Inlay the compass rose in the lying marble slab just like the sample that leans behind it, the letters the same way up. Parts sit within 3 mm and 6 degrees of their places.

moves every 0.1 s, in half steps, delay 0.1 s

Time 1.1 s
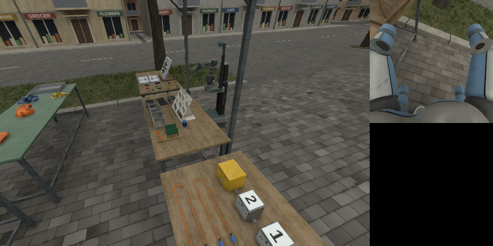C533 R535693975465548581590541514161t500407658i593500658m500593658r407500658e610639881

hold
R500496500
R500482500e500482500
R500466500e500464500
R500452502e500454500
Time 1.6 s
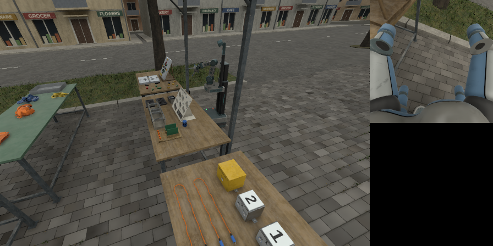C533 R535688975465548581590541514161t500407658i593500658m500593658r407500658e610636881

R500446500e504456498
R500450500e502458498
R500456500e500458500
R500458500e500458500
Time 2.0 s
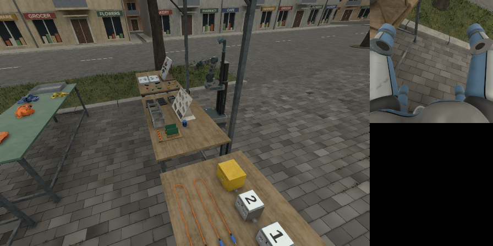C533 R535679975465548581590541514161t500407658i593500658m500593658r407500658e610627881

R500458500e500456500
R500464500e498456502
R500476502e496460502
hold
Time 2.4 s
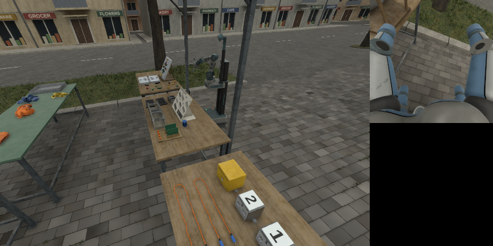C533 R535672975465548581590542514161t500407658i593500658m500593658r407500658e610618881

R500498500
hold
hold
hold
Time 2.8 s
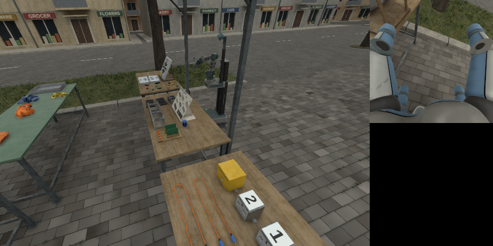C533 R535671975465548581590541514161t500407658i593500658m500593658r407500658e610617881

R486500491500498498500t500503500i497500500m500497500r503500500
R469500482500496494500t500512500i488500500m500488500r512500500
R455500474495490486500
R446498471489484479500t500511500i489500500m500489500r511500500
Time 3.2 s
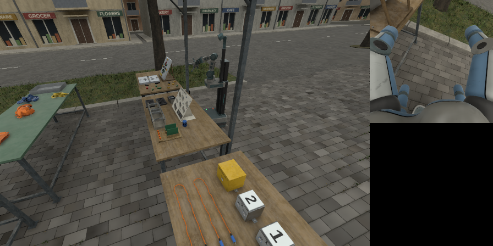C533 R528672971465552578592535518146t500418658i583500658m500583658r417500658e607617884

R444496471484476469500t500511499i490500499m500490499r510500499
R447496473482466465500t500511500i489500500m500489500r511500500
R451498474482460465500t500511500i489500500m500489500r511500500
R455498476484456467500t500512500i489500500m500489500r511500500
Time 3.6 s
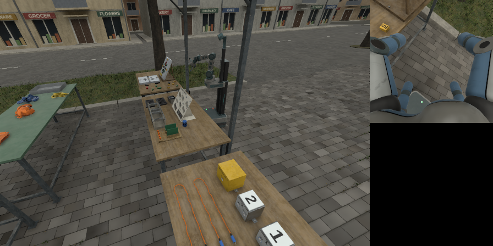C533 R517671964463570562591515537121t500431658i571500658m500571658r429500658e601616886

R455498476487450471500t500512500i489500500m500489500r511500500
R455496476489448475500t500511500i489500500m500489500r511500500
R457496478487448479500t500512500i489500500m500489500r511500500
R455498478487446481500t500512500i489500500m500489500r511500500
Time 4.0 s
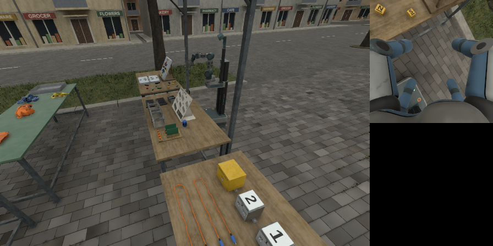C533 R508671959458582540573504568093t500446658i558500658m500558658r442500658e594616889

R455500478485446483500t500512500i488500500m500488500r512500500
R455500478487444487500t500512500i488500500m500488500r512500500
R455500478490444493500t500512500i488500500m500488500r512500500
R455500476496442494500t500506500i487500500m500487500r513500500
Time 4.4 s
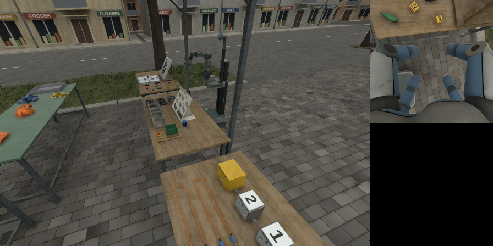C533 R498671953455588517542504591065t500461658i545500658m500545658r455500658e583616896

R453500474504444496500t500505500i494500500m500494500r506500500
R451502472512444497500i494500500m500494500r506500500
R450502470518446499500t500504499i496500499m500495499r504500499
R451502472522448499500t500508498i489500497m500489497r511500497
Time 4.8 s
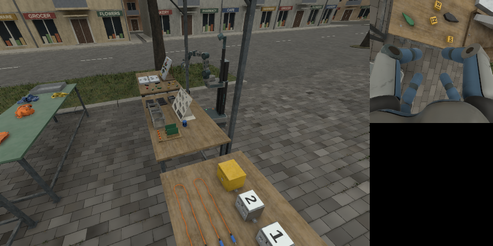C533 R489671948453588508507495600055t500464658i538500658m500538658r462500658e577617902

R452504470524448499500t500500499i498500500m500498500r502500500
R452506470524448501500t500498500
R453508472526448501500t500496501
R453512474526448501500
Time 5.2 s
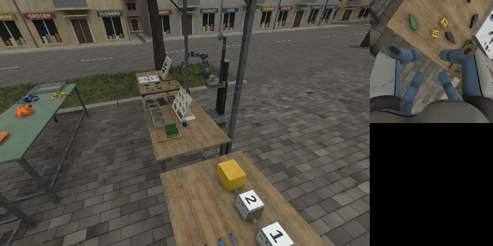C533 R479673942452587505470477593051t500465657i535500658m500535658r465500658e572617904

R455518472526448501500i501500500m500501500r499500500
R457522474524448501500
R459528476520446497500e465518514
R461534480516444495500
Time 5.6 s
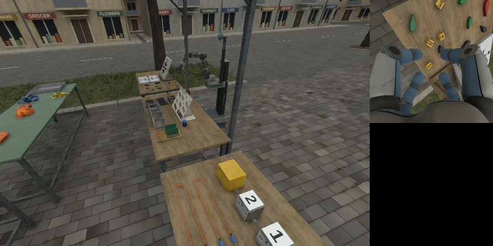C533 R470677936451587501438464569053t500464657i536500658m500536658r464500658e566620906

R467542484510444492500
R471544487505444490500
R476548491502444490500
R482548493500442492500
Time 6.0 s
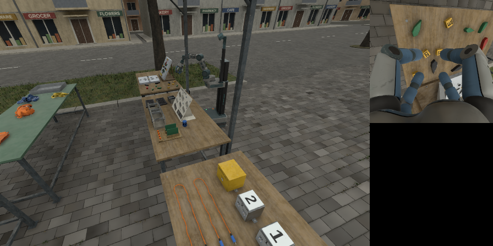C533 R464686933459591488413466536053t500464657i536500658m500536658r464500658e554624914

R486550495498442494500
R486552497496442496500
R488554497494444498500
R490556498492444500500
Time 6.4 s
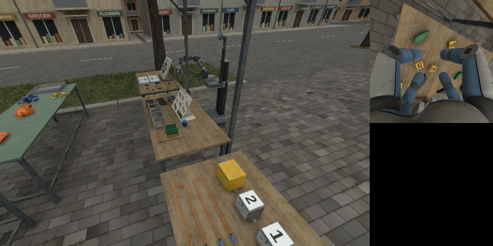C533 R461697931471591471405469497053t500464657i536500658m500536658r464500658e542630927

R492558498488444503500
R492560500486446503500
R494566502484454503500
R496568500486464503500
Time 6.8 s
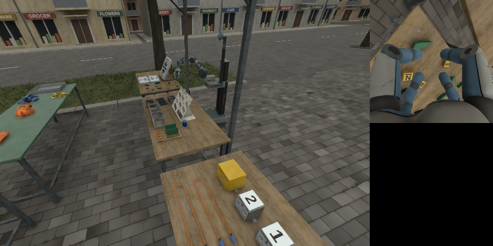C533 R460710931484588455413466465053t500464657i536500658m500536658r464500658e529640941

R498560500492478502500
R500546498496490502500e484536509
R502524498
R502508500500500500500
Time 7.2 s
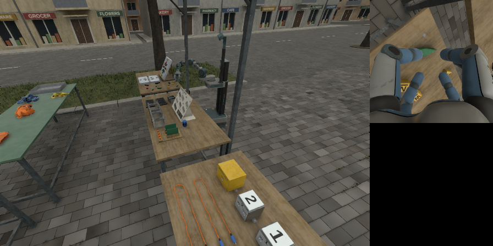C533 R460720930488586450417463457053t500464657i536500658m500536658r464500658e525648945

hold
hold
hold
R496512492
R493528486
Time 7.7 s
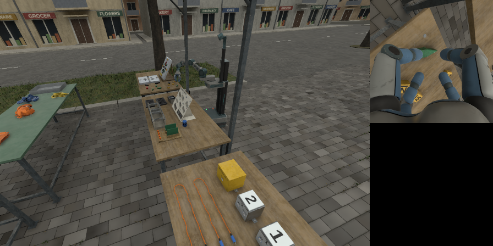C533 R460721930488586450417464457053t500464657i536500658m500536658r464500658e525648944

R491542478
R491546476
R493546474
R493542476t500504500i496500500m500496500r504500500
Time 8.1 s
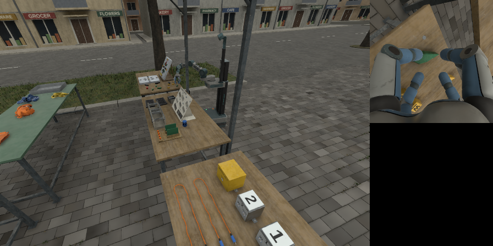C533 R458731924489586450417464457053t500464657i536500658m500536658r464500658e523652940

R495532480t500503499i494500498m500494498r506500498
R495524486t500504500i495500500m500495500r505500500
R498514492t500511500i488500500m500488500r512500500
R500506496
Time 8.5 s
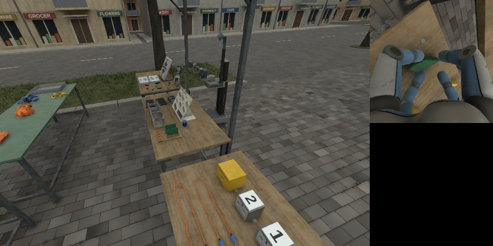C533 R457736922489586450417464457037t500472658i527500657m500527657r472500658e522655938

R500502498t500511500i489500500m500490500r511500500
Rt500502498i498500498m500498498r505500497
Rt500506496i493500495m500493495r512500493
Rt500510493i489500492m500489492r518500489
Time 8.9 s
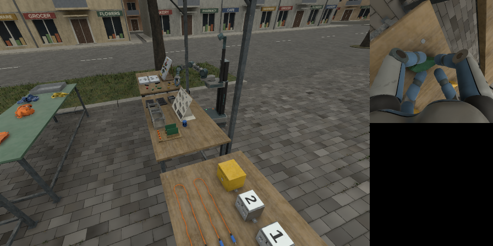C533 R457736922488586450417464457029t500473658i521500656m500521656r473500658e523655938

Rt500510495i490500494r517500491
Rt500512495i491500496m500491496r519500492
Ri496500499r518500493
R500490500
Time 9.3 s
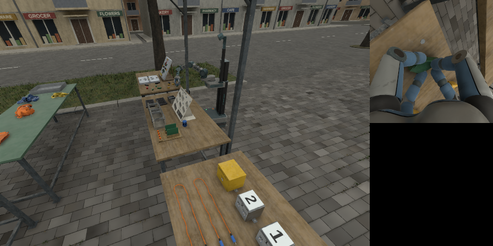C533 R457736922488586450417464457019t500474656i511500651m500511650r474500657e522655938

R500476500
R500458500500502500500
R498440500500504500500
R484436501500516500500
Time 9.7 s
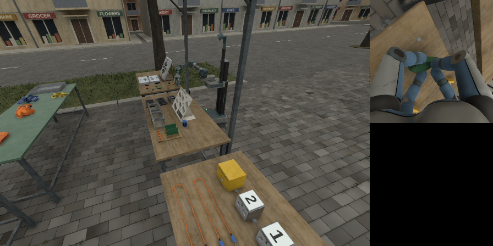C533 R456726922487586451416464459019t500474656i511500651m500511651r474500657e524651938

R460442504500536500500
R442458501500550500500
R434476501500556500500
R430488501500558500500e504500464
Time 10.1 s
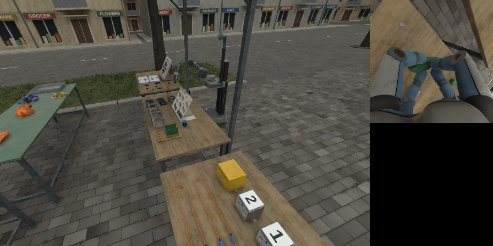C533 R446719922473586457408464486012t500480654i511500651m500511651r483500654e525645934

R426496502500560500500t500506498i496500499r510500495
R426498502500560502500m500496499r505500498
R426500500500560502500t500494505i508500506m500508506r492500506
R446502501500546502500t500494505m500508506r492500506
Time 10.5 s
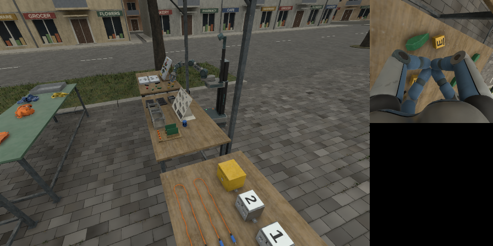C533 R430718923458586471410465526009t500484653i512500653m500512652r488500652e523647927

R474502499t500496504
Rt500500501i499500500m500499500r501500500
Rt500501501i501500501m500501501r499500501
Rt500503499i496500498m500496498r505500498
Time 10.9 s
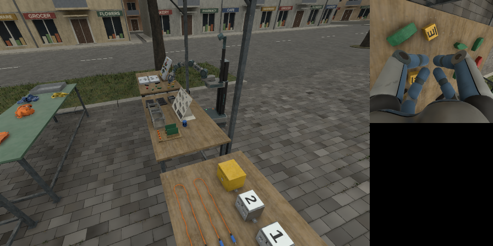C533 R427718923455586475413464534018t500481657i517500656m500517656r483500656e523647925

R500500500t500495500i508500501m500508501r492500501
R504498502502504496500t500482500i520500501m500519501r480500501
R508498502502508492500t500471501i530500502m500531502r470500502
R508500498503510488500t500475501i528500501m500528501r472500501
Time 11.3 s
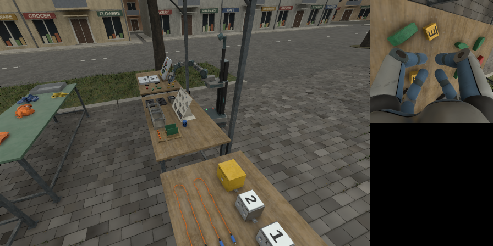C533 R427718924456587477413466537048t500465658i533500658m500532658r468500658e523647924

R508502498507512484500t500484500i518500500m500518500r482500500
R508504500509514480500
R508504500511516479500
R504506500513518477500
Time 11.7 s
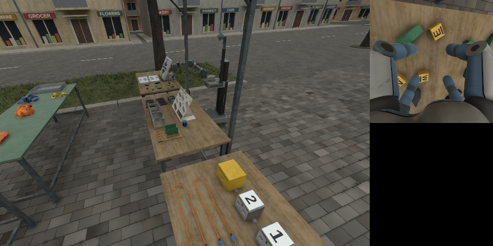C533 R430719924468594488414476545082t500450658i550500658m500550658r450500658e521647921

R502510498515520475500
R500512498515520477500
R500510498513518479500
R500508498511514483500
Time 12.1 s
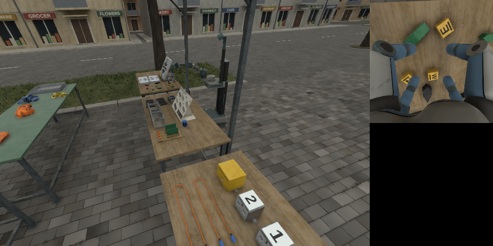C533 R430721924481598499417485553082t500450658i550500658m500550658r450500658e514653917

R498510498511512485500
R498510498509512490500
R500510498508510494500
R502506500504506496500
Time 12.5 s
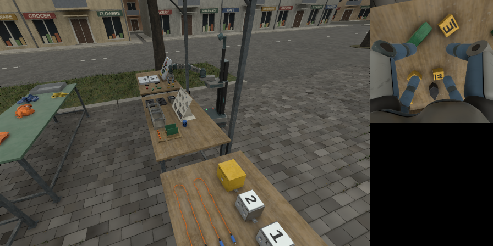C533 R430723924489599506420488559082t500450658i550500658m500550658r450500658e508660914

R502504500502502498500
hold
hold
hold
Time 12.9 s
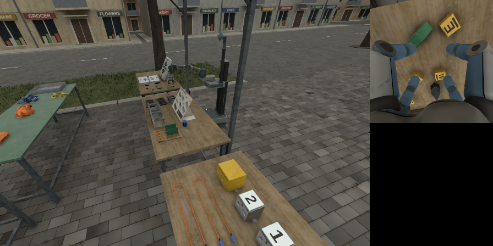C533 R430723923490599507421488560082t500450658i550500658m500550658r450500658e508660914

R498516500
R496532498
R498540498
R500534500
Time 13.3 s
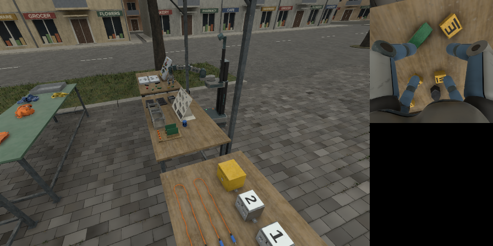C533 R430729923490599507421488560082t500450658i550500658m500550658r450500658e507662914

R500526500e504516494
R500520498
R500512500
R500502500500500502500
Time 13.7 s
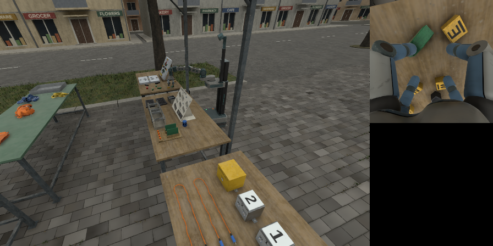C533 R430733923490599507421488560082t500450658i550500658m500550658r450500658e508665913

R504498498504500506500
R508494494509500512500
R511492489513500515500
R513492489513500515500
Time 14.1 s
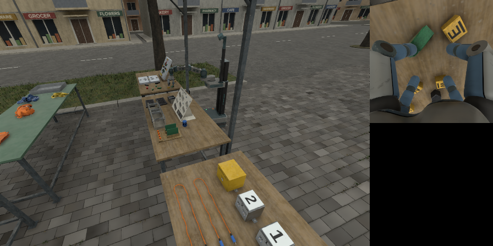C533 R431732922483598512422480559081t500450657i550500658m500550658r450500658e512660907

R513494489513500515500
R512494491513500515500
R512494491511500513500
R510494494511500513500
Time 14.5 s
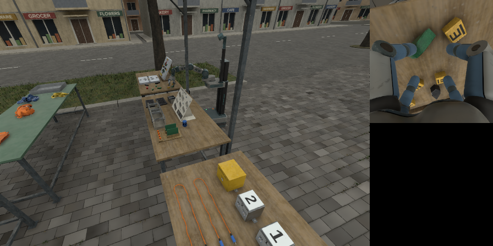C533 R433731920473594520425467557082t500450658i550500658m500550658r450500658e520654900

R510496496513500515500
R510498494513500515500
R510498492511500513500
R508500494511500513500
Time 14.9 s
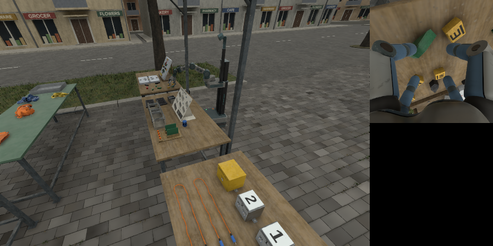C533 R435730919462588528429453553082t500450658i550500658m500550658r450500658e527651895

R506500496509500512500
R506502496506500508500
R504504498
R502508498502500502500
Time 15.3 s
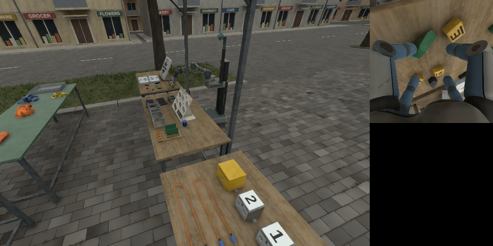C533 R436730919458585531432448551082t500450658i550500658m500550658r450500658e530651892

R500508498
R502506498
R504500498
R506492496
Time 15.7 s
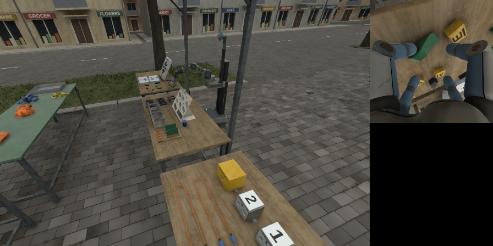C533 R436731918457585532432447551082t500450658i550500658m500550658r450500658e530651891

R508480496
R508470496
R508460496
R506452496
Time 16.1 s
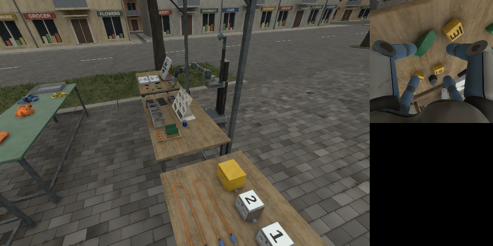C533 R438724917457585531432447551082t500450658i550500658m500550658r450500658e533647891

R502450498
R500454500
R500472500
R500490500
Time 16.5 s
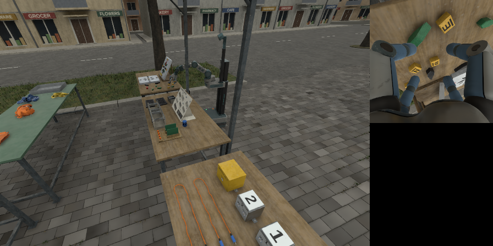C533 R438717917457585531432447551082t500450658i550500658m500550658r450500658e534644891

hold
hold
hold
R490500508496502496500
R481500515494502490500
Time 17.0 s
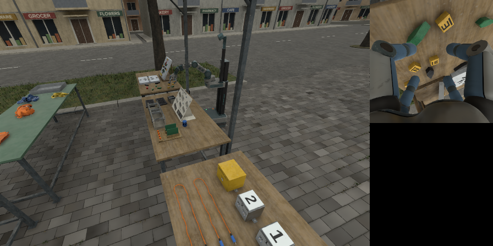C533 R438717917458586531432448551082t500450658i550500658m500550658r450500658e533644891

R473500521487500483500
R473502521483500479500
R471506523479500473500
R471512523477500471500
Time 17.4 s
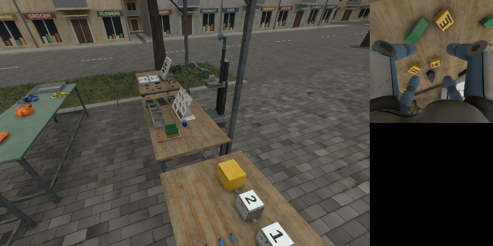C533 R432717921472594521426465557082t500450658i550500658m500550658r450500658e521650900

R477520519479500473500
R489526511483500477500
R496526502487498483500
R498524502490498491500
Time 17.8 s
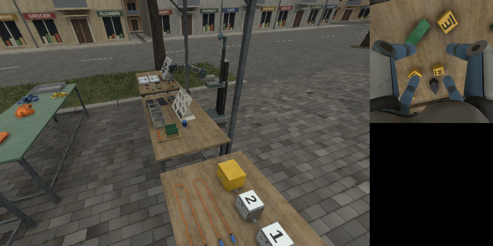C533 R430723924489599509421486560082t500450658i550500658m500550658r450500658e508660912

R498514500494500496500
hold
R498500500500500500500
hold
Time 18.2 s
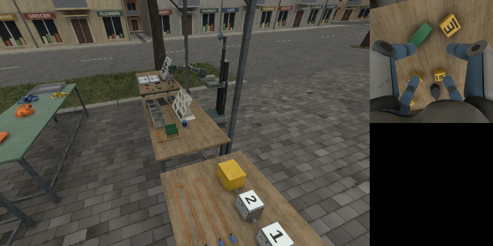C533 R430724924490599507421488560082t500450658i550500658m500550658r450500658e507662914

hold
hold
R500516498
R500532498
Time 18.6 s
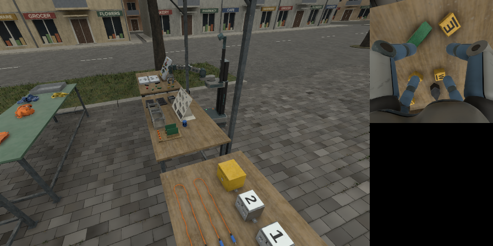C533 R430725924490599507421488560082t500450658i550500658m500550658r450500658e507663914

R500538498e502526490
R498532500
R500526502
R500520500
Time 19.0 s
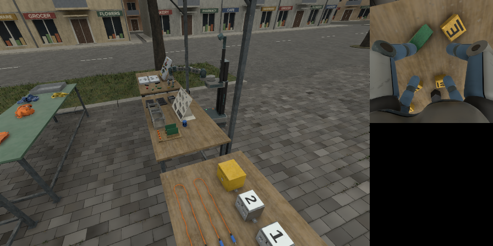C533 R430732924490599507421488560082t500450658i550500658m500550658r450500658e507667912

R500512500
R500506498500498502500
R502502496504498508500
R508498492511500511500
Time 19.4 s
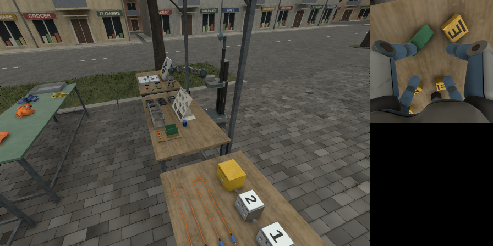C533 R430733923487599508421485559081t500451657i550500658m500550658r450500658e509667911

R511496489513500515500
R511496489513500517500t500498501
R513496489513500517500t500497501
R513496489515500515500t500496501e542488456
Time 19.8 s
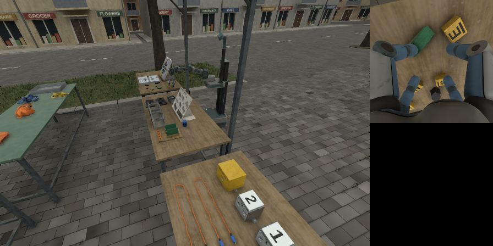C533 R432731922478596515423473558080t500452657i550500658m500550658r450500658e517662902

R512498491515502515500e540498458
R510500492513502515500t500496501e540498464
R510502494513500515500t500497500e539492470
R508502494513500517500e537492472
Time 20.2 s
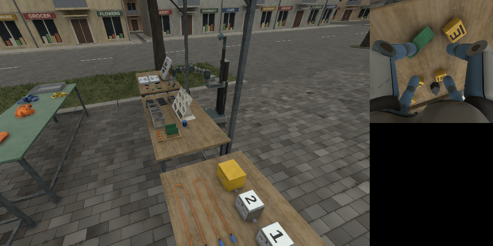C533 R434730920467591524427459555084t500447658i550500658m500550658r450500658e525661895

R508504496513500517500e537498474
R508500496513500515500e535502474
R508502496511500511500t500501500e525504479
R504504496508500510500e517498485
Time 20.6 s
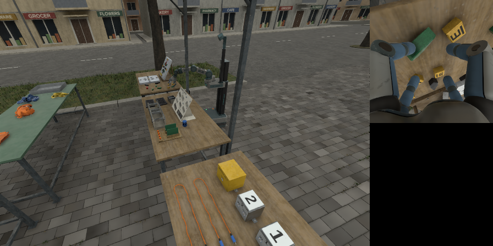C533 R435730919459586530431449551084t500447658i550500658m500550658r450500658e531660890

R504506498t500502500
R502506498
R500506500t500502500
R500508500
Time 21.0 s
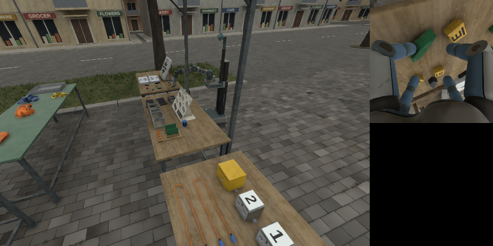C533 R436732919457584532432446550083t500449658i550500658m500550658r450500658e533660890

R504500498
R508492496
R508480494
R508472494
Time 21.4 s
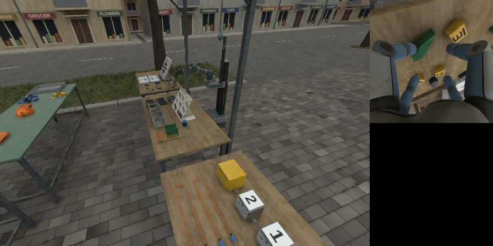C533 R437729918457584532433446550082t500450658i550500658m500550658r450500658e534659889

R506460494
R504450496
R502450500
R500454500
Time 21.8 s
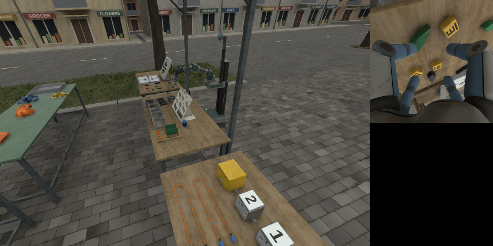C533 R438721917457584532432446550082t500450658i550500658m500550658r450500658e536655888

R500472500
hold
R500500502
hold
hold
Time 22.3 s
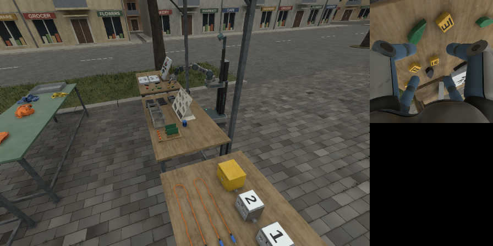C533 R438717917457584532432446550082t500450658i550500658m500550658r450500658e536653888

R502500504498494496500t500512500i488500500m500488500r512500500e502506506
R506500506496486494500
R508498508494478490500t500512500i487500500m500488500r513500500
R508500508489472487500t500503499i495500499m500495499r505500499
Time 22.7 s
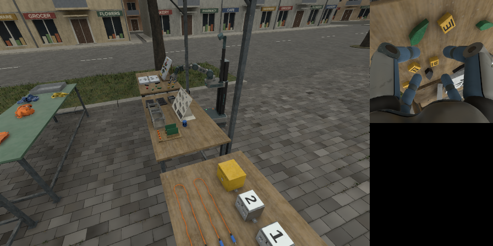C533 R439717918458587524424451544058t500462658i539500658m500539658r462500658e537653891

R505500512483464487500t500507498i489500497m500489497r511500497
R507500512479458487500t500503499i496500499m500496499r504500499
R509498514475454487500t500506499i491500498m500491498r509500498
R509502512475452489500t500498501i503500501m500503501r498500501
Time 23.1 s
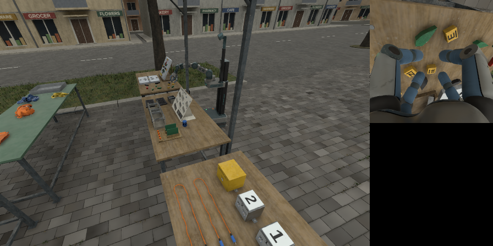C533 R441717919463593500410464524046t500467656i531500656m500531656r469500656e535650903

R507506514474452493500r496500501
R506506510472450497500
R504510508472452499500
R502512508472456501500
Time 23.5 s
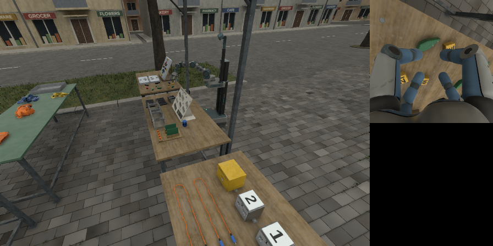C533 R442719920470591472405468498053t500464657i536500657m500536657r464500657e529650920

R502510504476462503500
R502510504480468505500
R502510500484476507500
R502510500488482505500
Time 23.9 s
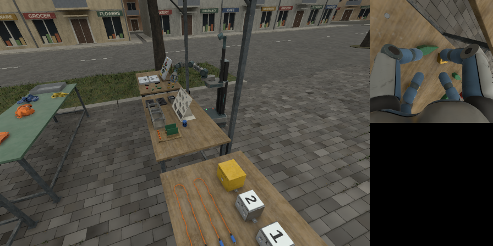C533 R442721921474586456408463483053t500464657i536500657m500536657r464500657e522653934

hold
R500502502
hold
R500500500
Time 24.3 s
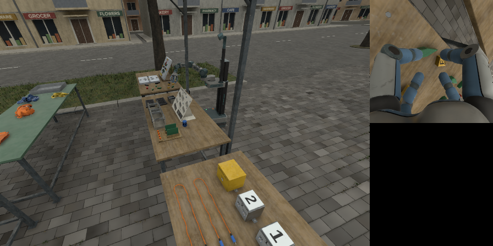C533 R443721921475585454409463481053t500464657i536500657m500536657r464500657e521654936

hold
R496510494
R491526484500498502500
R487544475
R483554471e489540481
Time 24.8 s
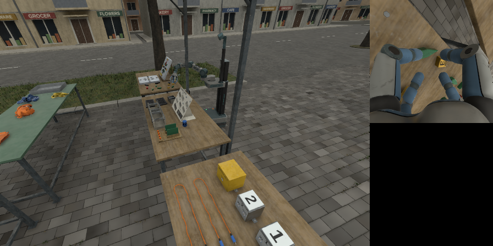C533 R441725919475585453409462481053t500464657i536500657m500536657r464500657e519657935

R485554471t500501500i499500500m500499500r501500500
R487544477t500505499i493500498m500493498r507500498
R491528482t500510500i490500500m500491500r510500500
R496514492t500511501i490500501m500490501r511500501
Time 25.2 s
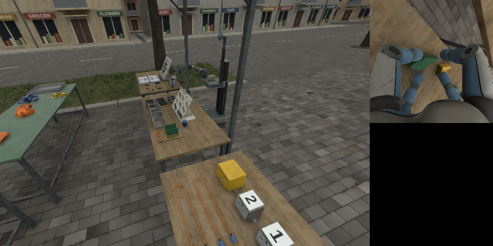C533 R438735913475585453409462481044t500469657i531500656m500531656r469500656e517664931

R498506498t500510500i491500501m500491501r509500501
Rt500501500m500493501r499500500
Rt500504497i496500497m500497497r506500496
Rt500508495i492500495m500492495r514500493
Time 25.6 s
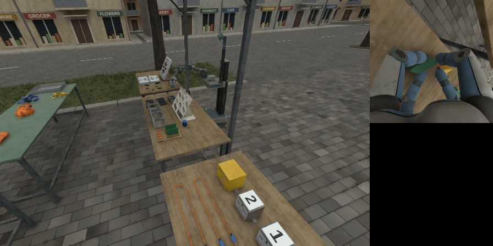C533 R438736912474585453410462481031t500473658i523500657m500523657r472500658e517664931

Rt500512494i488500492m500488492r519500491
Ri490500494m500490494
Rt500510496i494500497m500494497
R500496500m500499500r517500493
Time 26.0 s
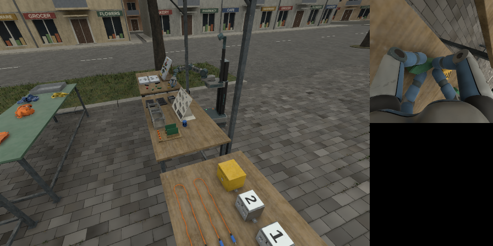C533 R438736912475585453409462481019t500474656i512500650m500512650r473500657e517664931

R500484500
R500470500
R500452500500502500500
R496440502500508500500
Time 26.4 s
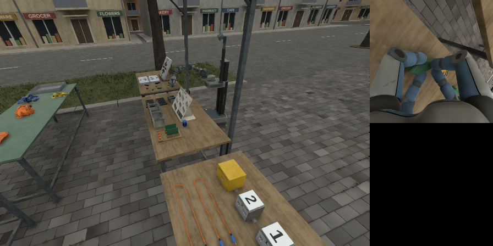C533 R438731912474585453409462481020t500474656i512500650m500513651r473500657e518661931

R484438505500526500500
R470446507500542500500
R457462512500552500500
R445478517500554500500e508496468
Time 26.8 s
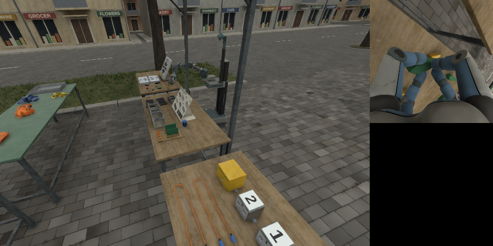C533 R432720914463585462408462505020t500474656i512500650m500513651r473500657e521654927

R439490521500556502500e502506466
R437498519502556502500e494514462
R437500517502558502500
R435502517502558500500
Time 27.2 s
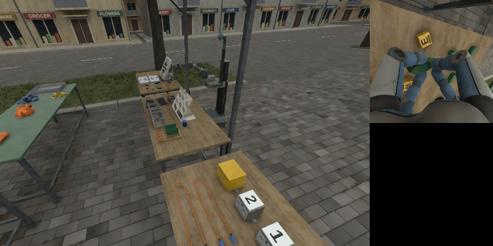C533 R419718919451585479417462541020t500474656i512500650m500513651r473500657e519656920

R437510519502558500500
R441520519504556502500
R455538512504550502500
R468554506502542502500
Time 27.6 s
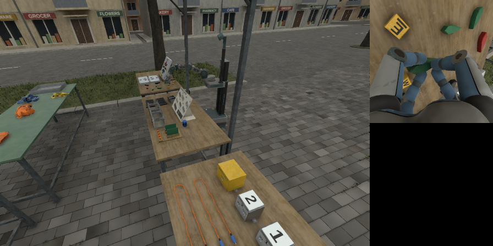C533 R408721922447585498436462567020t500474656i512500650m500513651r473500657e513663914

R482562505502526502500r517501492
R494558502502512500500
R500544500
R500528498t500507497r513501494e500520496
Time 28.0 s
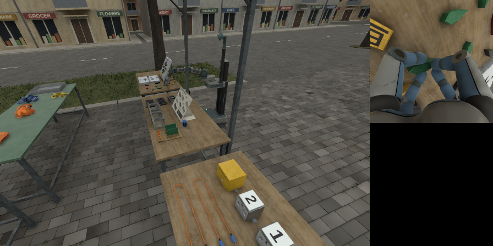C533 R405734923448585507448461576020t500474656i512500650m500513651r473500657e510669911

R500514500t500502499i499500500r504500498
Rt500499500i501500500m500501500r499500500
R500500500t500497500i503500500m500503500r497500500
Ri504500500m500504500
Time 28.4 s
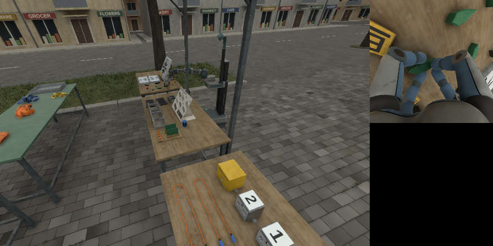C533 R404736923448585507448461576022t500473657i512500651m500513651r471500657e510671911

Rr499500500
Rt500499500
hold
R500498500
R500488500t500501500
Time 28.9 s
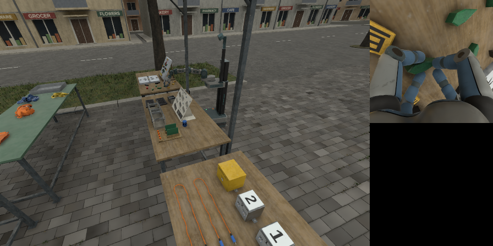C533 R404736923448585508448461576028t500470657i516500651m500517651r469500657e510671911

R500476500
R502466500
R502464500t500499501i508500504m500508504
R500476500i512500505m500511505
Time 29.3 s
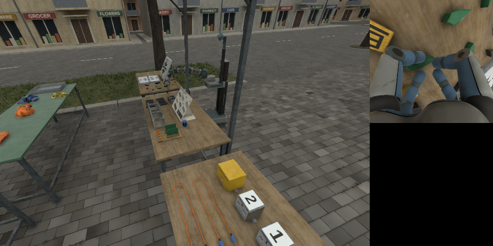C533 R405731923448585507448461576027t500471657i516500651m500517651r469500657e510668911

Rt500498500i512500505m500512505r499500500
Rt500499500i509500504m500508503
Rt500499500i506500502m500505502
Rm500503501
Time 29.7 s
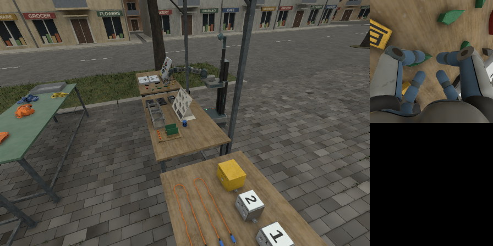C533 R404728923448585507448461576041t500469657i528500656m500529656r469500657e510668911

R500492502t500488500i514500501m500514501r488500500
R500478500
R506464508498502502500t500490500
R515454519494506502500
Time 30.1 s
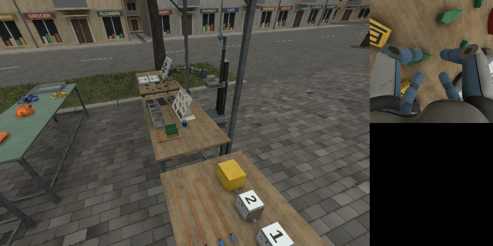C533 R405726923448585507448461576063t500459657i540500658m500540658r459500657e511665912

R528456541486514503500
R543466560478524503500
R554480575472532505500e546470534
R560490581472538505500e550472532
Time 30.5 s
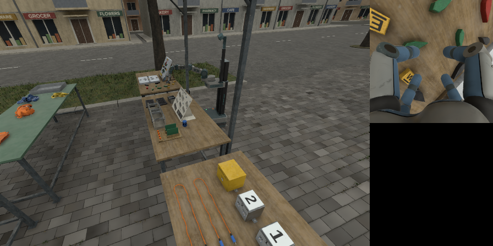C533 R411718933446584505459469586067t500457657i543500658m500543658r457500657e519658917

R562496585476540503500e546472530
R562500585478542501500
R560500583484544499500
R558500581492544496500
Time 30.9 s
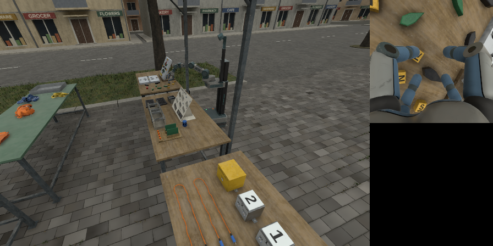C533 R424717951445583506488484598067t500457657i543500658m500543658r457500657e528652922

R552500574502544492500
R547502566513544483500
R541502558523542481500
R539502552525542481500
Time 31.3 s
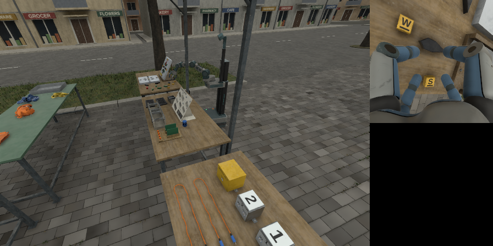C533 R435717966456586525518481597067t500457657i543500658m500543658r457500657e528651919

R539504550523536483500
R534508546521528487500
R528514539516518491500
R519516525510510494500
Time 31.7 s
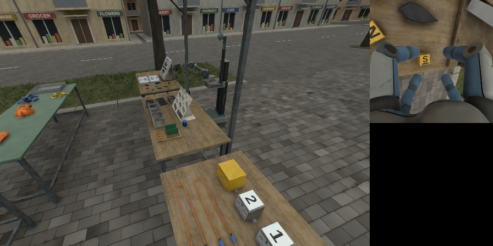C533 R443718977473584546537465586068t500457657i543500658m500543658r457500657e524653917

R511514513
R504508506
hold
hold
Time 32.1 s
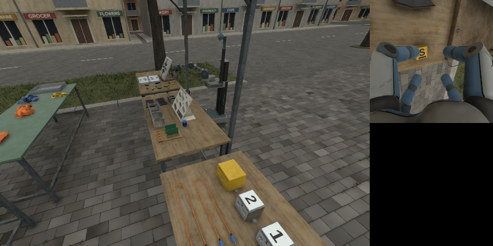C533 R446720980476584549538461584068t500457657i543500658m500543658r457500657e523654917

hold
R494518508
R489538521e487530515
R484554531
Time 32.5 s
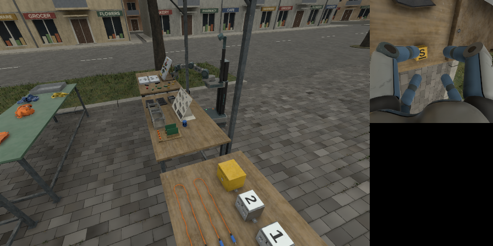C533 R444726983476584549538461584068t500457657i543500658m500543658r457500657e522657919

R483556531498500500500t500504500i496500500m500496500r504500500
R485548527t500503499i494500498m500494498r505500499
R489536523t500504500i495500500m500495500r504500500
R493522510t500511500i488500500m500488500r511500500
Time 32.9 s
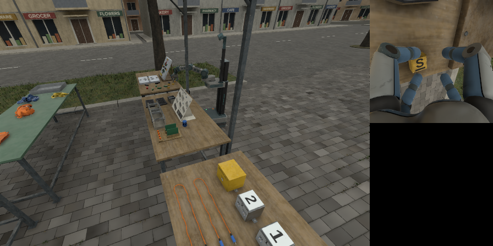C533 R441735988477584549538462584059t500461657i538500657m500538657r461500657e517663924

R498510504r510500501
Rt500511500i489500500m500489500r511500500
Rt500501499i498500499m500499499r503500499
R500500502t500505497i494500496m500494496r511500495
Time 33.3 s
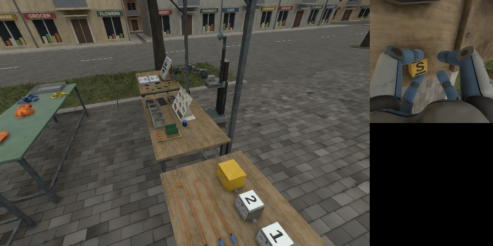C533 R441735988476584549538462584044t500466658i528500657m500529657r465500658e517664924

Rt500509495i489500494m500489494r518500492
Rt500511495i488500494m500488494r518500492
Rt500513496i489500496m500489496r519500493
Ri494500498m500494498
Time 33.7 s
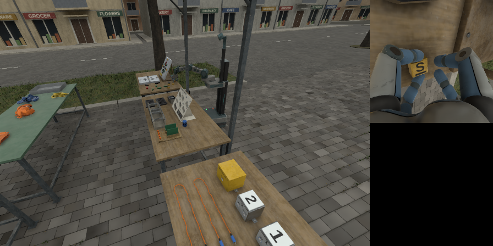C533 R441736988476584549538462584032t500467657i517500651m500518651r467500657e517664925

R500492500
R500476500
R500458498
R500440494500496500500
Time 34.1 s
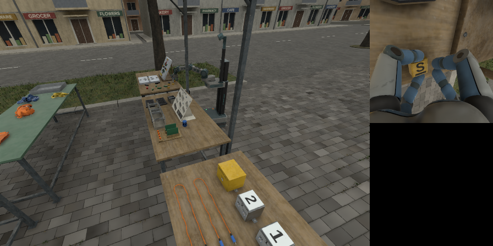C533 R441731988476584549538462584028t500468657i514500650m500515650r466500657e518662924

R497436478500484500500
R492444456500466500500
R489462438500450500500
R489478434498444500500e551470483
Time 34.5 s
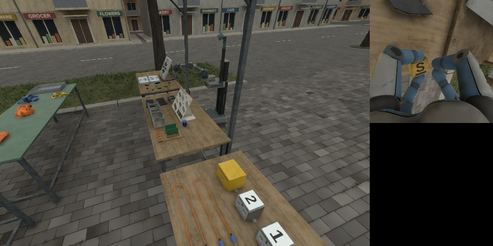C533 R439720980466584542519462591028t500468657i514500650m500515650r466500657e524653921

R489488434498442500500e542480492
R487494435498440500500
R487498435498440498500
R487498435498442498500
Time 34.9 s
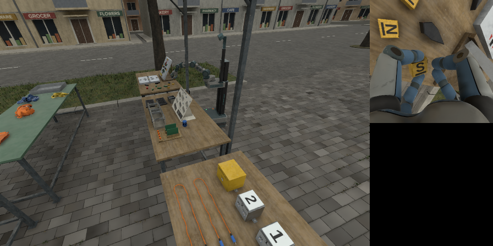C533 R436718966452584524479462590028t500468657i514500650m500515650r466500657e532649920

R487500435498440500500
R485500435498440500500
R485502437498440498500
R485502435498440498500
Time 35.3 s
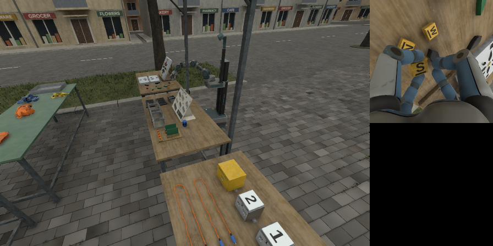C533 R433718949447585499439463571028t500468657i514500650m500515650r466500657e532648922

R485502435498442500500e479518525
R485502435498440500500
R483506435500440498500
R483512437500440498500
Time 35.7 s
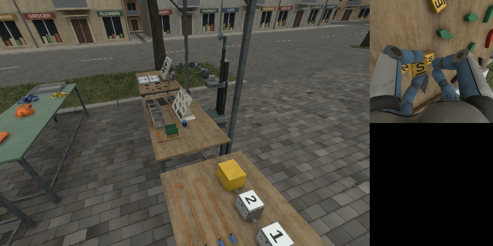C533 R430719936452585480418464544028t500468657i514500650m500515650r466500657e527651927

R483524439498444498500
R485542443498452500500
R490556458498466500500
R495562476498482500500
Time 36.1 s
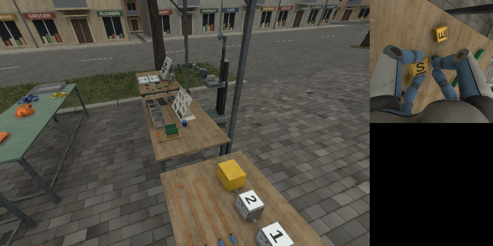C533 R427727924462586465408464514028t500468657i514500650m500515650r466500657e518658932

R500552494t500511496i501500500m500501500r520501492
R500538500
R500522502t500506498r510501496
R500510502t500501500i499500500m500499500r499500500
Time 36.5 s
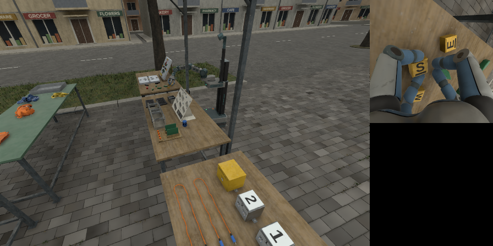C533 R427735923463585463407464511029t500467657i515500650m500515650r466500657e516663933

Rt500498500i502500500m500502500r498500500
Rt500496500i504500501m500504501r497500500
Rt500494500i514500503m500513503r496500500
Rt500494500i517500505m500516505r495500500
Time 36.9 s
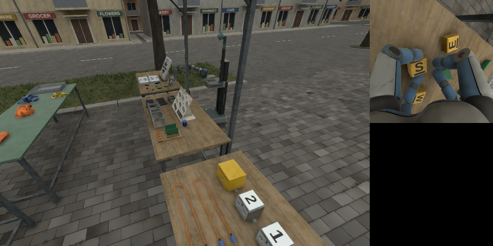C533 R427735924463585463407464512037t500463657i519500652m500519651r462500658e516663933

Rt500496500i516500505m500516505r497500500
Rt500501500i512500504m500512504r501500500
Rt500502500i508500502m500508502
Ri505500501
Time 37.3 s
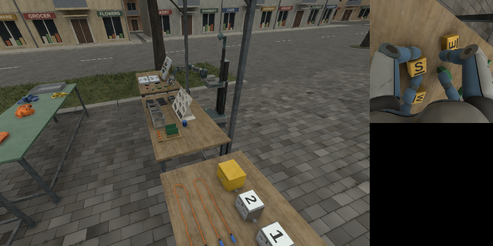C533 R427735924463585463407464512055t500461657i535500657m500535656r460500658e516663933

R500494500i503500501m500503501
R500482500e502500500
R500470500
R500462500
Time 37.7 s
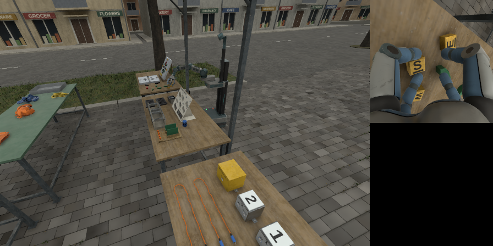C533 R427731924463585464407464512058t500462657i539500658m500538657r461500658e516662933

R500468500
R500484500
hold
hold
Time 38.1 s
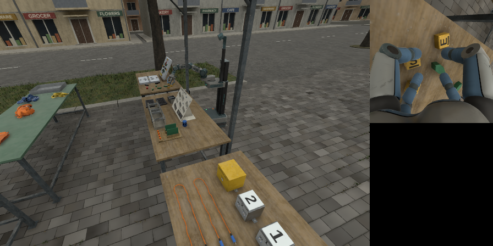C533 R427728923463585463407465512058t500462657i539500658m500538657r461500658e517660933

hold
R512466501
R522434501
R530410501
R530412501
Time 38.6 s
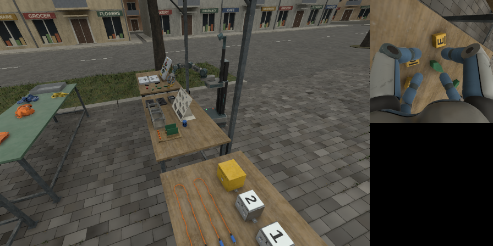C533 R431717924462585464407464512058t500462657i539500658m500538657r461500658e520653933

R520442501
hold
hold
hold
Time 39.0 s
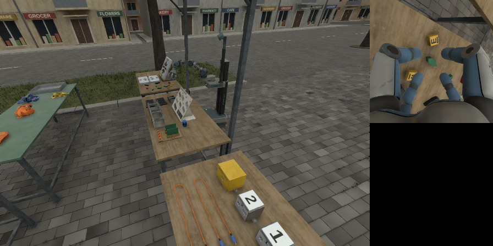C533 R434709924463585464407464512058t500462657i539500658m500538657r461500658e522648933

hold
hold
R498498498
R496496498
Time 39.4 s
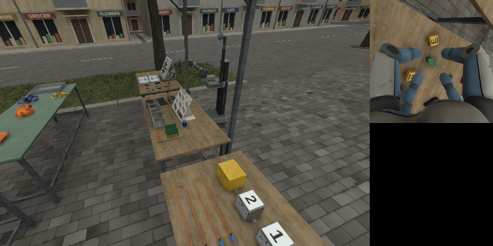C533 R433709924463585463407465512058t500462657i539500658m500538657r461500658e522648933

R494496498502500500500
R494496496
R492494494e498488500
R490490497502500500500e496482502
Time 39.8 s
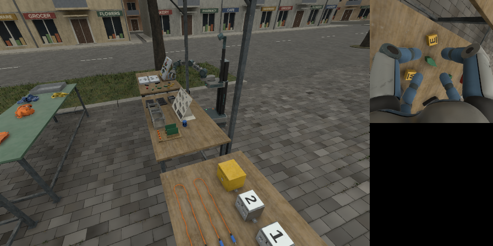C533 R432708923463586464407465511058t500462657i539500658m500538657r461500658e521647933

R488490497e494484504
R488488493502502500500e496480502
R490488493502502500500e498478502
R494486494504502498500e500474504
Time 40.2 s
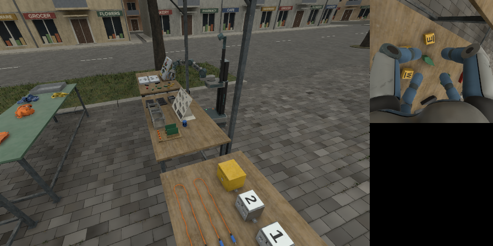C533 R430706922463586466407465511058t500462657i539500658m500538657r461500658e520643933

R494486496e500476508
R498486496504502500500e504476504
R502486496504502500500e508474508
R506484496506500500500e513472511
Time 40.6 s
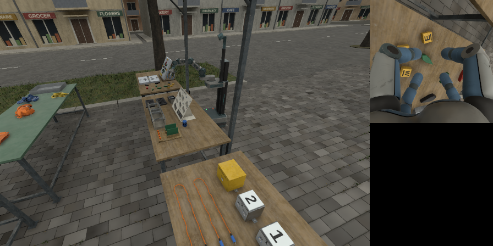C533 R429703921463588469407465512058t500462657i539500658m500538657r461500658e521638935

R510484502506500500500e517470513
R518486503506502500500e523470515
R524486501506502500500e529472517
R530486505508502498500e533474518
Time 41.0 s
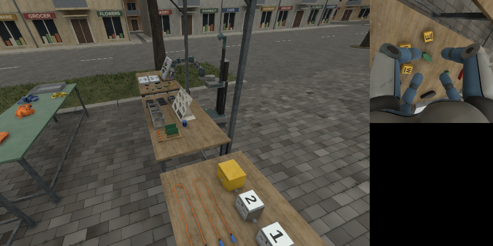C533 R432700921463589473407465511058t500462657i539500658m500538657r461500658e526632938

R538486508508502498500e539472520
R546488508508500500500e547472522
R553488509508500500500e551476523
R557490513508502500500e555478525
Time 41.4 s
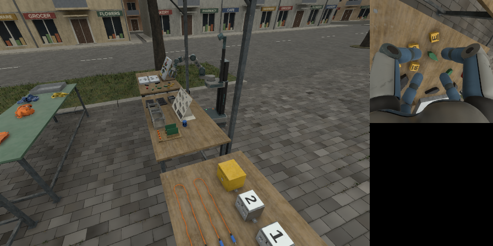C533 R440698923463590478407465510058t500462657i539500658m500538657r461500658e535626942

R563490517508502500500e561478527
R569492517510500500500e566478529
R575492518510500500500e568480529
R577494520510500500500e572482530
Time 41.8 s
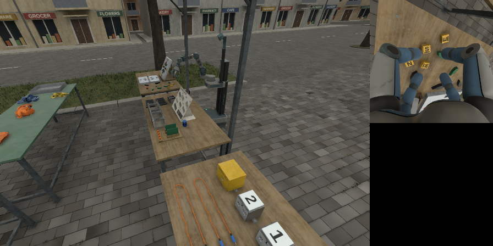C533 R454696927463592485407464509058t500462657i539500658m500538657r461500658e549622949

R581494522510500500500e572486530
R581496522510500500500e574488530
R583496522510500500500e573488528
R583496522510500500500e573490528
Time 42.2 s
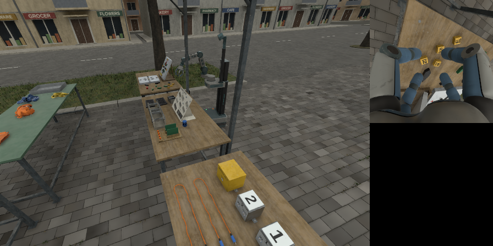C533 R473695933462592492408462506058t500462657i539500658m500538657r461500658e566619955

R581498524510500500500e571492528
R579498524508500500500
R575498522508500500500
R571500521508500500500
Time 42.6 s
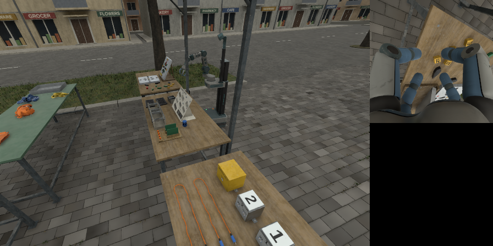C533 R489694938461592498408461504058t500462657i539500658m500538657r461500658e581617961

R567500521508500500500
R563500521508500500500
R559500519508500502500
R553502515506500502500
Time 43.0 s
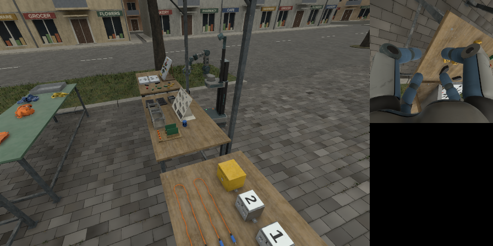C533 R501694942460592503408460502058t500462657i539500658m500538657r461500658e593616966

R545500514506500500500e541500510
R539500512506500500500
R537500510504500500500
R522500507
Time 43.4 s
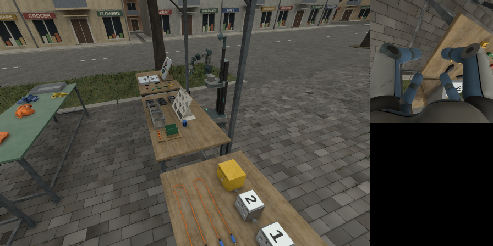C533 R511694945459591507409459500058t500462657i539500658m500538657r461500658e601616968

R514502507502500500500
R512500503
R506500500
hold
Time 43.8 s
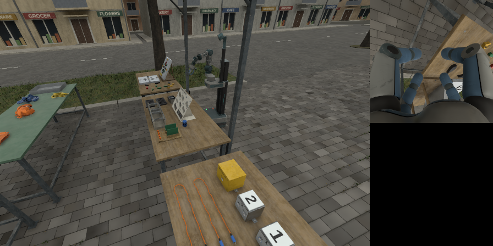C533 R514694946459591508409459500058t500462657i539500658m500538657r461500658e603616970

hold
hold
hold
B500500502
B498500506
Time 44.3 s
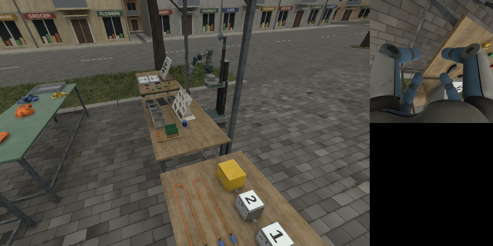C533 R514695946459591508409459500058t500462657i539500658m500538657r461500658e603616970

B497500513
B495500521
B494500528
B493500533
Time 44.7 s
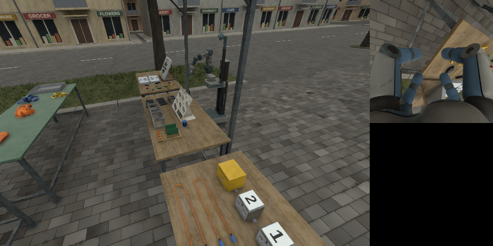C533 R515695941459591506409459496058t500462657i539500658m500538657r461500658e603616969

B491500539
R500500498 B489500545
B488499550
B488499555
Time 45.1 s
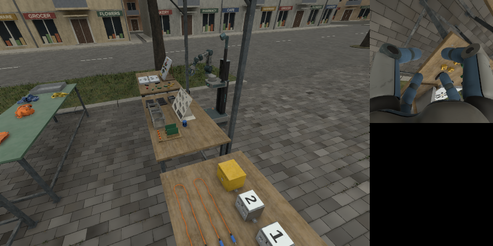C533 R519695929458591501410459484058t500462657i539500658m500538657r461500658e602616966

B486499560
B485499564
B484499568
B483499572
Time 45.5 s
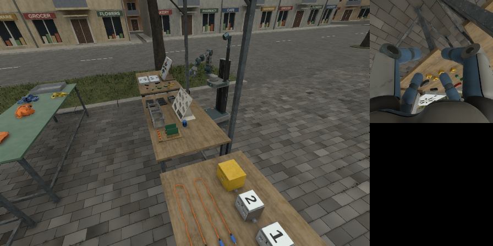C533 R528695908459591492416459466058t500462657i539500658m500538657r461500658e602616963

R501500498 B482499575
B482499578
B482498581
B481498583
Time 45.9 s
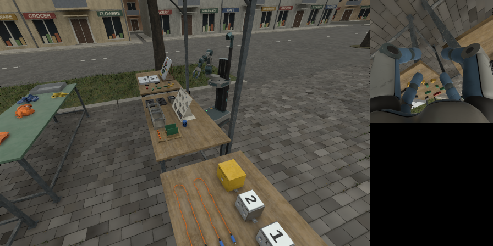C533 R544695888462591482426459447058t500462657i539500658m500538657r461500658e602616959

R500500500500498500500 B481498583
B480498583
B480498584
B480498583
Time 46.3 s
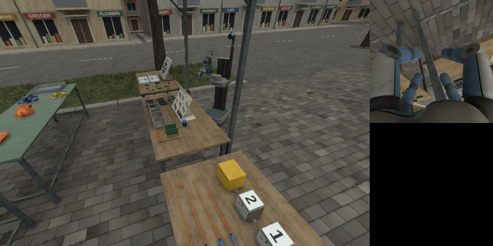C533 R566695871468591473443459429058t500462657i539500658m500538657r461500658e604616955

B481498582
B481498581
B482498579
B482498576
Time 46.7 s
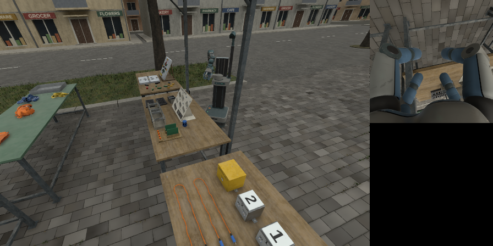C533 R588695861475591467460459418058t500462657i539500658m500538657r461500658e607616951

B483498573
B484498570
B485498567
B485498563
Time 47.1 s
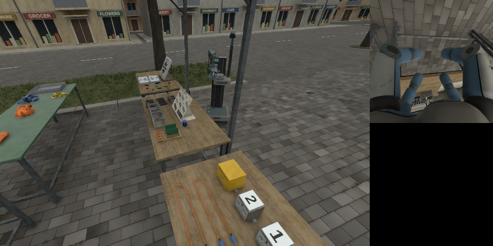C533 R614695857484591462481459411058t500462657i539500658m500538657r461500658e610616949

R498500501 B486498558
B487499553
B489499548
B491499544
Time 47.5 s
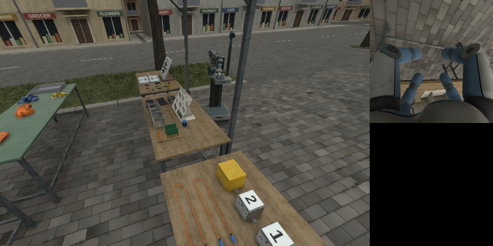C533 R629695857490591460495459409058t500462657i539500658m500538657r461500658e612616948

B492499538
B493499532
B494499526
R498500500500502500500 B496499520
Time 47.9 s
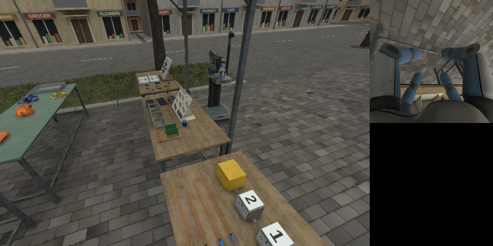C533 R641695859494591459505459409058t500462657i539500658m500538657r461500658e614616947

B497499513
B499499507
hold
hold
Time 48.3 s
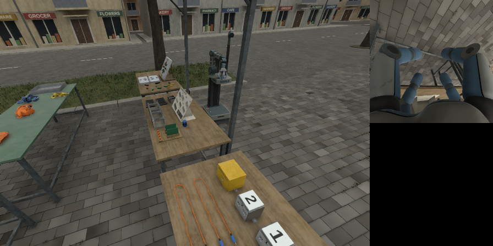C533 R644695860495591459507459409058t500462657i539500658m500538657r461500658e614616947

hold
hold
B501500500
B508500499
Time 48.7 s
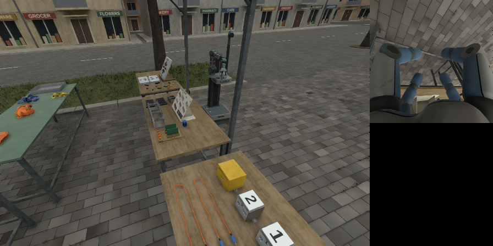C533 R644695860495591459507459409058t500462657i539500658m500538657r461500658e614616947

B519500499
B531500502
B541501507
B549501507
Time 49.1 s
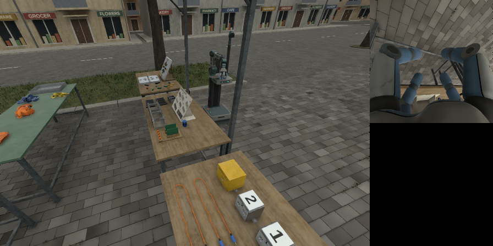C533 R644695850495591458505459409058t500462657i539500658m500538657r461500658e617616935

B556501505
B562501503
B565501502
B565501501
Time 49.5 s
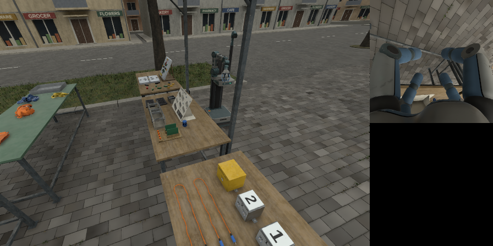C533 R650695826495591459506459409058t500462657i539500658m500538657r461500658e622616909

B563502501
B559502500
B553501498
B545501496
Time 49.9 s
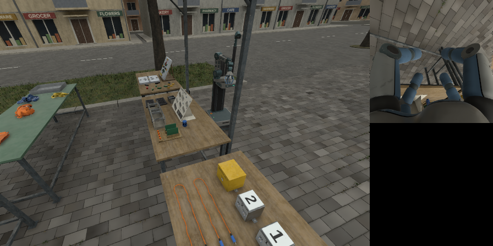C533 R657695796495591459506459409058t500462657i539500658m500538657r461500658e628616884

B535501497
B523501498
B512501498
B505501498
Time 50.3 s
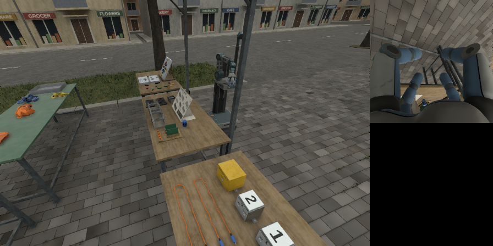C533 R659695786495591459506459409058t500462657i539500658m500538657r461500658e631616873

B505501499
B510501499
B517501499
B523501499
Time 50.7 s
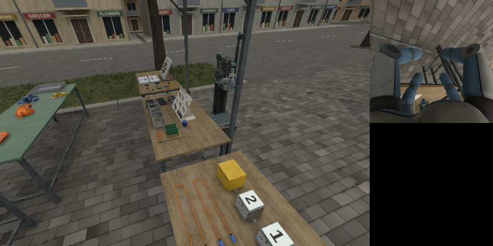C533 R660695783495591459506459409058t500462657i539500658m500538657r461500658e631616869

B528501499
B533501498
B538501497
B542501497
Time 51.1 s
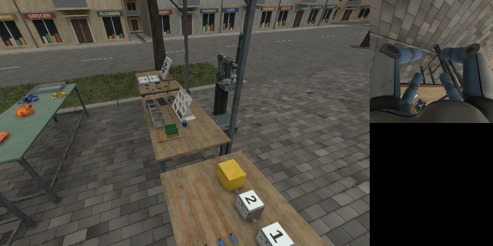C533 R663695770495591459506459409058t500462657i539500658m500538657r461500658e635616855

B547501497
B552500496
B556500496
B559500497
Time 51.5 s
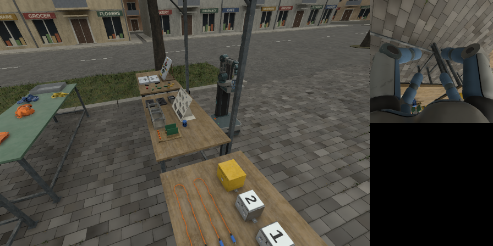C533 R668695746495591459506459409058t500462657i539500658m500538657r461500658e640616833

B562500498
B565500498
B567500498
B569500498
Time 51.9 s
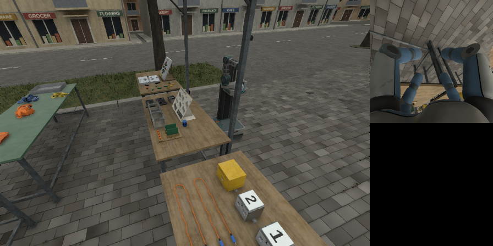C533 R674695722495591459506459409058t500462657i539500658m500538657r461500658e646616806

B571499498
B573499498
B574499499
B574500500
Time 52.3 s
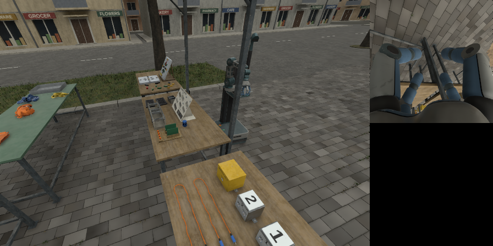C533 R681695691495591459506459409058t500462657i539500658m500538657r461500658e653616775

B573500501
B573500500
B572499500
B571499500
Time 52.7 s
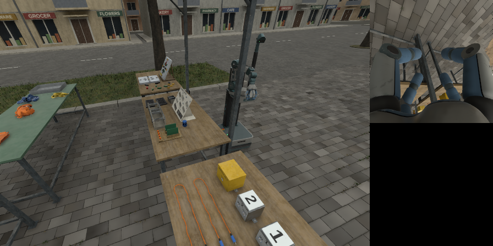C533 R688695660495591459506459409058t500462657i539500658m500538657r461500658e660616743

B569500502
B567500503
B564500501
B561500500
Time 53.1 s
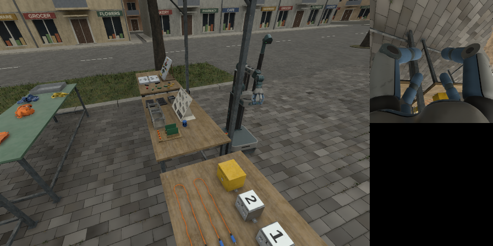C533 R695695627495591459506459409058t500462657i539500658m500538657r461500658e666616715

B558500501
B554500501
B550500500
B546500500
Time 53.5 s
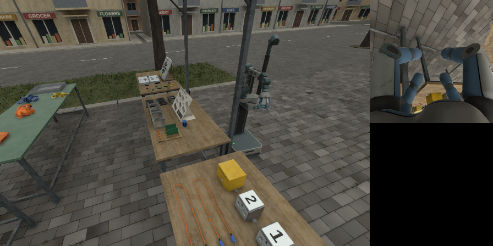C533 R701695604495591459506459409058t500462657i539500658m500538657r461500658e672616691

B541500500
B536500500
B531500500
B526500500
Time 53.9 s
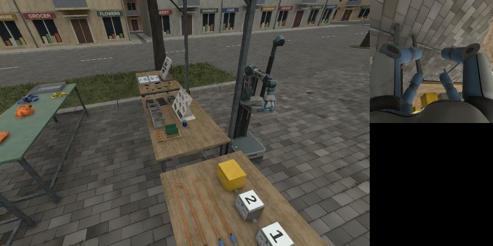C533 R704695588495591459506459409058t500462657i539500658m500538657r461500658e675616675

B521500500
B516500501
B510500501
hold
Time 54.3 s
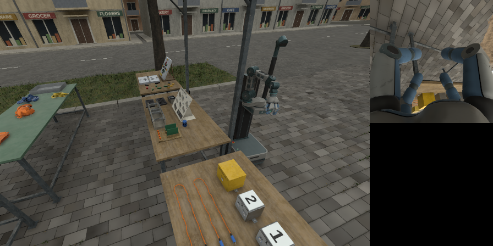C533 R706695581495591459506459409058t500462657i539500658m500538657r461500658e677616668

B503500500
B507500500
B513500501
B519500501
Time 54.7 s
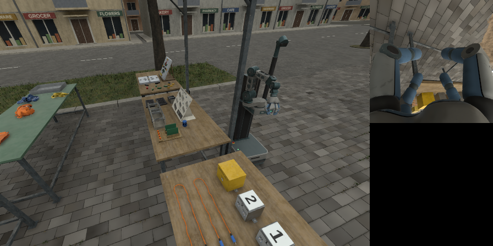C533 R707695579495591459506459409058t500462657i539500658m500538657r461500658e678616665

B524500500
B529500499
B535500499
B540500500
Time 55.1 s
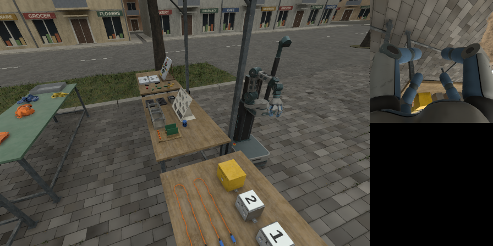C533 R710695566495591458506459409058t500462657i539500658m500538657r461500658e680616653

B544500500
B549500500
B553500500
B557500500
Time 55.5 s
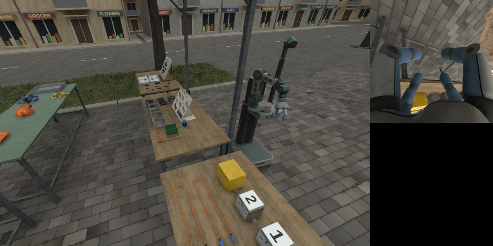C533 R714695545495591459506459409058t500462657i539500658m500538657r461500658e685616632

B560500500
B563500500
B566500500
B569500500
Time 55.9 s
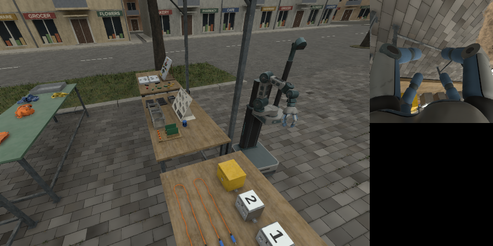C533 R721695518495591459506459409058t500462657i539500658m500538657r461500658e691616605

B571500500
B572500500
B573500500
B573500500
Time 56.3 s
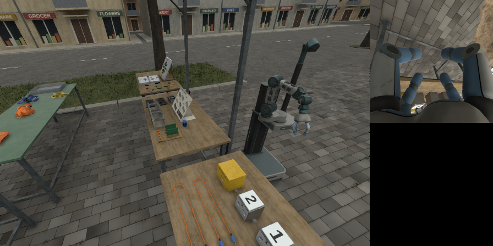C533 R728695488495591459506459409058t500462657i539500658m500538657r461500658e698616575

B573500500
B573500500
B573500500
B572500500
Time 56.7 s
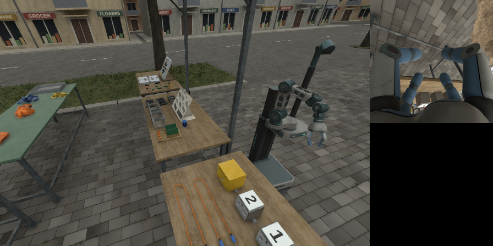C533 R735695456495591459506459409058t500462657i539500658m500538657r461500658e706616543

B570500500
B568500500
B566500500
B563500500
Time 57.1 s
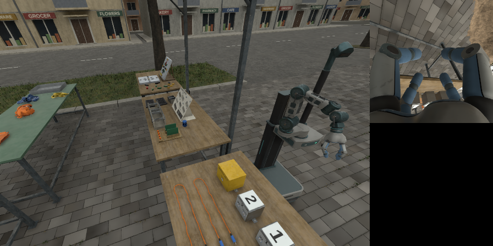C533 R742695427495591459506459409058t500462657i539500658m500538657r461500658e712616514

B559500501
B556500501
B552500500
B548500500
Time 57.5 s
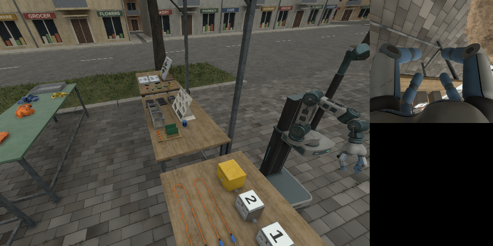C533 R747695405495591459506459409058t500462657i539500658m500538657r461500658e718616490

B543500500
B539500500
B534500500
B528500500
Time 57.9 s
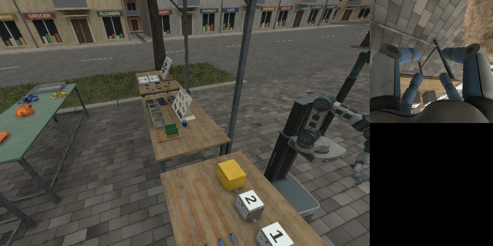C533 R751695385495591459506459409058t500462657i539500658m500538657r461500658e722616473

B523500500
B517500500
B512500500
B506500500
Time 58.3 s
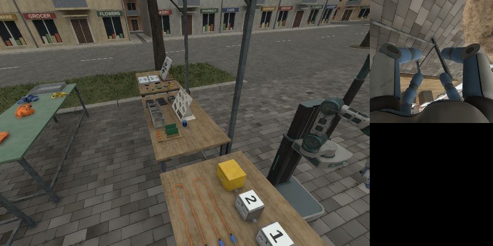C533 R753695378495591459506459409058t500462657i539500658m500538657r461500658e724616465

hold
hold
B501500500
B507500498
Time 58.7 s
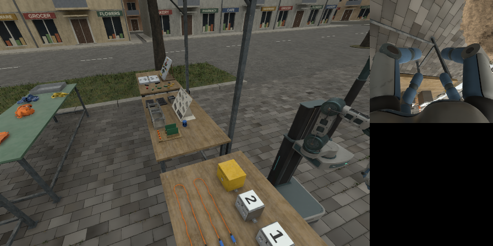C533 R753695377495591459506459409058t500462657i539500658m500538657r461500658e724616464

B518500495
B531500490
B543499486
B552499483
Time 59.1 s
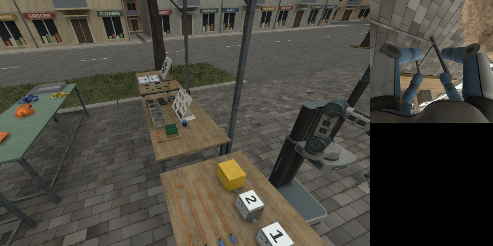C533 R753695368494591459505459409058t500462657i539500658m500538657r461500658e726616453

B559499483
B562499483
B563499481
B560499482
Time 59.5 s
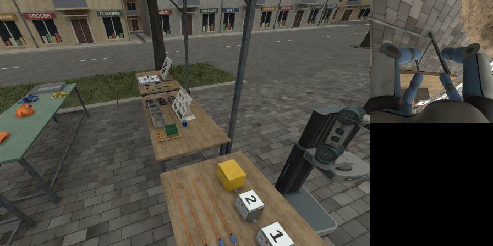C533 R752695340492591459499459409058t500462657i539500658m500538657r461500658e729616429

B555499484
B547499487
B536499490
B524500494
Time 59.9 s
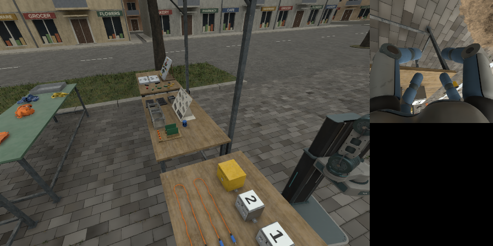C533 R750695321490591460495459409058t500462657i539500658m500538657r461500658e731616410

B511500498
B505500500
B506500500
B512500500
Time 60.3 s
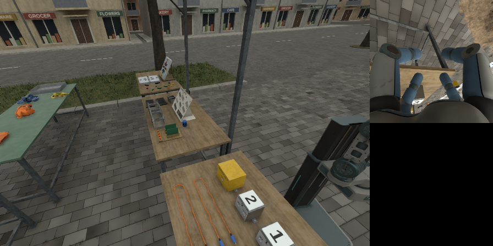C533 R749694317490591460495459409058t500462657i539500658m500538657r461500658e731616406

B518500500
B523500500
B528500500
B534500500
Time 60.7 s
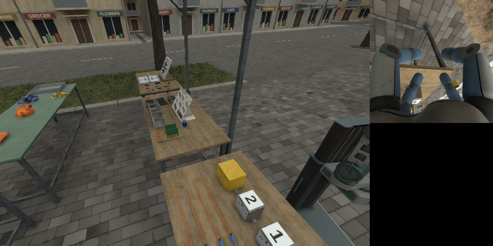C533 R750695307490591459495459409058t500462657i539500658m500538657r461500658e732616397

B539500500
B543500500
B548500500
B552500500
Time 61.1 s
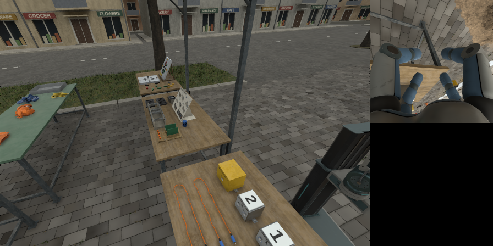C533 R752695291490591460494459409058t500462657i539500658m500538657r461500658e734616378

B556500500
B559500500
B563500500
B565500501
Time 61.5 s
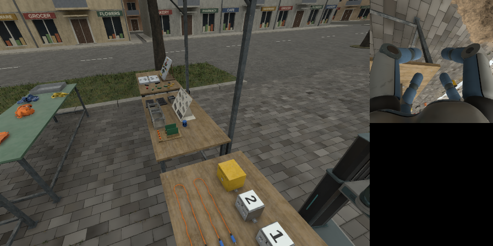C533 R754695266490591460494459409058t500462657i539500658m500538657r461500658e737616352

B568500501
B570500500
B572500500
B572500500
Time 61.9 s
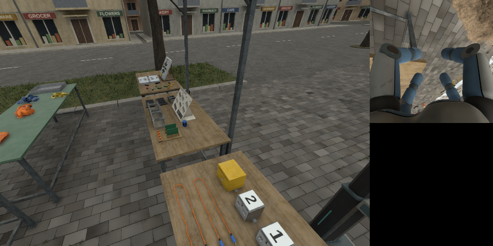C533 R757695236490591460495459409058t500462657i539500658m500538657r461500658e740616322

B573500500
B574500500
B574500500
B573500500
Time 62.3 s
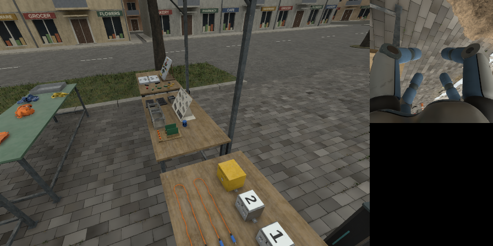C533 R760695204490591460495459409058t500462657i539500658m500538657r461500658e743616290

B572500500
B571500500
B569500500
B567500500
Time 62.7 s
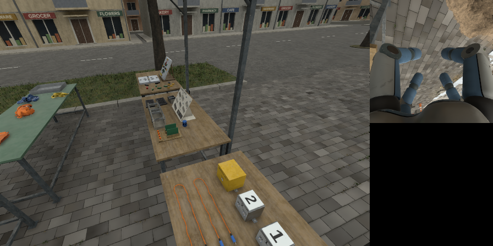C533 R764695169490591460495459409058t500462657i539500658m500538657r461500658e746616259

B564500500
B561500500
B558500500
B554500501
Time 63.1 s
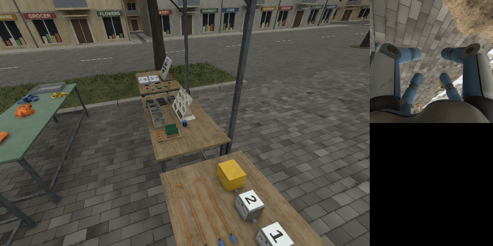C533 R767695142490591460495459409058t500462657i539500658m500538657r461500658e749616232

B550500501
B546500500
B542500500
B537500500
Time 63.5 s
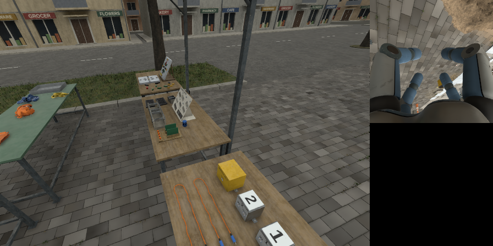C533 R769695121490591460495459409058t500462657i539500658m500538657r461500658e751616211

B531500500
B526500500
B521500500
B516500500
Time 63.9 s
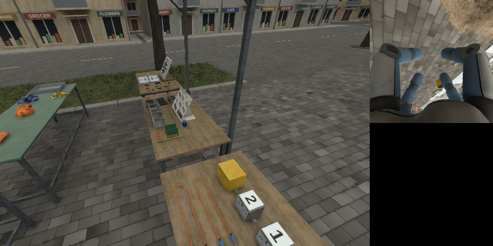C533 R770695109490591460495459409058t500462657i539500658m500538657r461500658e752616199

B510500500
hold
B503500497
B506500490
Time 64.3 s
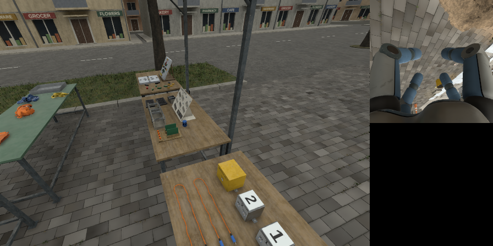C533 R770695107490591460495459409058t500462657i539500658m500538657r461500658e752616196

B510500482
B515500474
B520499467
B524499460
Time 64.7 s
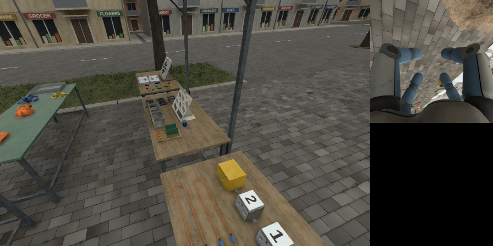C533 R763695102487591460488459410058t500462657i539500658m500538657r461500658e751616193

R498500498 B528499454
R498500500 B533498449
B536498441
B539498437
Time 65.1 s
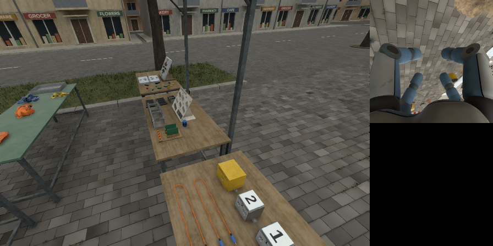C533 R748695095482591463476459412058t500462657i539500658m500538657r461500658e749616186

B542497433
R498500501 B545497428
B547497425
B549496423
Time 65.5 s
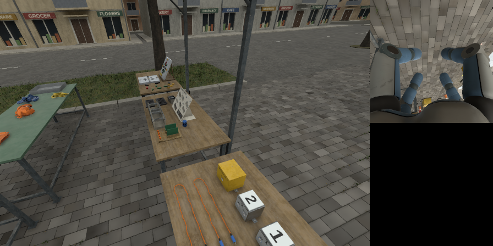C533 R720695088473591468456459420058t500462657i539500658m500538657r461500658e743616177

B550496419
B550496419
B551496419
B551496418
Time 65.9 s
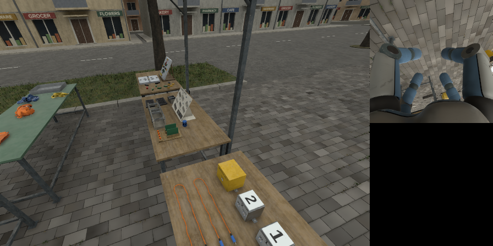C533 R690695088466591476437459434058t500462657i539500658m500538657r461500658e735616169

B551496419
B550496421
B548496423
B546496426
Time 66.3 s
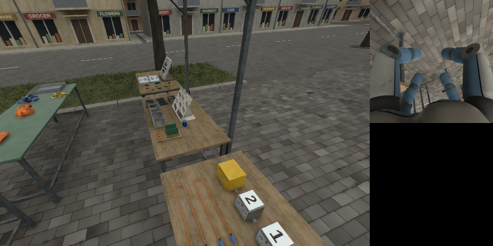C533 R661695095461591485423459451058t500462657i539500658m500538657r461500658e724616162

B544496430
B542497434
B539497439
B535497444
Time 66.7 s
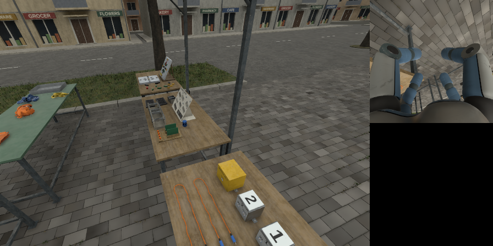C533 R641695105459591492415459466058t500462657i539500658m500538657r461500658e715616159

B531497450
B528498458
R500500498 B524498466
B519499472
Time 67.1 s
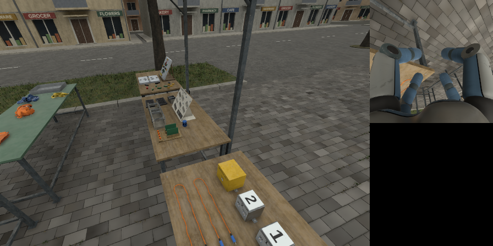C533 R625695117458591499411459481058t500462657i539500658m500538657r461500658e708616158

B514499479
B510499485
R500498498 B505499491
B503499496
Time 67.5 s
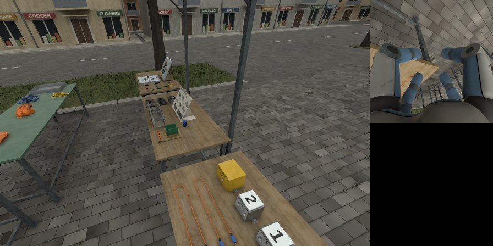C533 R621695121458591501410459485058t500462657i539500658m500538657r461500658e705616158

B505499498
B511499498
R498502500 B518499500
B525499503
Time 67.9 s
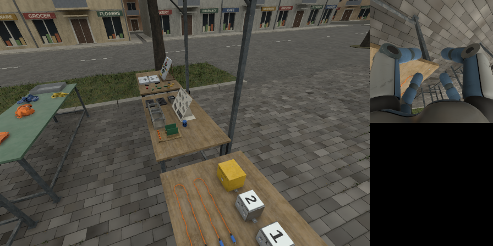C533 R616695121458591502410459486058t500462657i539500658m500538657r461500658e701616157

B531499506
B537500508
B542500510
B547500509
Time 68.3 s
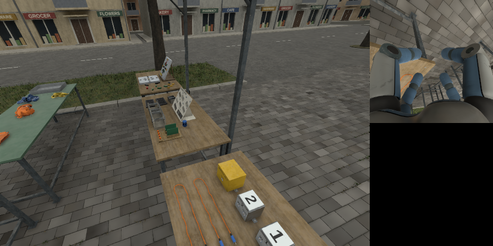C533 R601695116458591502410459487058t500462657i539500658m500538657r461500658e686616152

B552501508
B556501509
B560501508
B563501506
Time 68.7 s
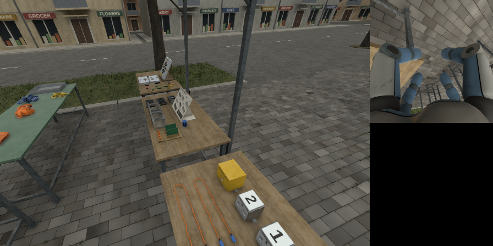C533 R578695108458591501410459486058t500462657i539500658m500538657r461500658e662616145

B566502506
B569502505
B571502503
B572502500
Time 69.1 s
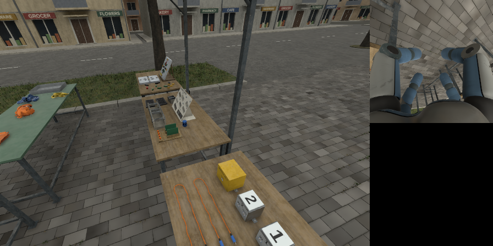C533 R553695099458591501410459485058t500462657i539500658m500538657r461500658e634616135

B572502500
B573501499
B572501498
B571501498
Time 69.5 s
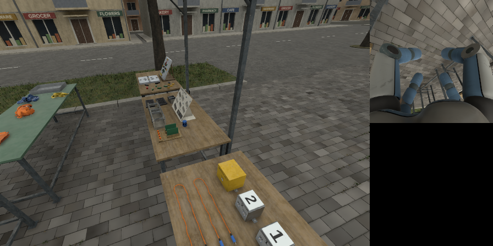C533 R519695087458591501410459485058t500462657i539500658m500538657r461500658e603616125

B570501499
B568501498
B565501498
B562501498
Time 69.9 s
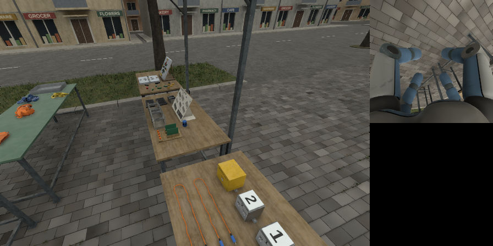C533 R494695078458591501410459485058t500462657i539500658m500538657r461500658e575616115

B558501498
B554500498
B549500498
B544500499
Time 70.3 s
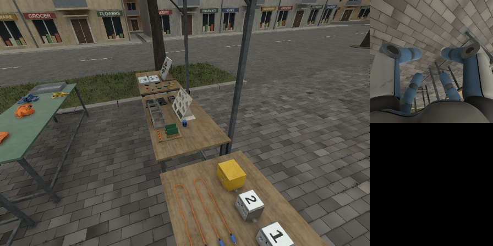C533 R468695070458591501410459485058t500462657i539500658m500538657r461500658e552616108

B539500500
B534500500
B528500500
B521500500
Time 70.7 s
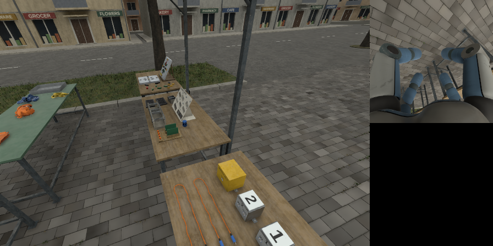C533 R454695065458591501410459485058t500462657i539500658m500538657r461500658e538616103

B515500500
B509500501
B504500501
B503500497
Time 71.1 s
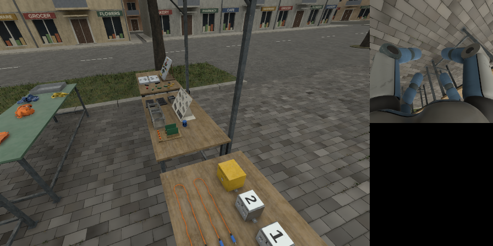C533 R450695064458591501410459485058t500462657i539500658m500538657r461500658e534616101

B507500491
B513500483
B518500475
B523500467
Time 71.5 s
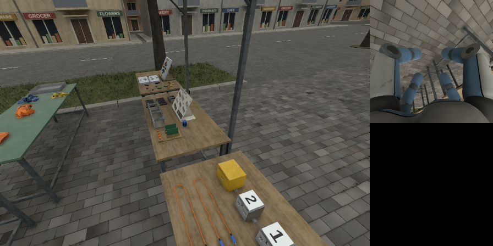C533 R445695067458591503410459489058t500462657i539500658m500538657r461500658e530616101

R500500502 B528499460
B532499453
B536498448
B540498443
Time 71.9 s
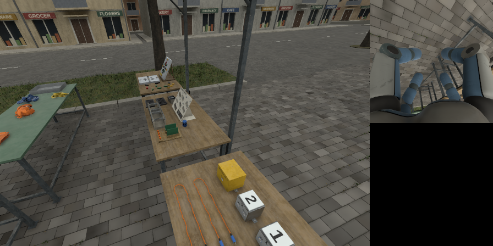C533 R435695077459591507409459499058t500462657i539500658m500538657r461500658e522616101

B544498438
B547497434
R500500502 B550496428
B553496425
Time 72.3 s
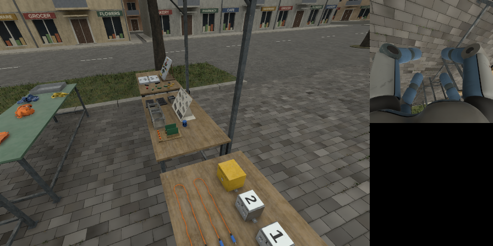C533 R420695096461591515410459516058t500462657i539500658m500538657r461500658e510616103

B556496424
B558495422
B559495418
B560495418
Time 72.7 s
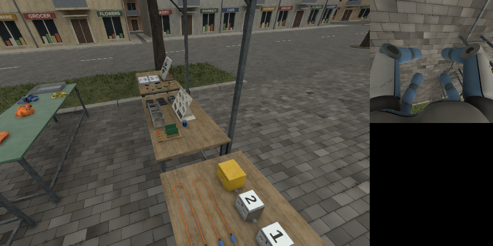C533 R407695123466591524417459537058t500462657i539500658m500538657r461500658e496616109

B561495418
B561495417
B561494418
B561494418
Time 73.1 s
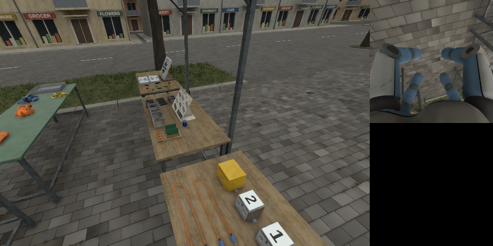C533 R401695155473591532429459557058t500462657i539500658m500538657r461500658e483616119

B560495421
B559495424
B557495424
B555495426
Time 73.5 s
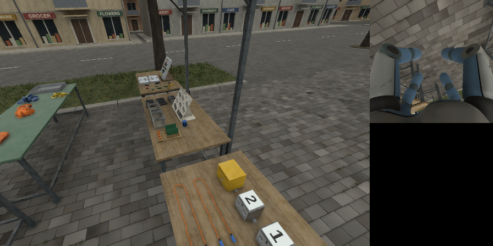C533 R402695187482591537445459573058t500462657i539500658m500538657r461500658e473616132

B552496431
B549496435
R500500500 B546496438
B543496443
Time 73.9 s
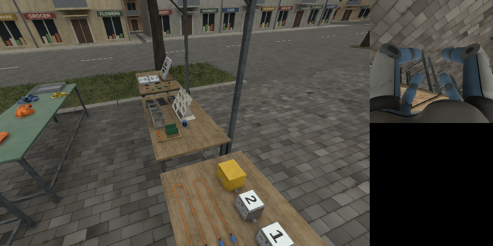C533 R410695214490591540462459583058t500462657i539500658m500538657r461500658e467616144

B539497450
B535497456
B531498462
B527498469
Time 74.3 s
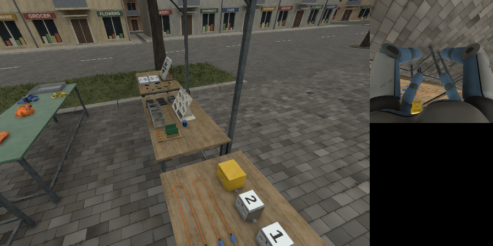C533 R421695234498591542478459589058t500462657i539500658m500538657r461500658e465616153

B522498476
R498500498 B517499482
B512499488
B507499493
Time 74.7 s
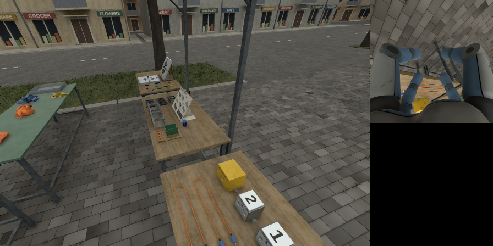C533 R425695242500591542484459590058t500462657i539500658m500538657r461500658e464616159

B504499497
R500498500 B511499499
B525499499
B539499503
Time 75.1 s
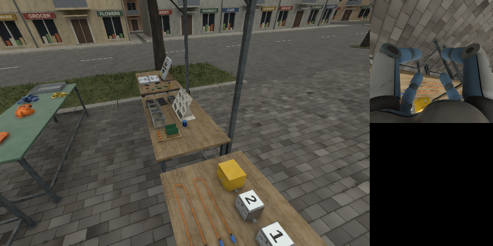C533 R426694247501591542486459590058t500462657i539500658m500538657r461500658e463616163

B543500509
B537500510
B523500510
hold
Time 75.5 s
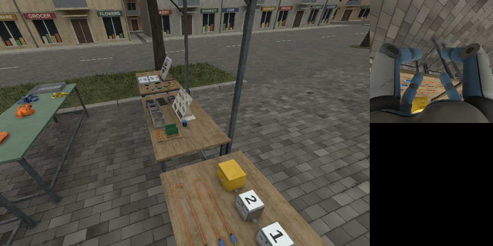C533 R421695263501591541485459590058t500462657i539500658m500538657r461500658e458616178

hold
hold
hold
hold
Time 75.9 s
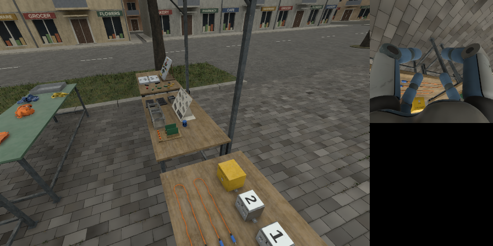C533 R419695262501591542484459590058t500462657i539500658m500538657r461500658e457616179

hold
hold
hold
hold
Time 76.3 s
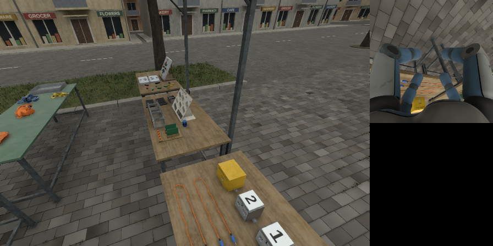C533 R419695262501591542484459590058t500462657i539500658m500538657r461500658e457616179

hold
B504500501
B511500502
B520500504
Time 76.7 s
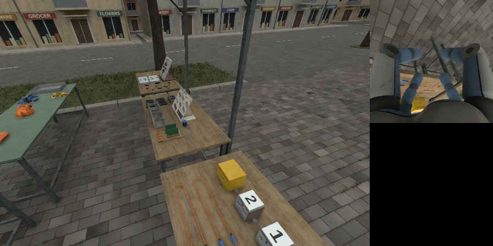C533 R419694264501591542485459590058t500462657i539500658m500538657r461500658e457616180

B528500507
B536501510
B543501512
B549501512
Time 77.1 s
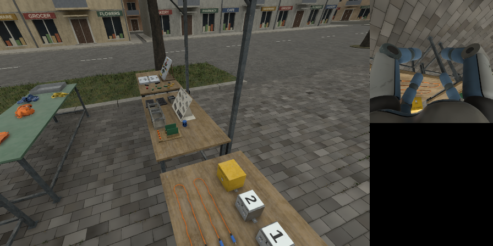C533 R413695278500591542484459590058t500462657i539500658m500538657r461500658e452616195

B555501511
B560502512
B565502511
B568502509
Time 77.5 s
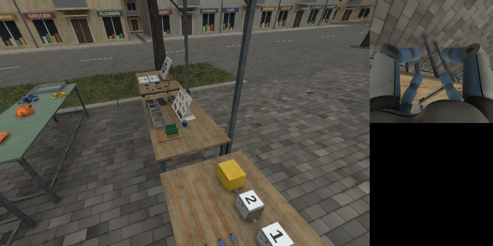C533 R400695306499591542481459589058t500462657i539500658m500538657r461500658e442616220

B569502508
B570502508
B570502507
B569501506
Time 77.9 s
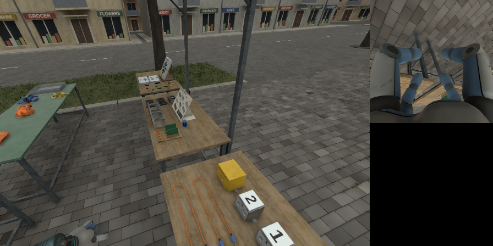C533 R387695331498591542479459589058t500462657i539500658m500538657r461500658e430616250

B566501505
B563501505
B559501506
B554501505
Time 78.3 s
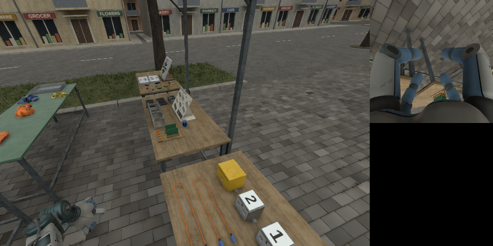C533 R374695357497591541477459588058t500462657i539500658m500538657r461500658e419616276

B547501504
B541501503
B533501502
B525501501
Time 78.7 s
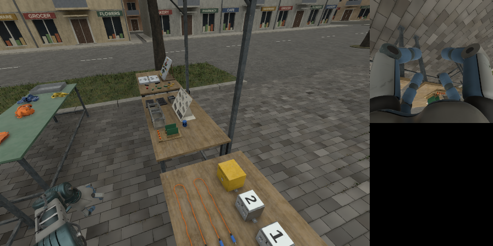C533 R364695373497591541476459588058t500462657i539500658m500538657r461500658e411616294

B517501500
B509501499
B504501500
B504501501
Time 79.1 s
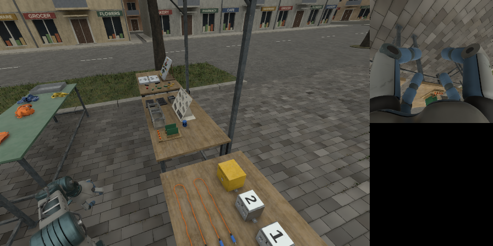C533 R363695378497591542476459588058t500462657i539500658m500538657r461500658e409616298

B509501502
B515501501
B520501499
B524501497
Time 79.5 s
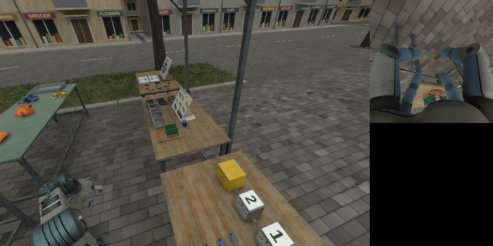C533 R359695383496591542475459588058t500462657i539500658m500538657r461500658e406616304

B528500496
B532500495
B537500496
B542500496
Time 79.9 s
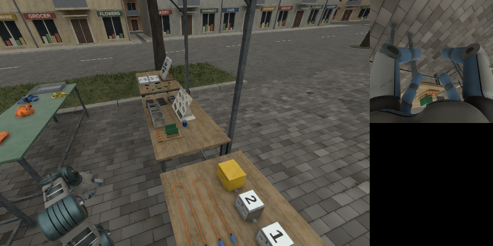C533 R353695395496591542475459588058t500462657i539500658m500538657r461500658e400616316

B545500496
B549500496
B553500496
B556499496
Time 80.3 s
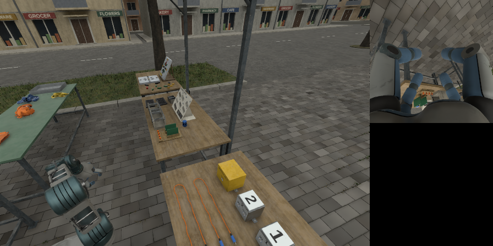C533 R343695418496591542475459588058t500462657i539500658m500538657r461500658e391616336

B559499497
B562499498
B564499499
B566499499
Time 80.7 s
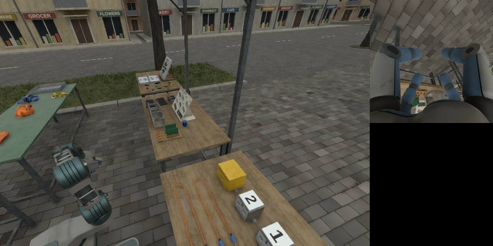C533 R334695439497591542476459588058t500462657i539500658m500538657r461500658e380616360

B569499500
B571499501
B572500502
B573500502
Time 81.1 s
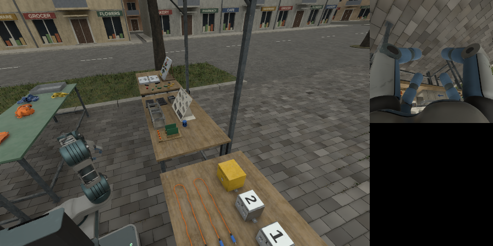C533 R321695467497591542476459588058t500462657i539500658m500538657r461500658e367616388

B574500501
B574500500
B574500501
B574500501
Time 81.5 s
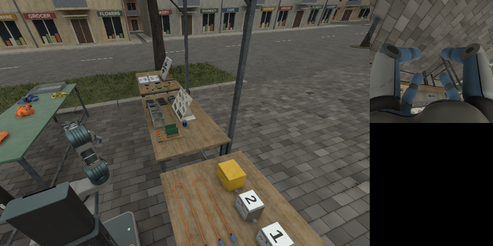C533 R305695501496591542475459588058t500462657i539500658m500538657r461500658e354616418

B574500501
B574500500
B572500500
B571500500
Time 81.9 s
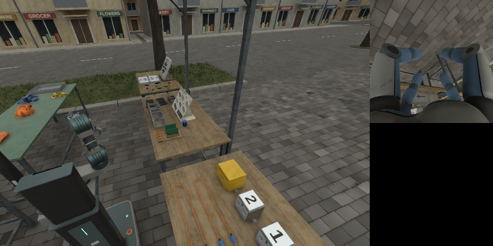C533 R293695526496591541475459588058t500462657i539500658m500538657r461500658e340616447

B569500501
B567500501
B565500500
B562500500
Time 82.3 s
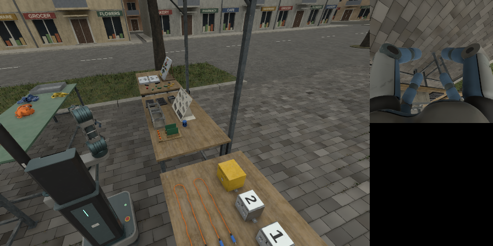C533 R281695553496591541475459588058t500462657i539500658m500538657r461500658e327616474

B559500500
B557500500
B554500500
B550500501
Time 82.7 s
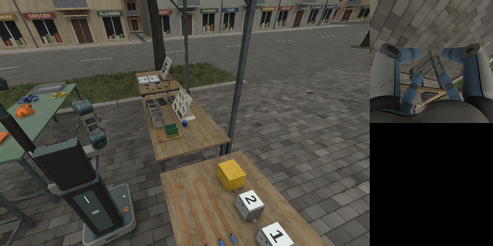C533 R269695579496591541475459588058t500462657i539500658m500538657r461500658e317616497

B545500501
B541500500
B538500500
B534500500
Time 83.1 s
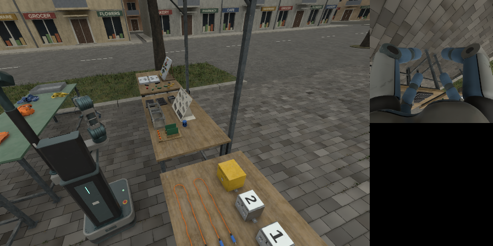C533 R261695595496591541475459588058t500462657i539500658m500538657r461500658e309616514

B529500500
B525500500
B520500500
B515500500
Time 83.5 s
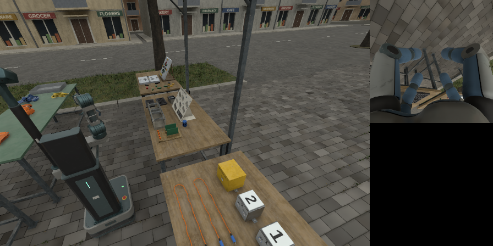C533 R258695603496591541475459588058t500462657i539500658m500538657r461500658e304616524

B511500500
B506500501
B503500501
B504500501
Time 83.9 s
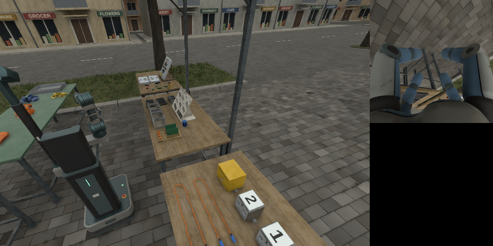C533 R256695606496591542475459588058t500462657i539500658m500538657r461500658e303616527

B508500500
B513500500
B518500500
B523500500
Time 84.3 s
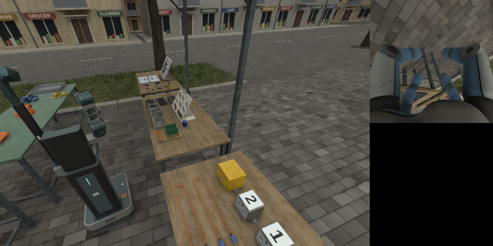C533 R254695611496591542475459588058t500462657i539500658m500538657r461500658e301616532

B528500500
B533500499
B537500499
B541500499
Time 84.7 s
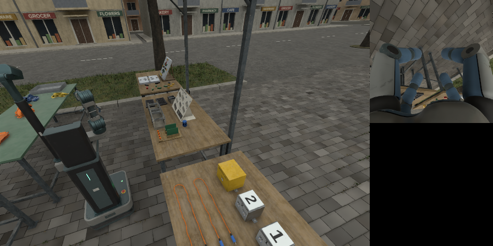C533 R248695623496591542475459588058t500462657i539500658m500538657r461500658e295616544

B544500500
B548500500
B552500500
B556500500
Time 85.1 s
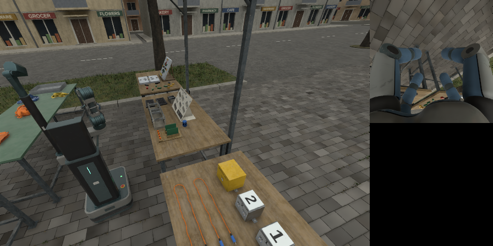C533 R239695642496591542475459588058t500462657i539500658m500538657r461500658e286616563

B559500500
B562500500
B564500500
B566500500
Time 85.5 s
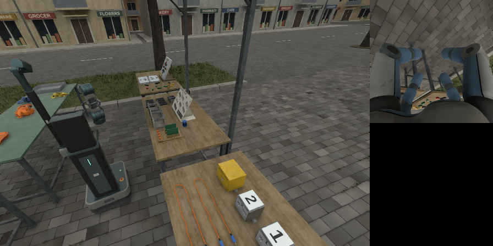C533 R226695670496591542475459588058t500462657i539500658m500538657r461500658e275616588

B569500500
B571500500
B572500500
B573500500
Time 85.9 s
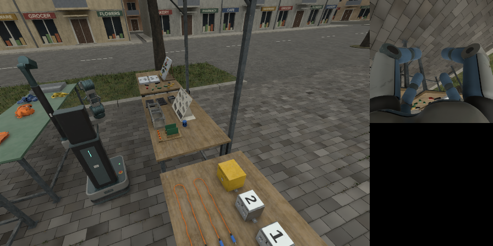C533 R215695695496591541475459588058t500462657i539500658m500538657r461500658e262616616

B574500499
B574499499
B574499500
B574500501
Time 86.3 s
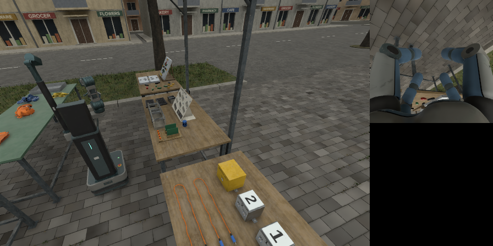C533 R202695724497591542476459588058t500462657i539500658m500538657r461500658e248616645

B574500502
B574500501
B573500500
B571500500
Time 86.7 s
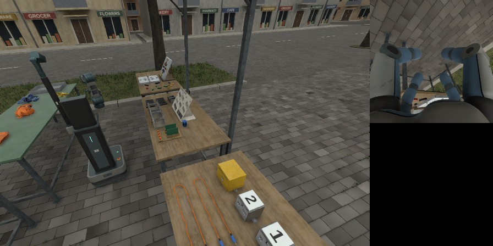C533 R186695757496591541475459588058t500462657i539500658m500538657r461500658e234616674

B569500500
B567500500
B565500500
B562500500
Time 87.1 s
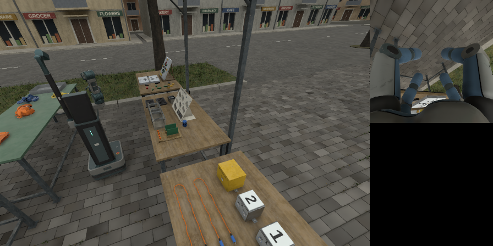C533 R175695781496591541475459588058t500462657i539500658m500538657r461500658e222616701

B559500500
B556500500
B553500500
B550500500
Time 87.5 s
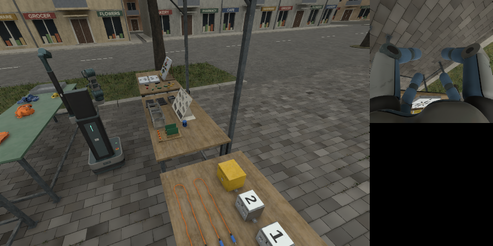C533 R165695803496591541475459588058t500462657i539500658m500538657r461500658e212616724

B546500500
B542500500
B538500500
B533500500
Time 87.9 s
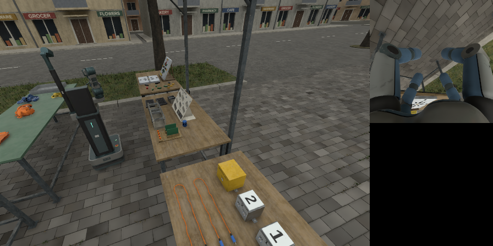C533 R157695820496591541475459588058t500462657i539500658m500538657r461500658e204616741

B529500500
B525500500
B520500500
B515500500
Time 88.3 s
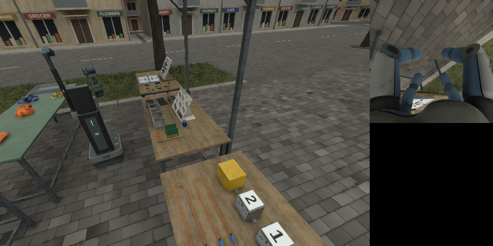C533 R152695831496591541475459588058t500462657i539500658m500538657r461500658e199616751

B510500499
B505500499
B504500497
B510500488
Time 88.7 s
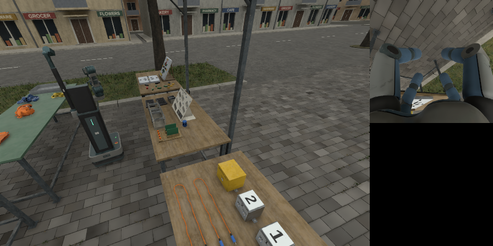C533 R152694834497591542476459588058t500462657i539500658m500538657r461500658e198616754

B520499475
R499502504 B532499461
B542498452
R502500502 B550497443
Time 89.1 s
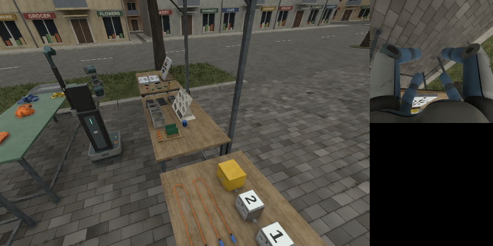C533 R160695849502591542487459590058t500462657i539500658m500538657r461500658e196616762

B556496434
B560496430
B563496428
B565495427
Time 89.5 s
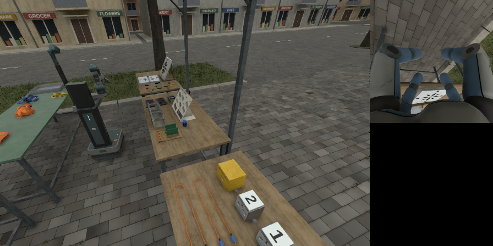C533 R177694869510591541504459591058t500462657i539500658m500538657r461500658e196616779

B564495426
B560496431
B555496439
B549497445
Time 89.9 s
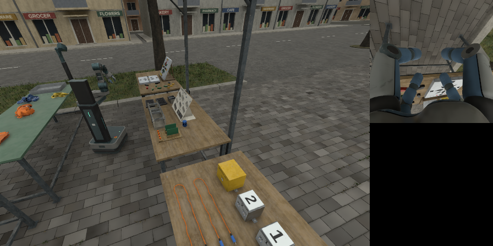C533 R200695889518591537524459588058t500462657i539500658m500538657r461500658e199616797

B540498455
B530498466
B520499477
R499500498 B510499490
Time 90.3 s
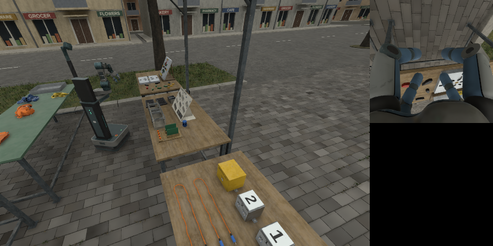C533 R213695898522591535534459585058t500462657i539500658m500538657r461500658e202616806

R498500501
hold
hold
hold
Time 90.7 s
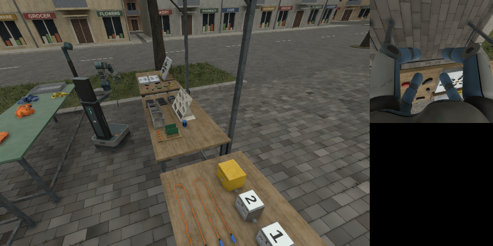C533 R213695898522591535534459585058t500462657i539500658m500538657r461500658e202616807

hold
hold
hold
hold
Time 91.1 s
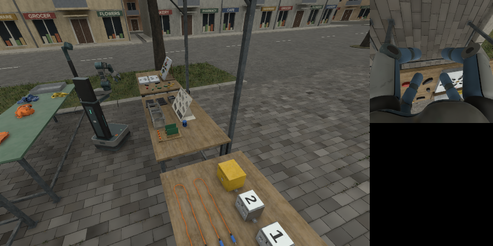C533 R213695898522591535534459585058t500462657i539500658m500538657r461500658e202616806

hold
B502500500
B508500500
B519500501
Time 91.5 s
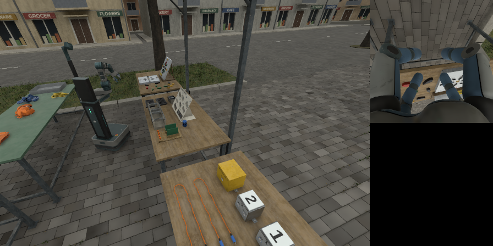C533 R214694898523591535534459584058t500462657i539500658m500538657r461500658e202616808

B531500503
B542501506
B550501507
B556501505
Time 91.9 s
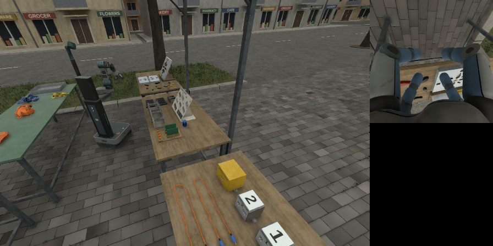C533 R218695915523591535534459584058t500462657i539500658m500538657r461500658e206616824

B561501503
B565501503
B565501502
B564501502
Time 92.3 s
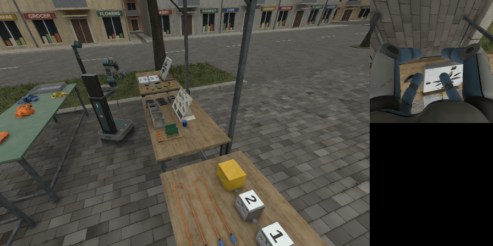C533 R224695943522591535534459585058t500462657i539500658m500538657r461500658e212616851

B560501501
B555501500
B547501499
B538501498
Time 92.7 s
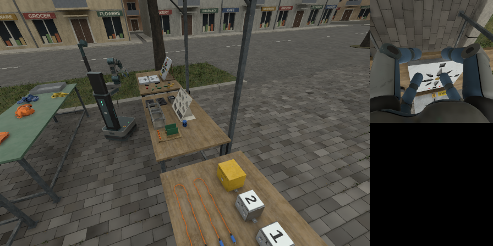C533 R229695967522591535534459585058t500462657i539500658m500538657r461500658e218616875

B527501498
B516501498
B507501497
B504501492
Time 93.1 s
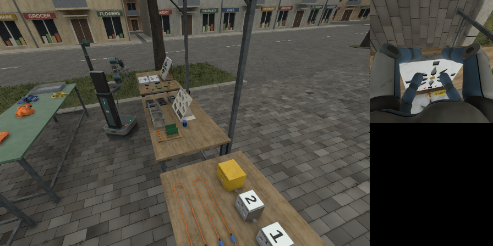C533 R231695974522591535534459585058t500462657i539500658m500538657r461500658e219616883

B506501484
B511501474
B517500464
B521500455
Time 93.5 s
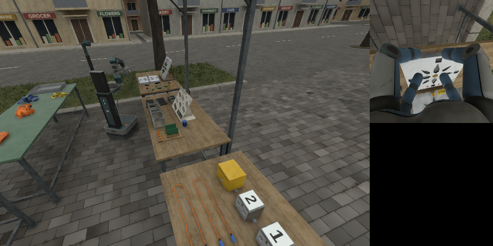C533 R240695975525591533541459582058t500462657i539500658m500538657r461500658e221616885

R503500501 B524500447
R502500499 B527499440
R502500499 B531499431
B534498426
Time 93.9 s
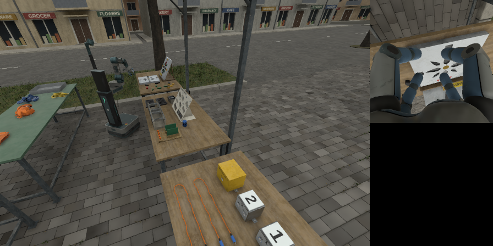C533 R257695974530591529552459575058t500462657i539500658m500538657r461500658e225616888

B536498421
B537497418
B539497416
B540497415
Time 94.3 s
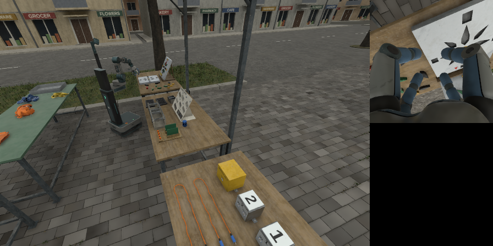C533 R283695967536591521568459560058t500462657i539500658m500538657r461500658e231616891

B539497416
B538496417
B538496420
B536497425
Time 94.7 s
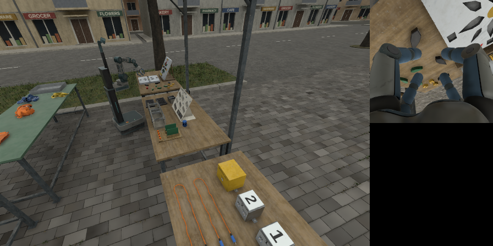C533 R307695954540591512581459541058t500462657i539500658m500538657r461500658e238616893

B534497431
B531497436
B528497443
B524498452
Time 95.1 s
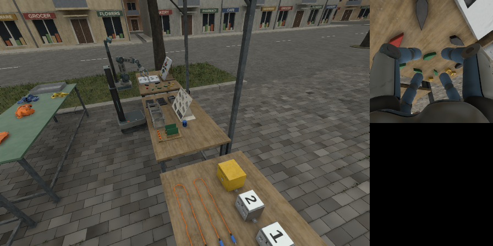C533 R324695939541591503588459524058t500462657i539500658m500538657r461500658e244616893

B521498461
B517498469
B512499477
R498500502 B507499486
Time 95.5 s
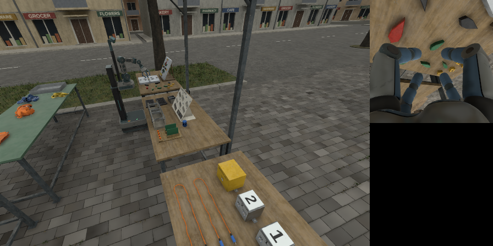C533 R332695930542591499590459515058t500462657i539500658m500538657r461500658e248616893

B504499493
R500500502 B509499498
B520499499
B527499501
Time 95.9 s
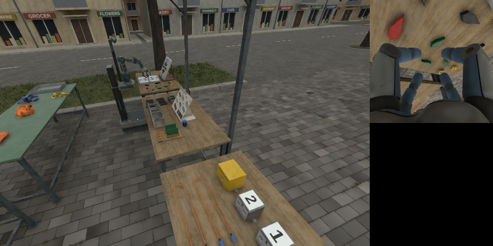C533 R336694930542591499590459514058t500462657i539500658m500538657r461500658e252616894

B523499504
hold
hold
hold
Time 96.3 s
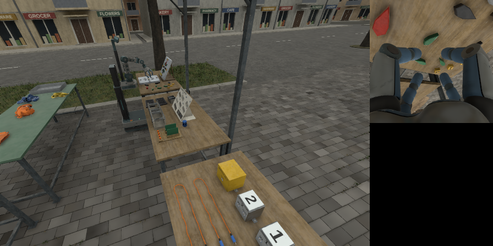C533 R342695934542591499590459515058t500462657i539500658m500538657r461500658e258616896

hold
hold
hold
hold
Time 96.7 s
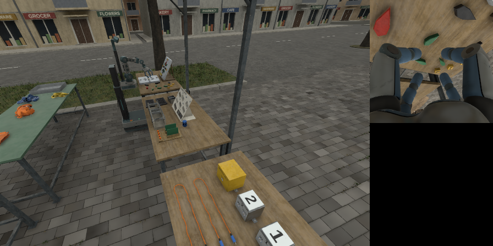C533 R342695933542591499590459514058t500462657i539500658m500538657r461500658e258616896

hold
hold
R503500486t500502500i497500500m500498500r503500500 B500500500
R509500469498498500500i497500499m500497499r503500499
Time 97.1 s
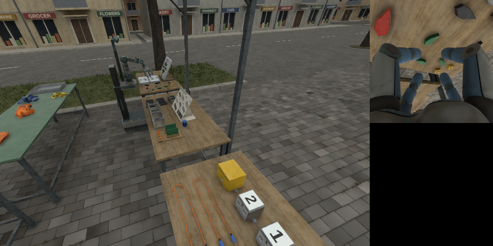C533 R342695931542591499590459514056t500463657i537500658m500538657r462500658e257616896

R515500449496494502500t500505498i491500497m500491497r509500497
R521500436493490505500t500501499i497500499m500497499r503500499
R524500424489484507500t500505499i492500498m500492498r509500498
R529500413483480508500t500499501i501500501m500501501r500500501
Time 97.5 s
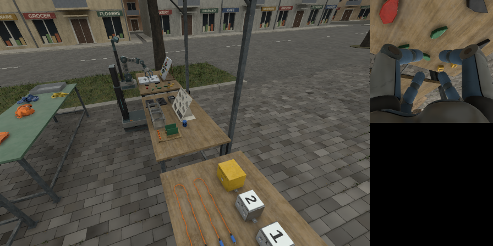C533 R346695919539592497590463523048t500465656i532500656m500532656r468500656e256616896

R530500405483478510500t500504499i494500498m500494498r507500498
R532506403484476514500t500499501i501500501m500501501r499500501
R530524407486476519500t500504499i493500498m500493498r507500498
R529546417490476521500t500499501i501500501m500501501r499500501
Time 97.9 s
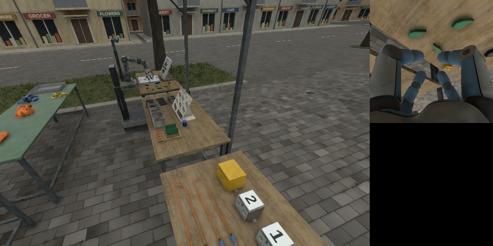C533 R352697899530595493587476542043t500467656i529500656m500529655r471500656e263617898

R522568442497476530500t500499501i504500502m500504502r495500502
R514580463504478537500
R510578481506482535500
R507568491507486527500
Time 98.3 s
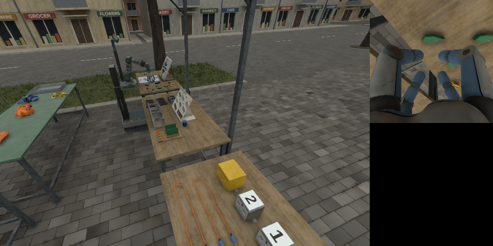C533 R355712890507600497583495556047t500466657i532500657m500533657r467500657e283621896

R502552498504492517500e547526491
R500538500501496506500i501500500m500501500
R498520500
hold
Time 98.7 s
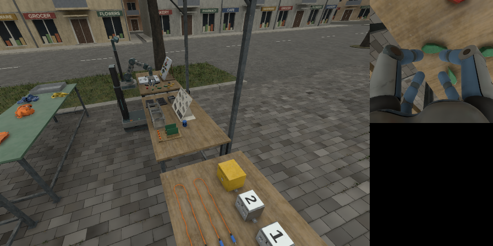C533 R355721890500600500581500559048t500466657i534500657m500534657r467500658e290625895

hold
R500500500
hold
R496512500
R488530501500502500500
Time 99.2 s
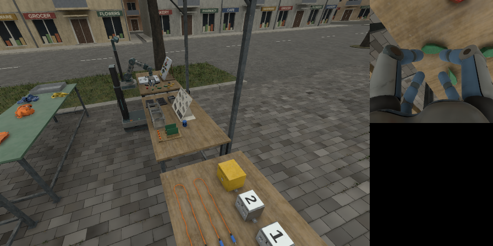C533 R355722890500600500581500559049t500466657i534500657m500534657r467500658e290625894

R486550501
R490564501
R496564500t500502499i497500499m500497499r503500499
R498552500t500508498i487500496m500488496r513500496
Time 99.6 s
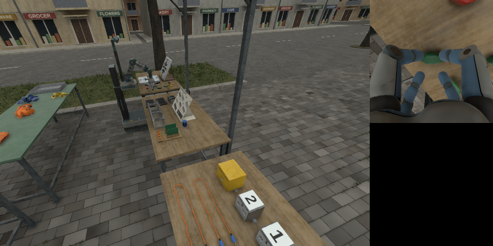C533 R353734890500600500581500558048t500467657i533500657m500533657r467500657e294628894

R498534500t500510500i490500500m500490500r511500500
R500516500t500510501i490500501m500491501r509500501
Rt500499500i501500500m500501500r501500500
R500502500t500503496i490500494m500491495r510500494
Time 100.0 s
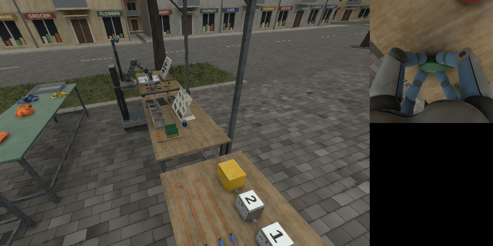C533 R353738890500600500581500558033t500474657i526500657m500526657r475500657e296629894

Rt500510492i479500487m500480488r521500487
Rt500514492i476500486m500477487r524500486
Rt500512494r522500487
R500496500
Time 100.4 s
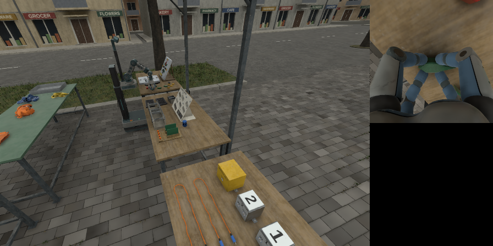C533 R353739890500600500581500558029t500476654i524500655m500524655r477500655e296629894

R500484500t500511495
R500468500r521500488
R501448506502502500500
R500438518500504500500
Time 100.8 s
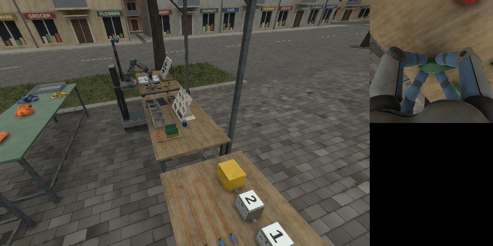C533 R353732890500600500582500558029t500476654i524500655m500523655r477500655e293627894

R501442550497512490500
R499454584496522479500
R495470600497534472500
R493482602501542468500
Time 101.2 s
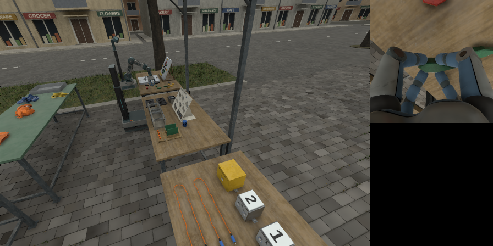C533 R353723905513599497589490545029t500476654i524500655m500523655r477500655e283621900

R491490602508544465500
R487494599514544465500
R485498599520544466500e464498518
R485498599525544471500
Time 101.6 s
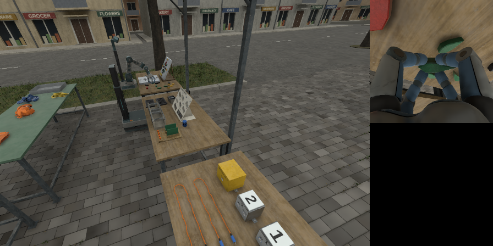C533 R352721926536593497592464513029t500476654i524500655m500523655r477500655e274618905

R483498603532544481500
R482500609537544492500
R482502611538544500500
R478500610538546504500
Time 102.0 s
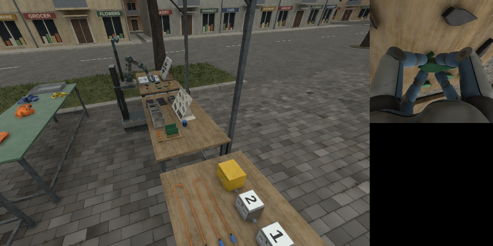C533 R348721951545589507586459469029t500476654i524500655m500523655r477500655e274619911

R478498610537546508500
R478500608537544512500
R477500604530544521500
R477498600523544531500e531518548
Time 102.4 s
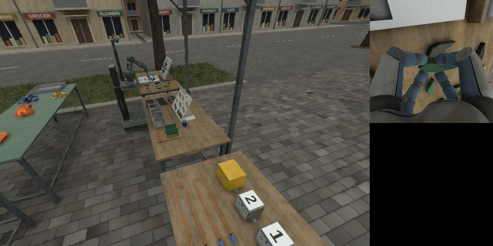C533 R342721974537592514573480435029t500476654i524500655m500523655r477500655e279620919

R477498598516544536500
R476500596508544537500
R476500596502544536500
R473502598496544536500
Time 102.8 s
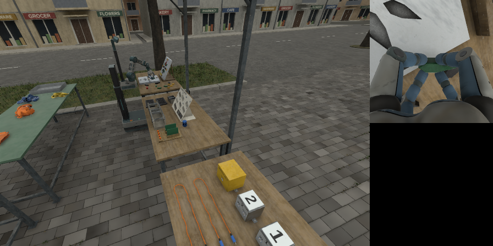C533 R338721992519598510555498416029t500476654i524500655m500523655r477500655e288625932

R470502597491540531500
R468504595489532527500
R469510581492520517500
R474516560495510508500t500510496i477500487
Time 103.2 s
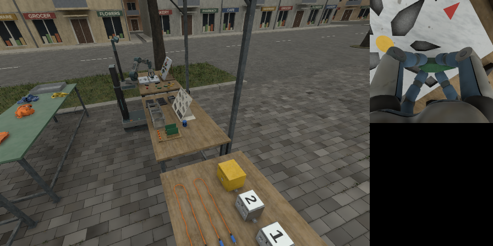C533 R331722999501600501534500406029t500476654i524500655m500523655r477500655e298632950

R484520533500504502500
R495524512
R500516500
R500506498
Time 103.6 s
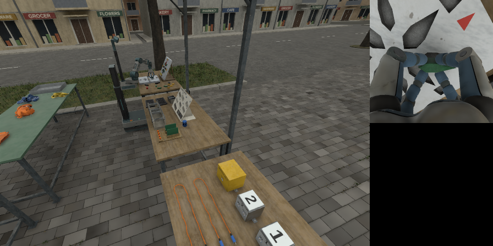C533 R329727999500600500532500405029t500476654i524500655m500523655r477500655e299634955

hold
hold
hold
R502510502500498498500e498508502
R504520502500496498500e500514504
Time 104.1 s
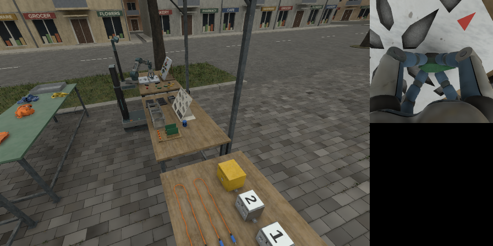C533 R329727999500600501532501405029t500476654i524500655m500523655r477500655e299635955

R504524500
R502520500
R500514500
R500512500t500508497i482500491m500483492r516500492
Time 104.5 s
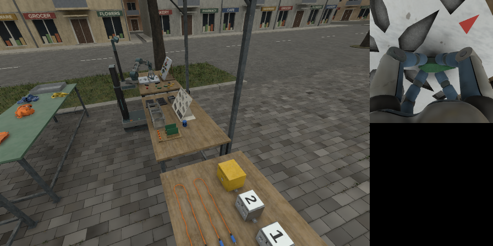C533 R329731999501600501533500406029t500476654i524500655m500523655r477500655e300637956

R500508500t500503499i494500497m500494497r506500497
R500504500t500499500i501500500m500501500r499500500
hold
hold
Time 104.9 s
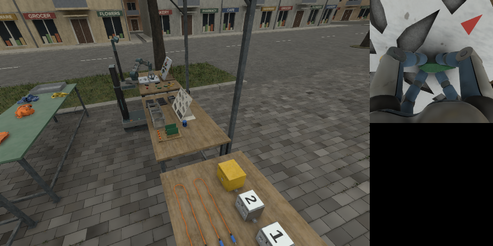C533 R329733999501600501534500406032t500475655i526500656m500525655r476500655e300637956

hold
R500498500t500499500i500500499m500500499r499500500
R500496500
R500494500
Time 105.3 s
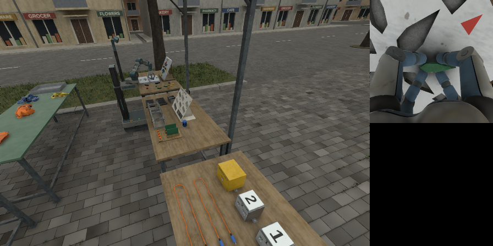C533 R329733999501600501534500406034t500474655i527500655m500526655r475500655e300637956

Rt500501500
Rt500500501i502500501m500502501r497500500
Rt500497501i504500502m500504502r495500501
Rt500495502i505500502m500505503r495500502
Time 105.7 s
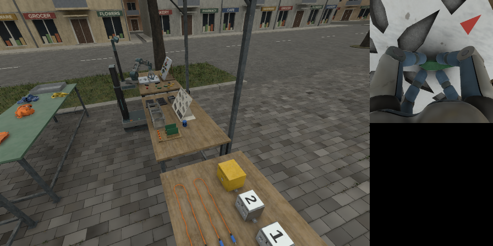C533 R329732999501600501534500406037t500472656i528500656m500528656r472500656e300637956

R500492500t500495502i505500502m500505502r495500502
R500478500t500496501m500504501r496500501
R505462494500500498500
R516450486502500496500t500498500m500502500
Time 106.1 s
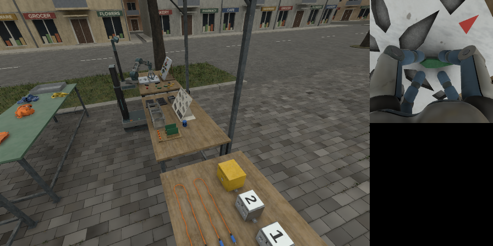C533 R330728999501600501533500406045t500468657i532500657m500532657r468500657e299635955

R533448471507500491500i501500500
R555456454514500481500
R571470439517500472500
R578482432518502464500
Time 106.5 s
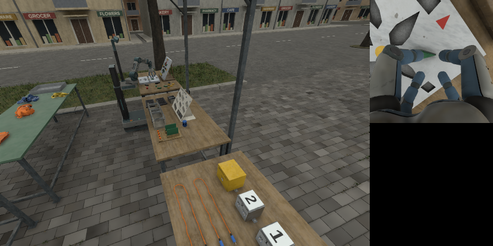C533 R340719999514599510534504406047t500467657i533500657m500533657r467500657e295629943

R580490430518502460500
R582494430514502459500
R582498428510502465500
R584500431503504474500e497506470
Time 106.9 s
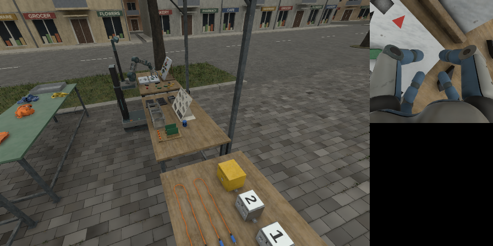C533 R358717992540590519534505406047t500467657i533500657m500533657r467500657e290626931

R584500432496504483500
R586500433493504489500
R586502433493504493500
R586500433492504497500
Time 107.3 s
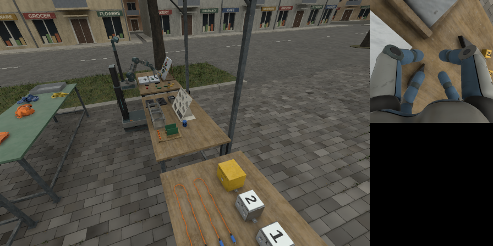C533 R378717976548587514531498405047t500467657i533500657m500533657r467500657e295628928

R586498433489504507500
R588498433488504521500
R589500435486502533500
R592502433488502541500
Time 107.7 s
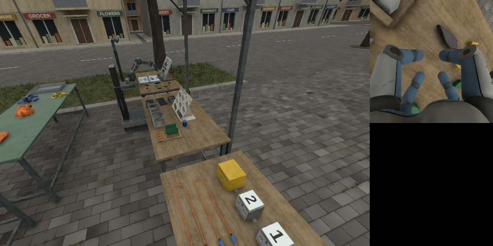C533 R396717962533594505530495405047t500467657i533500657m500533657r467500657e310633928

R587502437490502541500
R579504440492502539500
R568504445494502534500
R562506450497502526500
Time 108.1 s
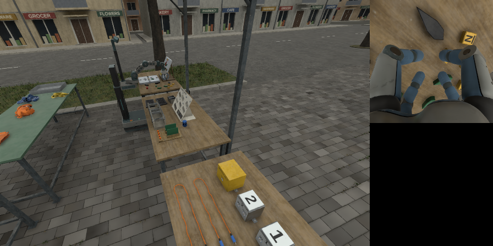C533 R410718951508600500531498405047t500467657i533500657m500533657r467500657e335647932

R553510457498502516500
R538514468499500508500
R522514478
R511508489
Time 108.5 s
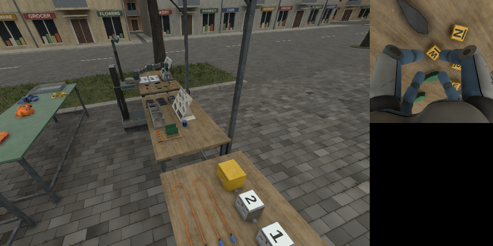C533 R418721944500600500531500405047t500467657i533500657m500533657r467500657e346660935

hold
hold
hold
R500504498
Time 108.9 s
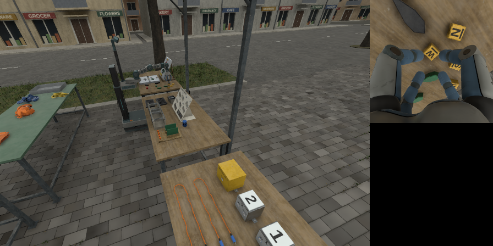C533 R418721944500600500531500405047t500467657i533500657m500533657r467500657e347660935

R500520500500502500500
R502540500e501514494
R502558500e503520492
R502566500t500504500i497500500m500497500r503500500e503524492
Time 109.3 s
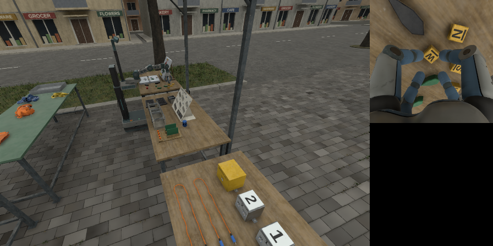C533 R418728944500600500530500405047t500467657i533500657m500533657r467500657e347663934

R500556500t500504499i492500498m500493498r507500498e505520494
R500542500t500503500i496500500m500497500r504500500
R500524500t500508500i492500500m500492500r508500500
R500510500t500505499i493500498m500493498r507500498
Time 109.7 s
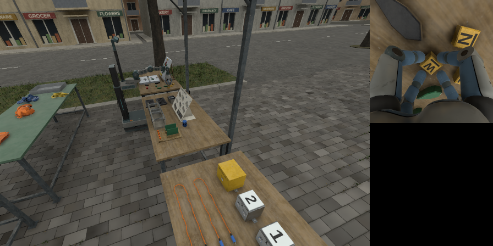C533 R418738944500600500530500405035t500473657i526500657m500527657r474500657e347666934

R500502500t500502501i497500501m500498501r502500501
Rt500500501i499500500r501500500
Rt500508497i488500495m500489496r512500496
Rt500516493i477500488m500477489r523500489
Rt500518490i471500484m500472484r528500484
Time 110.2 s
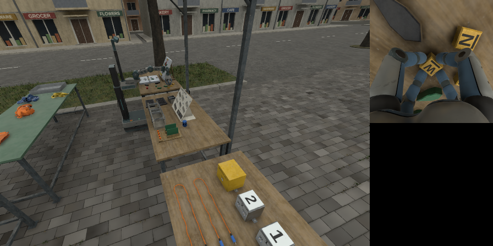C533 R418738944500600500530500405030t500476657i524500657m500525657r475500657e347666934

R500492500i473500484
R500476500i473500485m500474485
R498456504t500516492
R491442509
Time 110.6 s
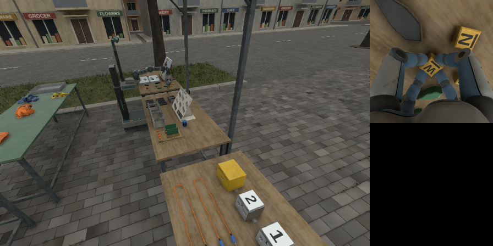C533 R419735944500600500530500405028t500477656i523500656m500524656r476500656e347664934

R475442526500492496500
R453452547499484490500e442432496
R433464561500474484500
R425476566500462478500
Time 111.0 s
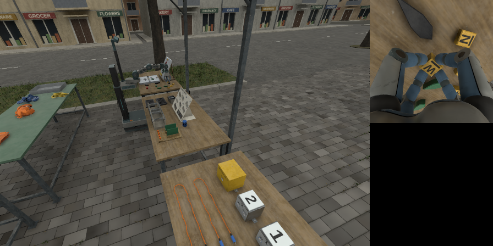C533 R410724953507600500540497408028t500477656i523500656m500524656r476500656e336651933

R426486569499452474500
R428492567499446472500
R430494567497446474500
R431496563495448475500
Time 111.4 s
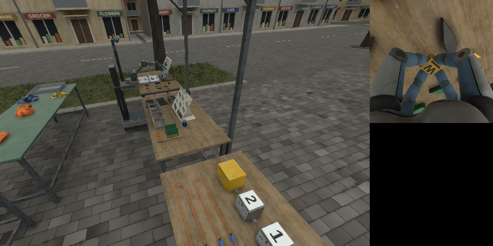C533 R396722966526596505568485429028t500477656i523500656m500524656r476500656e317638932

R433498565493448475500
R433498563493446473500
R433498563493446473500e436480499
R433500563491448475500e443488504
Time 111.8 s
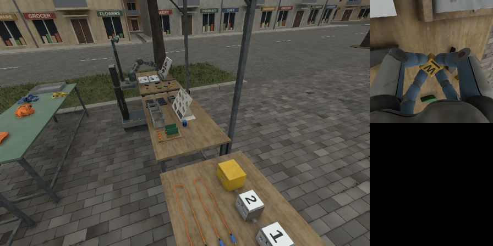C533 R382721980542590513585466460028t500477656i523500656m500524656r476500656e303633932

R430500567488448481500
R430500569485446486500
R430498571483444490500
R428500569481444492500
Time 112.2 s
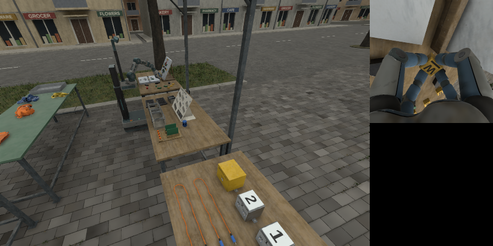C533 R368721994546586521589453499028t500477656i523500656m500524656r476500656e295630935

R428500569481444492500
R428500571483444492500
R430500571483444492500
R430498569483444492500
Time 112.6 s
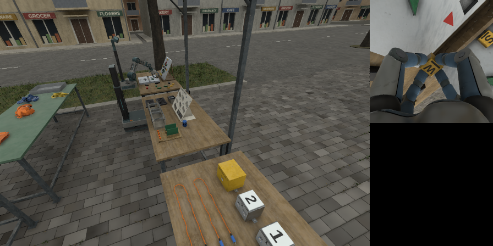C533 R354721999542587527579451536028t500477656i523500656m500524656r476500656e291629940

R430500569483444492500e485506525
R432500567480446496500
R432498567478446502500t500515493r527500484
R436500568475446505500
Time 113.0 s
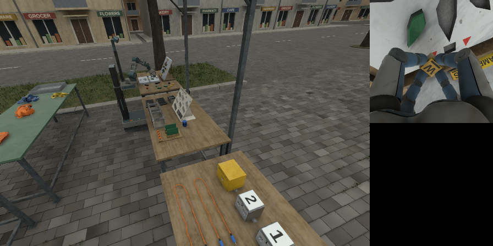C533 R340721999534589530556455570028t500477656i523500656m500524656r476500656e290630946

R439500566475448507500
R439498564475448507500
R439500566475446507500
R439502566475446507500
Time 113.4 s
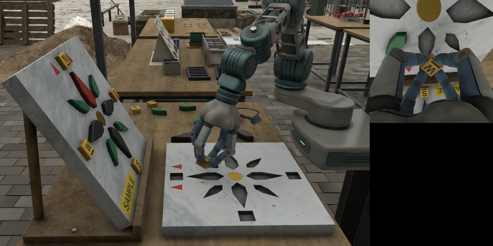C525 R515614434475595484448473419028t500477656i523500656m500524656r476500656e570525497

R541502418521448483500
R542502416519448482500
R543504412519450482500
R545506409517458484500e475544405
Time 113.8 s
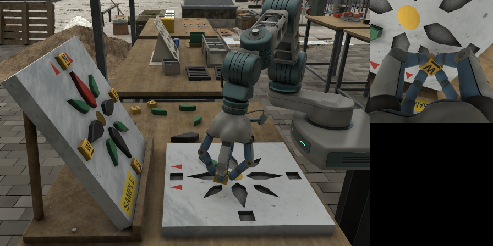C525 R526615414494600494486493401028t500477656i523500656m500524656r476500656e563531480

R543512412512470489500
R537518429507482494500
R527524452502492498500
R513528475
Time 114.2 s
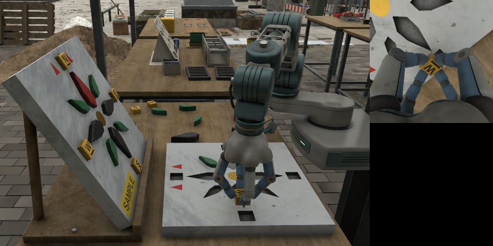C525 R534618399500600500501500400028t500477656i523500656m500524656r476500656e561538464

R503524493
R498512502
hold
hold
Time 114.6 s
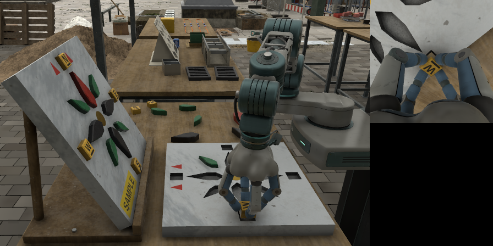C525 R534622399500600500501500400028t500477656i523500656m500524656r476500656e561539464

R500500500
hold
hold
R502502500496498503500
R502508500
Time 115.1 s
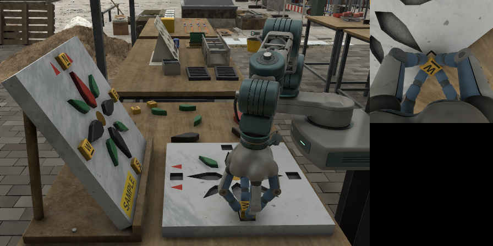C525 R534622398500600499501499400028t500477656i523500656m500524656r476500656e562539464

R500512502
R498514500
R500514500t500512495i477500488m500477488r524500487
R500510502t500505498i490500495m500490495r510500495
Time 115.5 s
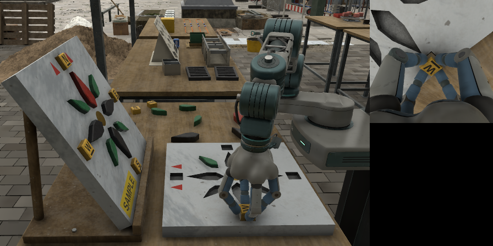C525 R534625398499600498502498400028t500477656i523500656m500524656r476500656e562540464

Rt500499500i501500500m500501500r499500500
R500500500t500497500i503500500m500503500r497500500
Rt500497500i503500500m500503500r497500500
hold
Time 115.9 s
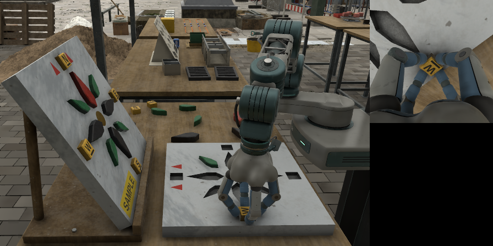C525 R534625399499600498502498400033t500474656i526500657m500526657r474500657e562540464

Ri502500500
Rt500498500i503500500m500502500r498500500
Rt500498501i503500501m500502501r498500501
Rt500497501m500502501r498500501
Rm500502501r498500501
hold
R500496500i501500500
R500482500
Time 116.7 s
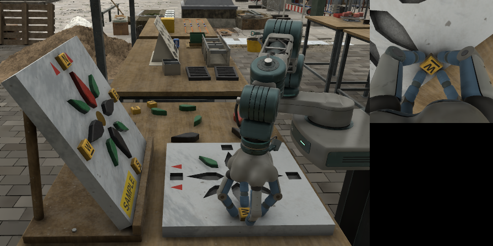C525 R534625398499600498502498400041t500470657i530500657m500530657r470500658e562540464

R499464506t500494500i506500500m500506500r494500500
R496450521500502500500
R492448542496506503500
R490456571490510510500
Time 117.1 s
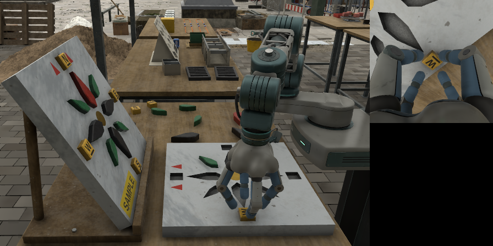C525 R534617401498600497501497400051t500465657i534500657m500534658r465500658e563535469

R488468594485514515500i501500500
R487478609481520518500
R486488611480526520500e559456621
R486492611480528522500e566464613
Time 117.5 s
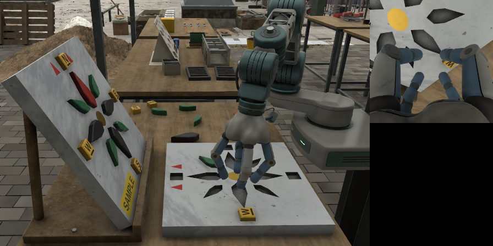C525 R530612421486598486489485402053t500464657i536500657m500536658r464500658e573524493

R488494611482528524500
R488496611484528524500
R488500611488528521500
R486500611493528514500e540472565
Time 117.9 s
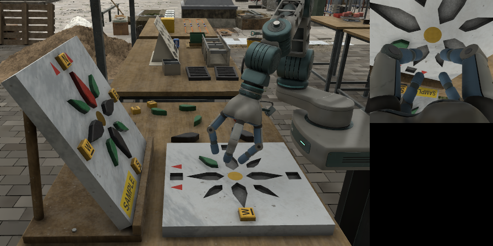C525 R527610447464591479472468410053t500464657i536500657m500536658r464500658e586517513

R485500609495528507500
R483500607498528502500
R485500609502528500500
R485500609504530497500
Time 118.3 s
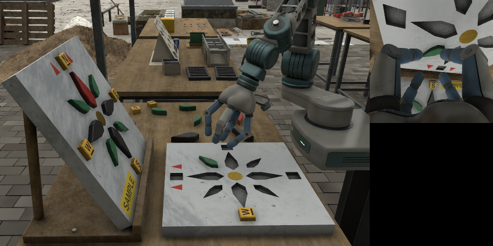C525 R524610467457589483458464417053t500464657i536500657m500536658r464500658e592513524

R485500607503530495500
R485500607501528496500
R485500609495526495500
R486500611486524491500
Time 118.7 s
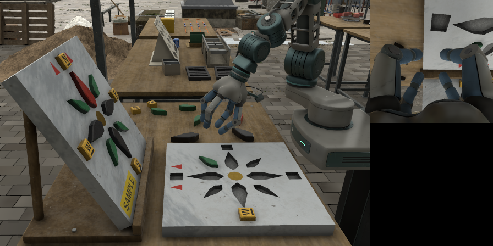C525 R521610490457590493441466427053t500464657i536500657m500536658r464500658e597512532

R486500613476522484500
R486502613471522479500
R484500611467520476500
R484500611462520475500
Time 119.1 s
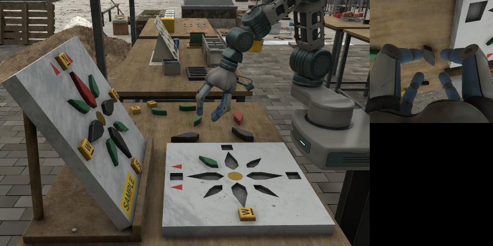C525 R518611513466593483426463444053t500464657i536500657m500536658r464500658e598512542

R484502613462518475500e460532565
R486506611463514477500e446540576
R490508604467508480500
R491510586477504486500
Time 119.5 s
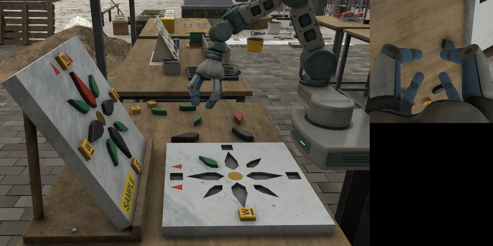C525 R516611536479590462414465464053t500464657i536500657m500536658r464500658e588519556

R493512565487502495500
R497512544493502497500
R497512525
R498508509
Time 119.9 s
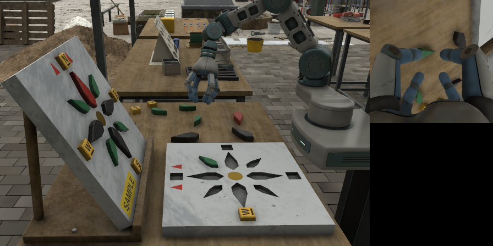C525 R515613548483587454411466468053t500464657i536500657m500536658r464500658e583524564

hold
R500500500
hold
R500502500
R496514493502500502500
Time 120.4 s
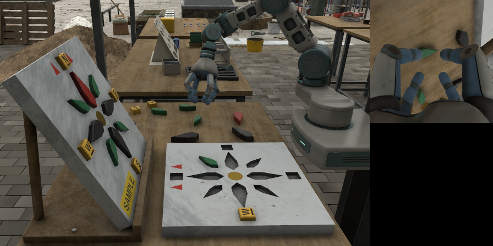C525 R515614549483587454411466468053t500464657i536500657m500536658r464500658e583524564

R493532483
R489550474
R488558470t500503500i497500500m500496500r504500500
R488552472502502500500t500502500i496500499m500496499r504500499
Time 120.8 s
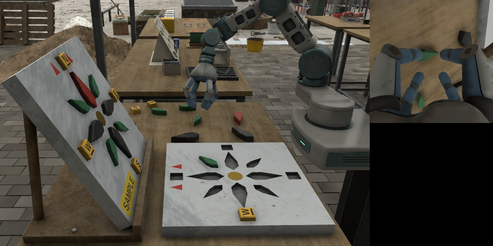C525 R513622545483588455412466468053t500464657i536500657m500536658r464500658e579526563

R492540479i498500500m500498500r503500500
R495524487t500511500i489500500m500488500r512500500
R499510494i489500500
Rt500512500i489500500m500488500r512500500
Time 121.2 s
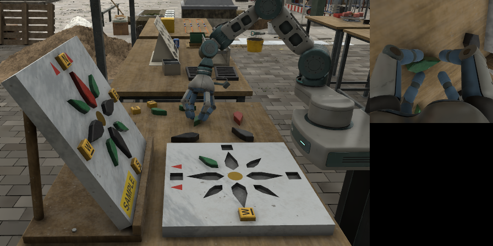C525 R511629541482588456411466468035t500472658i527500657m500526658r473500658e576528562

Rt500501499i499500499m500499499r503500498
R500502500t500505496i495500496m500495496r510500494
Rt500509494i490500493m500490493r517500490
Rt500511495i487500494m500487493r519500491
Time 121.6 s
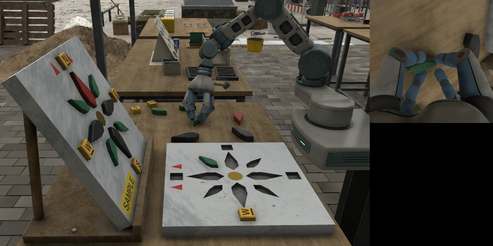C525 R511629541482588456411466468027t500473657i520500654m500519654r474500657e576528562

Rm500491495r517500492
Ri496500498m500496498
R500494500
R500480500
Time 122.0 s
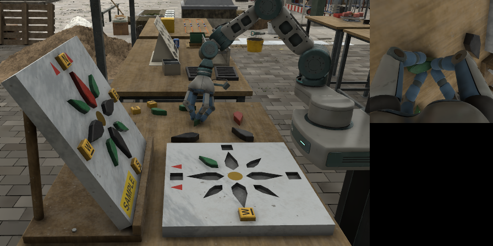C525 R511629541482588456411466468020t500473657i512500651m500511650r474500657e576528562

R500462498
R501446494
R502440477e527480484
R503444444500502500500
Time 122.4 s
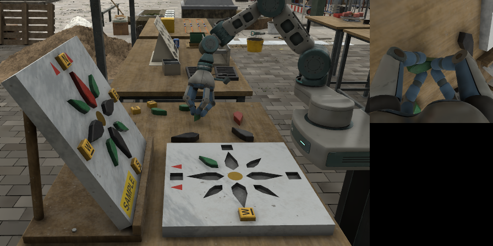C525 R511619539482588456411466469020t500473657i512500651m500511650r475500657e580524560

R503456416498506500500
R504470397498508500500
R505484391500510500500
R506490389500512500500
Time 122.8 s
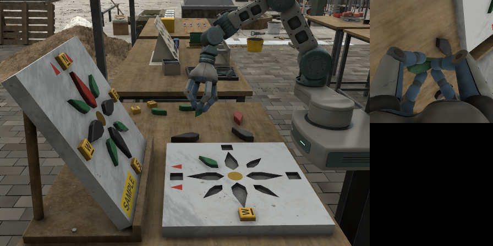C525 R512612520480588457410466474020t500473657i512500651m500511650r474500657e585518550

R506494389500512500500
R504496389500512500500
R504498389500510500500
R506498389498510500500
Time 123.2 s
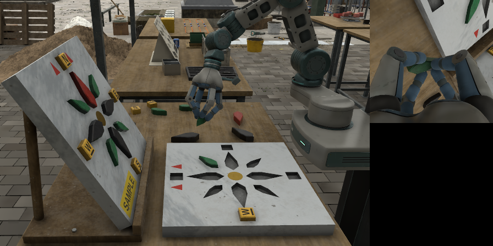C525 R513612499476588458408466481020t500473657i512500651m500511650r475500657e585515540

R506500389498512500500
R506500389500512500500e492504453
R506498389500512500500
R506498389500512502500
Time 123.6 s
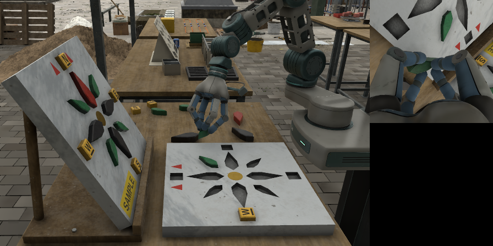C525 R514612473473588461406466490020t500473657i512500651m500511650r475500657e583516530

R504500389500512502500
R504500389500510500500
R506500389498510500500
R506502389498512500500
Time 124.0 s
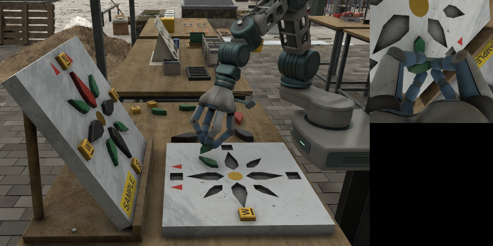C525 R515612452470588463406466496020t500473657i512500651m500511650r475500657e578517517

R505504391500512502500
R506506397500510502500e481524426
R504512409e483528434
R504520428498504500500
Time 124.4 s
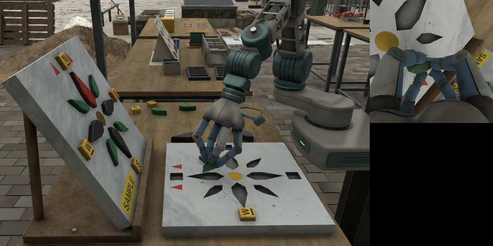C525 R516613430467588465406466504020t500473657i512500651m500511650r475500657e574521502

R502526451
R502528477
R499522496
hold
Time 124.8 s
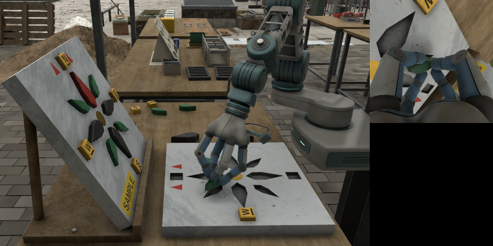C525 R516618421466587465406466505020t500473657i512500651m500511650r475500657e571525496

R500502502
hold
hold
R498502500502502498500
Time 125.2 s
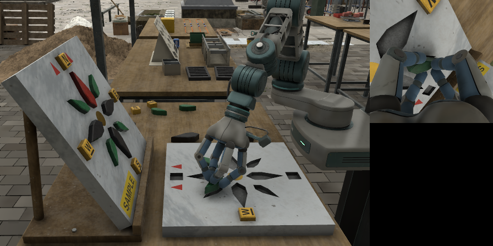C525 R516619421466587465406466505020t500473657i512500651m500511650r475500657e571525496

R498504500501504496500
R498510500
R500514500
R502516500r516499493
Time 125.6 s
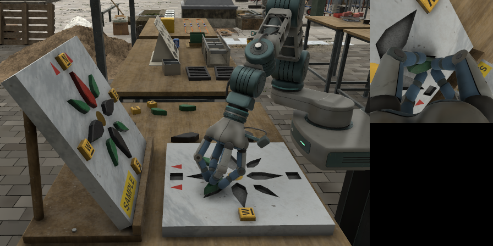C525 R516621421467588466406467507020t500473657i512500651m500511650r475500657e570526495

R502514500t500508497r512499495
Rt500503499i499500500m500499500r504500498
R500502500t500499500i501500500m500501500r499500500
Rt500497500i503500500m500503500r497500500
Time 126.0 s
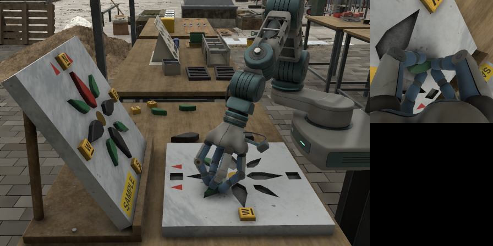C525 R516623421467588466406467507020t500473657i513500651m500511651r473500657e570526494

Rt500497500i504500500m500504500r497500500
hold
hold
hold
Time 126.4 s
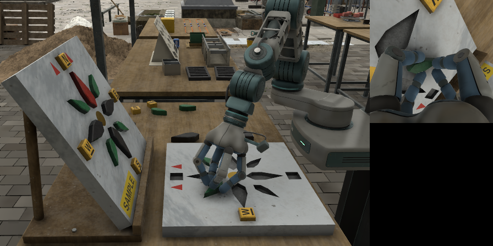C525 R516623421467588466406467507026t500470657i516500651m500515651r471500657e570526494

Rt500498500
hold
Rr498500500
hold
R500500500
hold
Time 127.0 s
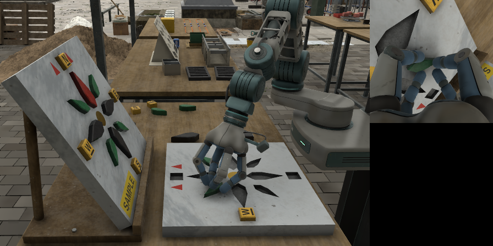C525 R516623421467588466406467507028t500469656i516500651m500515651r471500656e570526494

R500492500
R500478500
R498462511t500498501i509500504m500510504r497500501
R496452529i513500505m500514505
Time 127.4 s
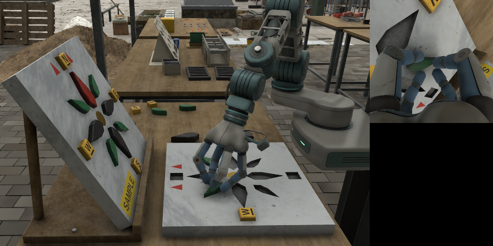C525 R516620421467588466406467506029t500468657i517500651m500516651r470500657e571524496

R493456556502498502500i514500505m500515505
R492468583507496505500i510500503m500510503r498500500
R491478600510492508500i506500502m500506502
R489486608512490510500m500504501r499500500
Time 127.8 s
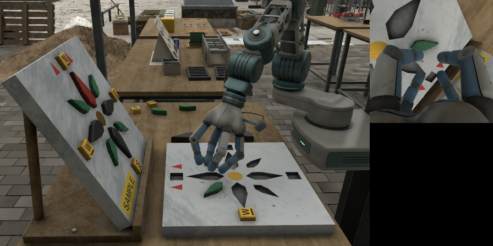C525 R514612438465588468407464502046t500467658i531500656m500531656r467500657e576519508

R490492610516490511500i502500501
R490496610523490512500m500502501
R490496610527490513500
R490498610529492514500
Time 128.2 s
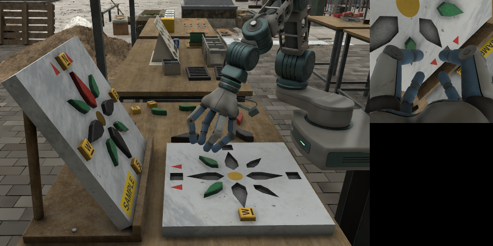C525 R512610458460589476410457491048t500467658i533500657m500534657r466500657e582515519

R490498610529492513500i501500500
R489500608528490509500e527496531
R488500611526490505500
R490500610523490504500
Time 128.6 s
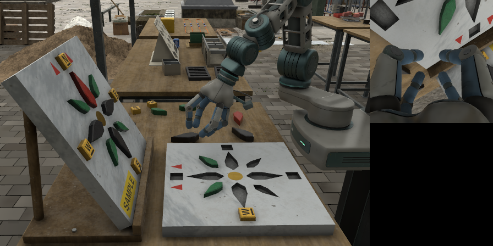C525 R510610482454588491415453476049t500467658i534500657m500534658r466500657e588513526

R490500610523490502500
R488500611523488502500
R488500611520488500500
R488500611520490498500
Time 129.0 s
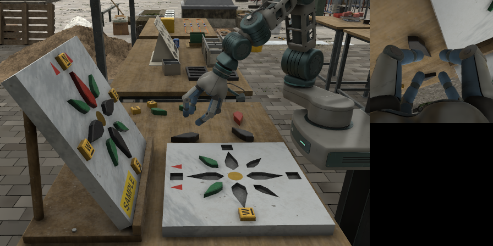C525 R508610506453588501418457461049t500467658i534500657m500534658r466500657e591512533

R488500611518488490500
R488500611516488478500
R486500611513486471500
R484500611508486468500
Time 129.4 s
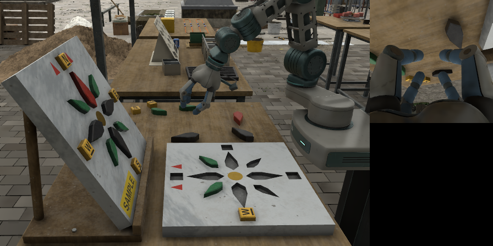C525 R505610532465593508419474448049t500467658i534500657m500534658r466500657e589513538

R486500613503486467500
R486500613499484465500e445530540
R486502611496484468500
R487504609492488471500
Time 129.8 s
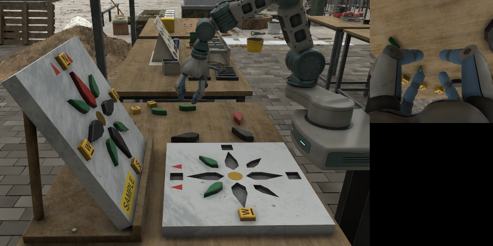C525 R503610556488599505421493439049t500467658i534500657m500534658r466500657e577518546

R487508597493490477500
R488510582495494485500
R494510562496498493500
R496512542
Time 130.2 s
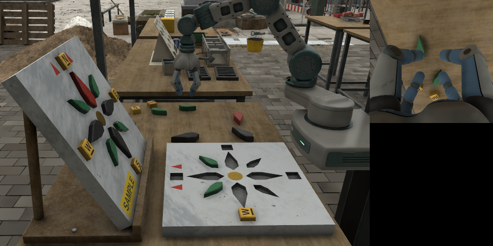C525 R501612572500600500424500435049t500467658i534500657m500534658r466500657e567525554

R496512523
R498506509502500502500
hold
R502500500
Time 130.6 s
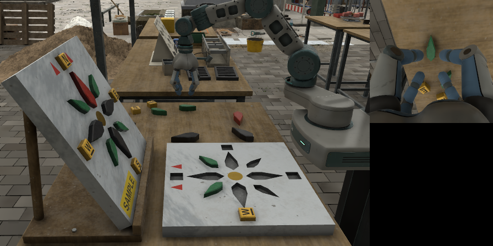C525 R501614576500600500424500435049t500467658i534500657m500534658r466500657e566526556

hold
R500504500
R500520500
R500542500
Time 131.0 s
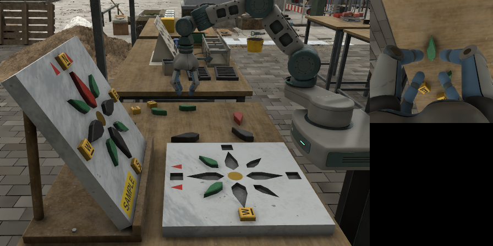C525 R501615576500600501424500435049t500467658i534500657m500534658r466500657e566526556

R498558500
R500566500t500503500i496500500m500496500r504500500
R500558500t500505499i493500498m500492498r507500498
R500544500500500500500t500505500i496500500m500495500r504500500
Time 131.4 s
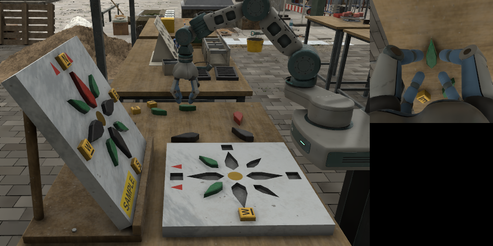C525 R501627576500600500424500435046t500468658i532500657m500533658r468500657e562530557

R500524500t500506500i495500500m500495500r505500500
R500510498t500506498i491500497m500491497r509500497
Rt500504500i497500500m500496500r503500500
Ri497500501m500499501r503500501
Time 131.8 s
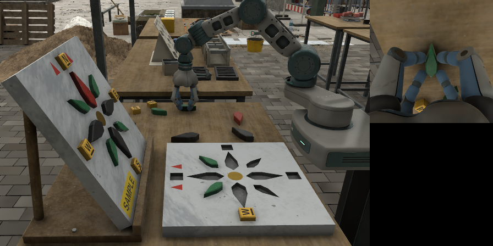C525 R501631576500600500424500435032t500475657i525500656m500525656r475500656e561531557

Rt500505498i493500498m500492497r507500498
Rt500513494i481500491m500480490r519500491
Rt500518490i473500484m500471483r527500484
R500492500i474500485m500473485
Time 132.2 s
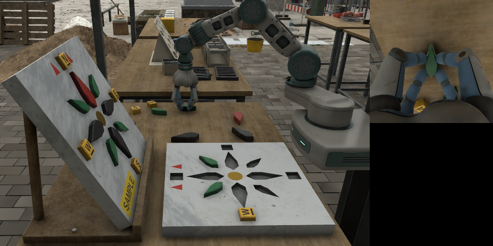C525 R501631576500600500424500435029t500476656i524500656m500524656r476500656e561531557

R500478500r525500486
R502460498t500516492
R503444493500498500500
R507438472503496504500e537474482
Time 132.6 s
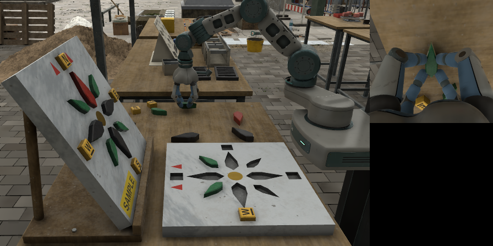C525 R501626576500600500424500435028t500477656i524500656m500524656r477500656e563528556

R514446440507494513500e556460466
R523460412511488522500
R528476396514482528500
R534486393515478532500
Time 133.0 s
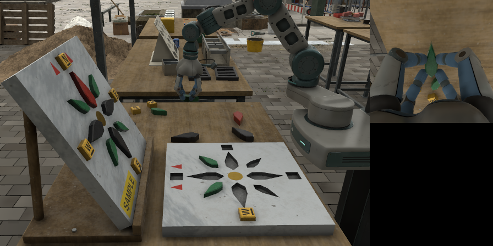C525 R504616562488599506429496430028t500477656i524500656m500524656r477500656e578519547

R538492394515476534500
R540496394513476532500
R540500394510476529500
R538500396506476521500
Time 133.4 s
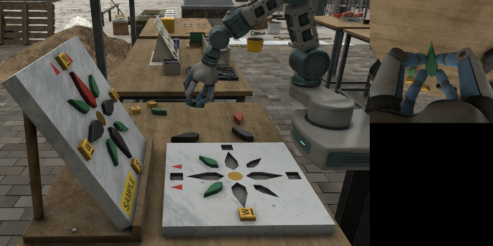C525 R511614540464592512443488418028t500477656i524500656m500524656r477500656e594512540

R538498396502476510500
R538500396500476500500
R539500398499476494500
R541500398498474490500
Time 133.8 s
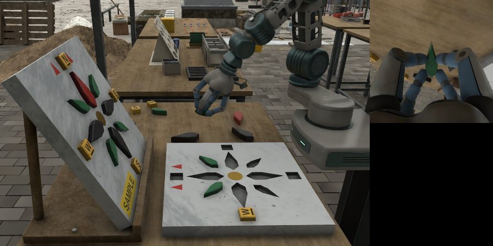C525 R520614516456590506461487409028t500477656i524500656m500524656r477500656e599511536

R543500400498474488500e501502484
R543500400496476482500
R543500401497476474500
R541500400500474469500
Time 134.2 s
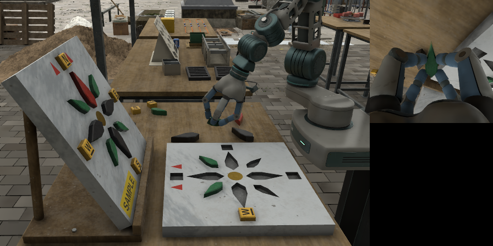C525 R528614497465594498475488404028t500477656i524500656m500524656r477500656e597511532

R541500400502474467500
R545500399504476469500
R545502401507476472500
R546506403507478476500
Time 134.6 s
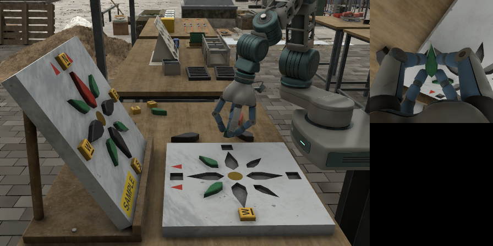C525 R539614474489599497493496400028t500477656i524500656m500524656r477500656e587513522

R545508409506484478500
R541514422505490485500
R533522440503494493500e487518456
R523526463
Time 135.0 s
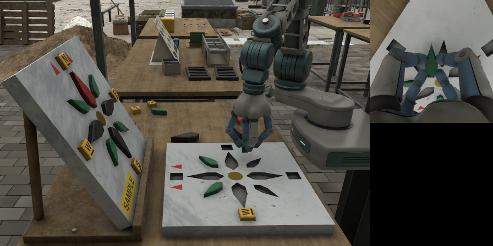C525 R548618457500600501501501400028t500477656i524500656m500524656r477500656e580516510

R511526485
R501520496
hold
R500502502
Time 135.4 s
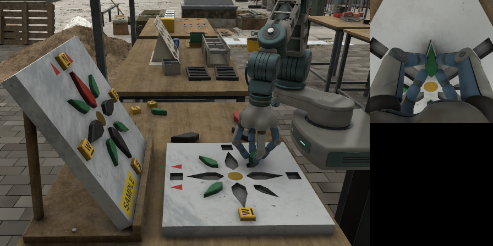C525 R549622455500600500502500400028t500477656i524500656m500524656r477500656e580518507

hold
hold
R496500499
R494504499
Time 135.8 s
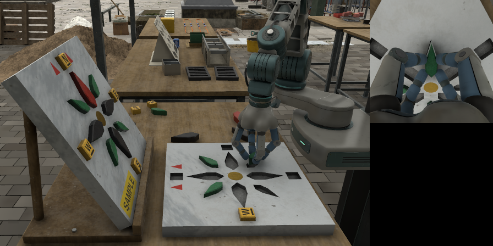C525 R549622455500600500502500400028t500477656i524500656m500524656r477500656e580518507

R496510499
R500514500
R500514500
R500512500t500511495i480500489m500480490r519500490
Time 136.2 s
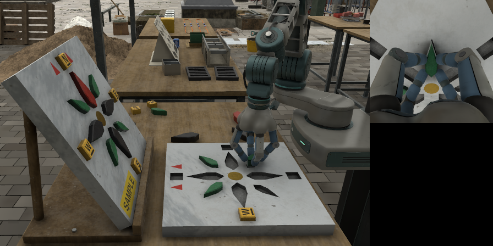C525 R549624455500600500502500400028t500477656i524500656m500524656r477500656e579518506

R500508500t500504498i493500497m500493497r507500497
R500504500t500499500i501500500m500501500r499500500
Rt500497500i503500500m500503500r497500500
Ri503500500m500503500r497500500
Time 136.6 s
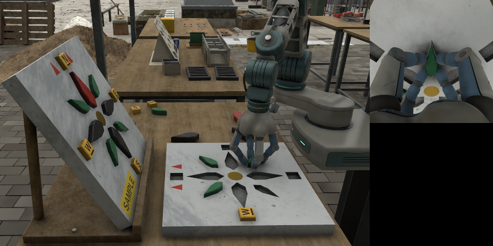C525 R549626455500600500502500400032t500474656i526500656m500525656r475500656e578519506

hold
Rt500499500
hold
R500492500t500498500i501500500m500502500r498500500
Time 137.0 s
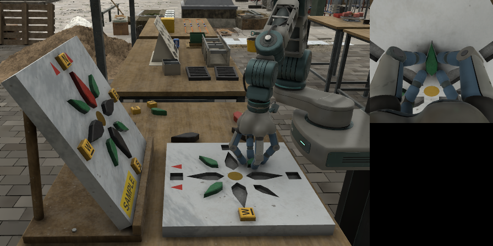C525 R549626455500600500502500400036t500473656i528500656m500527656r473500656e578519506

R500478500
R495460507t500493501i507500501m500507501r493500501
R487448519t500493501i507500501m500507501r493500501
R475448540499498504500t500494501r494500501
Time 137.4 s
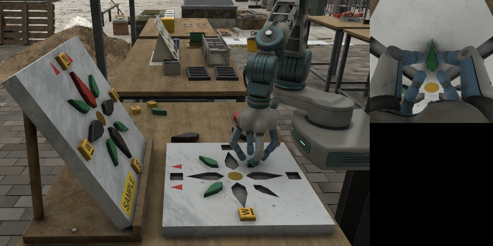C525 R548620456500600500502500400044t500469657i531500657m500531657r469500657e580516510

R460460565495496513500
R448472584494494522500i502500500m500502500
R443482593495492527500r499500500
R441490593498492531500
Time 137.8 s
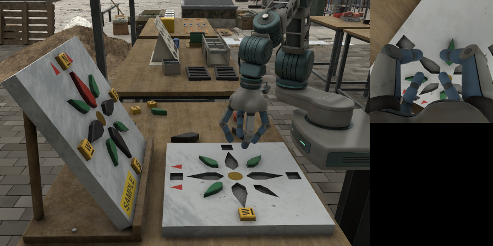C525 R537612472487599495506496400052t500465657i536500657m500536657r465500657e587512523

R441494593501492536500
R441496593504492538500
R441498593508492537500
R439500594512492530500
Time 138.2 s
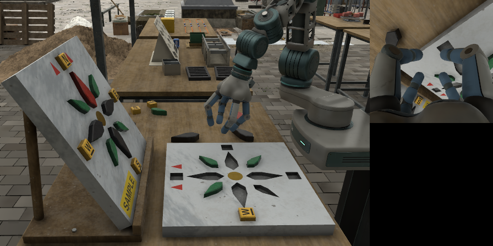C525 R526611489465594495512499401053t500465657i536500657m500536657r464500657e595510532

R439500594516494519500
R439500592516494509500
R437500592515494505500
R437502592517496503500
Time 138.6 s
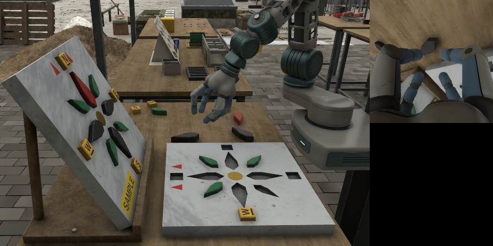C525 R513611509455589502517511402053t500465657i536500657m500536657r464500657e593511534

R437500592519496502500
R439500592519496502500e467514507
R439500592519496504500e465518507
R439502594519496502500e461518510
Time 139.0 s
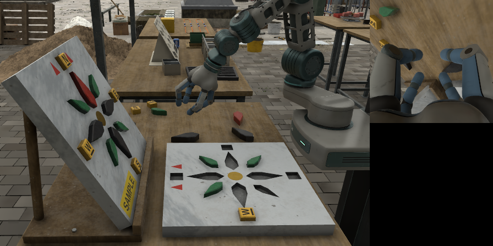C525 R498611531453587513520525405053t500465657i536500657m500536657r464500657e586514536

R437502590518494500500
R439504590516494501500
R442504587513496502500
R447506580508496500500
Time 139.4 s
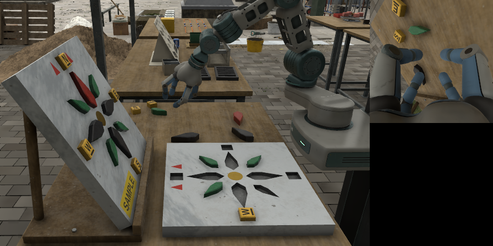C525 R487611549453586521524535409053t500465657i536500657m500536657r464500657e577517539

R452508567504498501500
R465510550
R478514533
R487512519
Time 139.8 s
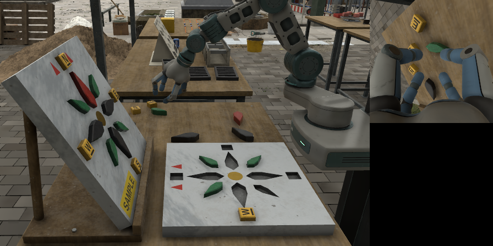C525 R478614562453585522525537411053t500465657i536500657m500536657r464500657e570521543

hold
hold
hold
R500500500
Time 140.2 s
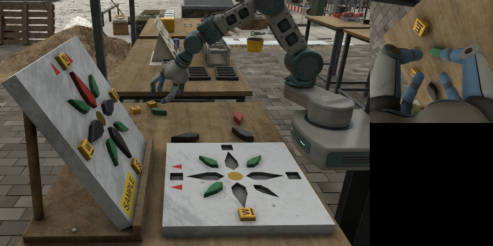C525 R477614563452585522525538411053t500465657i536500657m500536657r464500657e569522543

R498504502
R491518506502498500500
R482534510
R470548512500498500500
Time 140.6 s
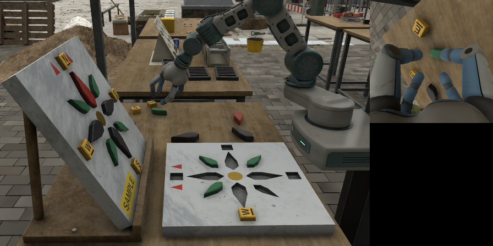C525 R475618564452585523526538411053t500465657i536500657m500536657r464500657e566524544

R468554515500498500500t500503500i496500500m500496500r504500500
R472548514t500503499i495500499m500495499r505500499
R479538508t500504500i496500500m500496500r504500500e477530507
R489520504t500511500i489500500m500489500r511500500
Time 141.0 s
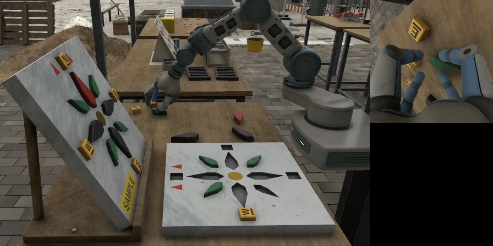C525 R469628567452585522527538411046t500467657i532500657m500532657r468500657e558530545

R496508503t500510501i490500501m500489501r510500501
Rt500511500i489500500m500489500r511500500
Rt500499499i498500498m500498498r500500499
Rt500500498i492500495m500492495r504500496
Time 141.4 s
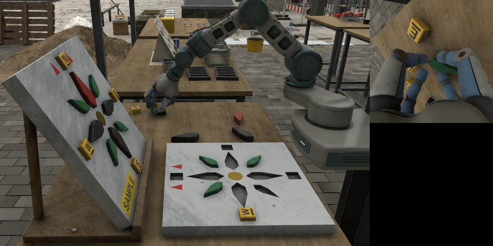C525 R469629567452585522526538411030t500478657i527500659m500527659r478500657e558531545

Rt500504496i485500491m500485491r509500493
Rt500507496i483500491m500483491r512500493
Ri484500492m500484492
Rt500502499r504500498
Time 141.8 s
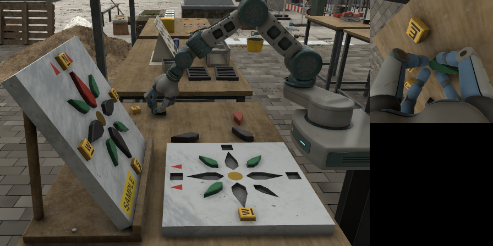C525 R468629567452585522526538411025t500483653i526500656m500526656r488500650e558532545

Rr501500500
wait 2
R500484500
R502466500
R505448493
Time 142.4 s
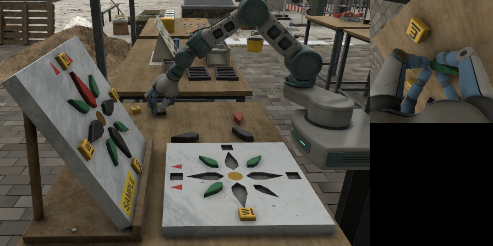C525 R469626567452585522526538411025t500483653i526500656m500526656r488500650e559530545

R511440482
R525444452
R540456427500502500500
R551472408500506500500
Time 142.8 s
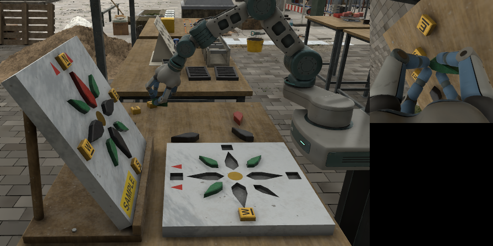C525 R474615558452585522526538411025t500483653i526500656m500526656r488500650e567523541

R554482401500508500500
R555490399500508498500
R557494399500508498500
R557496399500508500500
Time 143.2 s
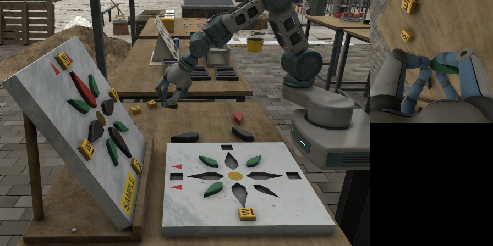C525 R484612540453585524522538410025t500483653i526500656m500526656r488500650e574517532

R557498397500508500500
R557500397500510498500e518496456
R555500399500510498500e514502456
R555500399500508498500i485500493
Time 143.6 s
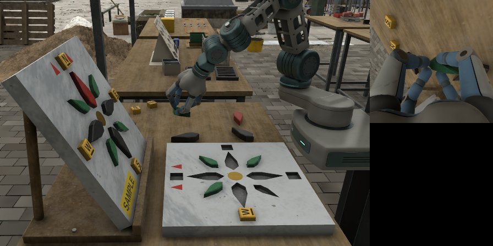C525 R496612519454585527516538409025t500483653i526500656m500526656r488500650e578516523

R555500399500508500500
R555502397500508500500
R555500397500508498500
R557500399500508498500
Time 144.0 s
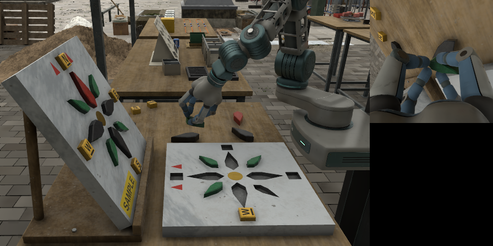C525 R509611495456585530510537408025t500483653i526500656m500526656r488500650e579516513

R556500401500508500500
R555502399500508500500
R555500399500508498500
R557500399500508498500e504522428
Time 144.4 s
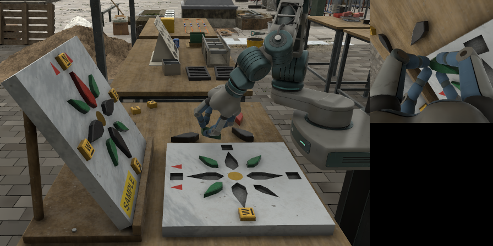C525 R519612477457585532505537407025t500483653i526500656m500526656r488500650e579518499

R555500399500508500500e507526425
R556502401500508500500
R555504399500508500500
R556504401500508500500
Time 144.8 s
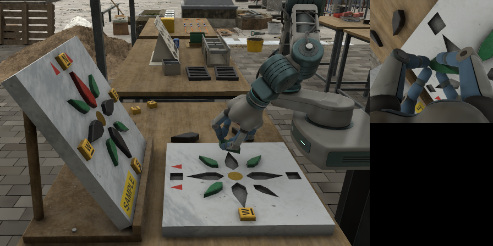C525 R531612456460585534499537407025t500483653i526500656m500526656r488500650e581523483

R556504401500508500500
R552506406500506500500
R549510411500504500500
R542518426
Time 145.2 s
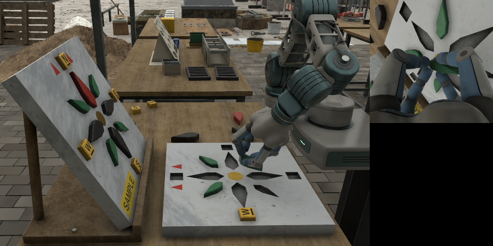C525 R542613436461585537494538407025t500483653i526500656m500526656r488500650e584528465

R532524445
R516528470e508528470
R504526491
R500516500
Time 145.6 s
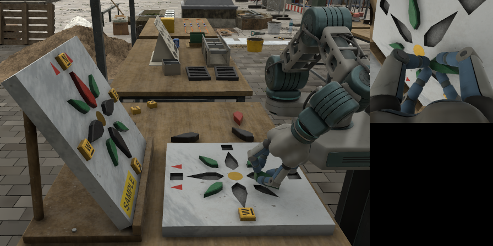C525 R548619426461584537494538408025t500483653i526500656m500526656r488500650e586534457

hold
hold
hold
hold
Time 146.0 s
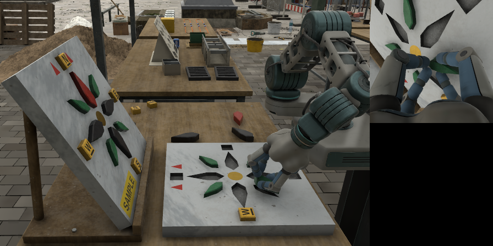C525 R548619426462585537494537407025t500483653i526500656m500526656r488500650e586534457

hold
hold
R500500502500502500500
hold
hold
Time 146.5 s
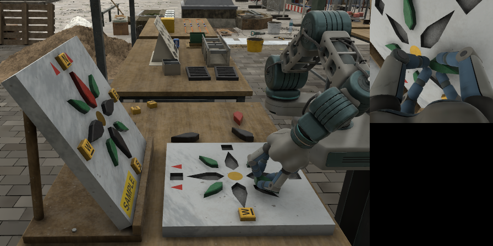C525 R548619426462585537493537408025t500483653i526500656m500526656r488500650e585534457

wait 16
R498500498499498496500
R498504498499496494500
R498510500
R500514500
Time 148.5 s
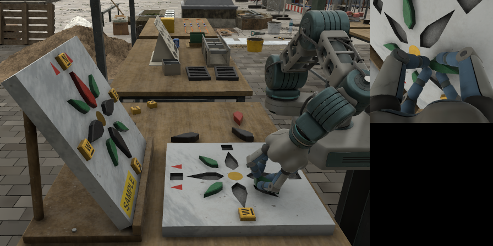C525 R548620426463586536496537407025t500483653i526500656m500526656r488500650e585534458

R500514500
R500512500r499500500
R498506500t500496501i490500495m500489495r495500502
R500502500t500490503i498500499m500498499r487500505
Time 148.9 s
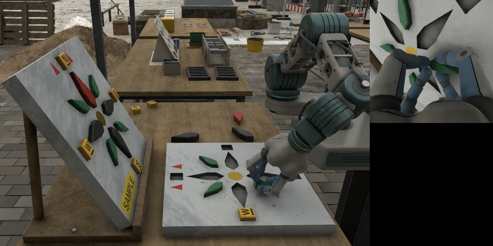C525 R548623426463586536496537407027t500481653i527500656m500527656r486500651e585535458

Rt500487505i504500501m500504501r482500507
Ri505500501m500505501r484500505
Rt500494502i504500501m500505501r490500503
Ri504500501m500505501
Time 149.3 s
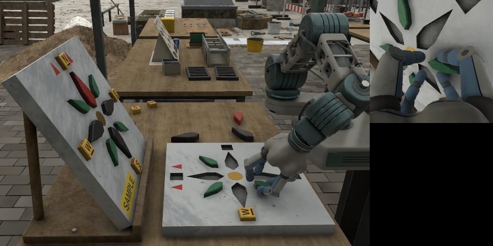C525 R548623426463586536496537407041t500469658i530500657m500529657r470500657e585535458

Rm500505501
Ri504500501
Rm500505501
hold
Ri504500501m500505502
R500494500t500489500i517500501m500518501r488500500
R500478500i519500501m500521501
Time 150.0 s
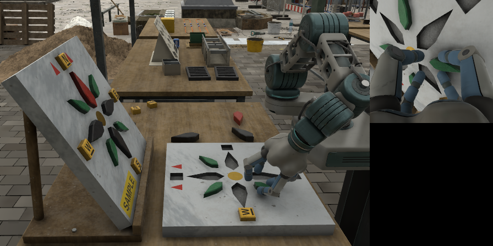C525 R548623426463586536496537407044t500468658i532500657m500531657r469500657e585535458

R492464510i515500500m500520500
R481454526498500500500t500496500i503500500m500505500
R465456550490500500500i497500500m500496500
R449466573480500500500i495500500m500493500
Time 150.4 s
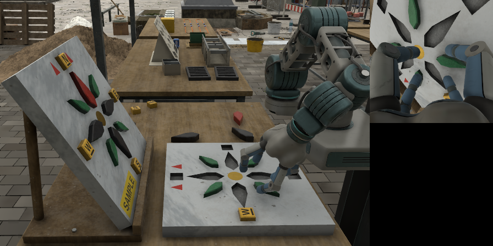C525 R545615429463586534496536407074t500457658i547500658m500550658r457500657e583529466

R439478592472500502500
R438486596466500503500
R438490596464500503500e514464652
R438492596464500505500m500499500
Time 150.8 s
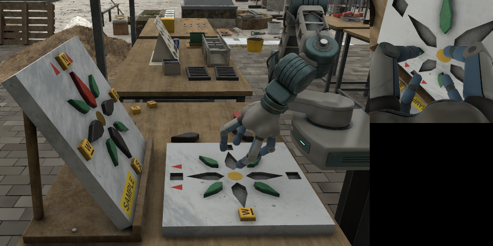C525 R531611449461591513496512401069t500457658i543500658m500544658r457500657e583520496

R436494597467502507500
R436496597469502506500
R434498597475504507500
R434498597481506508500
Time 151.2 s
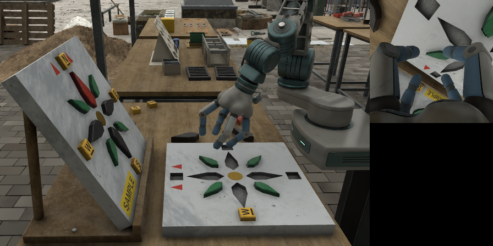C525 R519610466457590495495492400068t500457658i543500658m500544658r457500657e587515518

R435500595491508506500
R435500593501508504500
R435498593505510505500
R433500593507510505500
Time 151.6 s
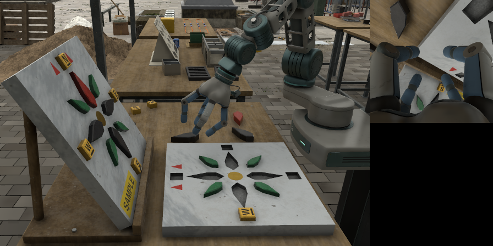C525 R504610488453588494489487401068t500457658i543500658m500544658r457500657e585515526

R435500593507510503500
R435500593507510503500e475516517
R435500591509512502500
R435500593513514502500
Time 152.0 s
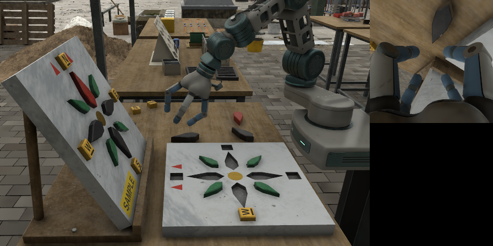C525 R491610506452587501483491402068t500457658i543500658m500544658r457500657e580518529

R432500589520514496500
R432500589525516491500
R434500589528516488500
R434502589530516486500
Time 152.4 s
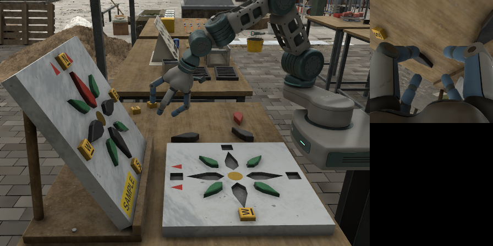C525 R478610525456588518473506404068t500457658i543500658m500544658r457500657e566522528

R432502589528518486500
R430502590526518487500
R434504587524516487500
R435506584522512487500
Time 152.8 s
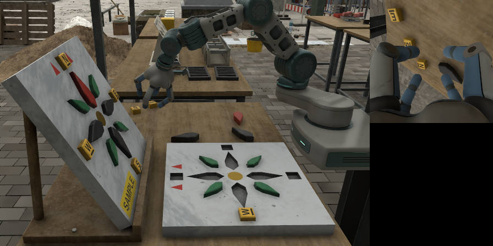C525 R462610547471587540463529412068t500457658i543500658m500543658r457500657e546532524

R442506577518510490500
R450508567513506495500
R463510550
R475512536
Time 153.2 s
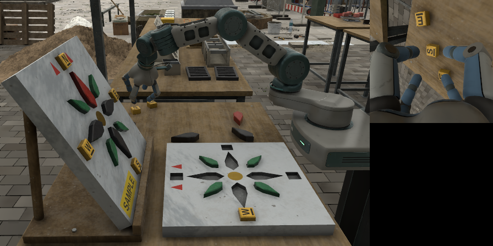C525 R453612561478584549461538416068t500457658i543500658m500543658r457500657e532542522

R484510520
Re492516502
hold
R500500500
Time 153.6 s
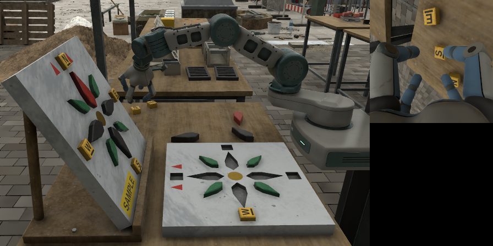C525 R450614565477584549461538417068t500457658i543500658m500543658r457500657e530544523

hold
R500504502
R496518509500502498500
R492534520
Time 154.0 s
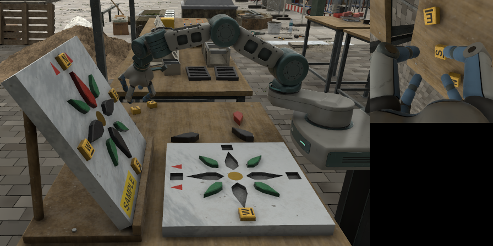C525 R450615566478584550460539417068t500457658i543500658m500543658r457500657e530546524

R486550529
R486554533t500504500i496500500m500496500r504500500
R488548531t500504499i493500498m500494498r505500499
R490538520t500505500i494500500m500495500r504500500
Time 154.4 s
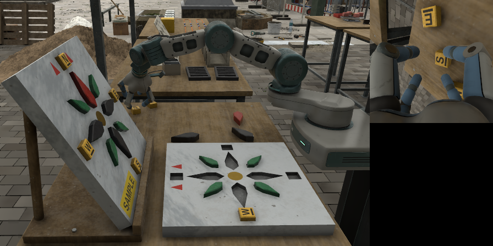C525 R447624571479584550460539417065t500459658i542500658m500542658r458500657e526553526

R494520511t500512500i487500500m500488500r511500500
R497508505r511500500
Rt500511500i493500500m500492500r511500500
Ri502500499m500502499r505500500
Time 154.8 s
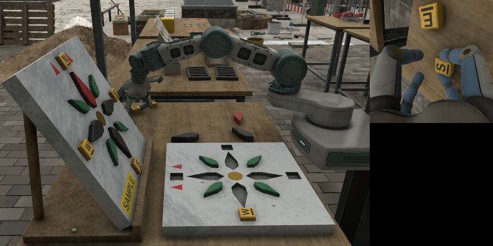C525 R446628573478584550460539417046t500470658i534500659m500535659r469500657e525555527

Rr504500501
Rt500502499i489500497m500490497r504500499
Rt500506497i482500495m500482495r510500496
Rt500510495i476500491m500476492r515500492
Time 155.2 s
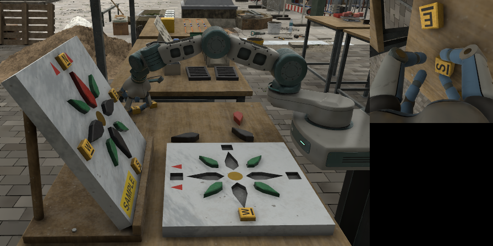C525 R446628573478584549460539417042t500475657i534500658m500535658r474500657e525555527

Ri477500491
R500490500
R500476500t500501499r502500499e506496501
R504460497
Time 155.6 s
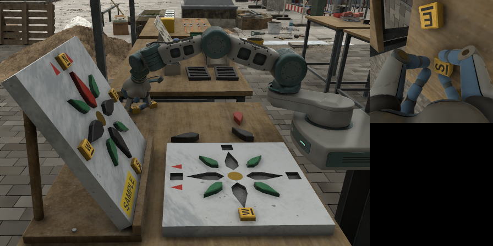C525 R446626573478584550460539417031t500484653i532500658m500534658r487500650e525554527

R509446492
R524440475500498500500
R547450450500494500500
R566462434500492500500
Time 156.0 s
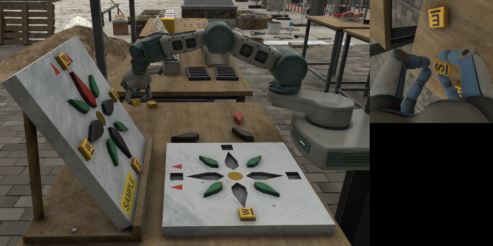C525 R451615568477584549462539416032t500484652i532500658m500534658r487500650e532544526

R576476423500486500500
R577486417500482498500e584442491
R580490419500480498500
R580494419500478498500
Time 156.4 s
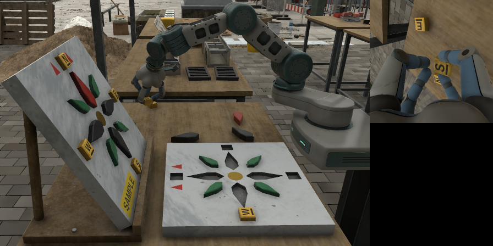C525 R467611551471583547472539412032t500484652i532500658m500534658r487500650e549531524

R577496417500476498500
R577498417500476498500
R577498417498476498500
R579500417498476498500
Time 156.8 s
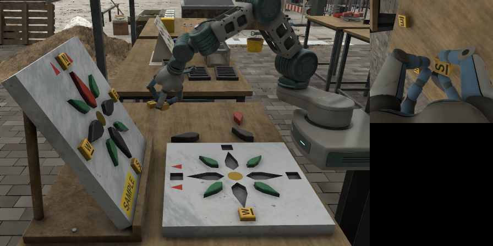C525 R483611534463583541488539409032t500484652i532500658m500534658r487500650e565522522

R579500417500476498500
R577500417500476498500
R577500417500476498500
R577502417500478498500e554488493
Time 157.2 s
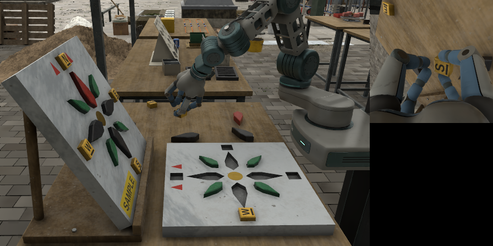C525 R497610519457583535502539408032t500484652i532500658m500534658r487500650e578517520

R577502417500476498500
R577500417500476498500
R577500417500476498500
R577502415500476498500
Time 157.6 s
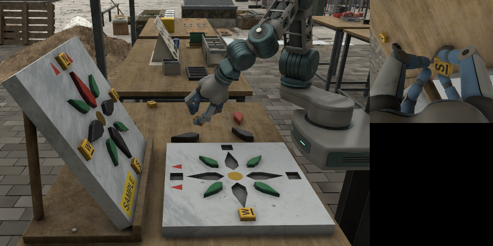C525 R515611499451583526520539410032t500484652i532500658m500534658r487500650e588514519

R577502417500476498500
R577500417500476498500e508486488
R577500417500478500500e497484484
R575502416500478500500e496490480
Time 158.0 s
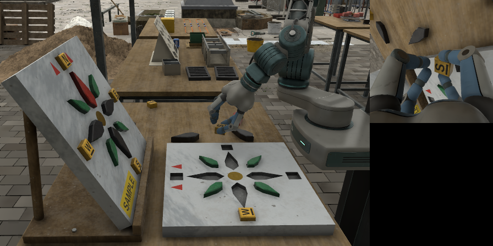C525 R529611484448583518533539414032t500484652i532500658m500534658r487500650e590512517

R577502417500476498500e497496474
R578502419500476498500e498498468
R575502418500476498500e496498460
R577504417500478500500e496500452
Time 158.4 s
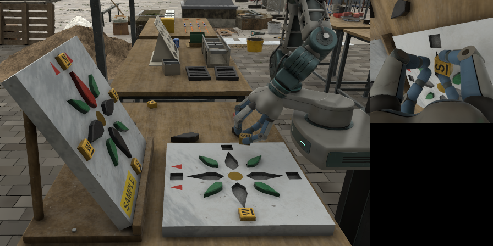C525 R545611467445583509547539421032t500484652i532500658m500534658r487500650e590511510

R578504419500478500500e499502445
R576506421500482498500e501502436
R570506423500486498500e506504429
R562512432e510504429
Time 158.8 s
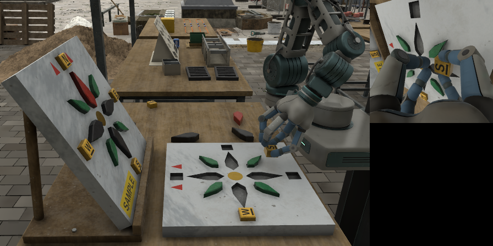C525 R561612450445583501558539428032t500484652i532500658m500534658r487500650e590512497

R551520447500496500500e513506434
R532526465
R513528485
R504520497
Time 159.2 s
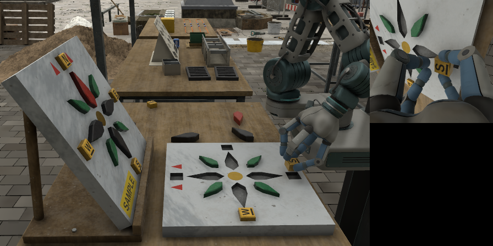C525 R570617439445583500560539430032t500484652i532500658m500534658r487500650e594513485

R500510502
hold
hold
hold
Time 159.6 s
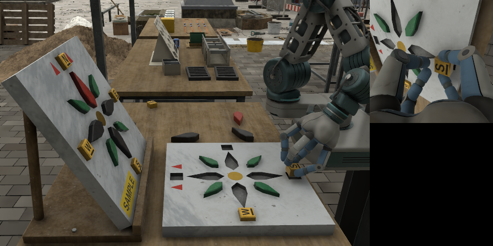C525 R570619440445583499560539430032t500484652i532500658m500534658r487500650e594514485

R500500500500502498500
R502504502497502496500
R502508502498502498500
R500514502
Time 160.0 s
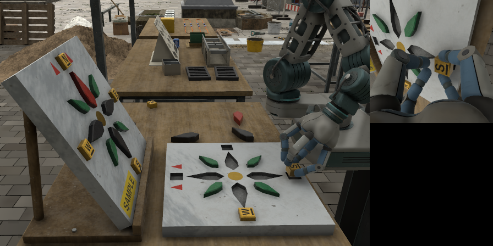C525 R571619440446584499560537429032t500484652i532500658m500534658r487500650e594514485

R500516500
R500512500i479500491
R500506500t500494502i485500494m500484494r494500502
Rt500485504i497500498m500496498r483500506
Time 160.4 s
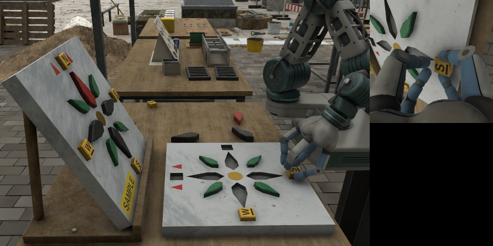C525 R571622440446584499559538429032t500484652i532500658m500534658r487500650e595515483

Rt500480505i505500500m500504500r476500507
Rt500483503i506500499m500505499r479500505
Ri506500499
Ri506500500m500504500
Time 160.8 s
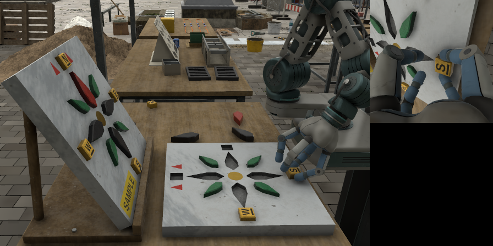C525 R571622440446584499559538429055t500463657i536500657m500537657r465500657e595515484

Rt500499500
hold
Ri505500501
Rm500503501
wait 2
R500486500
R499470504t500496500i509500501m500508501r496500500
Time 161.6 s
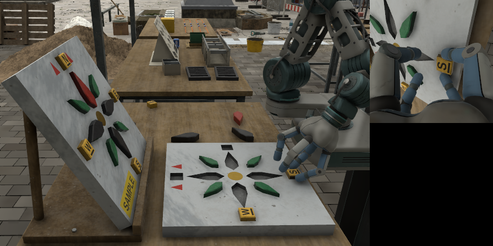C525 R571622440446584499560538429059t500461657i539500657m500539657r461500657e594514484

R487460517i505500500m500505500
R475460536500502498500i502500500m500502500
R457466558495504493500i499500500r498500500
R444476575491506487500i498500500
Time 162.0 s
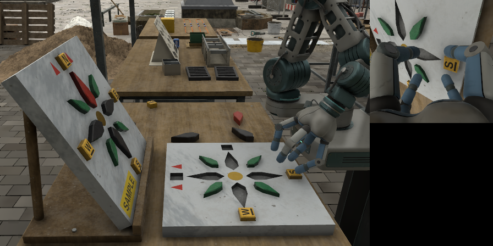C525 R567614445447585499560536428068t500457657i545500657m500544658r458500657e588511497

R436484586489510484500e475490631
R434490589488514480500e506496633
R435492591488518480500e530498620
R433492591489520484500e542498598
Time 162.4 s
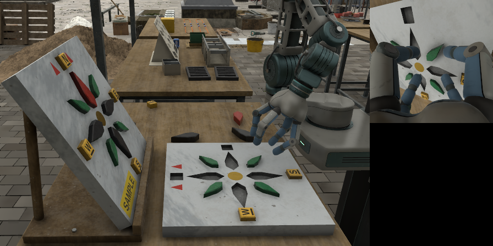C525 R554611462458591495557522421067t500457657i543500657m500543658r457500657e588509523

R432494589489520486500e545500572
R434496589492520489500e545500550
R434498589495520493500e535500532
R434500589495520497500
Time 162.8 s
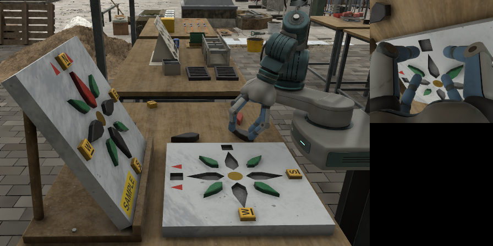C525 R539610484466594495545511412067t500457657i543500657m500543658r457500657e596509535

R434500589497522505500
R434500589500522512500
R436500588503522516500
R436500588503524516500
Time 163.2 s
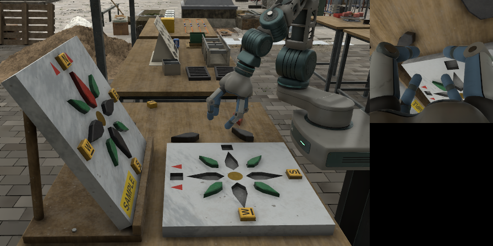C525 R527610500462592498533512406067t500457657i543500657m500543658r457500657e598509537

R436500588503524514500
R436500588502522510500
R434500587501522506500
R434500587501522506500
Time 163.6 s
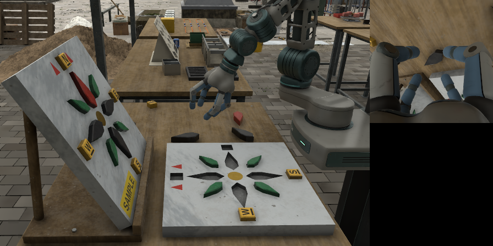C525 R513610519455589506516515402067t500457657i543500657m500543658r457500657e595510536

R434500587507522503500
R436500586512524500500
R433500585516526497500
R433500585516526497500
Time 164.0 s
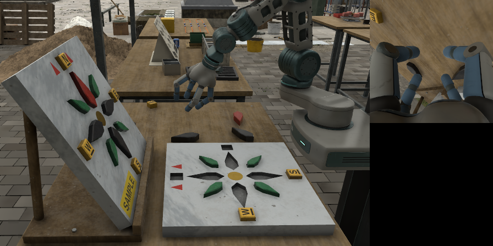C525 R497610540458588521497521402067t500457657i543500657m500543658r457500657e583512535

R433500585516526497500e425528495
R433500585516526497500
R433502585514524497500
R431504583514522497500
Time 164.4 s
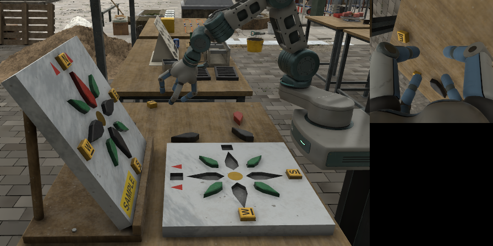C525 R484610559466587536481531407067t500457657i543500657m500543658r457500657e567518535

R435504581512520498500
R438504578510516498500
R446506566508510500500
R456510554506506501500
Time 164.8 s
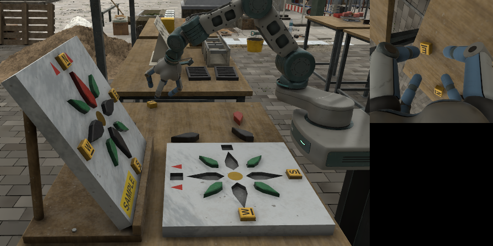C525 R473611574472585545471537412067t500457657i543500657m500543658r457500657e552527536

R469512537
R478512523
R490508510
R496502501
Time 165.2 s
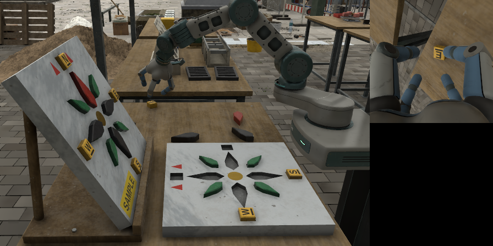C525 R467614582473584547470539413067t500457657i543500657m500543658r457500657e547531538

hold
hold
hold
R494518509
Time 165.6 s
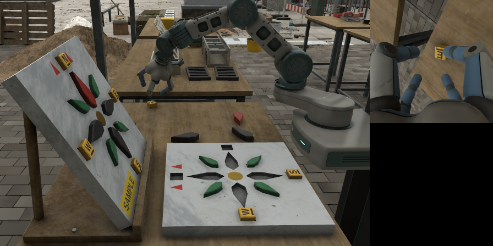C525 R466614582473584547470539413067t500457657i543500657m500543658r457500657e547531538

R487536519
R483550528
R482552530t500504500i496500500m500496500r504500500
R485548526t500503500i495500499m500494499r505500499
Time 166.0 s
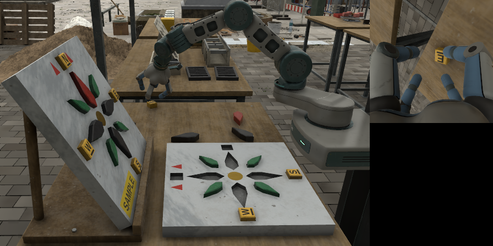C525 R464622586473584547470539413067t500457657i543500657m500543658r457500657e542537541

R487536519t500504500i496500500m500495500r504500500
R494520511t500511500i488500500m500488500r512500500
Rt500511500m500488500
Rt500511500i489500500m500489500r511500500
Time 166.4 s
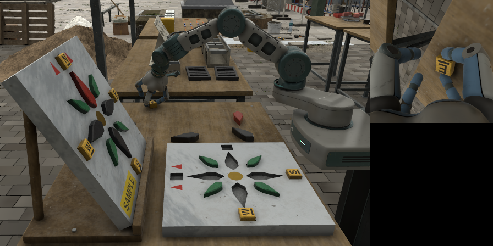C525 R462628590473584547470539413051t500466657i536500658m500535658r465500657e539540542

R500500500t500499499i496500498m500495498r501500499
Rt500501498i490500495m500489494r505500496
Rt500504496i483500492m500482491r511500494
Rt500507497
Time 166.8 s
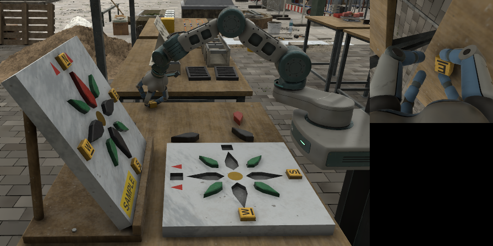C525 R462628590473584547470539413044t500470656i534500657m500533658r472500655e539540542

Rt500504498
Rr503500498
Rr501500500
hold
Rr499500500
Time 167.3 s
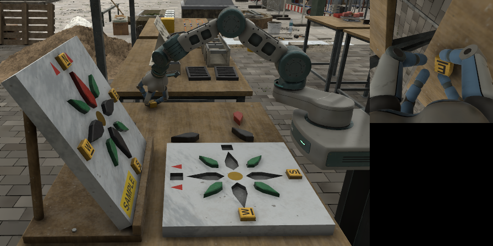C525 R462628590473584547470539413038t500476653i534500657m500533657r482500651e539540542

R500488500
R500474500
R502456498e516486499
R505444493
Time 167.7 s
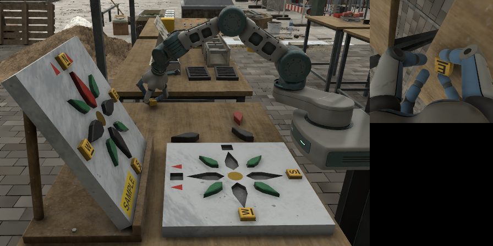C525 R462623589472584547470539413038t500476653i534500657m500533657r481500651e541539542

R519442474498504500500
R536450448498506500500
R548462425500508500500
R556476415502510500500
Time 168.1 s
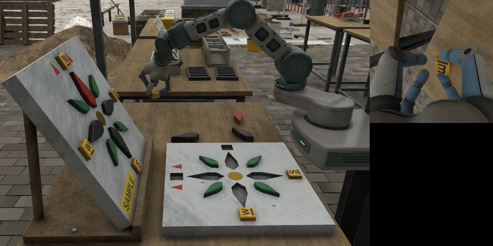C525 R468613580473584547467538414038t500476653i534500657m500532657r481500651e548530537

R560488410500514498500
R561492408500516498500
R561496408500516498500
R561498408500516498500
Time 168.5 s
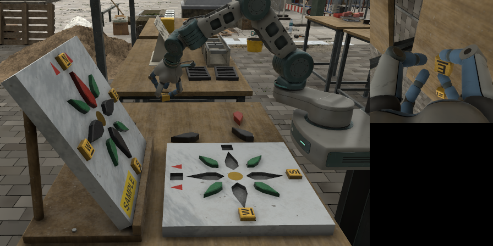C525 R481611561478584550458538418038t500476653i534500657m500532657r481500651e555523527

R561500408500514498500
R561500410500514498500e527490462
R561500408500516500500
R561500410500516500500
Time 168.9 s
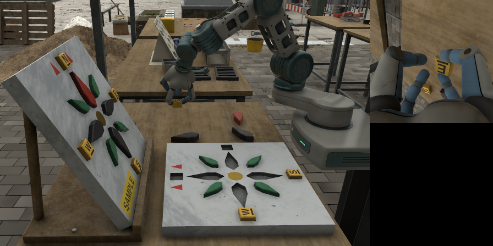C525 R495610540484584552449538423038t500476653i534500657m500532657r481500651e561520519

R561502408500516498500
R561502408500516498500
R561502408500516498500
R561502408500516498500
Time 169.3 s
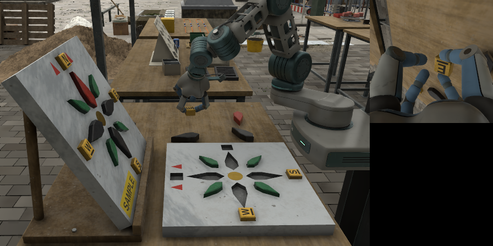C525 R506611524489584553442538428038t500476653i534500657m500532657r481500651e565518510

R561502408500514498500
R561502408500514498500
R561502408500516498500
R561504408500516498500
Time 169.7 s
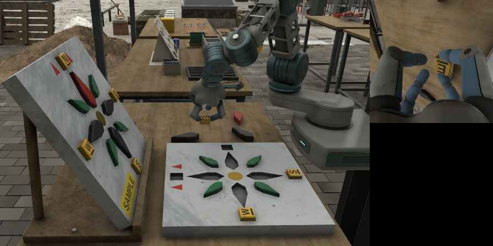C525 R519611505495584554435538435038t500476653i534500657m500532657r481500651e568518501

R558508413500512498500
R557510417500510498500
R547516431
R534524448500504500500
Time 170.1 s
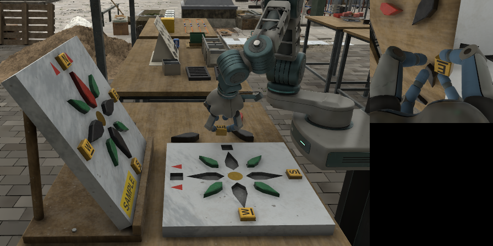C525 R532614487499584555430538439038t500476653i534500657m500532657r481500651e570519493

R520528469e504522481
R507528486e500522492
R502520500
hold
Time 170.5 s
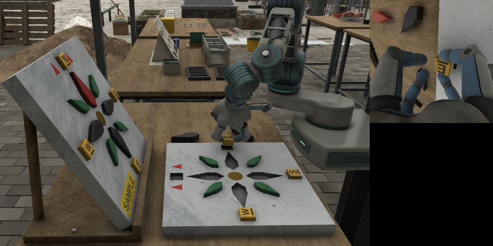C525 R533618484499584555430538440038t500476653i534500657m500532657r481500651e570523490

hold
hold
R500500500
hold
hold
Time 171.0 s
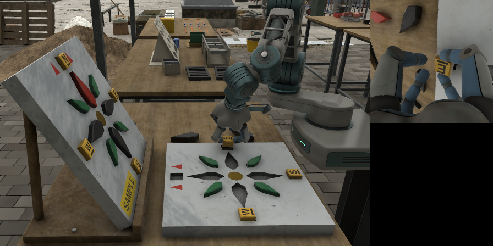C525 R533619484499584554430538440038t500476653i534500657m500532657r481500651e570523490

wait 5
R500500498500498498500
R498500498499498496500
R495502497497496495500
R496504499497496495500
R498508500
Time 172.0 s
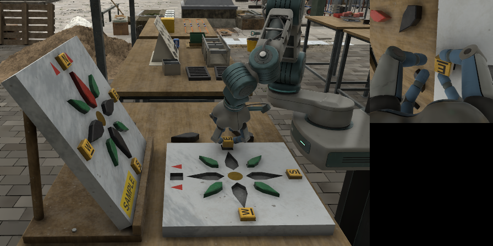C525 R533619484500585553432539438038t500476653i534500657m500532657r481500651e569523490

R500514500
R500516500
R500512500
R500506500t500497501i488500495m500489495r495500502
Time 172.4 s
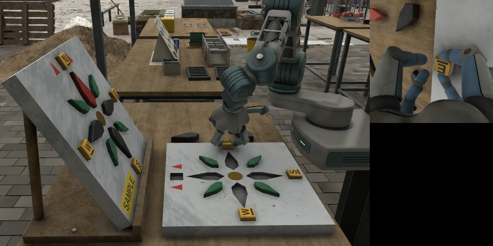C525 R533622484501585553433540438038t500476653i534500657m500532657r481500651e568524490

Rt500490503i497500499m500499499r487500505
Rt500487504i504500500m500505500r482500506
Rt500489503i504500501m500506501r484500505
Ri504500500m500506501
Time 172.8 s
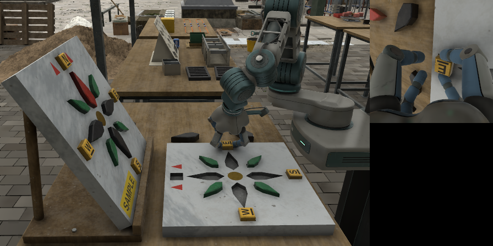C525 R533622484501585553433540438053t500464657i537500657m500535657r466500657e568524490

hold
Rm500505501
Ri501500500m500506501
hold
Ri499500500m500506501
Rm500506502
R500492500m500507502
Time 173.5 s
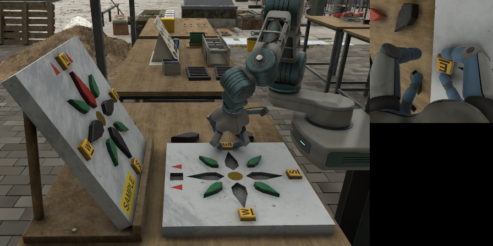C525 R533622484501585553433540438056t500462657i539500657m500537657r461500658e568524490

R500478500
R503462505496496499500t500498500i502500500m500505500r498500499
R511450512485490499500m500500499
R519452525473480499500t500498500m500498499r498500500
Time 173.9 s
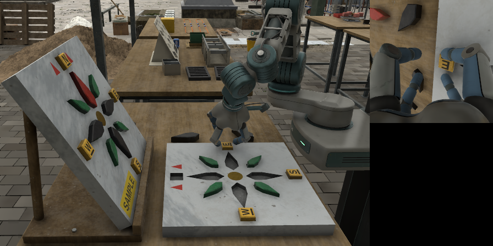C525 R533615484499587549435537433064t500460657i539500657m500544658r460500657e571520496

R528466539465472499500
R539480553460466496500m500498500
R547490562464460491500
R552496567467456486500
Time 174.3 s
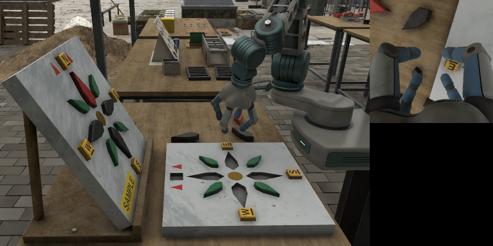C525 R539610492493596527451520415063t500459657i540500657m500541658r459500658e587511523

R552500567471454486500
R548502564474458485500
R542504555481464487500
R533510540486474491500
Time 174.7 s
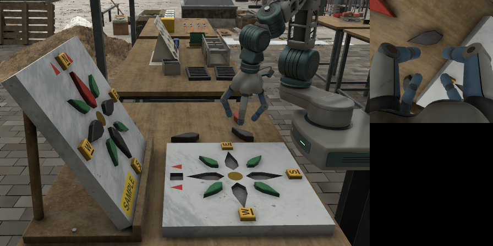C525 R550611505497600506482505402063t500459657i540500657m500541658r459500658e603509540

R522518526493486495500
R511518514497494496500
R503510505
hold
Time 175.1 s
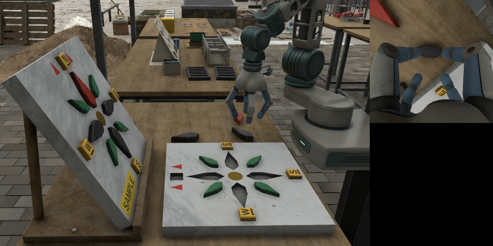C525 R554614510500600500492500400063t500459657i540500657m500541658r459500658e606509541

hold
hold
R500522500
R500544500
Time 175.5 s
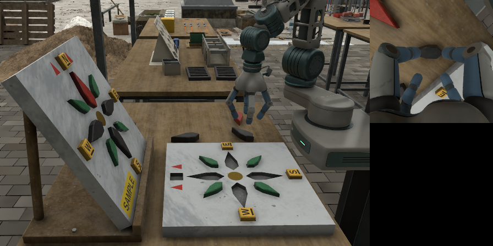C525 R554617510501600501492501400063t500459657i540500657m500541658r459500658e605509541

R498560500498502502500
R498564502t500504500i497500500m500496500r504500500e468510474
R500556502t500505499i493500498m500492498r508500498e471514475
R502542502500500500500t500504500i496500500m500495500r505500500
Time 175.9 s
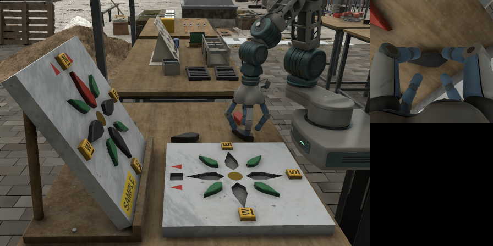C525 R554628510500600500491500400057t500462657i538500657m500538657r462500657e597511536

R500524498t500505500i495500500m500495500r505500500
R500510500t500506498i492500498m500491497r509500497
Rt500503500i497500500m500497500r503500500
R500500500t500503501i501500501m500500501r504500501
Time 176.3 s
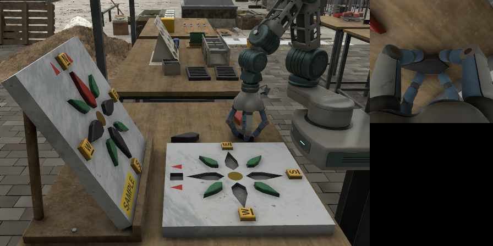C525 R554631510500600500491500400046t500467656i533500656m500532656r468500656e595512534

Rt500505499i492500498m500492498r508500498
Rt500512495i480500492m500480492r520500492
Rt500518491i470500486m500471486r528500486
R500492500i472500487
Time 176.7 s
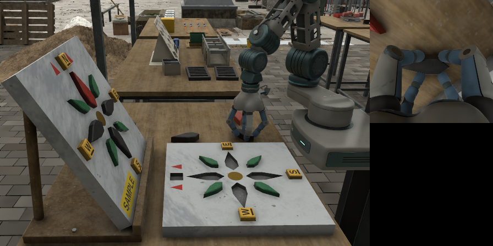C525 R554631510500600500491500400043t500469656i531500656m500531656r470500657e595512534

R500478500i473500487
R498458498
R497442495500502500500t500516493
R484438479499510506500
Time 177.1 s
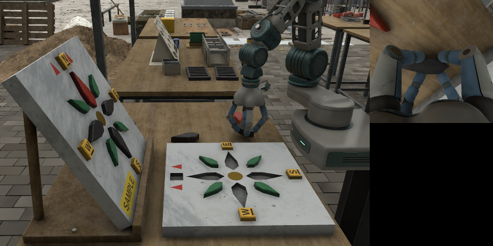C525 R554624510500600500491500400042t500469656i531500656m500530656r470500657e600510537

R462444455499520515500
R447458431496528521500
R442476416491534528500
R447488407487538527500
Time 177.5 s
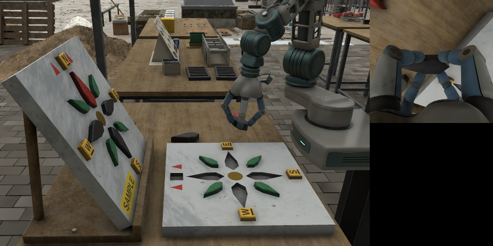C525 R544615497485599498472494404042t500469656i531500656m500530656r470500657e600510536

R450494402486538519500
R455498397485536505500
R460500394486536493500
R471502396494536479500e432528424
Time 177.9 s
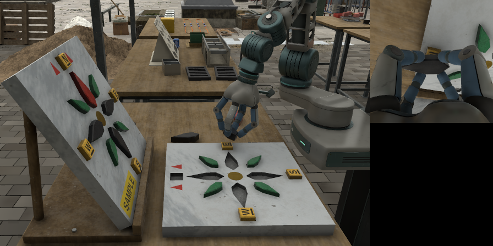C525 R533614473481598494445484418042t500469656i531500656m500530656r470500657e589512525

R484504399502532469500
R495512415506526468500
R503524436506516478500
R507532462504508489500
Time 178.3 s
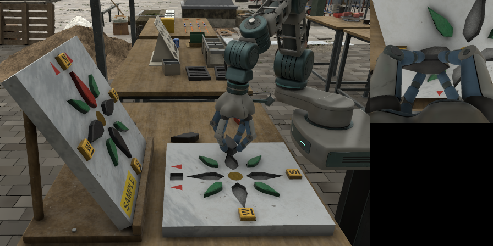C525 R533617458499600500431499428042t500469656i531500656m500530656r470500657e574519508

R507530484
R502522498
hold
hold
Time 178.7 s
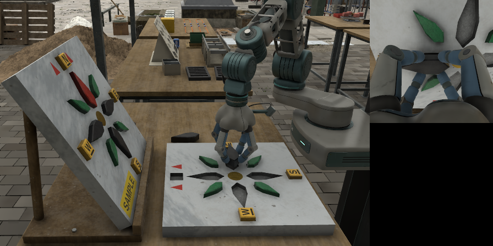C525 R534622456500600500430500428042t500469656i531500656m500530656r470500657e572521505

R500498500
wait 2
R498500500498500502500
R498504500498502502500
R500510500
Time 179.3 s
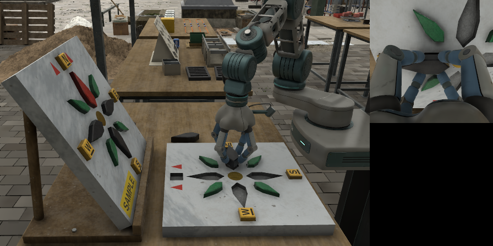C525 R533622456499600500430499429042t500469656i531500656m500530656r470500657e572521505

R500514500
R500514500
R500512500t500512495i480500491m500479490r521500490
R500508500t500504498i493500497m500493497r507500497
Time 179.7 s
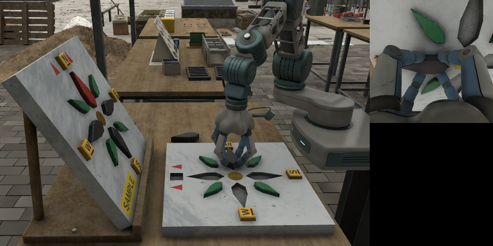C525 R533625456499600500430499429043t500469656i531500656m500531656r470500657e572522504

R500504500t500499500i501500500m500501500r499500500
Rt500497500i503500500m500503500r497500500
Rt500497500i503500500m500503500r497500500
hold
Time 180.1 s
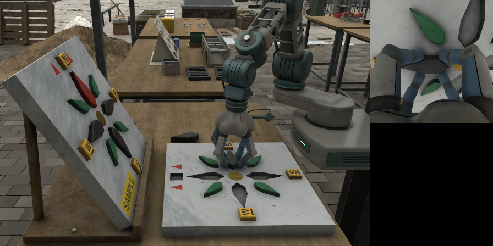C525 R533626456499600500430499429049t500465656i534500656m500534657r467500657e571522504

Rr498500500
Rm500501500
Rt500501500
R500490500
R500474500t500499500i502500500m500503500r497500500
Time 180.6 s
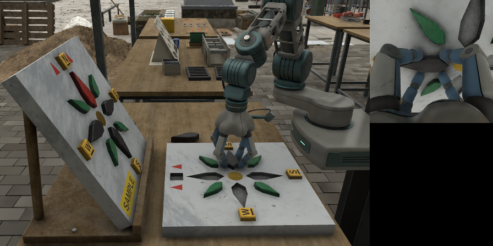C525 R533625456499600500430499429050t500466656i535500656m500535657r465500657e572522504

R499454504499504504500t500492501i508500501m500508501r491500501
R496442511496512511500t500491501i508500501m500509501
R491444526489522518500i507500501
R482454540485534526500t500496500r496500500
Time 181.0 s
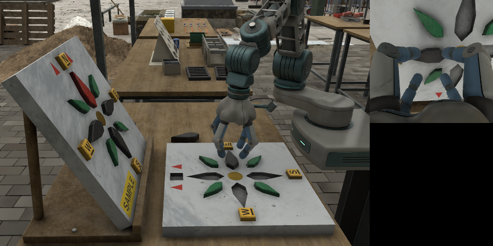C525 R532614458491600496424491435066t500458657i542500657m500543658r458500658e578517511

R476470552482542530500t500498500r498500500
R475482556482544530500
R472492563481546526500i501500500
R467496568482548522500
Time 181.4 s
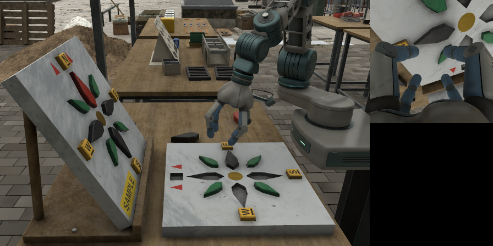C525 R526610470469594489412467465069t500456657i544500658m500544658r456500658e588513523

R464498573482552514500
R462498573483554507500
R458500576482556504500
R460502577480554504500
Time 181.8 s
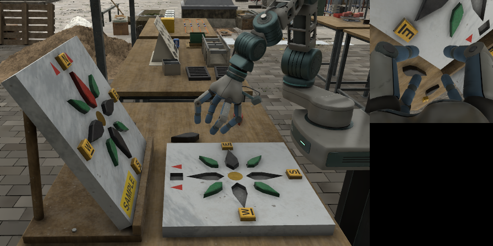C525 R518609485458591492409459505069t500456657i544500658m500544658r456500658e592512528

R462502575476550503500e513506524
R463500571472546502500
R466504566474540501500
R469508559478530500500
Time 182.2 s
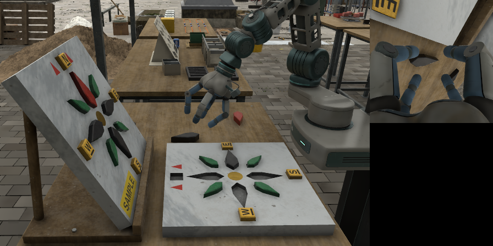C525 R510610500454588490418462542069t500456657i544500658m500544658r456500658e594513533

R477514546484518501500
R486516529492510500500
R493516514
R497506505500500500500
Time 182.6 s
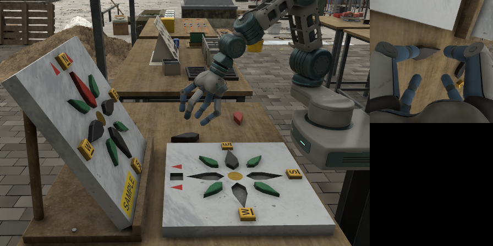C525 R506613507454588488422466553069t500456657i544500658m500544658r456500658e592514536

hold
R500500500
hold
R496506499
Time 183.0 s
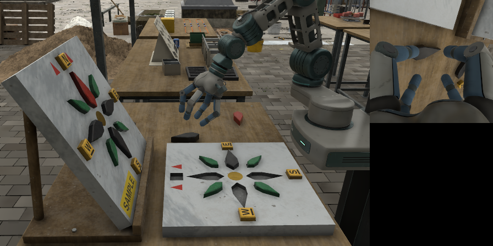C525 R506613507453588488422466552069t500456657i544500658m500544658r456500658e592514536

R489520498
R478538494
R472554491
R470558492i499500500m500499500r501500500
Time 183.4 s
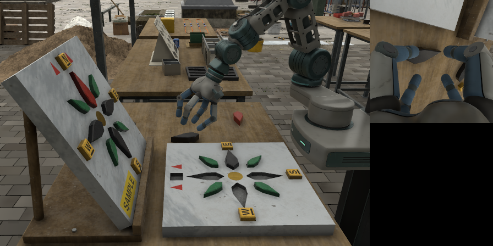C525 R502620506454588488422466552069t500456657i544500658m500544658r456500658e585517533

R474548493t500503500i493500499m500493499r507500499
R481534496t500506501i493500500m500492500r507500500
R491518498t500511500i488500500m500488500r512500500
R498506498t500511500i489500500m500488500r511500500
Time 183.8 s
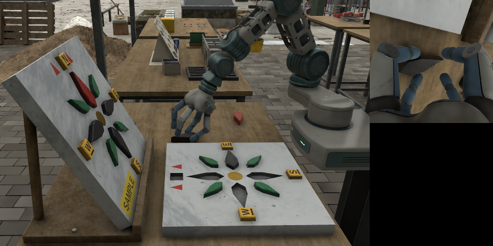C525 R498628505454588488422466552056t500461658i537500657m500536657r462500657e577521531

R500500498t500506500i496500500m500499500r501500500
Rt500503498i496500498m500496498r507500497
Rt500508496i491500495m500491495r514500494
Rt500510495i487500493m500485493r519500492
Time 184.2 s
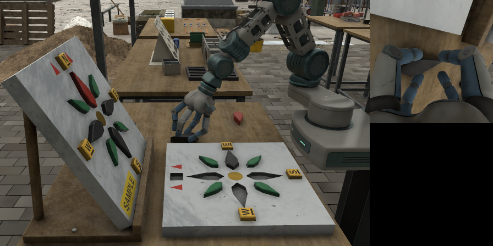C525 R498628505454588488422466552046t500464657i529500656m500529656r465500657e577521531

Ri489500495m500488495
Rt500512496i492500497m500491497r519500493
Rm500496499
R500488500i498500500
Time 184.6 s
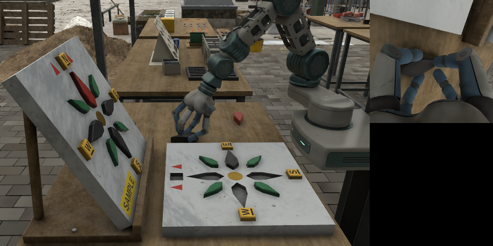C525 R498628505453588488422466552033t500465656i518500651m500516651r466500657e577521531

R500474500
R502456498
R503440493
R513438471500490500500
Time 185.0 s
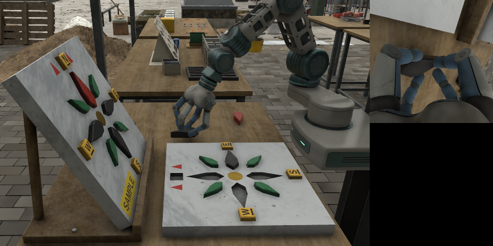C525 R498620504453588488422466552032t500465656i517500651m500516651r466500657e581518532

R525446442500480500500
R534462418500468500500
R538476405500458500500
R539488402500452500500e501502485
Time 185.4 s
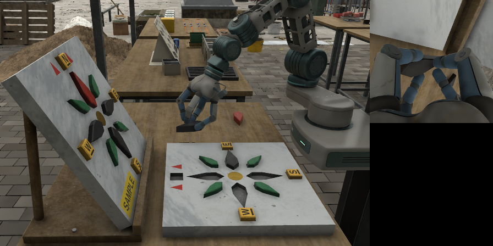C525 R506611486458588476411466531032t500465656i517500651m500516651r466500657e586515531

R539494400500450500500e496506482
R541496400500450500500e490506480
R541498398498450498500
R541500398498450498500
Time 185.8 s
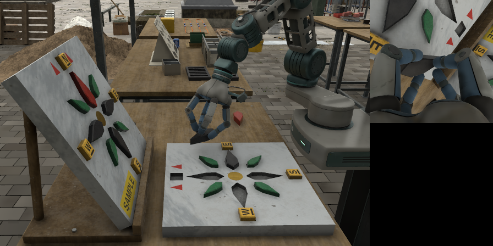C525 R513611467467588464406466501032t500465656i517500651m500516651r466500657e584516527

R539498400500452500500
R541500400500452500500
R539500400498450500500
R539500400498450498500
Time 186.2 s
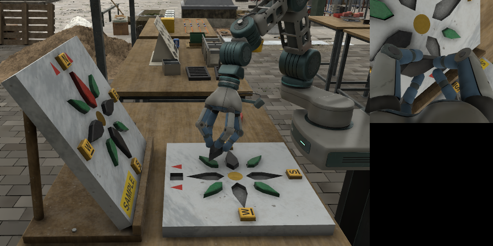C525 R522611446482587455412466468032t500465656i517500651m500516651r466500657e578518519

R539500400500452500500
R538504403500456500500
R536508407500462500500e468528443
R530516425500474500500
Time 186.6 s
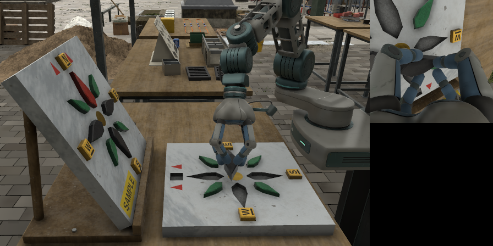C525 R531612423499588452428466440032t500465656i517500651m500516651r466500657e570522507

R525524444498486500500
R514528467
R505528487
R502518500500500500500
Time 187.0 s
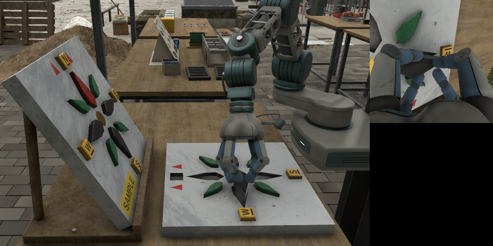C525 R534617417500587451430465438032t500465656i517500651m500516651r466500657e568525501

R500508502
hold
hold
hold
R500500502498500502500
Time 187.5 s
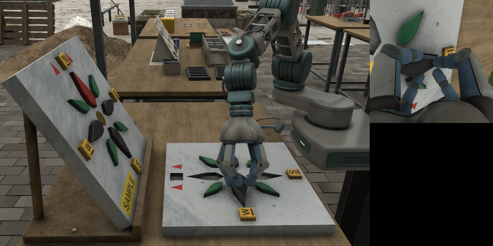C525 R534619417500587451430465437032t500465656i517500651m500516651r466500657e567526501

R500502502
R500508502498500502500
R500512502
R500514500
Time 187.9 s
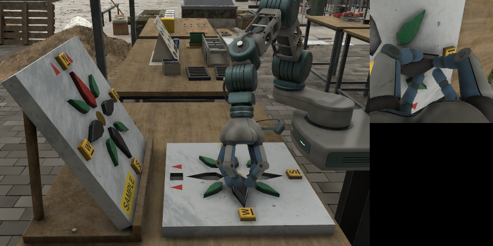C525 R534620417499587450431464438032t500465656i517500651m500516651r466500657e568526501

R500512500t500509498r514500495
R500508500t500503499r505500499
Rt500499500i501500500m500501500r499500500
Rt500497500i503500501m500503501r497500500
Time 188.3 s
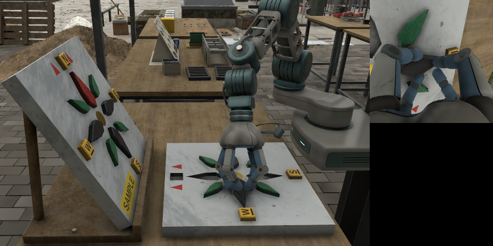C525 R534622417499587450431464438034t500464657i517500651m500516651r464500657e567527500

Rt500496500i505500501m500505501r496500500
hold
Ri503500500m500503500r499500500
Rr501500500
hold
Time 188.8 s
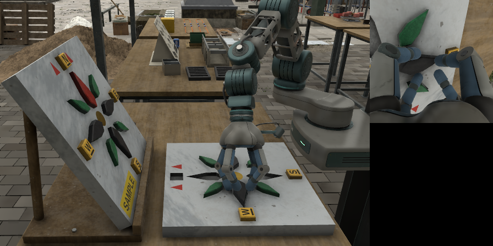C525 R534622417499587450431464438042t500460657i522500652m500521651r462500657e567527500

hold
R500484500t500510501i500500506m500500506r511500500
R499468504
R486462523500502500500t500511500i498500505m500498505r511500500
R468468545502506500500t500513500i494500502m500499502r512500500
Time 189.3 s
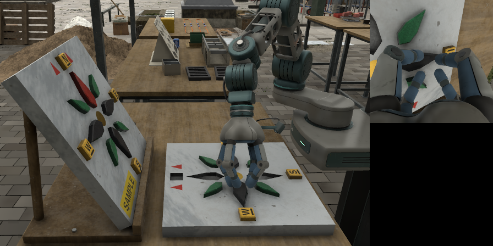C525 R533617419499587450430464438033t500470658i523500657m500521657r471500657e568525503

R453476569505514503500t500512499i496500500m500496500r511500500
R445486582509520506500t500506500i499500500m500499500r505500500
R440490590512530510500t500503498i492500497m500490497r505500497
R437494590515538513500t500503500i498500500m500498500r503500500
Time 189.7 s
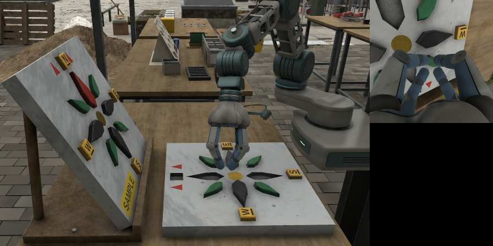C525 R522613435489589456423464447019t500480657i518500657m500518657r480500657e571521511

R437496590515544515500t500503499i494500498m500495498r506500498
R439498592516546517500t500507497i491500495m500492495r511500495
R439498592517546521500t500501501i501500501m500502501r501500501e527498511
R439500592515546524500t500501500i498500499m500498500r502500500
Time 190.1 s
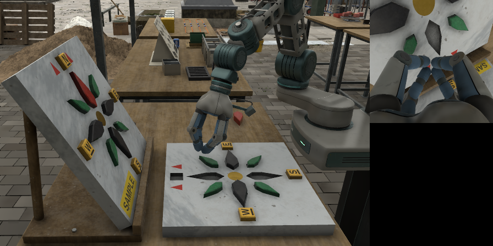C525 R508613455466590473414459469008t500485655i511500655m500512654r488500654e576519516

R439500590510544518500t500504498i492500496m500492496r506500497
R435500591504542511500t500498501i503500502m500503502r497500502
R433500593499540506500t500501500i499500500m500499500r502500500
R435500595495538503500r501500500
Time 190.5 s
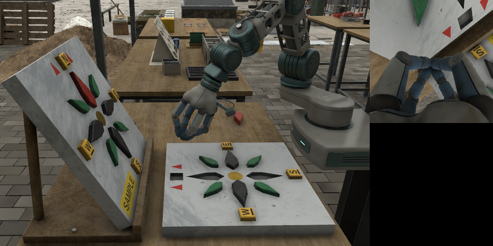C525 R494613475453587489413452494010t500485656i513500656m500513656r487500656e576519518

R435500595492538502500t500499501i504500501m500503501r497500501
R433500593490538502500i504500502m500504502r496500502
R435500593490536502500
R437500592491536504500i502500501
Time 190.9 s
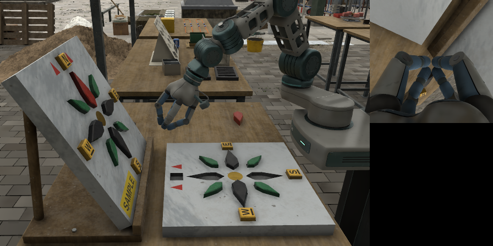C525 R480613495450586496415452521013t500484657i515500657m500516657r484500657e570521523

R437500592491536504500e475522526
R435500593489536504500
R435500595487536505500
R435500593487536505500
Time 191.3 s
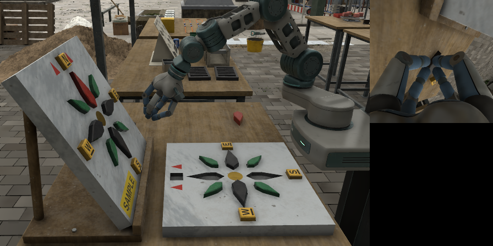C525 R467613515448585503425452546014t500484657i516500657m500516658r484500657e564526529

R435502593484534503500
R435502593480532504500
R437504594480528502500
R440504588484522501500
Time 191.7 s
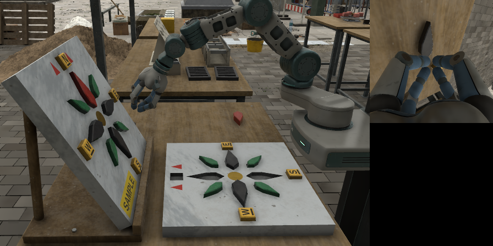C525 R452613537448585504440460570014t500484657i516500657m500516658r484500657e554531536

R446506576488514502500
R455508562494508501500
R470512545496504501500
R481514526498502502500
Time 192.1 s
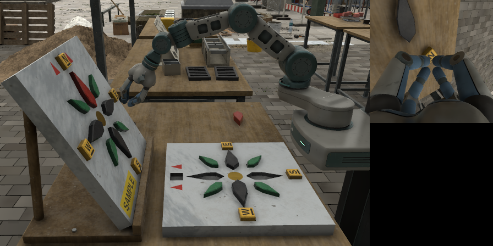C525 R444615548448585503444464575014t500484657i516500657m500516658r484500658e547538542

R491510514
hold
hold
hold
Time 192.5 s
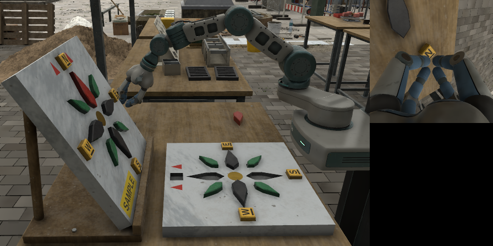C525 R443616549447585503445463575014t500484657i516500657m500516658r484500658e546539543

hold
R486500501
R470500502
R451500502e460536496
R439502502502500500500e449546490
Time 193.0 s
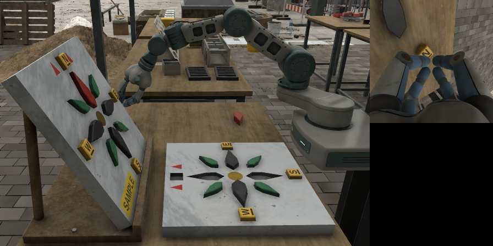C525 R439616550447585503445463575014t500484657i516500657m500516658r484500658e541543542

R427510504e436562486
R425522503
R448542504
R476556503
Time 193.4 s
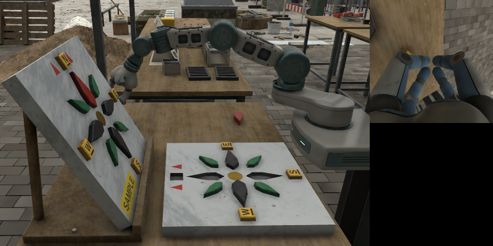C525 R424620550448585503445463575014t500484657i516500657m500516658r484500658e528556539

R492552502
R502540500
R520524498
R540508498
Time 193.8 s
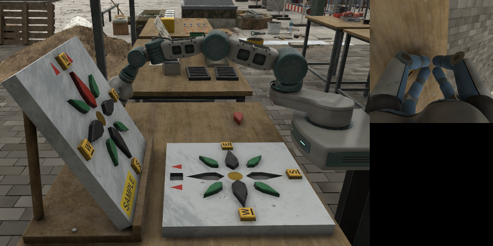C525 R423630551447585504445463575014t500484657i516500657m500516658r484500658e528559540

R561498498
R575498495
R582500494e564448514
R582500494e564456512
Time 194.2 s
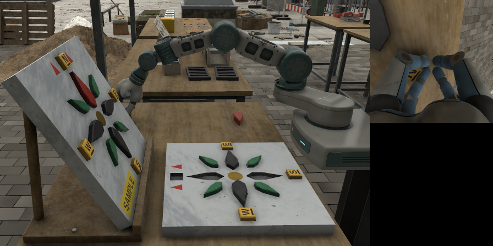C525 R436630550447585504445462575014t500484657i516500657m500516658r484500657e540548542

R579502496
R573502496
R558500494r499500500
R540500496t500499501
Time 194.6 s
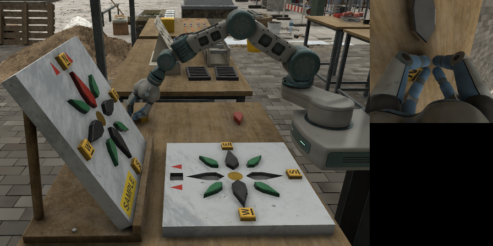C525 R453630549447585504445462575014t500484657i516500657m500516658r484500657e551540544

R516494499
R500486502
R490474502
R488464500t500501499
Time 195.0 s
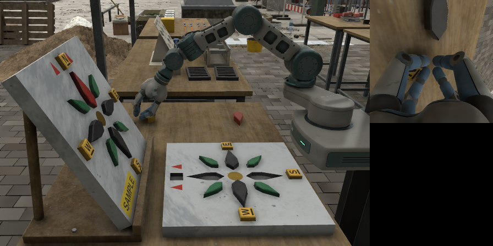C525 R455627549447585504445462575015t500483658i516500657m500516658r483500658e553538544

R488456500
R492454500
R496470499
R498488500
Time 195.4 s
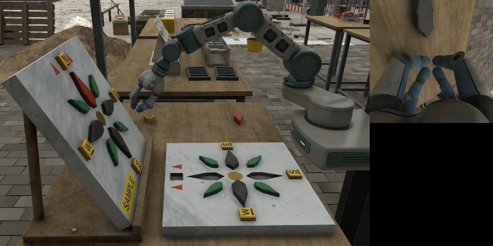C525 R453619549447585504445462575014t500484657i516500657m500516658r483500658e554535544

hold
hold
hold
R500492500504492497500t500488500i512500500m500512500r488500500
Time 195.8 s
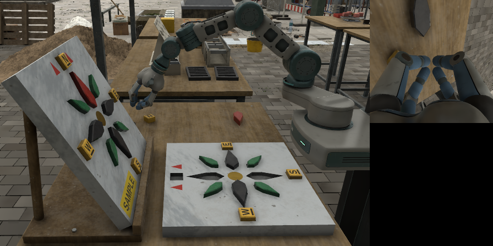C525 R453619549447585504445462575014t500484657i516500657m500516658r483500658e553535544

R500484500509484494500t500483500i517500500m500517500r484500500
R500480500513476491500
R500480498516470489500
R500480500519464484500
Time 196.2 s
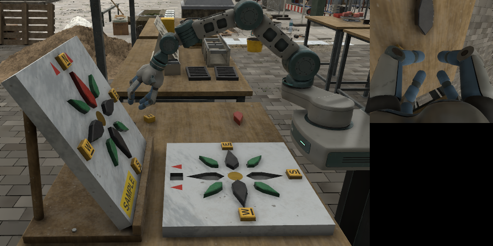C525 R453615549452588503432460561046t500468657i532500657m500532658r468500658e553534543

R502480500520458480500
R506482499520454478500r499500500
R508482500520452478500
R512486500518450478500e477514496
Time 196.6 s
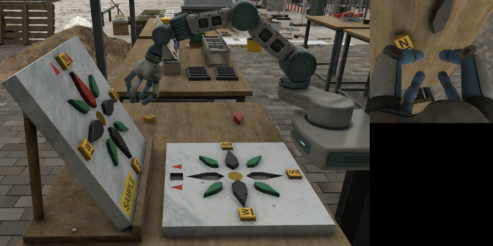C525 R455611549465593502411465530048t500467657i533500657m500533658r467500658e548535542

R516490497516450478500
R518494498512450477500
R518498498510450478500
R518500498510448478500
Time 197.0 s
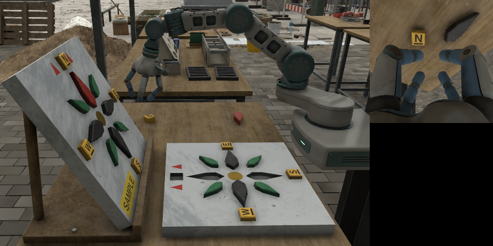C525 R459610548479598501402479492048t500467657i533500657m500533658r467500658e543537542

R520502498508448480500
R518502498506450480500
R516504499504454481500
R514508497503458483500
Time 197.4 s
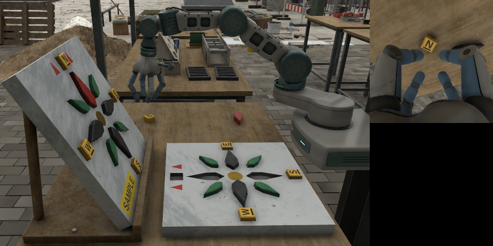C525 R463610548493600501410494457048t500467657i533500657m500533658r467500658e539540540

R510512498502466487500
R506514501500474492500
R502516502499484496500
R502510498500492498500
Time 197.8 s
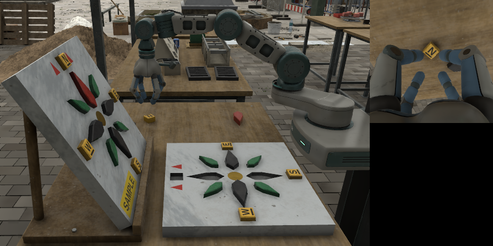C525 R464613548500600500420500439048t500467657i533500657m500533658r467500658e536543540

hold
hold
hold
hold
R500522502e499512504
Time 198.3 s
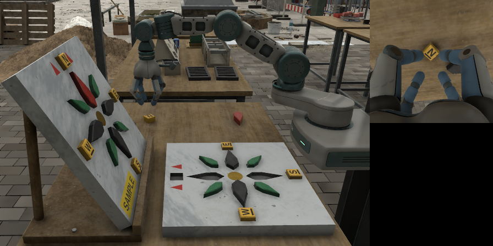C525 R465614548500600500421500439048t500467657i533500657m500533658r467500658e536543539

R500544502e497520507
R500562502
R500566502t500504500i496500500m500496500r504500500
R500558500t500504499i492500498m500492498r508500498
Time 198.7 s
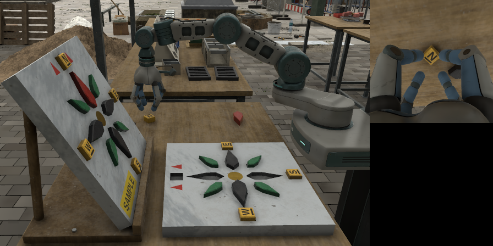C525 R465623548500600500421500439048t500467657i533500657m500533658r467500658e535547540

R500544500t500503500i496500500m500495500r505500500
R500524500t500506501i495500500m500495500r505500500
R500510500t500506498i492500497m500491497r509500497
Rt500503500i497500500m500496500r503500500
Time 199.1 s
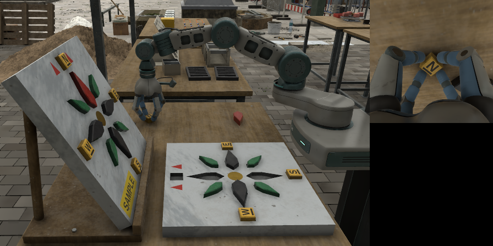C525 R465631548500600500421500439035t500473657i527500657m500527657r473500657e534549541

Rt500502501i500500501m500501501r499500501
Rt500506498i491500497m500491496r509500496
Rt500514494i479500490m500479490r521500490
Rt500519490i472500484m500471484r529500484
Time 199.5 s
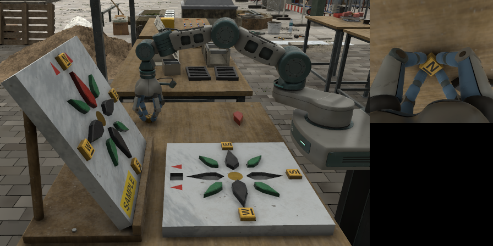C525 R465631548500600500421500439029t500476657i524500656m500524657r476500656e534549541

R500492500t500517491
R500478500i474500485
R500458500500502500500
R501442496
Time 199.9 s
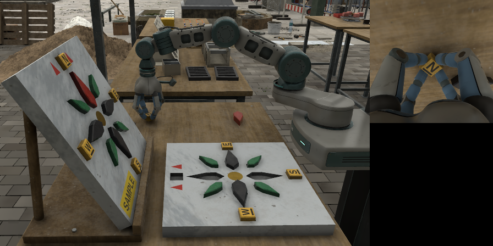C525 R465627548500600500421500439028t500477656i523500656m500524656r477500656e535547540

R506436480501508506500
R513436454504518518500e554444483
R520446435503530526500
R524464428500538531500
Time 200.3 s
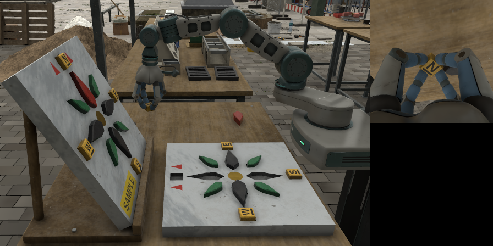C525 R467613538486599503413489453028t500477656i523500656m500524656r477500656e544537537

R524482426497542533500
R524490426493544534500
R524492428486544533500
R522494428482542532500
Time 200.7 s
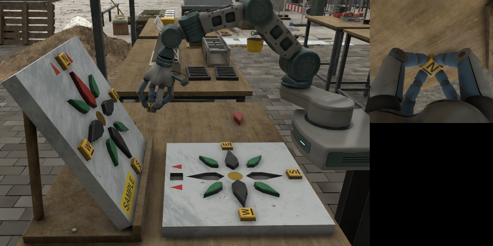C525 R471612524466594505408468479028t500477656i523500656m500524656r477500656e560527532

R522496426477542529500
R521498424475542526500e545490481
R521500422471542520500
R523500420467542511500
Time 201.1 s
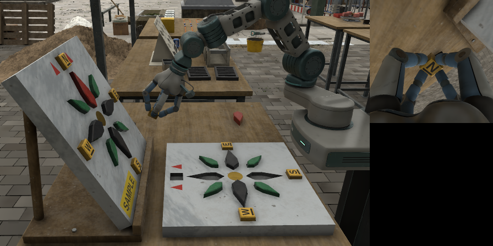C525 R475611507449586501416450519028t500477656i523500656m500524656r477500656e569524527

R522498416464542501500
R522500416463544497500
R522500418464544495500
R522500416464544495500
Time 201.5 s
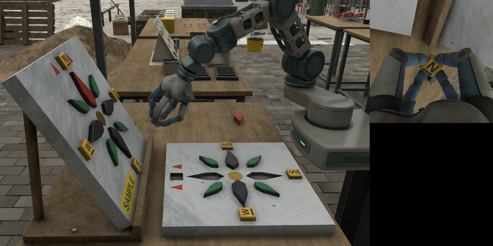C525 R480611489450586495427461556028t500477656i523500656m500524656r477500656e571524522

R520500418465544491500
R520500418468542484500e488514470
R517498423475542476500
R516498427480542469500
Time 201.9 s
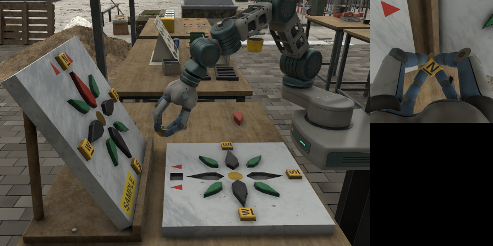C525 R484611474457590491443481580028t500477656i523500656m500524656r476500656e568526515

R514500428483542467500
R514502428489542465500
R516502427493544467500
R518504425497544466500
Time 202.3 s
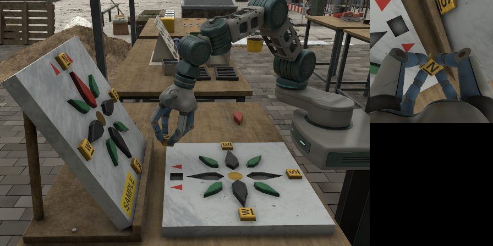C525 R488611459478597493468500595028t500477656i523500656m500524656r476500656e558530505

R517508423502542467500
R516514419506538470500
R516524427505528476500
R514536446504516487500
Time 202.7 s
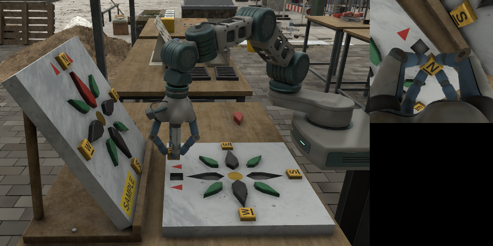C525 R492615441499600499496500600028t500477656i523500656m500524656r477500656e547537490

R509538472501508496500e487526474
R504532487e496520491
R500522498
hold
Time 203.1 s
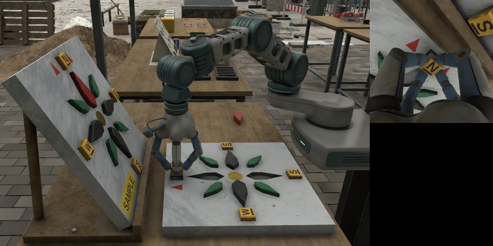C525 R493621439500600500499500600028t500477656i523500656m500524656r477500656e545541487

R500502500
hold
hold
R500502500
R500506498502502500500
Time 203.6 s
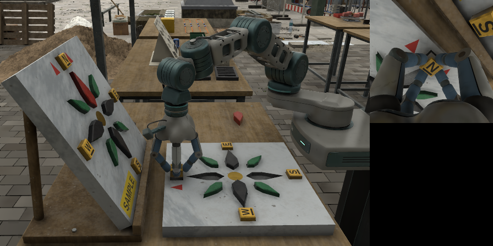C525 R493622439500600500498500600028t500477656i523500656m500524656r477500656e545542487

R500510498
R500514498502500500500
R500514500t500515492i474501485m499472484r527501485
R502514502t500512495i480501490m500479489r521501490
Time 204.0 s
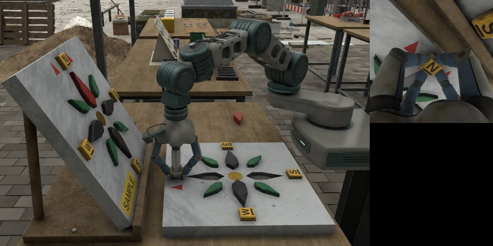C525 R493625438500600501499499600028t500477656i523500656m500524656r476500656e545543485

Rt500504498i493500497m500493497r507500497
R500504500t500499500i501500500m500501500r499500500
Rt500497500i503500500m500503500r497500500
Rt500497500i503500500m500503500r497500500
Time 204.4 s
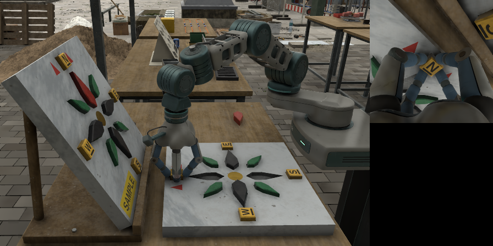C525 R493626438500600501499499600032t500475656i525500657m500526657r475500657e544543485

hold
hold
Rt500499500
hold
Rt500499500
Rr499500500
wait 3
R500486502i501500500
R501468504t500494500i508500500m500507500r493500500
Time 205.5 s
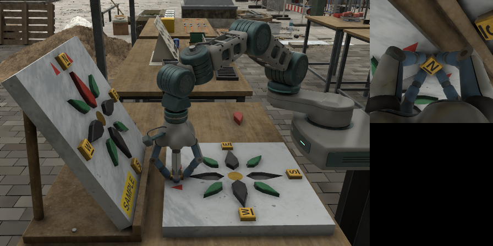C525 R493626438500600501499499600036t500472656i527500656m500527657r472500656e545543485

R505450513500498502500t500488501i513500501m500512501r488500501
R512444528499492504500m500512501
R523450554495480513500t500493501r492500501
R532462577493468524500m500504500
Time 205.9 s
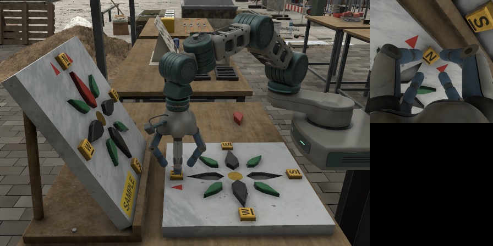C525 R495615444496600499492500600059t500461657i539500657m500539658r462500657e551535492

R538474588494460530500t500498500i502500500
R539484584498454533500t500499500
R539492580502452532500e595458579
R538496578506452531500e590466570
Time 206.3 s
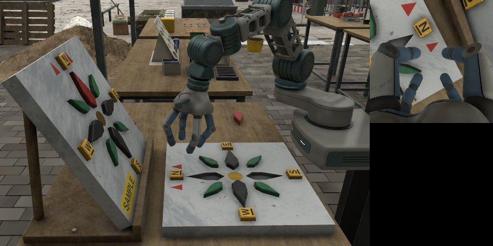C525 R502611462474596492461497592062t500459657i541500657m500540657r460500658e571524511

R541498580513454532500
R541500580517454531500
R542500579523454524500
R543500583528454517500
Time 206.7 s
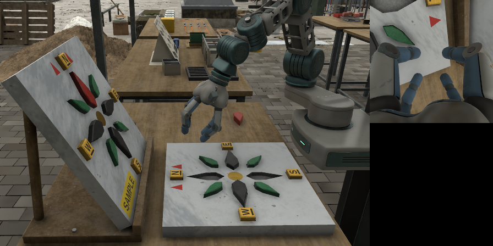C525 R511610479457590490435476572062t500459657i541500657m500540657r460500658e588517523

R543500583533454510500
R544500585535454503500
R543500583534454497500
R543500583535454491500
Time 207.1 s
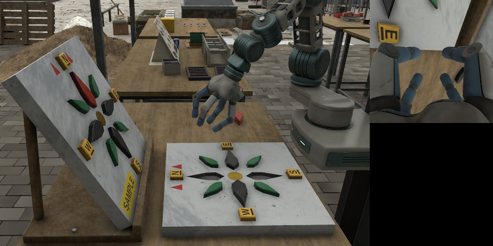C525 R519610494454589496419461544062t500459657i541500657m500540657r460500658e599512532

R545500581534454487500
R544500579531454483500
R542500579526454478500
R540500576523454473500
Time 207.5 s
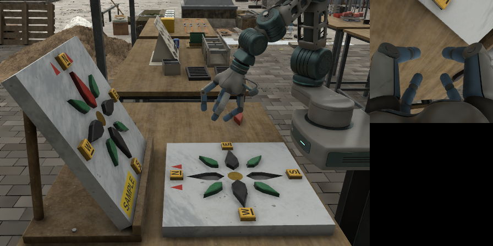C525 R530610513465594503406465500062t500459657i541500657m500540657r460500658e606510539

R540500576518452470500
R542500575514452469500
R544500577511450471500
R546500578507450474500
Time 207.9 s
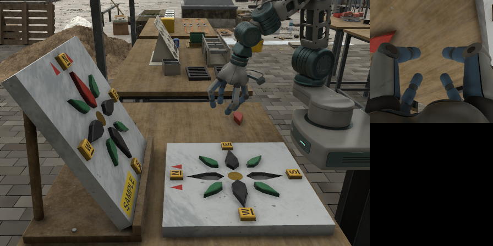C525 R539610529484599504408486464062t500459657i541500657m500540657r460500658e610510543

R549502580501450475500
R549504580498456478500
R545508573497468484500
R541510561498480490500
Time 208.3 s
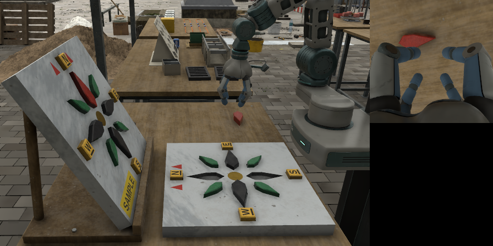C525 R548611544497600501421498439062t500459657i541500657m500540657r460500658e613510546

R531512543499490496500
R520514529500496498500
R509510513
R501504504
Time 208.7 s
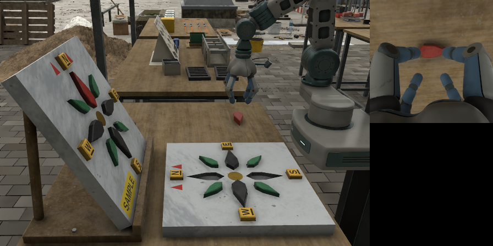C525 R554614552500600499425499433062t500459657i541500657m500540657r460500658e615510547

R500500500502500500500
hold
hold
R500522498
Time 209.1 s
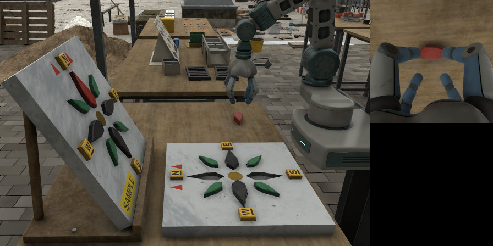C525 R554614552500600500426500433062t500459657i541500657m500540657r460500658e615510546

R500544498
R498560500
R498564500t500504500i496500500m500497500r503500500e460516506
R500558500t500505499i493500498m500492498r508500498
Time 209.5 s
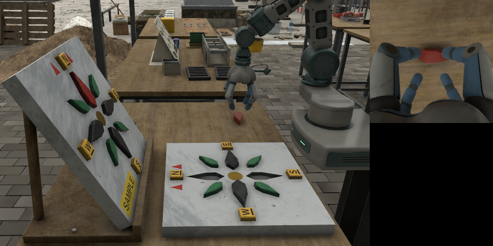C525 R554623552500600500426500433062t500460657i541500657m500540657r460500658e607512547

R502544500t500504500i496500500m500496500r505500500
R500524500t500505500i495500500m500495500r504500500
R500510500t500506499i491500498m500491498r509500498
Rt500503501i497500501m500497501r503500501
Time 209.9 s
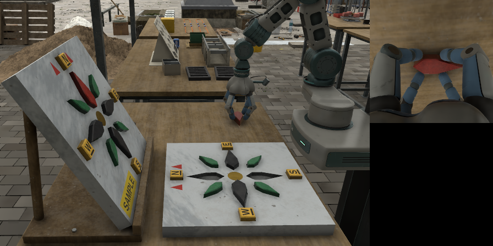C525 R554631552500600500426500433050t500466657i535500657m500535657r466500657e603513548

Ri497500501m500497501r500500501
Rt500505498i492500497m500492497r509500497
Rt500513494i480500491m500480491r521500491
Rt500519491i472500486m500471485r530500485
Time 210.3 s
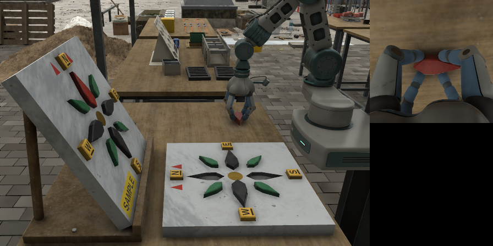C525 R554631552500600500426500433043t500469656i531500656m500531657r469500657e603513548

R500490500r528500486
R500476500
R495458497t500516493
R490442492
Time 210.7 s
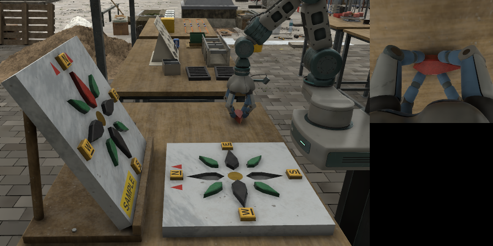C525 R554627552500600500426500433042t500470656i531500656m500531657r470500656e606512547

R474440473503506504500
R454450446506514509500
R440466424506526517500
R434478413503536526500
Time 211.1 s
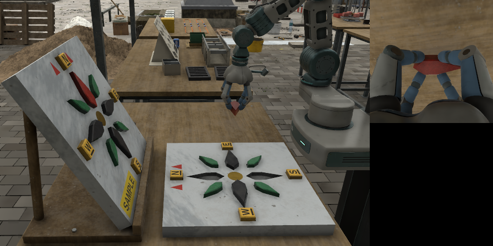C525 R545616542493600504419497441042t500469656i531500656m500531657r470500656e609510544

R439486408500540531500
R442490404495542536500
R443494401489542537500
R447496400482542534500e480506469
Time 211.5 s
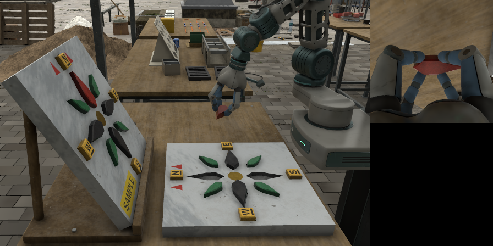C525 R532614523471596506409475468042t500469656i531500656m500531657r470500656e605510540

R451498400477540527500e473510465
R455500399471540520500e466512464
R456500395468538513500e462512463
R460500394467538509500
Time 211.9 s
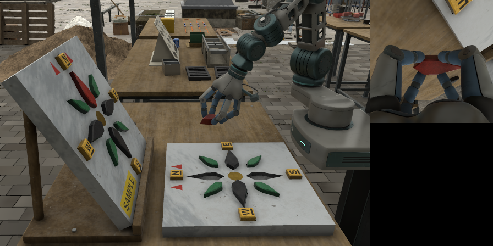C525 R522614501458591500409458502042t500469656i531500656m500531657r470500656e598513532

R466498393467538500500
R468498392469538490500
R470498392475538478500
R476500391481538467500
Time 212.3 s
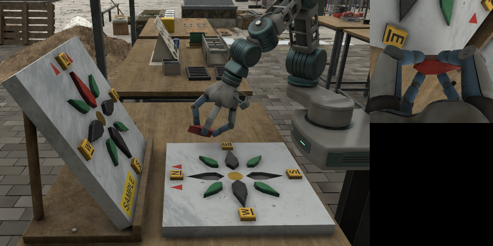C525 R515614475465593492412471538042t500469656i531500656m500531657r470500656e587516522

R484500391488540462500
R490500390494540460500
R498502390500538461500e413550413
R505506393507532466500
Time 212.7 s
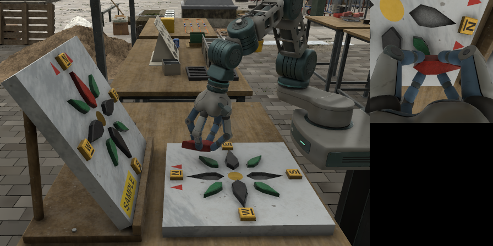C525 R514615452492600496422496563042t500470656i531500656m500531657r470500656e569525506

R512514408507524476500
R516522427504514487500
R514526456501506496500
R506526480
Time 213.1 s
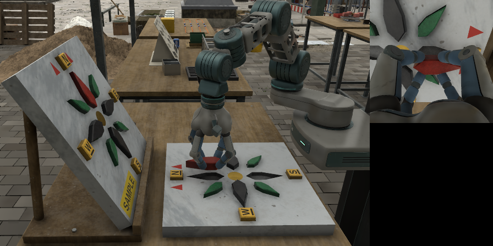C525 R517620439501600500428500570042t500470656i531500656m500531657r470500656e560532492

R501522496
hold
hold
hold
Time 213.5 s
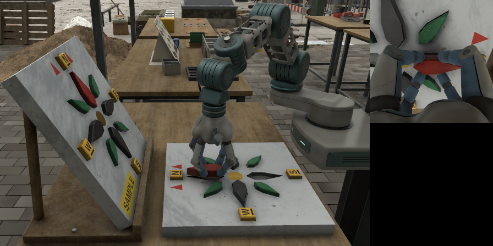C525 R517622439500600500428500569042t500470656i531500656m500531657r470500656e559533492

hold
R502500500
R502502502498500502500
R502508502
R500514502
R500516500
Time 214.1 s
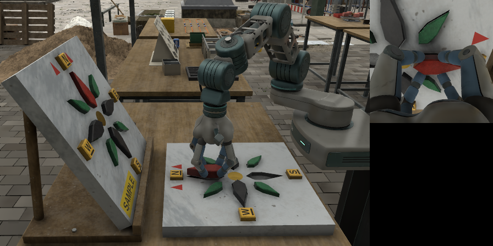C525 R517623439499600499428500569042t500470656i531500656m500531657r470500656e560533492

R500514500t500512496i479500491m500479490r521500491
R500508500t500504499i493500498m500493498r507500498
Rt500499500i501500500m500501500r499500500
Rt500497500i503500500m500503500r497500500
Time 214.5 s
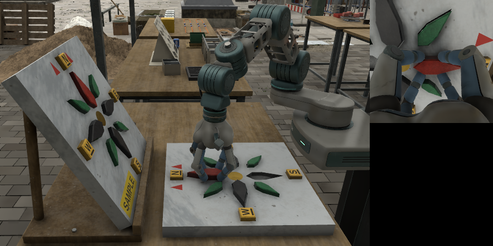C525 R517626439499600499428500569045t500468656i532500657m500532657r469500657e559533491

Rt500497500i503500500m500503500r497500500
hold
Rr498500500
hold
hold
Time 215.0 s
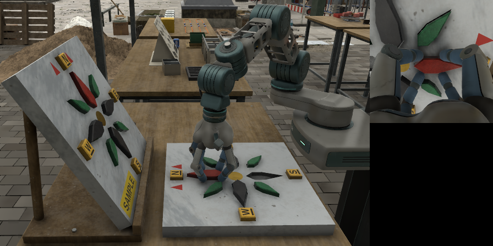C525 R517626439499600499428500569050t500465656i535500657m500534657r466500657e560533491

hold
R500486500
R498470502t500503501i496500501m500496501r504500501
R492454512500502502500t500509501i490500501m500489501r510500501
R481450528497502507500t500510501i489500501r510500501
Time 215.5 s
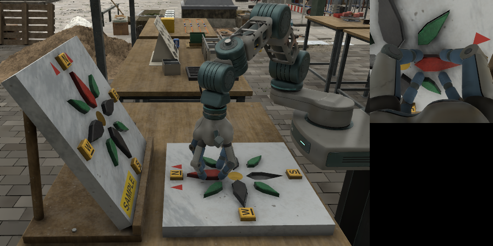C525 R517621439499600499428500569047t500467657i533500657m500533657r467500657e560531493

R466458552491502518500t500512500i488500500m500487500r512500500
R451470573486502531500t500507500i494500499m500497499r506500500e547474572
R444482587486504542500t500506497i490500496m500490496r509500496
R443490591487506546500t500504500i495500500m500495500r505500500
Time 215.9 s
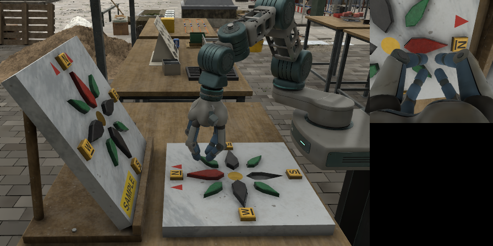C525 R508614451483598492430493571024t500479657i522500657m500522657r478500658e569526506

R441496590491506545500t500504498i493500497m500492497r507500497
R439498590494506542500t500510496i486500493m500485493r515500493
R438500588502506528500t500501500i499500500m500499500r501500500
R436500588505506513500t500505498i491500496m500492496r508500496
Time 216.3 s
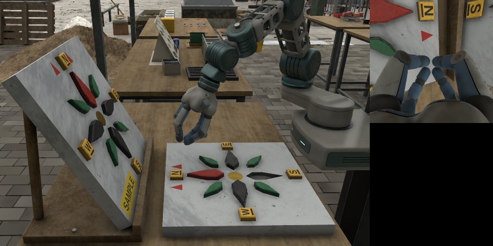C525 R493612472453587489438476575006t500487654i512500653m500511654r489500653e576523516

R434502589507506507500t500497503i505500504m500505504r495500504
R434500589509508504500t500502499i496500498m500496498r504500498
R436500588509508504500t500495502i506500503m500506503r494500503
R436500588511508504500t500503499i495500498m500495498r505500498e469520517
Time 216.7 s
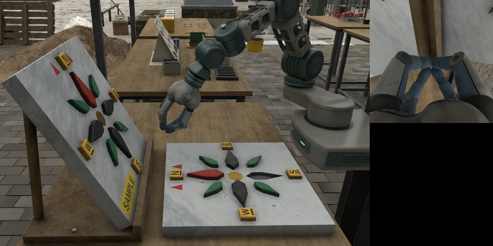C525 R481612488450586495442471576007t500486655i512500655m500512655r488500655e570524521

R436502588511508504500t500496502i505500502m500504502r495500502e471520518
R436500586509508504500t500502499i496500498m500496498r504500498e465520519
R437502584507506503500t500506497i490500495m500489495r510500495e464520522
R441506581504504501500t500501500i499500500m500499500r501500500
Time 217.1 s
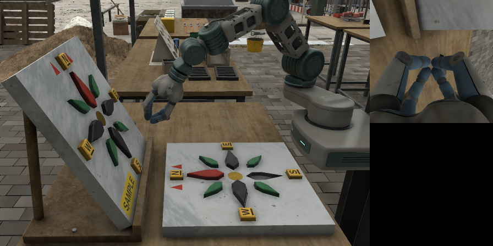C525 R468613507448585504447464577009t500485656i513500655m500513655r487500655e563529525

R449508571502504502500t500502499i496500498m500496498r504500498
R458508557t500496502i506500503m500505502r494500503
R471512538t500497502
R482514524
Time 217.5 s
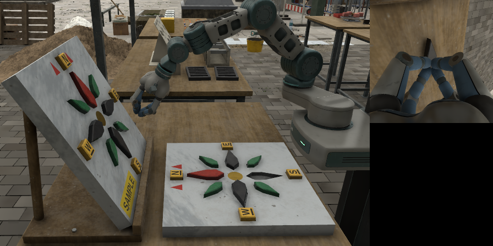C525 R458614521448585507449463578009t500485656i513500656m500513656r487500655e557532530

R492510512i502500501r498500501
R498504502
hold
hold
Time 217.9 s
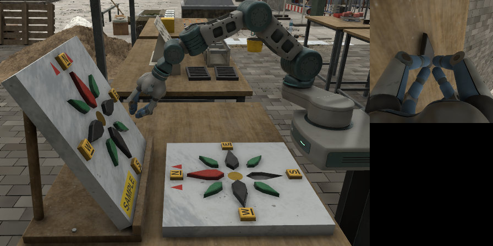C525 R456616523448585506449463578014t500483658i516500657m500516657r484500657e556533530

hold
R484500503
R465500507
R445500509
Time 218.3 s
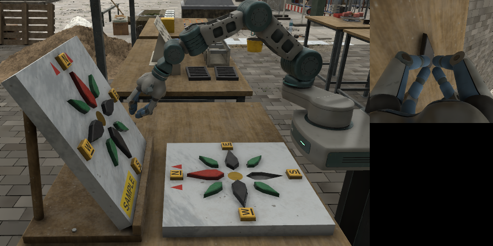C525 R453616524447585507449462578014t500483658i516500657m500516657r484500657e553535530

R431502512
R417506515
R414518517
R435540513e446558497
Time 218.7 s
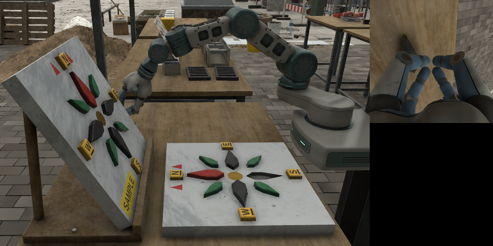C525 R439617526448585506449463578014t500483658i516500657m500516657r484500657e540543529

R465558507500498502500
R488558502
R500548500
R518526498
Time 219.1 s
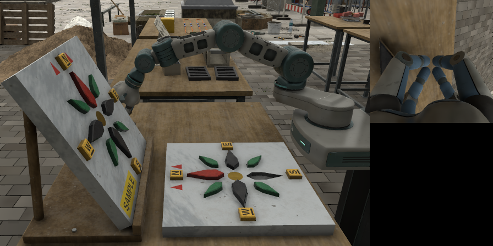C525 R432628528448585506448463577014t500483658i516500657m500516657r484500657e534551529

R534508497
R548498494500500500500
R552500494
R546502495
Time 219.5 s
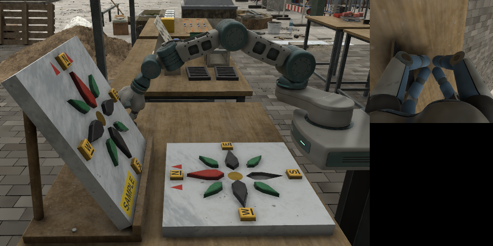C525 R439630527447585506449462577014t500483658i516500657m500516657r484500657e541547530

R534500497r499500501
R516494499
R500486500
R490474500
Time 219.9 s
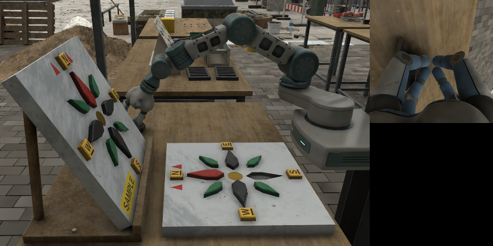C525 R445629526447585506449462577013t500484658i516500657m500516657r483500658e544544530

R488464500
R488456502
R492456502
R496470499
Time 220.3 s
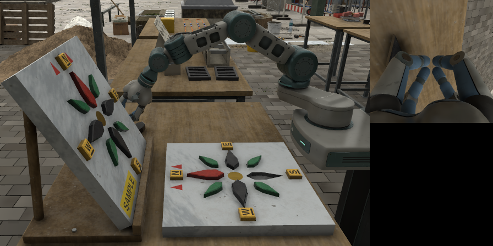C525 R443622527447585506448463577013t500484658i516500657m500516657r483500658e544541530

R498488500
hold
hold
hold
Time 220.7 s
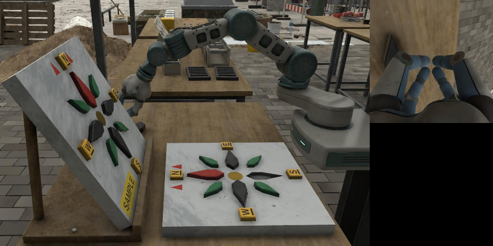C525 R442619527448585506448463577013t500484658i516500657m500516657r483500658e544540530

R502484498499502494500t500488500i512500500m500513500r489500499e498500498
R502468500497504486500t500479500i524500501m500524501r477500500e491500498
R508458500495506475500i523500500m500523500r478500499
R516460499493506465500t500486500r485500500
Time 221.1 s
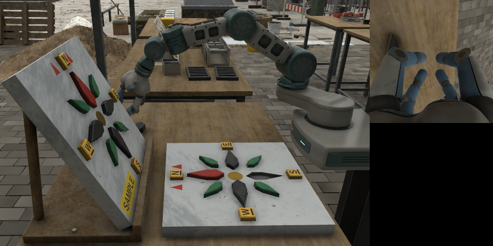C525 R443614527456590506447469579049t500466658i534500658m500534658r466500658e542540529

R530472498491508457500t500493500
R545486499490510451500r497500500
R549498500493512455500
R543506500496510460500
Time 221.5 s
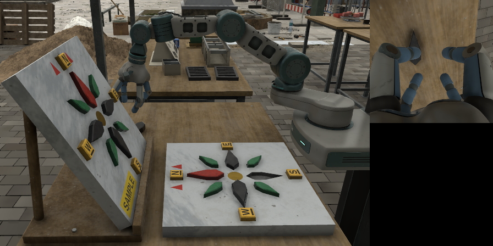C525 R452610526486599502446491584062t500459658i541500657m500540657r460500658e533542527

R530516498496506472500
R518524498499504484500
R509518502498502492500
hold
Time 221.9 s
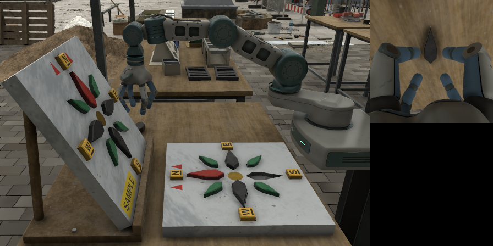C525 R457614526500600500448500586063t500459658i541500657m500541657r459500657e529546526

hold
hold
hold
R500522500
R500544502
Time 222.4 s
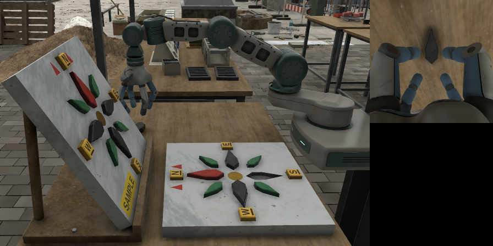C525 R457615526500600500448500586063t500459658i541500657m500541657r459500657e529547527

R500562502
R500566500t500504500i496500500m500496500r504500500
R500558500t500506498i492500498m500493498r508500498e497524505
R500544502t500505500i496500500m500496500r504500500e497522505
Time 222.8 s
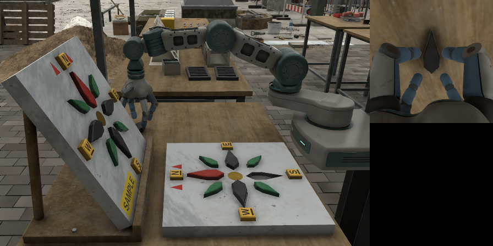C525 R457628526500600500448500586057t500462657i538500657m500538657r462500657e528551527

R500524500t500507500i493500500m500493500r507500500
R500510500t500505499i492500498m500493498r508500498
Rt500503501i497500501m500498501r503500501
Rt500501500i499500500r501500500
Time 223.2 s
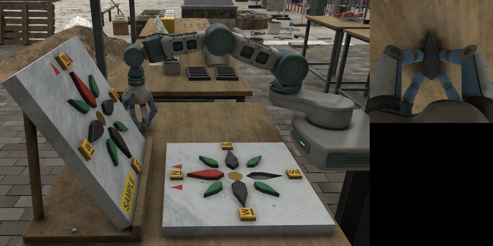C525 R457631526500600500448500586047t500468658i533500657m500534657r467500657e528553528

Rt500508497i488500496m500488496r512500496
Rt500516493i476500490m500476490r524500490
Rt500519491i471500486m500471486r529500486
R500492500
R500476500
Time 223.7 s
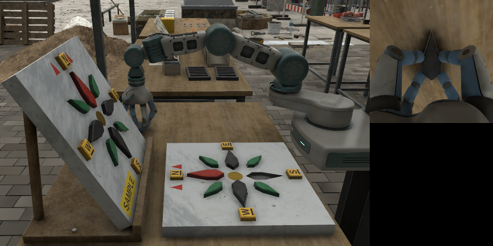C525 R457631526500600500448500586042t500470656i531500657m500531657r469500657e528552528

R502456498
R505438495t500517493
R521432482502494508500
R545436458504484518500
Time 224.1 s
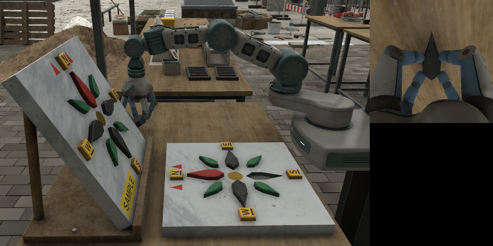C525 R458620525498600500447499585042t500470656i531500657m500531656r469500657e531546527

R568448441506472527500
R576464434507464533500e624422499
R580480431509458535500
R582488429511454536500
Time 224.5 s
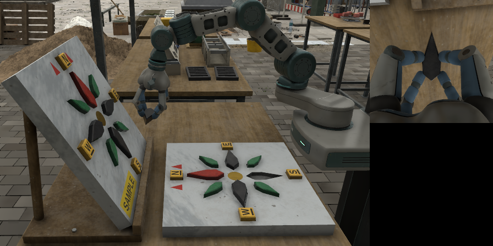C525 R474612510471596502429477566042t500470656i531500657m500531656r469500657e556529527

R583494424511452535500
R583496424513454532500
R585498424513454524500
R584498422513452514500
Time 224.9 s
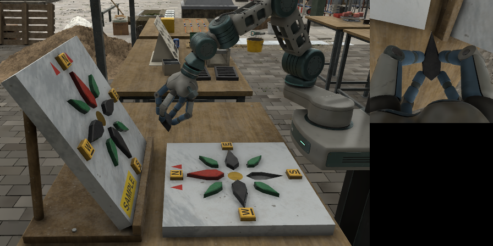C525 R489611497453588499419457541042t500470656i531500657m500531656r469500657e577520525

R582500422515452503500
R582500422516452499500
R584500422514452497500
R585500424514452497500
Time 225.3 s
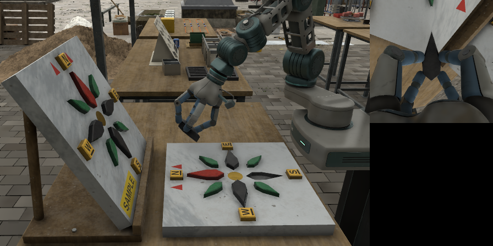C525 R506611480453588491412453506042t500470656i531500657m500531656r469500657e586516523

R583500424515452491500
R578500423517452482500e506500480
R575500426519454474500
R573500428518454470500
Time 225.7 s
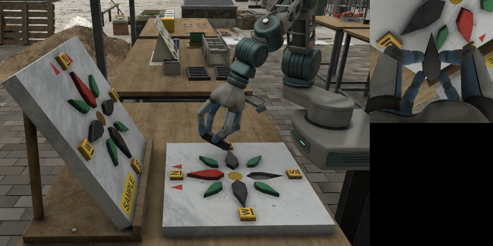C525 R524611465466593488412464470042t500470656i531500657m500531656r469500657e588515519

R571500427520454467500
R571504427520454467500
R573508426519458472500
R571514429517464474500
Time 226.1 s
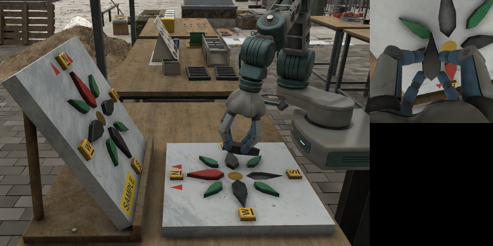C525 R542612448493600496424492436042t500470656i531500657m500531656r469500657e581518509

R563522438513474481500
R546534454506486491500
R529536474501494496500
R514534489
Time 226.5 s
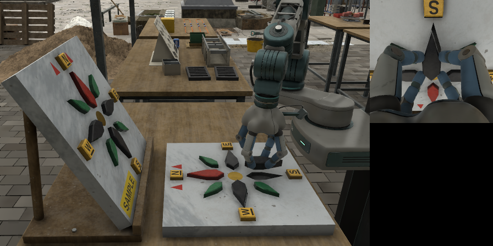C525 R551619439500600500430500428042t500470656i531500657m500531656r469500657e578521498

R504524497
hold
hold
hold
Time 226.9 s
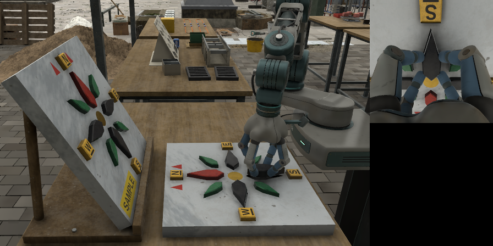C525 R551622439500600500430500428042t500470656i531500657m500531656r469500657e577522497

hold
R496500503500500498500i472500486m501472486
R496504503497500496500
R496510503
R500514502
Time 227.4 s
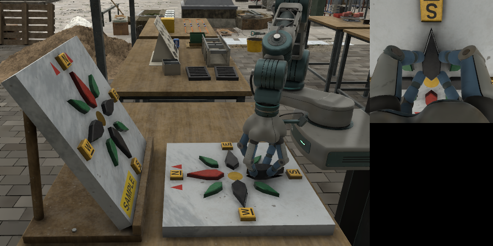C525 R550622439501600499430500428042t500470656i531500657m500531656r469500657e576522497

R500514500
R500512500t500512495i478500490m501479490r521500491
R500508500t500504498i492500497m500493497r507500497
R500504500t500499500i501500500m500501500r499500500
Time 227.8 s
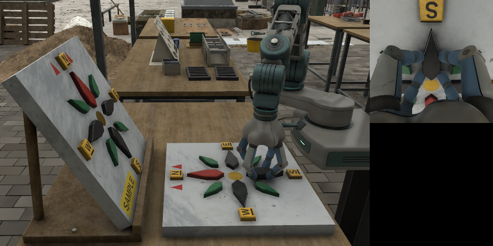C525 R550625439501600499430500428043t500470656i531500657m500531656r469500657e576523496

Rt500497500i503500500m500503500r497500500
Rt500497500i504500500m500504500r496500500
hold
Ri501500500
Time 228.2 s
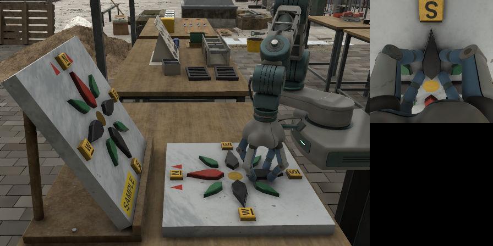C525 R550626439501600499430500428051t500466656i535500657m500536657r466500656e576523496

Rr497500501
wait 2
R500486502
R500468502t500494500i506500500m500505500r491500500
R498446500498500502500t500481501i518500501m500517501r481500501e512488520
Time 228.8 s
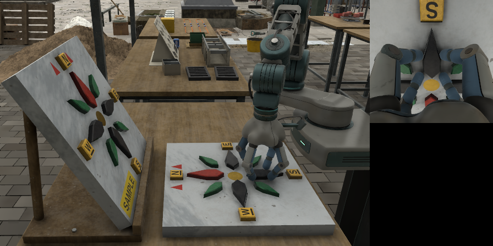C525 R550622440501600499430500428053t500465656i536500657m500537657r463500657e576522498

R496432503495500507500m500517500r483500500e523482532
R493416507487500517500t500487500i514500500m500514500
R487406517481500526500t500495500m500507500r495500500
R474408532478500535500r498500500
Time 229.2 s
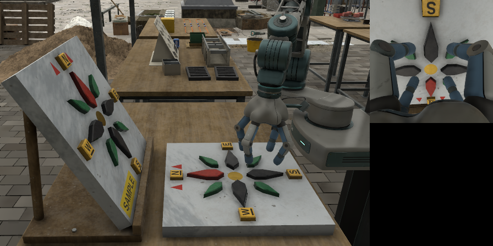C525 R548603442487598488431483429089t500446657i554500657m500554657r446500657e584516508

R458418547479502539500i501500500
R445438562487502535500
R435460574494502530500
R430480579502502522500
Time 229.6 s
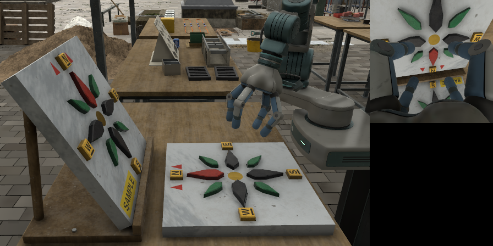C525 R537592453466592480437462432090t500446657i554500657m500554657r446500657e594511525

R433490585507504515500
R436496588513504512500
R439500590515504511500
R441500591516504509500
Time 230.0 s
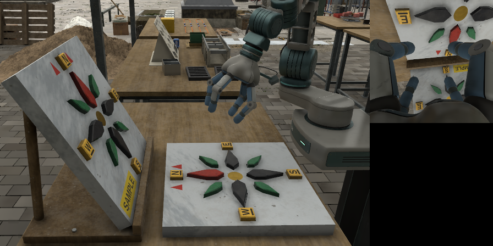C525 R522591474456589489439461430090t500446657i554500657m500554657r446500657e596510531

R445500593518506507500
R451502593517506505500
R459506590513504504500
R467508578
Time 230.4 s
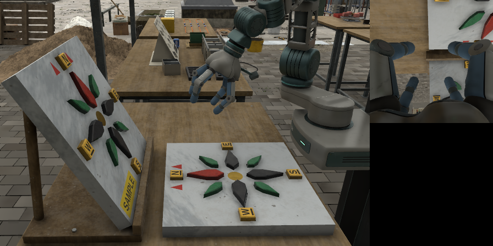C525 R513591491454589498439467428090t500446657i554500657m500554657r446500657e596510533

R475510566
R485514546502500500500
R493516528
R498512511
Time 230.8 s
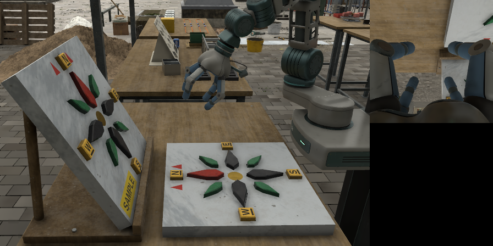C525 R509594502454589500439468428090t500446657i554500657m500554657r446500657e597510535

R499504504
hold
hold
hold
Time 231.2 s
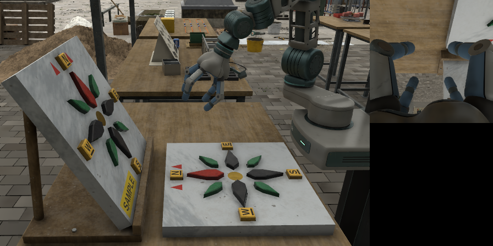C525 R509595502454589500438468428090t500446657i554500657m500554657r446500657e597510535

hold
hold
hold
hold
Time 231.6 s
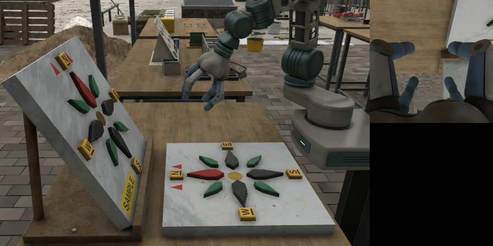C525 R509594502454589500438468428090t500446657i554500657m500554657r446500657e597510535

hold
hold
hold
hold
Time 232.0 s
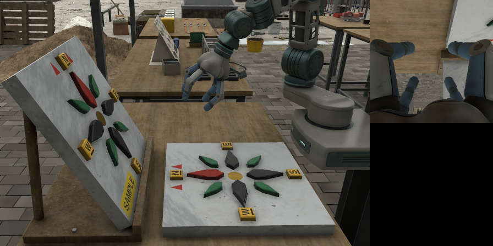C525 R509594502454589500438468428090t500446657i554500657m500554657r446500657e597510535

done
